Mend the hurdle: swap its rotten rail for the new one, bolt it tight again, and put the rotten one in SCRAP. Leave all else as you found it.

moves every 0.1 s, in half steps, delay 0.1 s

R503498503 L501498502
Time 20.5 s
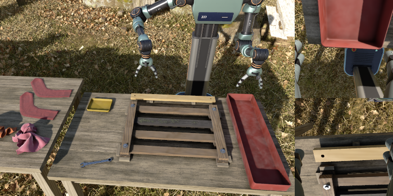C542 R496735574500600500600500493126t500425646i512574647m488574647e483658650 L667734542500600500400500507126t500575645i512426647m488426647e672702617

hold
hold
R501496502
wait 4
L503500503
hold
hold
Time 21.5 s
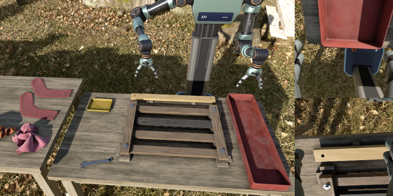C542 R496734574500600500600500493126t500425646i512574647m488574647e483658650 L667734542500600500400500507126t500575645i512426647m488426647e672702617

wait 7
R507498499500504500500t500501500i500499500m500499500 L503498497500504500500t500499500i500501500m500501500
R527498485500526500500t500509500i500491500m500491500 L516498478500526500500t500491500i500509500m500509500
R550498469500550500500t500512500i500488500m500488500 L531500457500552500500t500488500i500512500m500512500
R574498454498572501500t500511500i500489500m500489500 L547500438498574501500t500489500i500511500m500511500
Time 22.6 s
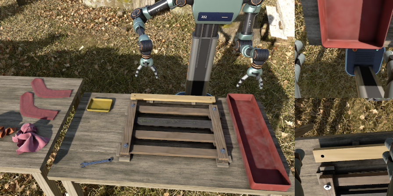C542 R497735573500600500599500486126t500428646i512571647m488571647e485662650 L667734540500600500401500514126t500573646i512429647m488429647e673701615

R586498446500582503500t500508499i500490499m500490499 L552500428498584501500t500492500i500511500m500511500
R590498442500590500500t500507500i500489500m500489500 L553500424498590501500t500493500i500511500m500511500
R589498444500590500500t500506500i500489500m500489500 L552500426500592500500t500494500i500511500m500511500
R586498446500590500500t500506500i500488500m500488500 L549498428500590500500t500494500i500511500m500511500
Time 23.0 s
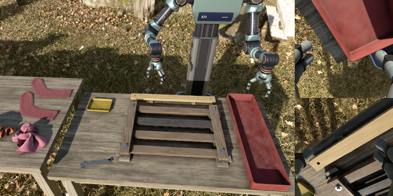C542 R514735562500600500576500435098t500441646i512556647m488556647e507687641 L677735526500600500424500565099t500560646i512444647m488444647e683697603

R590498445500592500500t500507500i500489496m500489496 L543496425498594501500t500494500i500511497m500511497
R589498444500590500500t500508500i500489492m500489492 L526498427498592501500t500493499i500511492m500511492
R590498442500590500500t500508500i500487485m500487485 L506500428499592498500t500492500i500512487m500512487
R582500448498584501500t500509496i500488487m500488487 L482500436499584498500t500491497i500512487m500512487
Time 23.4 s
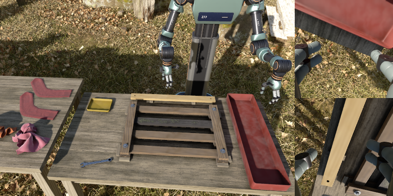C542 R532735550500600500522500402075t500449646i512541643m488541643e533699626 L686735510499600500480499598077t500552646i512458644m488458644e687689589

R574500454498578501500t500509493i500489492m500489492 L463496445497578500500t500491494i500511491m500511491
R558498466500560500500t500509490i500490497m500490497 L460496460497560500500t500491491i500510496m500510496
R540498476500542500500t500512487i500489499m500489499 L469496477499538498500t500489487i500509498m500509498
R521498487498522501500t500511490i500489500m500489500 L484498490500520500500t500489489i500512499m500512499
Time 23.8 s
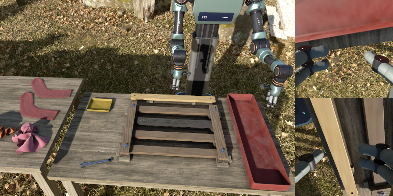C542 R548735540500600501465501406046t500462638i512525631m488525631e555699615 L680735498500600500536500593048t500539639i512474631m488474631e679681577

Rt500508494i500495500m500495500 Lt500491493i500505500m500505500
R500498503499500498500t500506498i500496500m500496500 L500498503t500493497i500505500m500505500
Rt500505500 Lt500495500i500503500m500503500
Rt500506500 Lt500495500
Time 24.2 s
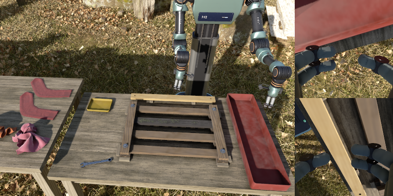C542 R550735539500600500459500409029t500472629i512518631m488518631e556699615 L678735497500600500541500591030t500528629i512481631m488481631e679680576

Rt500507500i500499500m500499500 Lt500493500
Rt500506500 Lt500494500
Rt500505500 Lt500495500
R500496503t500501499i500498499m500498499 L501496504t500500499
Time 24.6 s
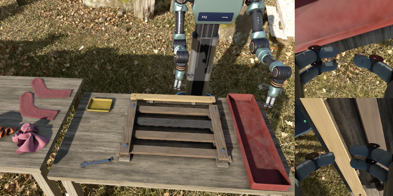C542 R550735539500600500460500409020t500479630i512516631m488516631e555699615 L678735497500600500541500591021t500521629i512484630m488484630e679680576

Rt500503498i500496498m500496498 Lt500498499i500503499m500503499
Rt500501500i500499500m500499500 Lt500497500i500501500m500501500
Rt500503499i500498499m500498499 Lt500497499i500502499m500502499
Rt500501501i500502501m500502501 Lt500498501i500499501m500499501
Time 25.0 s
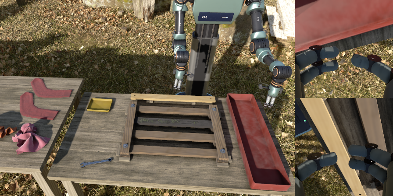C542 R550734539500600500460500409014t500482629i512514630m488514630e555699615 L679735497500600500541500591016t500518629i512485630m488485630e679681577

B500498500
Lt500500501 B499492501
Li500499500 B499483503
B498474504
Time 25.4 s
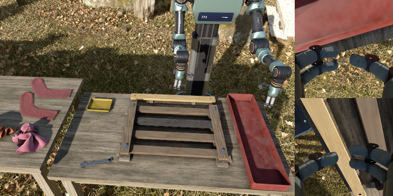C542 R549734539500600500460500408015t500483629i512515630m488515630e553699615 L678735497499600500541500591015t500517630i512484631m488484631e676681577

B497465505
B496457506
B496449508
B496443509
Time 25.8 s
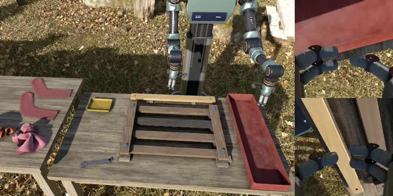C542 R536734540500600500461500408015t500483629i512516630m488516630e536699617 L665735501499600500539500592016t500517630i512484631m488484631e661681581

B496439509
R498500501 B495434510
B495431511
B495429511
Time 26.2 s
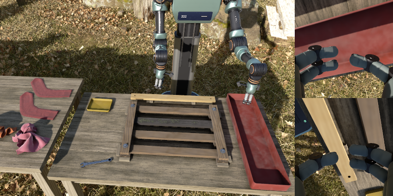C542 R516734541500600500464500407015t500483629i512516630m488516630e518699618 L646735505499600500537500593016t500517630i512484631m488484631e643681585

B495426511
B494427511
B494426512
B495429511
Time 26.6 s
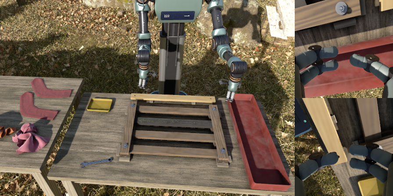C542 R486735542500600500467500406015t500483629i512516630m488516630e482699619 L618735511500600500534500594016t500517630i512484631m488484631e608681591

B496433510
B496437510
B496443509
B496449508
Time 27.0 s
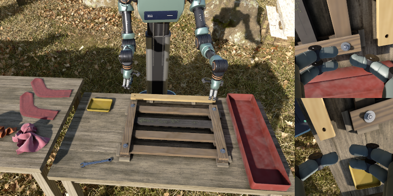C542 R465735542500600500470500405015t500483629i512516630m488516630e462699618 L597735514500600500531500595016t500517630i512484631m488484631e589681593

B496455507
B497464506
B498471505
B499480503
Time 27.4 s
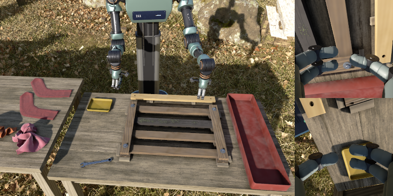C542 R448735542500600500471500404015t500483629i512516630m488516630e444699618 L581734517500600500529500596016t500517630i512484631m488484631e572681596

B499489501
B501497501
B507500502
B516500503
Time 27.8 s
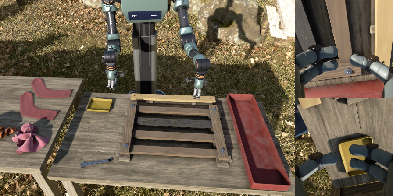C542 R444735541500600500472500404015t500483629i512516630m488516630e439699617 L576734517500600500528500596016t500517630i512484631m488484631e567681596

B526499505
B535498507
B542498508
B548498509
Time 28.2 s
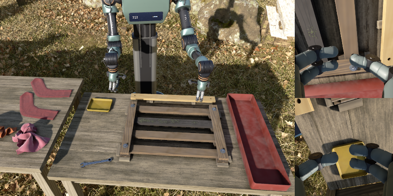C542 R446734532500600500473500404015t500483629i512516630m488516630e440699607 L579735509500600500527500596016t500517630i512484631m488484631e568680587

B553498510
B558498512
B562499512
B565499513
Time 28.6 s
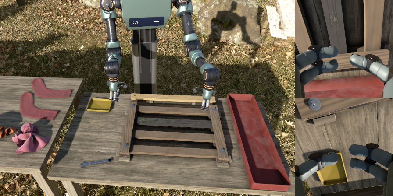C542 R451734505500600500477500403015t500483629i512516630m488516630e443699578 L585735487500600500524500597016t500517630i512484631m488484631e572681563

B567498513
B566498513
B563498512
B561498512
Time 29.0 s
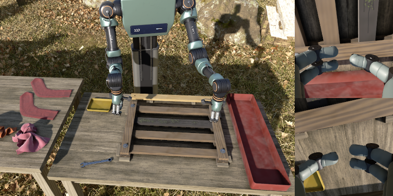C542 R458735476500600500480500402015t500483629i512516630m488516630e448699548 L593735463500600500520500598016t500517630i512484631m488484631e577681538

B556498511
B553499511
B548499510
B540499508
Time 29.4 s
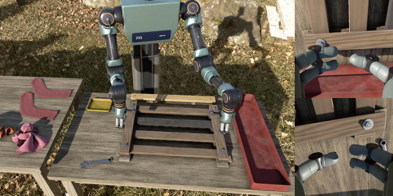C542 R464734455500600500483500401015t500483629i512516630m488516630e451699530 L599735446500600500517500598016t500517630i512484631m488484631e580681523

B532498506
B523499504
B515499503
hold
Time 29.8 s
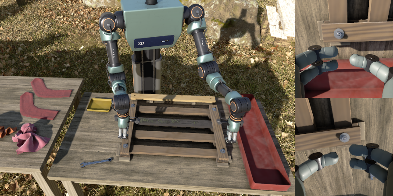C542 R469735440500600500485500401015t500483629i512516630m488516630e454699516 L604735433499600500516500599016t500517630i512484631m488484631e583681511

hold
hold
hold
hold
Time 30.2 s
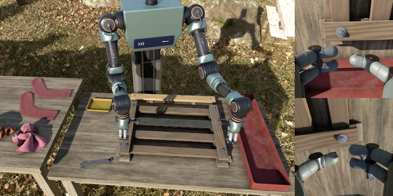C542 R469734439500600500485500401015t500483629i512516630m488516630e454699514 L604734433500600500515500599016t500517630i512484631m488484631e584681510

hold
R500504500 L498504501
R500516503e500516497 L500514503e500516497
R498530504e500534497 L498530504e500534497
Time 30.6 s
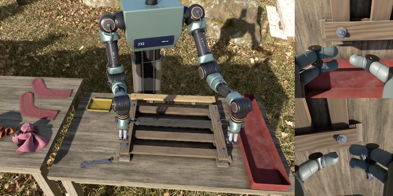C542 R469735439500600500485500401015t500483629i512516630m488516630e454700514 L604735432500600500515500599016t500517630i512484631m488484631e584682509

R500540503e500546497 L500540503e500544497
R500534500e500538497 L500534500e500536497
R498522501e500524497 L501522502e500522497
L500506503
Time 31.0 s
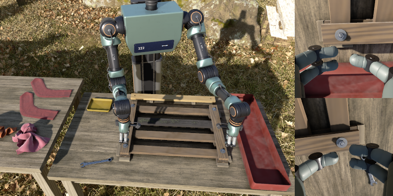C542 R469743439500600500485500401015t500483629i512516630m488516630e454708514 L604743432500600500515500599016t500517630i512484631m488484631e584689509

L498498504
hold
R500500503
hold
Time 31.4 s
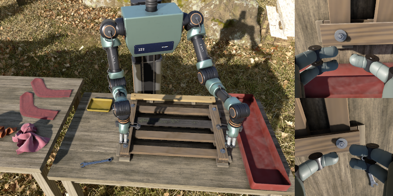C542 R469743439500600500485500401015t500483629i512516630m488516630e454708514 L604743432500600500515500599016t500517630i512484631m488484631e584690509

R500502503500522500500 L498500501500522500500
R497504503500560500500 L497502500500558500500
R497506503500590500500 L494506500500588500500
R497508503500600500500 L494506500500600500500
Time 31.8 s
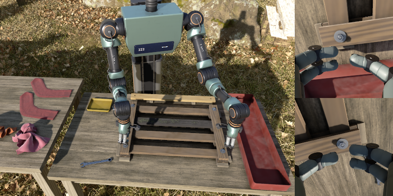C542 R469744439500600500467500406015t500483629i512516630m488516630e454708514 L604744432499600500533500594016t500517630i512484631m488484631e584689509

R495508504500602500500 L494508500500602500500
R495508504500600500500 L496506498500600500500
R495508504500600500500 L496506498500598500500
R495508504500602500500 L496506498497600500500
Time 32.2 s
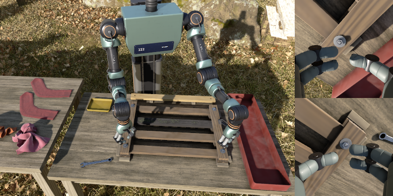C542 R469746439500600500414500450015t500483629i512516630m488516630e453708515 L603746432500600501586500551016t500517630i512484631m488484631e583689508

R495508504500600500500 L494508500497600500500
R497508503500602500500 L494508500500602500500
R498508504500602500500 L494506500502602499500
R497508505500602500500 L496506498500602500500
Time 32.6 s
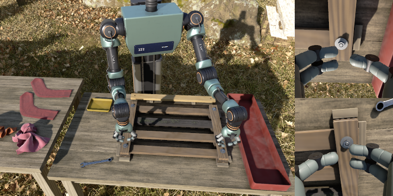C542 R468748440500600500402500519015t500483629i512516630m488516630e452709516 L602748431500600500598500482016t500517630i512484631m488484631e582689508

R495508504500602500500 L494506500498600501500
R495506504500602500500 L494506500500600500500
R498504504500580500500 L494506500500580500500
R500502503500542500500 L497502500500542500500
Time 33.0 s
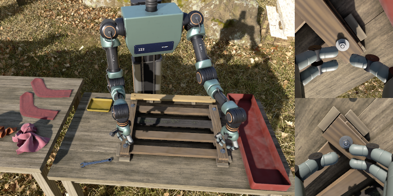C542 R467750440500600500446500584015t500483629i512516630m488516630e452709517 L601750430500600500556500417016t500517630i512484631m488484631e581688507

hold
hold
hold
R498510501500500500500 L500510503500500500500
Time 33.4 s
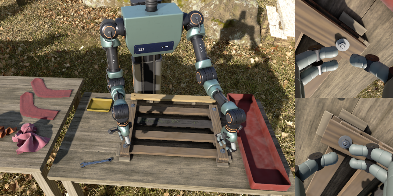C542 R467750440500600500454500589015t500483629i512516630m488516630e452709517 L601750430500600500547500412016t500517630i512484631m488484631e581688507

R498522501500502500500 L501522502500502500500
R497530503 L501528502
R498530501500502500500 L498528501499502498500
R498530501 L498528501
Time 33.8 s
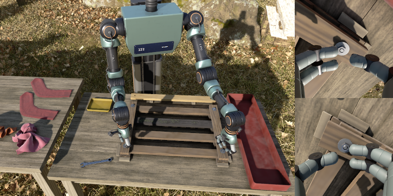C542 R467755440500600500455500589015t500483629i512516630m488516630e451709517 L602755430500600501546501411016t500517630i512484631m488484631e581688507

R500528503 L500528503
R500522503 L500522503
R500516503 L500516503
R498508501 L498506501
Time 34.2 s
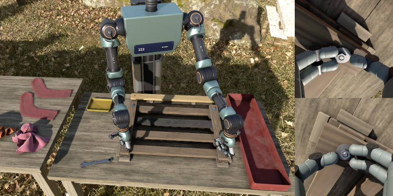C542 R467761440500600500456500590015t500483629i512516630m488516630e451709518 L601761430500600500546500411016t500517630i512484630m488484630e581687506

hold
hold
Rt500505500i500496500m500495500 Lt500495500i500505501
L500502503
Ri500496500 Lt500498500i500505500
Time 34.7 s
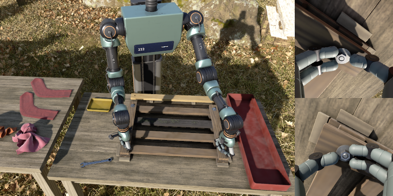C542 R467761440500600500456500590013t500484629i512515630m488515630e451709518 L601761430500600500546500411015t500516630i512485630m488484630e581687506

R500502503t500503501i500502501m500496501 Lt500501499i500505500
R500502503t500503501m500496501 Li500505500
Rt500500501m500495501 Li500505500
Rt500498500m500495500 Li500505500
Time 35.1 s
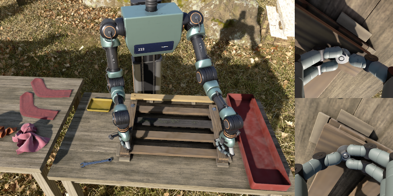C542 R467761440500600500456500590005t500489629i512513630m488509630e451709518 L601761430501600500546500411012t500516630i512490630m488484630e581687506

Rt500500499i500499499m500500499 Li500505500
Rt500503499i500497499m500499499 Lt500498499i500501500m500501500
Rt500505497i500496498m500498498 Lt500496498i500502499m500502499
Rt500505498i500496499 Lt500494497i500503498m500504498
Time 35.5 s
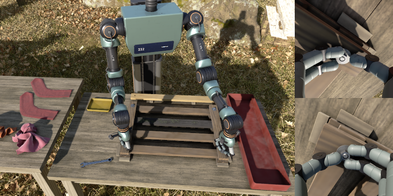C542 R467761440500600500456500590003t500489629i512512630m488507630e451709518 L601761430501600500546500411011t500517630i512491630m488485630e581687506

Lt500494497
R500500503500476500500 L498500501498476501500
R500498503500432500500 L498496504498432501500t500495498i500504499
R501496504500396500500i500497499 L498494504500396500500m500502500
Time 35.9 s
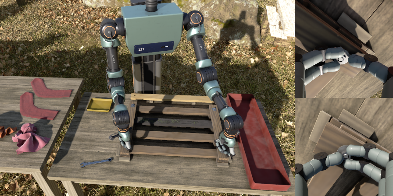C542 R467761440500600500446500584002t500490628i512512629m488507629e451709518 L602761430500600500555499417008t500515629i512492629m488487629e581687506

R500496506500382500500t500504498 L498494504500382500500
R498498504500382500500 L497496503500380500500t500494497i500502500m500504499
R498498504500382500500 L497496503498380501500i500502500
R498498504500382500500 L498496501498380501500m500504499
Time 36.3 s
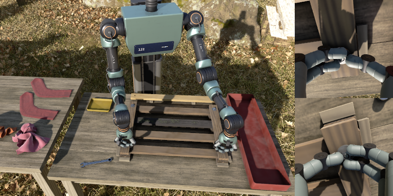C542 R467761441500600500402500518001t500490628i512512630m488506629e452709518 L602761431500600500599500483002t500511627i512496628m488487630e581688506

R497500503499382498500 L498498501500380500500t500497499
R498500501499382498500 L497498500500380500500i500501500m500503499
R498500501500382500500 L497498500500380500500t500497500
R497500500500382500500 L496498498500380500500i500500501
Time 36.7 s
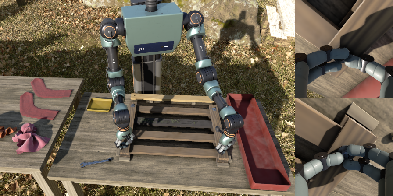C542 R467761442500600500427500432001t500491628i512512630m488506629e451710519 L602761431500600500571500570000t500510627i512499627m488490629e581688507

R497500500500382500500i500496498m500498500 L496500498500380500500i500500501
R499500498500384500500 L496500498499382498500t500497499m500503499
R499500498500384500500 L497500497499382498500t500498500i500499502m500501500
R499500498500380500500 L497500497500380500500
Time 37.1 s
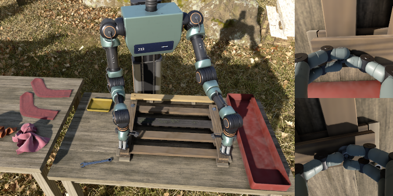C542 R466761442500600500502500400001t500490628i512512630m488506629e451710519 L601760432501600500495500600000t500510628i512500628m488491629e581688507

R502500499500382500500 L497500497498380501500
R502500499500382500500 L499500496498378501500
R502500499502384499500 L499500496500382500500
R502500499502380499500 L500500497500380500500
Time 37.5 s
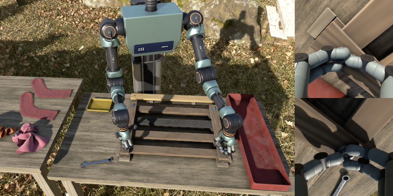C542 R466761441500600500575500434001t500490628i512512630m488506629e451710519 L600760431500600500422500563000t500510628i512500628m488491629e581688507

R504500499500384500500 L500502497499382498500
R504500499500382500500 L502502496499380498500
R504500502500382500500 L502502496500380500500
R504500502502384499500 L503502497500382500500
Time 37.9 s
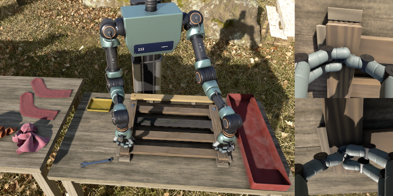C542 R466761441500600500599500510001t500490629i512511630m488505629e451709518 L600760431500600500401500485000t500510628i512500628m488490629e581688506

R504500502502380499500 L503502497500380500500
R504500502500382500500 L504502499500382500500
R504502502500382500500m500500501 L504502499500380500500
R505502503500382500500 L504502502499380498500m500502500
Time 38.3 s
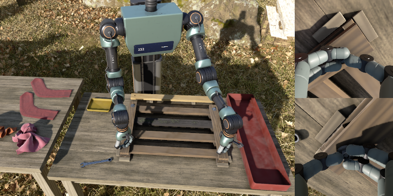C542 R466761440500600500559500581001t500490629i512511630m488505629e451709518 L601760430500600500445500416000t500509628i512499628m488489630e581687506

R504502505500382500500 L504502502499380498500
R504502505500408500500 L503502503500406500500
R501502504500452500500 L503502503500452500500
L500502503500486500500
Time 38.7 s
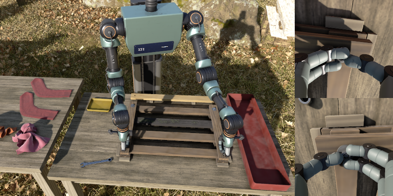C542 R467761440500600500500500600001t500490629i512511630m488506629e451709518 L601760430500600500505500400000t500509628i512499628m488489630e581687506

L500502503500498500500
hold
Rt500502499i500498499 Lt500499500i500498501
R501500504501504502500t500500499i500499500m500499500 L500500503500502500500t500503501i500493502m500499500
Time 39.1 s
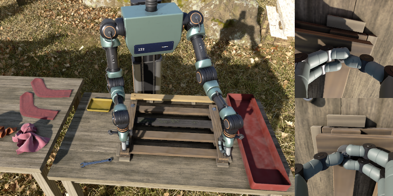C542 R467761440500600500499500600001t500490629i512511630m488506629e451709518 L601760430500600500506500400000t500509628i512499628m488489630e581687506

R501500504501506502500t500498500i500502500m500502500 L500500503500504500500t500507501i500487502m500496500
R500500503500506500500t500497500i500503500m500503500 L500500503500506500500t500508502i500486503m500495501
R500500503500530500500t500496500i500505500m500505500 L500500506500532500500t500505501i500486503m500494501
R498498504500576500500t500495501i500505500m500509501 L498500507500576500500i500486503
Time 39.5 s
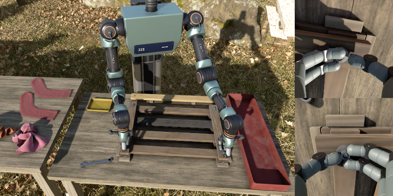C542 R467761440500600500504500600005t500488629i512513630m488507629e451709518 L601760429500600500502500400009t500516630i512493628m488487630e581687506

R498496504500608500500i500502500m500510501 L498500507500608500500i500488503m500496501
R497498503500622500500m500507501 L497496503500622500500i500496501m500499500
R498498501500622500500i500500501m500503501 L497498503500622500500i500502500m500501500
R498498501500624500500 L498498504500622500500
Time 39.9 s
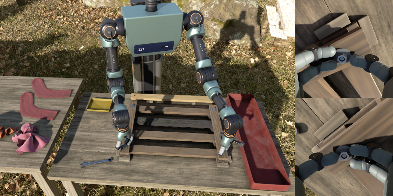C542 R466761441500600500578500562016t500483629i512516630m488516630e451709518 L601761430500600500425500434018t500517630i512481631m488483631e581687506

R498498504500622500500 L498498504500622500500
R498498504500624500500 L500498506500624500500
R498498504500622500500 L500498506500622500500
R500498503498624501500 L500498506500624500500
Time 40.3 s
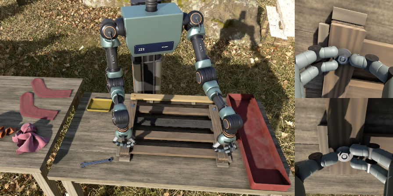C542 R466761441500600500600500490016t500483630i512516631m488517631e451710519 L601761430500600500400500504016t500517630i512484631m488484631e581688507

R500500503498622501500 L500496503500622500500
R503498503500622500500 L501496504500622500500
R503498503500624500500 L503498503500624500500
R503498503500622500500 L501498504500622500500
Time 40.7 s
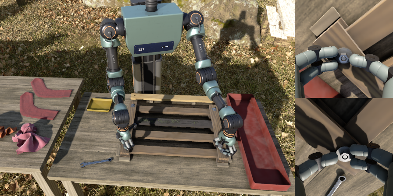C542 R466761441500600500557500418016t500483630i512516631m488517631e451710519 L601760431500600500439500579016t500517630i512484631m488484631e581688507

R501498502500622500500 L501496502500622500500
R501498502500622500500 L501498502500622500500
R501498502500622500500 L501498502500622500500
R501500502500622500500 L501498502500622500500
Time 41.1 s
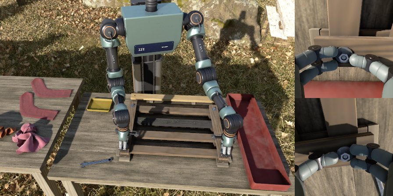C542 R467761441500600501474500404016t500483630i512516631m488517631e451710519 L601761431500600500521500598016t500517630i512484631m488484631e581688507

R500498500498622501500 L501498502500622500500
R500498500498624501500 L501498502500624500500
R500498500500622500500 L500498500500622500500
R500498500500624500500 L500496500500624500500
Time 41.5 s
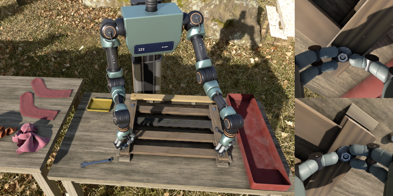C542 R467761441500600500405500468016t500483630i512516631m488517631e452710519 L602761431500600500593500537016t500517630i512484631m488484631e581688507

R499498498500622500500 L498496501500624500500
R500498500500624500500 L498498501500624500500
R500498500500598500500 L498498501500598500500
R498498501498554501500 L498498501500552500500
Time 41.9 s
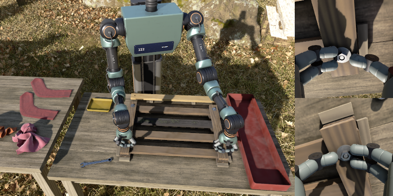C542 R467761441500600501412500547016t500483630i512516631m488517631e451709518 L602761430500600500591500458016t500517630i512484630m488484631e581687506

L498498501499514498500
R500500503
L500496503500500500500
hold
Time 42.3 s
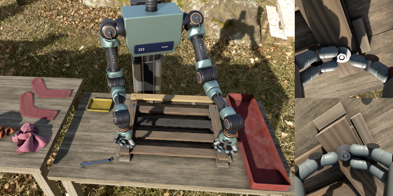C542 R467761441500600500415500553016t500483630i512516631m488517631e452709519 L602761430500600500588500452016t500517630i512484631m488484631e581688506

hold
hold
Rt500505500i500496500m500496500 Lt500496500i500504500m500504500
Ri500495500m500495500 Lt500495500i500505500m500505500
Rt500505500i500495500m500495500 Li500505500m500505500
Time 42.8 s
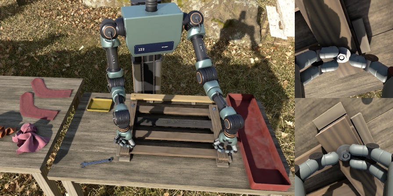C542 R467761441500600500415500553012t500485630i512515631m488515631e452709519 L602760430500600500588500452012t500515630i512485631m488486631e581687506

Rt500504500i500495500m500495500 Lt500496500i500505500m500505500
Ri500495500m500495500 Lt500497500i500505500m500505500
Rt500498500i500500499m500495500 L498498501t500499500i500500499m500505500
Rm500495499 Lt500502499i500500499m500505500
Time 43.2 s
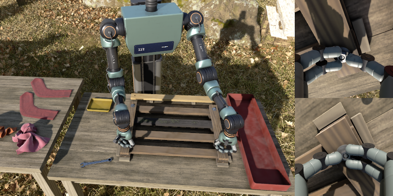C542 R467761441500600500415500553004t500489630i512510631m488509631e452709519 L602760430500600500588500452004t500511630i512489632m488491631e581687506

Rt500501499i500498499m500500499 Lt500499498i500503498m500501499
Rt500504498i500496499m500499499 Lt500496497i500505498
hold
R500498500500492500500i500496498m500498499 L500498503500492500500m500500499
R501498502500454500500t500503498 L500500503500454500500t500497499m500501499
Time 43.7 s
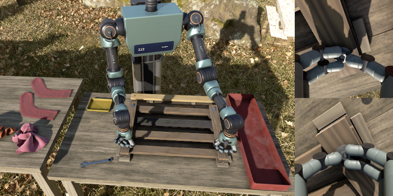C542 R467761441500600500415500552002t500489629i512510631m488507630e452709519 L602760430500600500588500453003t500511629i512489631m488493630e581687506

R500500503500412500500i500496498 L500500503500412500500
R500500503500386500500t500503499 L500500503500386500500
R500500503502382499500t500503499i500495498m500497499 L498500504499382498500i500504498m500502499
R500498503502384499500t500504498m500497498 L497500503499382498500t500497499i500505498
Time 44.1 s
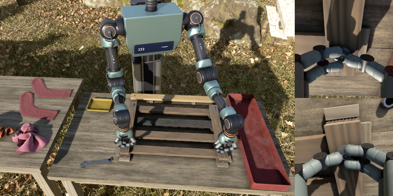C542 R467761441500600500400500503002t500489629i512509630m488507630e452709519 L602760431500600500600500502002t500510628i512489631m488493630e581687506

R500498503500382500500 L497500503500380500500
R500500503499382498500t500504498i500495498m500497498 L498500501498382501500
R498500501499380498500 L498500501498380501500m500502499
R498500501500380500500 L497500500500380500500
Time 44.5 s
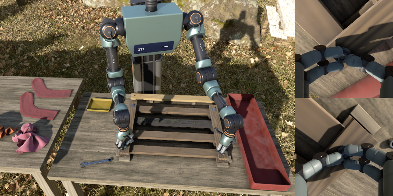C542 R467761441500600500438500422001t500490629i512509630m488507630e451710519 L601760431500600500558500581002t500510629i512490631m488493630e581688507

R500500500500380500500 L497500500500380500500
R500500500500382500500 L497500500500382500500
R500498500500382500500 L497500500500382500500
R500500500500384500500 L497502497500382500500
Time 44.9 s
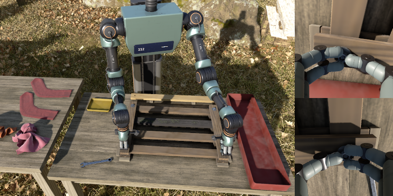C542 R466761441500600500517500402001t500490629i512509630m488507629e451710519 L601760431500600500478500597002t500511629i512490631m488493630e581688507

R500500500500382500500 L497502497500382500500
R502500499500380500500 L497500497499380498500
R503500500500380500500 L497500497499380498500
R503500500500382500500 L499502496500380500500
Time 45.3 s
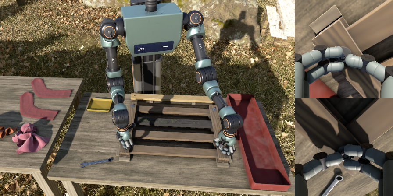C542 R466761441500600500584500446001t500489629i512508630m488506629e451710519 L601760431500600500413500549002t500511629i512491631m488493630e581688507

R503500500500382500500 L500502497498380501500
R503500500501382502500 L500502497497382500500
R503500500501382502500 L502502496500382500500
R503500500500380500500 L502502496500380500500
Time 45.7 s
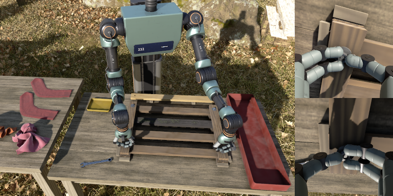C542 R466761441500600500599500516001t500489629i512508630m488506630e451709518 L600760431500600500402500479002t500511628i512491631m488493630e581688507

R504500502502378499500 L503502497500378500500
R504500502500378500500 L503502497500378500500
R503500503500376500500 L504502499500376500500
R503500503500384500500 L504502499500384500500
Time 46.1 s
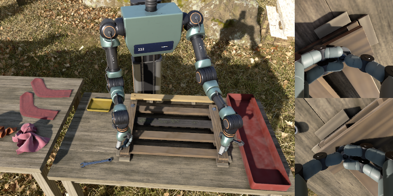C542 R466761440500600500544500590001t500489629i512508630m488506629e451709518 L601760430500600500461500408002t500510628i512490631m488492630e581687506

R503500503501422502500 L503502500500422500500
R501500502501470502500 L501502502500468500500
R500500503500494500500i500495497m500498500 L501502502t500498500i500505497
hold
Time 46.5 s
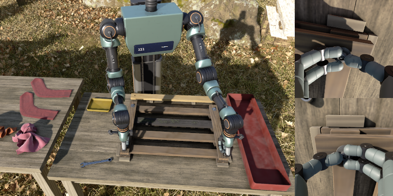C542 R467761440500600500500500600001t500489629i512508630m488506629e451709518 L601760430500600500506500400002t500510628i512490631m488492630e581687506

hold
R500500503500502500500t500504499i500496498 L501502502500502500500
R500498503500504500500t500501499i500498499m500500499 L501500502500504500500t500499500i500502499m500501500
R500498503500506500500t500499500i500501500m500501500 L501500502500506500500t500501500i500499500m500499500
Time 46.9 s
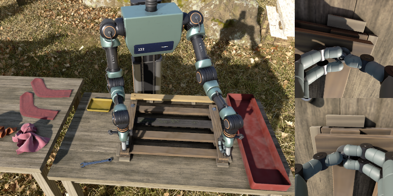C542 R467761440500600500500500600001t500489629i512508631m488506630e451709518 L601760430500600500505500400002t500510629i512490631m488492630e581687506

R500500503500514500500t500498500i500502500m500502500 L501500502500514500500t500502500i500498500m500498500
R498500501500552500500t500497500i500504500m500504500 L500500503500552500500t500504500i500497500m500496500
R498498501500594500500t500496500i500505500m500505500 L500500503500596500500t500505500i500496500m500495500
R498498501498618501500t500494501i500507500m500509501 L500498503500618500500t500505500i500495500m500492501
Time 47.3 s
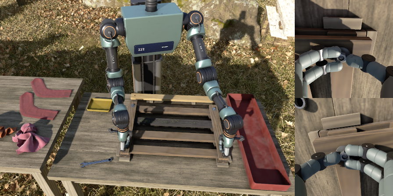C542 R466761440501600500525500597006t500486629i512511631m488509630e451709518 L601760430500600500481500402007t500513629i512487631m488490629e581687506

R500498503498622501500t500497500m500508501 L500498503500622500500t500503501i500497500m500493502
R500498503500622500500t500499500i500503500m500505501 L500498503498622501500t500502501m500493502
R498498504502624499500 L498498504498624501500m500498501
R497498503500624500500 L498496504500624500500m500501500
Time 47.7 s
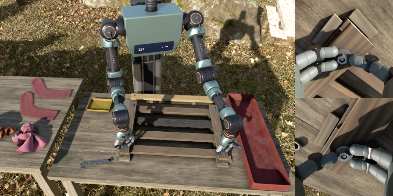C542 R466761441500600500594500534016t500483629i512516631m488516631e451710519 L601761430500600500408500460017t500517629i512484631m488482631e581687506

R498498504500624500500 L497498505500624500500
R500498503500624500500 L498498504500624500500
R500498503500622500500 L500498506500622500500
R501498502500622500500 L501498504500622500500
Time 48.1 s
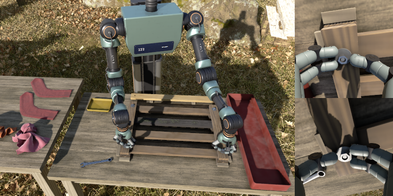C542 R466761441500600500591500459016t500483629i512516631m488516631e451710519 L601760430500600500407500536016t500517630i512484631m488484631e581688507

R503498503500622500500 L501498504500622500500
R503498503500622500500 L501498504500622500500
R503498503500624500500 L501498504500624500500
R501498502500624500500 L503498503500624500500
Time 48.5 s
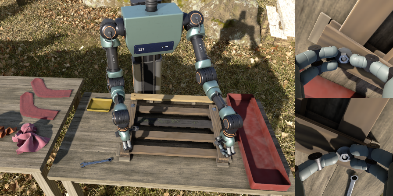C542 R467761441500600500518500402016t500483629i512516631m488516631e451710519 L601761431500600500476500597016t500517630i512484631m488484631e581688507

R501498502500626500500 L501496502500626500500
R501498502500624500500 L501496502500624500500
R501498502500622500500 L501498502500622500500
R500498500500624500500 L501498502500624500500
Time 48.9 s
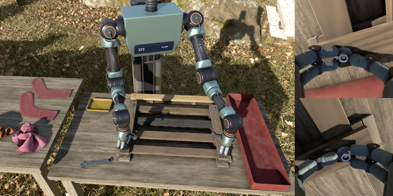C542 R467761441500600500435500424016t500483629i512516631m488516631e451710519 L601761431500600500560500580016t500517630i512484631m488484631e581688507

R500498500500622500500 L500498500500624500500
R500498500498626501500 L500498500500626500500
R500498500498626501500 L500498500500626500500
R500500500500622500500 L498496501500622500500
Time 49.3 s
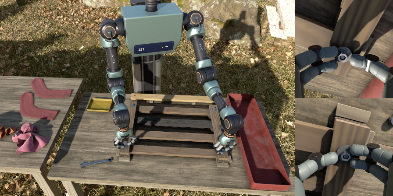C542 R467761441500600500401500489016t500483629i512516631m488516631e451710519 L602761430500600500599500516016t500517630i512484631m488484631e581688507

R499500498500616500500 L498496501500616500500
R497498500500574500500 L498498501500574500500
R498498501500530500500 L498498501500530500500
hold
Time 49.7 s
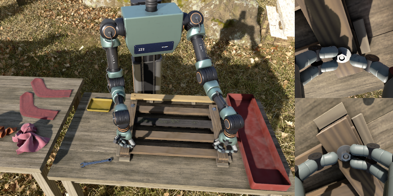C542 R467761441500600500415500553016t500483629i512516631m488516631e451709518 L602761430500600500588500452016t500517630i512484631m488484631e581687506

hold
Rt500506500i500496500m500496500 Lt500496500i500504500m500504500
Ri500495500m500495500 Lt500495500i500505500m500505500
Rt500506500i500495500m500495500 Li500505500m500505500
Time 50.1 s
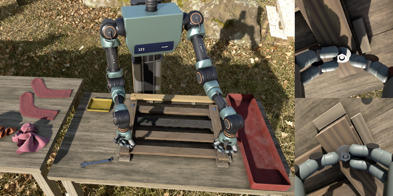C542 R467761441500600500415500553010t500487630i512514631m488514631e451709518 L601760430500600500588500452011t500514630i512486631m488487631e581687506

Rt500504500i500495500m500495500 Lt500496500i500505500m500505500
Rt500498500i500495500m500495500 Lt500497500i500503500m500505500
Ri500499500m500495500 Lt500497500i500500499m500505500
Ri500501500m500494500 Lt500502500m500505500
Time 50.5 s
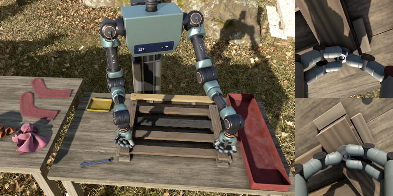C542 R467761441500600500415500553005t500488630i512510631m488509631e452709518 L601760430500600500588500452004t500511630i512489631m488491631e581687506

Rt500502499i500498499m500499499 Lt500499498i500503498m500501499
Rt500505498i500496498m500499498 Lt500497497i500505498m500501498
Rt500506497i500495497m500498497
R501498502500492500500t500503498i500497498m500498498 L501498502500492500500i500504499
R500498503500452500500t500503499i500497499 L501498502500452500500
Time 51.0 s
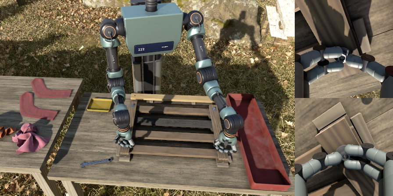C542 R467761441500600500415500552002t500489629i512509630m488507630e451709518 L601761430500600500588500452003t500511629i512490630m488493630e581687506

R500498503500408500500 L500500503499410498500
R500500503500386500500 L500500503499386498500t500497499i500504499m500503499
R500500503500382500500t500503498i500496498m500498499 L500500503500382500500t500496498i500504498m500503498
R500500503500378500500t500504498m500497499 L500500503500378500500i500504498m500504498
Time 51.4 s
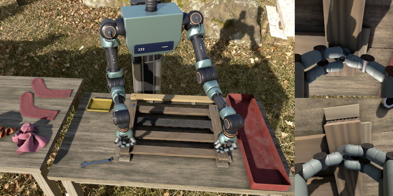C542 R467761441500600500400500503002t500489629i512509631m488507630e452709519 L602761431500600500600500502002t500511628i512490630m488492630e581688507

R500498503500380500500i500495498 L498500501500380500500
R500498503500380500500 L498500501500380500500
R498500501500380500500t500504498 L498500501500380500500
R498500501500380500500m500496498 L498500501499380498500
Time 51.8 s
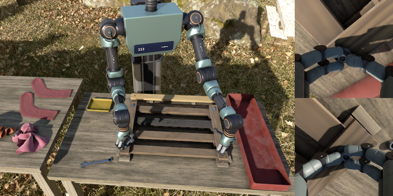C542 R467761441500600500441500420001t500490629i512509630m488507630e451710519 L601761431500600500556500583002t500511629i512491630m488493630e581688507

R498498501500378500500 L497500500499380498500
R498498501500380500500 L497500500500382500500
R500500500502378499500 L497500500498378501500
R500500500502378499500 L497500500500378500500
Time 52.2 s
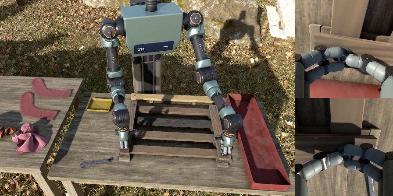C542 R466761442500600500511500401001t500490629i512508630m488507630e451710519 L601761431500600500486500599002t500511629i512491630m488494630e581688507

R500498500500380500500 L497500500500380500500
R500500500500378500500 L497500497500380500500
R502500499500380500500 L497500497499380498500
R502500499500380500500 L497498497499380498500
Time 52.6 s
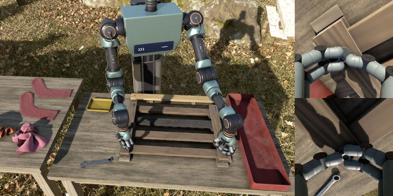C542 R466761441500600500588500452001t500489629i512508630m488507630e450710519 L601761431500600500411500546002t500511629i512491630m488494630e581688507

R503500500500378500500 L500498497500378500500
R503500500500378500500m500498500 L500498497498378501500
R503500500500380500500 L502500496500380500500
R503500500500380500500 L503500497499382498500
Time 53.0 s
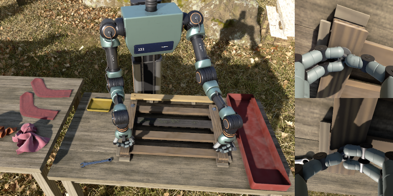C542 R466761441500600500597500525001t500489629i512508630m488506630e451709518 L600761431500600500404500473001t500511628i512492630m488493630e581688507

R503500500500388500500 L502498499499388498500
R503500503500426500500 L502498499500426500500
hold
R500500503500494500500 L501500502500494500500
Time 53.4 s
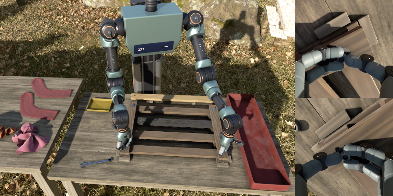C542 R466761440500600500554500584001t500489629i512508630m488506631e451709518 L601761430500600500447500415001t500510628i512492630m488493630e581687506

hold
hold
R501500502500504500500t500504498i500497498m500498499 L501500502500502500500t500497499i500502500m500503499
Rt500501500i500499500m500499500 L501500502500504500500t500499500i500501500m500501500
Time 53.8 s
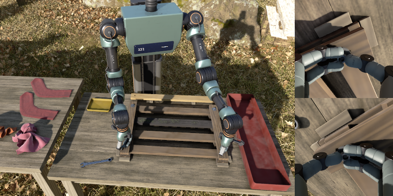C542 R466761440500600500553500585001t500489629i512508630m488506631e451709518 L601761430500600500448500415001t500510628i512492630m488493630e581687506

R501500502500504500500t500499500i500501500m500501500 L501500502500506500500t500501500i500499500m500499500
R501498502500510500500t500498500i500502500m500502500 L501496502500510500500t500502500i500498500m500498500
R501482502501538502500t500497500i500504500m500504500 L501482502500538500500t500504500i500497500m500497500
R502464499500570500500t500496500i500505500m500505500 L501466502500570500500t500505500i500496500m500495500
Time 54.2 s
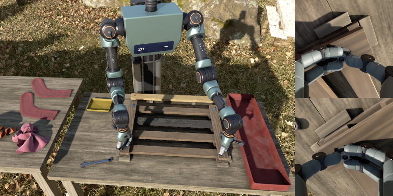C542 R466761440501600500559499581004t500487629i512509631m488508631e451709518 L601760430500600500442500418004t500512628i512490630m488491631e581688506

R499458493498590501500t500495500i500507500m500509500 L501456502500590500500i500495500m500493500
R498462489498598501500t500497500m500506500 L498460504500600500500t500503501
R498466483500602500500t500499500i500503500m500504500 L497466505500602500500m500497500
R499470480500600500500 L497472505500600500500
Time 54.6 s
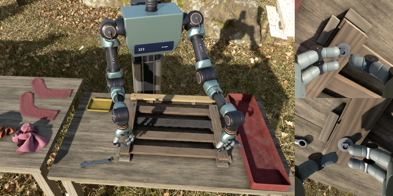C542 R467753438500600500595500530016t500482629i512516631m488515631e451708515 L601753430500600500405500470014t500516629i512485630m488484631e581689508

R497474479500600500500 L498472504500600500500
R497474479500602500500 L497474505500602500500
R497476479500600500500 L497476505500600500500
R497476476500602500500 L495476504500602500500
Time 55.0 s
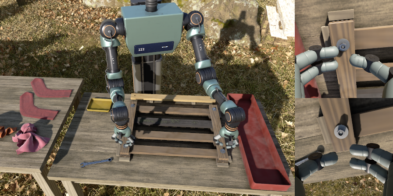C542 R466748434500600500595500469016t500483629i512516631m488516631e451707511 L600748431500600500405500530015t500517629i512484631m488484631e581690508

R499476474500602500500 L495476504500602500500
R499476474500600500500 L495476504502600499500
R499476477500600500500 L497476505502602499500
R499476477500600500500 L498476504500600500500
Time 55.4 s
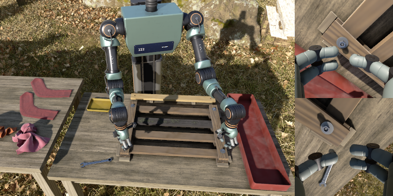C542 R466744429500600500551500414016t500483629i512516631m488516631e451705505 L600744431500600500449500586015t500517629i512484631m488484631e580690509

R499476477500602500500 L497476505501602502500
R499476474500602500500 L497476505500602500500
R497476476498602501500 L497476503500602500500
R497476476498600501500 L498478504500600500500
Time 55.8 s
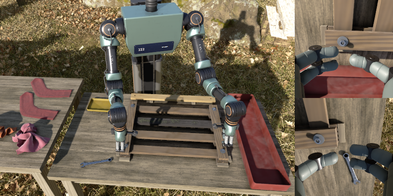C542 R466739423500600501474501404016t500483629i512516631m488516631e451701498 L599739432500600500526500597015t500517629i512484631m488484631e580690509

R497476476497602500500 L498474504500602500500
R499476477499602498500 L497476505500602500500
R499476477500600500500 L497476505500600500500
R500476476500600500500 L497476505500602500500
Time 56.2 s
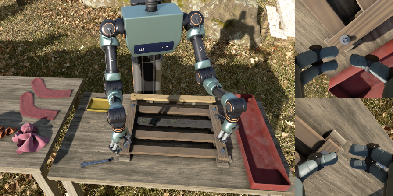C542 R466735418500600500422500438016t500483629i512516631m488516631e451699494 L599735432500600500578500563015t500517629i512484631m488484631e581690509

R499476474500602500500 L497476505500602500500
R499476477500602500500 L497476505502602499500
R499476477500602500500 L495476504500600500500
R499476477500600500500 L495476504500600500500
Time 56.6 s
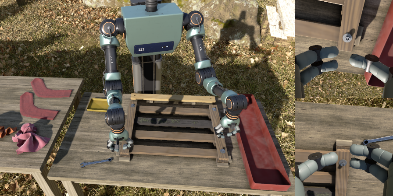C542 R466730412500600500401500513016t500483629i512516631m488516631e452693487 L598729433500600500599500488015t500517629i512484631m488484631e580690509

R497476476500602500500 L498476504500602500500
R499476477498596501500 L498478504500596500500
R499484487498562501500 L498486504500562500500
L498494504500524500500
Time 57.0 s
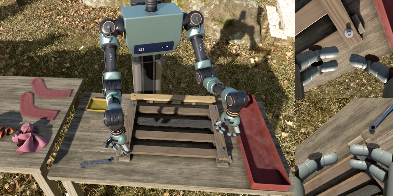C542 R465725407500600500431500572016t500483629i512516631m488516631e452689482 L598725433500600500570500428015t500517629i512484631m488484631e581689508

hold
hold
hold
hold
B498500499
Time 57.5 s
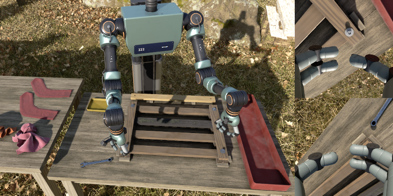C542 R465725407500600500434500575016t500483629i512516631m488516631e452689483 L597725433500600500566500425015t500517629i512484631m488484631e580689508

B491500497
L500496503 B481500494
B471501490
B462501487
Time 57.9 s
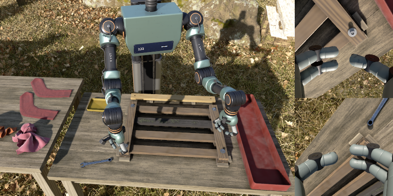C542 R463726411500600500435499576016t500483629i512516631m488516631e451689486 L595726436500600500565500424015t500517629i512484631m488484631e579689511

B453501484
B446501482
B441502479
B435503477
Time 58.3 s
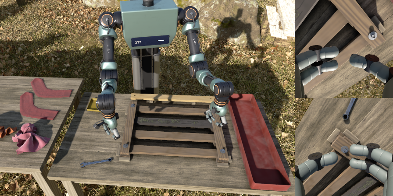C542 R450725437500600500439500579016t500483629i512516631m488516631e443690514 L584725455500600500561500421015t500517629i512484631m488484631e572690531

B430503476
B427503475
B426502474
B427502474
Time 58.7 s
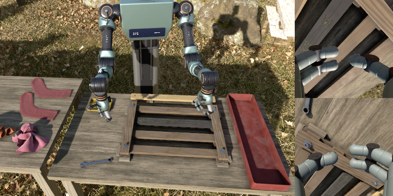C542 R437725471500600500445500583016t500483629i512516631m488516631e435690547 L572725478500600500555500417015t500517629i512484631m488484631e565689555

B429502475
B434503477
B438503478
B442502480
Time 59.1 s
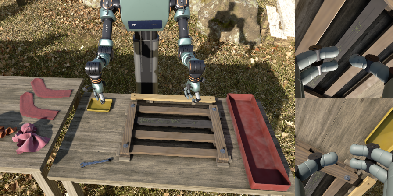C542 R427725500500600500450500587016t500483629i512516631m488516631e430689572 L562725499500600500550500413015t500517629i512484631m488484631e561689573

B449501482
B456501485
B465501487
B475501491
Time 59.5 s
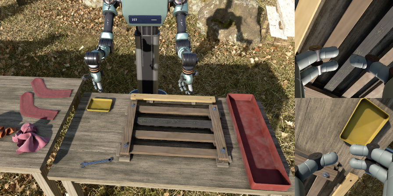C542 R421725524500600500454500589016t500483629i512516631m488516631e427689598 L555725517500600500546500411015t500517629i512484631m488484631e558689591

B484500494
B494501498
B500508500
B502522500
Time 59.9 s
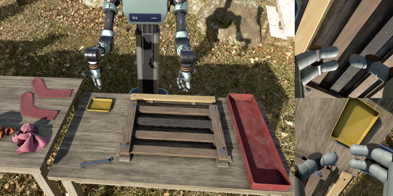C542 R419725530500600500456500590016t500483629i512516631m488516631e427689606 L554725521500600500544500410015t500517629i512484631m488484631e557689597

B503537500
B503549500
B503558501
B504564501
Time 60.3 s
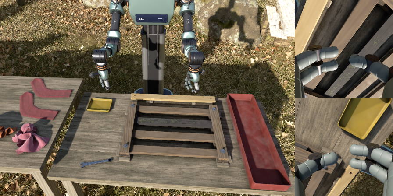C542 R435725528500600500455500590016t500483629i512516631m488516631e440689604 L570725519500600500544500410015t500517629i512484631m488484631e570689596

B504564500
B504559500
B504553500
B503543500
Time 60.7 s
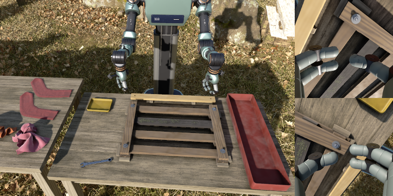C542 R464725524500600500455500590016t500483629i512516631m488516631e471689600 L599725515500600500544500410015t500517629i512484631m488484631e601689592

B502529500
B501515500
hold
hold
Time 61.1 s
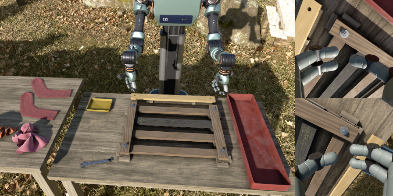C542 R473725523499600500455500590016t500483629i512516631m488516631e479689599 L607725514499600500545500410015t500517629i512484631m488484631e609689590

hold
hold
hold
hold
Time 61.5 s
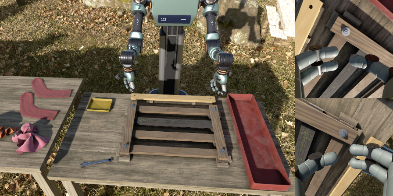C542 R471725523500600500455500590016t500483629i512516631m488516631e478689599 L606725514500600500544500410015t500517629i512484631m488484631e609689590

hold
hold
hold
R500504503 L500504503
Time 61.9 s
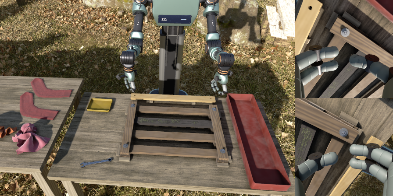C542 R471725523500600500455500590016t500483629i512516631m488516631e479689599 L606725514500600500544500410015t500517629i512484631m488484631e609689590

R501518502e500516497 L501518502e500516497
R501534502e500534497 L500536503e500534497
R500548503e500546497 L500548503e499546498
R498552501e502544499 L498552501e499544498
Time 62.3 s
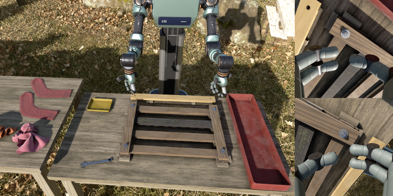C542 R472732523500600500455500590016t500483629i512516631m488516631e479695599 L606732514500600500544500410015t500517629i512484631m488484631e609696591

R500548503e502542499 L501548502e499542498
R500544503e500542497 L500544503e500542497
R500540503e500542497 L500540503e500542497
R500536503e500540494 L500534503e499540496
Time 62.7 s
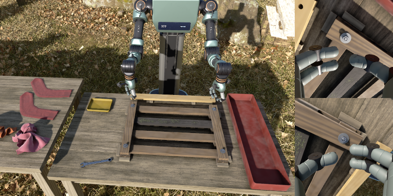C542 R471742523500600500455500590016t500483629i512516631m488516631e479705599 L606742514500600500544500410015t500517629i512484631m488484631e609705591

R501520502e500530494 L501520502e500530494
hold
hold
hold
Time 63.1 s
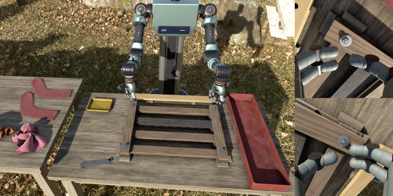C542 R472745523500600500455500590016t500483629i512516631m488516631e479709599 L606745514500600500544500410015t500517629i512484631m488484631e609709590

hold
hold
R501518502 L502518499
R504536502 L505536496
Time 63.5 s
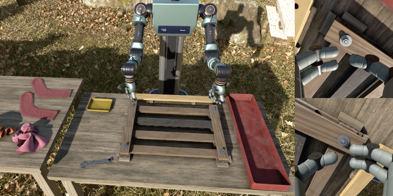C542 R472746523500600500455500590016t500483629i512516631m488516631e479709599 L606746514500600500544500410015t500517629i512484631m488484631e609709590

R505548503 L506546498500502500500
R505546503 L505544496
R504544502 L503544497
R501540502 L503542500
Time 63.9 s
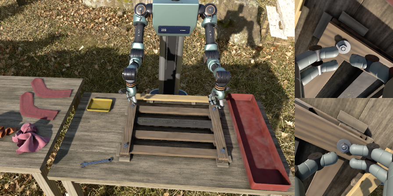C542 R473755523500600500455500590016t500483629i512516631m488516631e480711601 L607754513500600500544500410015t500517629i512484631m488484631e609710591

R501530502 L501530502
R500522503 L500522503
R500510503
L500502503
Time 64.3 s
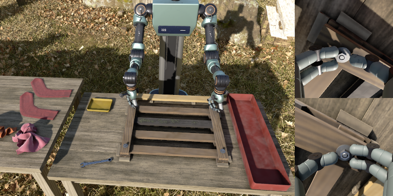C542 R473761523500600500455500590016t500483629i512516631m488516631e480712602 L607761512500600500544500410015t500517629i512484631m488484631e609710592

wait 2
Rt500506500i500495500m500495500 Lt500494500i500505500m500505500
hold
Ri500495500m500495500 Li500505500m500505500
Rt500504500i500495500m500495500 Lt500496500i500505500m500505500
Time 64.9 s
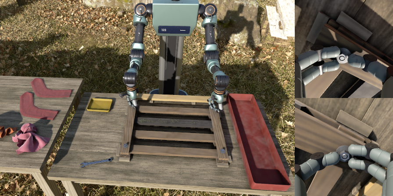C542 R473761523500600500455500590008t500487630i512513631m488512631e480712602 L607761512500600500544500410007t500512629i512488631m488488631e609710592

Rt500498500i500495500m500495500 Lt500502500i500505500m500505500
Ri500495500m500495500 Li500505500m500505500
Ri500495500m500495500 Li500506500m500503500
Rt500503499i500499499m500499499 Lt500497499i500501499m500501499
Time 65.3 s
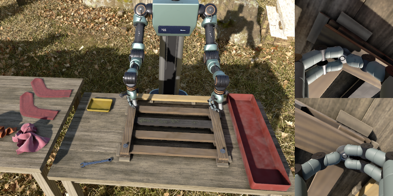C542 R473761523500600500455500590004t500486630i512508631m488508631e480712602 L607761513500600500544500410004t500513630i512491631m488492631e609710592

Rt500505498i500499498m500499498 Lt500495498i500502498m500502498
Rt500507497i500498497m500498497 Lt500493497i500503497m500503497
R501498502500476500500 L500498500500474500500t500495497i500504497
R501498502500430500500i500496498m500495498 L501498502500428500500t500496498i500505497m500505497
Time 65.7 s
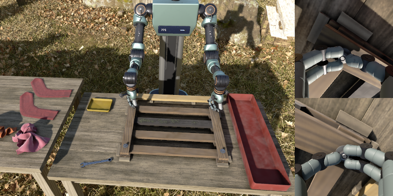C542 R473761523500600500454500589002t500488629i512508630m488508630e480712602 L607761513500600500545500411002t500511629i512491631m488492631e609710592

R503498503500394500500i500495498 L501498502500394500500
R503498503500380500500 L503498503500380500500
R501500504500382500500i500494497 L501498502500380500500
R501500504502380499500 L500498503500378500500
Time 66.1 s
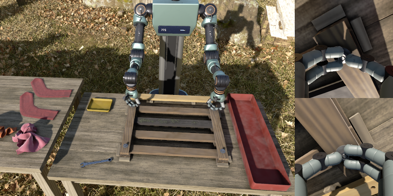C542 R473761523500600500411500546002t500489629i512508631m488507631e480712602 L608761513500600500588500453002t500511629i512491631m488491631e610710592

R501500504502380499500 L500498503499378498500
R501500504500380500500 L500498503500378500500
R501500504499378498500 L500500503500376500500
R501500504500378500500 L500500503500378500500
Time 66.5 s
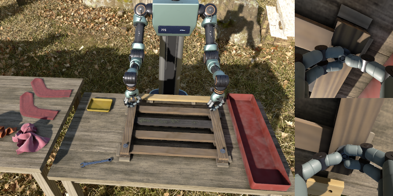C542 R473761523500600500407500464002t500488629i512508631m488507631e480712602 L607761513500600500593500537002t500511629i512492631m488492631e610711593

R500500506500378500500 L498500501500378500500
R500500506500380500500 L498500501500378500500
R498500504502380499500 L498498501500378500500
R498500504502378499500 L498498501500376500500
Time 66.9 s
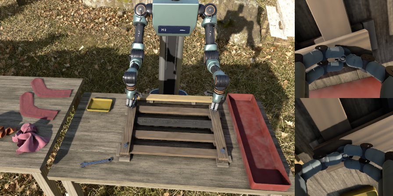C542 R473761523500600500476500403002t500489629i512508631m488507631e480712602 L607761513500600500522500597002t500511629i512492631m488492631e609711593

R498500504500378500500 L498500501500376500500
R498500504500380500500 L498500501500378500500
R500500503500378500500 L497500500500378500500
R500500503500380500500 L499500498500380500500
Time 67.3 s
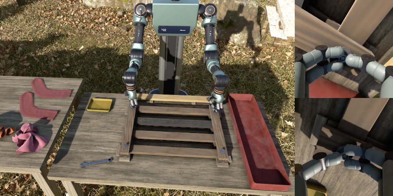C542 R472761523500600500549500413002t500489629i512508631m488507631e480712602 L607761513500600500448500585002t500511629i512492631m488492631e609711593

R500500503500378500500 L499500498500378500500
R498500501500382500500 L499500498500378500500
R498500501501382502500 L499500498500378500500
R498500501500380500500 L500500497500380500500
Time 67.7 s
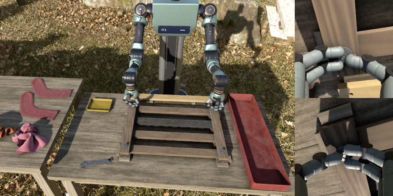C542 R472761523501600500598499480002t500489629i512508631m488507631e479712602 L607761513500600500401500516002t500511629i512492631m488492631e609711592

R498500501500378500500 L500500497500378500500
R500502500500378500500 L502500499499378498500
R501502502498378501500 L502500499499376498500
R501502502500380500500 L502500499500378500500
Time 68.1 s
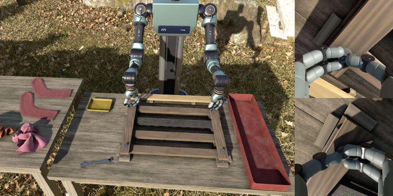C542 R472761523500600500573500568002t500488629i512508631m488507631e480711602 L607761513500600500430500428002t500511629i512492631m488492631e609711592

R501502502500406500500 L502500499500404500500
R498502501500452500500 L502500499500450500500
R498502501500486500500
L500500500
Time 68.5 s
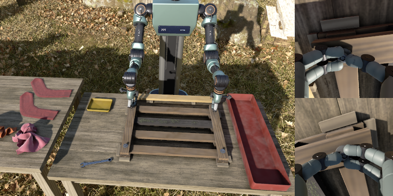C542 R472761523500600500528500596002t500488629i512508631m488507631e480711602 L607761513500600500477500403002t500511629i512492631m488492631e609710592

hold
R498500501t500502499i500497498m500498498 L500500500500502500500t500498499i500502499m500502499
R498500501500504500500t500499500i500499500m500499500 L500498500500504500500t500501500i500501500m500501500
R498500501500506500500t500498500i500502500m500502500 L500498500500506500500t500502500i500499500m500499500
R498498501498506501500t500497500i500503500m500503500 L500498500500506500500t500503500i500497500m500497500
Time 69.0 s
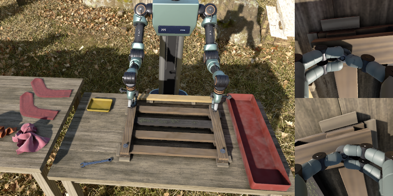C542 R472761523500600500528499596002t500488629i512508631m488507631e480711601 L607760513500600500477500403003t500511629i512491631m488491631e609710592

R498498501498532501500t500496500i500505500m500505500 L500498500500530500500t500504500i500496500m500496500
R500498503500576500500t500495500i500507500m500509500 L500498503500576500500t500504501i500493500m500493500
R500498503500608500500t500498500m500509500 L498498504500610500500m500493500
R498498504500620500500m500505500 L500498506500622500500m500494500
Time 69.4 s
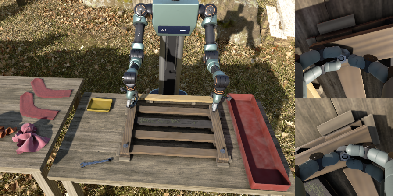C542 R472761523500600500560500580013t500483629i512514631m488514631e480712602 L607760512500600500444500417012t500516629i512486631m488486631e609710592

R498498504500622500500m500501500 L498498504500620500500t500501500i500499500m500498500
R498496504500622500500 L498498504500622500500m500501500
R500496503500622500500 L498498504500622500500
R501498504500622500500 L501498504500622500500
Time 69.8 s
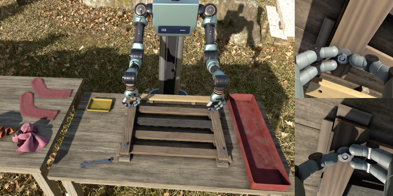C542 R472761523500600500600500507016t500483629i512516631m488516631e479712602 L606760513500600500401500488016t500517629i512484631m488483631e609711592

R501498504500626500500 L501498504500624500500
R503498503500624500500 L501498504500624500500
R503498503500622500500 L501498504500624500500
R503498503500624500500 L503498503500624500500
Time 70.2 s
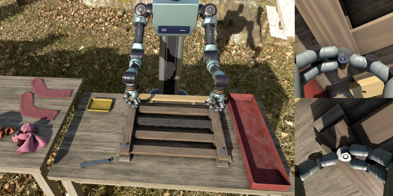C542 R472761524500600500576500435016t500483629i512516631m488516631e480712602 L607760513500600500420500560016t500517629i512484631m488484631e609711593

R503498503500624500500 L503498503500622500500
R501498502500622500500 L503498503500622500500
R501498502500622500500 L503498503500624500500
R501498502500620500500 L503498500500622500500
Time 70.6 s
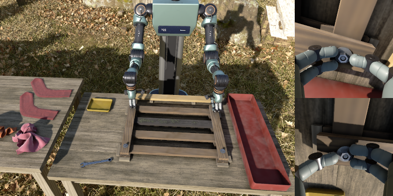C542 R473761524500600500489500401016t500483629i512516631m488516631e480712602 L607760513500600500505500600016t500517629i512484631m488484631e609711593

R501498502500624500500 L503498500500624500500
R501498502500624500500 L501498502500622500500
R503498500500622500500 L501498502500622500500
R503498500500624500500 L500498500500624500500
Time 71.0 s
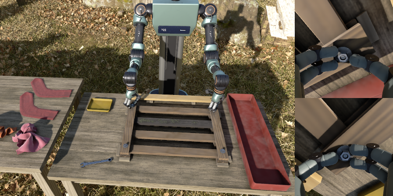C542 R473761524500600500417500445016t500483629i512516631m488516631e480712602 L607761513500600500580500560016t500517629i512484631m488484631e610711593

R500498500500624500500 L502498499500624500500
R499498498501626502500 L500498500500626500500
R499498498501624502500 L500498500500624500500
R500496500498622501500 L500498500500622500500
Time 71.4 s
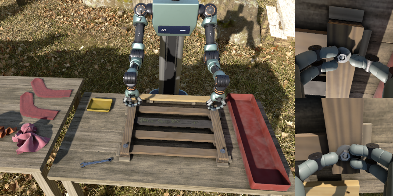C542 R473761523500600501402500518016t500483629i512516631m488516631e480712602 L608761513500600500599500488016t500517629i512484631m488484631e610711592

R500498503498598501500 L498498501500598500500
R500498503500550500500 L498496501500550500500
hold
hold
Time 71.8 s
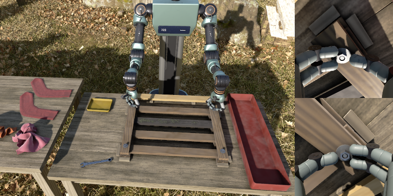C542 R473761523500600500433500575016t500483629i512516631m488516631e480712602 L607760513500600500571500429016t500517629i512484631m488484631e609710592

hold
Rt500505500i500495500m500495500 Lt500495500i500506499m500505500
hold
Ri500495500m500495500 Lm500505500
Rt500503500i500495500m500495500 Lt500497500i500505500m500505500
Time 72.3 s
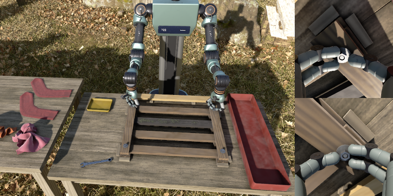C542 R473761523500600500433500574008t500487629i512512631m488512631e480712602 L607760512500600500571500430008t500513629i512488630m488488631e609710592

Rt500503500i500495500m500495500 Lt500497500i500505500m500505500
Rt500498500i500495500m500495500 Lt500497500i500500501m500505500
Ri500500499m500495500 Lt500501500i500501500m500501500
Rt500501499i500498498m500500499 Lt500499498i500502498m500501498
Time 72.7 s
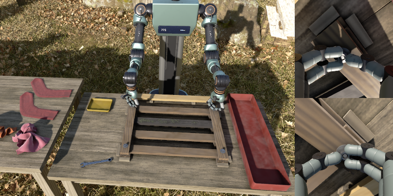C542 R473761523500600500433500574004t500486629i512509631m488507631e480712602 L607760513500600500571500430003t500511630i512490631m488492631e609710592

Rt500505498i500497498m500499498 Lt500497497i500504497m500502497
Lt500497498i500504498m500502498
R501498502500476500500m500498499 L501500502499476498500t500497499
R500500503500430500500i500496498 L501500502499430498500t500497499i500505498m500503499
R501500504500396500500 L501500504500396500500i500504498
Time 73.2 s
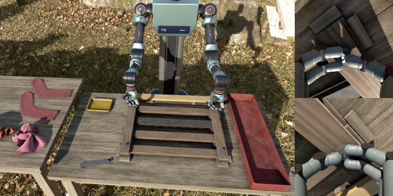C542 R473761523500600500425500566002t500489629i512509631m488507630e480712602 L607761513500600500579500439002t500511629i512490631m488492630e609710592

R501500504500386500500i500495498 L501500504500386500500
R501500504500382500500t500504498i500495497m500497498 L501500504500382500500t500496498i500504498m500504498
R501500504499384498500i500494497 L500500503500384500500i500505498
R501500504500382500500 L500500503500382500500
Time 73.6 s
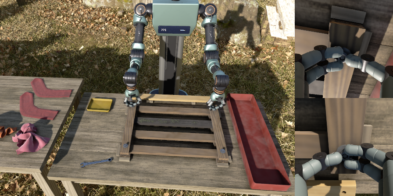C542 R473761523500600500402500480002t500489629i512509631m488507630e480712602 L608760513500600500597500526002t500511629i512491631m488492630e609711592

R501500504500382500500 L500500503500382500500
R501500504500382500500 L500502503500382500500
R500502503502384499500 L498502501500384500500
R498502504502384499500 L498502501500384500500
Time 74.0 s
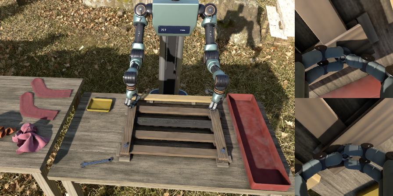C542 R473761523500600500449500414002t500489629i512509631m488507630e480712602 L607760513500600500546500589002t500511629i512491631m488492630e609711592

R498500504500382500500 L498502501500382500500
R500502503500384500500 L498502501500382500500
R500502503500380500500 L498502501500380500500
R500502503500380500500 L497502500500380500500
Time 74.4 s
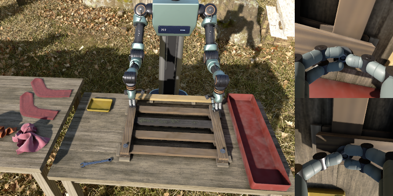C542 R472761523500600500529500404002t500489629i512509631m488507630e480712602 L607760513500600500465500594002t500511629i512491631m488493630e609711593

R500502503500380500500 L497502500500382500500
R500502503501382502500i500494496m500497499 L497502500500384500500
R500502503501380502500 L499502498500380500500
R500502503500382500500 L499502498500382500500
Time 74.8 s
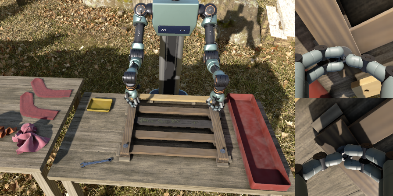C542 R472761523500600500591500459002t500489629i512509631m488507630e480712602 L607760513500600500407500536002t500511629i512491631m488493630e609711592

R500502503502384499500 L499502498500382500500
R500502503503382500500 L500502497500382500500
R501502502501384502500 L500502497500384500500
R501502502500382500500 L500502497500384500500
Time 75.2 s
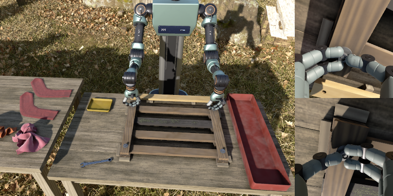C542 R472760523500600500592500539002t500489629i512509631m488507630e480711602 L607760513500600500410500456002t500511629i512491631m488492630e609711592

R501502502500380500500 L502502499500380500500
R501502502500382500500 L502502499500382500500
R501502502500400500500 L502502499500398500500
R500502503500442500500 L502502499500442500500
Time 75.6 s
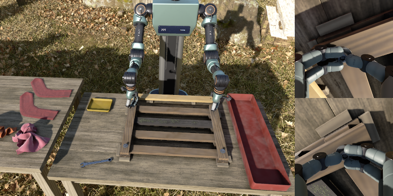C542 R472760523500600500542500591002t500489629i512509631m488507630e480711601 L607760513500600500463500407002t500511629i512491631m488492630e609710592

L502502499500482500500
hold
hold
Rt500503499i500496498m500499500 Lt500497499i500503499m500502499
R500500503500504500500t500501500i500499500 L500500500500504500500t500499500i500501500m500501500
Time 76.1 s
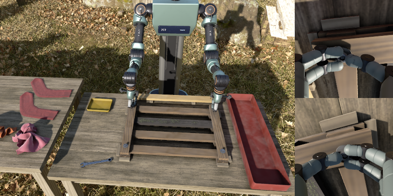C542 R472760523500600500528500596002t500489629i512509631m488507630e480711602 L607760513500600500478500402002t500511629i512491631m488492630e609710592

R500500503500506500500t500499500i500501500m500501500 L501500502500506500500t500501500i500499500m500499500
R500500503500514500500t500497500i500503500m500503500 L501500502500514500500t500503500i500497500m500497500
R497500503500552500500t500496500i500504500m500504500 L501500502500552500500t500505500i500496500m500496500
R497498503500596500500t500494501i500507500m500508500 L500500503500596500500t500506501i500494500m500493500
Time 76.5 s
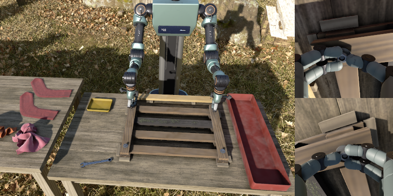C542 R472761523500600500535500594005t500487629i512510631m488509630e480712602 L607760512500600500470500405006t500512629i512489631m488490630e609710592

R498498504500618500500t500496500i500505500m500508500 L498498504500618500500t500504500m500493500
R500498503500622500500t500499500 L498498504500622500500t500502500m500494500
R500498503500622500500m500502501 L498498504500622500500m500498500
R500496503500622500500 L500498503500622500500
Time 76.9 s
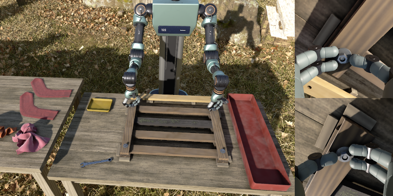C542 R472761523500600500596500528016t500483629i512516631m488517630e479712602 L607761513500600500406500466017t500517629i512484631m488483630e609711592

R501496504500624500500 L500498503500624500500m500501500
R501498504500624500500 L501498504500624500500
R501498504500622500500 L501498504500622500500
R501498504500622500500 L501498504500622500500
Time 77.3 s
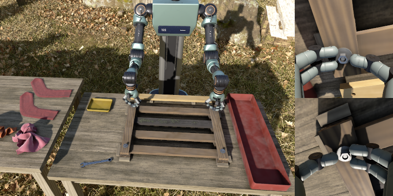C542 R472761523500600500588500453015t500483629i512516631m488516631e479712602 L607761513500600500409500541016t500517629i512484631m488484630e609711592

R503498503500624500500 L501498504498624501500
R503498503500624500500 L503498503500624500500
R501498502500626500500 L503498503500626500500
R501498502500622500500 L501498502500622500500
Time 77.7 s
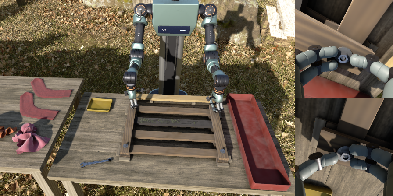C542 R473761524500600500510500401015t500483629i512516631m488516631e480712603 L607760513500600500484500599016t500517629i512484631m488484630e609711593

R501498502500624500500 L501498502500624500500
R501498502500622500500 L501498502500622500500
R501498502500624500500 L503498500500624500500
R503498500500624500500 L503498500500624500500
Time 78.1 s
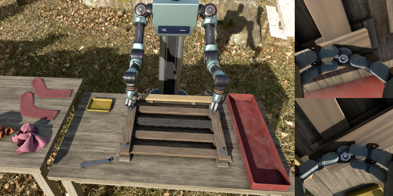C542 R473761524500600500431500428015t500483629i512516631m488516631e480712602 L607761513500600500565500576016t500517629i512484631m488484630e609711593

R503498500500624500500 L501498502500624500500
R500498500500624500500 L501498502500624500500
R500498500500624500500 L500498500500624500500
R500498500500624500500 L500496500500624500500
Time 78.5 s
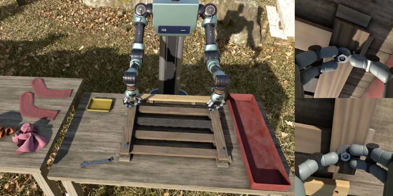C542 R473761523500600500400500496015t500483629i512516631m488516631e480712602 L608761513500600500600500510016t500517629i512484631m488484630e610711593

R500498500500622500500 L500498500500622500500
R498498501500616500500 L500498500500616500500
R498498501501574502500 L498498501500574500500
R498498501501532502500 L498496501500532500500
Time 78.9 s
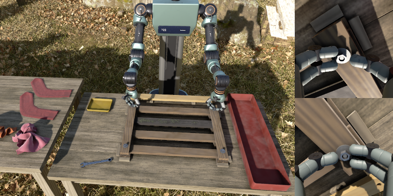C542 R473761523501600500429500571015t500483629i512516631m488516631e480712602 L608761513500600500575500434016t500517629i512484631m488484630e610710592

hold
hold
Rt500504500i500496500m500496500 Lt500496500i500505499m500504500
Rt500505500i500495500m500495500 Lt500495500
Rt500505500i500495500m500495500 Li500505499m500505500
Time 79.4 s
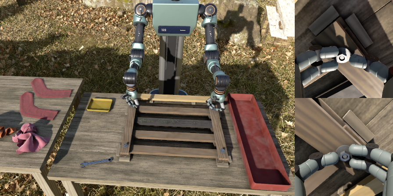C542 R473761523500600501433499575010t500486629i512513631m488514631e480711601 L607760513500600500571500429011t500514629i512487630m488486630e609710592

Rt500504500i500495500m500495500 Lt500497500i500505500m500505500
Rt500498500i500495500m500495500 Lt500497500i500504500m500505500
Ri500495500m500495500 Lt500497500i500505500m500505500
R500498503i500500499m500494500 Lt500501500i500499500m500505500
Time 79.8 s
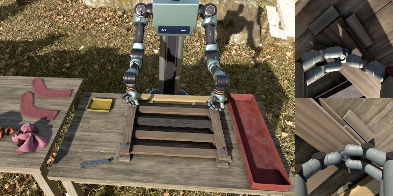C542 R473761523500600501433499574005t500487630i512509631m488509631e480711601 L607760513500600500571500430004t500512629i512490631m488491631e610710592

Rt500503499i500499499m500499499 Lt500501500i500501500m500502500
Rt500505498i500498498m500499498 Lt500498499i500502499m500501499
Lt500496498i500504498m500502498
R501498502498492501500t500504498i500497498m500497498 L501500502499492498500
R501498502497454500500 L500500503499454498500
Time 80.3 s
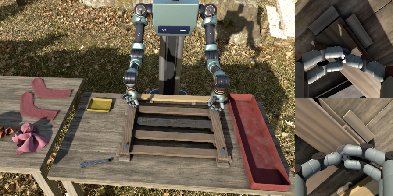C542 R473761523500600501433499574002t500488629i512508630m488507630e480711601 L607760513500600500571500430002t500511629i512491631m488492630e609710592

R501500504499410498500t500503499i500497499 L501500504500412500500t500497499
R501498504500388500500m500498499 L501500504500388500500
R501498504500382500500i500496499 L501500504500380500500i500503499m500503499
R501500504500382500500t500504498i500496498m500497498 L500500503500380500500t500496498i500504498
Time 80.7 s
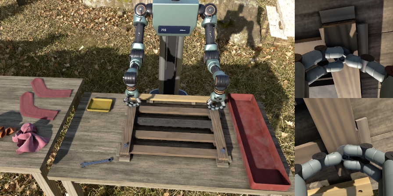C542 R473761523500600500401500511002t500488629i512508630m488507630e480712602 L608761513500600500600500495001t500511629i512491630m488493630e609711592

R501500504500382500500t500504498i500495498 L498500504500382500500m500503498
R501500504500382500500 L498500504500384500500
R498498504500382500500t500504498m500497499 L497500503498382501500
R498498504500382500500t500504498 L497500503498382501500
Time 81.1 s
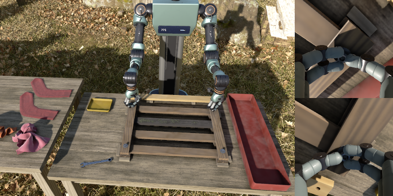C542 R473761523500600500425500434001t500489629i512507630m488507630e480712602 L608761513500600500571500570001t500511629i512492630m488493630e609711593

R498500504500382500500 L498500501500382500500
R498500504500382500500 L498500501500384500500
R498500501500382500500 L497500500500382500500
R498500501500382500500 L497500500500382500500
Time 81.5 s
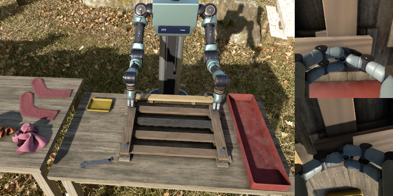C542 R473761524500600500489500401001t500489629i512508630m488507630e480712603 L607761514500600500506500600001t500511629i512492630m488493630e609711593

R498500501500382500500i500494497m500496498 L497500500500382500500
R498500501500382500500 L499500498500382500500
R498500501500384500500 L499500498500382500500
R498498501500382500500 L499500498500382500500
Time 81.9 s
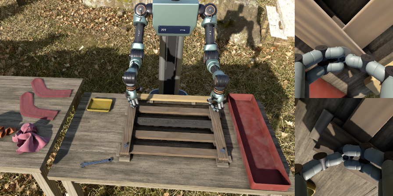C542 R472761524500600500566500425001t500489629i512507630m488507630e480712602 L607761514500600500430500571001t500511629i512492630m488493630e609711593

R500498500500382500500 L500500497499384498500
R500500500500382500500 L500500497499384498500
R500500500500382500500 L500500497500380500500
R500500500500382500500 L502500499500380500500
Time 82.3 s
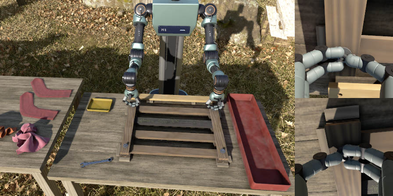C542 R472761523500600500600500499001t500489629i512507630m488507630e479712602 L606761513500600500400500496001t500511629i512492630m488493630e609711592

R501500502500382500500 L502500499500382500500
R501500502500382500500 L502500499500382500500
R501500502500382500500 L503500500500382500500
R501500502500384500500 L503500500500384500500
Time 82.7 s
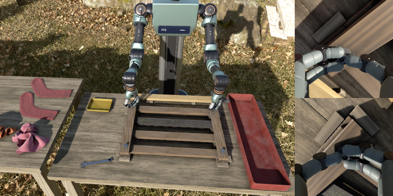C542 R472761523500600500568500573001t500489629i512506630m488506630e480711602 L607761513500600500436500423001t500510628i512492630m488493630e609710592

R501500502499418498500 L503500500500418500500
R501500502499462498500t500505498m500497499 L501500502500462500500
L501500502
hold
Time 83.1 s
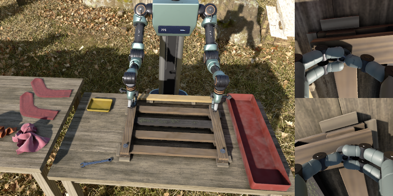C542 R472761523500600500527500596001t500489629i512506630m488506630e480711602 L607761512500600500478500402001t500510628i512492630m488493630e609710592

Rt500504498i500496497m500498499 Lt500496498i500502500m500503500
R500498503500502500500t500502499i500498499m500499500 L501498502500502500500t500498499i500501500m500501500
R500498503500504500500t500499500i500501500m500501500 L501498502500504500500t500501500i500499500m500499500
R500498503500506500500t500498500i500502500m500502500 L501498502500506500500t500502500i500498499m500498499
R500498503500510500500t500497500i500503500m500503500 L501498502500508500500t500504500i500497499m500497499
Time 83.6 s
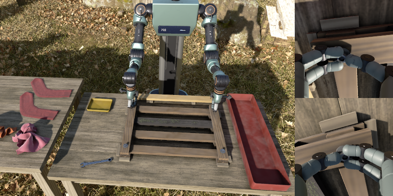C542 R472761523500600500529500596003t500487629i512507630m488507630e480712602 L607760512500600500476500403003t500511629i512491630m488491630e609710592

R500498503500544500500t500496500i500504500m500504500 L500498503500542500500t500504501i500496500m500496500
R498498501500588500500t500494500i500509500m500509500 L500498503500588500500t500505500i500494500m500493500
R498496501498614501500t500496500i500507500 L498498504500614500500i500495501m500493501
R500496503498622501500t500499500m500505500 L498498504500624500500t500502501m500494501
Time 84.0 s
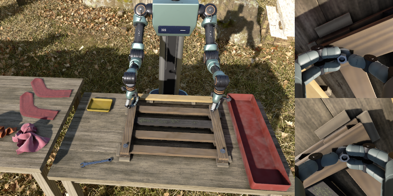C542 R472761523500600500573500568016t500482629i512514630m488515630e479712602 L607761513500600500431500428014t500516629i512485630m488485630e609710592

R501498504500620500500t500501500 L498498504500622500500t500501501m500498501
R498498504500624500500 L500498503500624500500
R498498504500626500500 L500498503498624501500m500501500
R500498503500624500500 L500498503498624501500
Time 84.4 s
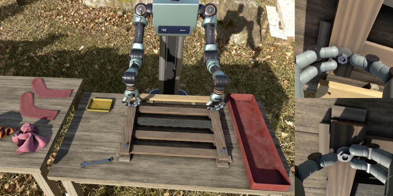C542 R472761523500600500600500500016t500482629i512516630m488516630e480712602 L607761513500600501400500494017t500517630i512484631m488483631e609710592

R501498504500624500500 L501498504500626500500m500501500
R503498503500624500500 L501498504500624500500
R503498503500626500500 L501498504500624500500
R503498503500624500500 L503498503500624500500
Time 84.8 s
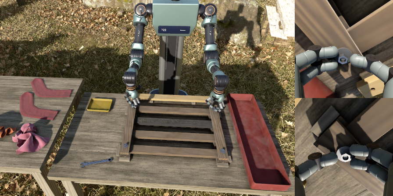C542 R472761524500600500555500416016t500482629i512516630m488516630e480712602 L607761513500600500440500580016t500517630i512484631m488484631e609711593

R503496503500622500500 L503498503500624500500
R503498503500622500500 L503498503500622500500
R501498502500624500500 L503498503500624500500
R501498502500624500500 L501498502500622500500
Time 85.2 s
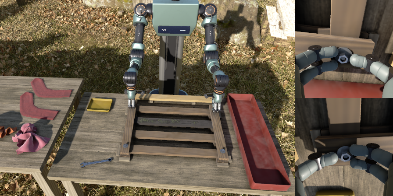C542 R473761524500600500482500402016t500482629i512516630m488516630e480712602 L607761513500600500512500599016t500517630i512484631m488484631e609711593

R500498500500622500500 L501498502500622500500
R501498502500622500500 L503498500500624500500
R500498500498622501500 L503498500500622500500
R503498500498622501500 L500498500500622500500
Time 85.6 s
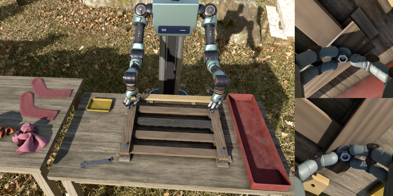C542 R473761524500600500414500450016t500482629i512516630m488516630e480712602 L608761513500600500584500555016t500517630i512484631m488484631e609711593

R502498499500626500500 L500496500500624500500
R500498500500626500500 L500496500500626500500
R497498500500624500500 L500498500500624500500
R498498501500618500500 L498498501500618500500
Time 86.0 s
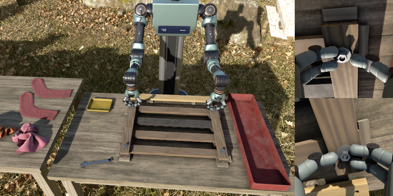C542 R473761523500600500410500544016t500482629i512516630m488516630e480712602 L608761513500600500592500461016t500517630i512484631m488484631e609711592

R498496501500584500500 L498498501500584500500
R501496502500536500500 L498498501500536500500
R501498502
hold
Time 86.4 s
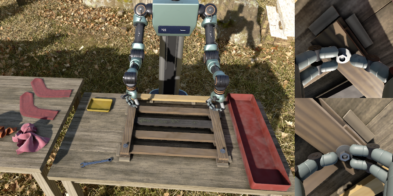C542 R473761523500600500433500575016t500482629i512516630m488516630e480712602 L607761513500600500571500430016t500517630i512484631m488484631e609710592

Rt500503500i500498500m500498500 L501496502500500500500t500497500i500502500m500503500
Rt500505500i500496500m500495500 Lt500495500i500505500m500505500
Ri500496500 Lt500495500m500505500
Rt500504500i500496500m500495500 Lt500496500i500505500m500505500
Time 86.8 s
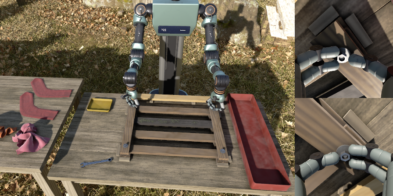C542 R473761523500600500433500574009t500486629i512513630m488513630e480712602 L607760512500600500571500429009t500513630i512487631m488488631e609710592

Rt500503500i500496500m500495500 Lt500496500i500505500m500505500
Rt500498500i500496500m500495500 Li500505500m500505500
Ri500495500m500495500 Lt500502500i500505500m500501500
Ri500501500m500495500 Lt500500499i500503499m500501499
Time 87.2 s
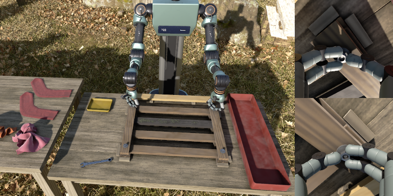C542 R473761523500600500433500574005t500486629i512510631m488508631e480712602 L607760513500600500571500429003t500512630i512491632m488491631e609710592

Rt500502499i500500499m500500499 Lt500498498i500502498m500502498
Rt500504499i500499499m500500499 Lt500495497i500502498m500504498
R500498500500498500500i500499499 L501500502500496500500m500503499
R500498503500462500500t500503499i500498499m500499499 L500498503500462500500i500503498m500503499
R500498503500418500500t500503499i500497499m500498499 L500500503500418500500
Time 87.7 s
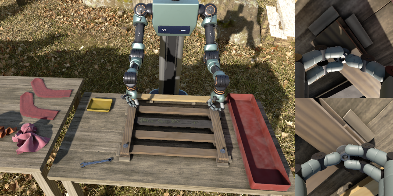C542 R473761523500600500433500574003t500488629i512510630m488507630e480712602 L607761513500600500572500430002t500511629i512491631m488492630e609710592

R501500504500390500500 L500500503500390500500
R501498504500380500500t500503499m500497499 L501500504500380500500
R500498506500378500500i500497499 L500498503500378500500t500496498i500504498m500503498
R498500504499380498500t500504498m500497498 L498498504500380500500m500504498
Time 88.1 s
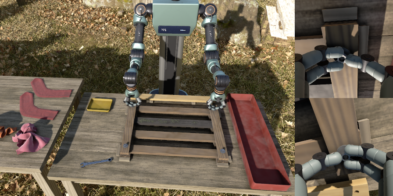C542 R473761523500600501401500514002t500489629i512509630m488507630e480712602 L608761513500600500600500492002t500511629i512491630m488492630e610711592

R500500503499382498500i500496498m500497498 L498498504500382500500
R498498504500382500500t500505498m500496498 L497498503500382500500
R498498504500380500500m500497499 L497500503500380500500
R500498503500380500500 L498500501499380498500
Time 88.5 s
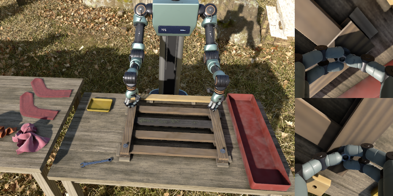C542 R473761524500600500423500436001t500489629i512509630m488506630e480712602 L608761513500600500573500568001t500511629i512492630m488493630e610711593

R498498501500380500500 L498498501499380498500
R498500501500382500500 L497498500500382500500
R498500501500384500500 L497500500500384500500
R498500501500384500500 L497500500500384500500
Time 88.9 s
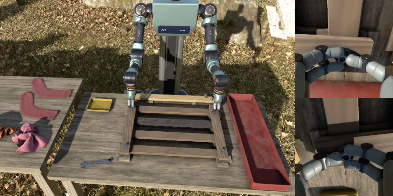C542 R472761524500600500507500400001t500490629i512509630m488507630e480712602 L607761514500600500487500599001t500511629i512492630m488493630e609711593

R498500501500382500500 L497498500500382500500
R500498500500382500500 L499498498500382500500
R500498500500382500500 L499500498500384500500
R500500500500380500500 L499500498499380498500
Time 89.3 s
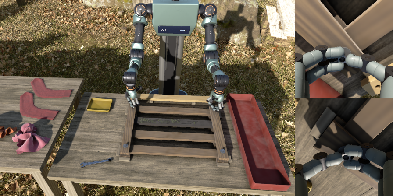C542 R472761523500600500579500438001t500489629i512509630m488507630e480712602 L607761513500600501418500557001t500511629i512492630m488493630e609711592

R501500502500382500500 L500498497499382498500
R501500502500382500500 L500498497500382500500
R501500502500382500500 L502500499500382500500
R501500502500384500500 L502500499500384500500
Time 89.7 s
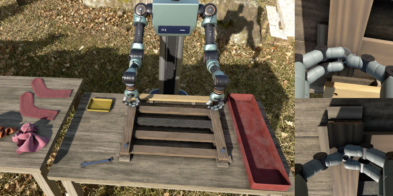C542 R472761523500600500598500518001t500489629i512509630m488507630e479712602 L606761513500600500403500476001t500511629i512492630m488493630e609710592

R503500503500384500500 L502498499499384498500
R503500503501382502500 L503498500500382500500
R503500503501384502500 L503500500500384500500
R503500503500416500500 L503500500500416500500
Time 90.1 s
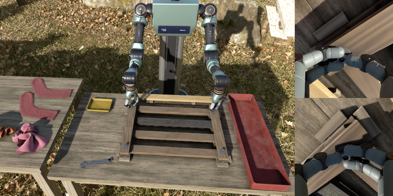C542 R472761523500600500561500579001t500489629i512508630m488506630e480711602 L607761513500600500443500418001t500511629i512492630m488493630e609710592

R501500504500460500500 L501500502500460500500
hold
L501500502
Ri500497499 Li500502499
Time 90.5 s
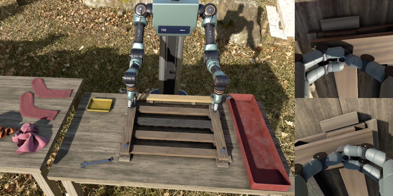C542 R472761522500600500528500596001t500489629i512508630m488506630e480711601 L607761512500600500478500402001t500511629i512492630m488493630e609710592

R500498503500502500500t500502499i500499500m500499500 L501498502t500498499i500501499m500501499
R500498503500504500500t500499500i500501500m500501500 L501496502499504498500t500501500i500499500m500499500
R500498503500506500500t500498500i500502500m500502500 Lt500502500i500499500m500498500
R498498504500508500500t500497500i500503500m500503500 L501498502500506500500t500503500i500497500m500497500
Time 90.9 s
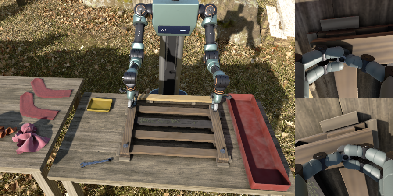C542 R472761522500600500528500596002t500489629i512509630m488507630e480711601 L607760512500600500477500403002t500511629i512491630m488492630e609710592

R498498504500538500500t500496500i500504500m500504500 L500498503500538500500t500504500i500496500m500496500
R498498504500582500500t500494501i500506500m500508500 L500496503500584500500t500505500i500493500m500493500
R498496504500614500500t500497500i500504500m500509500 L498498504500614500500t500503500i500495500m500493500
R500496503500624500500m500506500 L500498503500624500500m500494500
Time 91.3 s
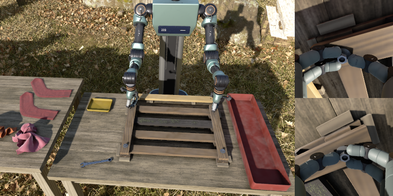C542 R472761523500600500554500584011t500484630i512513630m488511630e480712602 L607760513500600500451500413011t500515629i512487630m488488630e609711592

R500498503500622500500m500502500 L498498504500624500500m500498500
R500498503500624500500 L498496504500624500500
R500498503500624500500 L498498504500624500500m500501500
R501498504500624500500 L500498503500624500500
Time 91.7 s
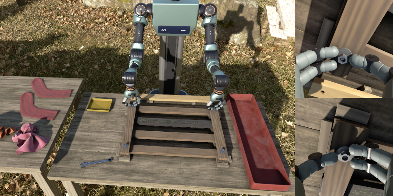C542 R472761523500600500599500513016t500483629i512515630m488517630e479712602 L607760513500600500402500482016t500517629i512484630m488483630e609711592

R501498504500624500500 L501498504500624500500
R501498504500622500500 L501498504500622500500
R503496503500622500500 L501498504500622500500
R503498503501622502500 L503498503500622500500
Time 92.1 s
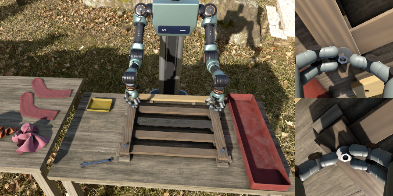C542 R472761524500600500573500432016t500483629i512515630m488517630e479712602 L607760513500600500423500564016t500517629i512484630m488484630e609711593

R503498503501624502500 L503498503500624500500
R501498502500624500500 L503498503500624500500
R501498502498624501500 L503498503500624500500
R501498502500624500500 L501498502500624500500
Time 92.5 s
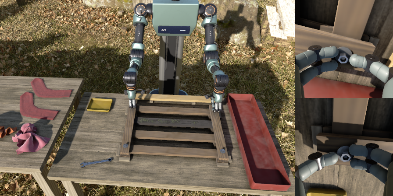C542 R473761524500600500484500401016t500483629i512515630m488516630e480712602 L607760513500600500510500599016t500517629i512484630m488484630e609711593

R503498500500622500500 L501498502500622500500
R500496500500624500500 L503498500500622500500
R501498502500624500500 L503498500500622500500
R501498502500622500500 L502498499500622500500
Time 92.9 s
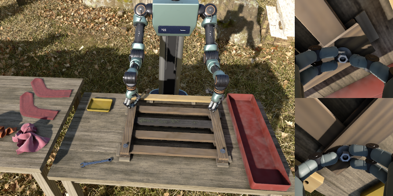C542 R473761523500600500420500440016t500483629i512515630m488516630e480712602 L607760513500600500576500565016t500517629i512484630m488484630e610711593

R500498500500622500500 L500498500500624500500
R500498500498624501500 L500498500500626500500
R500498500498626501500 L500498500500624500500
R500498500500624500500 L498496501500622500500
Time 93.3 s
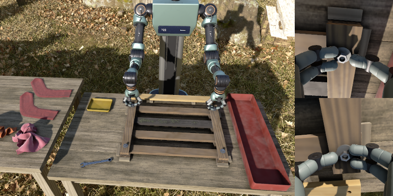C542 R473761523500600500402500521016t500483629i512515630m488516630e480712602 L608761513500600500599500484016t500517629i512484630m488484630e610711592

R500496500500586500500 L498496501500588500500
R498498501500540500500 L498498501500542500500
hold
hold
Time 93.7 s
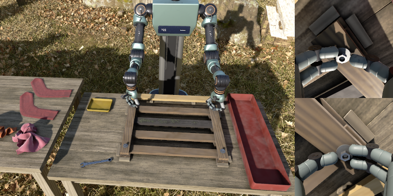C542 R473760523500600500433500574016t500483629i512515630m488516630e480712602 L607760513500600500571500430016t500517629i512484630m488484630e609710592

Rt500502500i500499500m500499500 Lt500499500i500501500m500501500
Rt500505500i500496500m500495500 Lt500496500i500504500m500505500
Rt500505500
Rt500504500i500495500m500495500 Lt500496500i500504500m500505500
Rt500503500i500495500m500495500 Lt500497500i500505500m500505500
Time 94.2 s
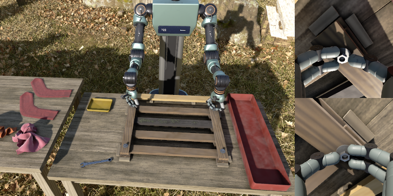C542 R473761523500600500433500574009t500486629i512513630m488513630e480712602 L607760513500600500571500429010t500514629i512487630m488487630e609710592

Rt500498500i500495500m500495500 Lt500497500m500505500
Ri500498500m500495500 Lt500502500i500505500m500505500
Ri500501500m500495500 Lt500502500i500505500m500499500
Rt500502499i500499499m500500499 Li500505500m500499500
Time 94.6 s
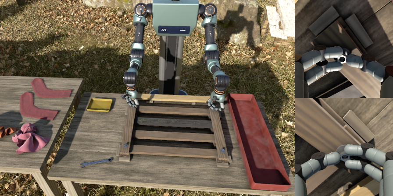C542 R473761523500600500433500574005t500486630i512509631m488508631e480712602 L607760513500600500571500429004t500513629i512491631m488492631e609710592

Rt500504499i500497499m500499499 Lt500498500i500501499m500502499
Ri500497499 Lt500496499i500501498m500504499
Rt500504498m500498499 Lt500494498i500503497m500505498
L500498500500498500500t500496498i500503498m500503498
R500496503500468500500i500497499m500497499 L501496502500466500500m500503499
R501496504500422500500 L501496502499422498500
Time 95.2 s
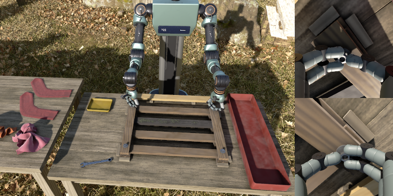C542 R473761523500600500433500574002t500488629i512508630m488507630e480712602 L607761513500600500571500430002t500511629i512492630m488493630e609710592

R501496504500392500500 L501496504499394498500i500504498
R501498504500382500500t500504498i500496498 L500496503500382500500m500504498
R501498504500382500500i500495498 L500496503498382501500t500496498m500505498
R501498504500382500500t500505497i500495497m500497498 L500496503500384500500
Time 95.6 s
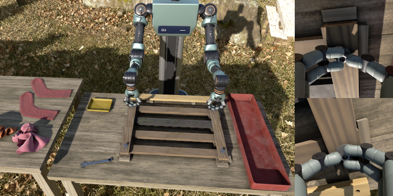C542 R473761523500600500400500508002t500488629i512508631m488506630e480712602 L608760513500600500600500498001t500511629i512492630m488493631e610711592

R501496504500380500500t500505498 L500496503500380500500t500495498i500504498
R500496503500382500500 L500496503500380500500
R498496504499382498500m500496498 L500496503500380500500
R498496504499382498500 L497496503500382500500
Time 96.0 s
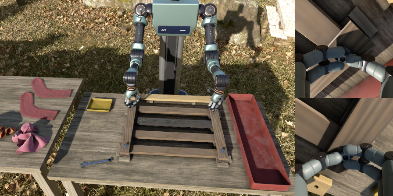C542 R473761523500600500421500439001t500489629i512508630m488506630e480712602 L607760513500600500575500566001t500511629i512493630m488494631e610711593

R498498504500380500500 L497496503500382500500
R500496503500380500500 L498498501499382498500
R498496501500382500500 L498498501499382498500
R498496501500382500500 L498496501500382500500
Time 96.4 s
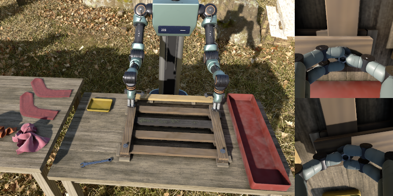C542 R473760524500600500493500400001t500489629i512508630m488506630e480712603 L607760513500600500502500600001t500512630i512493630m488494631e609711593

R498496501500382500500 L497496500498382501500
R498496501500380500500 L497496500500380500500
R498496501500380500500 L499496498500380500500
R500498500500382500500 L499496498500382500500
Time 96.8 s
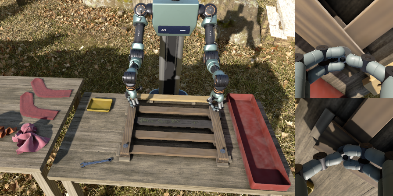C542 R472760523500600500569500428001t500489629i512508630m488506630e479712602 L607760513500600500427500568001t500511630i512493630m488494631e609711593

R500498500500382500500 L499496498499382498500
R501496502499380498500 L499496498499380498500t500494496i500503499m500504497
R501496502499382498500 L502496499500382500500
R501496502500382500500 L502498499500382500500
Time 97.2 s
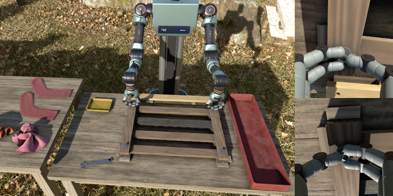C542 R472760523500600500599500513001t500489629i512507630m488506630e479712602 L606760513500600500402500481001t500511629i512493631m488494631e609711592

R501498502500382500500 L502498499500382500500
R501498502500380500500 L503498500499380498500
R501498502500382500500 L503496500500382500500
R501496502500408500500 L501494502500408500500
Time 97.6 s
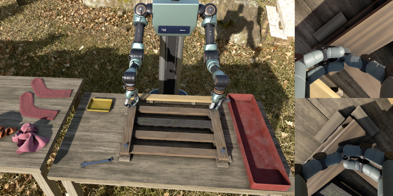C542 R472760523500600501564499576001t500489629i512507630m488506630e480711601 L607760513500600500440500420000t500511629i512493631m488493630e609710592

R501492502500454500500 L501492502500452500500
R500490503i500496498m500497499 L501492502
R500492503497498500500t500504498i500496499m500498499 Lt500497499i500503499m500503498
L500496503
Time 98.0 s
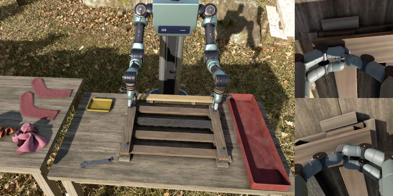C542 R472759523500600501528499596001t500489629i512507630m488506630e480711601 L607759512500600500478500402000t500510628i512492631m488493630e609710592

R500500503500500500500
Ri500496498 Li500503498
hold
R502492499500510500500 L500494500500504500500
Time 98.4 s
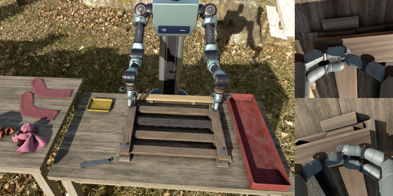C542 R472759523500600500528500596001t500489629i512507631m488507631e480711602 L607759512500600500478500402001t500511629i512492632m488493630e609710592

R500484494500528500500 L499486498500508500500
R498482486500552500500 L498484491500522500500
R496488480500578500500 L497488481500546500500
R496494474500594500500 L498494473500562500500
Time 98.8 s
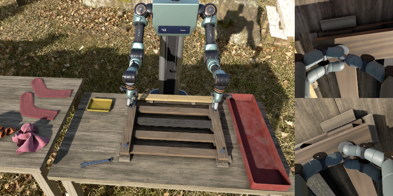C542 R472757521500600501545499589001t500489629i512507631m488507631e480710600 L607757511500600500471500404001t500511629i512492631m488493630e609709590

R496498474500598500500i500495497 L498496470498568501500
R498498473498600501500m500497499 L496498471498570501500
R497498476498602501500t500505497m500496498 L496498471500570500500
R497498476498602501500i500495497 L498498473499570498500t500496497m500504498
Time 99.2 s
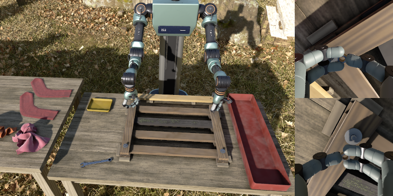C542 R472757515500600500595500532001t500489629i512507631m488507631e479703593 L606757504500600500427500432001t500511629i512492631m488493630e608701583

R497500476500602500500 L497500476499570498500i500504498
R498504483500602500500 L497508481498572501500
R501512492500600500500 L498518491498570501500t500497498i500503498m500503498
R500520500498598501500 L500522500500564500500
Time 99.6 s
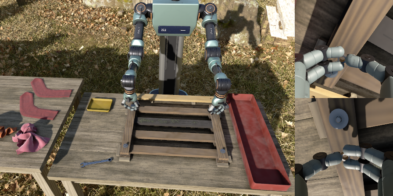C542 R471758510500600501593500462001t500489629i512507630m488506631e479698589 L606758499500600500403500475001t500511628i512492631m488493630e607695579

R501522504497594500500 L500518506500552500500t500497499
R501516504499574498500 L500510503500534500500
R500506503500536500500 L501504504
R500502503500510500500 L500500503498504501500
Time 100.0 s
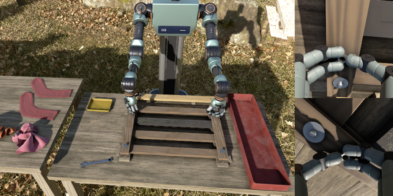C542 R471762510500600500557500418001t500489629i512507630m488506630e480698589 L606762499500600500400500507001t500511629i512493630m488493630e607694579

Rt500503498i500496498m500498499
Rt500504498 L498500504500500500500t500496498m500504499
Rm500497499 Lt500495497i500504498m500504498
Rt500505498i500495498
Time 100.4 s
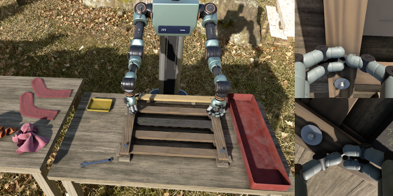C542 R471762510500600500556500417001t500489629i512507630m488506630e479698589 L606762499500600500400500508001t500511629i512493630m488494630e607695579

R500502503500500500500t500503499i500498499m500498500 Lt500498499i500502499m500502499
R500502503500502500500t500499500i500499500m500499500 L500500503500502500500t500500501i500500501m500500501
R500502503500504500500t500498500i500502500m500502500 Lt500502500i500498500m500498500
Rt500497500i500503500m500503500 L500500503500502500500t500503500i500497500m500497500
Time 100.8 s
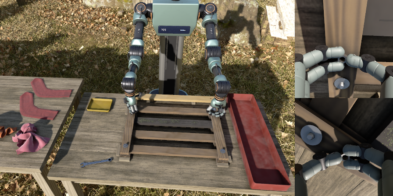C542 R471762510500600500554500416001t500488629i512507630m488506630e479698589 L606762499500600500400500509002t500512629i512492630m488493630e607695579

R500494503t500496500i500505500m500505500 L501498504t500504500i500496500m500495500
R501480504501496502500t500491502i500511500m500511500 L501492504500496500500t500509502i500490500m500489500
R500466503502504499500t500484501i500516500m500519500 L501484504500494500500t500517501i500480500m500484500
R500458503502526496500t500481504i500521504m500525504 L500478503t500521503i500478504m500478504
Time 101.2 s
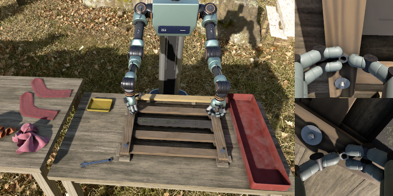C542 R471761510500600500554500416011t500483629i512512630m488511630e480698590 L606761499500600500400500509011t500516629i512488630m488488630e607696579

R498464501502554496500t500483507i500519507m500519507 L500476506t500518507i500482507m500481507
R500478500502580493500 L500476503497500500500t500510506i500489506m500487506
R500490497502596490500i500508505m500506505 L501478502493500501500i500493505m500492505
R499496498499604490500 L502476499489500502500
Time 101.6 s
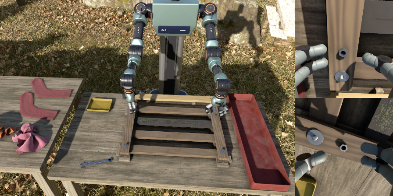C542 R471754510503600501523500403054t500463636i512534636m488535636e478697589 L606757499500600499400500508055t500538636i512466636m488466636e607697580

R499498498498604491500 L500484497481500503500
R498498501496604490500 L502496496474500501500
R500496500495602491500 L502510496474500501500
R501498502493604492500t500499500 L502516496483500502500
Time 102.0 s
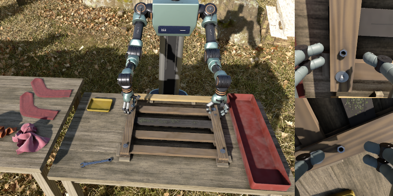C542 R471754509509599495452500412059t500462637i512538639m488538639e476699591 L606755498499599487400500508059t500538637i512462639m488462639e608704586

R503498500492604494500 L502518499491500502500t500501501
R502500499490604495500 L501520502497500500500
R502508499490596498500 L500522503
R503520500492578499500 L500520503
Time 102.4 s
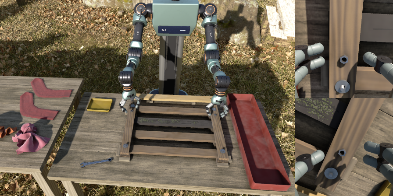C542 R471754508506598483405500468059t500461637i512538639m488538639e477706596 L606759497498598479400500508060t500539638i512462639m488462639e609708589

R503532500494554500500 L500518503
R501538502497526500500 L500518503
R501538502 L498516501
R500536503 L498512501
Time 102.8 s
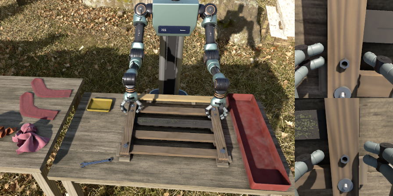C542 R471761507498598478400500507060t500461637i512538639m488538639e480710599 L606764497498598479400500508060t500539638i512462639m488462639e609708589

R500522503500500500500 L500506503
R500510503 L500502503
hold
hold
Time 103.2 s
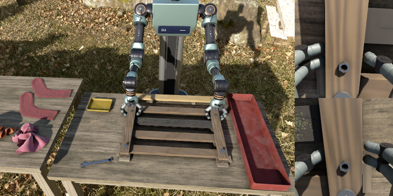C542 R471766507498598479400500508060t500461637i512538639m488538639e480710599 L606765497499598479400500508060t500539638i512462639m488462639e608708590

hold
Rt500504495i500495493m500495493 Lt500496494i500505493m500505493
Rt500505493 Lt500495492
Ri500496493m500496493 Lt500496494i500505493m500504493
Rt500502497i500496497m500496497 Lt500498497i500504497m500504497
Ri500495499m500495499 Li500505498m500505498
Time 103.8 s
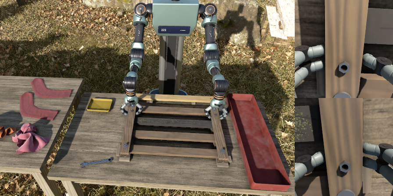C542 R471766507498598479400500507049t500466631i512533631m488532632e480710599 L606765497498598479400500508050t500534631i512467632m488467632e608708590

Rt500502499 Lt500499499
Rt500502502i500500499m500500499 Lt500499501i500499500m500499500
Rt500506502i500496498m500496498 Lt500496503i500503499m500503499
Rt500512500i500492497m500492497 Lt500490502i500507498m500507498
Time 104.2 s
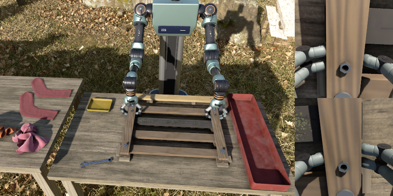C542 R471766507498598479400500507047t500466631i512531631m488531631e480710599 L606765497498598479400500508048t500534631i512469631m488469631e608708590

Rt500513498i500490497m500490497 Lt500487498i500511496m500511496
R500492503t500512497i500488496m500488496 L501494502t500488497
R500486503504500499500t500513493 L501486502504500499500t500487493i500513496m500513496
R500478500507500499500i500488496m500488496 L500478500507500499500t500487492i500512496m500512496
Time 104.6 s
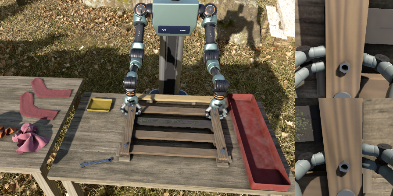C542 R471765508499598479400500507044t500468633i512530631m488530631e480709599 L606765497498598479400500508044t500532633i512470630m488470630e608707589

R500474500508500501500 L498474501507500499500
R500474500508500501500 L498474501507500499500
R500474500507500499500 L500474500507500499500
R500478500504500499500 L500478500506500500500
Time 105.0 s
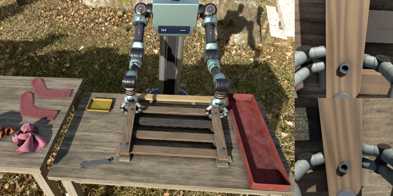C542 R471762507499599485400500507044t500468631i512530630m488530631e480706596 L606761497499599484400500508044t500532631i512470630m488471630e608705586

R498488501503500500500 L501488502503500500500
hold
hold
hold
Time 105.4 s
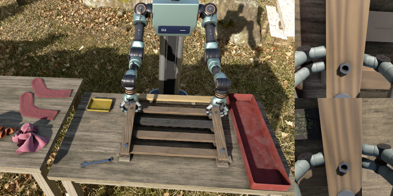C542 R471759507499599487400500507044t500468631i512530630m488530630e480704594 L606759497499599487400500508044t500532631i512471630m488471630e608703585

R486496502500494500500 L513496499500506500500
R470498502500488500500 L526496499500512500500
R457498503499482498500 L539496496500516500500
R456502501497480500500 L540496494500516500500
R453506501494480500500 L542496493498518501500
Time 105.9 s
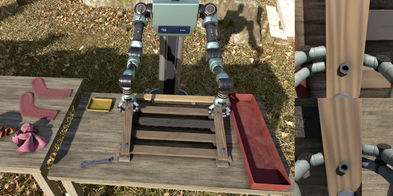C542 R466760507500599487400500500044t500468631i512530630m488530630e476703594 L610759496498599487401500515044t500532631i512471630m488471630e611702584

R455510500494482500500 L542496490498518501500
R456510498494482500500 L540494489500518500500
R455510497494480500500 L540494489500518500500i500510497m500510497
R458512497494482500500 L538494488500518500500
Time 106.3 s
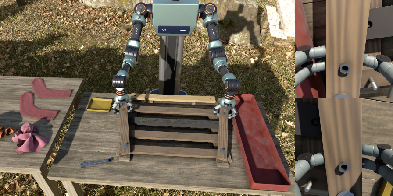C542 R456762506503599483401500484044t500468631i512530630m488530630e469702595 L620759494496599488404500528044t500532631i512471630m488471630e617696581

R463514497493484498500 L535496491500516500500
R477514501493490498500 L526498496497512500500
R490514504492496499500 L518500500496508501500
R498508504 L508500503
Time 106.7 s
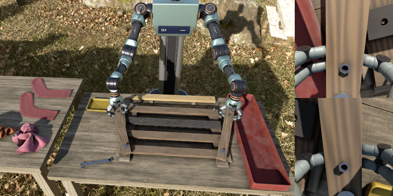C542 R449765505505598480403500475044t500468631i512530630m488530630e466700595 L626760492495599488407500537044t500532631i512470630m488471630e619692578

L504500505
hold
hold
hold
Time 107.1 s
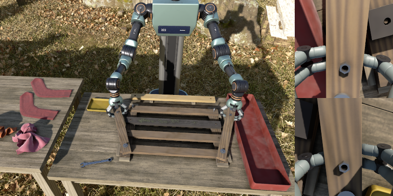C542 R449767505506597478403500475044t500468631i512529630m488530630e465702596 L627760491494599487408500539044t500532631i512471630m488471630e620692578

Rt500513493i500489497m500489497
R503496503
hold
hold
R503496503
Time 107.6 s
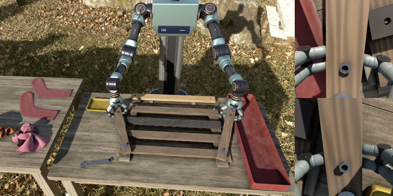C542 R449767505505597478403500475044t500468630i512530631m488530631e465702596 L627760491494599487408500539044t500532630i512471630m488471630e620692578

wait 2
R503496503500498500500t500507498i500494499m500494499 L501500504500502500500t500493498i500506499m500505500
R503496503500496500500t500500501i500499500m500499500 L501500504500504500500t500500501i500501500m500501500
R501496502500494500500t500498500i500501500m500501500 L501500504500504500500t500501501i500499500m500499500
R501492502t500497500i500503501m500503501 L501496504t500502504i500497501m500497501
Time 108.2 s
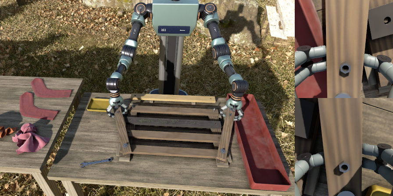C542 R450767506506597478404500474046t500467631i512530631m488530631e465702596 L627760491495599487408500540046t500534631i512470631m488471630e620691578

R501470502500502500500t500497502i500504503m500504503 L501474504t500502505i500496503m500495504
R507444505t500495505i500506506m500506506 L497450505498500501500t500503506i500496504m500496504
R532434509499488498500t500496505 L471438509496516501500t500502504i500497503m500497504
R564442516499470498500t500498503i500502503 L441446517494536500500t500501501i500497504m500497504
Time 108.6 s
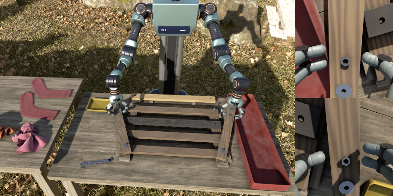C542 R451759505506597478404500473056t500462634i512536635m488536635e465702596 L626754492494599486409500541054t500537637i512466634m488467633e620693579

R590464518500458500500t500500501 L416468520493552501500t500500498m500497503
R599480517500452500500 L406488520491560502500m500498502
R602490517499450498500t500501500 L403500523491564502500t500499497
R601490518499450498500 L403502523493564504500t500500499
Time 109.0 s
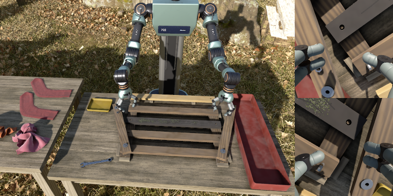C542 R472752509514597480419500442058t500462636i512537637m488537637e474708599 L606748496487598484435504576057t500537636i512463637m488463637e613702585

R602492520499450498500 L403502523493564504500t500501500
R604490519500450497500 L402502522492566507500t500501501
R605492520502448499500 L402502522492566507500
R604490519500450500500 L404502520494564508500
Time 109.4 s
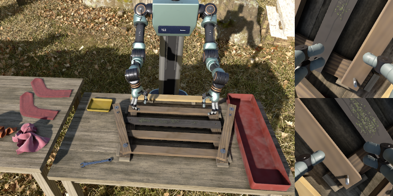C542 R490751512520597485441500419058t500462636i512537637m488537637e482710599 L588749500478597487470506595058t500538636i512463637m488463637e606705586

R599492517499452498500 L409502521495560507500
R588492516500458497500 L419500517497554508500
R567494513500466497500 L438500514497542505500
R545496509500478500500 L458500510498528504500
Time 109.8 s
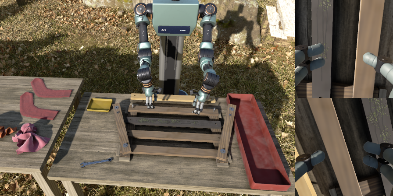C542 R510750516525597493470500405058t500462636i512537637m488537637e494709599 L570750503469595494511509599058t500538636i512463637m488463637e598703586

R522496504500488500500 L480498507500514503500
L493496504
L500498503500500500500
hold
L500498503
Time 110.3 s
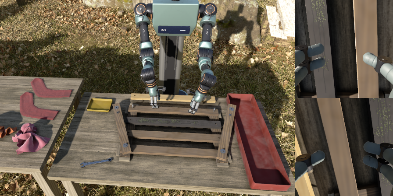C542 R514750516525597495478501403058t500462636i512537637m488537637e498708598 L566750504468595497520510598058t500538636i512463637m488463637e595702585

R500498503
B500496500
B500485500
B500470500
B501455499
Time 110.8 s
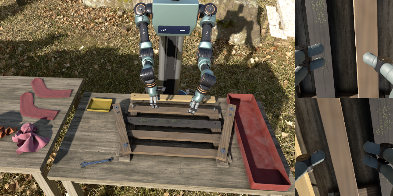C542 R512750517525597495477500403058t500462636i512537637m488537637e493708599 L564750504467594497519510598058t500538636i512463637m488463637e590702585

B501444498
B501440498
B501442499
B501448499
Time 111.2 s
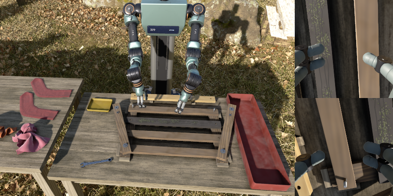C542 R490750518525597495477501403058t500462636i512537637m488537637e475708600 L542750505468595497520510597058t500538636i512463637m488463637e572702586

B501460499
B500474499
B501489501
B509493510
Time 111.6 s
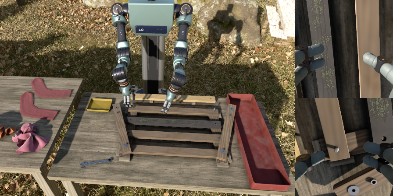C542 R471750519526596494477501403058t500462636i512537637m488537637e456708601 L523750506468595497520510597058t500538636i512463637m488463637e553702587

B522487525
B536478539
B543473545
B541474543
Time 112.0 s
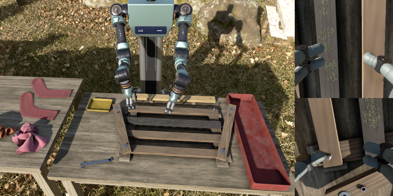C542 R478749508525597496484500401058t500462636i512537637m488537637e455708584 L531750499468594494512510599058t500538636i512463637m488463637e553701579

B530481532
B515490518
hold
hold
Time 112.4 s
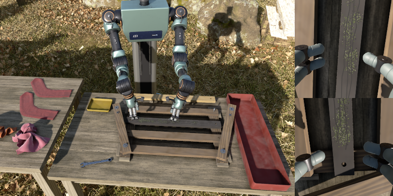C542 R482750494526597499492501400058t500462636i512537637m488537637e454708573 L535751489469595493505509599058t500538636i512463637m488463637e552702574

hold
hold
hold
hold
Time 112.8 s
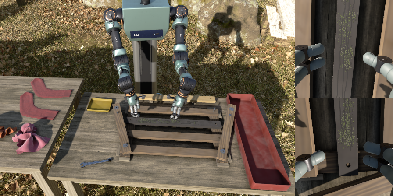C542 R483750496526597498492500400058t500462636i512537637m488537637e455708574 L536750491469595492505510599058t500538636i512463637m488463637e553701575

hold
hold
hold
hold
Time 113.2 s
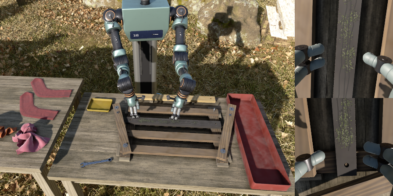C542 R483750496526597498492500400058t500462636i512537637m488537637e455708574 L536750491469595492505510599058t500538636i512463637m488463637e552702575

R502520499t500498503i500502503m500502503 L503520500t500502503i500497503m500497504
R504540499 L506540500
R506554500i500502503 L508554501m500498503
R504556499t500499501 L507554499i500500501
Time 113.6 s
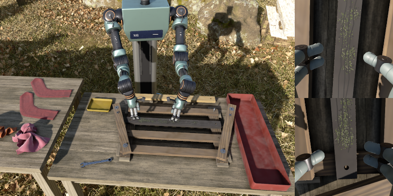C542 R483754495526597499492501400061t500461638i512539639m488539639e454708574 L536754491469595492505510599062t500540638i512461640m488461640e553702575

R503556500m500500501 L504556502
R501552502 L501552502
R500542503 L500540503
R500530503 L501528502
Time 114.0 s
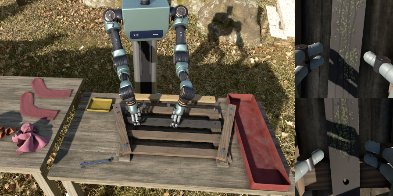C542 R484766495526597499492501400063t500460639i512540641m488540641e454709574 L537766490468595492505510599062t500540639i512460640m488460641e554701574

R500514503 L501514504t500501500
hold
hold
hold
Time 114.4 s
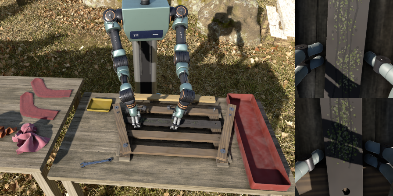C542 R484770495526597499492501400063t500460639i512540641m488539641e454709574 L538770490468595492505510599063t500541639i512461640m488460641e554700573

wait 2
Rt500504495i500495493m500495493 Lt500496495i500505493m500505493
Rt500505493 Lt500495493
Ri500495493m500496493 Li500505493m500505493
Ri500496495m500496495 Lt500498497i500504495m500504495
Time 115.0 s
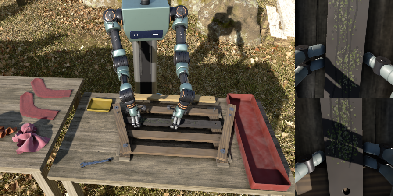C542 R484770495526597498492500400052t500464633i512534634m488534634e454709574 L538770490469595492505510599053t500536633i512466634m488466634e554700574

Ri500495497m500495497 Li500505497m500505497
Rt500501498i500495498m500495498 Lt500498498i500504498m500505498
Rt500502497i500501500m500501500 Lt500498497i500504499
R500498503t500503498 Lt500498499i500501499m500501499
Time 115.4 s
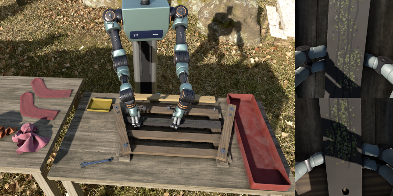C542 R484770495526597498492500400048t500465631i512531631m488531631e454709574 L537770490469595492505510599048t500535631i512470631m488470631e554700574

Rt500501501i500499499 Lt500495502i500505498m500504498
Rt500504503i500494498m500496500 Lt500489501i500509497m500509497
Rt500510500i500489496m500491498 Lt500485498i500512495m500512495
Rt500514497i500488496m500488497 L500498503i500512496m500512496
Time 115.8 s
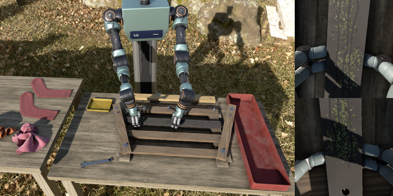C542 R484770495526597498492500400046t500467632i512531631m488531632e454709574 L537770490469595492505510599045t500533633i512471630m488471630e554700573

R500494503t500514496m500490497 L500494503t500486494i500513496m500513496
R498486501t500514492i500487496m500489495 L500486503
R500474506 L500474506
R501460513 L501460513
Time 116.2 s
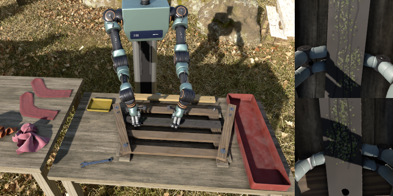C542 R484768495526597498492500400044t500468631i512529630m488530630e454709575 L537768490469595493505510599044t500533633i512471630m488471631e554701574

R500454518i500488497 L500450518
R500450521 L501446523
R500450518500500500500 L502446517
R501452510 L501448510
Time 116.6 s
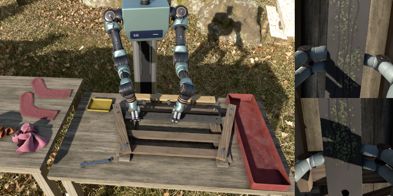C542 R484758498526597498492500400044t500468630i512529630m488529630e455711578 L538758494469595492505510599044t500533632i512472630m488472631e553706578

R500462503 L500460503
L501480502
hold
R500498503
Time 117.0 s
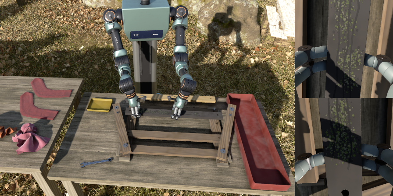C542 R484753498526597498492500400044t500468630i512529630m488530630e456711577 L538754494469595492505510599044t500533632i512472630m488472631e553705578

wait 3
R497498503
hold
hold
R497498503t500508497i500494499m500495499
Rt500499500i500499500m500499500
Rt500499501i500501500m500501500 L500494503
Rt500498504i500503500m500503501
Rt500498506i500504503m500504503 Lt500485493i500511496
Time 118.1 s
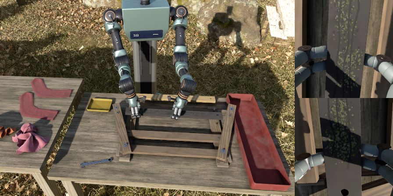C542 R484753498526597498492500400047t500466631i512530630m488531631e456711577 L538754494469595492505510599044t500533632i512472630m488472631e553705578

Rt500493510i500506509m500506509
Rt500494507m500504507
Rt500495503i500504506m500505506
Rt500499500i500503503
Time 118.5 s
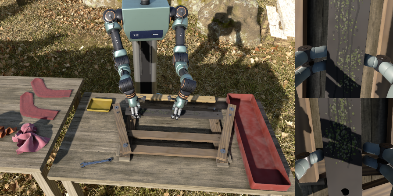C542 R484753498526597498492500400059t500460640i512537638m488537638e456711577 L538754494469595492505510599044t500533632i512472630m488472631e553705578

Rt500500499
Rt500500499
Rt500502498
Rt500501499
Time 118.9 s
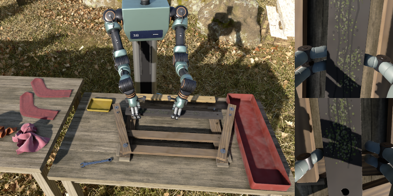C542 R484753498526597498492500400064t500459641i512540641m488540640e456711577 L538754494469595492505510599044t500533632i512472630m488472631e553706578

hold
R500494503
R500490503
R498476501 L500494503
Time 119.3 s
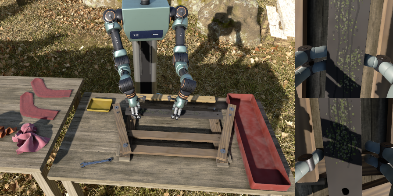C542 R484753499526597498492500400062t500460640i512540641m488540640e456711577 L538754494469595492505510599044t500533632i512472630m488472631e553706578

R498456501 L500490503
R498440501 L500484503
R500432503 L500476500
R490442504 L517476504500490500500
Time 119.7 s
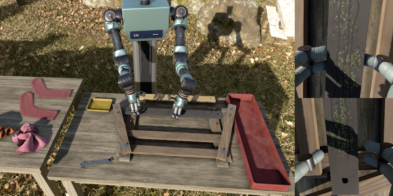C542 R484744498526597498492500400062t500460640i512540641m488540640e456709576 L538752494469595492505510599044t500533632i512472630m488472631e553705578

R471468504498500501500 L549484510500472500500
R450494506 L577494515500458500500
R438502508500498503500 L587494515500452500500
R430504508500498503500 L588494516500448500500
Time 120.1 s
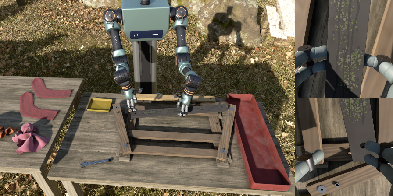C542 R475739499525597497492499400062t500460640i512540641m488540640e451710575 L551749496472595485480510597044t500533632i512472630m488472631e561710583

R426504506498498504500 L590494518500448500500
R426502506 L590494518500448500500
R427502508 L591492516500448500500
R429502506498500501500 L590494515500448500500
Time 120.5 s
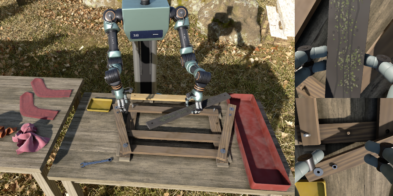C542 R460740500523597497493498400062t500460640i512540641m488540640e440712576 L570749499479595475445510583044t500533632i512472630m488472631e572714590

R429504506497498503500 L590494515499450498500
R427504508498498504500 L588494516499450498500
R428504509498498504500 L588492516500450500500
R431504515497498505500 L591492516500448500500
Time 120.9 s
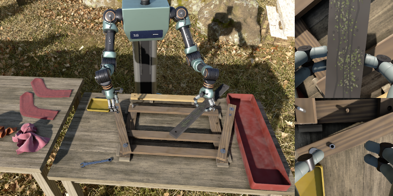C542 R447741501521598496494497400062t500460640i512540641m488540640e432713577 L586748501488594470422510562044t500533632i512472630m488472631e580714594

R436508524495498507500 L590492515500448500500
R455514539494496508500 L587494515500448500500
R482518555492494512500 L590494515500448500500
R511522562491492514500 L588494516500450497500
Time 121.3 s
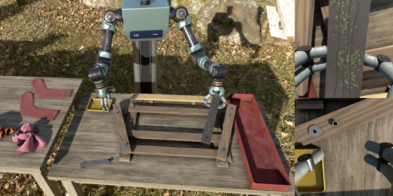C542 R436744508515598492497492400062t500460640i512540641m488540640e422718586 L607747504501595468404509525044t500533632i512472630m488472631e592711599

R531522563491492514500 L590494515500448497500
R538520559492494512500 L588492513500448500500
R539518557492494512500 L588492513500448500500
R533516551494494511500 L588492513499450498500
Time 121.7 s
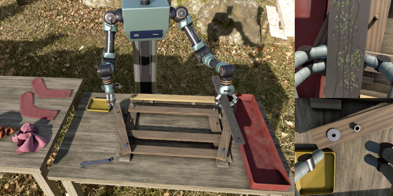C542 R443748520507599486504486401062t500460640i512540641m488540640e431726599 L627747507513595471401510488044t500533632i512472630m488472631e598707599

R527514540494494508500 L586492513499450498500
R519510531495496507500 L576494514500456500500
R514508522497498505500 L559492510500466500500
R509504516 L535494507500478497500
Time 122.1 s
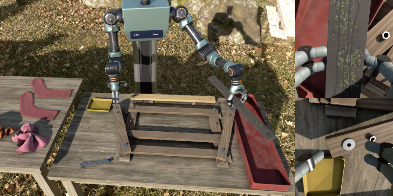C542 R448751527502598482507482402062t500460640i512540641m488540640e441729608 L643746509521595476410509458044t500533632i512472630m488472631e602702597

L515494505500488497500
hold
hold
hold
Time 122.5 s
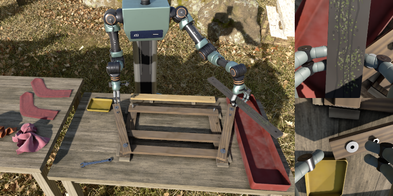C542 R448751528502598482507482402062t500460640i512540641m488540640e443729609 L645746509523595477412510454044t500533632i512472630m488472631e602701596

L498496501
B499501500
B494506500
B484516500
R501496504 B472527500
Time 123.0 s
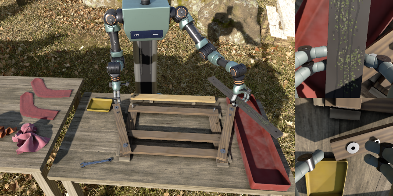C542 R450752530502598483507483402062t500460640i512540641m488540640e445729612 L647746511524595478412511454044t500533632i512472630m488472631e605701599

L506496510498500501500 B463536500
L506496510 B459541500
R504496505498498501500 B459541499
B463537499
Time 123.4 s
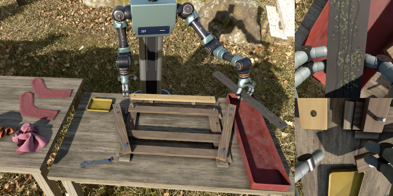C542 R465751548501598482508482402062t500460640i512540641m488540640e459729629 L662746530523595477412510454044t500533632i512472630m488472631e619701617

R496502495500500500500 B470529499
R494500500 B483517500
B493508499
B500508493
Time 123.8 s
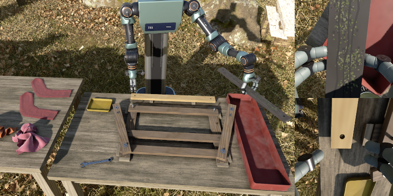C542 R473751558501598482508482402062t500460640i512540641m488540640e467729639 L670746539523595477412510454044t500533632i512472630m488472631e627701625

B502517483
R501498502 B502531471
B503543461
B503553452
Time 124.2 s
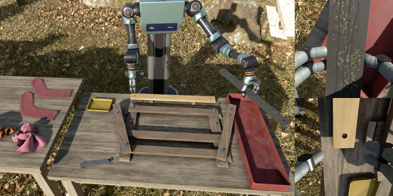C542 R474751561500598482500482402062t500460640i512540641m488540640e475729643 L669746527521594475409510461044t500533632i512472630m488472631e633701618

B504560444
B504564440
B506568436
B506568436
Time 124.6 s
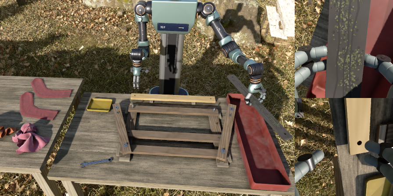C542 R480751568497598482486482403062t500460640i512540641m488540640e490729648 L668746507517595472404510474044t500533632i512472630m488472631e644701604

B506568436
B505565438
B505559444
B504550453
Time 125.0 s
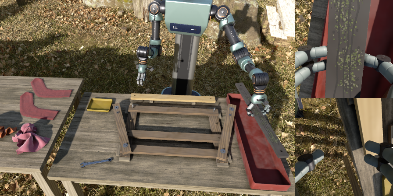C542 R490751576494598483467482407062t500460640i512540641m488540640e518729653 L662747479511595470401510494044t500533632i512472630m488472631e658701576

B503541461
B502531471
B501519482
Lt500485493i500511498m500511497
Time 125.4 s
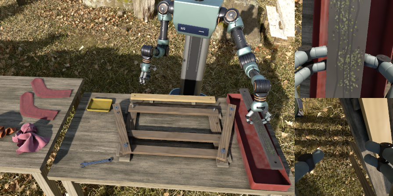C542 R494751579492598484459482411062t500460640i512540641m488540640e529729653 L657747467509595469401510503044t500533632i512472630m488472631e662701564

hold
hold
hold
hold
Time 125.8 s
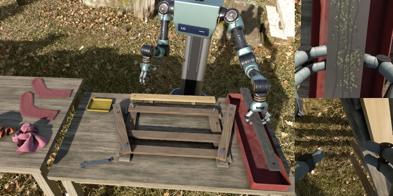C542 R493751580492598483459482411062t500460640i512540641m488540640e529729654 L656746467509595469401510503044t500533631i512471632m488471631e662701564

hold
Li500512496m500512496
hold
hold
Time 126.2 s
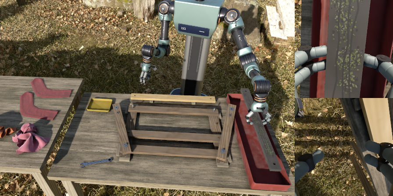C542 R494751579492598484459482411062t500460640i512540641m488540640e529729653 L657746467509595469401510503044t500533631i512471632m488471631e662701564

hold
L498518501498502501500
L497540500497504500500
L496556501
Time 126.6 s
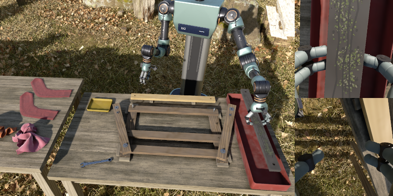C542 R494751580492598484459482411062t500460640i512540641m488540640e529729653 L657749467508594468401510504044t500533631i512471632m488471631e662701564

L497558503497502500500
L498560504
L500560503
L498554501
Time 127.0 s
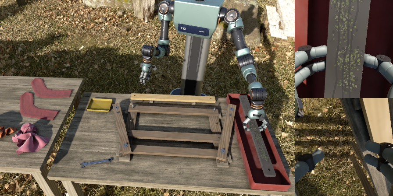C542 R494751579492598484459482411062t500460640i512540641m488540640e529729653 L657764467508594467401510505044t500533631i512471632m488471631e659704565

L500550503
L500538503
L498526504
L497510503
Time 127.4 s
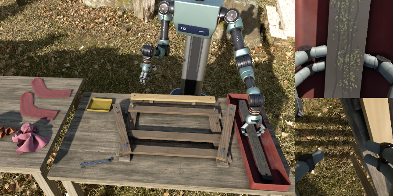C542 R494751579492598484459482411062t500460640i512540641m488540640e529729653 L657772467508594467401510505044t500533631i512471632m488471631e657704565

hold
hold
Lt500486496i500513495
L500502503t500490497i500510496m500510497
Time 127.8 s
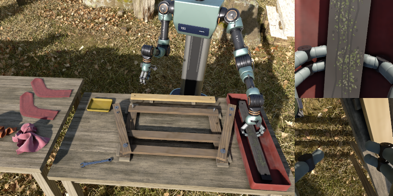C542 R494751580492598484459482411062t500460640i512540641m488540640e529729653 L656773466508594467401510505044t500532630i512471632m488471631e656704564

R498498501500498500500 L500502503500502500500t500496499i500504499m500503499
R498498501500496500500 L500502503502504499500t500501501i500499500m500499500
R500498500500496500500 L498502504502504499500t500502503i500498500m500498500
L498500504t500503505i500497500m500497500
R501498502500502500500 L500486506500498500500t500505508i500496501m500497502
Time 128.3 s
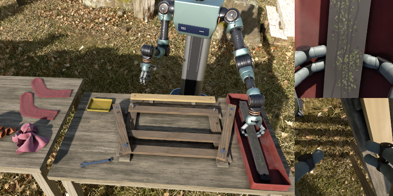C542 R494751579493598483461482410062t500460640i512540641m488540640e529729653 L656773466507594467401509507047t500533630i512468632m488468632e656704564

R501500502500504500500 L500466506500496500500t500512512i500493509m500494509
L500432503499496498500i500495508
R503498503 L498402504500500497500t500504503i500496506m500495506
L492388515502508499500t500498498m500498502
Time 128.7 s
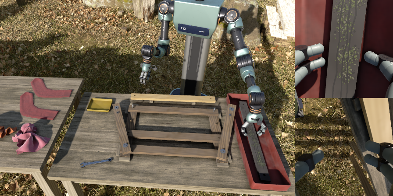C542 R494751579492598484459482410062t500460640i512540641m488540640e530729653 L656764466508594467401510505065t500544642i512461639m488461640e660704566

L478394530504520499500
L458426552507538496500t500499498
R501500502 L438460572509556495500t500498498
L428488584510568494500t500500499
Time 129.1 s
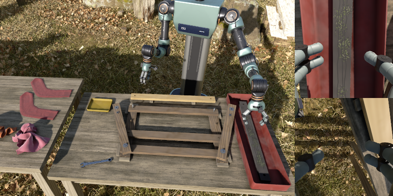C542 R495751580492598484459482410062t500460640i512540641m488540640e530729653 L652747472504595468402511519064t500541640i512460640m488460641e664704568

L425502587512570492500
R501498502 L423508588511570491500
R501498502 L422508587508570491500
R501498502 L423508585506570489500
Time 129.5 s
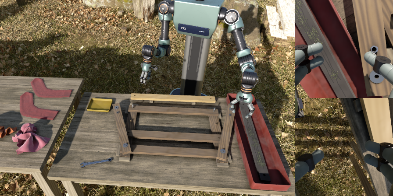C542 R495751579492598484459482410062t500460640i512540641m488540640e531729653 L634746492495597476428514568063t500541639i512460640m488460641e665713578

R503498503 L425508587506570489500
L425508587504570489500
R501498502 L425508587502570487500
R503498500 L423508588499570487500
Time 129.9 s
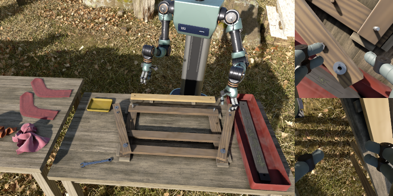C542 R495751579492598484459482410062t500460640i512540641m488540640e532729653 L619748509493598481471516594063t500541639i512460640m488460641e655722587

L425508587498568489500
L428508584498566489500
R503500503 L432506578496562490500
L445504564498552491500
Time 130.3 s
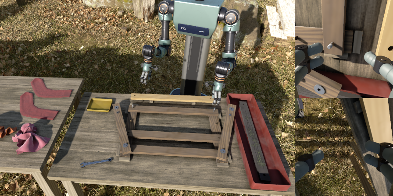C542 R496751579492598484459482410062t500460640i512540641m488540640e532729652 L603750527493598483519518596063t500541639i512460640m488460641e637729602

L463504543498536494500
L481502524499520496500
hold
hold
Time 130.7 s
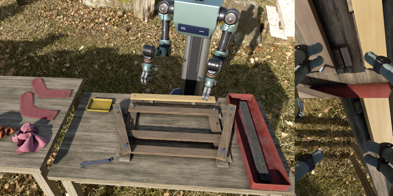C542 R496751579492598484459482410062t500460640i512540641m488540640e532729653 L596751534493598483541518589063t500541639i512460640m488460641e628729609

hold
hold
R501498502 B500499501
B501492509
B504479525
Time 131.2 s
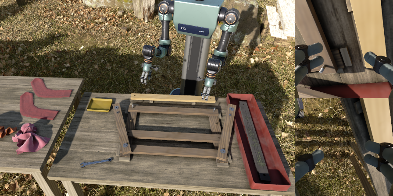C542 R496751579492598484460482410062t500460640i512540641m488540640e532729652 L597751534493598484540518590063t500541639i512460640m488460641e628729610

B508463543
B512450558
B514443566
B514441569
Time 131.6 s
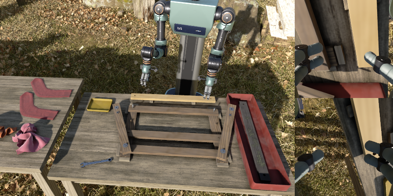C542 R493751572494598483469482407062t500460640i512540641m488540640e521729649 L598751538495598483531518593063t500541639i512460640m488460641e621729616

B514444566
B512452558
B509462546
B505477529
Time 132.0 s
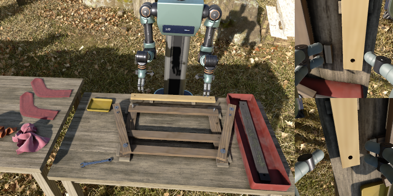C542 R488751557498598482489482402062t500460640i512540641m488540640e499729637 L597751545499598482511518598063t500541639i512460640m488460641e604729627

B502490512
hold
hold
hold
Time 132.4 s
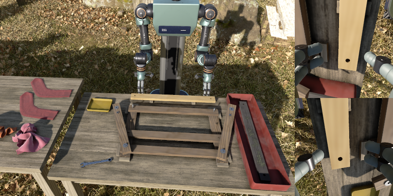C542 R488751554498598482492482402062t500460640i512540641m488540640e497729636 L598751546499598482508518598063t500541639i512460640m488460641e602729627

hold
hold
hold
hold
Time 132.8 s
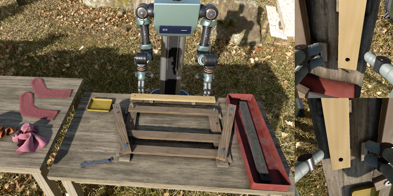C542 R488751554498598482492482402062t500460640i512540641m488540640e497729636 L597751546499598482508518598063t500541639i512460640m488460641e602729627

R500518503t500500499i500499499m500499499 L500518503t500499499i500501499m500501499
R500538503 L498538501
R498552504 L498552501
R498550501 L498552501498500501500
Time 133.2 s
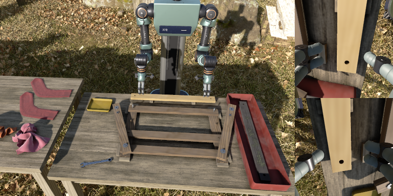C542 R488757555498598482492482402061t500460639i512539640m488539640e497730638 L597756546499598482508518598062t500540638i512462640m488461640e602730630

R498550501 L500552503
R501548502 L500550503
R501538502 L501538502
R501526502 L501526502
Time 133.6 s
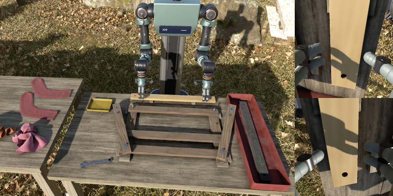C542 R487767555498598482492482402061t500460639i512539640m488539639e496730641 L597767546499598482508518598061t500540638i512462639m488461640e603731634

R500514503 L500514500
hold
L500498503
hold
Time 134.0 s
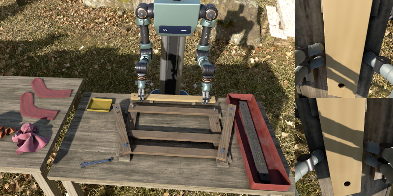C542 R487770555498598482492482402061t500460639i512539640m488539639e496731642 L597770546499598482508518598061t500540638i512462639m488461640e604731634

Rt500502497i500496494m500496494 Lt500498498i500504494m500504494
Rt500505493i500495493m500495493 Lt500495494i500505493m500505493
Ri500496493m500495493 Li500505493m500505493
Rt500503496i500496496m500495496 Lt500497495i500504495m500505495
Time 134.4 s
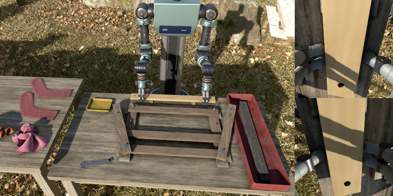C542 R487770555498598482492482402053t500463634i512534634m488534634e496731642 L597770546499598482508518598053t500536635i512466634m488466634e604731634

Rt500502498i500495497m500495498 Li500505497m500505497
Rt500501499m500495499 Lt500499499i500500499
Rt500500502i500500499m500501500 Lt500499504i500501500m500501500
Rt500504502i500498499m500498499 Lt500492503i500505499m500504499
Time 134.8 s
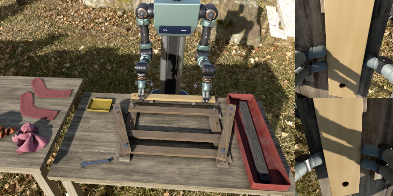C542 R487770555498598482492482402048t500465631i512531631m488531631e496731642 L597770546499598482508518598049t500535631i512469631m488469631e604731634

Rt500511500i500494498m500494497 Lt500486499i500510497m500509497
Rt500516497i500489497m500489496 Lt500485497i500511497m500510497
L500498500t500485495i500513496m500513496
R500486500t500515492i500488496m500487496 L500486500t500485491
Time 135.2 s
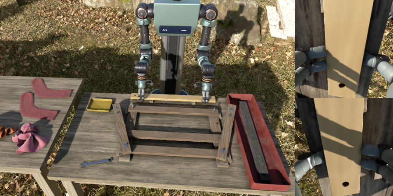C542 R487770555498598482492482402046t500467633i512530630m488530631e496730642 L597770546499598482508518598046t500533635i512470630m488470631e604731634

R500468500 L500470500
R500444500 L500442500
R500428497 L499426496
R499428474 L498428473
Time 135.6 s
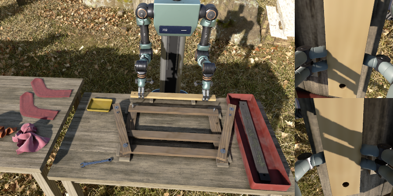C542 R487764554498598482492482402045t500467632i512530630m488530630e496730641 L597764546499598482507518598045t500533633i512471630m488471630e603731633

R497444447 L497446447
R494472429 L494472429
R494486417 L494486417
R494496417 L493496416
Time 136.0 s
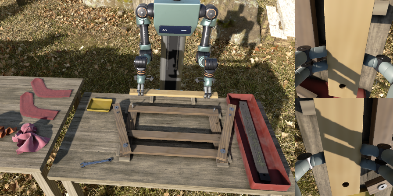C542 R487753545498598482492482402045t500467632i512530630m488530630e495727628 L596753537499598482508518598045t500533633i512471630m488471630e603727620

R493496419 L494496417
R493496419497500500500 L494496417
R494496417 L494496417t500484492m500511497
R494496420 L494496420
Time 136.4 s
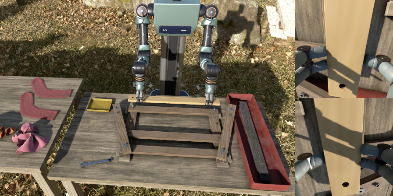C542 R485753525499598482492482402045t500467632i512530630m488530630e491718610 L595753516499598482508518598045t500533633i512471630m488471630e603718601

R495496427 L495496427
R495496443 L495496443
R496496461 L496496461
R499494480 L499494480
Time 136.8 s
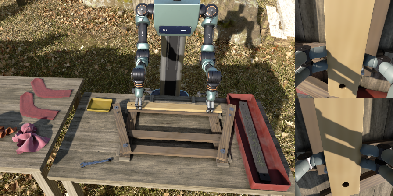C542 R485753512499598483492482402045t500467632i512530630m488530630e490711601 L594754503499598482508518598045t500533632i512471630m488471630e602711592

hold
hold
hold
R497502481494500500500 L497502481496500501500
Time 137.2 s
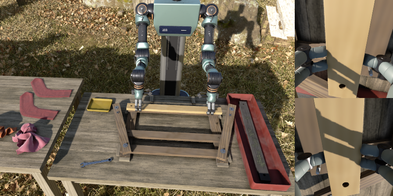C542 R484753509499598482492482402045t500467632i512530630m488530630e490709599 L594753501498598482508518598045t500533632i512471630m488471630e602709590

R496508459490500501500 L496508459490500501500
R495512446489500502500t500515493i500489498m500488497 L495512446490500501500
R495516446489500502500 L495516446490500501500
R497524457490500501500 L497526457490500501500
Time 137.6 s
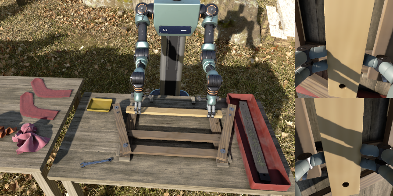C542 R484756500498597476492476403045t500468632i512530631m488530631e489703593 L593756492498597477508524597045t500533632i512471630m488471630e602703584

R498536470490500501500 L498536470490500501500
R498538486 L499538487
R500528497 L500526497
R500514503 L500514503
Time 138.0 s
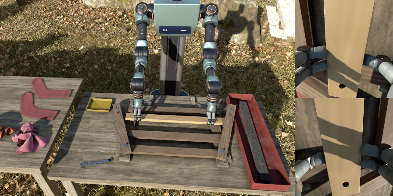C542 R483762494497596472493472404045t500468632i512530631m488530631e488700591 L593762486498596472507528596045t500533632i512471630m488471631e602701582

Lm500510498
hold
hold
hold
hold
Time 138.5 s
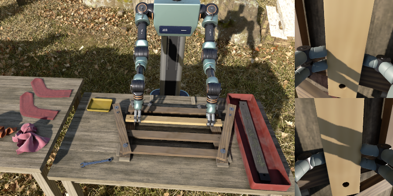C542 R483764494497596471493471404045t500468631i512530631m488530631e488700591 L593765486498596472507529596045t500533632i512471630m488471631e602700582

R500502503 L501502504
R500508503 L501508504
R501512504 L501514504
R500512503 L500512503
R500512503 L500512503
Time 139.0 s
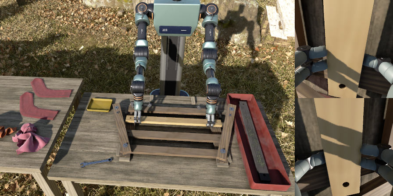C542 R483766494497596472493471404045t500468631i512530631m488530631e488700590 L593767486498596472507528596045t500533632i512471630m488471631e602700582

R500510503 L500510503
hold
L501500504
hold
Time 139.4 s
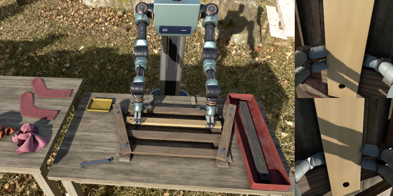C542 R483769494497596471493471404045t500468631i512530631m488530631e488699590 L593769486498596472507529596045t500533631i512470630m488470631e602699581

hold
R500500503500502500500t500511495i500491497m500490497 L501500504500498500500t500489495i500510497m500508498
R500500503500504500500t500504498i500497499m500497499 L501500504500496500500t500496499i500504500m500503500
Rt500499501i500501500m500501500 L500498503500496500500t500501501i500499500m500499500
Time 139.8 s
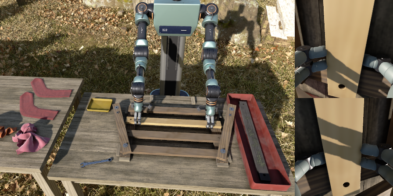C542 R483769494497596472491472404046t500467630i512530631m488531632e488698589 L593769486498596472506528596046t500533631i512470631m488470631e602699581

R501496504t500498504i500502500m500502500 L500496503t500502504i500498500m500498500
R501482504500500500500t500498505i500503501m500503501 L500482503500502500500t500502505i500497502m500497501
R500464503500498500500t500498505i500504503m500503503 L501464504t500504507i500497504m500497503
R494434505502502499500t500497504m500503503 L505432503500498500500t500503504i500497503
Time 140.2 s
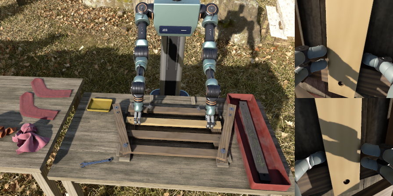C542 R483766494497596472492472404052t500464635i512534632m488534633e488699590 L593766486498596472507528596053t500537636i512466633m488466633e602700581

R482416510503516495500t500499502 L515414505503484503500t500503503
R455430518508548488500t500499500i500502503m500502503 L545422509509454508500t500499498i500498503m500498503
R429462525515578481500t500501498i500501503 L573448514516424510500t500499497i500498502
R411486529516594476500i500500502 L593468515520406514500
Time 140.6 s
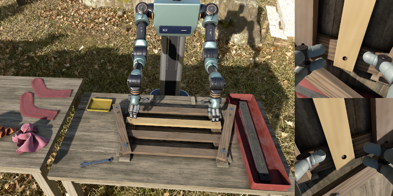C542 R475754497497598479461479410057t500463637i512537636m488537636e484698590 L601752487501597478477522595057t500538637i512464636m488464636e605699580

R410496531512594471500t500500499 L593478515517402517500
R411502535506592471500m500499500 L592482518513404521500
R413498534502590472500t500499500 L590480518510408521500
R433498529499570477500 L571484515506428519500
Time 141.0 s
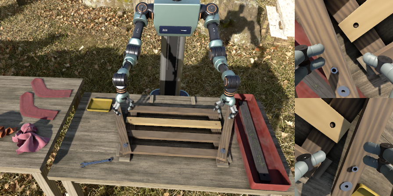C542 R458754503504599484415495447056t500463636i512537637m488537637e474696590 L618749490500599488425508566057t500538636i512463636m488463637e614694577

R452498521497550484500 L549488510503448513500
R475500511498526491500 L525496507501474507500
hold
hold
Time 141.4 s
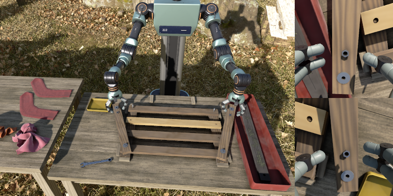C542 R450754506509598481403504475057t500463636i512537637m488537637e465698594 L627747491495599489408499539057t500538636i512463636m488463637e622692577

L500498503499500498500
hold
hold
hold
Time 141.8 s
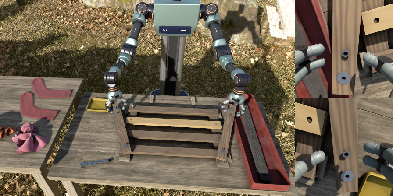C542 R450754506509598481403504475057t500463636i512537637m488537637e465698594 L627747491496599489408500539057t500538636i512463636m488463637e622693578

hold
R500518503 L498518504500498500500
R500540503 L495538504
R500550503 L497548505
R501546502498500501500 L497542503
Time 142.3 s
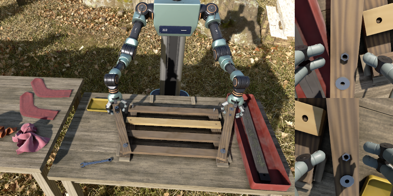C542 R450759506509598481403504475057t500463636i512537637m488537637e466698594 L626753492496599489408500538057t500538636i512463636m488463637e621693578

R500534503 L500534503
R500524503 L500522503
R500510503 L501510504
hold
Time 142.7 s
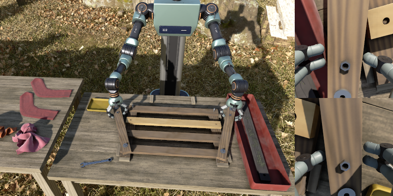C542 R450766506508598480403503475057t500463636i512537637m488537637e467697593 L626758491496599488408501538057t500538636i512463636m488464636e621693577

hold
hold
L498508507
hold
hold
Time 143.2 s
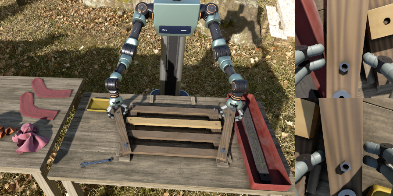C542 R450767506508598480403503475057t500463636i512537637m488537637e467697593 L627758491497599488408501538057t500538636i512463636m488464636e621693577

R501498502
Lm500500502
Rt500503496i500495494m500495494 L498508507503500503500t500496496i500505494m500506495
Rt500505494 Lt500495494
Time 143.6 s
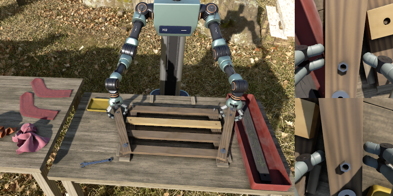C542 R450767505508598480403503475056t500463636i512536637m488536637e467697593 L627758491497599488408501538057t500538636i512464636m488463636e620693577

Ri500495495m500496495 Li500505496
Rt500502497i500496498m500496498 Lt500498497i500499501m500507498
Rt500499502i500499500m500499500 Lt500500501m500506500
Rt500504503i500496499m500496499 Lt500502504i500501499m500501500
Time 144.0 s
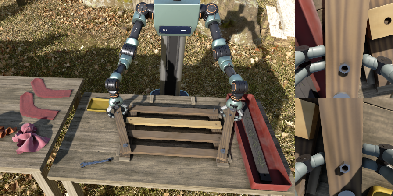C542 R450767505508598480403503475048t500467630i512532631m488532631e467697593 L626760491496599489408500538048t500533630i512468632m488468630e621693577

Rt500510501i500492498m500493498 Lt500495502i500506497m500503499
Rt500514498i500490497m500490497 Lt500488499i500511496m500507498
R503494503 L500496503t500485496i500511497m500509497
R503484503504502505500t500514492i500488496m500488496 L494494505502496499500i500509497
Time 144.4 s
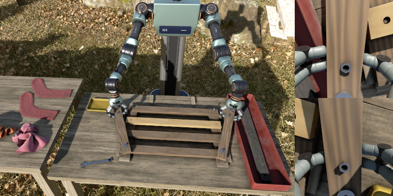C542 R450767505508598480403503475045t500468633i512530631m488530631e467697593 L626760492495599489408500538046t500533633i512470631m488470630e620693577

R508476503507504508500 L487492506502494499500t500486492i500511496m500511497
R522470504508508506500 L477492510500490500500
R535470507510514505500t500513493 L474492512500486500500
R541476507508518503500 L469494513500486500500
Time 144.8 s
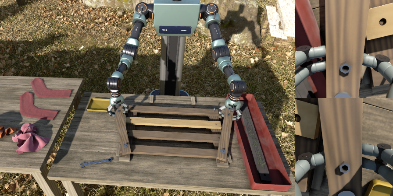C542 R453763506504599485402501479044t500468632i512530631m488530631e470698592 L623759493496599490406500533044t500532632i512470630m488470630e618695579

R541480507504518502500 L468496515500486500500
R538484507503516500500 L472496514500488500500
R532486506503514500500 L478496511500490500500
R519490507 L488494508498494501500
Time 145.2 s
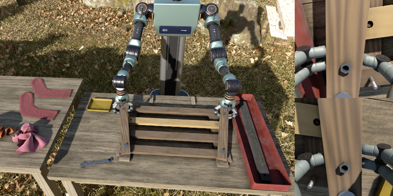C542 R460759507501599489400500491044t500468631i512530631m488529630e475700592 L617759495498599490403500524044t500532631i512470630m488471630e615699581

R507494505 L497496505
hold
hold
hold
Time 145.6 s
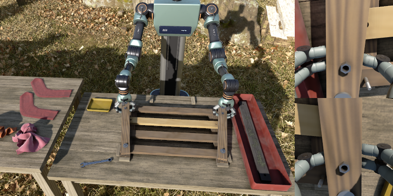C542 R462759507500599489400499493044t500468631i512530631m488529630e475700593 L616759495498599489403500523044t500532631i512470630m488471630e615700581

R514496504500506500500 L487496506500494500500
R528496502500512500500 L474496507500488500500
R537496503499514498500 L467496508500484500500
R535496501499516498500 L467496508500484500500
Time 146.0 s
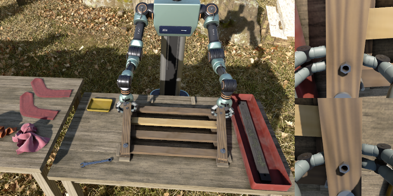C542 R466759507499599489400499499044t500468631i512529631m488529630e478701593 L612759495499599490401500516044t500532631i512470630m488471630e613701582

R531496499499514498500 L471496507500486500500t500486493i500510498
R524496500499512498500 L477496504498488501500
R514496501 L487498503
R506500500497502500500 L495500504
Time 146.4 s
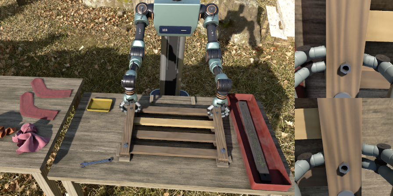C542 R471759507498599489400499507044t500468631i512529631m488529630e481702593 L607759496500599489400500509044t500532631i512470631m488470630e610702582

R501502502 L500502503498500501500
Rt500514493m500490497 L500502503
R501500502499500498500 L498502504498500501500
R501502502497500500500 L498504504498500501500
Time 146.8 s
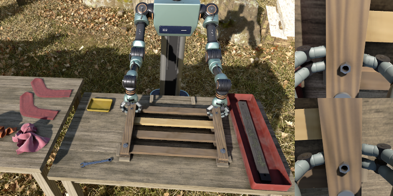C542 R472760507498599487400499508044t500468631i512530631m488529630e482703594 L607760496499599488400500509044t500532631i512470631m488470630e610702583

L497504505
R504502502 L497504505498500501500
L498506504
R501502502499500498500
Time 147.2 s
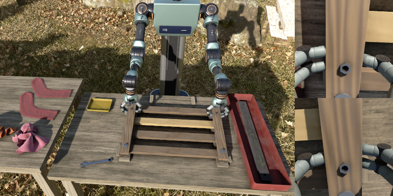C542 R472760507498599486400499508044t500468630i512530630m488530630e482703594 L607760496500599487400501509044t500532631i512470631m488470630e610703584

L498506504
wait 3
L500504503
L501502504
L503502503
L505502503
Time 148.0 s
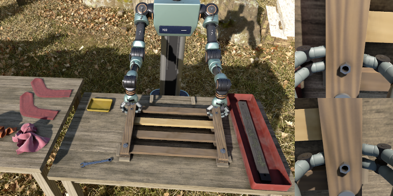C542 R472761507498599486400499508044t500468630i512530631m488530630e482704594 L607760496499599487400501509044t500532630i512470631m488470630e610703584

hold
L503504503
hold
L503506503
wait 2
L498502504
L495502504
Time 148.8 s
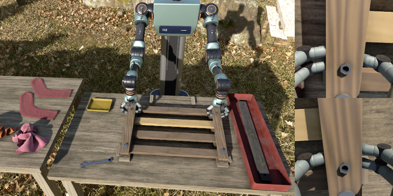C542 R472761507498599486400499508044t500468630i512530631m488530630e482704594 L607760496499599487400501509044t500532630i512471631m488471630e610703584

L494502505
L493502504
hold
hold
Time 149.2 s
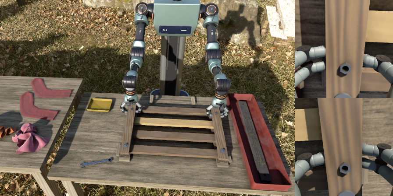C542 R472761507498599486400499508044t500468630i512530631m488530630e482704595 L606761496499599487400500508044t500532630i512470631m488470630e609703584

L500498503
hold
hold
hold
R500502503497500500500 L501502504498500501500
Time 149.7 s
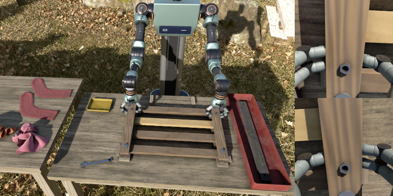C542 R472761507498599486400499508044t500468630i512530631m488530630e482704595 L606761496499599487400500508044t500532630i512470631m488470630e609704584

R500506503 L504506505496500501500
R498508504497500500500 L504508505
R500504503497500500500 L501504502497500500500
R500502503 L500502503497500500500
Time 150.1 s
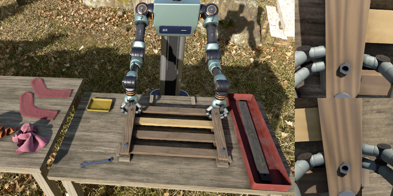C542 R471763507498599484400499508044t500468630i512530631m488530630e482705595 L606763496499599485400500508044t500532630i512470631m488470630e610705585

R501500502497500500500 L498500504
R503498503
R504498502m500490499 L497496503
L496496501
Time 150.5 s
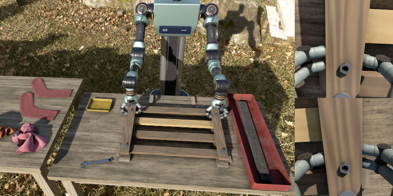C542 R472763507498599483400499508044t500468630i512530631m488530630e482706596 L606763496499599484400500508044t500532630i512470631m488470630e610706586

R507498502 L494498502
hold
R505500503 L495500504498502501500
R505504503497498500500m500488497 L495502504
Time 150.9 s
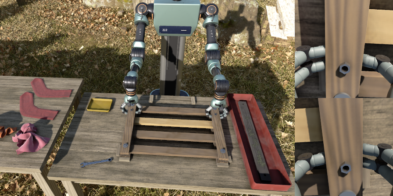C542 R472763507498599483400499508044t500469630i512530631m488530631e482706596 L606764496499599484400500508044t500531630i512470631m488470631e609706586

R505506503 L497504503497500503500
R505506503497500500500 L497506503496500501500
R503504503497500500500 L498506504
R503506503 L498506504
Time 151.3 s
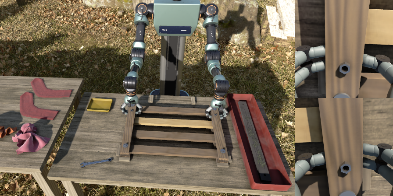C542 R472764507497598481400499508044t500469630i512530631m488530631e482707597 L606765496499598481400500508044t500531630i512470631m488470631e610707587

R503506503497500500500 L500504503498500501500
L500502503
R503500503
hold
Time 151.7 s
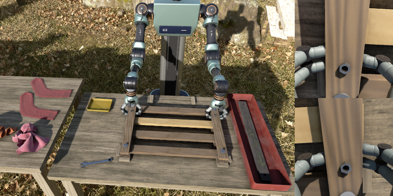C542 R472765507497598480400499508044t500469630i512530631m488530631e482708598 L606765496499598480400500508044t500531630i512470631m488470630e610708588

hold
R503500503499498498500t500507497i500493498m500494498 L500502503500500500500t500493497i500506499m500506499
R503500503499496498500t500499500i500499500m500499500 L500502503500498500500t500500501i500501500m500501500
R503500503500496500500t500498500i500501500m500501500 L500500503498496501500t500502500i500499500m500499500
R503498503500496500500t500497500i500503501m500503501 Lt500502500i500497501m500497501
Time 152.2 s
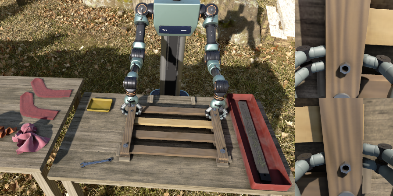C542 R472766507498598479400499506046t500467630i512531631m488531631e482708598 L606766496499598480400500507046t500533631i512469631m488469631e610708588

R501484502500500500500t500497501i500504504m500504503 L500496503500502500500t500503500i500496503m500496503
R500466503t500495505i500505507m500506506 L498490501500504500500t500505505i500496505m500498505
R500442503502480499500m500504505 L498486501500504500500t500504505i500496505m500496506
R500432506503452500500t500498504i500501502m500501503 L501484502t500501503i500498503m500498503
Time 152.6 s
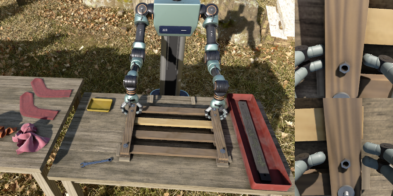C542 R472761507498598479400499505056t500463633i512537636m488537636e482708598 L606765496498598480400500508055t500537633i512465635m488465634e610708588

R498444507504424502500t500500501m500499500 L501480502
R501470510504408502500t500501500i500499499 L500476503
R499484508506396500500 L500470503
R499490508505394503500 L500466503500498500500t500501501
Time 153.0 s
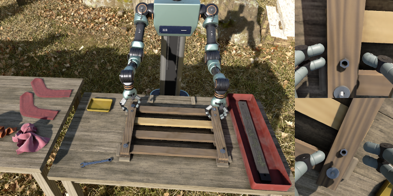C542 R472752508509599485418499443056t500463635i512537637m488536637e478704596 L606760497498598480400500508056t500537635i512463637m488464637e610708588

R501490507504394505500 L501464507503490500500t500501501
R502492509502394506500 L501462510504480499500
R504490510502396506500 L499468514506472500500
R504490510501396504500 L498474515507468502500
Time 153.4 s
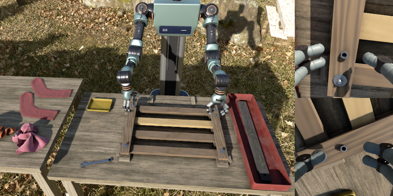C542 R473751510513599495469499405056t500463635i512537637m488536637e477700592 L606754498501598482400500499057t500538636i512463637m488464637e609707587

R504490507500394506500 L499480517507466502500
R505492509500392506500 L499482517508464501500
R505490509498394507500 L500486518508464501500
R504490510497394505500 L500486516507466502500
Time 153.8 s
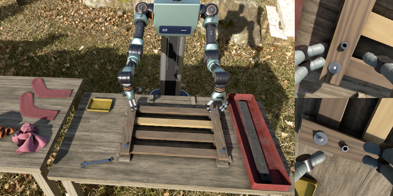C542 R473749511508600504550500414056t500463635i512537637m488536637e479695588 L605750501503599489404500471057t500538636i512463637m488464637e608706587

R504490510495394504500 L499486517507466502500
R505492512497394503500 L499486517508464503500
R504490510494394502500 L500488518507464505500
R502490511494392502500 L502488517507464505500
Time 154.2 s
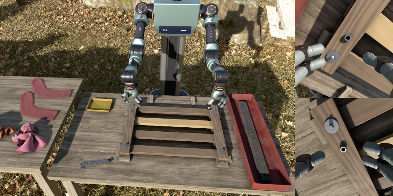C542 R474748513502600505596499472056t500463635i512537637m488536637e481697589 L605748505503600495415500448057t500538636i512463637m488464637e608706586

R502492511494396502500 L502490517507468505500
R505492512494396500500 L500488516505470503500
R504492510496396498500 L499490514505474503500
R501492510496402498500 L499492511503480503500
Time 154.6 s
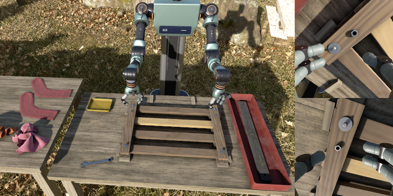C542 R474746514499600501593500536056t500463635i512537637m488536637e482701592 L605746507501600499426500432057t500538636i512463637m488464637e609706586

R501492507497434500500 L501494507501488502500
R500496506499472498500
L500498503
hold
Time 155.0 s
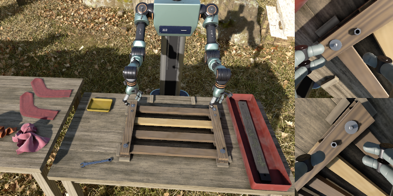C542 R474746515500600500573500568056t500463635i512537637m488536637e482703593 L605746508500600500432500427057t500538636i512463637m488464637e609706586

R501500502500500500500t500502498i500496495m500496495 L498500501t500498497i500504494m500504494
R499504498500494500500t500511494i500488494m500488494 L499504496500498500500t500488494i500512494m500512494
R498510494500488500500 L501508489500494500500t500488494i500512495m500512495
R495512491500486500500i500490498m500490498 L501512486500492500500i500510498m500510498
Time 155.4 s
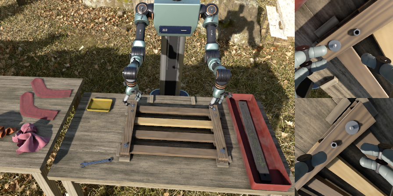C542 R474747515500600500571500570043t500469632i512529632m488529632e482703593 L605747507500600500432500426044t500531632i512470632m488471632e609705586

R495514491500484500500t500504499i500494499 L501512486498490501500i500506499
R495514491498484501500i500494499m500495499 L501512486498490501500t500498500i500506500m500505500
R496512493498484501500t500506500i500494499m500495499 L501512486500492500500t500494500i500505500m500505500
R496512493500484500500i500495500m500495500 L501512486500492500500i500505500m500505500
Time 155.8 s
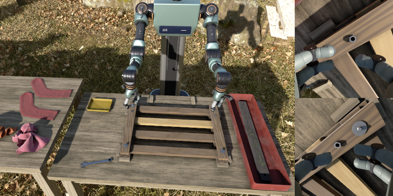C542 R473750512500600500563500578029t500475629i512521631m488521631e482701592 L605750504500600500438500422029t500525630i512479631m488479631e609703583

R496514493500484500500t500504500 L501512486500492500500t500496500
R495516491500484500500t500503500 L500512484500492500500t500497500
R496514493500486500500t500503500 L500512484499492498500t500501500
R496514495500488500500t500501499i500497499m500497499 L501514489497492500500t500497498i500504498m500504499
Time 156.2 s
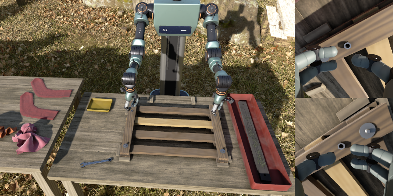C542 R472753510500600500554500584020t500480630i512517631m488517631e481698590 L605753500500600501442501418020t500520630i512483631m488483630e609699580

R497516497497492500500t500501500i500499500m500499500 L501516492498494501500t500500499i500501500m500501500
R497516500t500501500i500501500 L502518496500496500500t500496499i500503499m500503499
R500518503500498500500i500501500m500501500 L500518497500496500500t500499501i500498501m500498501
R500518503 L498520501
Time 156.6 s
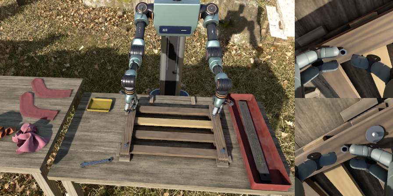C542 R472757509500600500550500587017t500482629i512516631m488516630e481697589 L606757498500600500445500416016t500518629i512485630m488485630e608696578

R501516502 L500520503
R501516504 L500518503m500499500
R501514504 L500516503
L500508503
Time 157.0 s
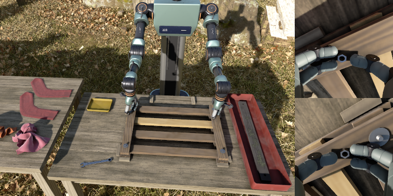C542 R472762509500600500549500587017t500482629i512517630m488517630e481696589 L606762498500600500446500416017t500518629i512483631m488483631e608695577

hold
R500500503
Lt500501500
Rt500504500i500496500m500496500 Lt500496500i500504500m500504500
Rt500505500i500495500 Lt500495500i500505500m500505500
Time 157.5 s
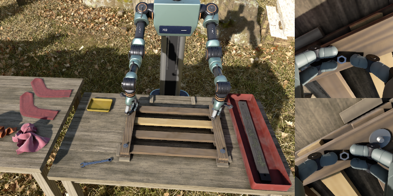C542 R472762509500600500549500587017t500482629i512517630m488517630e481696588 L606762498500600500446500416017t500518629i512483630m488483630e608695577

Rm500495500
Rt500503500i500495500m500496500 Lt500497500i500505500m500504500
Rt500503500i500496500m500496500 Lt500497501i500504501m500504501
Ri500496500m500496500 Li500504501m500504501
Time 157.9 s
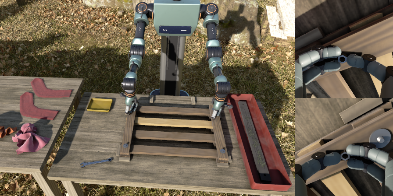C542 R472762509500600500549500587006t500488629i512510630m488511630e481696588 L606762498500600500446500416006t500512629i512489630m488489630e608695577

Rt500503500i500496500m500496500 Lt500497500i500504500m500504500
Rt500498500i500501500m500496500 Lt500502500i500505500m500499500
Rm500495500 Lt500500499i500501499m500501499
Rt500501500i500499500m500500499 Lt500498498i500501499m500502499
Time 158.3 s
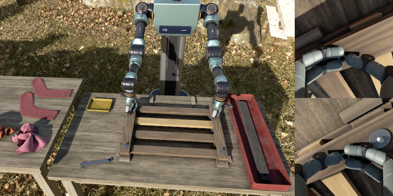C542 R472762509500600500549500587004t500487629i512510630m488507630e481696588 L606762498500600500446500416004t500512629i512493631m488490630e608695577

Rt500503499i500497499m500500499 Lt500495498i500501499m500504499
Rt500505498i500496499m500499499 Lt500494498i500502499m500504499
R501498502t500505497i500495498m500497498 L500498506t500495498
R501488502 L500490506i500503499m500504498
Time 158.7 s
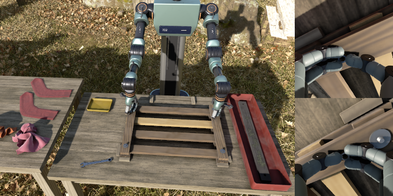C542 R472762509500600500549500587002t500489629i512509630m488508630e481696588 L606762498500600500446500416002t500511629i512492630m488491630e608695577

R501476504t500504498 L500478506i500504498
R501470510t500503499i500496498m500497499 L501470510m500505498
R502472517i500497498m500498499 L503472519
R502480527 L505482530
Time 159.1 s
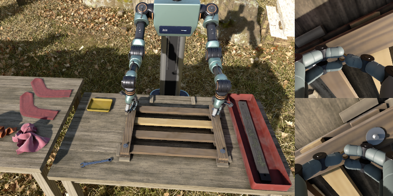C542 R472758510500600500549500587002t500489629i512509630m488508630e481697589 L605758499500600500446500416002t500510629i512492631m488491631e608697579

R502492533 L506492534
R503498537 L504498539
R503498534 L505498536
R505498536 L504498539
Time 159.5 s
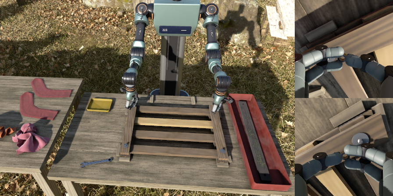C542 R473756517500600500549500587002t500489629i512509630m488508630e481706596 L607756506500600500446500416002t500510629i512492631m488491631e610706586

R503500534 L505500536
R502504527 L504504529
R500508518 L503508519
R501506510
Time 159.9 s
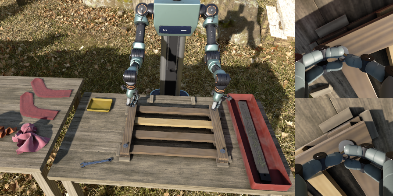C542 R473757522500600500549500587002t500489629i512509630m488508630e481710600 L607757512500600500446500416002t500510629i512492631m488491631e611710590

hold
L500498503
hold
Lt500496498m500505496
R498502501 L500502503
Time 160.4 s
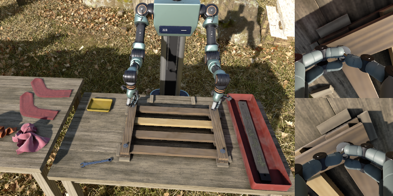C542 R473758523500600500549500587002t500489629i512509630m488508630e481711601 L607758512500600500446500416002t500510629i512492631m488491631e611711591

R498506501 L500506503
R497508503 L500508503
R500506503500508500500 L500506503500508500500
R500502503500548500500 L500504503500548500500
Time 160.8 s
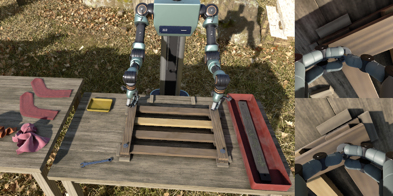C542 R473759523500600500550500587002t500489629i512509630m488508630e481711602 L607759512500600500446500416002t500511629i512492631m488491630e611711591

R500500503500592500500 L500502503500592500500t500495497m500504498
R498500504500618500500 L500502503500616500500
R498500504500624500500t500503499i500497498m500497498 L500500503500622500500
R500500506500624500500i500496498m500496498 L500500503500622500500
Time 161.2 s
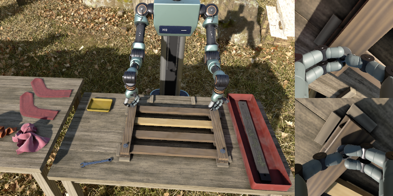C542 R472760523500600500592500539002t500489629i512508630m488508630e481711602 L607759513500600500407500464002t500511629i512492630m488491630e610711592

R501500504500622500500t500504499 L501500504500620500500
R501500504500620500500t500504498 L501500504498620501500
R501500504500620500500 L501500504500618500500
R501500504500620500500 L503500503500618500500
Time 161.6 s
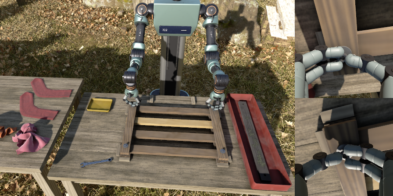C542 R472760523500600500594500466002t500489629i512508630m488508630e481711602 L607760513500600500407500537002t500511629i512492630m488491630e610712592

R502500506500624500500 L503500503500620500500
R504500505500624500500 L503500503501622502500
R503500503500624500500 L503500503500622500500
R503500503500622500500 L504500502500620500500
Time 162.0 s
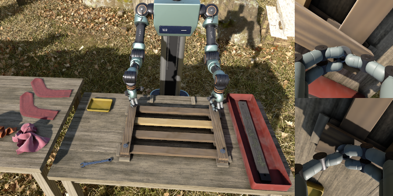C542 R473760524500600500536500407002t500489629i512508630m488508630e481712602 L607760513500600500465500594002t500511629i512492630m488491630e611712592

R503500503500620500500 L503500500500618500500
R504500502500620500500 L503500500500618500500
R504500502500624500500 L503500500500620500500
R503500500500624500500 L503500500500622500500
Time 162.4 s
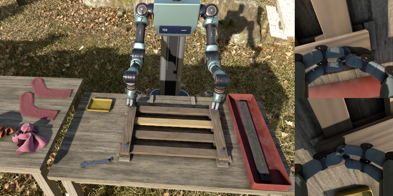C542 R473760524500600500453500412002t500489629i512508630m488508630e482712602 L608760513500600500547500588002t500511629i512492630m488491630e611712592

R503500500499626498500 L502500499500624500500
R503500500499624498500 L502500499500622500500
R501500502499622498500 L502500499500620500500
R501500502502624499500 L502500499500622500500
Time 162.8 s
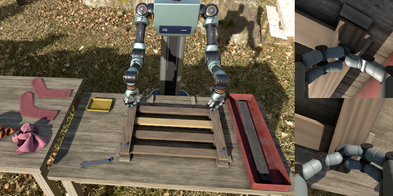C542 R473760523500600499401500489002t500489629i512508630m488508630e482712602 L608760513500600500599500513002t500511629i512492630m488491630e611712592

R500500500502626499500 L500500500500622500500
R500500500500624500500 L499500498499620498500
R500500500500624500500 L499500498499622498500
R500500500500624500500i500495498m500495497 L499500498500622500500
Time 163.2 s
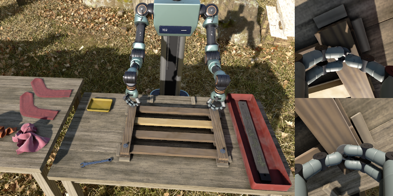C542 R473760523500600500421500561002t500489629i512508630m488508630e482711602 L608760513500600500581500442002t500511629i512492630m488491630e611711592

R498500501500622500500 L498500501500620500500
R500500503500586500500 L498500501500584500500
R501498502500540500500
L501500502500508500500
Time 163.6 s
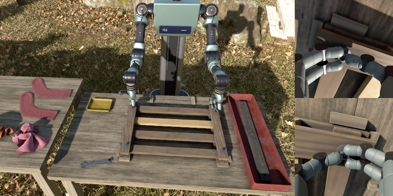C542 R473760523500600500491500600002t500489629i512508630m488508630e481711602 L607760512500600500515500401002t500511629i512492631m488491630e611711591

hold
hold
R501500502500498500500t500504499i500496498m500496498 L500502500500496500500t500496498
R503502500500496500500t500501499i500498499m500498499 Lt500498499i500502499m500502499
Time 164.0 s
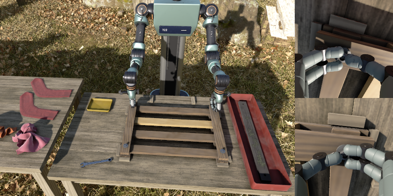C542 R473760523500600500491500600002t500489629i512508630m488508630e481711602 L607760512500600500514500401002t500511629i512492631m488491630e611711591

R503502500500494500500t500499500i500501500m500501500 L500504500500494500500t500501500i500499500m500499500
R504502502500486500500t500498500i500502500m500502500 L500504500500486500500t500502500i500498500m500498500
R504502502500448500500t500497500i500504500m500504500 L501502502500448500500t500504500i500496500m500497500
R504502502500406500500t500495500i500504500m500505500 L501500502500406500500t500505500i500495500m500496500
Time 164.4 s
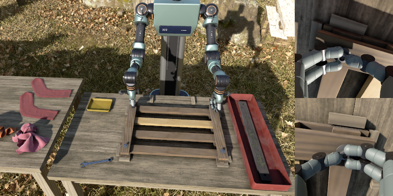C542 R473760523500600500483500599005t500487629i512510630m488509630e482711601 L607760512500600500523500403005t500512629i512491630m488490630e611711591

R503498503500382500500t500495500i500506500m500506500 L503498503499382498500t500505500i500493500m500494500
R501496504500378500500t500497500i500506500 L503498503499380498500t500503500i500494500m500496500
R501496504499378498500t500499500i500505500 L501498504500378500500
R501498504499378498500i500501500 L501496504500376500500i500499500
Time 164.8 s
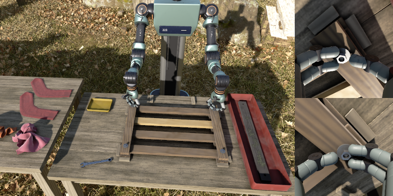C542 R474760523500600500416500555016t500482629i512516630m488515630e482711602 L608761512500600500586500449016t500517629i512484630m488484630e611711592

R500498503498378501500 L501498504500376500500i500501500
R500498503498374501500 L500498503500376500500
R500498503500376500500i500499500 L500498503500376500500
R498498504500378500500 L498496504500376500500
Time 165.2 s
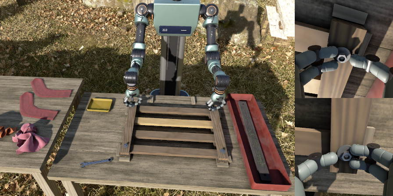C542 R474760523500600500402500482016t500482629i512517630m488515630e482712602 L608761513500600500597500524016t500517629i512484630m488484630e611712592

R498498504500378500500 L498498504499378498500
R498498504500378500500 L498498504499380498500
R497498503500376500500 L498498501500378500500
R497498503500376500500 L498498501498376501500
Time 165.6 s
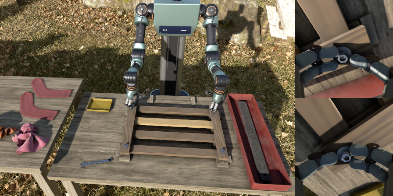C542 R474760524500600500460500408016t500482629i512516630m488515630e482712603 L608760513500600500535500594016t500517629i512484630m488484630e611712592

R498498501500376500500 L498498501500374500500
R498498501500376500500 L497498503500376500500
R498498501500374500500 L498496501500374500500
R498498501500376500500 L498496501500376500500
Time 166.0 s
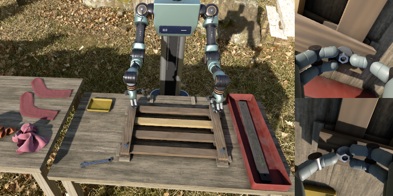C542 R473760524500600500535500406016t500482629i512516630m488515630e482712602 L607761513500600500460500592016t500517629i512484630m488484630e611712592

R498496501500376500500 L500498500500376500500
R500498500500376500500 L500498500500376500500
R500498500500376500500 L500498500499378498500
R500498500500374500500 L500498500499374498500
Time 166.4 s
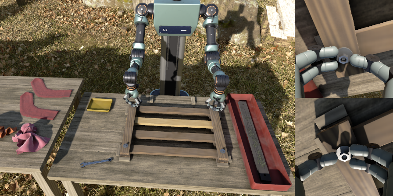C542 R473760523500600500594500466016t500482629i512516630m488515630e481712602 L607760513500600500404500529016t500517629i512484630m488484630e611712592

R500498500500376500500 L498498501500374500500
R500498500500384500500 L500498500500384500500
R501498502499424498500 L500498500500426500500
R501498502 L501498502500468500500
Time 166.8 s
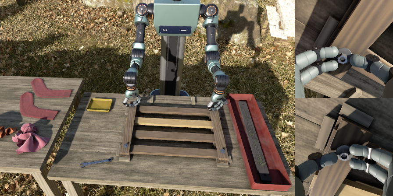C542 R473760523500600500587500549016t500482629i512516630m488515630e481711602 L607760512500600500416500447016t500517629i512484630m488484630e611711592

L500498503
hold
Rt500504500i500496500m500496500 Lt500496500i500504500m500504500
Rt500505500i500495500 Lt500495500i500505500m500505500
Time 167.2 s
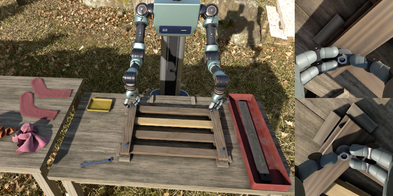C542 R473760523500600500580500560016t500483629i512516630m488515630e481711602 L607760512500600500424500435016t500517629i512484630m488484630e611711591

Ri500495500m500496500
Rt500504500i500495500m500495500 Lt500497500i500505500m500505500
Rt500498500i500495500 Lt500497500i500505500m500500501
Ri500495500m500496500 Lt500497500i500505500m500499500
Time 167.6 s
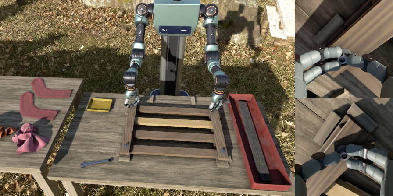C542 R473760523501600500580500560005t500487630i512510631m488509630e481711602 L607760512500600500424500435005t500512629i512491630m488489631e611711591

Ri500501500m500495500 Lt500502500i500505500
Rt500501500i500499499m500501500 Lt500500499i500500499m500502499
Rt500503499i500498499m500500499 Lt500498498i500500499m500504498
Rt500505498i500496498m500499498 Lt500496498i500501498
R500498503500506500500t500503499i500498499m500499499 L500498503500508500500
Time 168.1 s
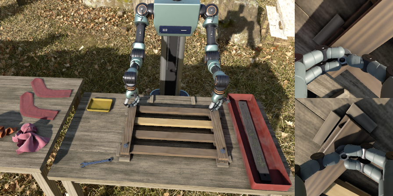C542 R473760523501600500580500560004t500486629i512508630m488507630e481711602 L607760512500600500424500435003t500512629i512493630m488490630e611711591

R500498503500546500500i500498499m500499500 L500498503500546500500i500502499m500503499
R500498503500590500500t500503499 L500500503500590500500t500498499
R501500504500616500500i500497499m500498500 L501500504498616501500
R501500504500620500500m500498499 L501498504498622501500t500497499i500502499
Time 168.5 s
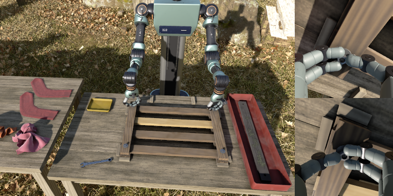C542 R473760523500600500599500512003t500487629i512508630m488507630e481711602 L607761512500600500402500483002t500511629i512493630m488490630e611711592

R501498504500620500500t500504498 L501498504500620500500i500503499m500503499
R501498504500622500500t500505498i500497499m500497499 L503498503500620500500t500496498
R502498506500620500500 L503498503500620500500
R504498505500618500500i500496498m500496498 L503498503500618500500t500495498m500503499
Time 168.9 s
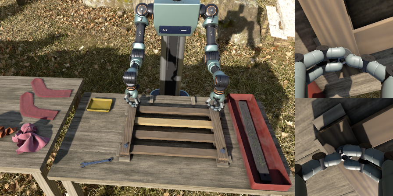C542 R473761523500600500581500442001t500488629i512507630m488507630e481712602 L607761513500600500416500553002t500511629i512494630m488491630e611712592

R505498503500618500500 L504498502500618500500
R505498503500618500500 L504498502498618501500
R505498503500620500500 L504498502498620501500
R505498503500618500500 L506498500500618500500
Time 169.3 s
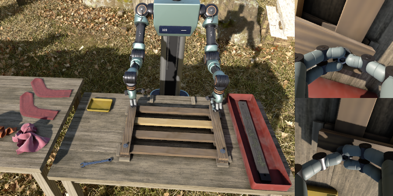C542 R473761524500600500500500400001t500489629i512507630m488507630e482712603 L607761513500600500494500600002t500511629i512494630m488491630e611712593

R504498502500616500500 L504498499500618500500
R506498500500618500500 L504498499500618500500
R506498500499616498500 L504498499498616501500
R506498500499620498500 L503498497500620500500
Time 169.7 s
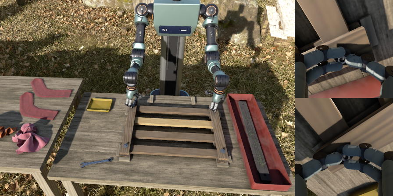C542 R473761524500600500434500425001t500489629i512507630m488507630e482712602 L608761513500600500562500579001t500511629i512494630m488491630e611712592

R503498500500618500500 L503498497500618500500
R503498500500618500500 L502498496500618500500
R503498500500618500500 L500498497498618501500
R503498500500620500500 L500498497498620501500
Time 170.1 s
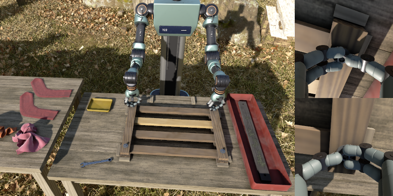C542 R473761523500600500400500499001t500489629i512507630m488507630e482712602 L608761513500600500600500507001t500510629i512493630m488491630e611712592

R503498500500620500500 L500498497500620500500
R503498500500618500500 L499498498500618500500
R501498502500618500500m500495497 L499498498500618500500
R501498502500618500500 L497498500500618500500
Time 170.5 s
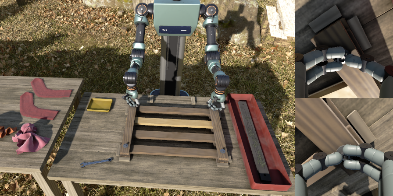C542 R473761523500600500441500581001t500489629i512507630m488506630e482711602 L608761512500600500563500423001t500510629i512493630m488491630e611711592

R501498502500610500500 L497498500500612500500
R501498502500576500500 L498498501500576500500i500504498m500504498
L498498501500532500500
hold
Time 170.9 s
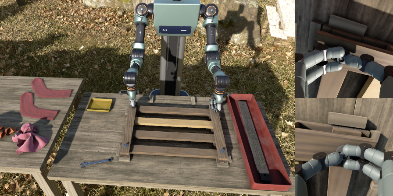C542 R473761523500600500491500600001t500489629i512507630m488506629e481711602 L608761512500600500515500401001t500510629i512493630m488491630e611711591

R501496502500500500500
hold
Ri500496499m500497499 Li500503499m500503499
R503496500498498501500t500501499i500499499m500499499 L500496503500498500500t500499499i500501499m500501499
R503496500498496501500t500499500i500501500m500501500 L500496503500496500500t500501500i500499500m500499500
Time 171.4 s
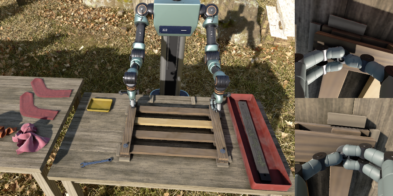C542 R473761523500600500492500600001t500489629i512507631m488506629e481711602 L608761512500600500514500401001t500510629i512493630m488491630e611711591

R503496503500494500500t500498500i500502500m500502500 L500496503500496500500t500502500i500498500m500498500
R503496503500488500500t500497500i500503500m500503500 L501496502500490500500t500503500i500497500m500497500
R503496503500452500500t500496500i500504499m500504500 L501498502500452500500t500504500i500496500m500496500
R504498502500408500500t500495500i500508499m500508500 L503498503500410500500t500505500i500492500m500494500
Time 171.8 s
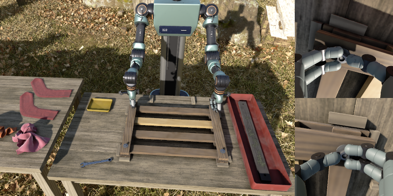C542 R473760523500600500477500597007t500485629i512511631m488509630e482711602 L608760512500600500528500404008t500514629i512490630m488488631e611711591

R501498502500382500500t500498500i500508499m500507501 L503498503500384500500i500492500m500496500
R501498502500378500500 L501498504500378500500i500493500m500498500
R500498503500378500500i500502500 L501498504500376500500i500498500
R501498504500376500500i500499500 L501498504500376500500i500501500
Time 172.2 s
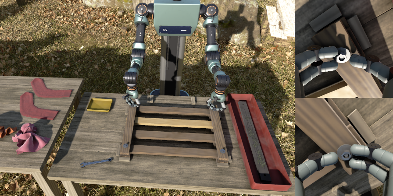C542 R474760523500600500412500548016t500483629i512518630m488515630e482711602 L608760512500600500590500457017t500517629i512482630m488484631e611711592

R500498506498374501500 L501498504500374500500
R500498506499378498500 L501498504500378500500
R500496503500380500500 L500498503500378500500
R498496501500376500500 L500496503500376500500
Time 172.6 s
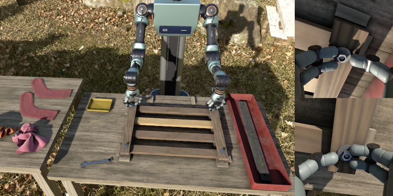C542 R474760523500600500403500474015t500483629i512517630m488516630e482712602 L608760513500600500595500531016t500517629i512484630m488484631e611712592

R500498503500374500500 L497498503500376500500
R498498504500376500500 L498498504500376500500
R498498504500376500500 L498498504500376500500
R497498503500376500500 L500496503500376500500
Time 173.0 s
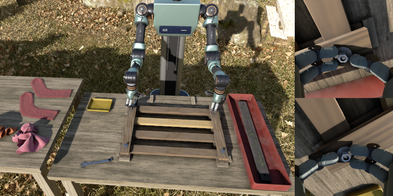C542 R474760524500600500459500409015t500483629i512516630m488516630e482712602 L608760513500600500536500593016t500517629i512484630m488484631e611712592

R497498503500378500500 L498498501500378500500
R498498501500376500500 L497498500500376500500
R498498501500378500500 L497498500500376500500
R498498501500378500500 L498498501500378500500
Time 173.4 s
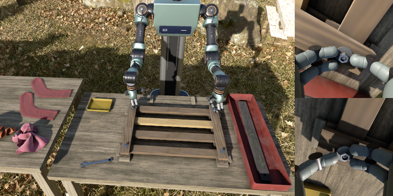C542 R473760524500600500553500415015t500483629i512516630m488516630e482712602 L607760513500600500442500582016t500517629i512484630m488484631e611712592

R497498500500378500500 L498498501500378500500
R500498500500376500500 L498498501500376500500
R500496500500376500500 L500496500500376500500
R500498500500376500500 L500496500500378500500
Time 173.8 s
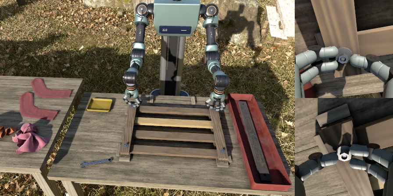C542 R473760523500600500597500474015t500483629i512516630m488516630e481712602 L607761513500600500402500520016t500517629i512484630m488484631e611712592

R500498500500374500500 L500498500500374500500
R500498500500382500500 L500498500500382500500
R501498502500422500500 L501498502500422500500
R501498502 L501498502500464500500
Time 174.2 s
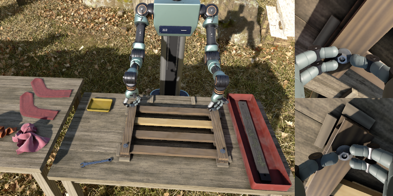C542 R473760523500600500581500558015t500483629i512516630m488516630e481711602 L607760512500600500422500438016t500517629i512484630m488484631e611711592

R501498502500494500500
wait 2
R500498503t500503500i500498500m500497500 Lt500497500i500503500m500504500
Rt500505500i500496500m500495500 Lt500495500i500505500m500505500
Lm500505500
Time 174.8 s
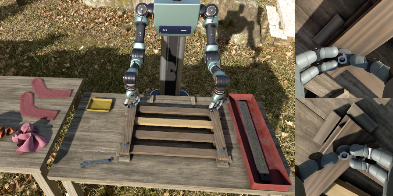C542 R473760523500600500580500560013t500485629i512516630m488515630e481711602 L607760512500600500424500435014t500516629i512485630m488486631e611711592

Rt500504500i500496500m500495500 Lt500496501i500505500m500505500
Rt500498500i500496501m500495500 Li500505500m500505500
Ri500496501m500495500 Lt500499500i500505500m500500499
Ri500496500m500495500 Lt500502500i500505500m500499499
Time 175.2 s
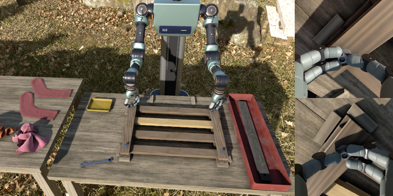C542 R473760523500600500580500560006t500487629i512512630m488509631e481711602 L607760512500600500424500435005t500512630i512490631m488490631e611711592

Ri500495500 Lt500500499i500500499m500502499
Rt500501500i500499500m500500499 Lt500497498i500500499m500504499
Rt500503499i500499499m500499499 Lt500496498i500501499m500505499
Rt500505498i500498498m500498498 Li500502499
hold
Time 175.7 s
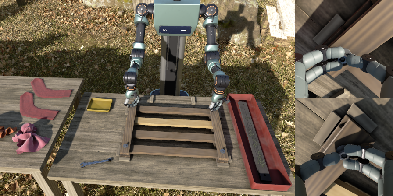C542 R473760523500600500580500560002t500487629i512509631m488505630e481711602 L607760512500600500424500435002t500512629i512493630m488491631e611711592

R500498503500506500500i500496498m500497499 L501498502500506500500t500497499m500504498
R500498503500542500500t500503499 L500498503500542500500
R500498503500586500500 L500500503500586500500
R500498503500614500500 L500500503500614500500t500496498
R501500504500622500500t500504498 L501500504500622500500
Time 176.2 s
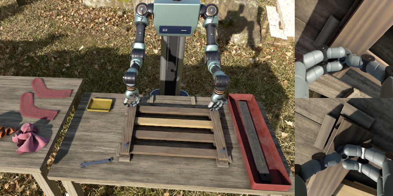C542 R473760523500600500597500525001t500487629i512508631m488505630e481711602 L607761512500600500405500470002t500511629i512493630m488492631e611711592

R501500504500622500500m500497499 L501498504500622500500i500502499m500504498
R502498506500618500500t500505498i500496498m500496498 L501498504500618500500t500495498i500503499
R502498506500618500500 L503498503498618501500m500504498
R502498506500618500500 L503498503498618501500
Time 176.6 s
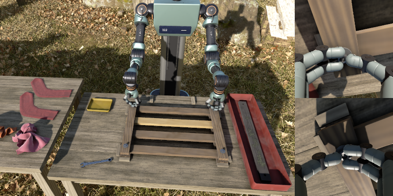C542 R473760523500600500582500443001t500488629i512508631m488505630e481712602 L607761513500600500415500552001t500511629i512494630m488492630e611712592

R504498505500616500500 L504498502500616500500t500495497
R507498505500618500500 L504500502500618500500
R505498503500618500500 L504498502500618500500
R505498503500620500500 L506498500500620500500
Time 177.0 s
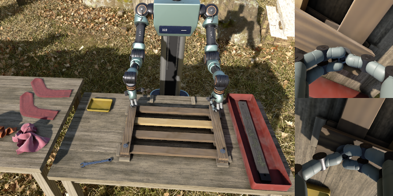C542 R473760523500600500524500403001t500489629i512508631m488505630e481712602 L607761513500600500470500595001t500511629i512494630m488492630e611712592

R507498502500616500500 L504498499500616500500
R507498502500620500500 L504498499500620500500
R506498500499616498500 L504498499500618500500
R506498500499618498500 L503498497500618500500
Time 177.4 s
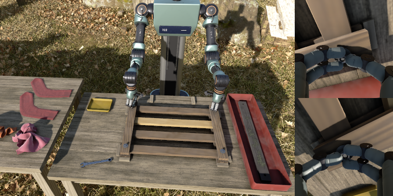C542 R473760524500600500444500417000t500489629i512508631m488505630e482712602 L607761513500600500552500586001t500511629i512494630m488492630e611712592

R506498500498618501500 L503498497500618500500
R504498499500616500500 L503498497498616501500
R504498499500618500500t500502499i500496498m500497499 L503498497498618501500
R503498497500618500500 L500498497500618500500
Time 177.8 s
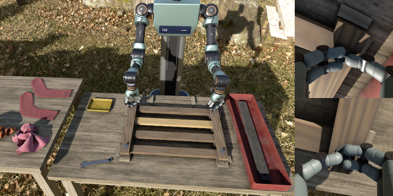C542 R473761523500600500401500487000t500489628i512508631m488505630e482712602 L608761513500600500598500519001t500511629i512494630m488492630e611712592

R502498499500618500500 L500498497500618500500
R502498499500618500500 L499498498500618500500
R502498499498616501500 L499498498500618500500
R500498500498620501500 L499498498500620500500
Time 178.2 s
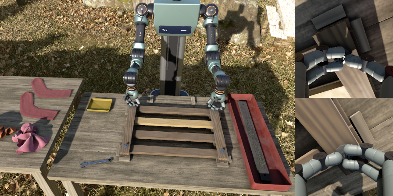C542 R473761523500600500423500564000t500489629i512508631m488505630e482711602 L608761513500600500580500440001t500510629i512493630m488492630e611711592

R500498500500616500500 L497498500500616500500t500496498i500504498m500505498
R501498502500582500500 L498498501500580500500
R501498502500536500500 L498498501500536500500
Lt500497499m500504498
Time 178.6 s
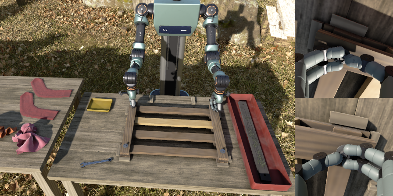C542 R473761523500600500488500599000t500489629i512508631m488504630e482711602 L608761512500600500518500402001t500510629i512493630m488492631e611711591

Li500503498
Lt500498499m500503499
R501498502500498500500t500501499i500498498m500500499 L501498502500498500500t500499499i500501499m500501499
R501496502500496500500t500498500i500503499m500506500 L501496502500496500500t500500499i500499500m500499500
R501496502500494500500t500495501i500507499m500510500 L501496502500494500500t500502500i500498500m500498500
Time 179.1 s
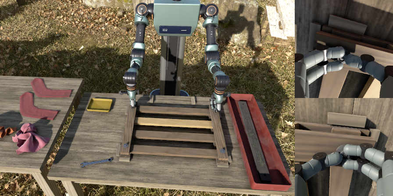C542 R473761523500600500491500600000t500489629i512508631m488504630e482711602 L608761512500600500514500401001t500511629i512493630m488491631e611711591

R501496502500490500500t500494501i500507499m500511501 L501498502500492500500t500503500i500497500m500497500
R503496503500456500500i500507500m500508501 L500498503500458500500t500505500i500496500m500496499
R503498503498412501500t500498500i500504500 L500498503500412500500i500492500m500494499
R501498502498386501500i500501500m500501500 L503498503500386500500t500503500i500492500m500494499
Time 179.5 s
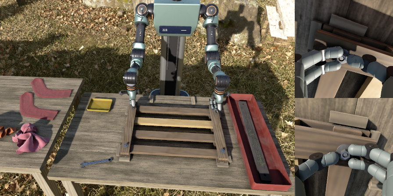C542 R473760523500600500478500597014t500483629i512515630m488515630e482711602 L608760512500600500527500404007t500514629i512490630m488488631e611711591

R500498503500380500500 L503498503500378500500i500492500m500497500
R500498503500376500500 L501498504500376500500i500498500
R501498504500378500500 L501498504500378500500
R501498504500378500500 L501498504500378500500t500501501i500502500m500501500
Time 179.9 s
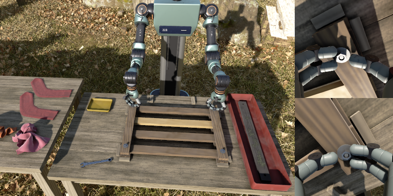C542 R474760523500600500408500540016t500483629i512516630m488516631e482711602 L608760512500600500594500465017t500517629i512482630m488483630e611711592

R500498506500376500500 L501498504500374500500
R500498506500378500500 L498498504500378500500
R498498504500378500500 L498496504500378500500
R500498503500376500500 L498496504500376500500
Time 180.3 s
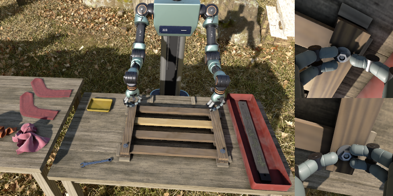C542 R474760524500600500411500455016t500483629i512516630m488516631e482712602 L608760513500600500587500550016t500518630i512484630m488484630e611712592

R497498503500376500500 L500498503500378500500
R497498503499378498500 L498498501500380500500
R497496503499378498500 L498498501499378498500
R498498501500378500500 L497498503499376498500
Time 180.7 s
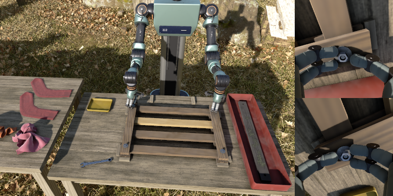C542 R473760524500600500467500406016t500483629i512516630m488516631e482712602 L608760513500600500528500596016t500518630i512484630m488484630e611712592

R498498501500376500500 L497498503500376500500
R500498500500376500500 L498498501500376500500
R498496501498376501500 L500498500500376500500
R500498500498374501500 L498498501500374500500
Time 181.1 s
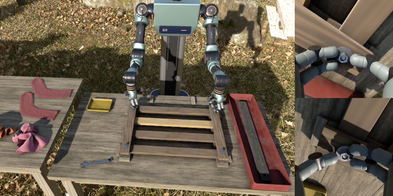C542 R473760524500600500550500413016t500483629i512516630m488516631e481712602 L607760513500600500445500584016t500518630i512484630m488484630e611712592

R498498501500378500500 L498496501500378500500
R500498500500378500500 L500496500500378500500
R500498500500378500500 L500498500500378500500
R501498502500378500500 L500498500499378498500
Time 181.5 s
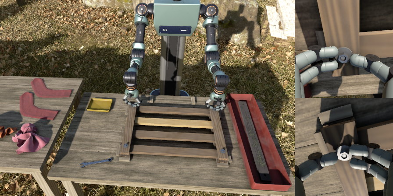C542 R473760523500600500600500494016t500483629i512516630m488516631e481711602 L607760513500600500400500500016t500518630i512484630m488484630e611711592

R500496500500380500500 L500498500499380498500
R500498500500414500500 L500498500500414500500
hold
R500498503500492500500 L501498502500492500500
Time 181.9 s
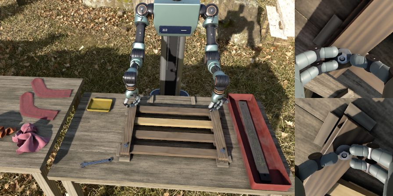C542 R473760523500600500580500560016t500483629i512516630m488516631e481711602 L607760512500600500423500436016t500518630i512484630m488484630e611711591

hold
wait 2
R501498502
Rt500505500i500495500m500495500 Lt500495499i500505500m500505500
hold
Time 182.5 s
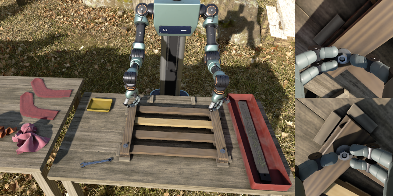C542 R473760523500600500580500560016t500483629i512516630m488516631e481711602 L607760512500600500424500435016t500518630i512484630m488484630e611711591

Rt500505500i500495500m500495500 Lt500495500m500505500
R500498503t500503500i500495500m500495500 L500498503t500497500i500505500m500505500
Rt500498500i500495500m500495500 Lt500497500i500505500m500499500
Ri500495500m500495500 Lt500501500i500505500m500499500
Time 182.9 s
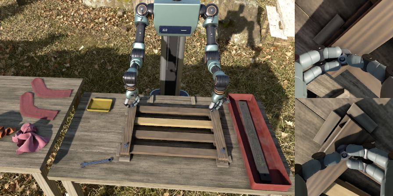C542 R473760523500600500580500560005t500487630i512510631m488510631e481711602 L607760512500600500424500435005t500512629i512490630m488489631e611711591

Ri500495500m500495500 Lt500502500i500505500
Rt500502499i500499499m500500499 Lt500499499i500500499m500502499
Rt500504498i500499498m500500498 Lt500496499i500501499m500504499
Rt500504499m500501499 Lt500497499i500500499m500503499
R500498500500518500500t500502500i500499499 L500498503500518500500
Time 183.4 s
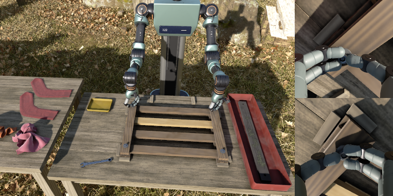C542 R473760523500600500580500560003t500487629i512508630m488507630e481711602 L607760512500600500424500435003t500511629i512493630m488490630e611711591

R500498503500560500500m500499500 L500500503500560500500t500498499m500503499
R501500504498600501500t500502499i500498499 L500500503500600500500t500497498i500502499
R501500504500618500500t500503498m500498499 L500500503498618501500
R501500504500620500500i500498499 L501500504498620501500
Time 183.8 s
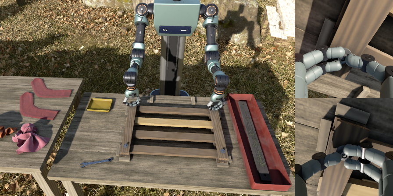C542 R473760523500600500600500506002t500488629i512508630m488507630e481711602 L607760513500600500401500489002t500511629i512493630m488490630e610711592

R501500504500620500500t500504498m500497499 L503500503500620500500t500496498m500504498
R502500506500620500500i500497499m500497498 L503500503500620500500i500503498
R502500506500618500500 L503500503500618500500
R504500505502618499500t500505498m500496498 L503500503500618500500i500502499
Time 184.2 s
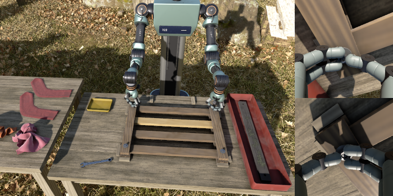C542 R473760523500600500570500429002t500488629i512508630m488508630e481712602 L607761513500600500426500567002t500511629i512494629m488490630e611712592

R504500505502618499500i500496498 L504498502500618500500
R504500505500618500500 L504498502500618500500
R505500503500618500500 L504498502498618501500
R505500503500618500500 L506498500498618501500
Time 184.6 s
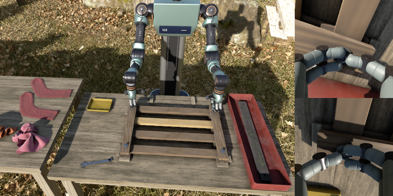C542 R473760523500600500494500400002t500488629i512508630m488508630e482712602 L607761513500600500500500600002t500511629i512493630m488490630e611712592

R505500503500618500500 L504498499500618500500
R505500503500616500500 L504498499500616500500
R507500502500620500500 L504498499500620500500
R506500500499620498500 L503498497500620500500
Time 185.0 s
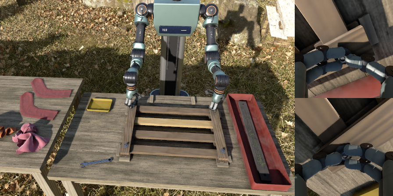C542 R473760523500600500422500437002t500489629i512508631m488508630e482712602 L608761513500600500574500567002t500511629i512493630m488491630e611712592

R506500500499618498500 L503498497500620500500
R506500500500618500500 L503498497500618500500
R504500499500620500500 L502498496500620500500
R503500500500616500500 L500498497498616501500
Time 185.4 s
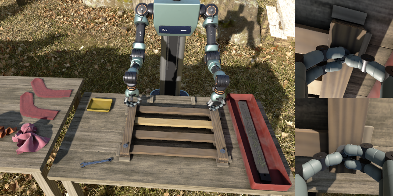C542 R473760523500600500400500505002t500489629i512508631m488508630e482712602 L608761513500600500600500500002t500511629i512493630m488490630e611712592

R503500500499618498500 L500498497498620501500
R503500500500618500500m500494497 L499498498500618500500
R503500500500618500500 L499498498499618498500
R503500500500618500500 L499498498500618500500
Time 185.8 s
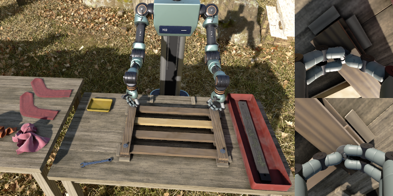C542 R473760523499600500446500584002t500489629i512508631m488508630e482711602 L608761512500600500559500419002t500510629i512493630m488490630e611711592

R501500502499604498500 L497498500500602500500
R503500500499564498500 L498498501500564500500
Lt500496498i500504498m500505497
hold
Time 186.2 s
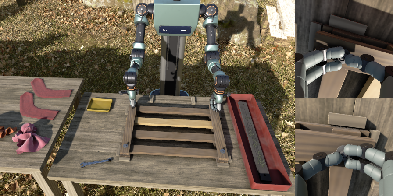C542 R473760523500600500491500600002t500489629i512508631m488508630e482711602 L608761512500600500514500401002t500510629i512493630m488490631e611711591

R503500500500500500500
hold
hold
R503498500500496500500t500502499i500497499m500496498 L500498500500498500500t500497499i500502499m500503498
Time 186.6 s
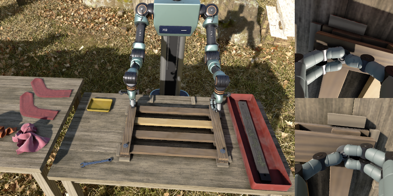C542 R473760523500600500492500600002t500489629i512508631m488508630e482711602 L608761512500600500515500401002t500510629i512493630m488490631e611711591

R503498500500494500500t500501500i500499500m500499500 L500496500500496500500t500499500i500501500m500501500
R503498500500494500500t500499500i500501500m500501500 L501496502500496500500t500501500i500499500m500499500
R503498500499486498500t500497500i500503500m500503500 L501498502500488500500t500503500i500497500m500498500
R504498502499448498500t500496500i500504500m500504500 L501498502500448500500t500505500i500496500m500496500
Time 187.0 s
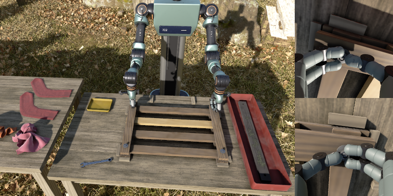C542 R473760523499600500489500599003t500488629i512509631m488508631e482711602 L608760512500600500517500401003t500511629i512492630m488489631e611711591

R504498502500404500500t500494500i500507500m500507500 L501498502500406500500t500506500i500492500m500494500
R504498505500380500500t500497500i500506500 L501498504500382500500t500504500i500492500
R501496504500376500500t500498500 L501498504500378500500i500492500m500498499
R500498506500376500500 L501498504500376500500i500497501
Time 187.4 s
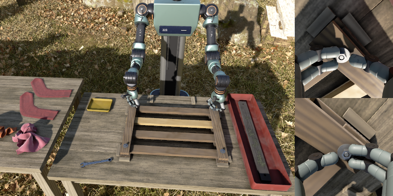C542 R474760523500600500423500563015t500483629i512516631m488515631e482711602 L608760512500600500581500441015t500516629i512484630m488484631e611711591

R500498503498378501500i500500499 L501498504500376500500i500500501
R500498503500378500500i500499500 L501498504500376500500
R500496503500376500500 L501498504500376500500t500500501i500501500m500500501
R498496504500376500500 L500498503500376500500
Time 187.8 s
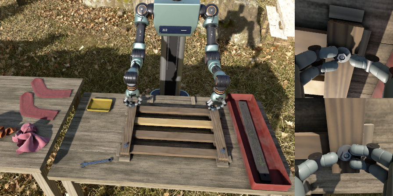C542 R474760523500600500402500482016t500483629i512516631m488516631e482711602 L608760513500600500597500524016t500517629i512484631m488484630e611712592

R498498504500376500500 L498498504500378500500
R498498504500376500500 L498498504500378500500
R500498503500376500500 L498498504500376500500
R500498503500378500500 L498498501500376500500
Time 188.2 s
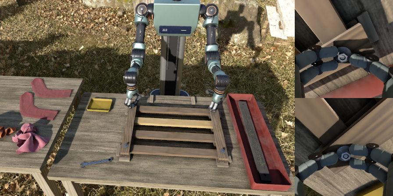C542 R473760524500600500451500413015t500483629i512516631m488516631e482712602 L608760513500600500544500590016t500517630i512484631m488484631e611712592

R498498501500378500500 L498498501500378500500
R497498503500378500500 L498496501500378500500
R497498503500378500500 L497496503500378500500
R498498501500376500500 L497498503500376500500
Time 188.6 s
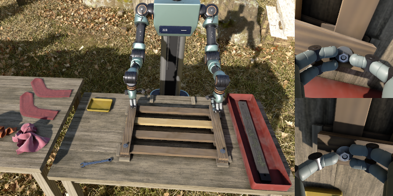C542 R473760524500600500525500403015t500483629i512516631m488516631e482712602 L607760513500600500470500595016t500517630i512484631m488484631e611712592

R498498501500378500500 L498498501500378500500
R500498500500378500500 L500498500500378500500
R500498500500376500500 L499498498500376500500
R500498500500376500500 L500498500500376500500
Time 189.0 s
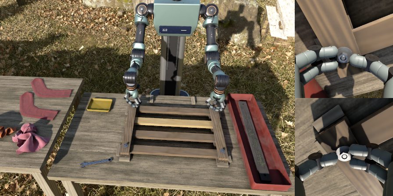C542 R473760523500600500594500466015t500483629i512516631m488516631e482712602 L607760513500600500404500529016t500517630i512484631m488484631e611712592

R500498500500374500500 L500498500500374500500
R500498500500376500500 L500498500500376500500
R500496500500384500500 L500498500500384500500
R501498502500426500500 L501498502500426500500
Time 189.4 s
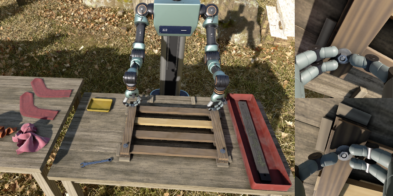C542 R473760523500600500587500550015t500483629i512516631m488516631e481711602 L607760512499600500416499446016t500517630i512484631m488484631e611711592

hold
hold
hold
Rt500505501i500495500m500495500 Lt500495500i500505500m500506500
hold
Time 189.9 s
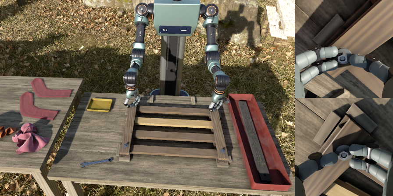C542 R473760523500600500580500560014t500484629i512515631m488515631e482711602 L607760512500600500423500436014t500516630i512484631m488485631e611711592

Ri500495500m500495500 Li500505500
Rt500501500i500495500m500495500 Lt500496500i500505500m500506500
Rt500499500i500495500m500495500 Lt500499500i500505500m500501500
Rt500499499i500495500m500495500 Lt500502499i500505499m500500499
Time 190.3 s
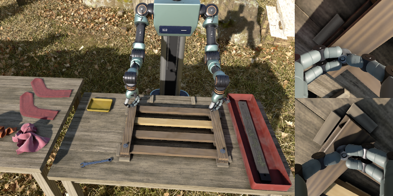C542 R473760523500600500580500560005t500487630i512510631m488509631e482711602 L607760512500600500423500436005t500512630i512490631m488490632e611711592

Rt500501499i500499499m500500499 Lt500500499i500503500m500502499
Rt500503498i500499498m500500499 Lt500498498i500501499m500504498
Lt500495498i500501498m500505498
Rt500503499i500498499m500499500 Lt500496498m500504498
R500498500500524500500 L500498500500524500500t500497499i500501499
R500498503500568500500 L500498503500570500500
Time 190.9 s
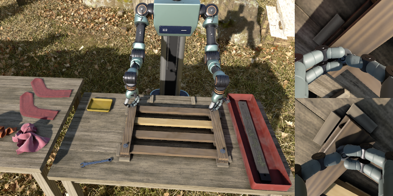C542 R473760523500600500580500560003t500487629i512508630m488507630e482711602 L607760512500600500423500436002t500511629i512493630m488491631e611711592

R500500503500604500500t500502499 L500500503500606500500
R501500504500618500500t500503499m500498499 L500500503500620500500
R501500504500616500500i500497498 L501500504500620500500
R501500504500618500500t500504498m500497498 L501500504500622500500
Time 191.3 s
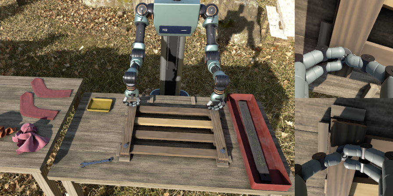C542 R473760523500600500600500502002t500488629i512508631m488507630e481711602 L607760513500600500400500493002t500511629i512493630m488491631e611711592

R502500506500618500500i500496498 L503500503500620500500
R502500506500618500500t500505498m500496498 L503500503500620500500
R504500505500620500500 L503500503498622501500
R504500505500616500500 L504498502498620501500
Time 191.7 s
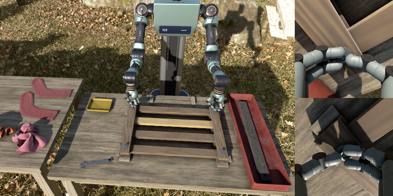C542 R473760523500600500568500427002t500488629i512508630m488507630e481712602 L607761513500600500430500572002t500511629i512493630m488491631e611712592

R504500505500620500500 L504498502500622500500
R505500503500620500500 L504498502500622500500
R505500503500620500500 L504498502500622500500
R505500503499618498500 L504498499500622500500
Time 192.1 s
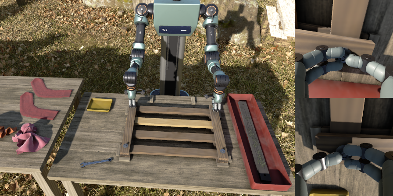C542 R473760523500600500480500402002t500488629i512508631m488508631e482712602 L607761513500600500519500598002t500511629i512493630m488491631e611712592

R505500503499616498500 L504498499500620500500
R506500500500616500500 L504498499500620500500
R506500500500616500500 L503498497500620500500
R506500500500620500500 L503498497500622500500
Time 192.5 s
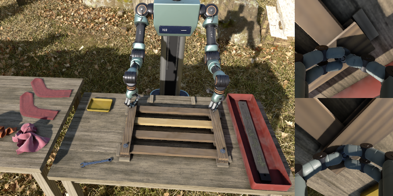C542 R473760523500600500421500439002t500489629i512508631m488508631e482712602 L608761513500600500580500560002t500511629i512493630m488491631e611712592

R506500500500620500500 L503498497498622501500
R504500499500622500500 L500498497498622501500
R504500499499620498500 L500498497500622500500
R503500500499616498500 L500498497500620500500
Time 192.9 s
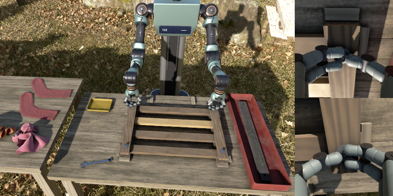C542 R473760523499600500405499530002t500489629i512508631m488508631e482711602 L608761513500600500594500467002t500511629i512492630m488491631e611711592

R503500500500616500500 L499498498500620500500
R503500500500618500500 L499500498500622500500i500504498
R503500500500594500500 L498500501500596500500
R503500500500548500500 L500502503500550500500t500497498m500502499
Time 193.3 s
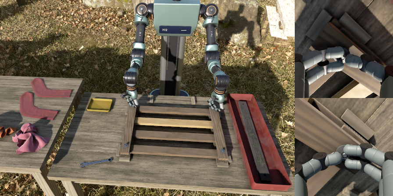C542 R473760523500600500449500586002t500489629i512508631m488509631e482711602 L608760512500600500546500411000t500510629i512493629m488494629e611711591

R504500502500514500500
Lt500497499i500502500m500502500
Lt500497498
Rm500499500 Lt500498499m500501500
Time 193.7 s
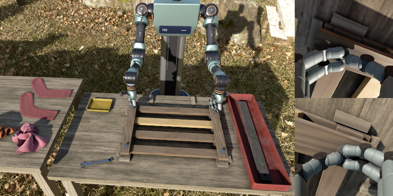C542 R473760523500600500468500595000t500489629i512507630m488504629e482711602 L608760512500600500526500403000t500510629i512493629m488494629e611711591

R503500503t500500499i500502500m500505501 Lt500501499i500497500m500497500
Rt500495501i500507501m500510502 Lt500506501i500493501m500492501
Rt500493501i500509501m500511502 Lt500507501i500491501m500490501
Ri500510501m500511502 Li500491502m500489502
Rt500497500i500508501m500506501 Li500492502m500491502
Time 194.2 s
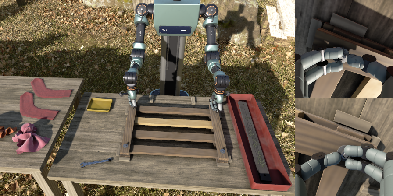C542 R473760523500600500468500595008t500486630i512511630m488511630e482711602 L608760512500600500526500403008t500514629i512489629m488490629e611711591

Ri500504501 Li500497501m500495501
Ri500500501m500501500 Li500500501m500500501
Ri500499500m500499500 Li500501500m500502500
Rm500499500 Lm500502500
hold
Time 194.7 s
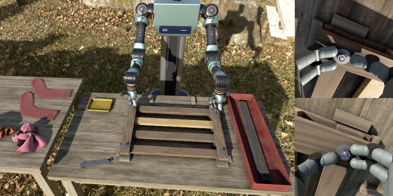C542 R473761523500600500468500595016t500483630i512517631m488516631e482711602 L608761512500600500526500403017t500517630i512483631m488484631e611711592

hold
R500494503 L498494501
R500482503e499480496 L498480501e500480497
R501464502e499462496 L500464503e500462497
R500448500e499450496 L501450502e502450496
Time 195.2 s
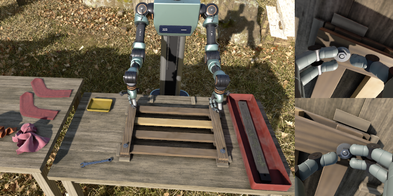C542 R473757523500600500468500595016t500483630i512517631m488516631e482708602 L608757512500600500526500403016t500517630i512483631m488484631e611708591

R500442503e499450496 L501442504e502452496
R500446503e499452496 L501444502e500450494
R500452503e499454496 L500452503e499452496
R500456503e499454496 L498456501e499454496
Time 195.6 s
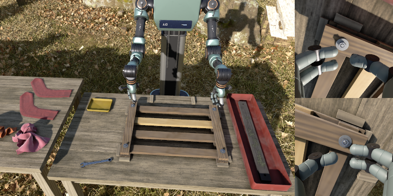C542 R473746523500600500468500595016t500483630i512517631m488516631e482699602 L608746512500600500526500403016t500517630i512483631m488484631e611698591

R501460502e499454496 L498460501e500454497
R500474503e500458497 L500474503e500458497
hold
hold
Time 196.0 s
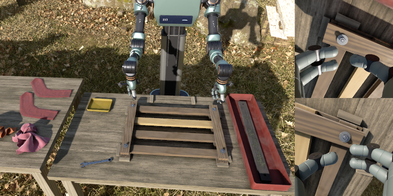C542 R473741523500600500468500595016t500483630i512517631m488516631e482692602 L608741512500600500526500403016t500517630i512483631m488484631e611692591

hold
hold
hold
R502476506500484500500 L501476502500482500500
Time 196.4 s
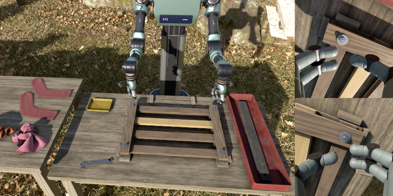C542 R473741523500600500468500595016t500483630i512517631m488516631e482691602 L608741512500600500526500403016t500517630i512483631m488484631e611691591

R504458510500464500500 L501458502500462500500
R505462514499436498500 L503462500498434501500
R507480520500414500500 L504480502500412500500
R508494522500404500500 L504494502500402500500
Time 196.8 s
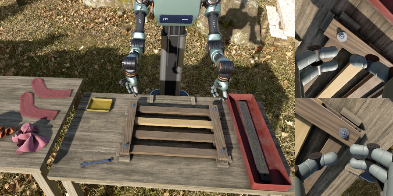C542 R474735525500600500432500574016t500483630i512517631m488516631e482693603 L608735512500600500564500423016t500517630i512483631m488484631e611690591

R510500521500402500500 L504498499500402500500
R508504522500400500500 L504502499500400500500
R508504522500400500500 L503504500500398500500
R507506523500402500500 L503506500500398500500
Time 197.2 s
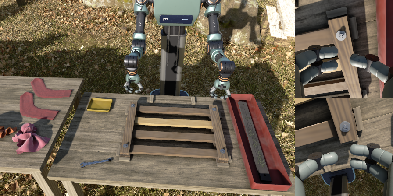C542 R476735529500600500402500521016t500483630i512517631m488516631e483695606 L609735511500600500597500474016t500517630i512483631m488484631e612690590

R507506523500400500500 L503506500500398500500
R508506522500398500500 L503504500500398500500
R509504519500402500500 L503504500498402501500
R508506522500400500500 L504504502500398500500
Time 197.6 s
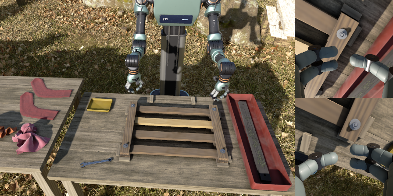C542 R477737533500600500412500453016t500483630i512517631m488516631e484698610 L609737511500600500590500544016t500517630i512483631m488484631e612690590

R508506522500400500500 L504506502500398500500
R508504522500400500500 L503504500500400500500
R507506523500398500500 L503506500500398500500
R507506523500398500500 L503504500500398500500
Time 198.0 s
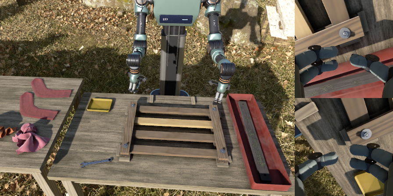C542 R479738537500600500464500407016t500483630i512517631m488516631e485700613 L610739511500600500539500592016t500517630i512483631m488484631e613690590

R507506523500400500500 L503504500500398500500
R507504520500400500500 L504504499500398500500
R507506520500402500500 L506506500500400500500
R508506522500400500500 L504506502500398500500
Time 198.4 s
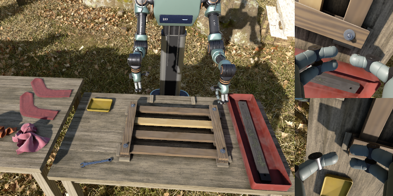C542 R480740541500600500533500406016t500483630i512517631m488516631e486703618 L611740510500600500468500595016t500517630i512483631m488484631e613690590

R508506522500400500500 L503506503500398500500
R508504522500400500500 L503504500500398500500
R508506522500400500500 L503504500500400500500
R508506522500400500500 L503504500500400500500
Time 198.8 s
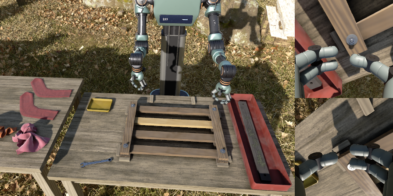C542 R482742546500600500591500458016t500483630i512517631m488516631e488705622 L612742510499600500409499542016t500517630i512483631m488484631e613689590

R507506520500400500500 L503506500500398500500
R507506523500400500500 L503506500500398500500
R507506523500400500500 L503504500500398500500
R507506523500398500500 L503506500500398500500
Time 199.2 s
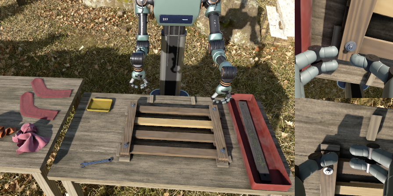C542 R484743550500600500598500518016t500483630i512517631m488516631e489706625 L612743510499600500402499482016t500517630i512483631m488484631e614689589

R507504520500406500500 L503504500500404500500
R506502513500440500500 L501502502500438500500
R502500506499476498500
hold
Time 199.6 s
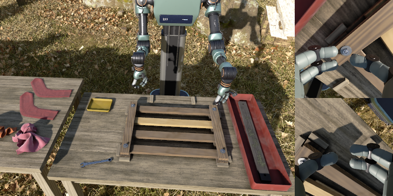C542 R485744553500600500575500566016t500483630i512517631m488516631e491707629 L613744509499600500426499433016t500517630i512483631m488484631e614689589

R498498501500500500500
hold
hold
hold
B501494503
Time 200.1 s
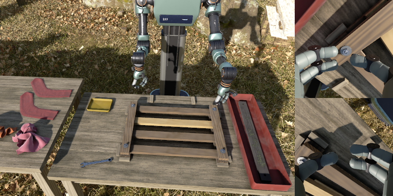C542 R485744553500600500575500566016t500483630i512517631m488516631e491707629 L613744509499600500426499433016t500517630i512483631m488484631e614689589

B502483508
B504469515
B505457521
B507447525
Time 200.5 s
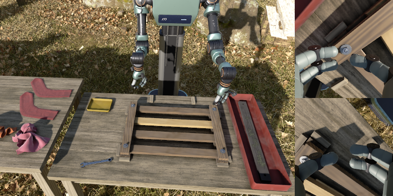C542 R483744551500600500574500568016t500483630i512517631m488516631e486707627 L611745510499600500427499432016t500517630i512483631m488484631e609689590

B507441528
B509435532
B509433533
B510432533
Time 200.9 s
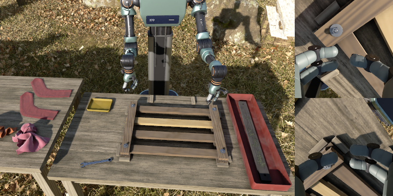C542 R465744543500600500567500574016t500483630i512517631m488516631e459707618 L597744515499600500434499425016t500517630i512483631m488484631e586689595

L498498501 B509436531
B508440530
B507449526
B505458521
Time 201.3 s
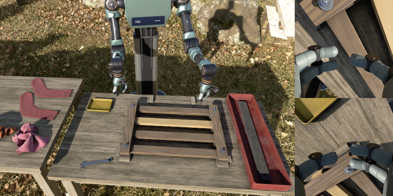C542 R449744534501600500560499580016t500483630i512517631m488516631e439707609 L583744517500600500440500420016t500517630i512483631m488484631e567689596

B504468516
B502481510
B502493504
B506500500
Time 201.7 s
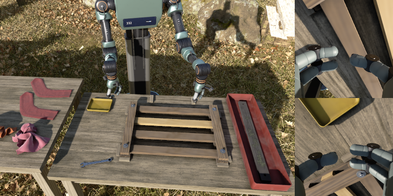C542 R443744529501600500557499582016t500483630i512517631m488516631e431707605 L578744518500600500444500417016t500517630i512483631m488484631e560689596

B514502499
B524502500
B532502501
B541502501
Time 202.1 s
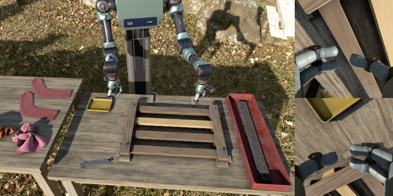C542 R445744526500600500557500582016t500483630i512517631m488516631e433707600 L580744514499600499444499417016t500517630i512483631m488484631e562689591

B548503500
B554504500
B558505501
B563505501
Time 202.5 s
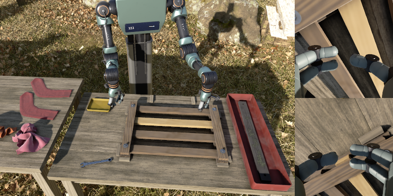C542 R450744504500600500557500582016t500483630i512517631m488516631e439707576 L585744493499600500444499417016t500517630i512483631m488484631e567689567

B566505501
B566504500
B565504500
B564505500
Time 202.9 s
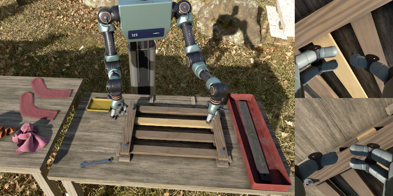C542 R457744477500600500557499582016t500483630i512517631m488516631e445707549 L591745466499600500444499417016t500517630i512483631m488484631e574689541

B559505501
B557505501
B552504501
B545503500
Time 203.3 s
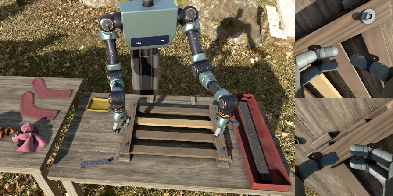C542 R462744456500600500557500582016t500483630i512517631m488516631e449708532 L597744446499600500444499417016t500517630i512483631m488484631e578689523

B537502500
B529502500
B521502501
B511501500
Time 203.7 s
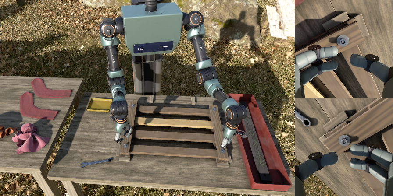C542 R466744439500600501557499582016t500483630i512517631m488516631e454708514 L601744428499600500444499417016t500517630i512483631m488484631e583689506

hold
hold
hold
hold
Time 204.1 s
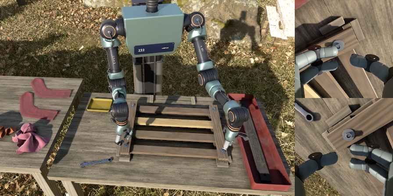C542 R467744438500600500557500582016t500483630i512517631m488516631e454708513 L601744427499600500444499417016t500517630i512483631m488484631e583689505

hold
R500518506500512500500 L498518504500504500500
R498536513500524500500 L496536511500506500500
R496548517500530500500 L498546515502508499500
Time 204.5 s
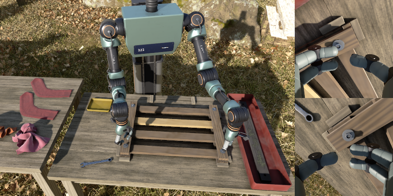C542 R467745437500600500559500581016t500483630i512517631m488516631e454708513 L601745427499600500443499418016t500517630i512483631m488484631e583689505

R498546513498528501500 L498544513502508499500
R498546510500522500500 L498546510500506500500
R500544506500514500500 L498544507
R500534503 L500532503
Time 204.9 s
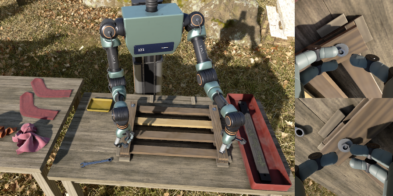C542 R467755440500600500573500568016t500483630i512517631m488516631e453709518 L601755429500600501439500421016t500517630i512483631m488484631e582691506

R501524504 L498522501
R500510503 L498508501
hold
hold
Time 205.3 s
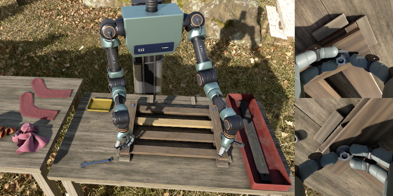C542 R467761440500600500575500566016t500483630i512517631m488516631e453709518 L601761429500600500439500421016t500517630i512484631m488484631e582690506

L500498503
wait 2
R498498501
Li500501500
hold
R498498501
hold
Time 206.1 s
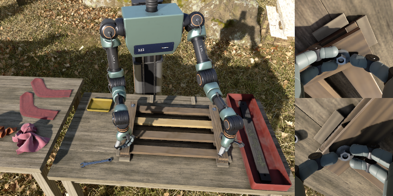C542 R466761440500600500575500566016t500483630i512517631m488516631e453709518 L601761429500600500439500421016t500517630i512484631m488484631e582691506

hold
Rt500505500i500495500m500495500 Lt500495500i500505500m500505500
hold
Ri500495500m500495500 Lt500495500i500505500m500505500
Rt500503500i500495500m500495500 Lt500501499i500505500m500499500
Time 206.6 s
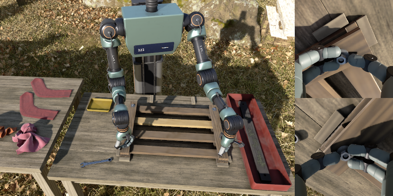C542 R466761440500600500575500566008t500487630i512513631m488511631e453709518 L601761429499600500439500421009t500514630i512489631m488487631e582691506

Rt500503500i500500499m500495500 Li500505500
Rt500504500i500501500m500495500 Li500505500
Rt500500499i500499499m500500499 Lt500499499i500500499m500501499
Rt500501498i500496499m500499499 Lt500496499i500501499m500503499
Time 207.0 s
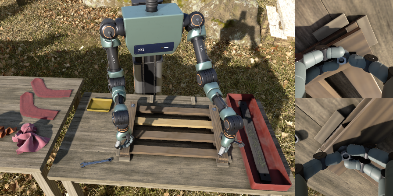C542 R466761440500600500575500566004t500489630i512512631m488507631e453709518 L601761430500600500439500421009t500515629i512493631m488486631e582691506

Rt500502497i500495498m500499498 Lt500495498i500502498m500505498
Lt500495498m500505498
Rt500503499m500498499 Lt500496498i500503498m500505498
Lt500498499i500502499m500504499
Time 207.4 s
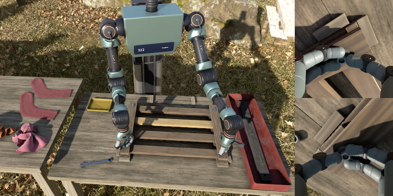C542 R466761440500600500575500566003t500489629i512510630m488507630e453709518 L601761430500600500439500421003t500511628i512493630m488488630e582691506

R500498503500526500500 L498498501499526498500i500503499
R500498503500570500500i500496499 L498498501499572498500t500498500
R500498503500604500500t500503498 L498498501500608500500t500497499m500504498
R500498503500616500500t500504498 L498498501500620500500
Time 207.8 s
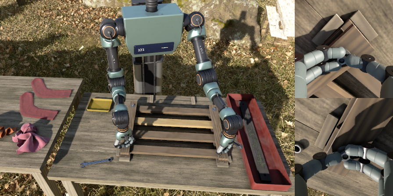C542 R466761440500600500592500540002t500489629i512510630m488507630e453709519 L601761430500600500417500444002t500511628i512494630m488489630e582691506

R500498503500620500500m500498499 L500498503500624500500i500503499
R500498503500618500500t500505497i500496498 L500498503500622500500m500505499
R503498503500620500500 L501498502500622500500
R503498503500622500500 L501498502500624500500
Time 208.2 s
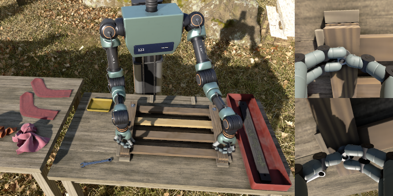C542 R466761441500600500591500458002t500489629i512509630m488507630e452709519 L600761430500600500404500527001t500511628i512495630m488490630e581691507

R503498503500618500500 L503498503500620500500
R504498502500620500500 L504498502500622500500
R503498500501620502500 L503498500500624500500
R504498499500618500500 L504498499500622500500
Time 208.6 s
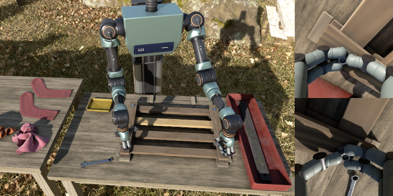C542 R466761441500600500519500402001t500489629i512509630m488507630e453709519 L601761431500600500468500595001t500512629i512495630m488491630e582692507

R504498499498620501500 L504498499500624500500
R504498499498622501500 L504498499500622500500
R503498497500620500500 L506498498500622500500
R502498496500620500500 L505498496500624500500
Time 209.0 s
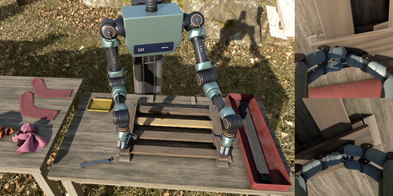C542 R467761441500600500438500421001t500489629i512508630m488507630e453709519 L601761431500600500552500586001t500512629i512495630m488492630e582692507

R502498496500618500500 L505498496500622500500
R502498496500620500500 L503498495500622500500
R502498496500620500500 L503498495500622500500
R499498496501620502500 L500498494500624500500
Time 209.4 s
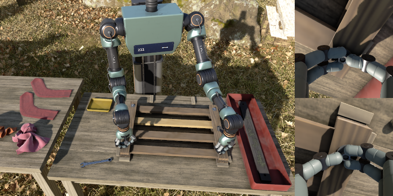C542 R467761441501600500401501483001t500489629i512508630m488507630e454709519 L601761431500600500596500527001t500512629i512495630m488492630e582691507

R499498496501620502500 L500496494500622500500t500495498i500503499
R499498498500620500500m500496499 L499496496500622500500
R497498500498620501500 L499498496500622500500
R497498500500620500500 L497498497500622500500i500504498m500504498
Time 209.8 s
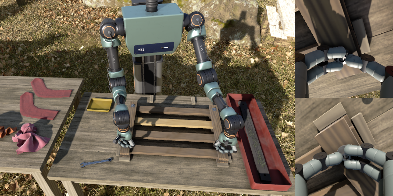C542 R467761440500600500422500563001t500490629i512509630m488507630e454709518 L602761430500600500583500444001t500511629i512494630m488491630e582691506

R497498500500594500500 L497498497500596500500
R498498501500550500500t500504498m500497499 L499498498500552500500
Rt500503498i500497499m500498499
hold
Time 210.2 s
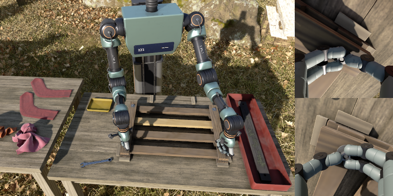C542 R467761440500600500465500594001t500489629i512509630m488507630e453709518 L602761430500600500541500409000t500510629i512494630m488491630e582691506

Rt500503498 L499498498
Rt500502499i500499499m500499499 Lt500498499i500502499m500502499
R498496501500498500500t500501500i500500499m500499500 L499496498500496500500t500501500i500501500m500501500
R498496501500496500500t500499500i500502500m500501500 L499496498500494500500t500502500i500499500m500499500
R500496500500494500500t500497500i500503500m500503500 L499496498500494500500t500503500i500497500m500498500
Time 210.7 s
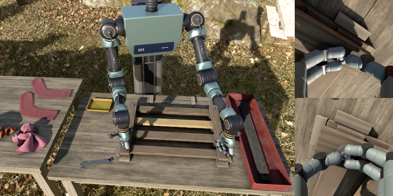C542 R467761440500600500464500593003t500489630i512510631m488507631e453709518 L601761430500600501543500410003t500511629i512493631m488490631e582690506

R501498502500470500500t500496500i500504500m500504500 L500496500500470500500t500504500i500496500m500496500
R501498502500426500500t500494500i500505500m500508500 L500498503500424500500t500505500i500491499m500495499
R500498503500390500500t500496500i500505500m500509500 L500498503500390500500i500491499m500495499
R500498503500380500500t500498500m500505500 L498498504500378500500i500491499m500496499
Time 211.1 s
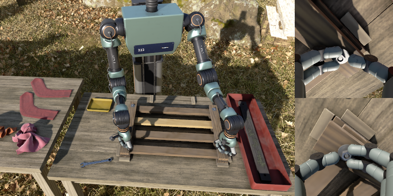C542 R467761440500600500426500567014t500483630i512515631m488514631e454709518 L602761430500600500578500438014t500516629i512486630m488485630e582690506

R500498506500378500500i500501500 L498496504499378498500i500494500m500499500
R500500506500374500500 L500498506500374500500t500500501i500500501
R498498504500376500500 L500498506500376500500t500500501i500502501
R500498503500376500500 L501498504500376500500
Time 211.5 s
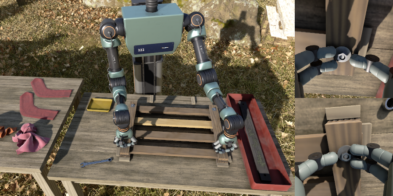C542 R467761441500600500401500487016t500483630i512516631m488516631e454709519 L602761430500600500598500520017t500517629i512482631m488484630e582691507

R498498501499378498500 L498498504500378500500i500502500
R497498503499376498500 L497498503500376500500
R497498503500378500500 L497498503500378500500
R498498504500376500500 L497496503500376500500
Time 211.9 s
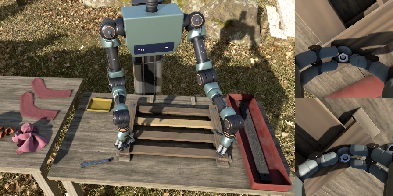C542 R467761441500600500446500416016t500483630i512516631m488516631e453709519 L601761430500600500548500588016t500517630i512484631m488484630e582691507

R498498501500378500500 L497496503500376500500
R497498503500378500500 L497498503500378500500
R497498500500376500500 L498498501500376500500
R497498500500378500500 L498498501500378500500
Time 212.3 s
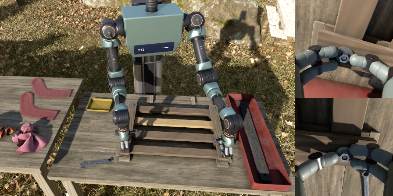C542 R467761441500600500530500404016t500483630i512516631m488516631e453709519 L601761430500600500464500593016t500517630i512484631m488484630e582692507

R497498500500378500500 L497496500500378500500
R498498501500378500500 L497498500500378500500
R498498501500376500500 L498498501500376500500
R500498500500374500500 L498498501500376500500
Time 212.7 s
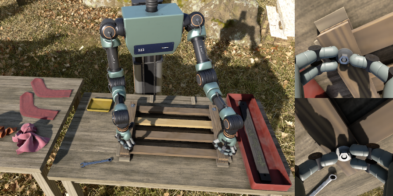C542 R466761441500600500587500451016t500483630i512516631m488516631e453709519 L601761430500600500410500543016t500517630i512484631m488484630e582691507

R500498500500376500500 L500498500500376500500
R500498500500378500500 L500498500502378499500
R500500500500378500500 L500498500502378499500
R502498499500376500500 L500496500500376500500
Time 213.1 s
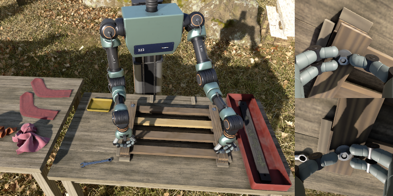C542 R466761441500600500594500535016t500483630i512516631m488516631e453709519 L601761430500600501409500458016t500517630i512484631m488484630e582691506

R500498500500402500500 L500496500499402498500
R500498500500452500500 L500498503499450498500
hold
R498498501500498500500 L500498503
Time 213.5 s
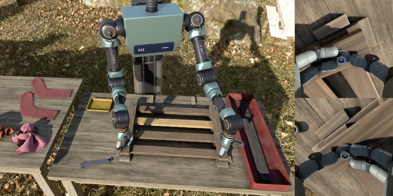C542 R466761440500600500561500579016t500483630i512516631m488516631e453709518 L601761429500600500445500416016t500517630i512484631m488484630e582691506

hold
R500498503
Rt500506500i500495500m500495500 Lt500495500i500505500m500504500
hold
Ri500495500m500495500 Li500505500m500505500
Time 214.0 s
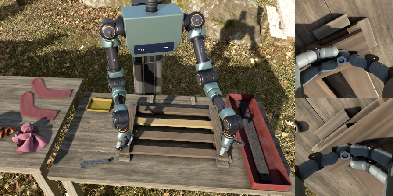C542 R466761440500600500561500579014t500484630i512516631m488516631e453709518 L601761429500600500445500417014t500516630i512485631m488484630e582691506

Rt500504500i500495500m500495500 Lt500497500i500505500m500499500
Rt500498500i500499500m500495500 Lt500497500i500505500m500499500
Rm500495499 Lt500499500i500505500
Rt500500499i500499499 Lt500501500i500502500
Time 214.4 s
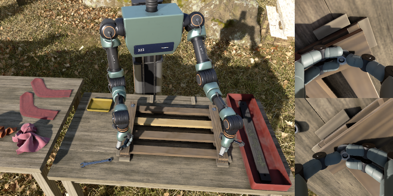C542 R466761440500600500561500579005t500488630i512511631m488509631e453709518 L601761429500600500445500417006t500511630i512491631m488486631e582691506

Rt500503498i500497498m500499499 Lt500499498i500500499m500502499
Rt500505498i500495498m500499499 Lt500498498i500500499m500503499
Rt500505497m500499498 Li500501499
R498498501500526500500t500503499i500497499m500500499 L500498503500526500500
R500500503500570500500 L500498503500570500500
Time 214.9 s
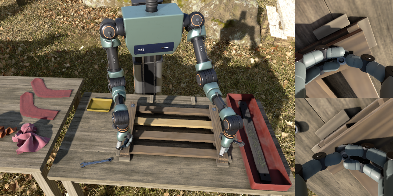C542 R466761440500600500562500579002t500488629i512510630m488506629e453709518 L601761429500600500444500417004t500511629i512493630m488487630e582691506

R500500503500604500500t500503499m500499500 L498498504500604500500t500497499m500502499
R500500503500620500500i500497499 L498498504500620500500i500502499
R501500504500620500500t500504498m500498500 L500500503500620500500m500503499
R501500504500622500500i500496498m500498499 L501500504500622500500
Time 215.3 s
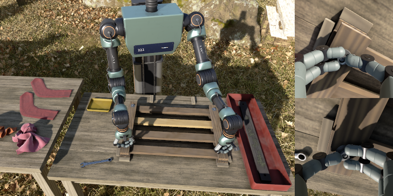C542 R466761441500600500600500507002t500488629i512509630m488506629e453709519 L600761430500600500401500486003t500511629i512494630m488488630e581691507

R501500504500620500500t500505497m500498499 L501498504500620500500t500496498i500502499
R503500503500618500500 L504498505500618500500
R503498503500620500500 L505498503500620500500t500495498i500502499m500503499
R505498503500620500500 L505498503500618500500
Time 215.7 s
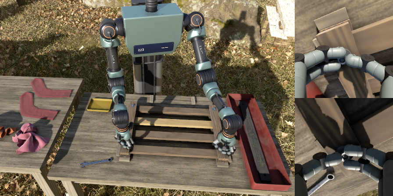C542 R466761441500600500572500430001t500489629i512509630m488506629e453709519 L600761430500600500424500565002t500511629i512495629m488488630e581692507

R504498502500618500500 L506498500500618500500
R504498502500618500500 L507498499500618500500
R506498500500618500500 L507498499500618500500
R506498500501620502500 L507498499498620501500
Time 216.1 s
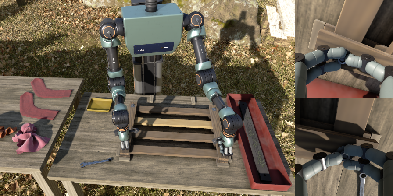C542 R466761441500600500507500400001t500489629i512509630m488506629e453709519 L600761431500600500486500599002t500511629i512495629m488489630e582692507

R504498499500618500500 L507498496498620501500
R506498498498620501500 L507498496500620500500
R506498498498620501500 L506498495500618500500
R505498496500618500500 L505498493498616501500
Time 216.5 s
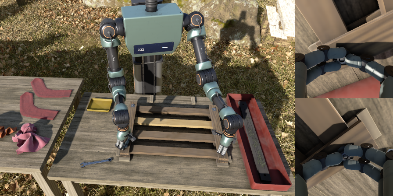C542 R467761441500600500424500436001t500490628i512509630m488507629e454709519 L601761431500600501572499570001t500510629i512495629m488489630e582691507

R503498497500618500500m500496498 L505498493498620501500
R502498496500618500500 L502498493498618501500
R502498496500620500500i500496498m500497499 L499498493498620501500
R500498497500620500500 L499498493498620501500i500503499m500503498
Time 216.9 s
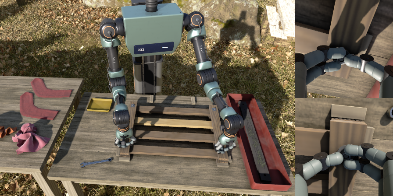C542 R467761441500600500401500515001t500490628i512509630m488507629e453709519 L602761431500600501600500493001t500509629i512494629m488489630e582691506

R500498497500616500500 L498498494499618498500
R499498498500620500500 L498498494499620498500
R499498498501622502500 L496498495498622501500
R499500498501598502500 L496498498498598501500
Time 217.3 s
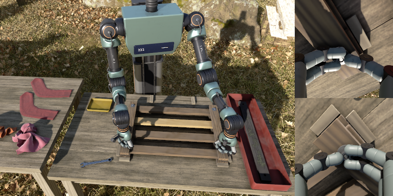C542 R467761440501600500436500577001t500490628i512509631m488507630e453709518 L602761430500600500569500428001t500509629i512494629m488488630e582691506

R500498500500552500500 L496498498500550500500
L497498500500516500500
hold
hold
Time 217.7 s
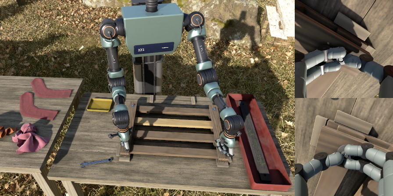C542 R467761440501600500466500594001t500490628i512509631m488507630e453709518 L602761430500600500541500409000t500509629i512495629m488488630e582690506

hold
R501498502500496500500t500503499i500496498m500498499 L497496500500496500500t500498499i500501500m500502499
R501498502500494500500t500499500i500500499m500502500 L497496500500494500500t500499500i500501500m500501500
R501498502500494500500t500494502i500505500m500507501 L497496500500494500500t500502500i500498500m500498500
R500498503500486500500t500493502i500506500m500509501 L498496501500486500500t500503500i500497500m500497500
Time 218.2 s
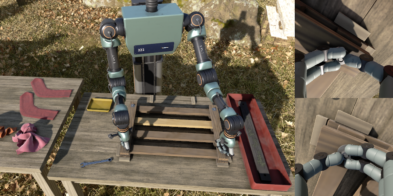C542 R467761440501600500463500593004t500489628i512511631m488509630e453709518 L602761430500600500543500410002t500510629i512494630m488487631e582690506

R500498503500448500500t500493501i500506500m500508501 L498496501500448500500t500504500i500496500m500496500
R500498503498406501500t500497500i500505500 L498496501500404500500t500506500i500491501m500495500
R500498503498382501500i500502500m500501500 L498498504500382500500i500490501
R500498503500378500500 L497498503500378500500i500489502m500499500
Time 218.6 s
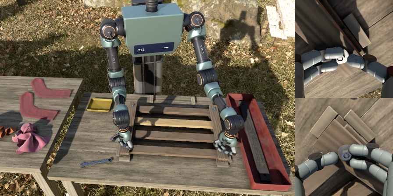C542 R467761440500600500427500568016t500483629i512517631m488516631e453709518 L602760430500600500578500437011t500515629i512490629m488483631e582690506

R500498503500378500500i500499500 L497500503500376500500i500491502m500502500
R500498503500376500500 L500498503499376498500i500498501
R498498504500378500500 L500498506500378500500i500502500
R498498504500376500500 L500498506500376500500
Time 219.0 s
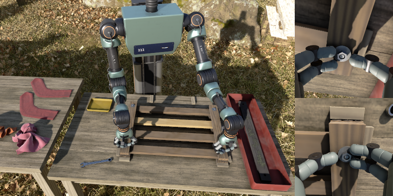C542 R467761441500600500401500487016t500483629i512516631m488516631e454709519 L602761430500600500598500519017t500517629i512481631m488484631e582691506

R497498503500378500500 L498498504500378500500
R497498503500376500500 L497498503500374500500
R497498503500378500500 L497498503500376500500
R497498503499378498500 L497496503500378500500
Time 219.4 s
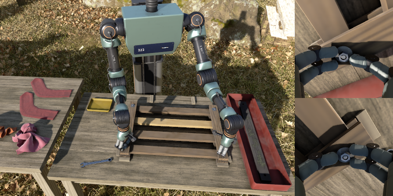C542 R467761441500600500446500416016t500483629i512516631m488516631e454709519 L601761430500600500548500588016t500517629i512484630m488484631e582691507

R497498503499378498500 L497496503500378500500
R497498503500378500500 L497498503500378500500
R498500501500376500500 L497498503500378500500
R499500498500376500500 L498498501500378500500
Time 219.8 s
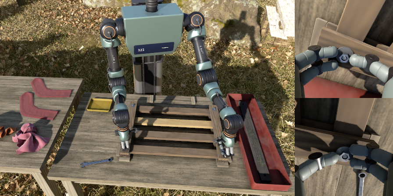C542 R466761441500600500529500404016t500483629i512516631m488516631e453709520 L601761430500600500464500593016t500517629i512484630m488484631e582691507

R497498500500376500500 L497498500500376500500
R498498501500376500500 L499498498500374500500
R500498500500378500500 L498496501502378499500
R500498500500374500500 L500496500502376499500
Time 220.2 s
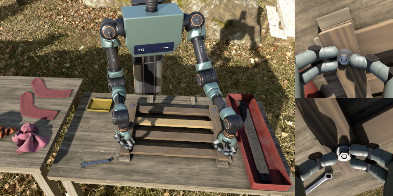C542 R466761441500600500592500460016t500483629i512516631m488516631e453709519 L601761430499600500406499533016t500517629i512484630m488484631e582691507

R499498498500376500500 L500498500499376498500
R500498500500378500500 L500498500499378498500
R500498500500378500500 L498498501500378500500
R500498500500386500500 L500498500500386500500
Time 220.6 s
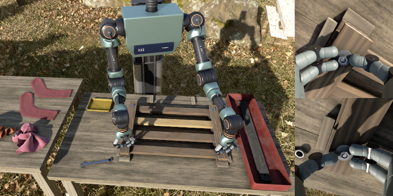C542 R466761440500600500584500555016t500483629i512516631m488516631e453709519 L601761429500600500420500440016t500517629i512484630m488484631e582691506

R500498500500424500500 L501498502500424500500
L500496503500470500500
hold
hold
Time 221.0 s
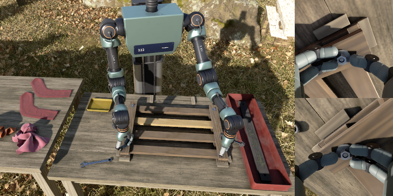C542 R466761440500600500561500579016t500483629i512516631m488516631e453709518 L601761429500600500445500416016t500517629i512484630m488484631e582691506

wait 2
Rt500505500i500495500m500495500 Lt500496500i500505500m500505500
hold
Ri500495500m500495500 Lt500496500m500505500
Rt500503500i500495500m500494500 Lt500497500i500505500m500500499
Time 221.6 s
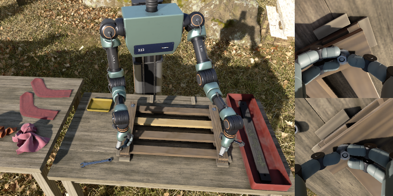C542 R466761440500600500561500579008t500487629i512512631m488512631e453709518 L601761430500600500445500417009t500514629i512487630m488487631e582691506

Rt500501500i500499500m500495500 L500498500t500497500i500505500m500499499
Rt500498500m500494500 Lt500497500i500505500
Rt500500499i500498499m500499499 Lt500501500i500505500
Rt500502498i500496498m500499498 Lt500501500i500500499m500501500
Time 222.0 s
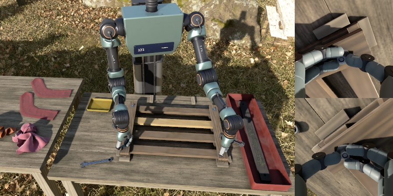C542 R466761440500600500561500579005t500487629i512511631m488506631e453709518 L601761429500600500445500417004t500511629i512493631m488486631e582691506

Rt500505498i500495498m500499498 Lt500499499i500500499m500503499
Rt500503499 Li500500499
R498500501500524500500 L498498501500524500500
R500500503500568500500t500502499 L497500503500570500500
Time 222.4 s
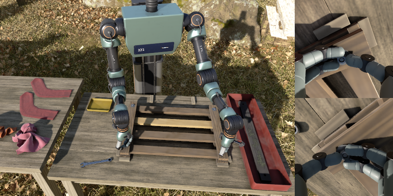C542 R466761440500600500562500578002t500489629i512510631m488506630e453709518 L601761429500600500444500417004t500511629i512493630m488486631e582691506

R500500503500604500500 L498500504500604500500i500501500
R500500503500620500500 L498500504500618500500t500498499m500503499
R500500503500622500500t500503499 L501498504500622500500i500502499
R500500503500622500500 L501498504500622500500t500497498
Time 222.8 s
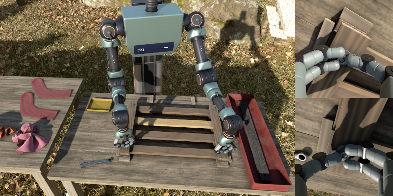C542 R466761441500600500600500506002t500488629i512509631m488506630e453709519 L600761430500600500401500487003t500511629i512493630m488487631e582691506

R501500504500618500500 L501498504500618500500t500496498i500502499m500503498
R501500504500616500500 L504498505500618500500m500503498
R503500503500618500500 L504498505500618500500
R503500503500620500500 L505498503500620500500t500495497
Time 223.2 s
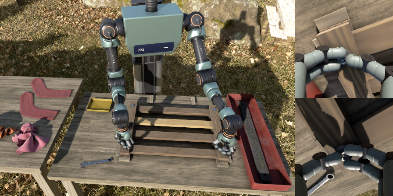C542 R466761441500600500579500438002t500488629i512509631m488506630e453709519 L600761430500600500418500557003t500511629i512495629m488488630e581691507

R504500502500618500500 L507498502500618500500
R504500502500616500500 L507498502498616501500
R504500502500620500500 L507498499498618501500
R506500500500616500500 L509498498500616500500
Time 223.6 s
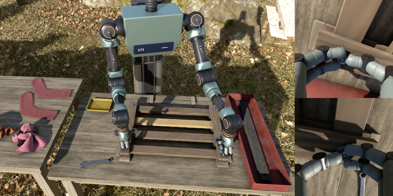C542 R466761441500600500507500400002t500489629i512509631m488506629e453709519 L600761431500600500486500599003t500511629i512495629m488488630e582692507

R506500500500618500500 L507498496500618500500
R504500499500620500500 L507498496497620500500
R504500499501620502500 L506498495498620501500
R504500499501616502500 L506498495500616500500
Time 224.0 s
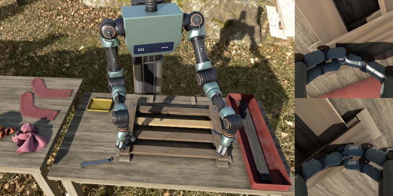C542 R467761441500600500423500436002t500489629i512509631m488507630e453709519 L601761431500600500572500569003t500511629i512495629m488488630e582692507

R503500497500616500500 L505498493500616500500
R503500497500618500500 L505498493498618501500
R503500497500618500500 L502498493498618501500
R503500497500618500500 L500498494500620500500
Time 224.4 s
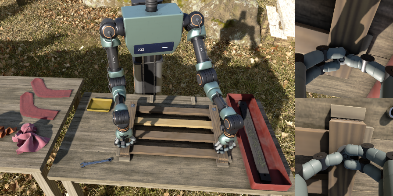C542 R467761441500600500401500514002t500489629i512510631m488507630e453709519 L602761431500600500600501493003t500510628i512493629m488487630e582691507

R500500497500618500500 L498498494499618498500
R500500497500620500500m500497499 L498498494500620500500
R499500498500620500500 L496498498500622500500m500505497
R500500500500598500500 L496498498500598500500
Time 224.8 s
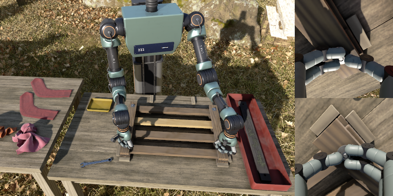C542 R467761440500600500444500583002t500490629i512510631m488508630e453709518 L602761430500600500561500421002t500509628i512494629m488487631e582690506

R500500500500554500500 L497498500500552500500t500498499i500501501m500504497
Lm500504498
L498500501500502500500m500504497
hold
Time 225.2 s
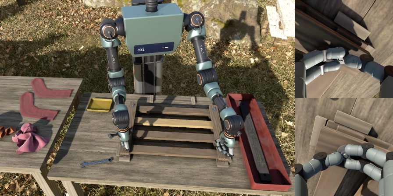C542 R467761440500600500466500594002t500490629i512510631m488507630e453709518 L601761429500600500542500409002t500509628i512494629m488488631e582690506

R501498502500498500500t500501499i500498499m500498499 L498498501t500499499m500502498
R501498502500496500500t500501500i500499500m500499500 L498498501500498500500t500500499i500501500m500499500
R501498502500494500500t500498500i500502500m500502500 L498498501500496500500t500502500i500498500m500498500
R501498502500494500500t500497500i500503500m500503500 L498498501500494500500t500503500i500497500m500497500
R501498502500470500500t500495500i500504500m500505500 L500498503500470500500t500505501i500495501m500495500
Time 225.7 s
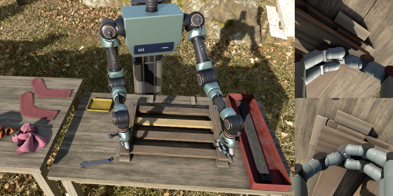C542 R467761440500600500463500593004t500488629i512511631m488509630e453709518 L601761429500600500544500410004t500511628i512493628m488487631e582690506

R501498502500428500500i500506499m500507500 L500498503500428500500t500505501i500492502m500494500
R500498503500396500500t500497500 L501498504500396500500t500504501i500490502m500496499
R500498503500384500500t500498501 L498498504500384500500t500503501i500490503m500500499
R500498503500382500500i500501500 L497498503500384500500i500491503
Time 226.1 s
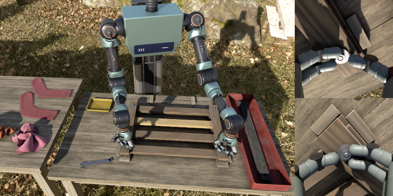C542 R467761440500600500415500553014t500484629i512517630m488515630e454709518 L602761430499600500589500454016t500516629i512484630m488482631e582691506

R500498503500382500500m500501501 L498498504500382500500i500498501m500502500
R498498504499382498500i500499500 L501498504500382500500i500502500
R498498504499382498500 L501498504502382499500
R497498503500382500500 L498498504502382499500
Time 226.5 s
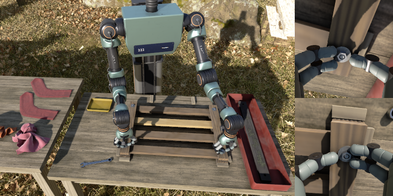C542 R467761441500600500404500473016t500483630i512516630m488516631e454709519 L602761430500600500594500534016t500517629i512483631m488484631e582691507

R498498501500380500500 L497496503500380500500
R498498501500406500500 L498498504499406498500
R500498503500452500500 L500498503500452500500
hold
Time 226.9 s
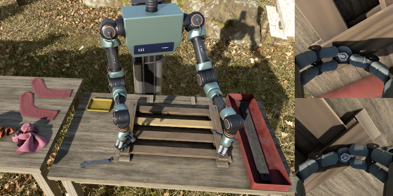C542 R467761441500600500437500422016t500483630i512516630m488516631e454709519 L601761430500600500557500582016t500517629i512484631m488484631e582691507

hold
R498500501
Rt500505500i500495501m500495500 Lt500496500i500505500m500505500
hold
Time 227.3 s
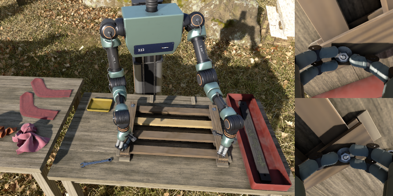C542 R467761441500600501439500421015t500483630i512516630m488516631e454709519 L601761430500600500555500583016t500517629i512484631m488484631e582691507

Rt500505500i500495500m500495500 Lt500496500i500505500m500505500
Rt500504500i500494500m500494500 Lt500496500i500505500m500505500
Ri500494500m500499500 Lt500502500i500505500m500505500
Rt500498500i500495500 Li500500499m500505500
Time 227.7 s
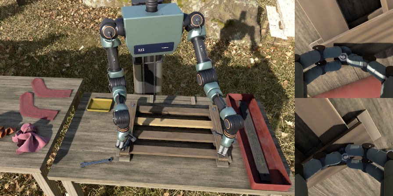C542 R467761441500600501439500421004t500488630i512509631m488511632e454709519 L601761430500600500555500583006t500513630i512489631m488490631e582691507

Rt500500499i500500499m500498499 Li500500499m500505500
Rt500502498i500500499m500496498 Lt500497499i500503498m500500499
Rt500504498i500500499m500495498 Lt500494498i500505498m500501498
Rt500504498i500498499 Lt500493497i500506498m500501498
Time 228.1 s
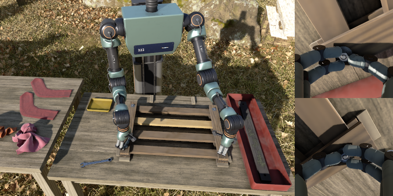C542 R467761441500600501439500421002t500489629i512507630m488510631e454709519 L601761430500600500555500583004t500513629i512489631m488494629e582691507

hold
Lt500497498i500505498
R500498500499524498500m500495498 L500498503499524498500t500498499m500499501
R500500500500566500500t500503499i500498499m500494497 L500500500499570498500
R502500499500598500500t500504498 L500500500500604500500
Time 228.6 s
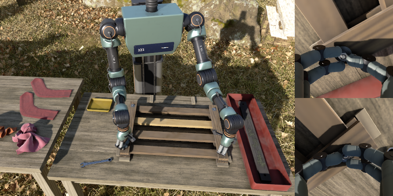C542 R467761441500600500430500428002t500489629i512506630m488510631e453709519 L601761430500600500565500576004t500512629i512489631m488495629e582691507

R502500499500612500500 L503500500500618500500
R502500499500614500500i500498499 L501500502500620500500
R502500499500616500500 L502500499500620500500t500498499i500505497m500501499
R502500499500590500500m500493496 L502500499500594500500t500497499i500506497
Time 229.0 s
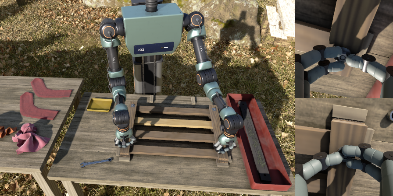C542 R467761441500600500400500498001t500489629i512505629m488511632e453709519 L601761430500600500600500504003t500512629i512489632m488494630e582691507

R500502500500546500500 L503500500500550500500i500508496
R501502502500514500500i500501501 Lt500497499
Li500508496m500501500
Rt500504498i500499500m500494498
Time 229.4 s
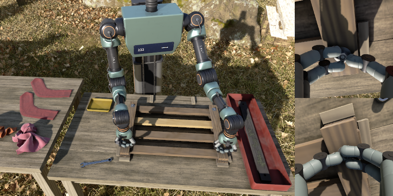C542 R467760440500600500404500529000t500490629i512504628m488508629e454709519 L601761430500600500596500472003t500511629i512488632m488495629e582691506

Rt500503498i500501500m500497499 Lt500499500i500504498
Rt500499499i500505501m500503501 Lt500501500i500501500m500499500
R498502501t500494501i500510502m500509502 Lt500502500i500499500m500498500
Rt500492502i500512503m500510503 Lt500503500i500497500m500496500
Rt500494501i500512503m500511503 Lt500504500i500496500m500495500
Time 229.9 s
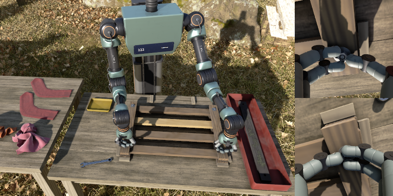C542 R468761440501600500404501529003t500488629i512508628m488508628e454709518 L601761430500600500596500472005t500513629i512487632m488494629e582691506

Ri500510503m500510503 Lt500504500i500496500m500491501
Rt500499500i500504501 Li500497500m500490502
Ri500499500m500501500 Li500497500
Rm500499500 Lt500501501i500498500m500497501
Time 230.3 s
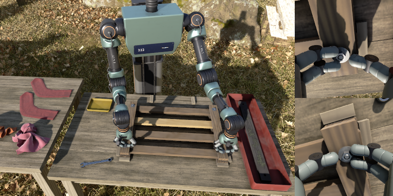C542 R467761440500600500404500529017t500483629i512518631m488518631e454709519 L602761430500600500596500472015t500517629i512484631m488485630e582691506

Rm500498500
Rm500498500 Lm500501500
Li500499500
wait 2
R498470501498500501500 L500482503t500509500i500492500m500491500
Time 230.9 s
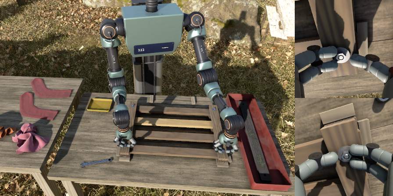C542 R467761440500600500404500529016t500483630i512516631m488516631e453709519 L602761430500600500596500473017t500517630i512482631m488484630e582691506

R496440498494500500500 L501464504
R488414492485500498500 L518450511m500492500
R477404486475502495500 L534446521500502500500
R470400481466502495500 L549454529500504500500
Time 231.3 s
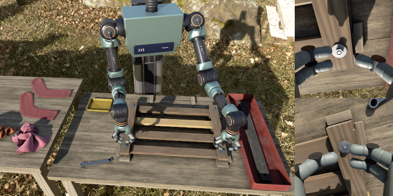C542 R466748439501600493404503529015t500483630i512516631m488516631e453709519 L604754431500600500596500473033t500526630i512475631m488476630e583692508

R466400476461500494500 L557466535500504500500
R465402475458498494500 L564476537500504500500
R464404473458498494500 L564478537
R462406475456498496500 L564482537500502500500
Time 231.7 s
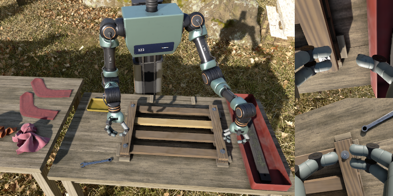C542 R459728433505594466405515526015t500483630i512516631m488516631e443710522 L616747438500600500595500470035t500527630i512475631m488475631e591693513

R462406472456496496500 L564482537500504500500
R464408473458494497500 L563482536
R464406473458494497500 L560482535500504500500
R466412476459494499500 L550484530
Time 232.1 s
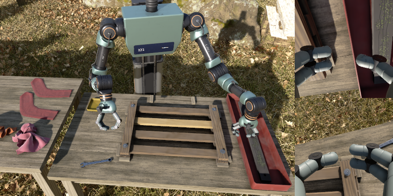C542 R451706426510576436404525516015t500483630i512516631m488516631e415704523 L631744446500600500594500467035t500527630i512475631m488475631e603691521

R470420478463492500500 L541488526
R477440483472492501500 L529490518500502500500
R484458488482496500500 L522494513
R490478495490498501500 L512496508
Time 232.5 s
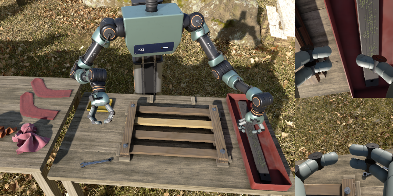C542 R446692421513562422404527506015t500483630i512516631m488516631e395691523 L637742450499600500594501466035t500527630i512475631m488475631e608689523

hold
hold
hold
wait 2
B497500497
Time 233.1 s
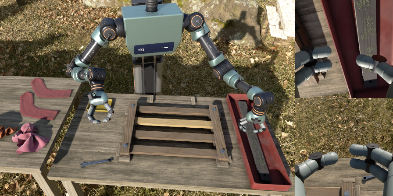C542 R446691421513560421404527505015t500483630i512516631m488516631e393689524 L638742450499600500594500466035t500527630i512475631m488475631e609689524

B491498487
B481497472
R495496507499500498500 B471496457
B462495444
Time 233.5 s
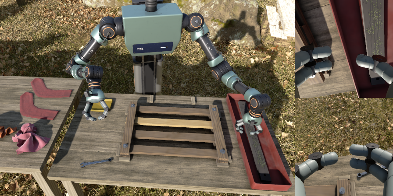C542 R437692428509561421404527510015t500483630i512516631m488516631e390689531 L631743447499600500592501461035t500527630i512475631m488475631e606689523

B455494435
B450494427
R500498503 B448495424
B449495423
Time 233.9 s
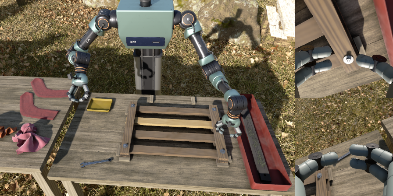C542 R407692463494560420408527528015t500483630i512516631m488516631e381689569 L601742444500600500583500444035t500527630i512475631m488475631e593689523

B451495427
B454495432
B461495442
B469496453
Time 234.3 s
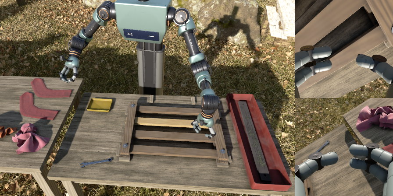C542 R383691504478560423415528546015t500483630i512516631m488516631e380689614 L570741446500600500570500428035t500527630i512475631m488475631e577689525

B479497467
B489499483
B498499490
B506497486
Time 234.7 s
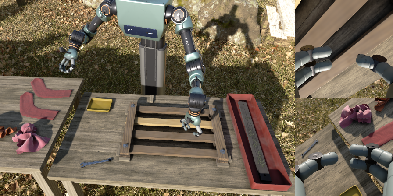C542 R376691522471560425420527553015t500483630i512516631m488516631e383689636 L557741448500600500563500423035t500527630i512475631m488475631e569689526

B512494471
B516490455
B520488442
B523485433
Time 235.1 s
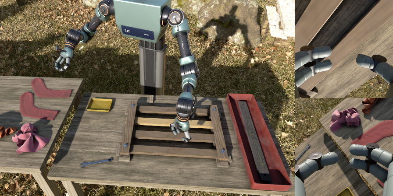C542 R361691531463560429426527562015t500483630i512516631m488516631e381689645 L532742438499600500554501416035t500527630i512475631m488475631e553689514

B525484427
B526484424
B526484423
B524485428
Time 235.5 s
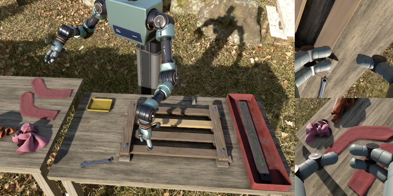C542 R336691555449560439441527576015t500483630i512516631m488516631e380689662 L483742428500600501535501406035t500527630i512475631m488475631e520689498

B522486436
B519489445
B514492458
B508495474
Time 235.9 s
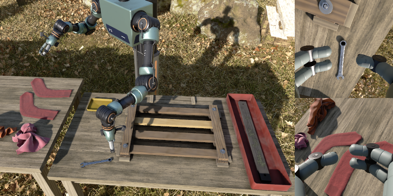C542 R320692577440560448454528585015t500483630i512516631m488516631e381689676 L445742427500600500520500402035t500527630i512475631m488475631e493689491

B504497488
hold
hold
hold
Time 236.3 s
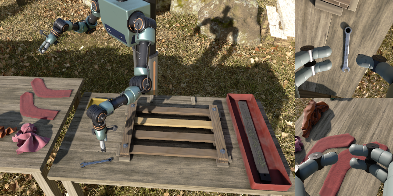C542 R319691580438560449456527585015t500483630i512516631m488516631e381689678 L441742428500600500518500402035t500527630i512475631m488475631e490689490

hold
hold
hold
hold
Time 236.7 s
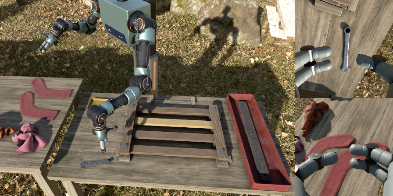C542 R319691580438560449456527586015t500483630i512516631m488516631e382689677 L441742428500600500518500402035t500527630i512475631m488475631e490689490

hold
R501502502 L501502502
R501516502e502522496 L501516502e497518500
R501534502e500538497 L501534502e497536500
R501544502e499548498 L501544502e497546500
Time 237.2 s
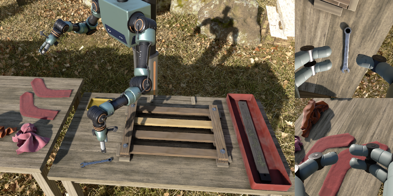C542 R319695580439560449456527586015t500483630i512516631m488516631e382693677 L441746428500600500518501402035t500527630i512475631m488475631e490693490

R501540502e497544497 L500538500e499542498
R501528502e497532497 L501526502e499532498
hold
hold
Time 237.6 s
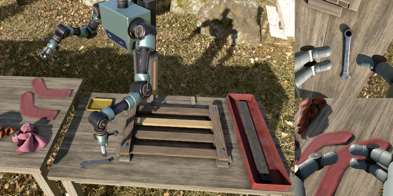C542 R319702580439560449456527585015t500483630i512516631m488516631e382699677 L441752428500600500518500402035t500527630i512475631m488475631e490699490

L501498502
hold
hold
L505524496
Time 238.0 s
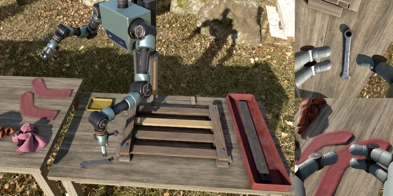C542 R319701580438560449456527586015t500483630i512516631m488516631e382699677 L441752428500600500518500402035t500527630i512475631m488475631e490699490

L509550492500498500500
L513570491
L512572489497498500500
L509568492
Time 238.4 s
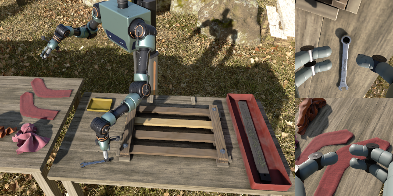C542 R319701580439560449456527586015t500483630i512516631m488516631e382699677 L443764426500600500519500402035t500527630i512475631m488475631e488700491

L507560496
L504546499
L503528500
L500512500
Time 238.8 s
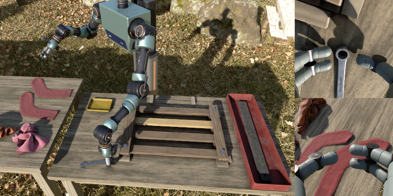C542 R319701580438560449456527586015t500483630i512516631m488516631e382699677 L443775425500600500519500402035t500527630i512475631m488475631e485699491

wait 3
R501498502 L500500503
hold
L498498504
hold
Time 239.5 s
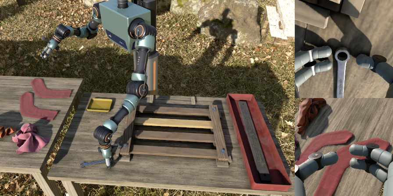C542 R319701580438560449456527586015t500483630i512516631m488516631e382699677 L443775425500600500519500402034t500526630i512475630m488475630e484699491

hold
hold
Lt500493500i500505500m500505500
hold
hold
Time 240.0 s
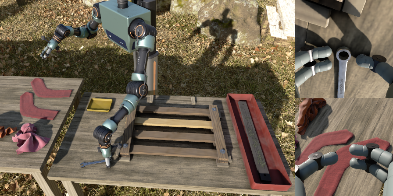C542 R319701580438560449456527586015t500483630i512516631m488516631e382699677 L443775425500600500519500402033t500525630i512475630m488476630e484699492

Li500505500m500505500
Lt500499500i500505500m500505500
Lt500499500i500505500m500505500
Lt500497500i500505500m500505500
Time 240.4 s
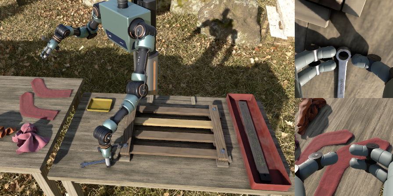C542 R319701580438560449456527586015t500483630i512516631m488516631e382699677 L443775425500600500519500402021t500520630i512482630m488482630e484699492

Lt500497500i500505500m500505500
Lt500496500i500505500m500505500
Lt500502500i500499500m500505500
Lm500502500
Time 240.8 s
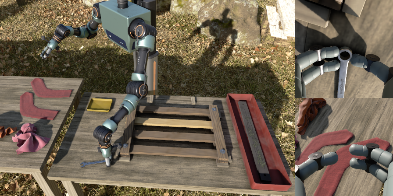C542 R319701580438560449456527586015t500483630i512516631m488516631e382699677 L443775425500600500519500402014t500518630i512486631m488488631e484699492

Lt500495497i500505498m500503498
L501500502t500488494i500509496m500506496
Lt500485492i500512494m500509495
L501492502
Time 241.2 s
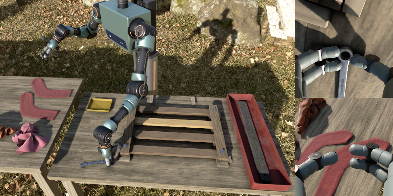C542 R319701580438560449456527586015t500483630i512516631m488516631e382699677 L443775425500600500519500402012t500517629i512486630m488489630e484699492

L503482503i500512494m500509495
L503462500
L503440500
L500420500
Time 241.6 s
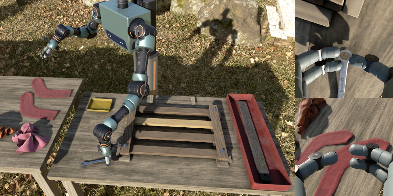C542 R319701580439560449456527586015t500483630i512516631m488516631e382699677 L443770425500600500519500402011t500516629i512486630m488489630e486700492

L501412502
L501420502
L501432502
L501456502
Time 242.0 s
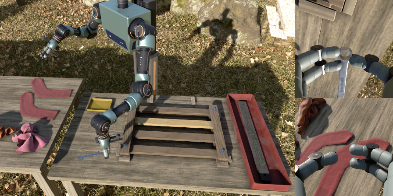C542 R319701580438560449456527586015t500483630i512516631m488516631e382699677 L443752425500600499519499402011t500516629i512486630m488489630e491699490

hold
hold
hold
hold
L487498503501460502500
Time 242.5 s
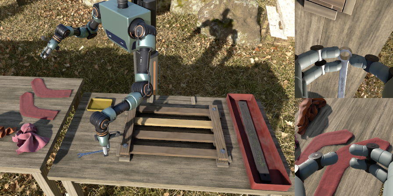C542 R319701580438560449456527586015t500483630i512516631m488516631e382699677 L443750425500600500519500402011t500516629i512486630m488489630e491698489

L473498502503422503500
L466498503503404503500
L466498503500404503500
L466498503498404501500
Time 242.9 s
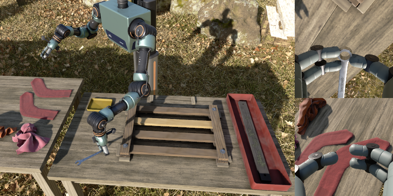C542 R319701580438560449456527586015t500483630i512516631m488516631e382699677 L439750426499600501558502419011t500516629i512486630m488489630e487697489

L467500505500404503500
L467500505500402503500
L467498505498402504500
L466498503497402503500
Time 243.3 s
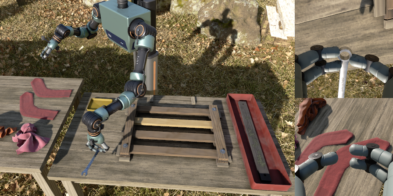C542 R319701580438560449456527586015t500483630i512516631m488516631e382699677 L432751426497600500596502474011t500516629i512486630m488489630e481697490

L467498502497402503500
L467498502497402503500
L467500505497404503500
L467500505497404503500
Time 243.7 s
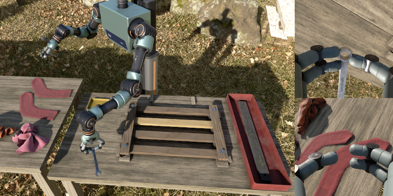C542 R319701580438560449456527586015t500483630i512516631m488516631e382699677 L423751426498600496587504550011t500516629i512486630m488489630e474696491

L467500505498404501500
L469498503497406500500
L469498503497410500500
L480498501497442500500
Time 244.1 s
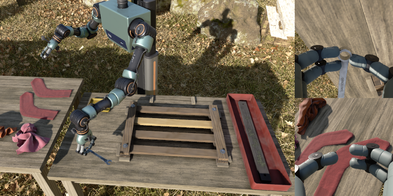C542 R319701580438560449456527586015t500483630i512516631m488516631e382699677 L417751427500600494545505589011t500516629i512486630m488489630e468694492

hold
L503496500500496500500
hold
hold
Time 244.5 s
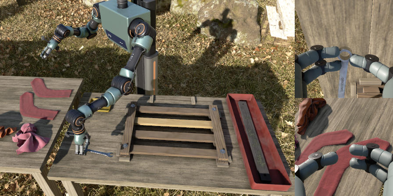C542 R319701580438560449456527586015t500483630i512516631m488516631e382699677 L415751427502600493520506598011t500516629i512486630m488489630e464692492

L503498503
B498500506
B496501516
B492502528
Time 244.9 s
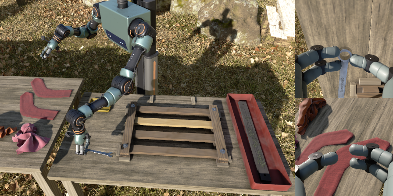C542 R319702578439560448455527585015t500483630i512516631m488516631e381699676 L417751426502600493519506598011t500516629i512486630m488489630e467692492

B489503539
B486503550
B484503559
B482503568
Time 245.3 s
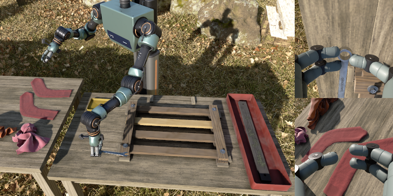C542 R326701565444560443447527580015t500483630i512516631m488516631e378699669 L438751424503600494509506599011t500516629i512486630m488489630e481692494

B480504572
B478504579
B478504582
B478504584
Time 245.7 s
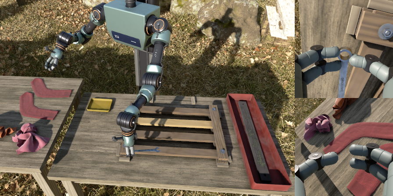C542 R344702541457560433432527568015t500483630i512516631m488516631e373699653 L482752425504600494489506599011t500516629i512486630m488489630e510692502

B478504583
B477504581
B479504577
B481504570
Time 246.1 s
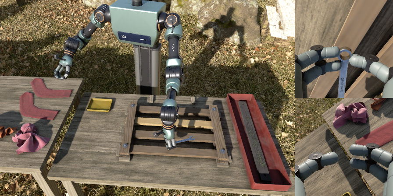C542 R374701514477560424416527547015t500483630i512516631m488516631e373699628 L538752439505600496463506593011t500516629i512486630m488489630e547692524

B483503563
B485503555
B487502547
B490502536
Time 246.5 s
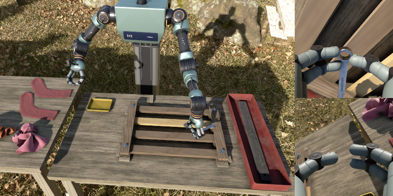C542 R395701503489560421410527534015t500483630i512516631m488516631e375699617 L568752455506600497449506586011t500516629i512486630m488489630e561692537

B494501524
B497501512
B503500504
B513500499
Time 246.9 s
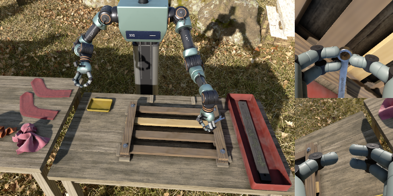C542 R405701499495560420407527526015t500483630i512516631m488516631e377699611 L582751465506600497442506581011t500516629i512486630m488489630e569692545

B527500499
B539500500
Lt500488494i500513493 B548500500
B555500500
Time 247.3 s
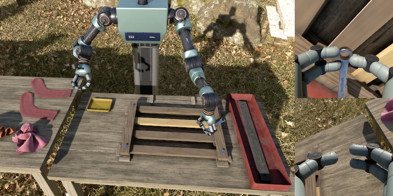C542 R404701488495560420407527526015t500483630i512516631m488516631e376700596 L581751453506600497442506581011t500516629i512486630m488489630e568692530

L500498500 B560500500
B562500500
B560500500
B557500500
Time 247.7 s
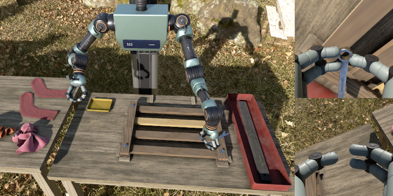C542 R403702465495560420407527526015t500483630i512516631m488516631e375699578 L580752431506600497442506581011t500516629i512487630m488489630e566692512

B551500501
B544500500
B533500500
B520500500
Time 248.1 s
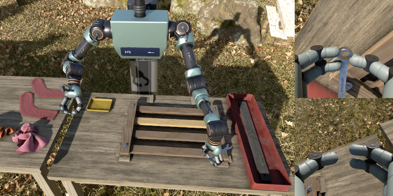C542 R402702443495560420407527526015t500483630i512516631m488516631e373699556 L579752409506600497442506581011t500516629i512487630m488489630e565692490

hold
hold
hold
hold
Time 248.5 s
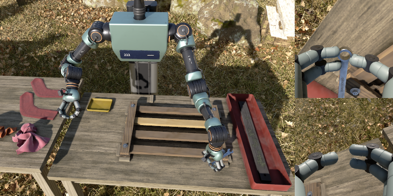C542 R402701439495560420407527526015t500483630i512516631m488516631e373699551 L579751405506600497442506581011t500516629i512487630m488489630e565692486

hold
hold
hold
hold
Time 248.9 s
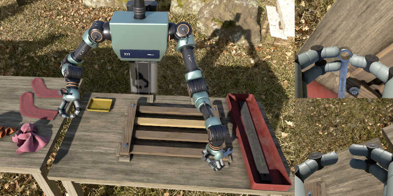C542 R401702438495560420407527526015t500483630i512516631m488516631e373699551 L579752404506600497442506581011t500516629i512487630m488489630e565692485

hold
hold
L498500501500498500500
L491506492500490500500
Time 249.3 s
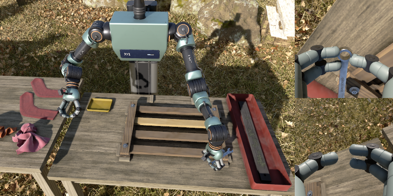C542 R401701439495560420407527526015t500483630i512516631m488516631e373699551 L579751404506600497442506581011t500516629i512487630m488489630e565692485

L480514483500482500500
L473520478500478500500
L476524481502478499500
L485522492499484498500
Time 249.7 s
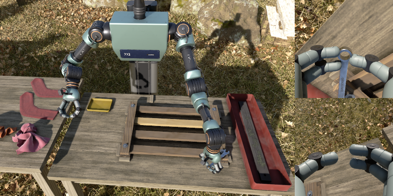C542 R401701439495560420407527526015t500483630i512516631m488516631e373699551 L575755401506600498432505573011t500517629i512487630m488489630e561685479

L494520502499492498500
L504516510
L506506510500502500500
L506504510500504500500
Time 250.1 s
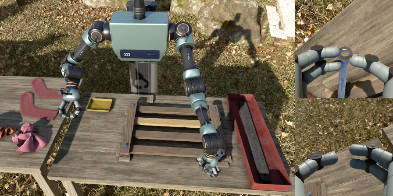C542 R401701439495560420407527526015t500483630i512516631m488516631e373699551 L574760400507600498428506570011t500517629i512487630m488489630e560685479

L505502509
hold
L502498506500496500500
L502500506500494500500
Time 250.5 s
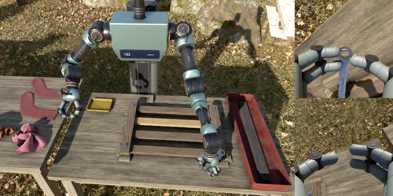C542 R401701439495560420407527526015t500483630i512516631m488516631e373699551 L574760401507600498429506571011t500517629i512487630m488490630e560687480

L502500506500494500500
L502500506500498500500
L501498507500502500500
L502498509500504500500
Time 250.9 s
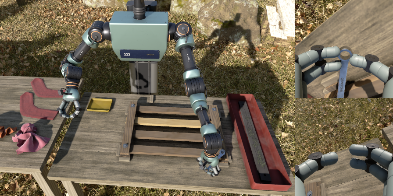C542 R401701439495560420407527526015t500483630i512516631m488516631e373699551 L574761401507600499427506569011t500517630i512487630m488490630e561687480

L504500507500504500500
hold
hold
hold
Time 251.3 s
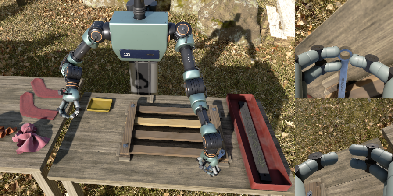C542 R401702439495560420407527526015t500483630i512516631m488516631e373699551 L574761402507600498429506570011t500517630i512487630m488490630e561687481

L498492494
L491484484500498500500
L488472484497498503500
L493468492497500505500
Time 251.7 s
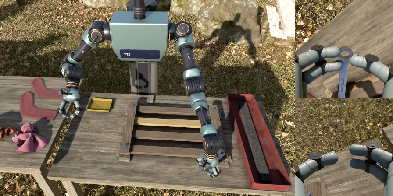C542 R402701439495560420407527526015t500483630i512516631m488516631e373699551 L573758399506600498428506570011t500517630i512487630m488490630e560683478

L498470501498500501500
L501472504502504496500
L505476514502520496500
L511478522502538499500
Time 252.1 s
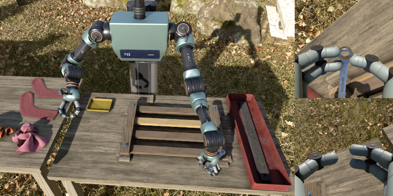C542 R401701439495560420407527526015t500483630i512516631m488516631e373699551 L573753399507600497433506574011t500517630i512487630m488490630e560686480

L510484518502530499500
L505490509
hold
hold
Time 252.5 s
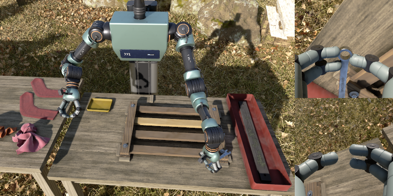C542 R402701439495560420407527526015t500483630i512516631m488516631e373699551 L574751401507600497443506582011t500517630i512487630m488490630e562689482

L493516495500484503500
L489532491500472503500
L492536497498474501500
L498530504499484498500
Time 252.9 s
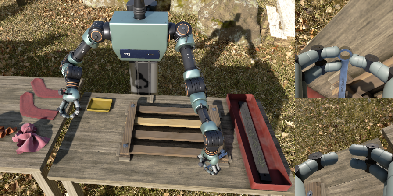C542 R401701439495560420407527526015t500483630i512516631m488516631e373699551 L573757400506600498432505573011t500517630i512487630m488490630e560686480

L505520512500494500500
L506508510500502500500
L506502510
L505502509
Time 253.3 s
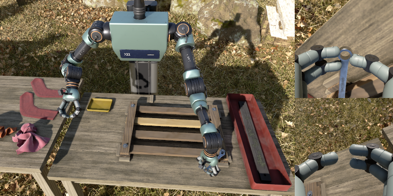C542 R401701439495560420407527526015t500483630i512516631m488516631e373699551 L574760401506600498431506572011t500517630i512487630m488490630e561688481

L504500507
L502500506500498500500
L502500506500494500500
hold
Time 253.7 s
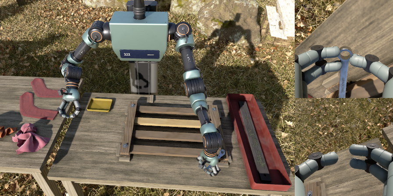C542 R401702439495560420407527526015t500483630i512516631m488516631e373699551 L574761402506600498430506571011t500517630i512487630m488490630e561688481

L502498506
L502500506500502500500
L504500507
L504500507500504500500
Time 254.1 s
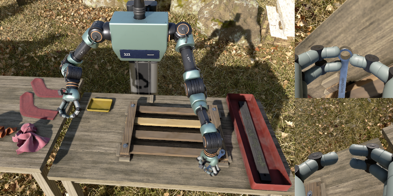C542 R401702439495560420407527526015t500483630i512516631m488516631e373699551 L574761402506600498430506571011t500517630i512487630m488490630e561689482

hold
hold
L504498507
hold
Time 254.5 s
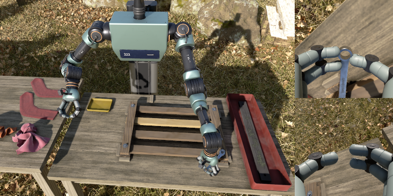C542 R401702439495560420407527526015t500483630i512516631m488516631e373699551 L574761402506600498431506572011t500517630i512487630m488490629e561689482

hold
L498492494500498500500
L490486485
L487478485
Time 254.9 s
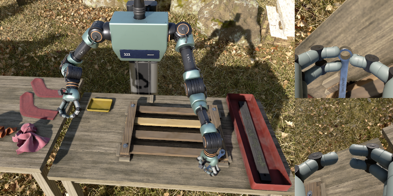C542 R402701439495560420407527526015t500483630i512516631m488516631e373699551 L573760401506600498431506572011t500517630i512487630m488490630e560686480

L492478494
L499472498
L501468504500502500500
L508468512500520500500
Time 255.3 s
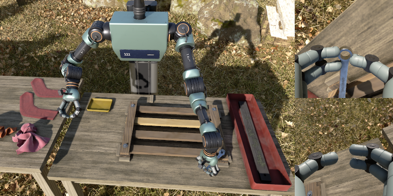C542 R401701439495560420407527526015t500483630i512516631m488516631e373699551 L572755399506600498431506572011t500517630i512487630m488490630e560685479

L510474521500538500500
L510484518500532500500i500513492m500508496
hold
hold
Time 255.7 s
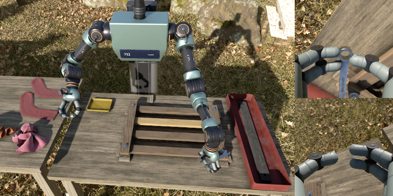C542 R402701439495560420407527526015t500483630i512516631m488516631e373699551 L574751402505600496446506584011t500517630i512487630m488490630e562691483

hold
L495514497502480499500
L492530491503464500500
L492534494503470500500
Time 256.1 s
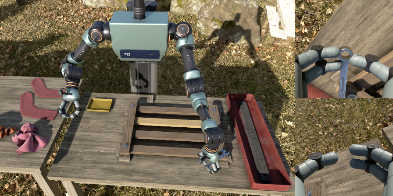C542 R401701439495560420407527526015t500483630i512516631m488516631e373699551 L573754401506600498438505579011t500517630i512487630m488490630e562690482

L500528503502484499500
L505518509
L508508512499500498500
L506502510499504498500
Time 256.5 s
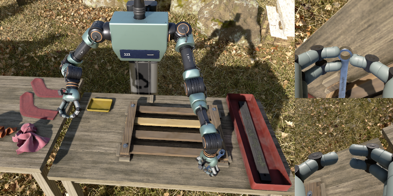C542 R401701439495560420407527526015t500483630i512516631m488516631e373699551 L573759401506600499430505572011t500517630i512487630m488490630e560685479

L504502510
L502500506500500500500
L501500504500496500500
L501498504500494500500
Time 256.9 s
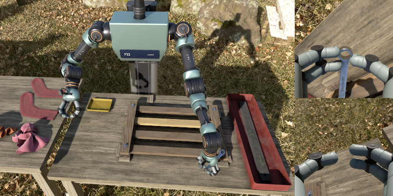C542 R401701439495560420407527526015t500483630i512516631m488516631e373699551 L574760402506600499431505572011t500517630i512487630m488490630e560688481

L501498504
L501500504
L501498504498500501500
L501498504498502501500
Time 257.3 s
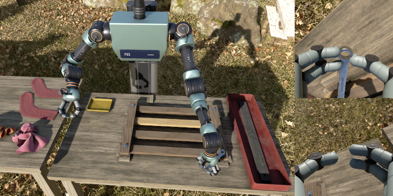C542 R401701439495560420407527526015t500483630i512516631m488516631e373699551 L574760402506600499430505571011t500517630i512487630m488490630e561688481

L502498506500504500500
hold
hold
L500498503
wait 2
L507494505500496503500
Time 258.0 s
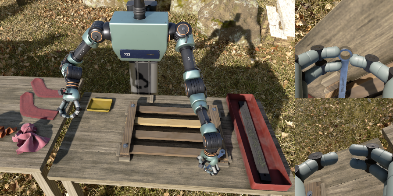C542 R401701439495560420407527526015t500483630i512516631m488516631e373699551 L574761403506600499431505572011t500517630i512487630m488490630e561689482

L511492506500494506500
L509494508
L499496511498504501500
L486498523500518500500
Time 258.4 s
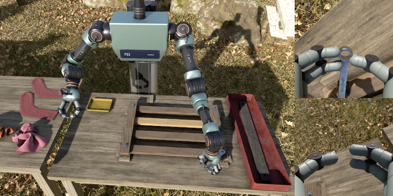C542 R402701439495560420407527526015t500483630i512516631m488516631e373699551 L575760404504600499429503571011t500517630i512487630m488490630e562689482

L475498535500532500500
L469500543502538499500
L471500546502536499500
L474502546503538500500
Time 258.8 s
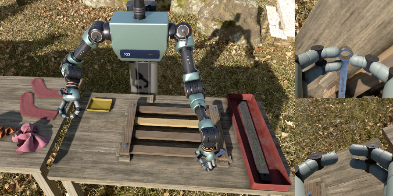C542 R401701439495560420407527526015t500483630i512516631m488516631e373699551 L570760410504600498446504584011t500517630i512487630m488490630e562698490

L480500547503538500500
L483500547502536499500
L487502549500536500500
L490502549500536500500
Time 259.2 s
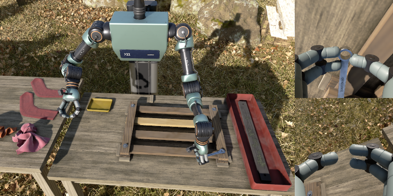C542 R401701439495560420407527526015t500483630i512516631m488516631e373699551 L566760420505600498471503596011t500517630i512487630m488490630e561706499

L494502551502536499500
L495502552502536499500
L499502551502536499500
L503502553500538500500
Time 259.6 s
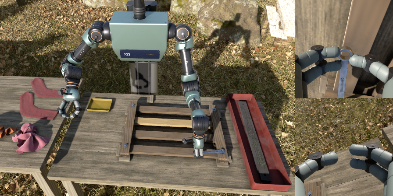C542 R401701439495560420407527526015t500483630i512516631m488516631e373699551 L564761429505600497497503600011t500517630i512487630m488490630e562712509

L508502552500536500500
L511502552502536499500
L513502552502536499500
L518500551500538500500
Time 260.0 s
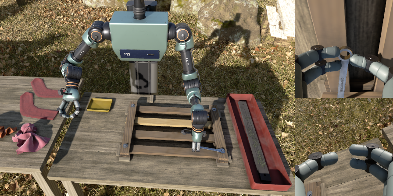C542 R401701439495560420407527526015t500483630i512516631m488516631e373699551 L565761439505600496523503597011t500517630i512487630m488490630e566715519

L519500547500534500500
L510498523500520500500
L498498501498506501500
L490496485498494501500
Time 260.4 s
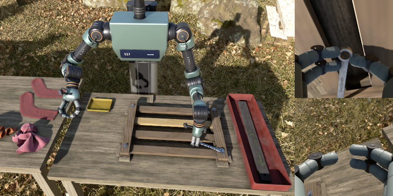C542 R401701439495560420407527526015t500483630i512516631m488516631e373699551 L568761446504600495542503591011t500517630i512487630m488490630e571716527

L487494482500488500500
L485494486500488500500
L486496493500492500500i500512493m500507496
L486496499t500491495i500510494m500505497
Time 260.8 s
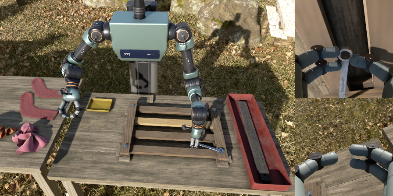C542 R401701439495560420407527526015t500483630i512516631m488516631e373699551 L565761443504600495536503593011t500517630i512487630m488490630e567716524

L484496503498500501500
L483494504
L486492505
L491484502501500502500
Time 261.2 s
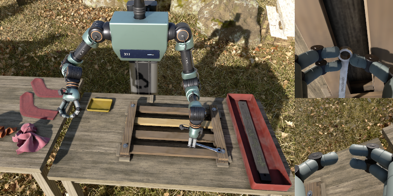C542 R401701439495560420407527526015t500483630i512516631m488516631e373699551 L561760443504600495536504593011t500517630i512487630m488490630e565717524

L497476497501498504500
L502474469501488504500
L504476441501478502500
L506478418501466502500m500506497
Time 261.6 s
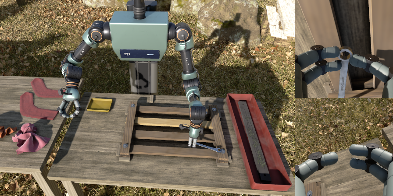C542 R401701439495560420407527526015t500483630i512516631m488516631e373699551 L561756439502600496531504595011t500517630i512487630m488490630e565716521

L509480410500456500500t500489494i500511494m500507496
L515486410498448501500t500488493i500512493m500508495
L520492414498440501500t500487493i500513493m500509495
L531496420499436498500
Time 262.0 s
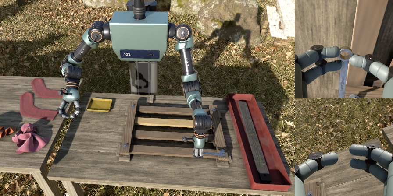C542 R401701439495560420407527526015t500483630i512516631m488516631e373699551 L564754419502600497493503600011t500517630i512487630m488490630e562706499

L535496427499438498500
L534496439499446498500
L529496454499458498500
L516498476499478498500
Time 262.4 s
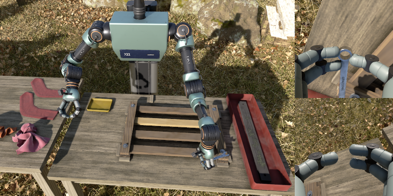C542 R401701439495560420407527526015t500483630i512516631m488516631e373699551 L571753405503600499456503590011t500517630i512487630m488490630e562694486

hold
hold
hold
hold
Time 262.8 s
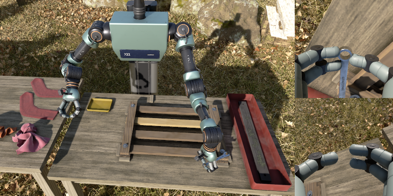C542 R401701439495560420407527526015t500483630i512516631m488516631e373699551 L571753404504600498453503588011t500517630i512487630m488490630e562692485

L493508498502482499500
L489518496502464499500
L492522499502470499500
L500520506502486499500
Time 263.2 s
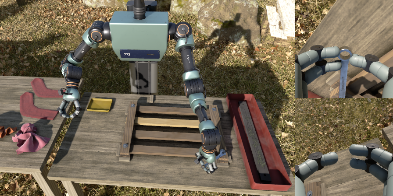C542 R401702439495560420407527526015t500483630i512516631m488516631e373699551 L570757403504600500439503579011t500517630i512487630m488490630e560690483

L504512510500498500500
L506506510500502500500
L506502510500504500500
L504500507
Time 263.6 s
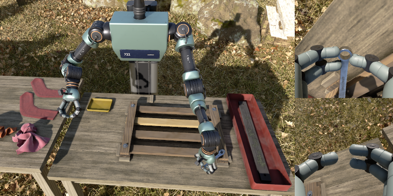C542 R401701439495560420407527526015t500483630i512516631m488516631e373699551 L571759405504600500439502579011t500517630i512487630m488490630e560691484

L502500506500500500500
L504498505500496500500
L504498505500494500500
L504498505
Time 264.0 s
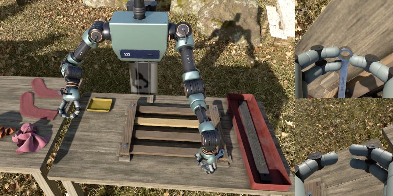C542 R401702439495560420407527526015t500483630i512516631m488516631e373699551 L571759405504600500438502578011t500517630i512487630m488490630e560692484

L504498507
L504498507500500500500
L505500506500502500500
L507500508
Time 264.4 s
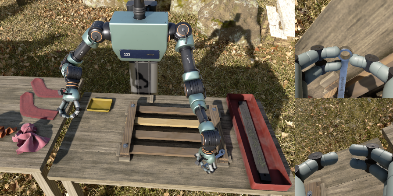C542 R401701439495560420407527526015t500483630i512516631m488516631e373699551 L571759405504600500438502578011t500517630i512487630m488490630e561692484

L507500508502502499500
hold
hold
hold
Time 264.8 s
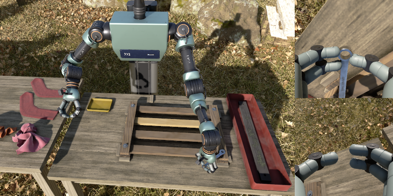C542 R402701439495560420407527526015t500483630i512516631m488516631e373699551 L572760406505600501439502579011t500517630i512487630m488490630e561692485

hold
L505496503498496501500
L511496504498494501500
L510496505
L501498510500504500500
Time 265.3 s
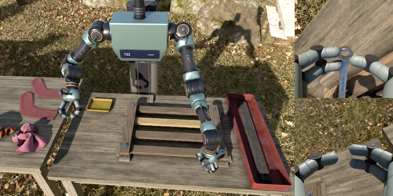C542 R401701439495560420407527526015t500483630i512516631m488516631e373699551 L573759406504600500437502577011t500517630i512487630m488490630e562693485

L487502525502518499500
L474504541503530497500
L470506550503536497500
L471508555503538497500
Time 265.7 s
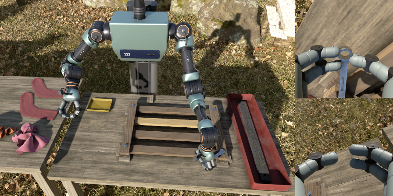C542 R402701439495560420407527526015t500483630i512516631m488516631e373699551 L570760411505600500448503586011t500516630i512486630m488490630e561697489

L476508555505536496500i500513493m500510494
L479508555505536496500
L486506554504536499500
L489504555503536500500
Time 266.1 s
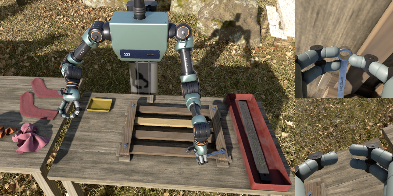C542 R401701439495560420407527526015t500483630i512516631m488516631e373699551 L566761420508600500472502596011t500516630i512486631m488489631e560706499

L492504555503536500500
L496504556503536500500
L500504558503536500500
L503502558501534502500
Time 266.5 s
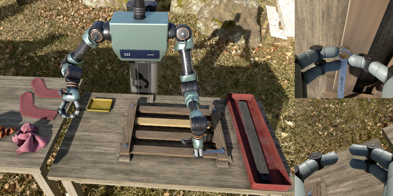C542 R401702439495560420407527526015t500483630i512516631m488516631e373699551 L564762431508600498501502600011t500515630i512485631m488488630e561713511

L507504557503534500500
L510504557503536500500
L515504556503536500500
L518502554500536500500
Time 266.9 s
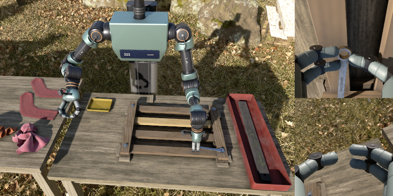C542 R401702439495560420407527526015t500483630i512516631m488516631e373699551 L565762439507600496523502597011t500515630i512485631m488488630e564715519

L522502550502536499500
L522502547502534499500
L518502532503522500500
L511502519
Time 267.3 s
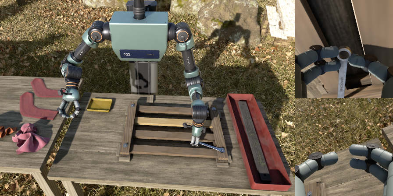C542 R401702439495560420407527526015t500483630i512516631m488516631e373699551 L568762448507600495546502589011t500515630i512485631m488488630e570717529

hold
hold
L514502519502508499500
L521502530502516499500
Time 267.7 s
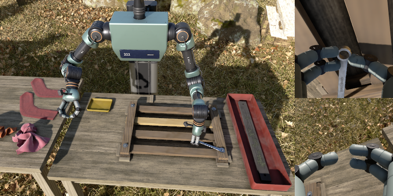C542 R401702439495560420407527526015t500483630i512516631m488516631e373699551 L569762449506600495549501587011t500515630i512485631m488488630e573716531

L519502525500514500500
hold
hold
hold
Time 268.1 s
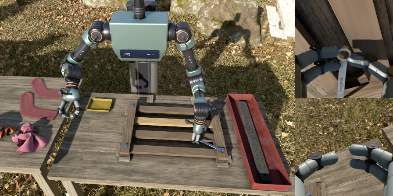C542 R401701439495560420407527526015t500483630i512516631m488516631e373699551 L570762451506600494555502584011t500515630i512485631m488488630e576716533

L515502514502506499500
L517502520502510499500
L517502517502508499500
L512502511t500490494i500515492m500512493
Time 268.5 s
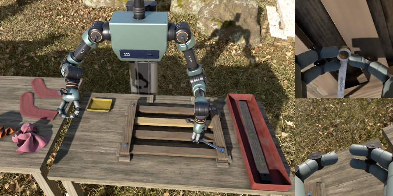C542 R401702439495560420407527526015t500483630i512516631m488516631e373699551 L572762453506600494559502581011t500515630i512485631m488488630e578715535

hold
hold
L515502514502506499500
L520502520500510500500
L519502518500508500500
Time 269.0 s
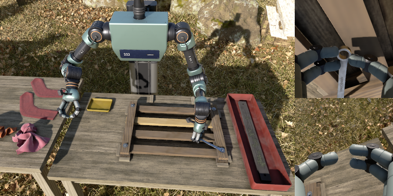C542 R401702439495560420407527526015t500483630i512516631m488516631e373699551 L572762453506600494561501579011t500515630i512485631m488488630e578715535

hold
hold
L508502506
L509502508502500499500
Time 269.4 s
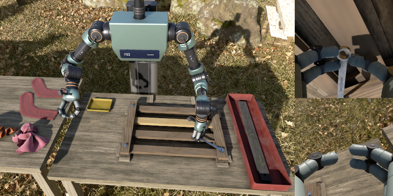C542 R401702439495560420407527526015t500483630i512516631m488516631e373699551 L573762455505600494564502577011t500515630i512485631m488488630e581714537

L515502514502506499500
L519502518502510499500
L517502517500508500500
hold
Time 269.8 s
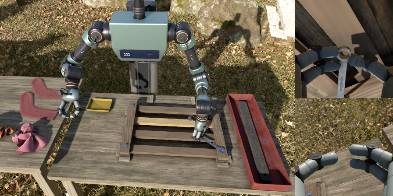C542 R401702439495560420407527526015t500483630i512516631m488516631e373699551 L574762456505600493568502573011t500515630i512485631m488488630e583713539

hold
hold
L516502512502506499500
L520502517502510499500
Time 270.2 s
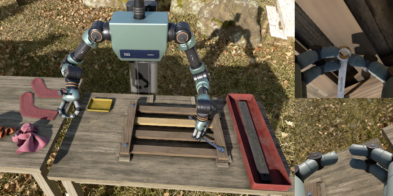C542 R401702439495560420407527526015t500483630i512516631m488516631e373699551 L574762456505600493569502572011t500515630i512485631m488488630e583713539

L519502515502508499500
hold
hold
hold
L516502512502506499500
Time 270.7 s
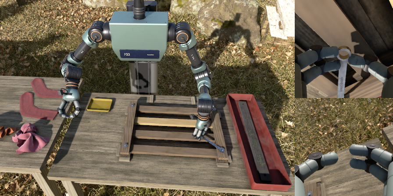C542 R401702439495560420407527526015t500483630i512516631m488516631e373699551 L576762458505600493573501568011t500515630i512485631m488488630e586712540

L523502517502512499500
L520502517
L515502511
hold
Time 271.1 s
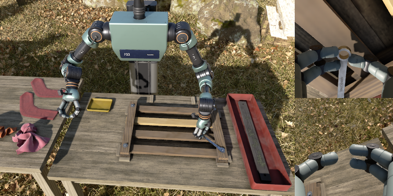C542 R401702439495560420407527526015t500483630i512516631m488516631e373699551 L577762459504600493577501564011t500515630i512485631m488488630e588711542

hold
L518502511500506500500
L523502517500512500500
L522502516
hold
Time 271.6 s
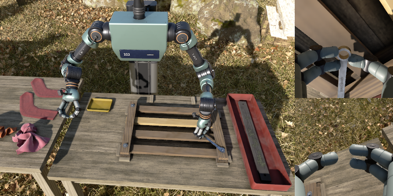C542 R401702439495560420407527526015t500483630i512516631m488516631e373699551 L579762460504600492580502560011t500515630i512485631m488488630e592709543

hold
hold
L519502513502506499500
L524502516502512499500
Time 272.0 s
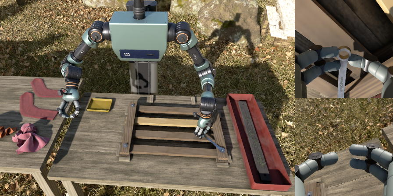C542 R401702439495560420407527526015t500483630i512516631m488516631e373699551 L579762461503600492581502559011t500515630i512485631m488488630e592709543

L523502514t500490495i500515491
hold
hold
hold
L519502510502506499500
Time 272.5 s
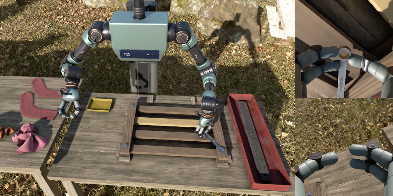C542 R401702439495560420407527526015t500483630i512516631m488516631e373699551 L581762462503600492584501555011t500515630i512485631m488488630e595707545

L526502515502512499500
L525502513
hold
hold
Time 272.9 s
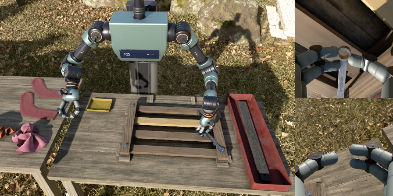C542 R401702439495560420407527526015t500483630i512516631m488516631e373699551 L583762463503600492587501550011t500515630i512485631m488488630e597705545

L520500511502506499500
L527500513502512499500
L526500512
L518500508
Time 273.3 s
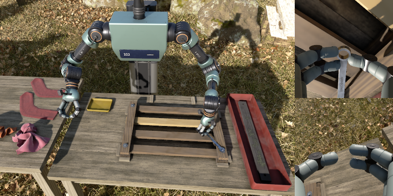C542 R401702439495560420407527526015t500483630i512516631m488516631e373699551 L585762464502600493590501545011t500515630i512485631m488488630e600702546

hold
hold
L521496509503506500500
L526492512504512502500
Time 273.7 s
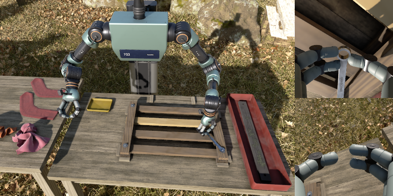C542 R401702439495560420407527526015t500483630i512516631m488516631e373699551 L585762464502600493590501544011t500515630i512485631m488488630e600702546

L523494509
hold
Lt500492495i500517490
hold
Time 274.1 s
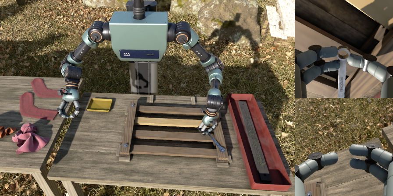C542 R401702439495560420408527526015t500483630i512516631m488516631e373699551 L586761465501600494592502539011t500514630i512484631m488487631e603699546

L517498507502500499500
L519494507504502499500
L523492509506504500500
L523494509504504499500t500489492i500514494m500512494
hold
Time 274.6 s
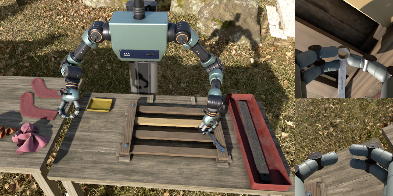C542 R401702439495560420408527526015t500483630i512516631m488516631e373699551 L587760465500600496593502538011t500514630i512484631m488487631e604699545

hold
Lt500492493i500517491m500513492
L514498507
L503496503500496500500
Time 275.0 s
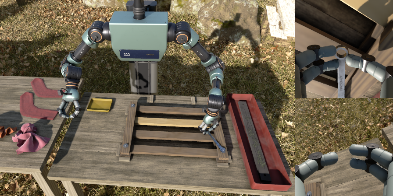C542 R401702439495560420407527526015t500483630i512516631m488516631e373699551 L587760465500600496593501536011t500512628i512481633m488486632e604698545

L492494499498492501500
L486494496498488501500
L483496496500486503500i500515492
L482498500500488503500
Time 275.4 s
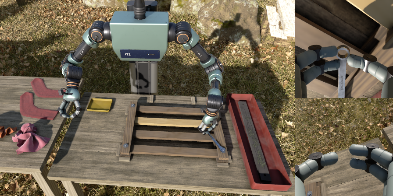C542 R402701439495560420407527526015t500483630i512516631m488516631e373699551 L585759464500600496590502543011t500514628i512484632m488488632e601701544

L485498507500492500500
L486498515
L489498518t500488493i500513494m500510494
L489498518
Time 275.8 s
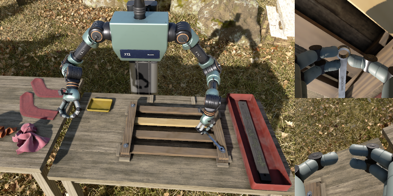C542 R402701439495560420407527526015t500483630i512516631m488516631e373699551 L582759465500600497589502545011t500514628i512484632m488488632e600703545

L491494514
L494486508
L498480504
L498474501
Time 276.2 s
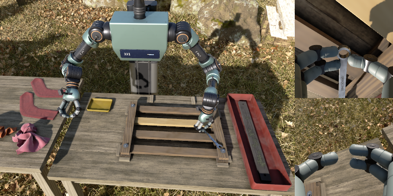C542 R401701439495560420407527526015t500483630i512516631m488516631e373699551 L581758468500600496589502546011t500515629i512484632m488488632e600702547

L500472500
L500478500
hold
hold
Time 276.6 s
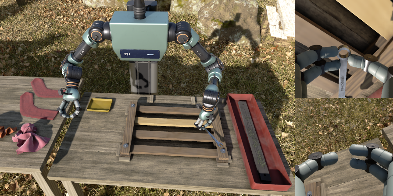C542 R401701439495560420407527526015t500483630i512516631m488516631e373700551 L580753467500600496589502546011t500515629i512484632m488488632e603699546

L501498502
Lt500488491i500512495
R500488503e502490499 L500488503e501488502
R500470503e502474499 L500470503e501472502
R500456503e502460499 L501456502e500458500
R500454503e503456500 L501454502e500454500
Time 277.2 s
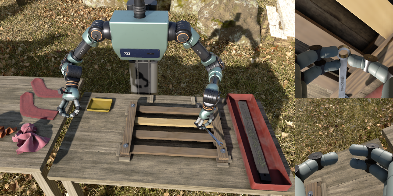C542 R402699439495560420407527526015t500483630i512516631m488516631e373697551 L580751467500600496589502546011t500514629i512484632m488488632e604697546

R500462503e503462500 L498462501e498462501
R498478501e503478500 L498478501e498480501
hold
hold
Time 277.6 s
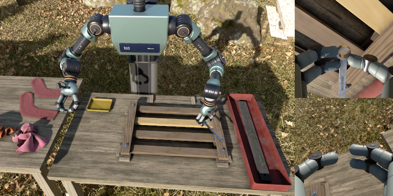C542 R401691439495560420407527526015t500483630i512516631m488516631e374689551 L580744467500600496589502546011t500514629i512484632m488488632e603689546

hold
hold
L497500476499462498500
L494504450499424498500
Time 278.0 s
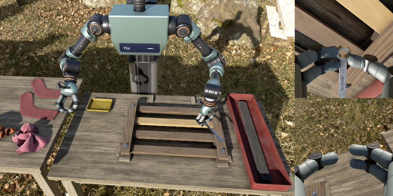C542 R401691439495560420407527526015t500483630i512516631m488516631e373690551 L581744467500600496588502547011t500514629i512484632m488488632e602691544

L490508434498402501500
L491508431498400501500
L492508433500400500500
L490508434499400498500
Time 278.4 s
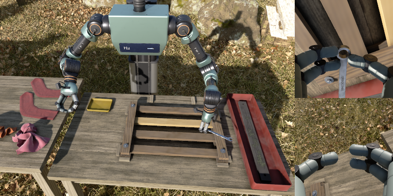C542 R401692439495560420407527526015t500483630i512516631m488516631e374690551 L579746453502600497538502592011t500514629i512484632m488488632e587700531

L492508436499398498500
L493508434499400498500
L495506433499400498500
L492506433499398498500
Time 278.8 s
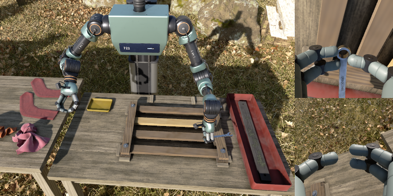C542 R401691439495560420407527526015t500483630i512516631m488516631e373689551 L578748441503600499477502597011t500514629i512484632m488488632e578701520

L492508433499398498500t500487490i500511495
L493508434497400500500
L493506443497414500500
L494504457499432498500
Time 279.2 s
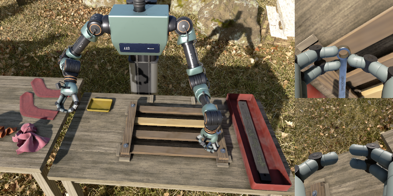C542 R401692439495560420407527526015t500483630i512516631m488516631e373689551 L576750425503600502414502551011t500514628i512484632m488488632e569696502

L497500476500458500500
hold
hold
hold
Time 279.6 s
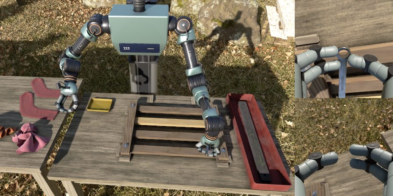C542 R401692439495560420407527526015t500483630i512516631m488516631e373689551 L575751420503600503404502528011t500514628i512484632m488488632e568694499

B499500501
B492502510
B478505527
B463507546
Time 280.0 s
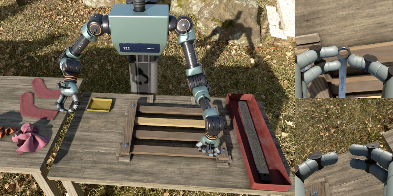C542 R404692438497561420407527525015t500483630i512516631m488516631e375689551 L578751423503600503404502526011t500514628i512484632m488488632e571694505

B453508558
B449509562
B454508557
Li500511497 B465506544
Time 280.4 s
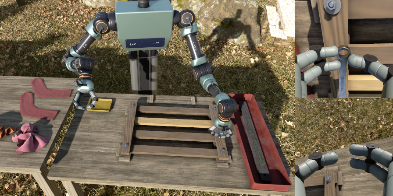C542 R430691447509560420404527509015t500483630i512516631m488516631e383689551 L605750460502600502401502511011t500514628i512484632m488488632e584694539

B480503526
hold
hold
L499500496502500499500
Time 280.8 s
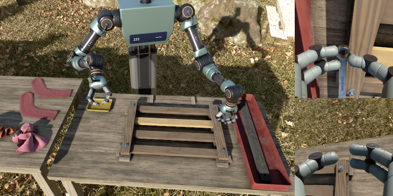C542 R440691451515560421404527503015t500483630i512516631m488516631e386690551 L613750475502600502400502504011t500514628i512484633m488488632e586694548

hold
hold
hold
hold
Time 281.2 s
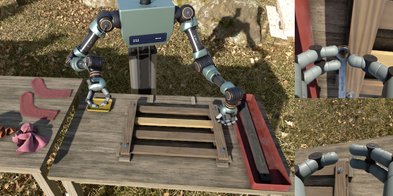C542 R439691449515560421404527503015t500483630i512516631m488516631e385689551 L613751474502600503400502504011t500514628i512484633m488488632e586694548

hold
hold
R500498503
L503500503500498500500
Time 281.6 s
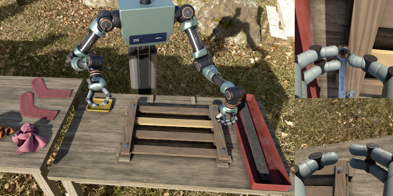C542 R439692449515560422404527503015t500483630i512516631m488516631e385689551 L613751474502600503400502504011t500514628i512484633m488488632e586694548

L511514501498482504500
L520528496498468507500
L517536498497470505500
R500498500 L510532505498482504500t500487490i500511495m500509495
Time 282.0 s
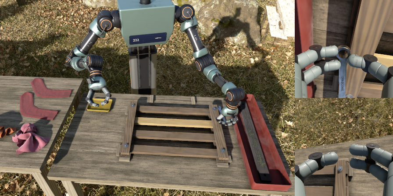C542 R439691450515560421404527503015t500483630i512516631m488516631e385689551 L615755473499600502401499490011t500514628i512484633m488488632e588692546

L502522511
L498508513500500500500
L495502510499504498500
L497500508
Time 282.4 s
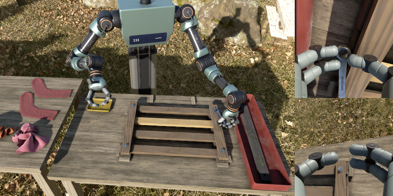C542 R439691449515560422404527503015t500483630i512516631m488516631e385689551 L616759475498600502401498486011t500514628i512484633m488488632e588693548

L497500505500500500500
L498500504501496502500
L497500505501494502500
hold
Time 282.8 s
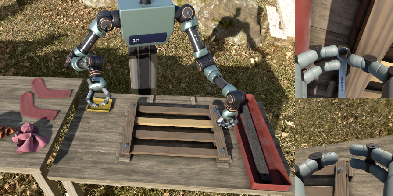C542 R439691449515560422404527503015t500483630i512516631m488516631e385689551 L615760475498600502401498485011t500514628i512484633m488488632e588693549

L500498506
hold
L498498504500502500500
L497498503499504498500
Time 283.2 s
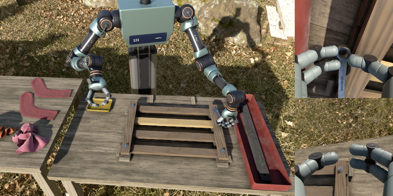C542 R439691449515560421404527503015t500483630i512516631m488516631e385689551 L615760476498600502401498484011t500514628i512484633m488488632e588694549

hold
L500498503500502500500
hold
hold
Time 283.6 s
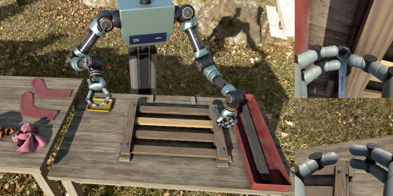C542 R439691449515560422404527503015t500483630i512516631m488516631e385689551 L615760476498600501401498486011t500514628i512484633m488488632e588694549

L502496506497496500500
L503492513496494501500
L501494513
L492494507500504500500
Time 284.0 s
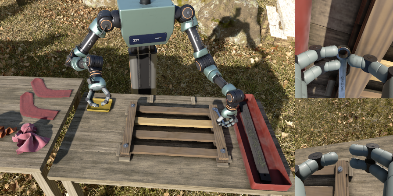C542 R439691449515560422404527503015t500483630i512516631m488516631e385689551 L615759477498600500401498484011t500514628i512484633m488488632e588695551

L474498501500518500500
L456498498500532500500
L446500499500540500500
L444500503501540502500
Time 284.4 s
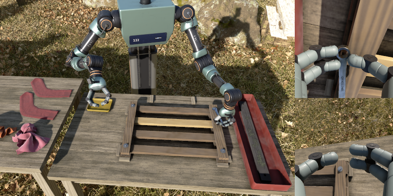C542 R439691449515560422404527503015t500483630i512516631m488516631e385689551 L611759477498600500400498495011t500514628i512484633m488488632e586697553

L446500508501540502500
L450498512500538503500
L451498516498538501500
L450498519500538500500
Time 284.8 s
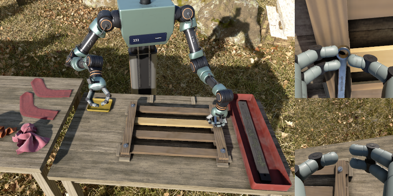C542 R439691449515560422404527503015t500483630i512516631m488516631e385689551 L598759478497600501404497526011t500514628i512484633m488488632e578701555

L452500524500538500500
L456500525501538502500
L458502528503538500500
R500498503 L460504530503538497500
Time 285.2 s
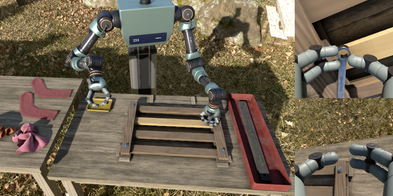C542 R439691449515560422404527503015t500483630i512516631m488516631e385689551 L589759482497600502415497552011t500514628i512484633m488488632e572705559

L461506534503538497500
L462506538503536497500
L465504541503536500500
L467502545503538500500
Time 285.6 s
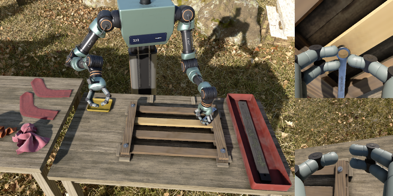C542 R439692449515560422404527503015t500483630i512516631m488516631e385689551 L582760487500600504430497571011t500514628i512484633m488487632e566707563

L470502548503538500500
L474502549500538500500
L477502552500538500500
L481502554501538502500
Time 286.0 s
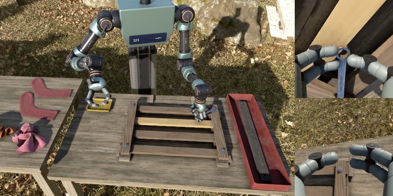C542 R439692449515560422404527503015t500483630i512516631m488516631e385689551 L575761496502600504452497587011t500514628i512484633m488487632e560710571

L485502556501538502500t500488490i500512494m500510496
L489502557501538502500
L492502560502538499500
L496502559502538499500
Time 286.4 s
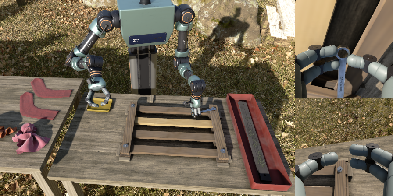C542 R439692449515560422404527503015t500483630i512516631m488516631e385689551 L572761505503600503477497597011t500513628i512483633m488487632e556711581

L500502561503538500500
L504502560503538500500
L508504562503538500500
L513504560501538502500
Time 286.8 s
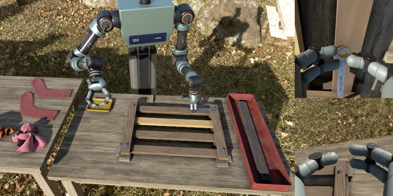C542 R439692449515560422404527503015t500483630i512516631m488516631e385689551 L571761517505600503508497600011t500513628i512483633m488486632e554711595

L517504559501538502500
L520502557500538500500
L524502556502538499500
L525502550502536499500
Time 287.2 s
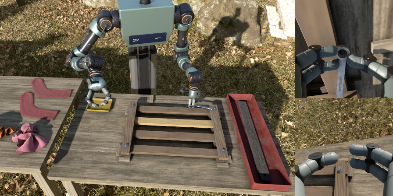C542 R439692449515560422404527503015t500483630i512516631m488516631e385689551 L573761527505600501535497593011t500513628i512483633m488486632e559710606

L519502534502522499500
hold
hold
hold
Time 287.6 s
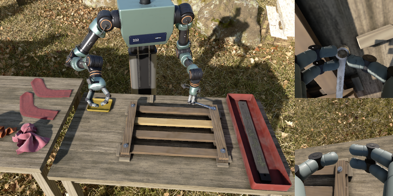C542 R439692449515560422404527503015t500483630i512516631m488516631e385690551 L576761532506600501548497588011t500513628i512483633m488486632e562708610

L518504524501514502500
L530504538501526502500
L527504535502522499500
L516502518
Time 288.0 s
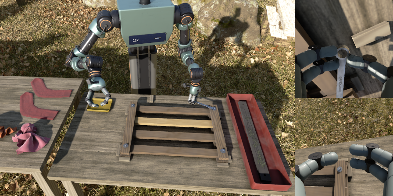C542 R439692449515560422404528503015t500483630i512516631m488516631e385689551 L577761535505600500556497583011t500513628i512483633m488486632e567707614

L509502508i500514493
hold
L511504509501502502500
L523504520501514502500
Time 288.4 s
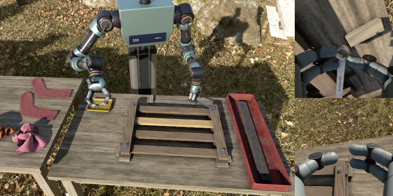C542 R439692449515560422404527503015t500483630i512516631m488516631e385690551 L578761536506600500560496580011t500513627i512483633m488486632e570706616

L533502532502526499500
L531502529502522499500
hold
hold
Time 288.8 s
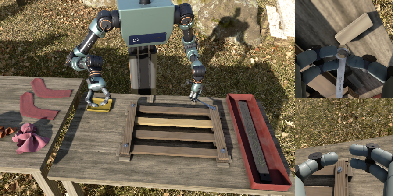C542 R439692449515560422404527503015t500483630i512516631m488516631e385690551 L582761540506600499570496571011t500513627i512483633m488486632e576702620

hold
L524504519500514500500
L538504528500526500500
L535502525502522499500
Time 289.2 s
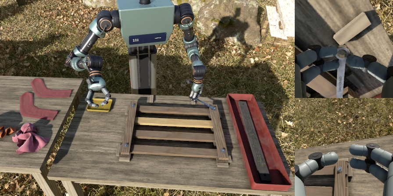C542 R439692449515560422404528503015t500483630i512516631m488516631e385690551 L583761541505600499573497568011t500513627i512483633m488486632e579701621

hold
hold
hold
L527504516500514500500
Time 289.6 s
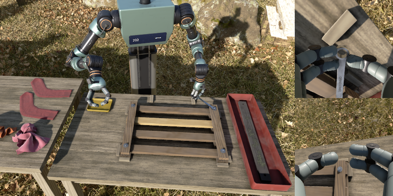C542 R439692449515560422404527503015t500483630i512516631m488516631e385690551 L586761543506600499580496560011t500513627i512483633m488486632e585697623

L542504524500526500500
L537502521502522499500
hold
hold
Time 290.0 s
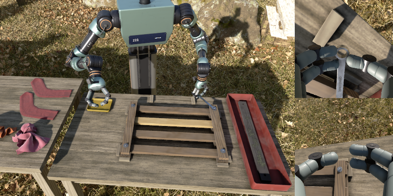C542 R439692449515560421404527503015t500483630i512516631m488516631e385690551 L590761546505600498587497550011t500513627i512483633m488486632e594691626

hold
L517504507502502499500
L519504510500504500500
Lt500490492i500515492
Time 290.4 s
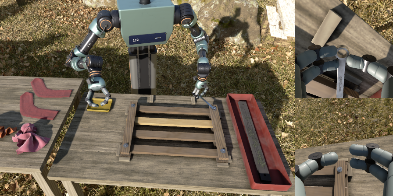C542 R439692449515560422404528503015t500483630i512516631m488516631e385690551 L590761546505600498588496548011t500512627i512482633m488486632e596690626

hold
L512502505502500499500
hold
hold
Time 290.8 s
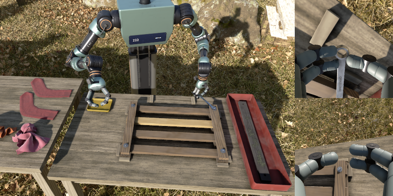C542 R439692449515560422404527503015t500483630i512516631m488516631e385690551 L591761546505600497589497546011t500512627i512482633m488486632e596689626

L517504507502502499500
L519504510502504499500
L518502508502504499500
hold
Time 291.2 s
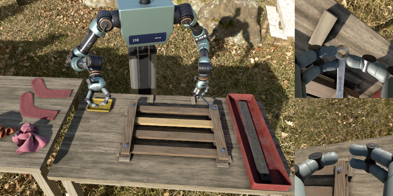C542 R439692449515560422404527503015t500483630i512516631m488516631e385690551 L591761547505600497589497545011t500512627i512482633m488486632e597689626

hold
L517504507502502499500
L521504509502504499500
hold
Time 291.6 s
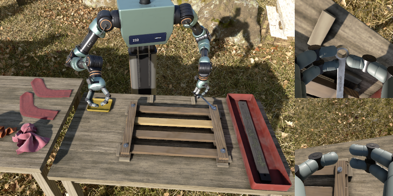C542 R439692449515560422404527503015t500483630i512516631m488516631e385690551 L592761547505600497590497543011t500512627i512482633m488486632e598688626

hold
L514502507502500499500
hold
L515504505502500499500
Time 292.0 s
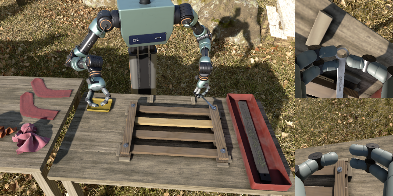C542 R439692449515560422404527503015t500483630i512516631m488516631e385690551 L593761547505600497591497541011t500512627i512482633m488486632e600687626

L521504509502506499500
L528502510502510499500
L525502510502508499500
hold
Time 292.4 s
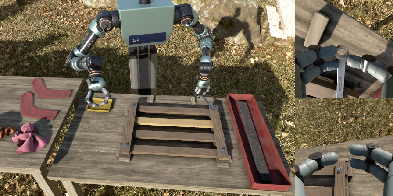C542 R439692449515560422404527503015t500483630i512516631m488516631e385690551 L595761548505600497593496536011t500512627i512482633m488486632e603684626

hold
hold
L522502507500506500500
L529504509500510500500
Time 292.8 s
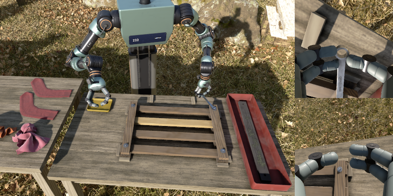C542 R439692449515560422404528503015t500483630i512516631m488516631e385690551 L595761548505600497593496535011t500512627i512482633m488486632e605682626

L526504509502508499500
L518502506
hold
hold
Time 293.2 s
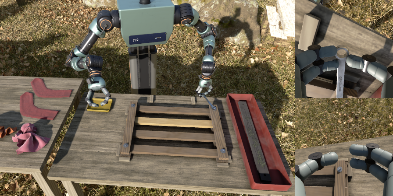C542 R439692449515560422404527503015t500483630i512516631m488516631e385690551 L597761549504600497595497530011t500512627i512482633m488486632e607680626

L522504507502506499500
L529502506502512499500t500490493i500516491m500512494
L528502508
Lt500492495m500514492
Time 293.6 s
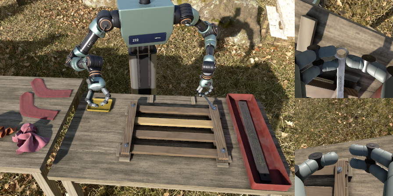C542 R439692449515560422404528503015t500483630i512516631m488516631e385690551 L598761549504600496597497525011t500511627i512481633m488485632e610678625

hold
hold
L524504506502502499500
L527504506502504499500
hold
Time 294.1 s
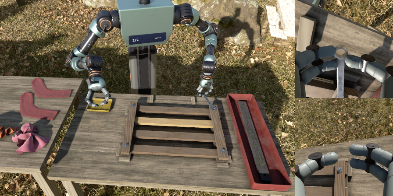C542 R439692449515560422404528503015t500483630i512516631m488516631e385690551 L598761549504600497597497524011t500511627i512480633m488484632e610677625

hold
L524504506500500497500t500494496
hold
hold
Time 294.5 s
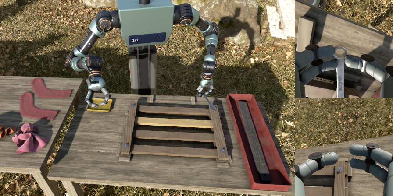C542 R438692449515560422404528503015t500483630i512516631m488516631e385690551 L598761549504600496597497523011t500510627i512479633m488484632e611676625

L508500503502498499500
L493496501503496500500
L486496499501490502500
L483496499500486503500t500492495
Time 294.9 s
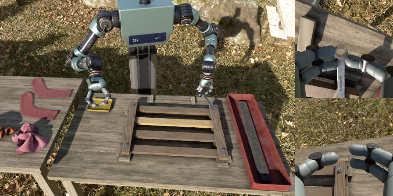C542 R439692449515560422404527503015t500483630i512516631m488516631e386690551 L598761549504600497597497524011t500512627i512481633m488485632e609678625

L483496504498488501500t500490494i500515493m500512493
L484496509500494500500i500514493m500511493
L488498516
L490498519
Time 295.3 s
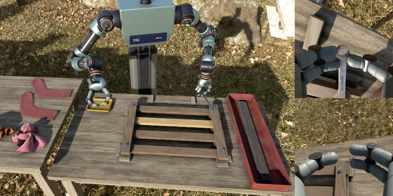C542 R439692449515560422404527503015t500483630i512516631m488516631e385690551 L594760549504600497595497530011t500514628i512483632m488487632e605682627

L492496518
L493492514500500500500
L497484508501500502500t500488492i500513494m500510494
L497476503504500502500
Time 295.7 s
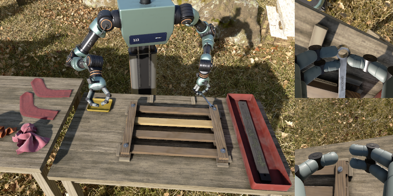C542 R439691450515560421404527503015t500483630i512516631m488516631e385690551 L592759553504600498595497530011t500514629i512484632m488488632e607678628

L498468501504500502500
L502466496
L509472468500506500500
L517482437500514500500
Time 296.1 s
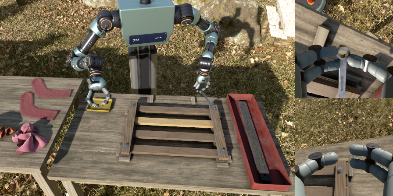C542 R439691449515560422404527503015t500483630i512516631m488516631e385690551 L592754552503600500595497530011t500514629i512484632m488488632e613674626

L523486414500520500500
L525484401500522500500
L526482395500524500500t500488491i500512495
L527484400499524498500
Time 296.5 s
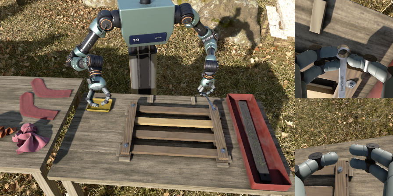C542 R439691449515560422404527503015t500483630i512516631m488516631e385690551 L597751536502600500598498518011t500514629i512484632m488488632e606688615

L527484400497524500500
L527484400497522500500
L525484407499520498500
L523484414499520498500
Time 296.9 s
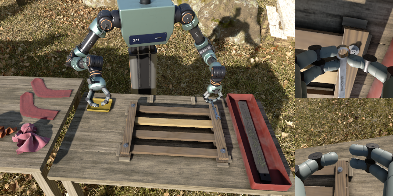C542 R439691449515560422404527503015t500483630i512516631m488516631e385690551 L603748515502600499600498501011t500514628i512483632m488487632e598700594

L519488436499516498500
L513492457499510498500
L506494479t500488490
hold
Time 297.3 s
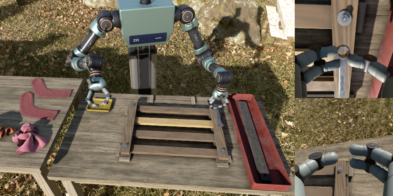C542 R439692449515560422404527503015t500483630i512516631m488516631e385689551 L607746500502600500599498490011t500514628i512483632m488487632e593702578

hold
L500524503497500500500
L501548502496500498500
L500562503
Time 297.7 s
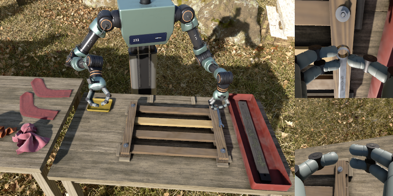C542 R439691449515560421404527503015t500483630i512516631m488516631e385689551 L607747499502600499599498490011t500514628i512483632m488487632e593702578

L500556503499502498500
L500542503
L498528501
L500510500
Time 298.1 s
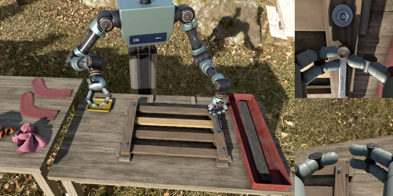C542 R439691449515560422404527503015t500483630i512516631m488516631e385689551 L607760499503600498599497489011t500514628i512483632m488487632e588704579

L501502502
hold
Lt500487490i500511496m500509495
Lt500490493i500509497m500507496
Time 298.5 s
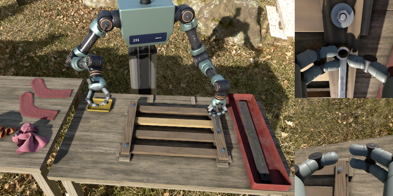C542 R439691449515560421404527503015t500483630i512516631m488516631e385689551 L607761499503600498599497489011t500514628i512483632m488487632e588704579

Lt500497498i500503499m500503499
Lt500501500i500499500m500499500
Lt500502500i500498500m500498500
Lt500504500i500497500m500496500
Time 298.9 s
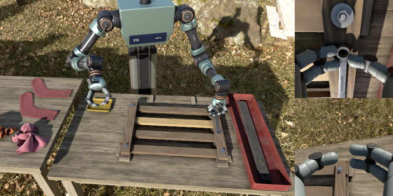C542 R439691449515560422404527503015t500483630i512516631m488516631e385689551 L607761499503600498599497489013t500514628i512482633m488487632e588704579

Lt500505500i500496499m500495500
Lt500511502i500491498m500488499
Li500494498m500490499
hold
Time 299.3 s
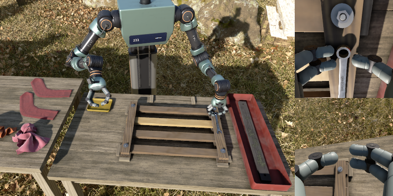C542 R439691449515560422404527503015t500483630i512516631m488516631e385689551 L607761499503600498599497489027t500522629i512476632m488479632e588704579

hold
Lt500501500
hold
L498496501
L498486501
L498472501
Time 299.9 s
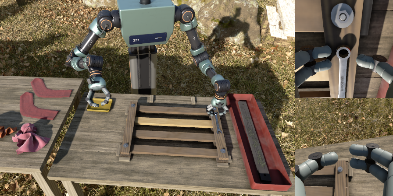C542 R439691449515560422404527503015t500483630i512516631m488516631e385689551 L607760499503600498599497489035t500527630i512474631m488474631e588704579

L501450502
L501434502
L501434502
L500446503
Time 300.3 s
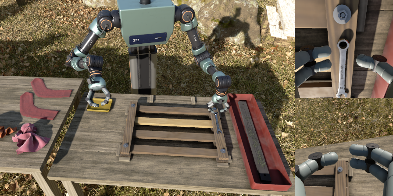C542 R439691449515560421404527503015t500483630i512516631m488516631e385689551 L607750499503600497599496489035t500527630i512474631m488474631e592702578

L498468501
hold
hold
hold
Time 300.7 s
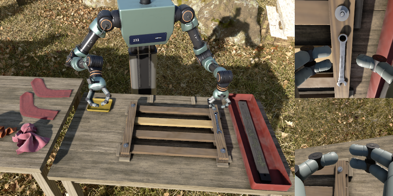C542 R439691449515560422404527503015t500483630i512516631m488516631e385689551 L607744499503600498599496489035t500527630i512474631m488474631e593702578

L501518504501498502500t500498499i500502499m500502499
L501540504503498503500t500496498i500504498m500504498
L502554506504498505500t500498499i500502499m500502499
L503556503501498504500t500496499i500503499m500503499
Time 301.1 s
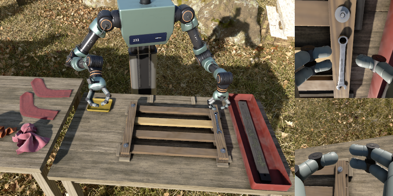C542 R439691449515560421404527503015t500483630i512516631m488516631e385689551 L607748500502600499599498490032t500525629i512476630m488476630e593702578

L503550503t500495499i500504499m500504499
L500542503
L500528503500500500500t500503501i500498501m500498501
L498518501
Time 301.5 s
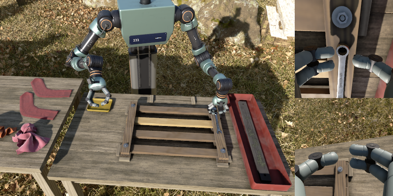C542 R439691449515560422404527503015t500483630i512516631m488516631e385689551 L607759500500600500600500491024t500520628i512480629m488480629e590703578

L500508500t500504502
hold
hold
L500498503
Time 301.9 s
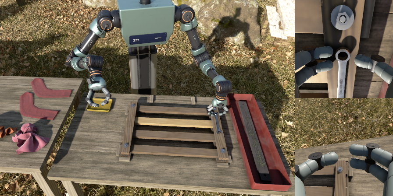C542 R439691449515560422404527503015t500483630i512516631m488516631e385689551 L607762500500600500600500491031t500524630i512477630m488476630e589704578

Lt500494500i500504500m500504500
Lt500493500m500505500
Li500505500
Li500504500m500505500
Li500504500m500505500
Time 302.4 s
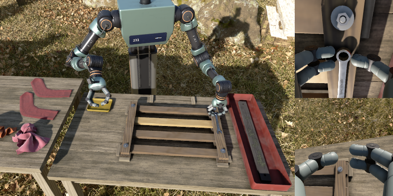C542 R439691449515560422404527503015t500483630i512516631m488516631e385689551 L607762500500600500600500491021t500518630i512480630m488480630e589704578

Lt500499500i500504500m500505500
Lt500498500i500505500m500505500
Lt500502500i500499500m500505500
Li500499500m500505500
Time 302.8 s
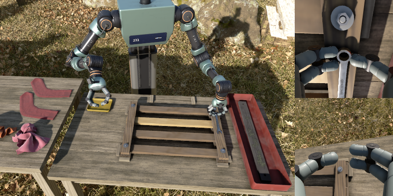C542 R439691449515560422404527503015t500483630i512516631m488516631e385689551 L607762500500600500600500491015t500517630i512484631m488486630e589704578

Lt500498498i500502499m500501499
Lt500491496i500507498m500504498
Lt500487493i500511495m500507495
L501496502t500487493i500510495m500509495
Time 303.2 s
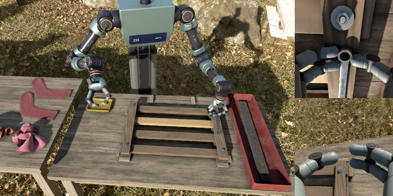C542 R439691449515560422404527503015t500483630i512516631m488516631e385689551 L607762500500600500600500491014t500517629i512485630m488488630e589704578

L501488502i500511495m500510495
L500478500t500487493m500509496
L498462501
L498450501
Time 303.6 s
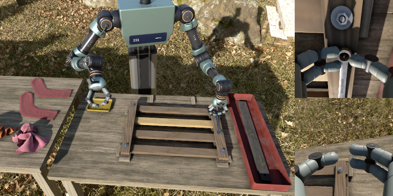C542 R439691449515560422404527503015t500483630i512516631m488516631e385689551 L607760500500600500600500491012t500516629i512486630m488489630e590703578

L500446503
L501454502
L500472503
hold
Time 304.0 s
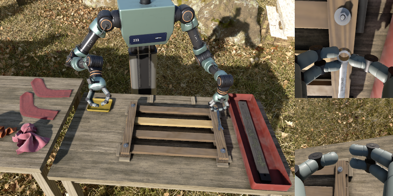C542 R439691449515560421404527503015t500483630i512516631m488516631e385689551 L607750500500600500600500491011t500515629i512485630m488489630e593702578

hold
hold
L512496505500458500500
L523492509498418501500
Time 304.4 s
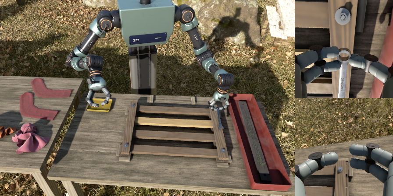C542 R439691449515560422404527503015t500483630i512516631m488516631e385689551 L607749500500600500600500492011t500515629i512485630m488488630e593702578

L530490511498398501500
L532490512498398501500
L532490512498396501500
L529490512497396500500
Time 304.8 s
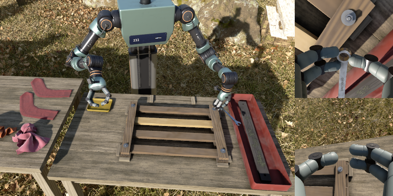C542 R439691449515560421404527503015t500483630i512516631m488516631e385689551 L614747502500600499581501559011t500515629i512485630m488488630e599699580

L529490512497396500500t500488493i500512494m500510494
L529490512497396500500
L529490512499398498500
L529490512499396498500
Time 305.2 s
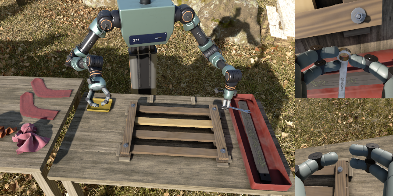C542 R439691449515560422404527503015t500483630i512516631m488516631e385689551 L620746504501600498521502598011t500516629i512485630m488489630e604695583

L529490512499396498500
L529490512499396498500
L528490510499398498500
L530490511499396498500
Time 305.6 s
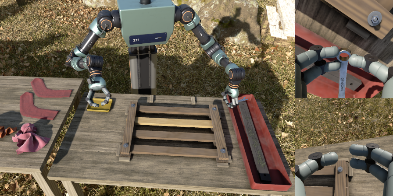C542 R439691449515560422404527503015t500483630i512516631m488516631e385689551 L626744506503600499450502586011t500516629i512485630m488489630e608692585

L530490511500398497500
L528490510500398497500
L529490512500396497500
L529490512502398499500
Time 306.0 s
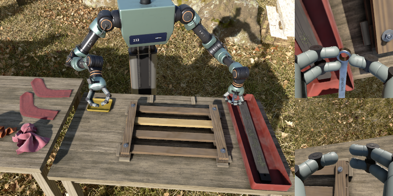C542 R439691449515560422404527503015t500483630i512516631m488516631e385689551 L632743508504600501405504531011t500516629i512485630m488489630e611689585

L529490512500396500500
L528488510502398499500
L530488511502396499500
L528490510502404499500
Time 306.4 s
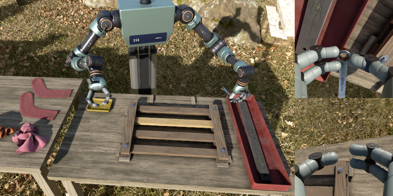C542 R439691449515560421404527503015t500483630i512516631m488516631e385689551 L639741510502600505413504451011t500516629i512485630m488489630e615685584

L518494508502438499500
hold
L498496501500496500500
hold
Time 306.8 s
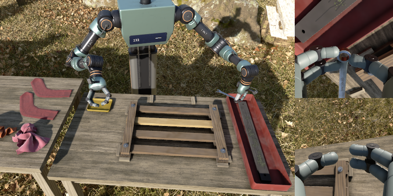C542 R439691449515560422404527503015t500483630i512516631m488516631e385689551 L641740511501600506430505429011t500516629i512485630m488489630e616684584

B500500499
B496499493
B490498480
B483497464
B476496450
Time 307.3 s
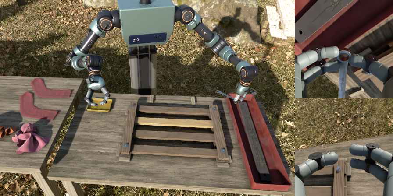C542 R434692453511560421404527507015t500483630i512516631m488516631e382689561 L638741508501600506427504432011t500516629i512485630m488489630e614684581

B471495440
B467494431
B465494426
B463494424
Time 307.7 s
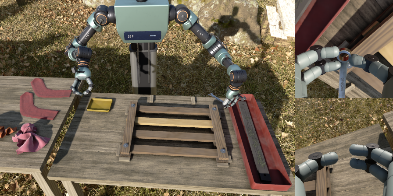C542 R409691475499560420406527521015t500483630i512516631m488516631e374689585 L619740497502600505417505444011t500516629i512485630m488489630e608684574

B463494423
B466495429
B470495436
B475496446
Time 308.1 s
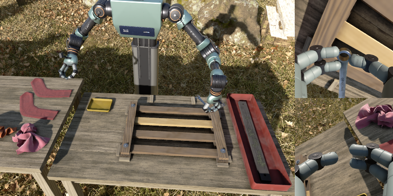C542 R378691515481560422414527543015t500483630i512516631m488516631e371689634 L587740487503600505406505465011t500516629i512485630m488489630e593684562

B481497459
B487498473
B494498486
B498497490
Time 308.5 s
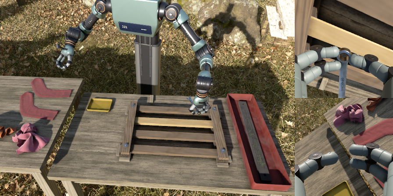C542 R368691534473560425419527551015t500483630i512516631m488516631e373690649 L573740484504600504403505475011t500516629i512485630m488489630e588684559

B499493482
L498498501 B497487466
B494481451
B492477439
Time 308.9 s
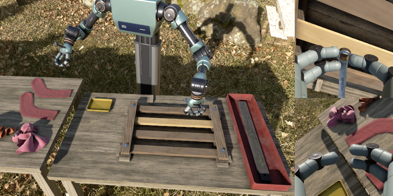C542 R359691544467560428423527558015t500483630i512516631m488516631e371689663 L560741480503600505402504482011t500516629i512485630m488489630e578684553

Lt500489494i500512493 B491475432
B491473425
B491473425
B491473426
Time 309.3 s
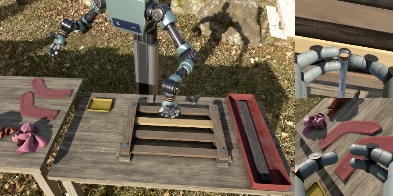C542 R335691580453560435436527572015t500483630i512516631m488516631e372689694 L520740477505600503400505502011t500516629i512486630m488489630e551684544

B491475430
B492479440
B494482450
B496487465
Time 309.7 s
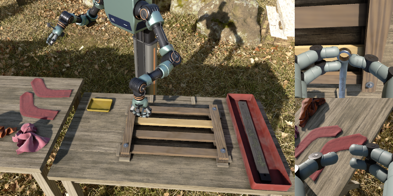C542 R321692614443560444449528582015t500483630i512516631m488516631e376689716 L485740480505600502402505519011t500516629i512486630m488489630e532684541

B498493480
hold
hold
hold
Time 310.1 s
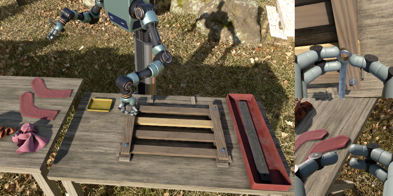C542 R318692628439560448455528585015t500483630i512516631m488516631e379689726 L471740483506600502404505526011t500516629i512486630m488489630e522684541

hold
hold
hold
hold
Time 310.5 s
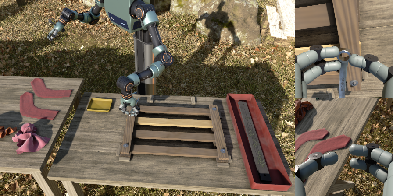C542 R318691627439560448455527585015t500483630i512516631m488516631e379689725 L472740483505600502403505526011t500516629i512486630m488489630e523684541

hold
hold
R501508502e500512497 L501506502e497510500
R500524503e500528497 L500522503e497526500
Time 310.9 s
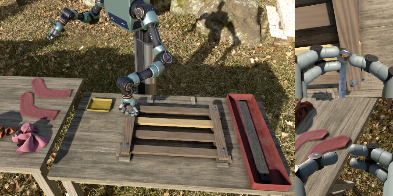C542 R318691627439560448455527585015t500483630i512516631m488516631e380690725 L472741483505600502403505526011t500516629i512486630m488489630e523684541

R500538503e502540499 L500538503e497540500
R501542502e502544499 L501542502e497544500
R501536502e499542498 L501536502e499540498
R503522503e497528500 L501520502e499528498
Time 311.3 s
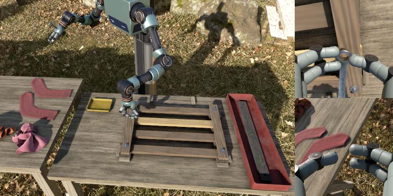C542 R318698627439560448455527585015t500483630i512516631m488516631e380696725 L472748483505600502403505526011t500516629i512486630m488489630e522691541

hold
hold
hold
hold
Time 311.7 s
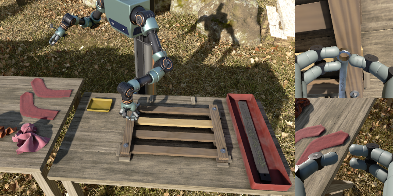C542 R318701627439560448455527585015t500483630i512516631m488516631e379699725 L472750483505600502404505526011t500516629i512486630m488489630e523694541

L501502502500496500500
L502516496500480500500
L503530492501466502500
L502536496501470502500
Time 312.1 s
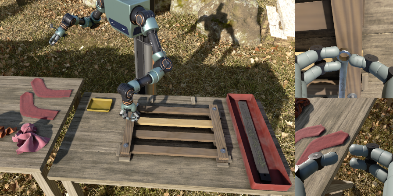C542 R318701627439560448455527585015t500483630i512516631m488516631e379699725 L472753482505600503402505517011t500516629i512486630m488489630e522694541

L503530503500482500500
L501520510
L501508513500502500500
L499502511
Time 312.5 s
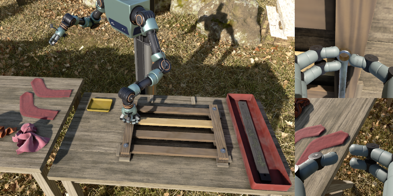C542 R318701627439560448455527585015t500483630i512516631m488516631e379699725 L472759483504600504400504506011t500516629i512486630m488489630e520697542

L499500508
hold
L500500506500498500500
L501498507500496500500
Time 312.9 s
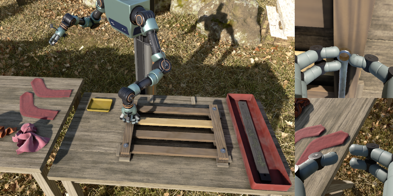C542 R318701627439560448455527585015t500483630i512516631m488516631e379699725 L472759484504600503400504507011t500516629i512486630m488489630e520697543

L501498507500494500500
hold
L500500503500500500500
L500500503500504500500
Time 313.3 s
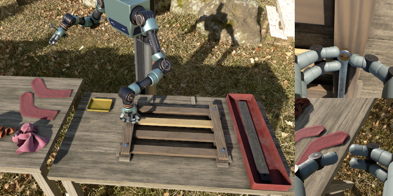C542 R318701627439560448455527585015t500483630i512516631m488516631e379699725 L472759484504600504400504505011t500516629i512486630m488489630e521697543

L500498503
L500496503498502501500
hold
hold
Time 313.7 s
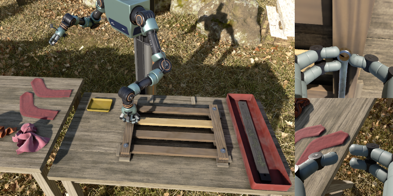C542 R318701627439560448455527585015t500483630i512516631m488516631e379699725 L472759485504600503400504507011t500516629i512486630m488489630e521697543

hold
L504498507500498500500
L505500512500496500500
L502498511
L494498508500504500500
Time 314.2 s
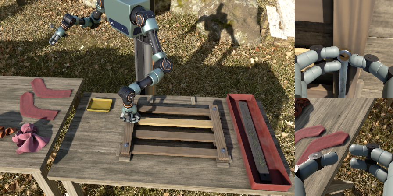C542 R318701627439560448455527585015t500483630i512516631m488516631e379699725 L472760486504600503400504505011t500516629i512486630m488489630e522697544

L474498507500518500500
L456500507500532500500
L445498510500538500500
L445498516500538500500
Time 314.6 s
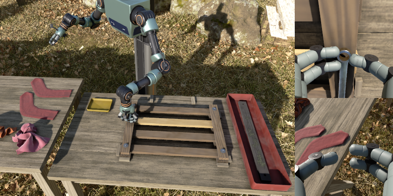C542 R318701627439560448455527585015t500483630i512516631m488516631e379699725 L468760487504600503401504517011t500516630i512486630m488489630e518700545

L448498519500538503500
R501498502 L450498522501540502500
L451500526503540500500
L453504531503538497500
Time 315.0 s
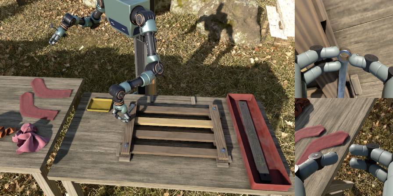C542 R318701627439560448455527585015t500483630i512516631m488516631e379700725 L456760491505600502411504546011t500516630i512486630m488489630e506705548

L455508534503538497500
L459506535504538499500
L460506540504538499500
L463504543502538499500
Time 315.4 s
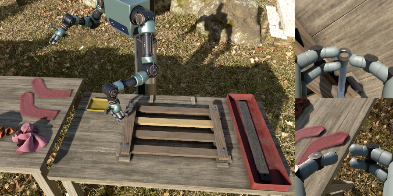C542 R318701627439560448455527585015t500483630i512516631m488516631e379700725 L448761497508600503427504569011t500516629i512486630m488488630e498709552

L466502546502538499500
L468500549500538500500
L472500551501538502500
L477502552501540502500
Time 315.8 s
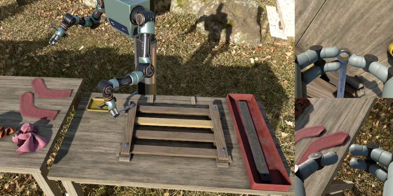C542 R318701627439560448455527585015t500483630i512516631m488516631e379700725 L442762503509600501445504584011t500516629i512486630m488488630e494712557

L479502552501538502500
L482500555500538500500
L488500556500538500500
L490500559500538500500
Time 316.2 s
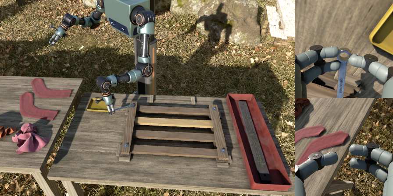C542 R318701627439560448455527585015t500483630i512516631m488516631e379700725 L438762513509600499470504595011t500515629i512486630m488488630e492716565

L495500558501538502500
L497500558503538500500
L502500557502538499500
L506500559500538500500
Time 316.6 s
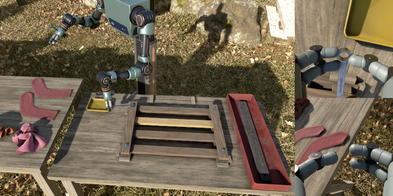C542 R318701627439560448455527585015t500483630i512516631m488516631e379700725 L436762523508600497498503600012t500515629i512486630m488488630e491719575

L510500557500538500500
L516502558503538500500
L519502558503538500500t500489495i500513493m500511494
L520502554502536499500
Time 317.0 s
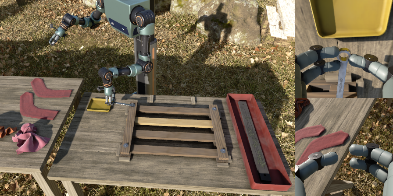C542 R318701627439560448455527585015t500483630i512516631m488516631e379700725 L438762535507600494528504596012t500515629i512485630m488488630e494722589

L516500537502522499500
hold
hold
L505502509
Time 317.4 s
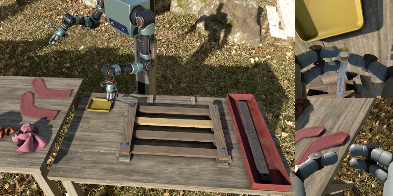C542 R318701627439560448455527585015t500483630i512516631m488516631e379700725 L440762539506600493541503591011t500515630i512485631m488487631e495722593

L506502513500502500500
L516502528500516500500
L525502541503528500500
L522502534503522500500
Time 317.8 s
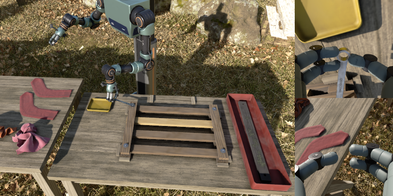C542 R318702627439560448455527585015t500483630i512516631m488516631e379700725 L440762541506600493545504589011t500515630i512485631m488487630e496722595

L513502521
hold
hold
L517502522502514499500
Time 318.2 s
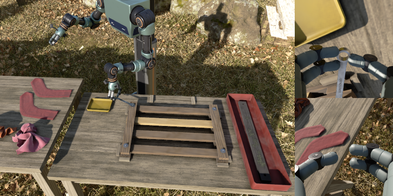C542 R318701627439560448455527585015t500483630i512516631m488516631e379700725 L442762544505600493554503584011t500515630i512485631m488487631e498722599

L529502536500526500500
L526502533500522500500
L518502521502510499500
hold
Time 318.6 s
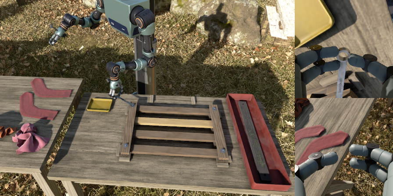C542 R318701627439560448455527585015t500483630i512516631m488516631e379699725 L445762548504600492565504576011t500514630i512485631m488487631e502721604

hold
L516502518502508499500
L524502524500516500500
L523502523500514500500
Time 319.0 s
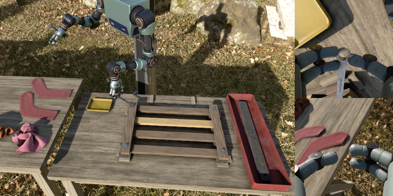C542 R318702627439560448455527585015t500483630i512516631m488516631e379699725 L446762549504600492568503574011t500514630i512485631m488487631e503721606

L516502515502506499500
L509502511t500491494i500514491m500513492
hold
L509502511
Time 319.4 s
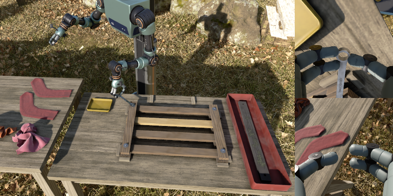C542 R318702627439560448455527585015t500483630i512516631m488516631e379700725 L447762550503600491571504570011t500514630i512485631m488487630e504721607

L516502515502506499500
L521502518502512499500
L520502517
hold
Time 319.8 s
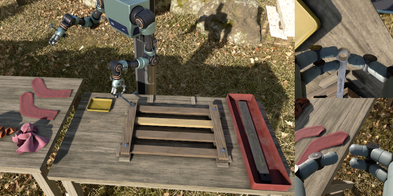C542 R318702627439560448455527585015t500483630i512516631m488516631e379699725 L448762551503600491574504567011t500514630i512485630m488487630e505720608

hold
hold
L517502514502506499500
L523502517502512499500
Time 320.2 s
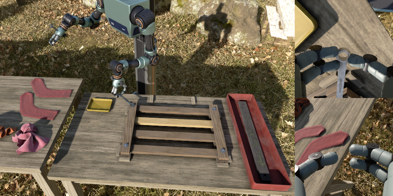C542 R318702627439560448455527585015t500483630i512516631m488516631e379699725 L449762552503600491576503565011t500514630i512485630m488487630e506720609

L522502516
hold
hold
hold
L519502513500506500500
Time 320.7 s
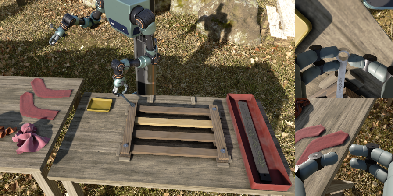C542 R318702627439560448455527585015t500483630i512516631m488516631e379699725 L451762553503600491579503561011t500514630i512485630m488487630e508720610

L524502516500512500500
L524502516502510499500
hold
hold
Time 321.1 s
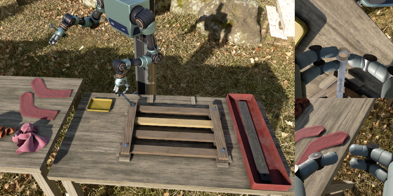C542 R318702627439560448455527585015t500483630i512516631m488516631e379699725 L453762554502600491583504556011t500514630i512484630m488487630e511719611

hold
L518502511502506499500
L526502515502512499500
hold
L518502511
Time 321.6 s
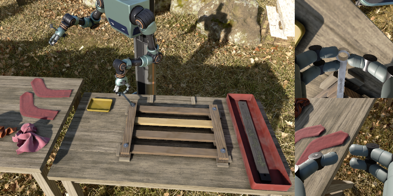C542 R318702627439560448455527585015t500483630i512516631m488516631e379699725 L454762555501600491585503552011t500514630i512484630m488487630e513718612

hold
hold
L520502511502506499500
L526502515502512499500
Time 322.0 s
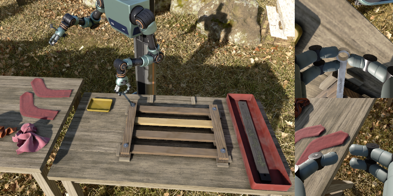C542 R318702627439560448455527585015t500483630i512516631m488516631e379699725 L454762555501600491586504551011t500514630i512484630m488487630e514718612

L525502513
hold
L515502508502500499500
hold
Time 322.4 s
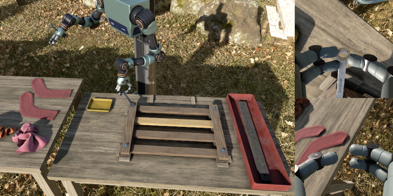C542 R318702627439560448455527585015t500483630i512516631m488516631e379699725 L456762556501600491588504547011t500514630i512484630m488487630e516718613

hold
L522502510502506499500
L527502513502512499500
L526502512
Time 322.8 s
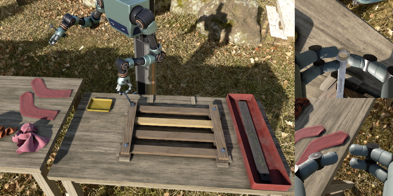C542 R318702627439560448455527585015t500483630i512516631m488516631e379699725 L458762557500600491591503542011t500514630i512484630m488487630e518717613

hold
hold
hold
L521502509502506499500
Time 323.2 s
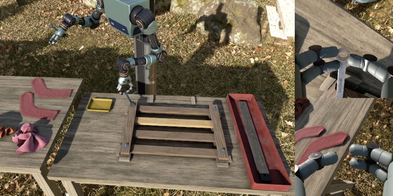C542 R318702627439560448455527585015t500483630i512516631m488516631e379699725 L458762557500600491591503541011t500514630i512484630m488487630e519717613

L529502512502512499500
hold
L521502509500504500500t500491495i500515491m500512494
Lt500490492i500513494m500512494
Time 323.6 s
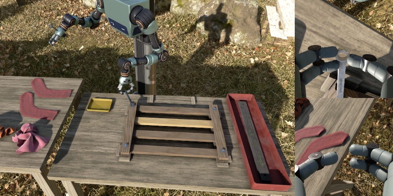C542 R318702627439560448455527585015t500483630i512516631m488516631e379699725 L460762558499600491593504536011t500513629i512483630m488486630e522716612

hold
hold
L521504509503502497500t500491494i500515493
L523504509502504496500
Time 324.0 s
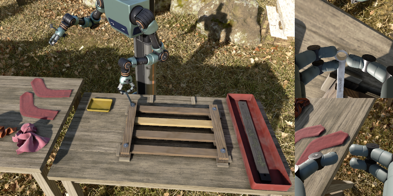C542 R318702627439560448455527585015t500483630i512516631m488516631e379699725 L460762558499600491594504535011t500512628i512482631m488485631e523715612

L523504509500504497500
hold
hold
L521504509503500497500
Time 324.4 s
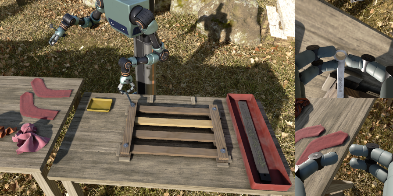C542 R317702627439560448455527585015t500483630i512516631m488516631e379699725 L460762558499599490594504533011t500511628i512481632m488484632e524715613

hold
hold
L505502503502498499500
L492498499500494500500
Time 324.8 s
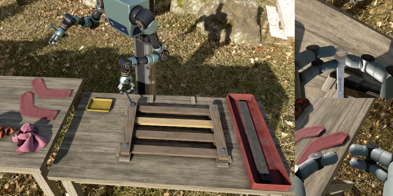C542 R317702627439560448455527585015t500483630i512516631m488516631e379699725 L460762558499600490594504533011t500511628i512481632m488484632e524715613

L485496498501490502500
L482494497501486502500t500491494i500515493
L483496502500490500500i500513493
L485498507500494500500m500511493
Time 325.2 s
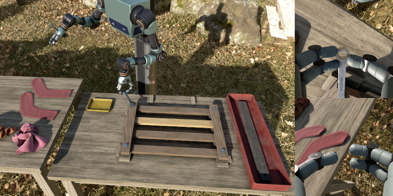C542 R318701627439560448455527585015t500483630i512516631m488516631e379700725 L457761557500600491592504540011t500514628i512483631m488487632e516717614

L491500514
L493498517
L493496517
L492492515501500502500
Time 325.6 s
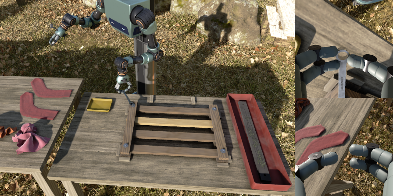C542 R318701627439560448455527585015t500483630i512516631m488516631e379700725 L455761560500600491591504541011t500514628i512484631m488487631e512717618

L497480508506500500500
L500468503511500501500t500489492i500512495
L502462499511500501500
L501464492506498500500
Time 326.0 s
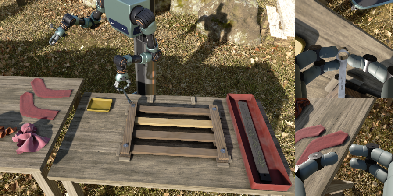C542 R318702628439560448455527585015t500483630i512516631m488516631e379700725 L453756561499600497591502541011t500514628i512484631m488487632e510718615

L494478463498484501500
L486494430494468502500
L481500402495454504500
L481498392498448501500
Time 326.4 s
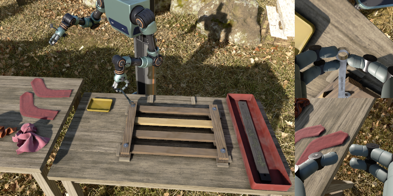C542 R318701628439560448455527585015t500483630i512516631m488516631e379700725 L451753552499600495584503554011t500514628i512484631m488487632e511720603

L478494386500446500500
L477494388500448500500
L478494389498448501500
L479494391498448501500
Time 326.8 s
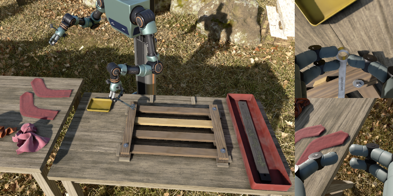C542 R318702627439560448455527585015t500483630i512516631m488516631e379700725 L447753528501600495559503581011t500514628i512484631m488487632e510718576

L478494389498446501500
L477494388497448500500
L477496388497448500500t500488492i500511496
L478494389497448500500
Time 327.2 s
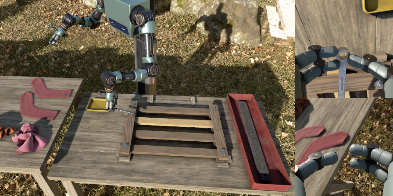C542 R318701627439560448455527585015t500483630i512516631m488516631e379700725 L442752505503600496525504597011t500514628i512484631m488487632e502713559

L478494389498448501500
L478494389498448501500
L479496396499450498500
L480494404499454498500
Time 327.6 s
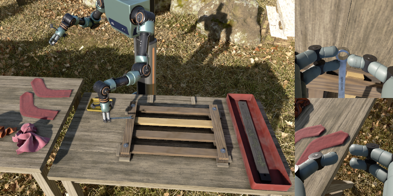C542 R318701627439560448455527585015t500483630i512516631m488516631e379699725 L437752482504600497487503599011t500514628i512484632m488487632e488704546

L484494424497464500500
L488496444497474500500
L496498474497488500500
L498496491
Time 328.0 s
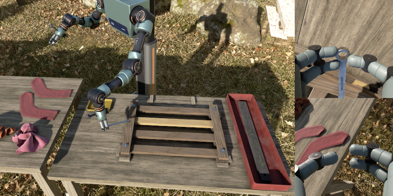C542 R318701627439560448455527585015t500483630i512516631m488516631e379699725 L434751467505600498464504593011t500514628i512484632m488487632e475690535

hold
hold
L501498502500500500500
B505505500
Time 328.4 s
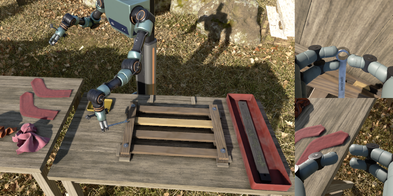C542 R318701627439560448455527585015t500483630i512516631m488516631e379699725 L434751467505600497464504593011t500514628i512484632m488487632e475690535

B513515501
B524526501
B533536501
B539542502
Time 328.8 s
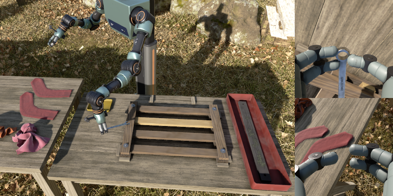C542 R318701619439560448455528585015t500483630i512516631m488516631e379700718 L434750458505600497464505593011t500514628i512484632m488487632e474690528

Lt500488491i500510496 B542547502
B542546502
B539543502
B533536502
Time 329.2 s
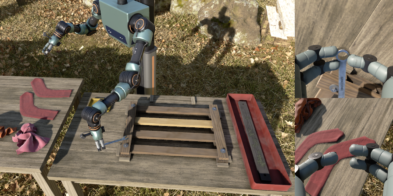C542 R317702587440560448454527585015t500483630i512516631m488516631e377699686 L434751428505600498463504593011t500514628i512483632m488487632e474690497

B525528501
B516518501
hold
hold
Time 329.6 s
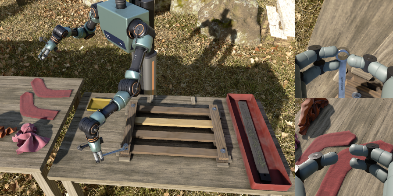C542 R317701575440560448454527585015t500483630i512516631m488516631e377699676 L435752416505600498463504593011t500514628i512483632m488487632e475691486

hold
hold
hold
hold
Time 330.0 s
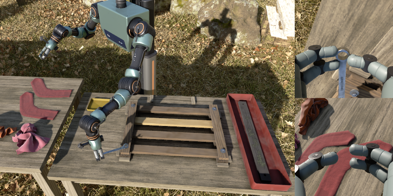C542 R317701578440560447454528584015t500483630i512516631m488516631e377699676 L435751419505600497463504593011t500514628i512483632m488487632e475690487

hold
hold
hold
hold
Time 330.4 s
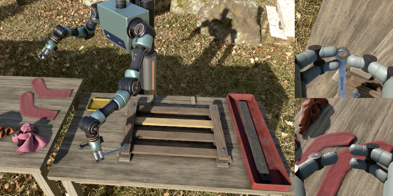C542 R317701577440560448454527584015t500483630i512516631m488516631e377699676 L435751418505600497463504593011t500514628i512483632m488487632e475690487

L496514498503484500500
L489530496505468503500
L493534501505472503500
L502528506503484500500
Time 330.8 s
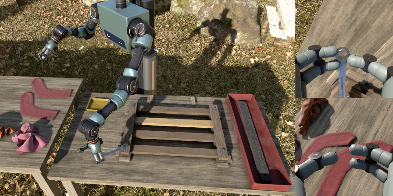C542 R317702577440560448454527584015t500483630i512516631m488516631e377699675 L433756417503600501449501586011t500514628i512483632m488487632e471686485

L508516509500496500500
L508508509500502500500
L508502509
L505500506500502500500
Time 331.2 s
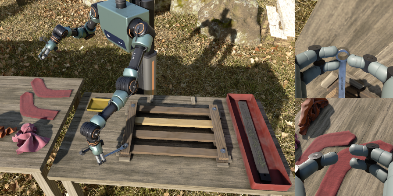C542 R317701577440560448454527584015t500483630i512516631m488516631e377699676 L434759418503600501448501586011t500514628i512483632m488487632e472688486

hold
L508500506500496500500
L508500506500494500500t500488490i500510497
L508500506
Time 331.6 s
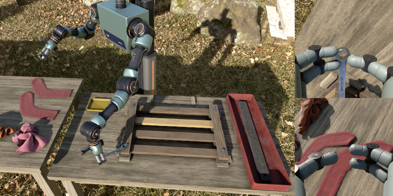C542 R317702577440560448454527584015t500483630i512516631m488516631e377699676 L434759419503600501447501585011t500514628i512483632m488487632e472689486

hold
L503498503
L503498503500502500500
L504498505500504500500
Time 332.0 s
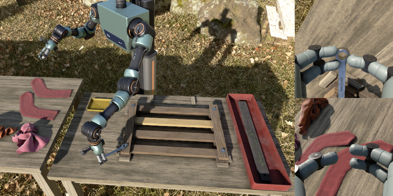C542 R317702577440560448454527584015t500483630i512516631m488516631e377699675 L435759419503600501447501585011t500513628i512483632m488487632e473690487

hold
hold
hold
L505498503499498498500
L510496505496498498500
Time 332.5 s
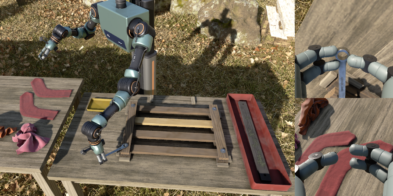C542 R317701577440560448454527584015t500483630i512516631m488516631e377699676 L435759420504600501448501585011t500513628i512483632m488487632e474690487

L509496508
L503498513498504501500
L491500526500518500500
L482502540502530499500
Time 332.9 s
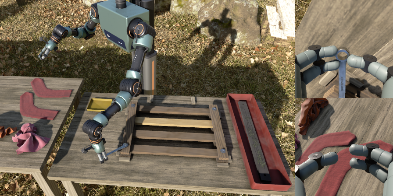C542 R317701577440560448454527584015t500483630i512516631m488516631e377699676 L435760422504600499451503587011t500513627i512483632m488487632e476694490

L478502548502536499500
L481502551502536499500
L485500550502536499500
L490500549502536499500
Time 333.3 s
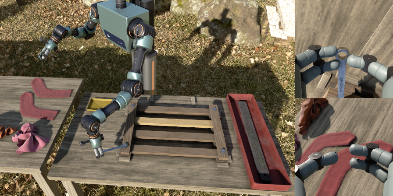C542 R317701577440560448454527584015t500483630i512516631m488516631e377699675 L431760432505600499475502597011t500513627i512483632m488487632e477700496

L492500549502536499500
L496502551502536499500
L499502551502534499500
L502500551502534499500
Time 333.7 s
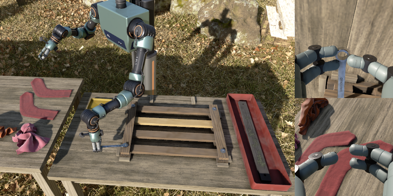C542 R317701577440560448454527584015t500483630i512516631m488516631e377699675 L430761440506600498498502600011t500513627i512483632m488486632e479705500

L506500550502536499500
L509502550500536500500
L512502550500534500500
L515500551502534499500
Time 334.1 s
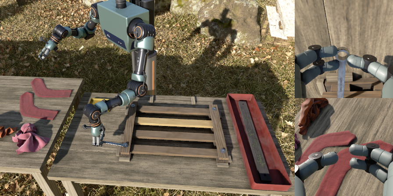C542 R317701577440560448454527584015t500483630i512516631m488516631e377699675 L431761450505600496523502597011t500513627i512483633m488486632e483710507

L518500548502534499500
L520500544500532500500
L510498526500522500500
L498496504
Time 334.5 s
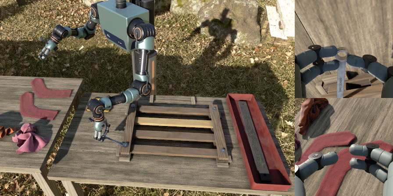C542 R317701577440560448454527584015t500483630i512516631m488516631e377699675 L434761458505600495546503589011t500513627i512483633m488486632e489714514

L489496488500494500500t500489492i500511495m500512494
L487494485500488500500
L485494489498490501500
L485496492498492501500
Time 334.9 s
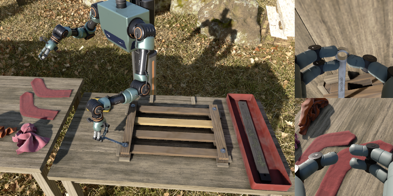C542 R317701577440560448454527584015t500483630i512516631m488516631e377700675 L432761456505600495543502590011t500513627i512483632m488487632e487714513

L486498499
L484496503500500500500
L486494505
L486492502501502502500
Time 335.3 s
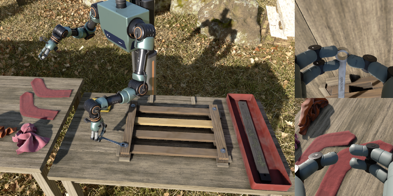C542 R317701577440560448454527584015t500483630i512516631m488516631e377700675 L429760456505600495541503591011t500513627i512483632m488487632e484713513

L491484502
L497476497501498504500
L502472469501488504500
L504474438500476503500
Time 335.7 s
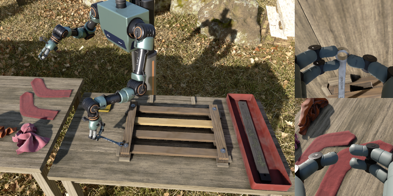C542 R317701577440560448454527584015t500483630i512516631m488516631e377699675 L427757454503600496539502592011t500513627i512483632m488487632e483712511

L506478415500466503500
L506482410500458503500
L512486407500448500500
L519490412500440500500
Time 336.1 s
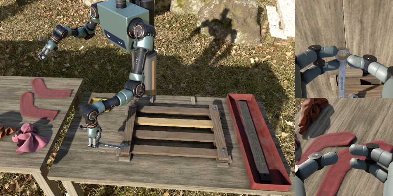C542 R317702577440560448454527584015t500483630i512516631m488516631e377699675 L428753438502600497515503599011t500513627i512483632m488487632e480705501

L528494417500436500500
L532496424497438500500
L533498434497446500500
L529498451499458498500
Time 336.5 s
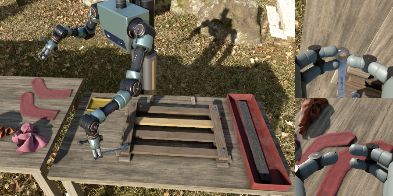C542 R317701577440560448454527584015t500483630i512516631m488516631e377699676 L434753421504600499471502596011t500513627i512483632m488487632e476694490

L519496473500476500500
hold
L501496502497500500500
hold
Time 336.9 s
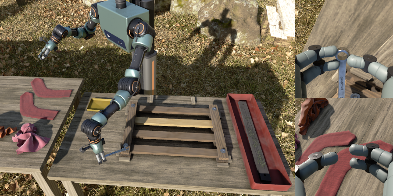C542 R317701577440560448454527584015t500483630i512516631m488516631e377699676 L436753416504600499457503590011t500513627i512483632m488487632e475689485

hold
L495508494500480500500
L492518488502460499500
L493520492502466499500
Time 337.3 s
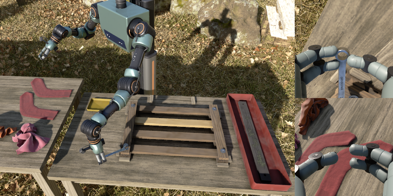C542 R317701577440560448454527584015t500483630i512516631m488516631e377699676 L436755415504600500446503584011t500513627i512483632m488487632e471685484

L500518503500484500500
L506512510
L509506511500502500500
L508502509500504500500
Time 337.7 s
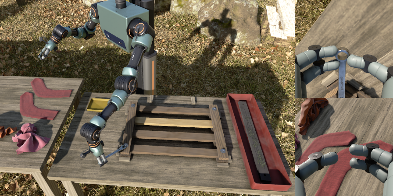C542 R317701577440560448454527584015t500483630i512516631m488516631e377699676 L436758416504600500440503580011t500513627i512483632m488487632e471685484

L505500506500504500500
L505500506500500500500
L505500506502496499500
L508500506
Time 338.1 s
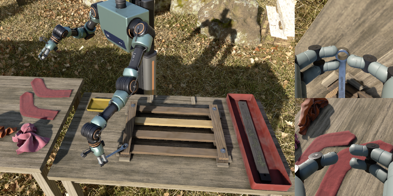C542 R317702577440560448454527584015t500483630i512516631m488516631e377699676 L436759416504600500440502580011t500513627i512483632m488487632e472687485

L507498508500496500500
hold
L503498503500500500500
L503498503500504500500
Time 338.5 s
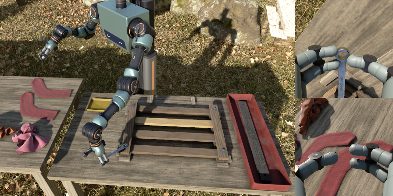C542 R317701577440560448454527584015t500483630i512516631m488516631e377699676 L437759417504600500439503579011t500513627i512483632m488487632e473688485

hold
L503498503500502500500
hold
hold
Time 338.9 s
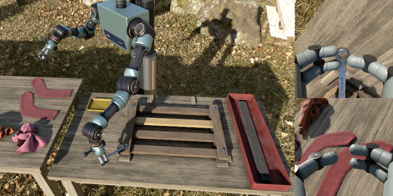C542 R317701577440560448454527584015t500483630i512516631m488516631e377699676 L437759417504600500440502580011t500513627i512483632m488487632e473688485

hold
L505498503t500489492m500511492
L510498505501498502500
L509498508
L502496511501504502500
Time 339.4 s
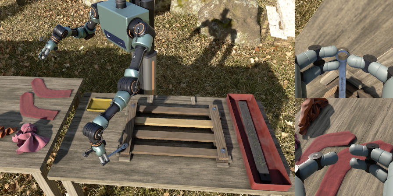C542 R317701577440560448454527584015t500483630i512516631m488516631e377699676 L438759418504600501440502580011t500513627i512483632m488487632e474689486

L488500526502518499500
L477504541503530497500
L472508551503536497500
L474508555503536497500
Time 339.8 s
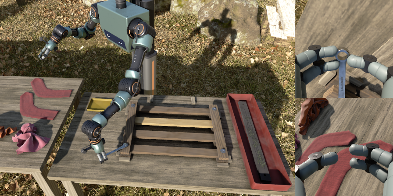C542 R317701577440560448454527584015t500483630i512516631m488516631e377699676 L435760422505600501452501587011t500513627i512483632m488487632e475692488

L478508557503536497500
L483506557503538497500
L488504556503536497500
L492502558502536499500
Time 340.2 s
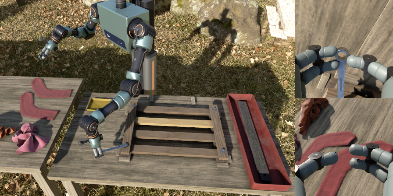C542 R317701577440560448454527584015t500483630i512516631m488516631e377699675 L431761432508600501476501597011t500513627i512483632m488486631e475699494

L495502558502536499500
L497502558503536500500
L502502560503536500500
L506502559503536500500
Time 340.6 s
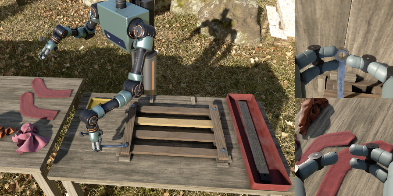C542 R317701577440560448454527584015t500483630i512516631m488516631e377699676 L430761442508600499501501600011t500512627i512482632m488485631e478705501

L510504560502536499500
L513502558502536499500
L519502558503536500500
L520502557503536500500
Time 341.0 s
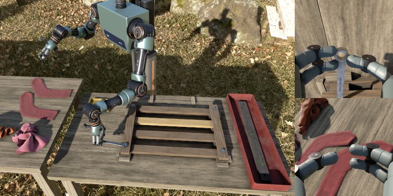C542 R317702577440560448454527584015t500483630i512516631m488516631e377699676 L431761451507600496527502596011t500512627i512482632m488485631e483711509

L524504556503536497500t500491494i500513495m500514493
L526504551503534497500
L520504538502522499500
L513502521503508500500
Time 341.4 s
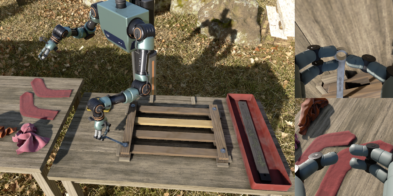C542 R317701577440560448454527584015t500483630i512516631m488516631e377699676 L435761460507600495550501586011t500512627i512482633m488485632e490715516

hold
L504502507
L506502510502502499500
L518502524502514499500
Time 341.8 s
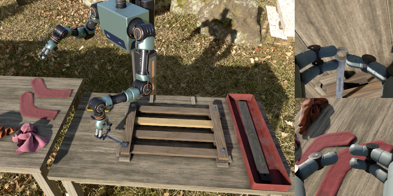C542 R317702577440560448454527584015t500483630i512516631m488516631e377699676 L436762461506600495552501586011t500512627i512482633m488485632e491716516

L527502537502526499500
L526502533502520499500
hold
hold
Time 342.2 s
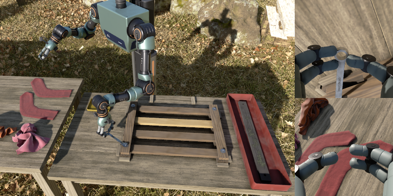C542 R317701577440560448454527584015t500483630i512516631m488516631e377699676 L439762465506600494562501579011t500512627i512482633m488485632e495717519

L505502506502500499500
hold
hold
L521502521500514500500
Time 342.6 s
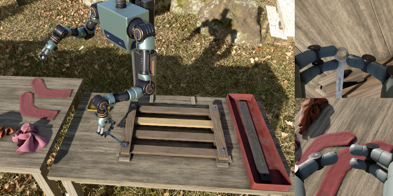C542 R317702577440560448454527584015t500483630i512516631m488516631e377699676 L439762465506600494562500578011t500512627i512482633m488485632e495717520

L532502533500528500500
L529502530502522499500
L517502517503508500500
Li500514493m500515491
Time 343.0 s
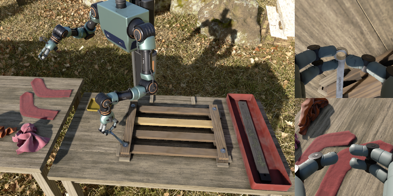C542 R317702577440560448454527584015t500483630i512516631m488516631e377699676 L442761468505600493572501569011t500511627i512481633m488484632e500718522

hold
L513502512502500499500
L519502515502506499500
L523504520502512499500t500492495i500515493
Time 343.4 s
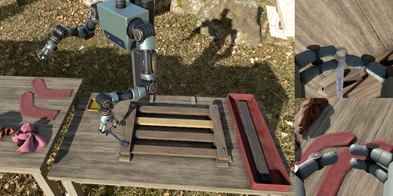C542 R317702577440560448454527584015t500483630i512516631m488516631e377699676 L442761468504600493573502568011t500511627i512481633m488484632e501718522

L523504520503510497500i500517491m500515492
Lt500494496
hold
hold
L505500506502498499500
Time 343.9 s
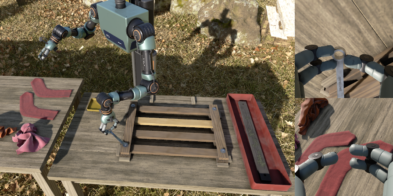C542 R317702577440560448454527584015t500483630i512516631m488516631e377699676 L442761469504600492576502565011t500509626i512478634m488482633e502718522

L495496497502496499500
L489496491500490500500
L488496489500488500500i500517492
L485496492500490500500t500492495i500515492m500513492
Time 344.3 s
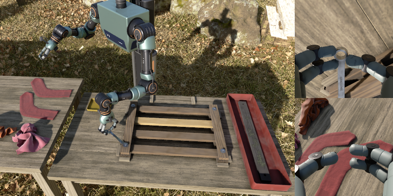C542 R317701577440560448454527584015t500483630i512516631m488516631e377699676 L441761468505600493573501568011t500512627i512482633m488485633e499717521

L485496498500494500500t500490494i500513493
L483498504
L484498512
L485494513500502503500
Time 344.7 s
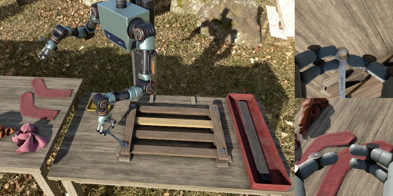C542 R317701577440560448454527584015t500483630i512516631m488516631e377700675 L438761467506600494570501571011t500513628i512483632m488486632e495717521

L487490509
L491482505503500503500
L497474503504500505500
L502466499504500505500
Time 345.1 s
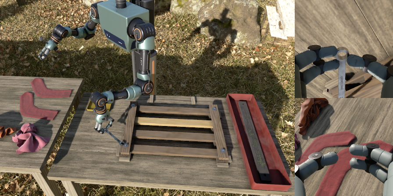C542 R317702577440560448454527584015t500483630i512516631m488516631e377700675 L435758469503600495571501571011t500513628i512483632m488486632e493718521

L503464495503506503500t500489492i500512495m500511493
L506472476501534502500
L510484454501568502500
L514492440500588500500
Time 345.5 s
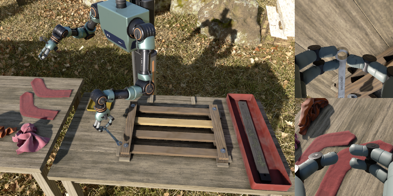C542 R317701577440560448454527584015t500483630i512516631m488516631e377700675 L436753466501600496581501558011t500513628i512483632m488486632e494716517

L514492434500592500500
L514492437500594500500
L513488436500594500500
L514490437500594500500
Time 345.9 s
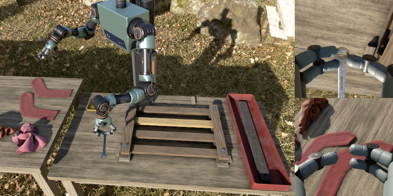C542 R317701577440560448454527584015t500483630i512516631m488516631e377700675 L438751452499600497600501496011t500513628i512483632m488486632e497711507

L514490437500594500500
L514490437500594500500
L513490436500594500500t500489491i500511496
L513490439500594500500
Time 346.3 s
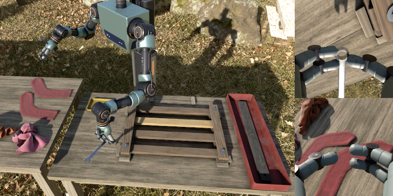C542 R317701577440560448454527584015t500483630i512516631m488516631e377699675 L441750437497600500571502430011t500513628i512483632m488486632e495703496

L513490439500594500500
L511492448498580501500
L509492458497562500500
L506494476497536500500
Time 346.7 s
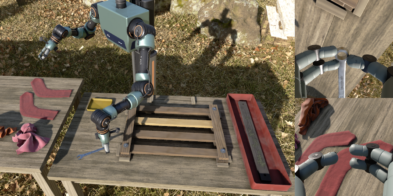C542 R317701577440560448454527584015t500483630i512516631m488516631e377699675 L443748426498600502522502402011t500513627i512482632m488486632e491698490

hold
hold
L501498504500500500500
hold
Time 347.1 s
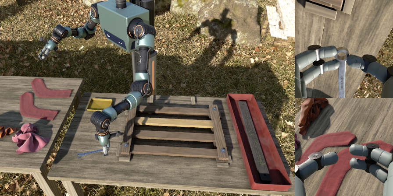C542 R317701577440560448454527584015t500483630i512516631m488516631e377699675 L444748425498600501516502401011t500513627i512482632m488486632e490697489

L501500502
L500518500498500501500
L501540502
L503558503497502500500
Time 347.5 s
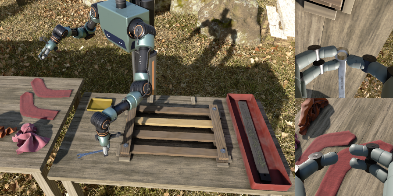C542 R317701577440560448454527584015t500483630i512516631m488516631e377699675 L443751425498600501516501401011t500513627i512482632m488486632e490697490

L501562502
L501564502497500500500
L501562502
L501554502497500500500
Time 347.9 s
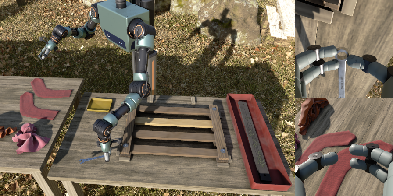C542 R317701577440560448454527584015t500483630i512516631m488516631e377699675 L444766425499600500516500401011t500513627i512482632m488486632e487700492

L500544503
L501532502
L501520502498500501500
L501510502
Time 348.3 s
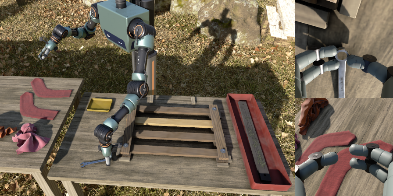C542 R317701577440560448454527584015t500483630i512516631m488516631e377699675 L443773425499600499515499401011t500513627i512483633m488486632e485700493

hold
Lt500488491i500510496
hold
Lt500491493i500508497m500508495
Lt500497498i500503499m500503499
Lt500501500i500499500m500499500
Lt500502500i500498500m500498500
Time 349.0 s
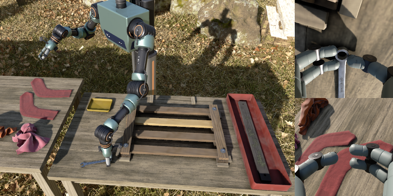C542 R317701577440560448454527584015t500483630i512516631m488516631e377699675 L444774425498600499515499401013t500514627i512482633m488486632e485700493

Lt500504500i500497500m500496500
Lt500505500i500496499m500495500
Lt500511501i500492498m500489499
Lt500509502i500494498m500491499
Lt500507502
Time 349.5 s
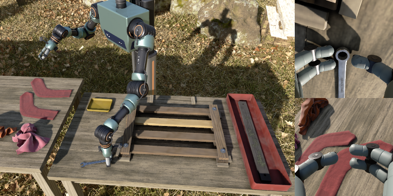C542 R317701577440560448454527584015t500483630i512516631m488516631e377699675 L444774425498600499515499401030t500523628i512475631m488477631e485700493

Li500499499
hold
hold
L501496502m500500499
L501488502
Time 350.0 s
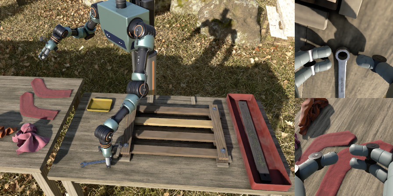C542 R317701577440560448454527584015t500483630i512516631m488516631e377699675 L443774425498600499515499401035t500526629i512474631m488474631e485700493

L501474502
L501452502
L503434500
L503422500
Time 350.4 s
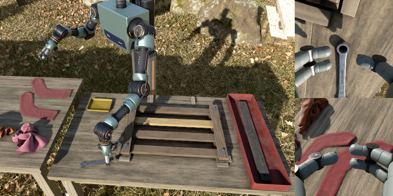C542 R317701577440560448454527584015t500483630i512516631m488516631e377699675 L443766425498600498515499401035t500526629i512474631m488474630e488700493

L501418502
L501430502
L500446500
L501472502
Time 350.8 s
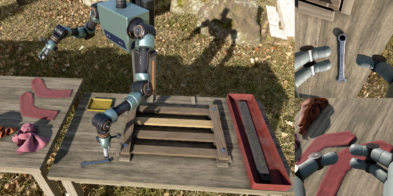C542 R317701577440560448454527584015t500483630i512516631m488516631e377699675 L444752425498600498515499401035t500526629i512474631m488474630e491699491

hold
hold
L501498502
hold
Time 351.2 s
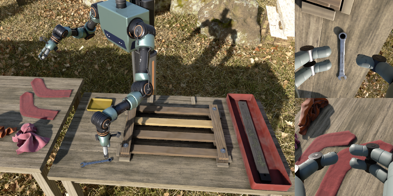C542 R317701577440560448454527584015t500483630i512516631m488516631e377699675 L444750425498600499515499401035t500526629i512474631m488474630e491698491

hold
hold
hold
hold
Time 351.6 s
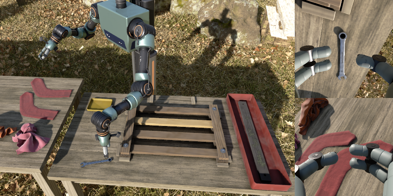C542 R317701577440560448454527584015t500483630i512516631m488516631e377699675 L444750425498600499515499401035t500526629i512474631m488474630e491698490

hold
hold
hold
hold
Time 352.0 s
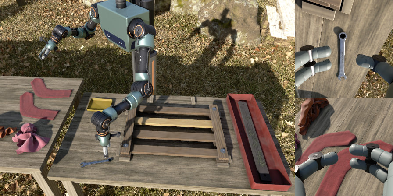C542 R317701577440560448454527584015t500483630i512516631m488516631e377699675 L444750425498600499515499401035t500526629i512474631m488474630e491698490

done
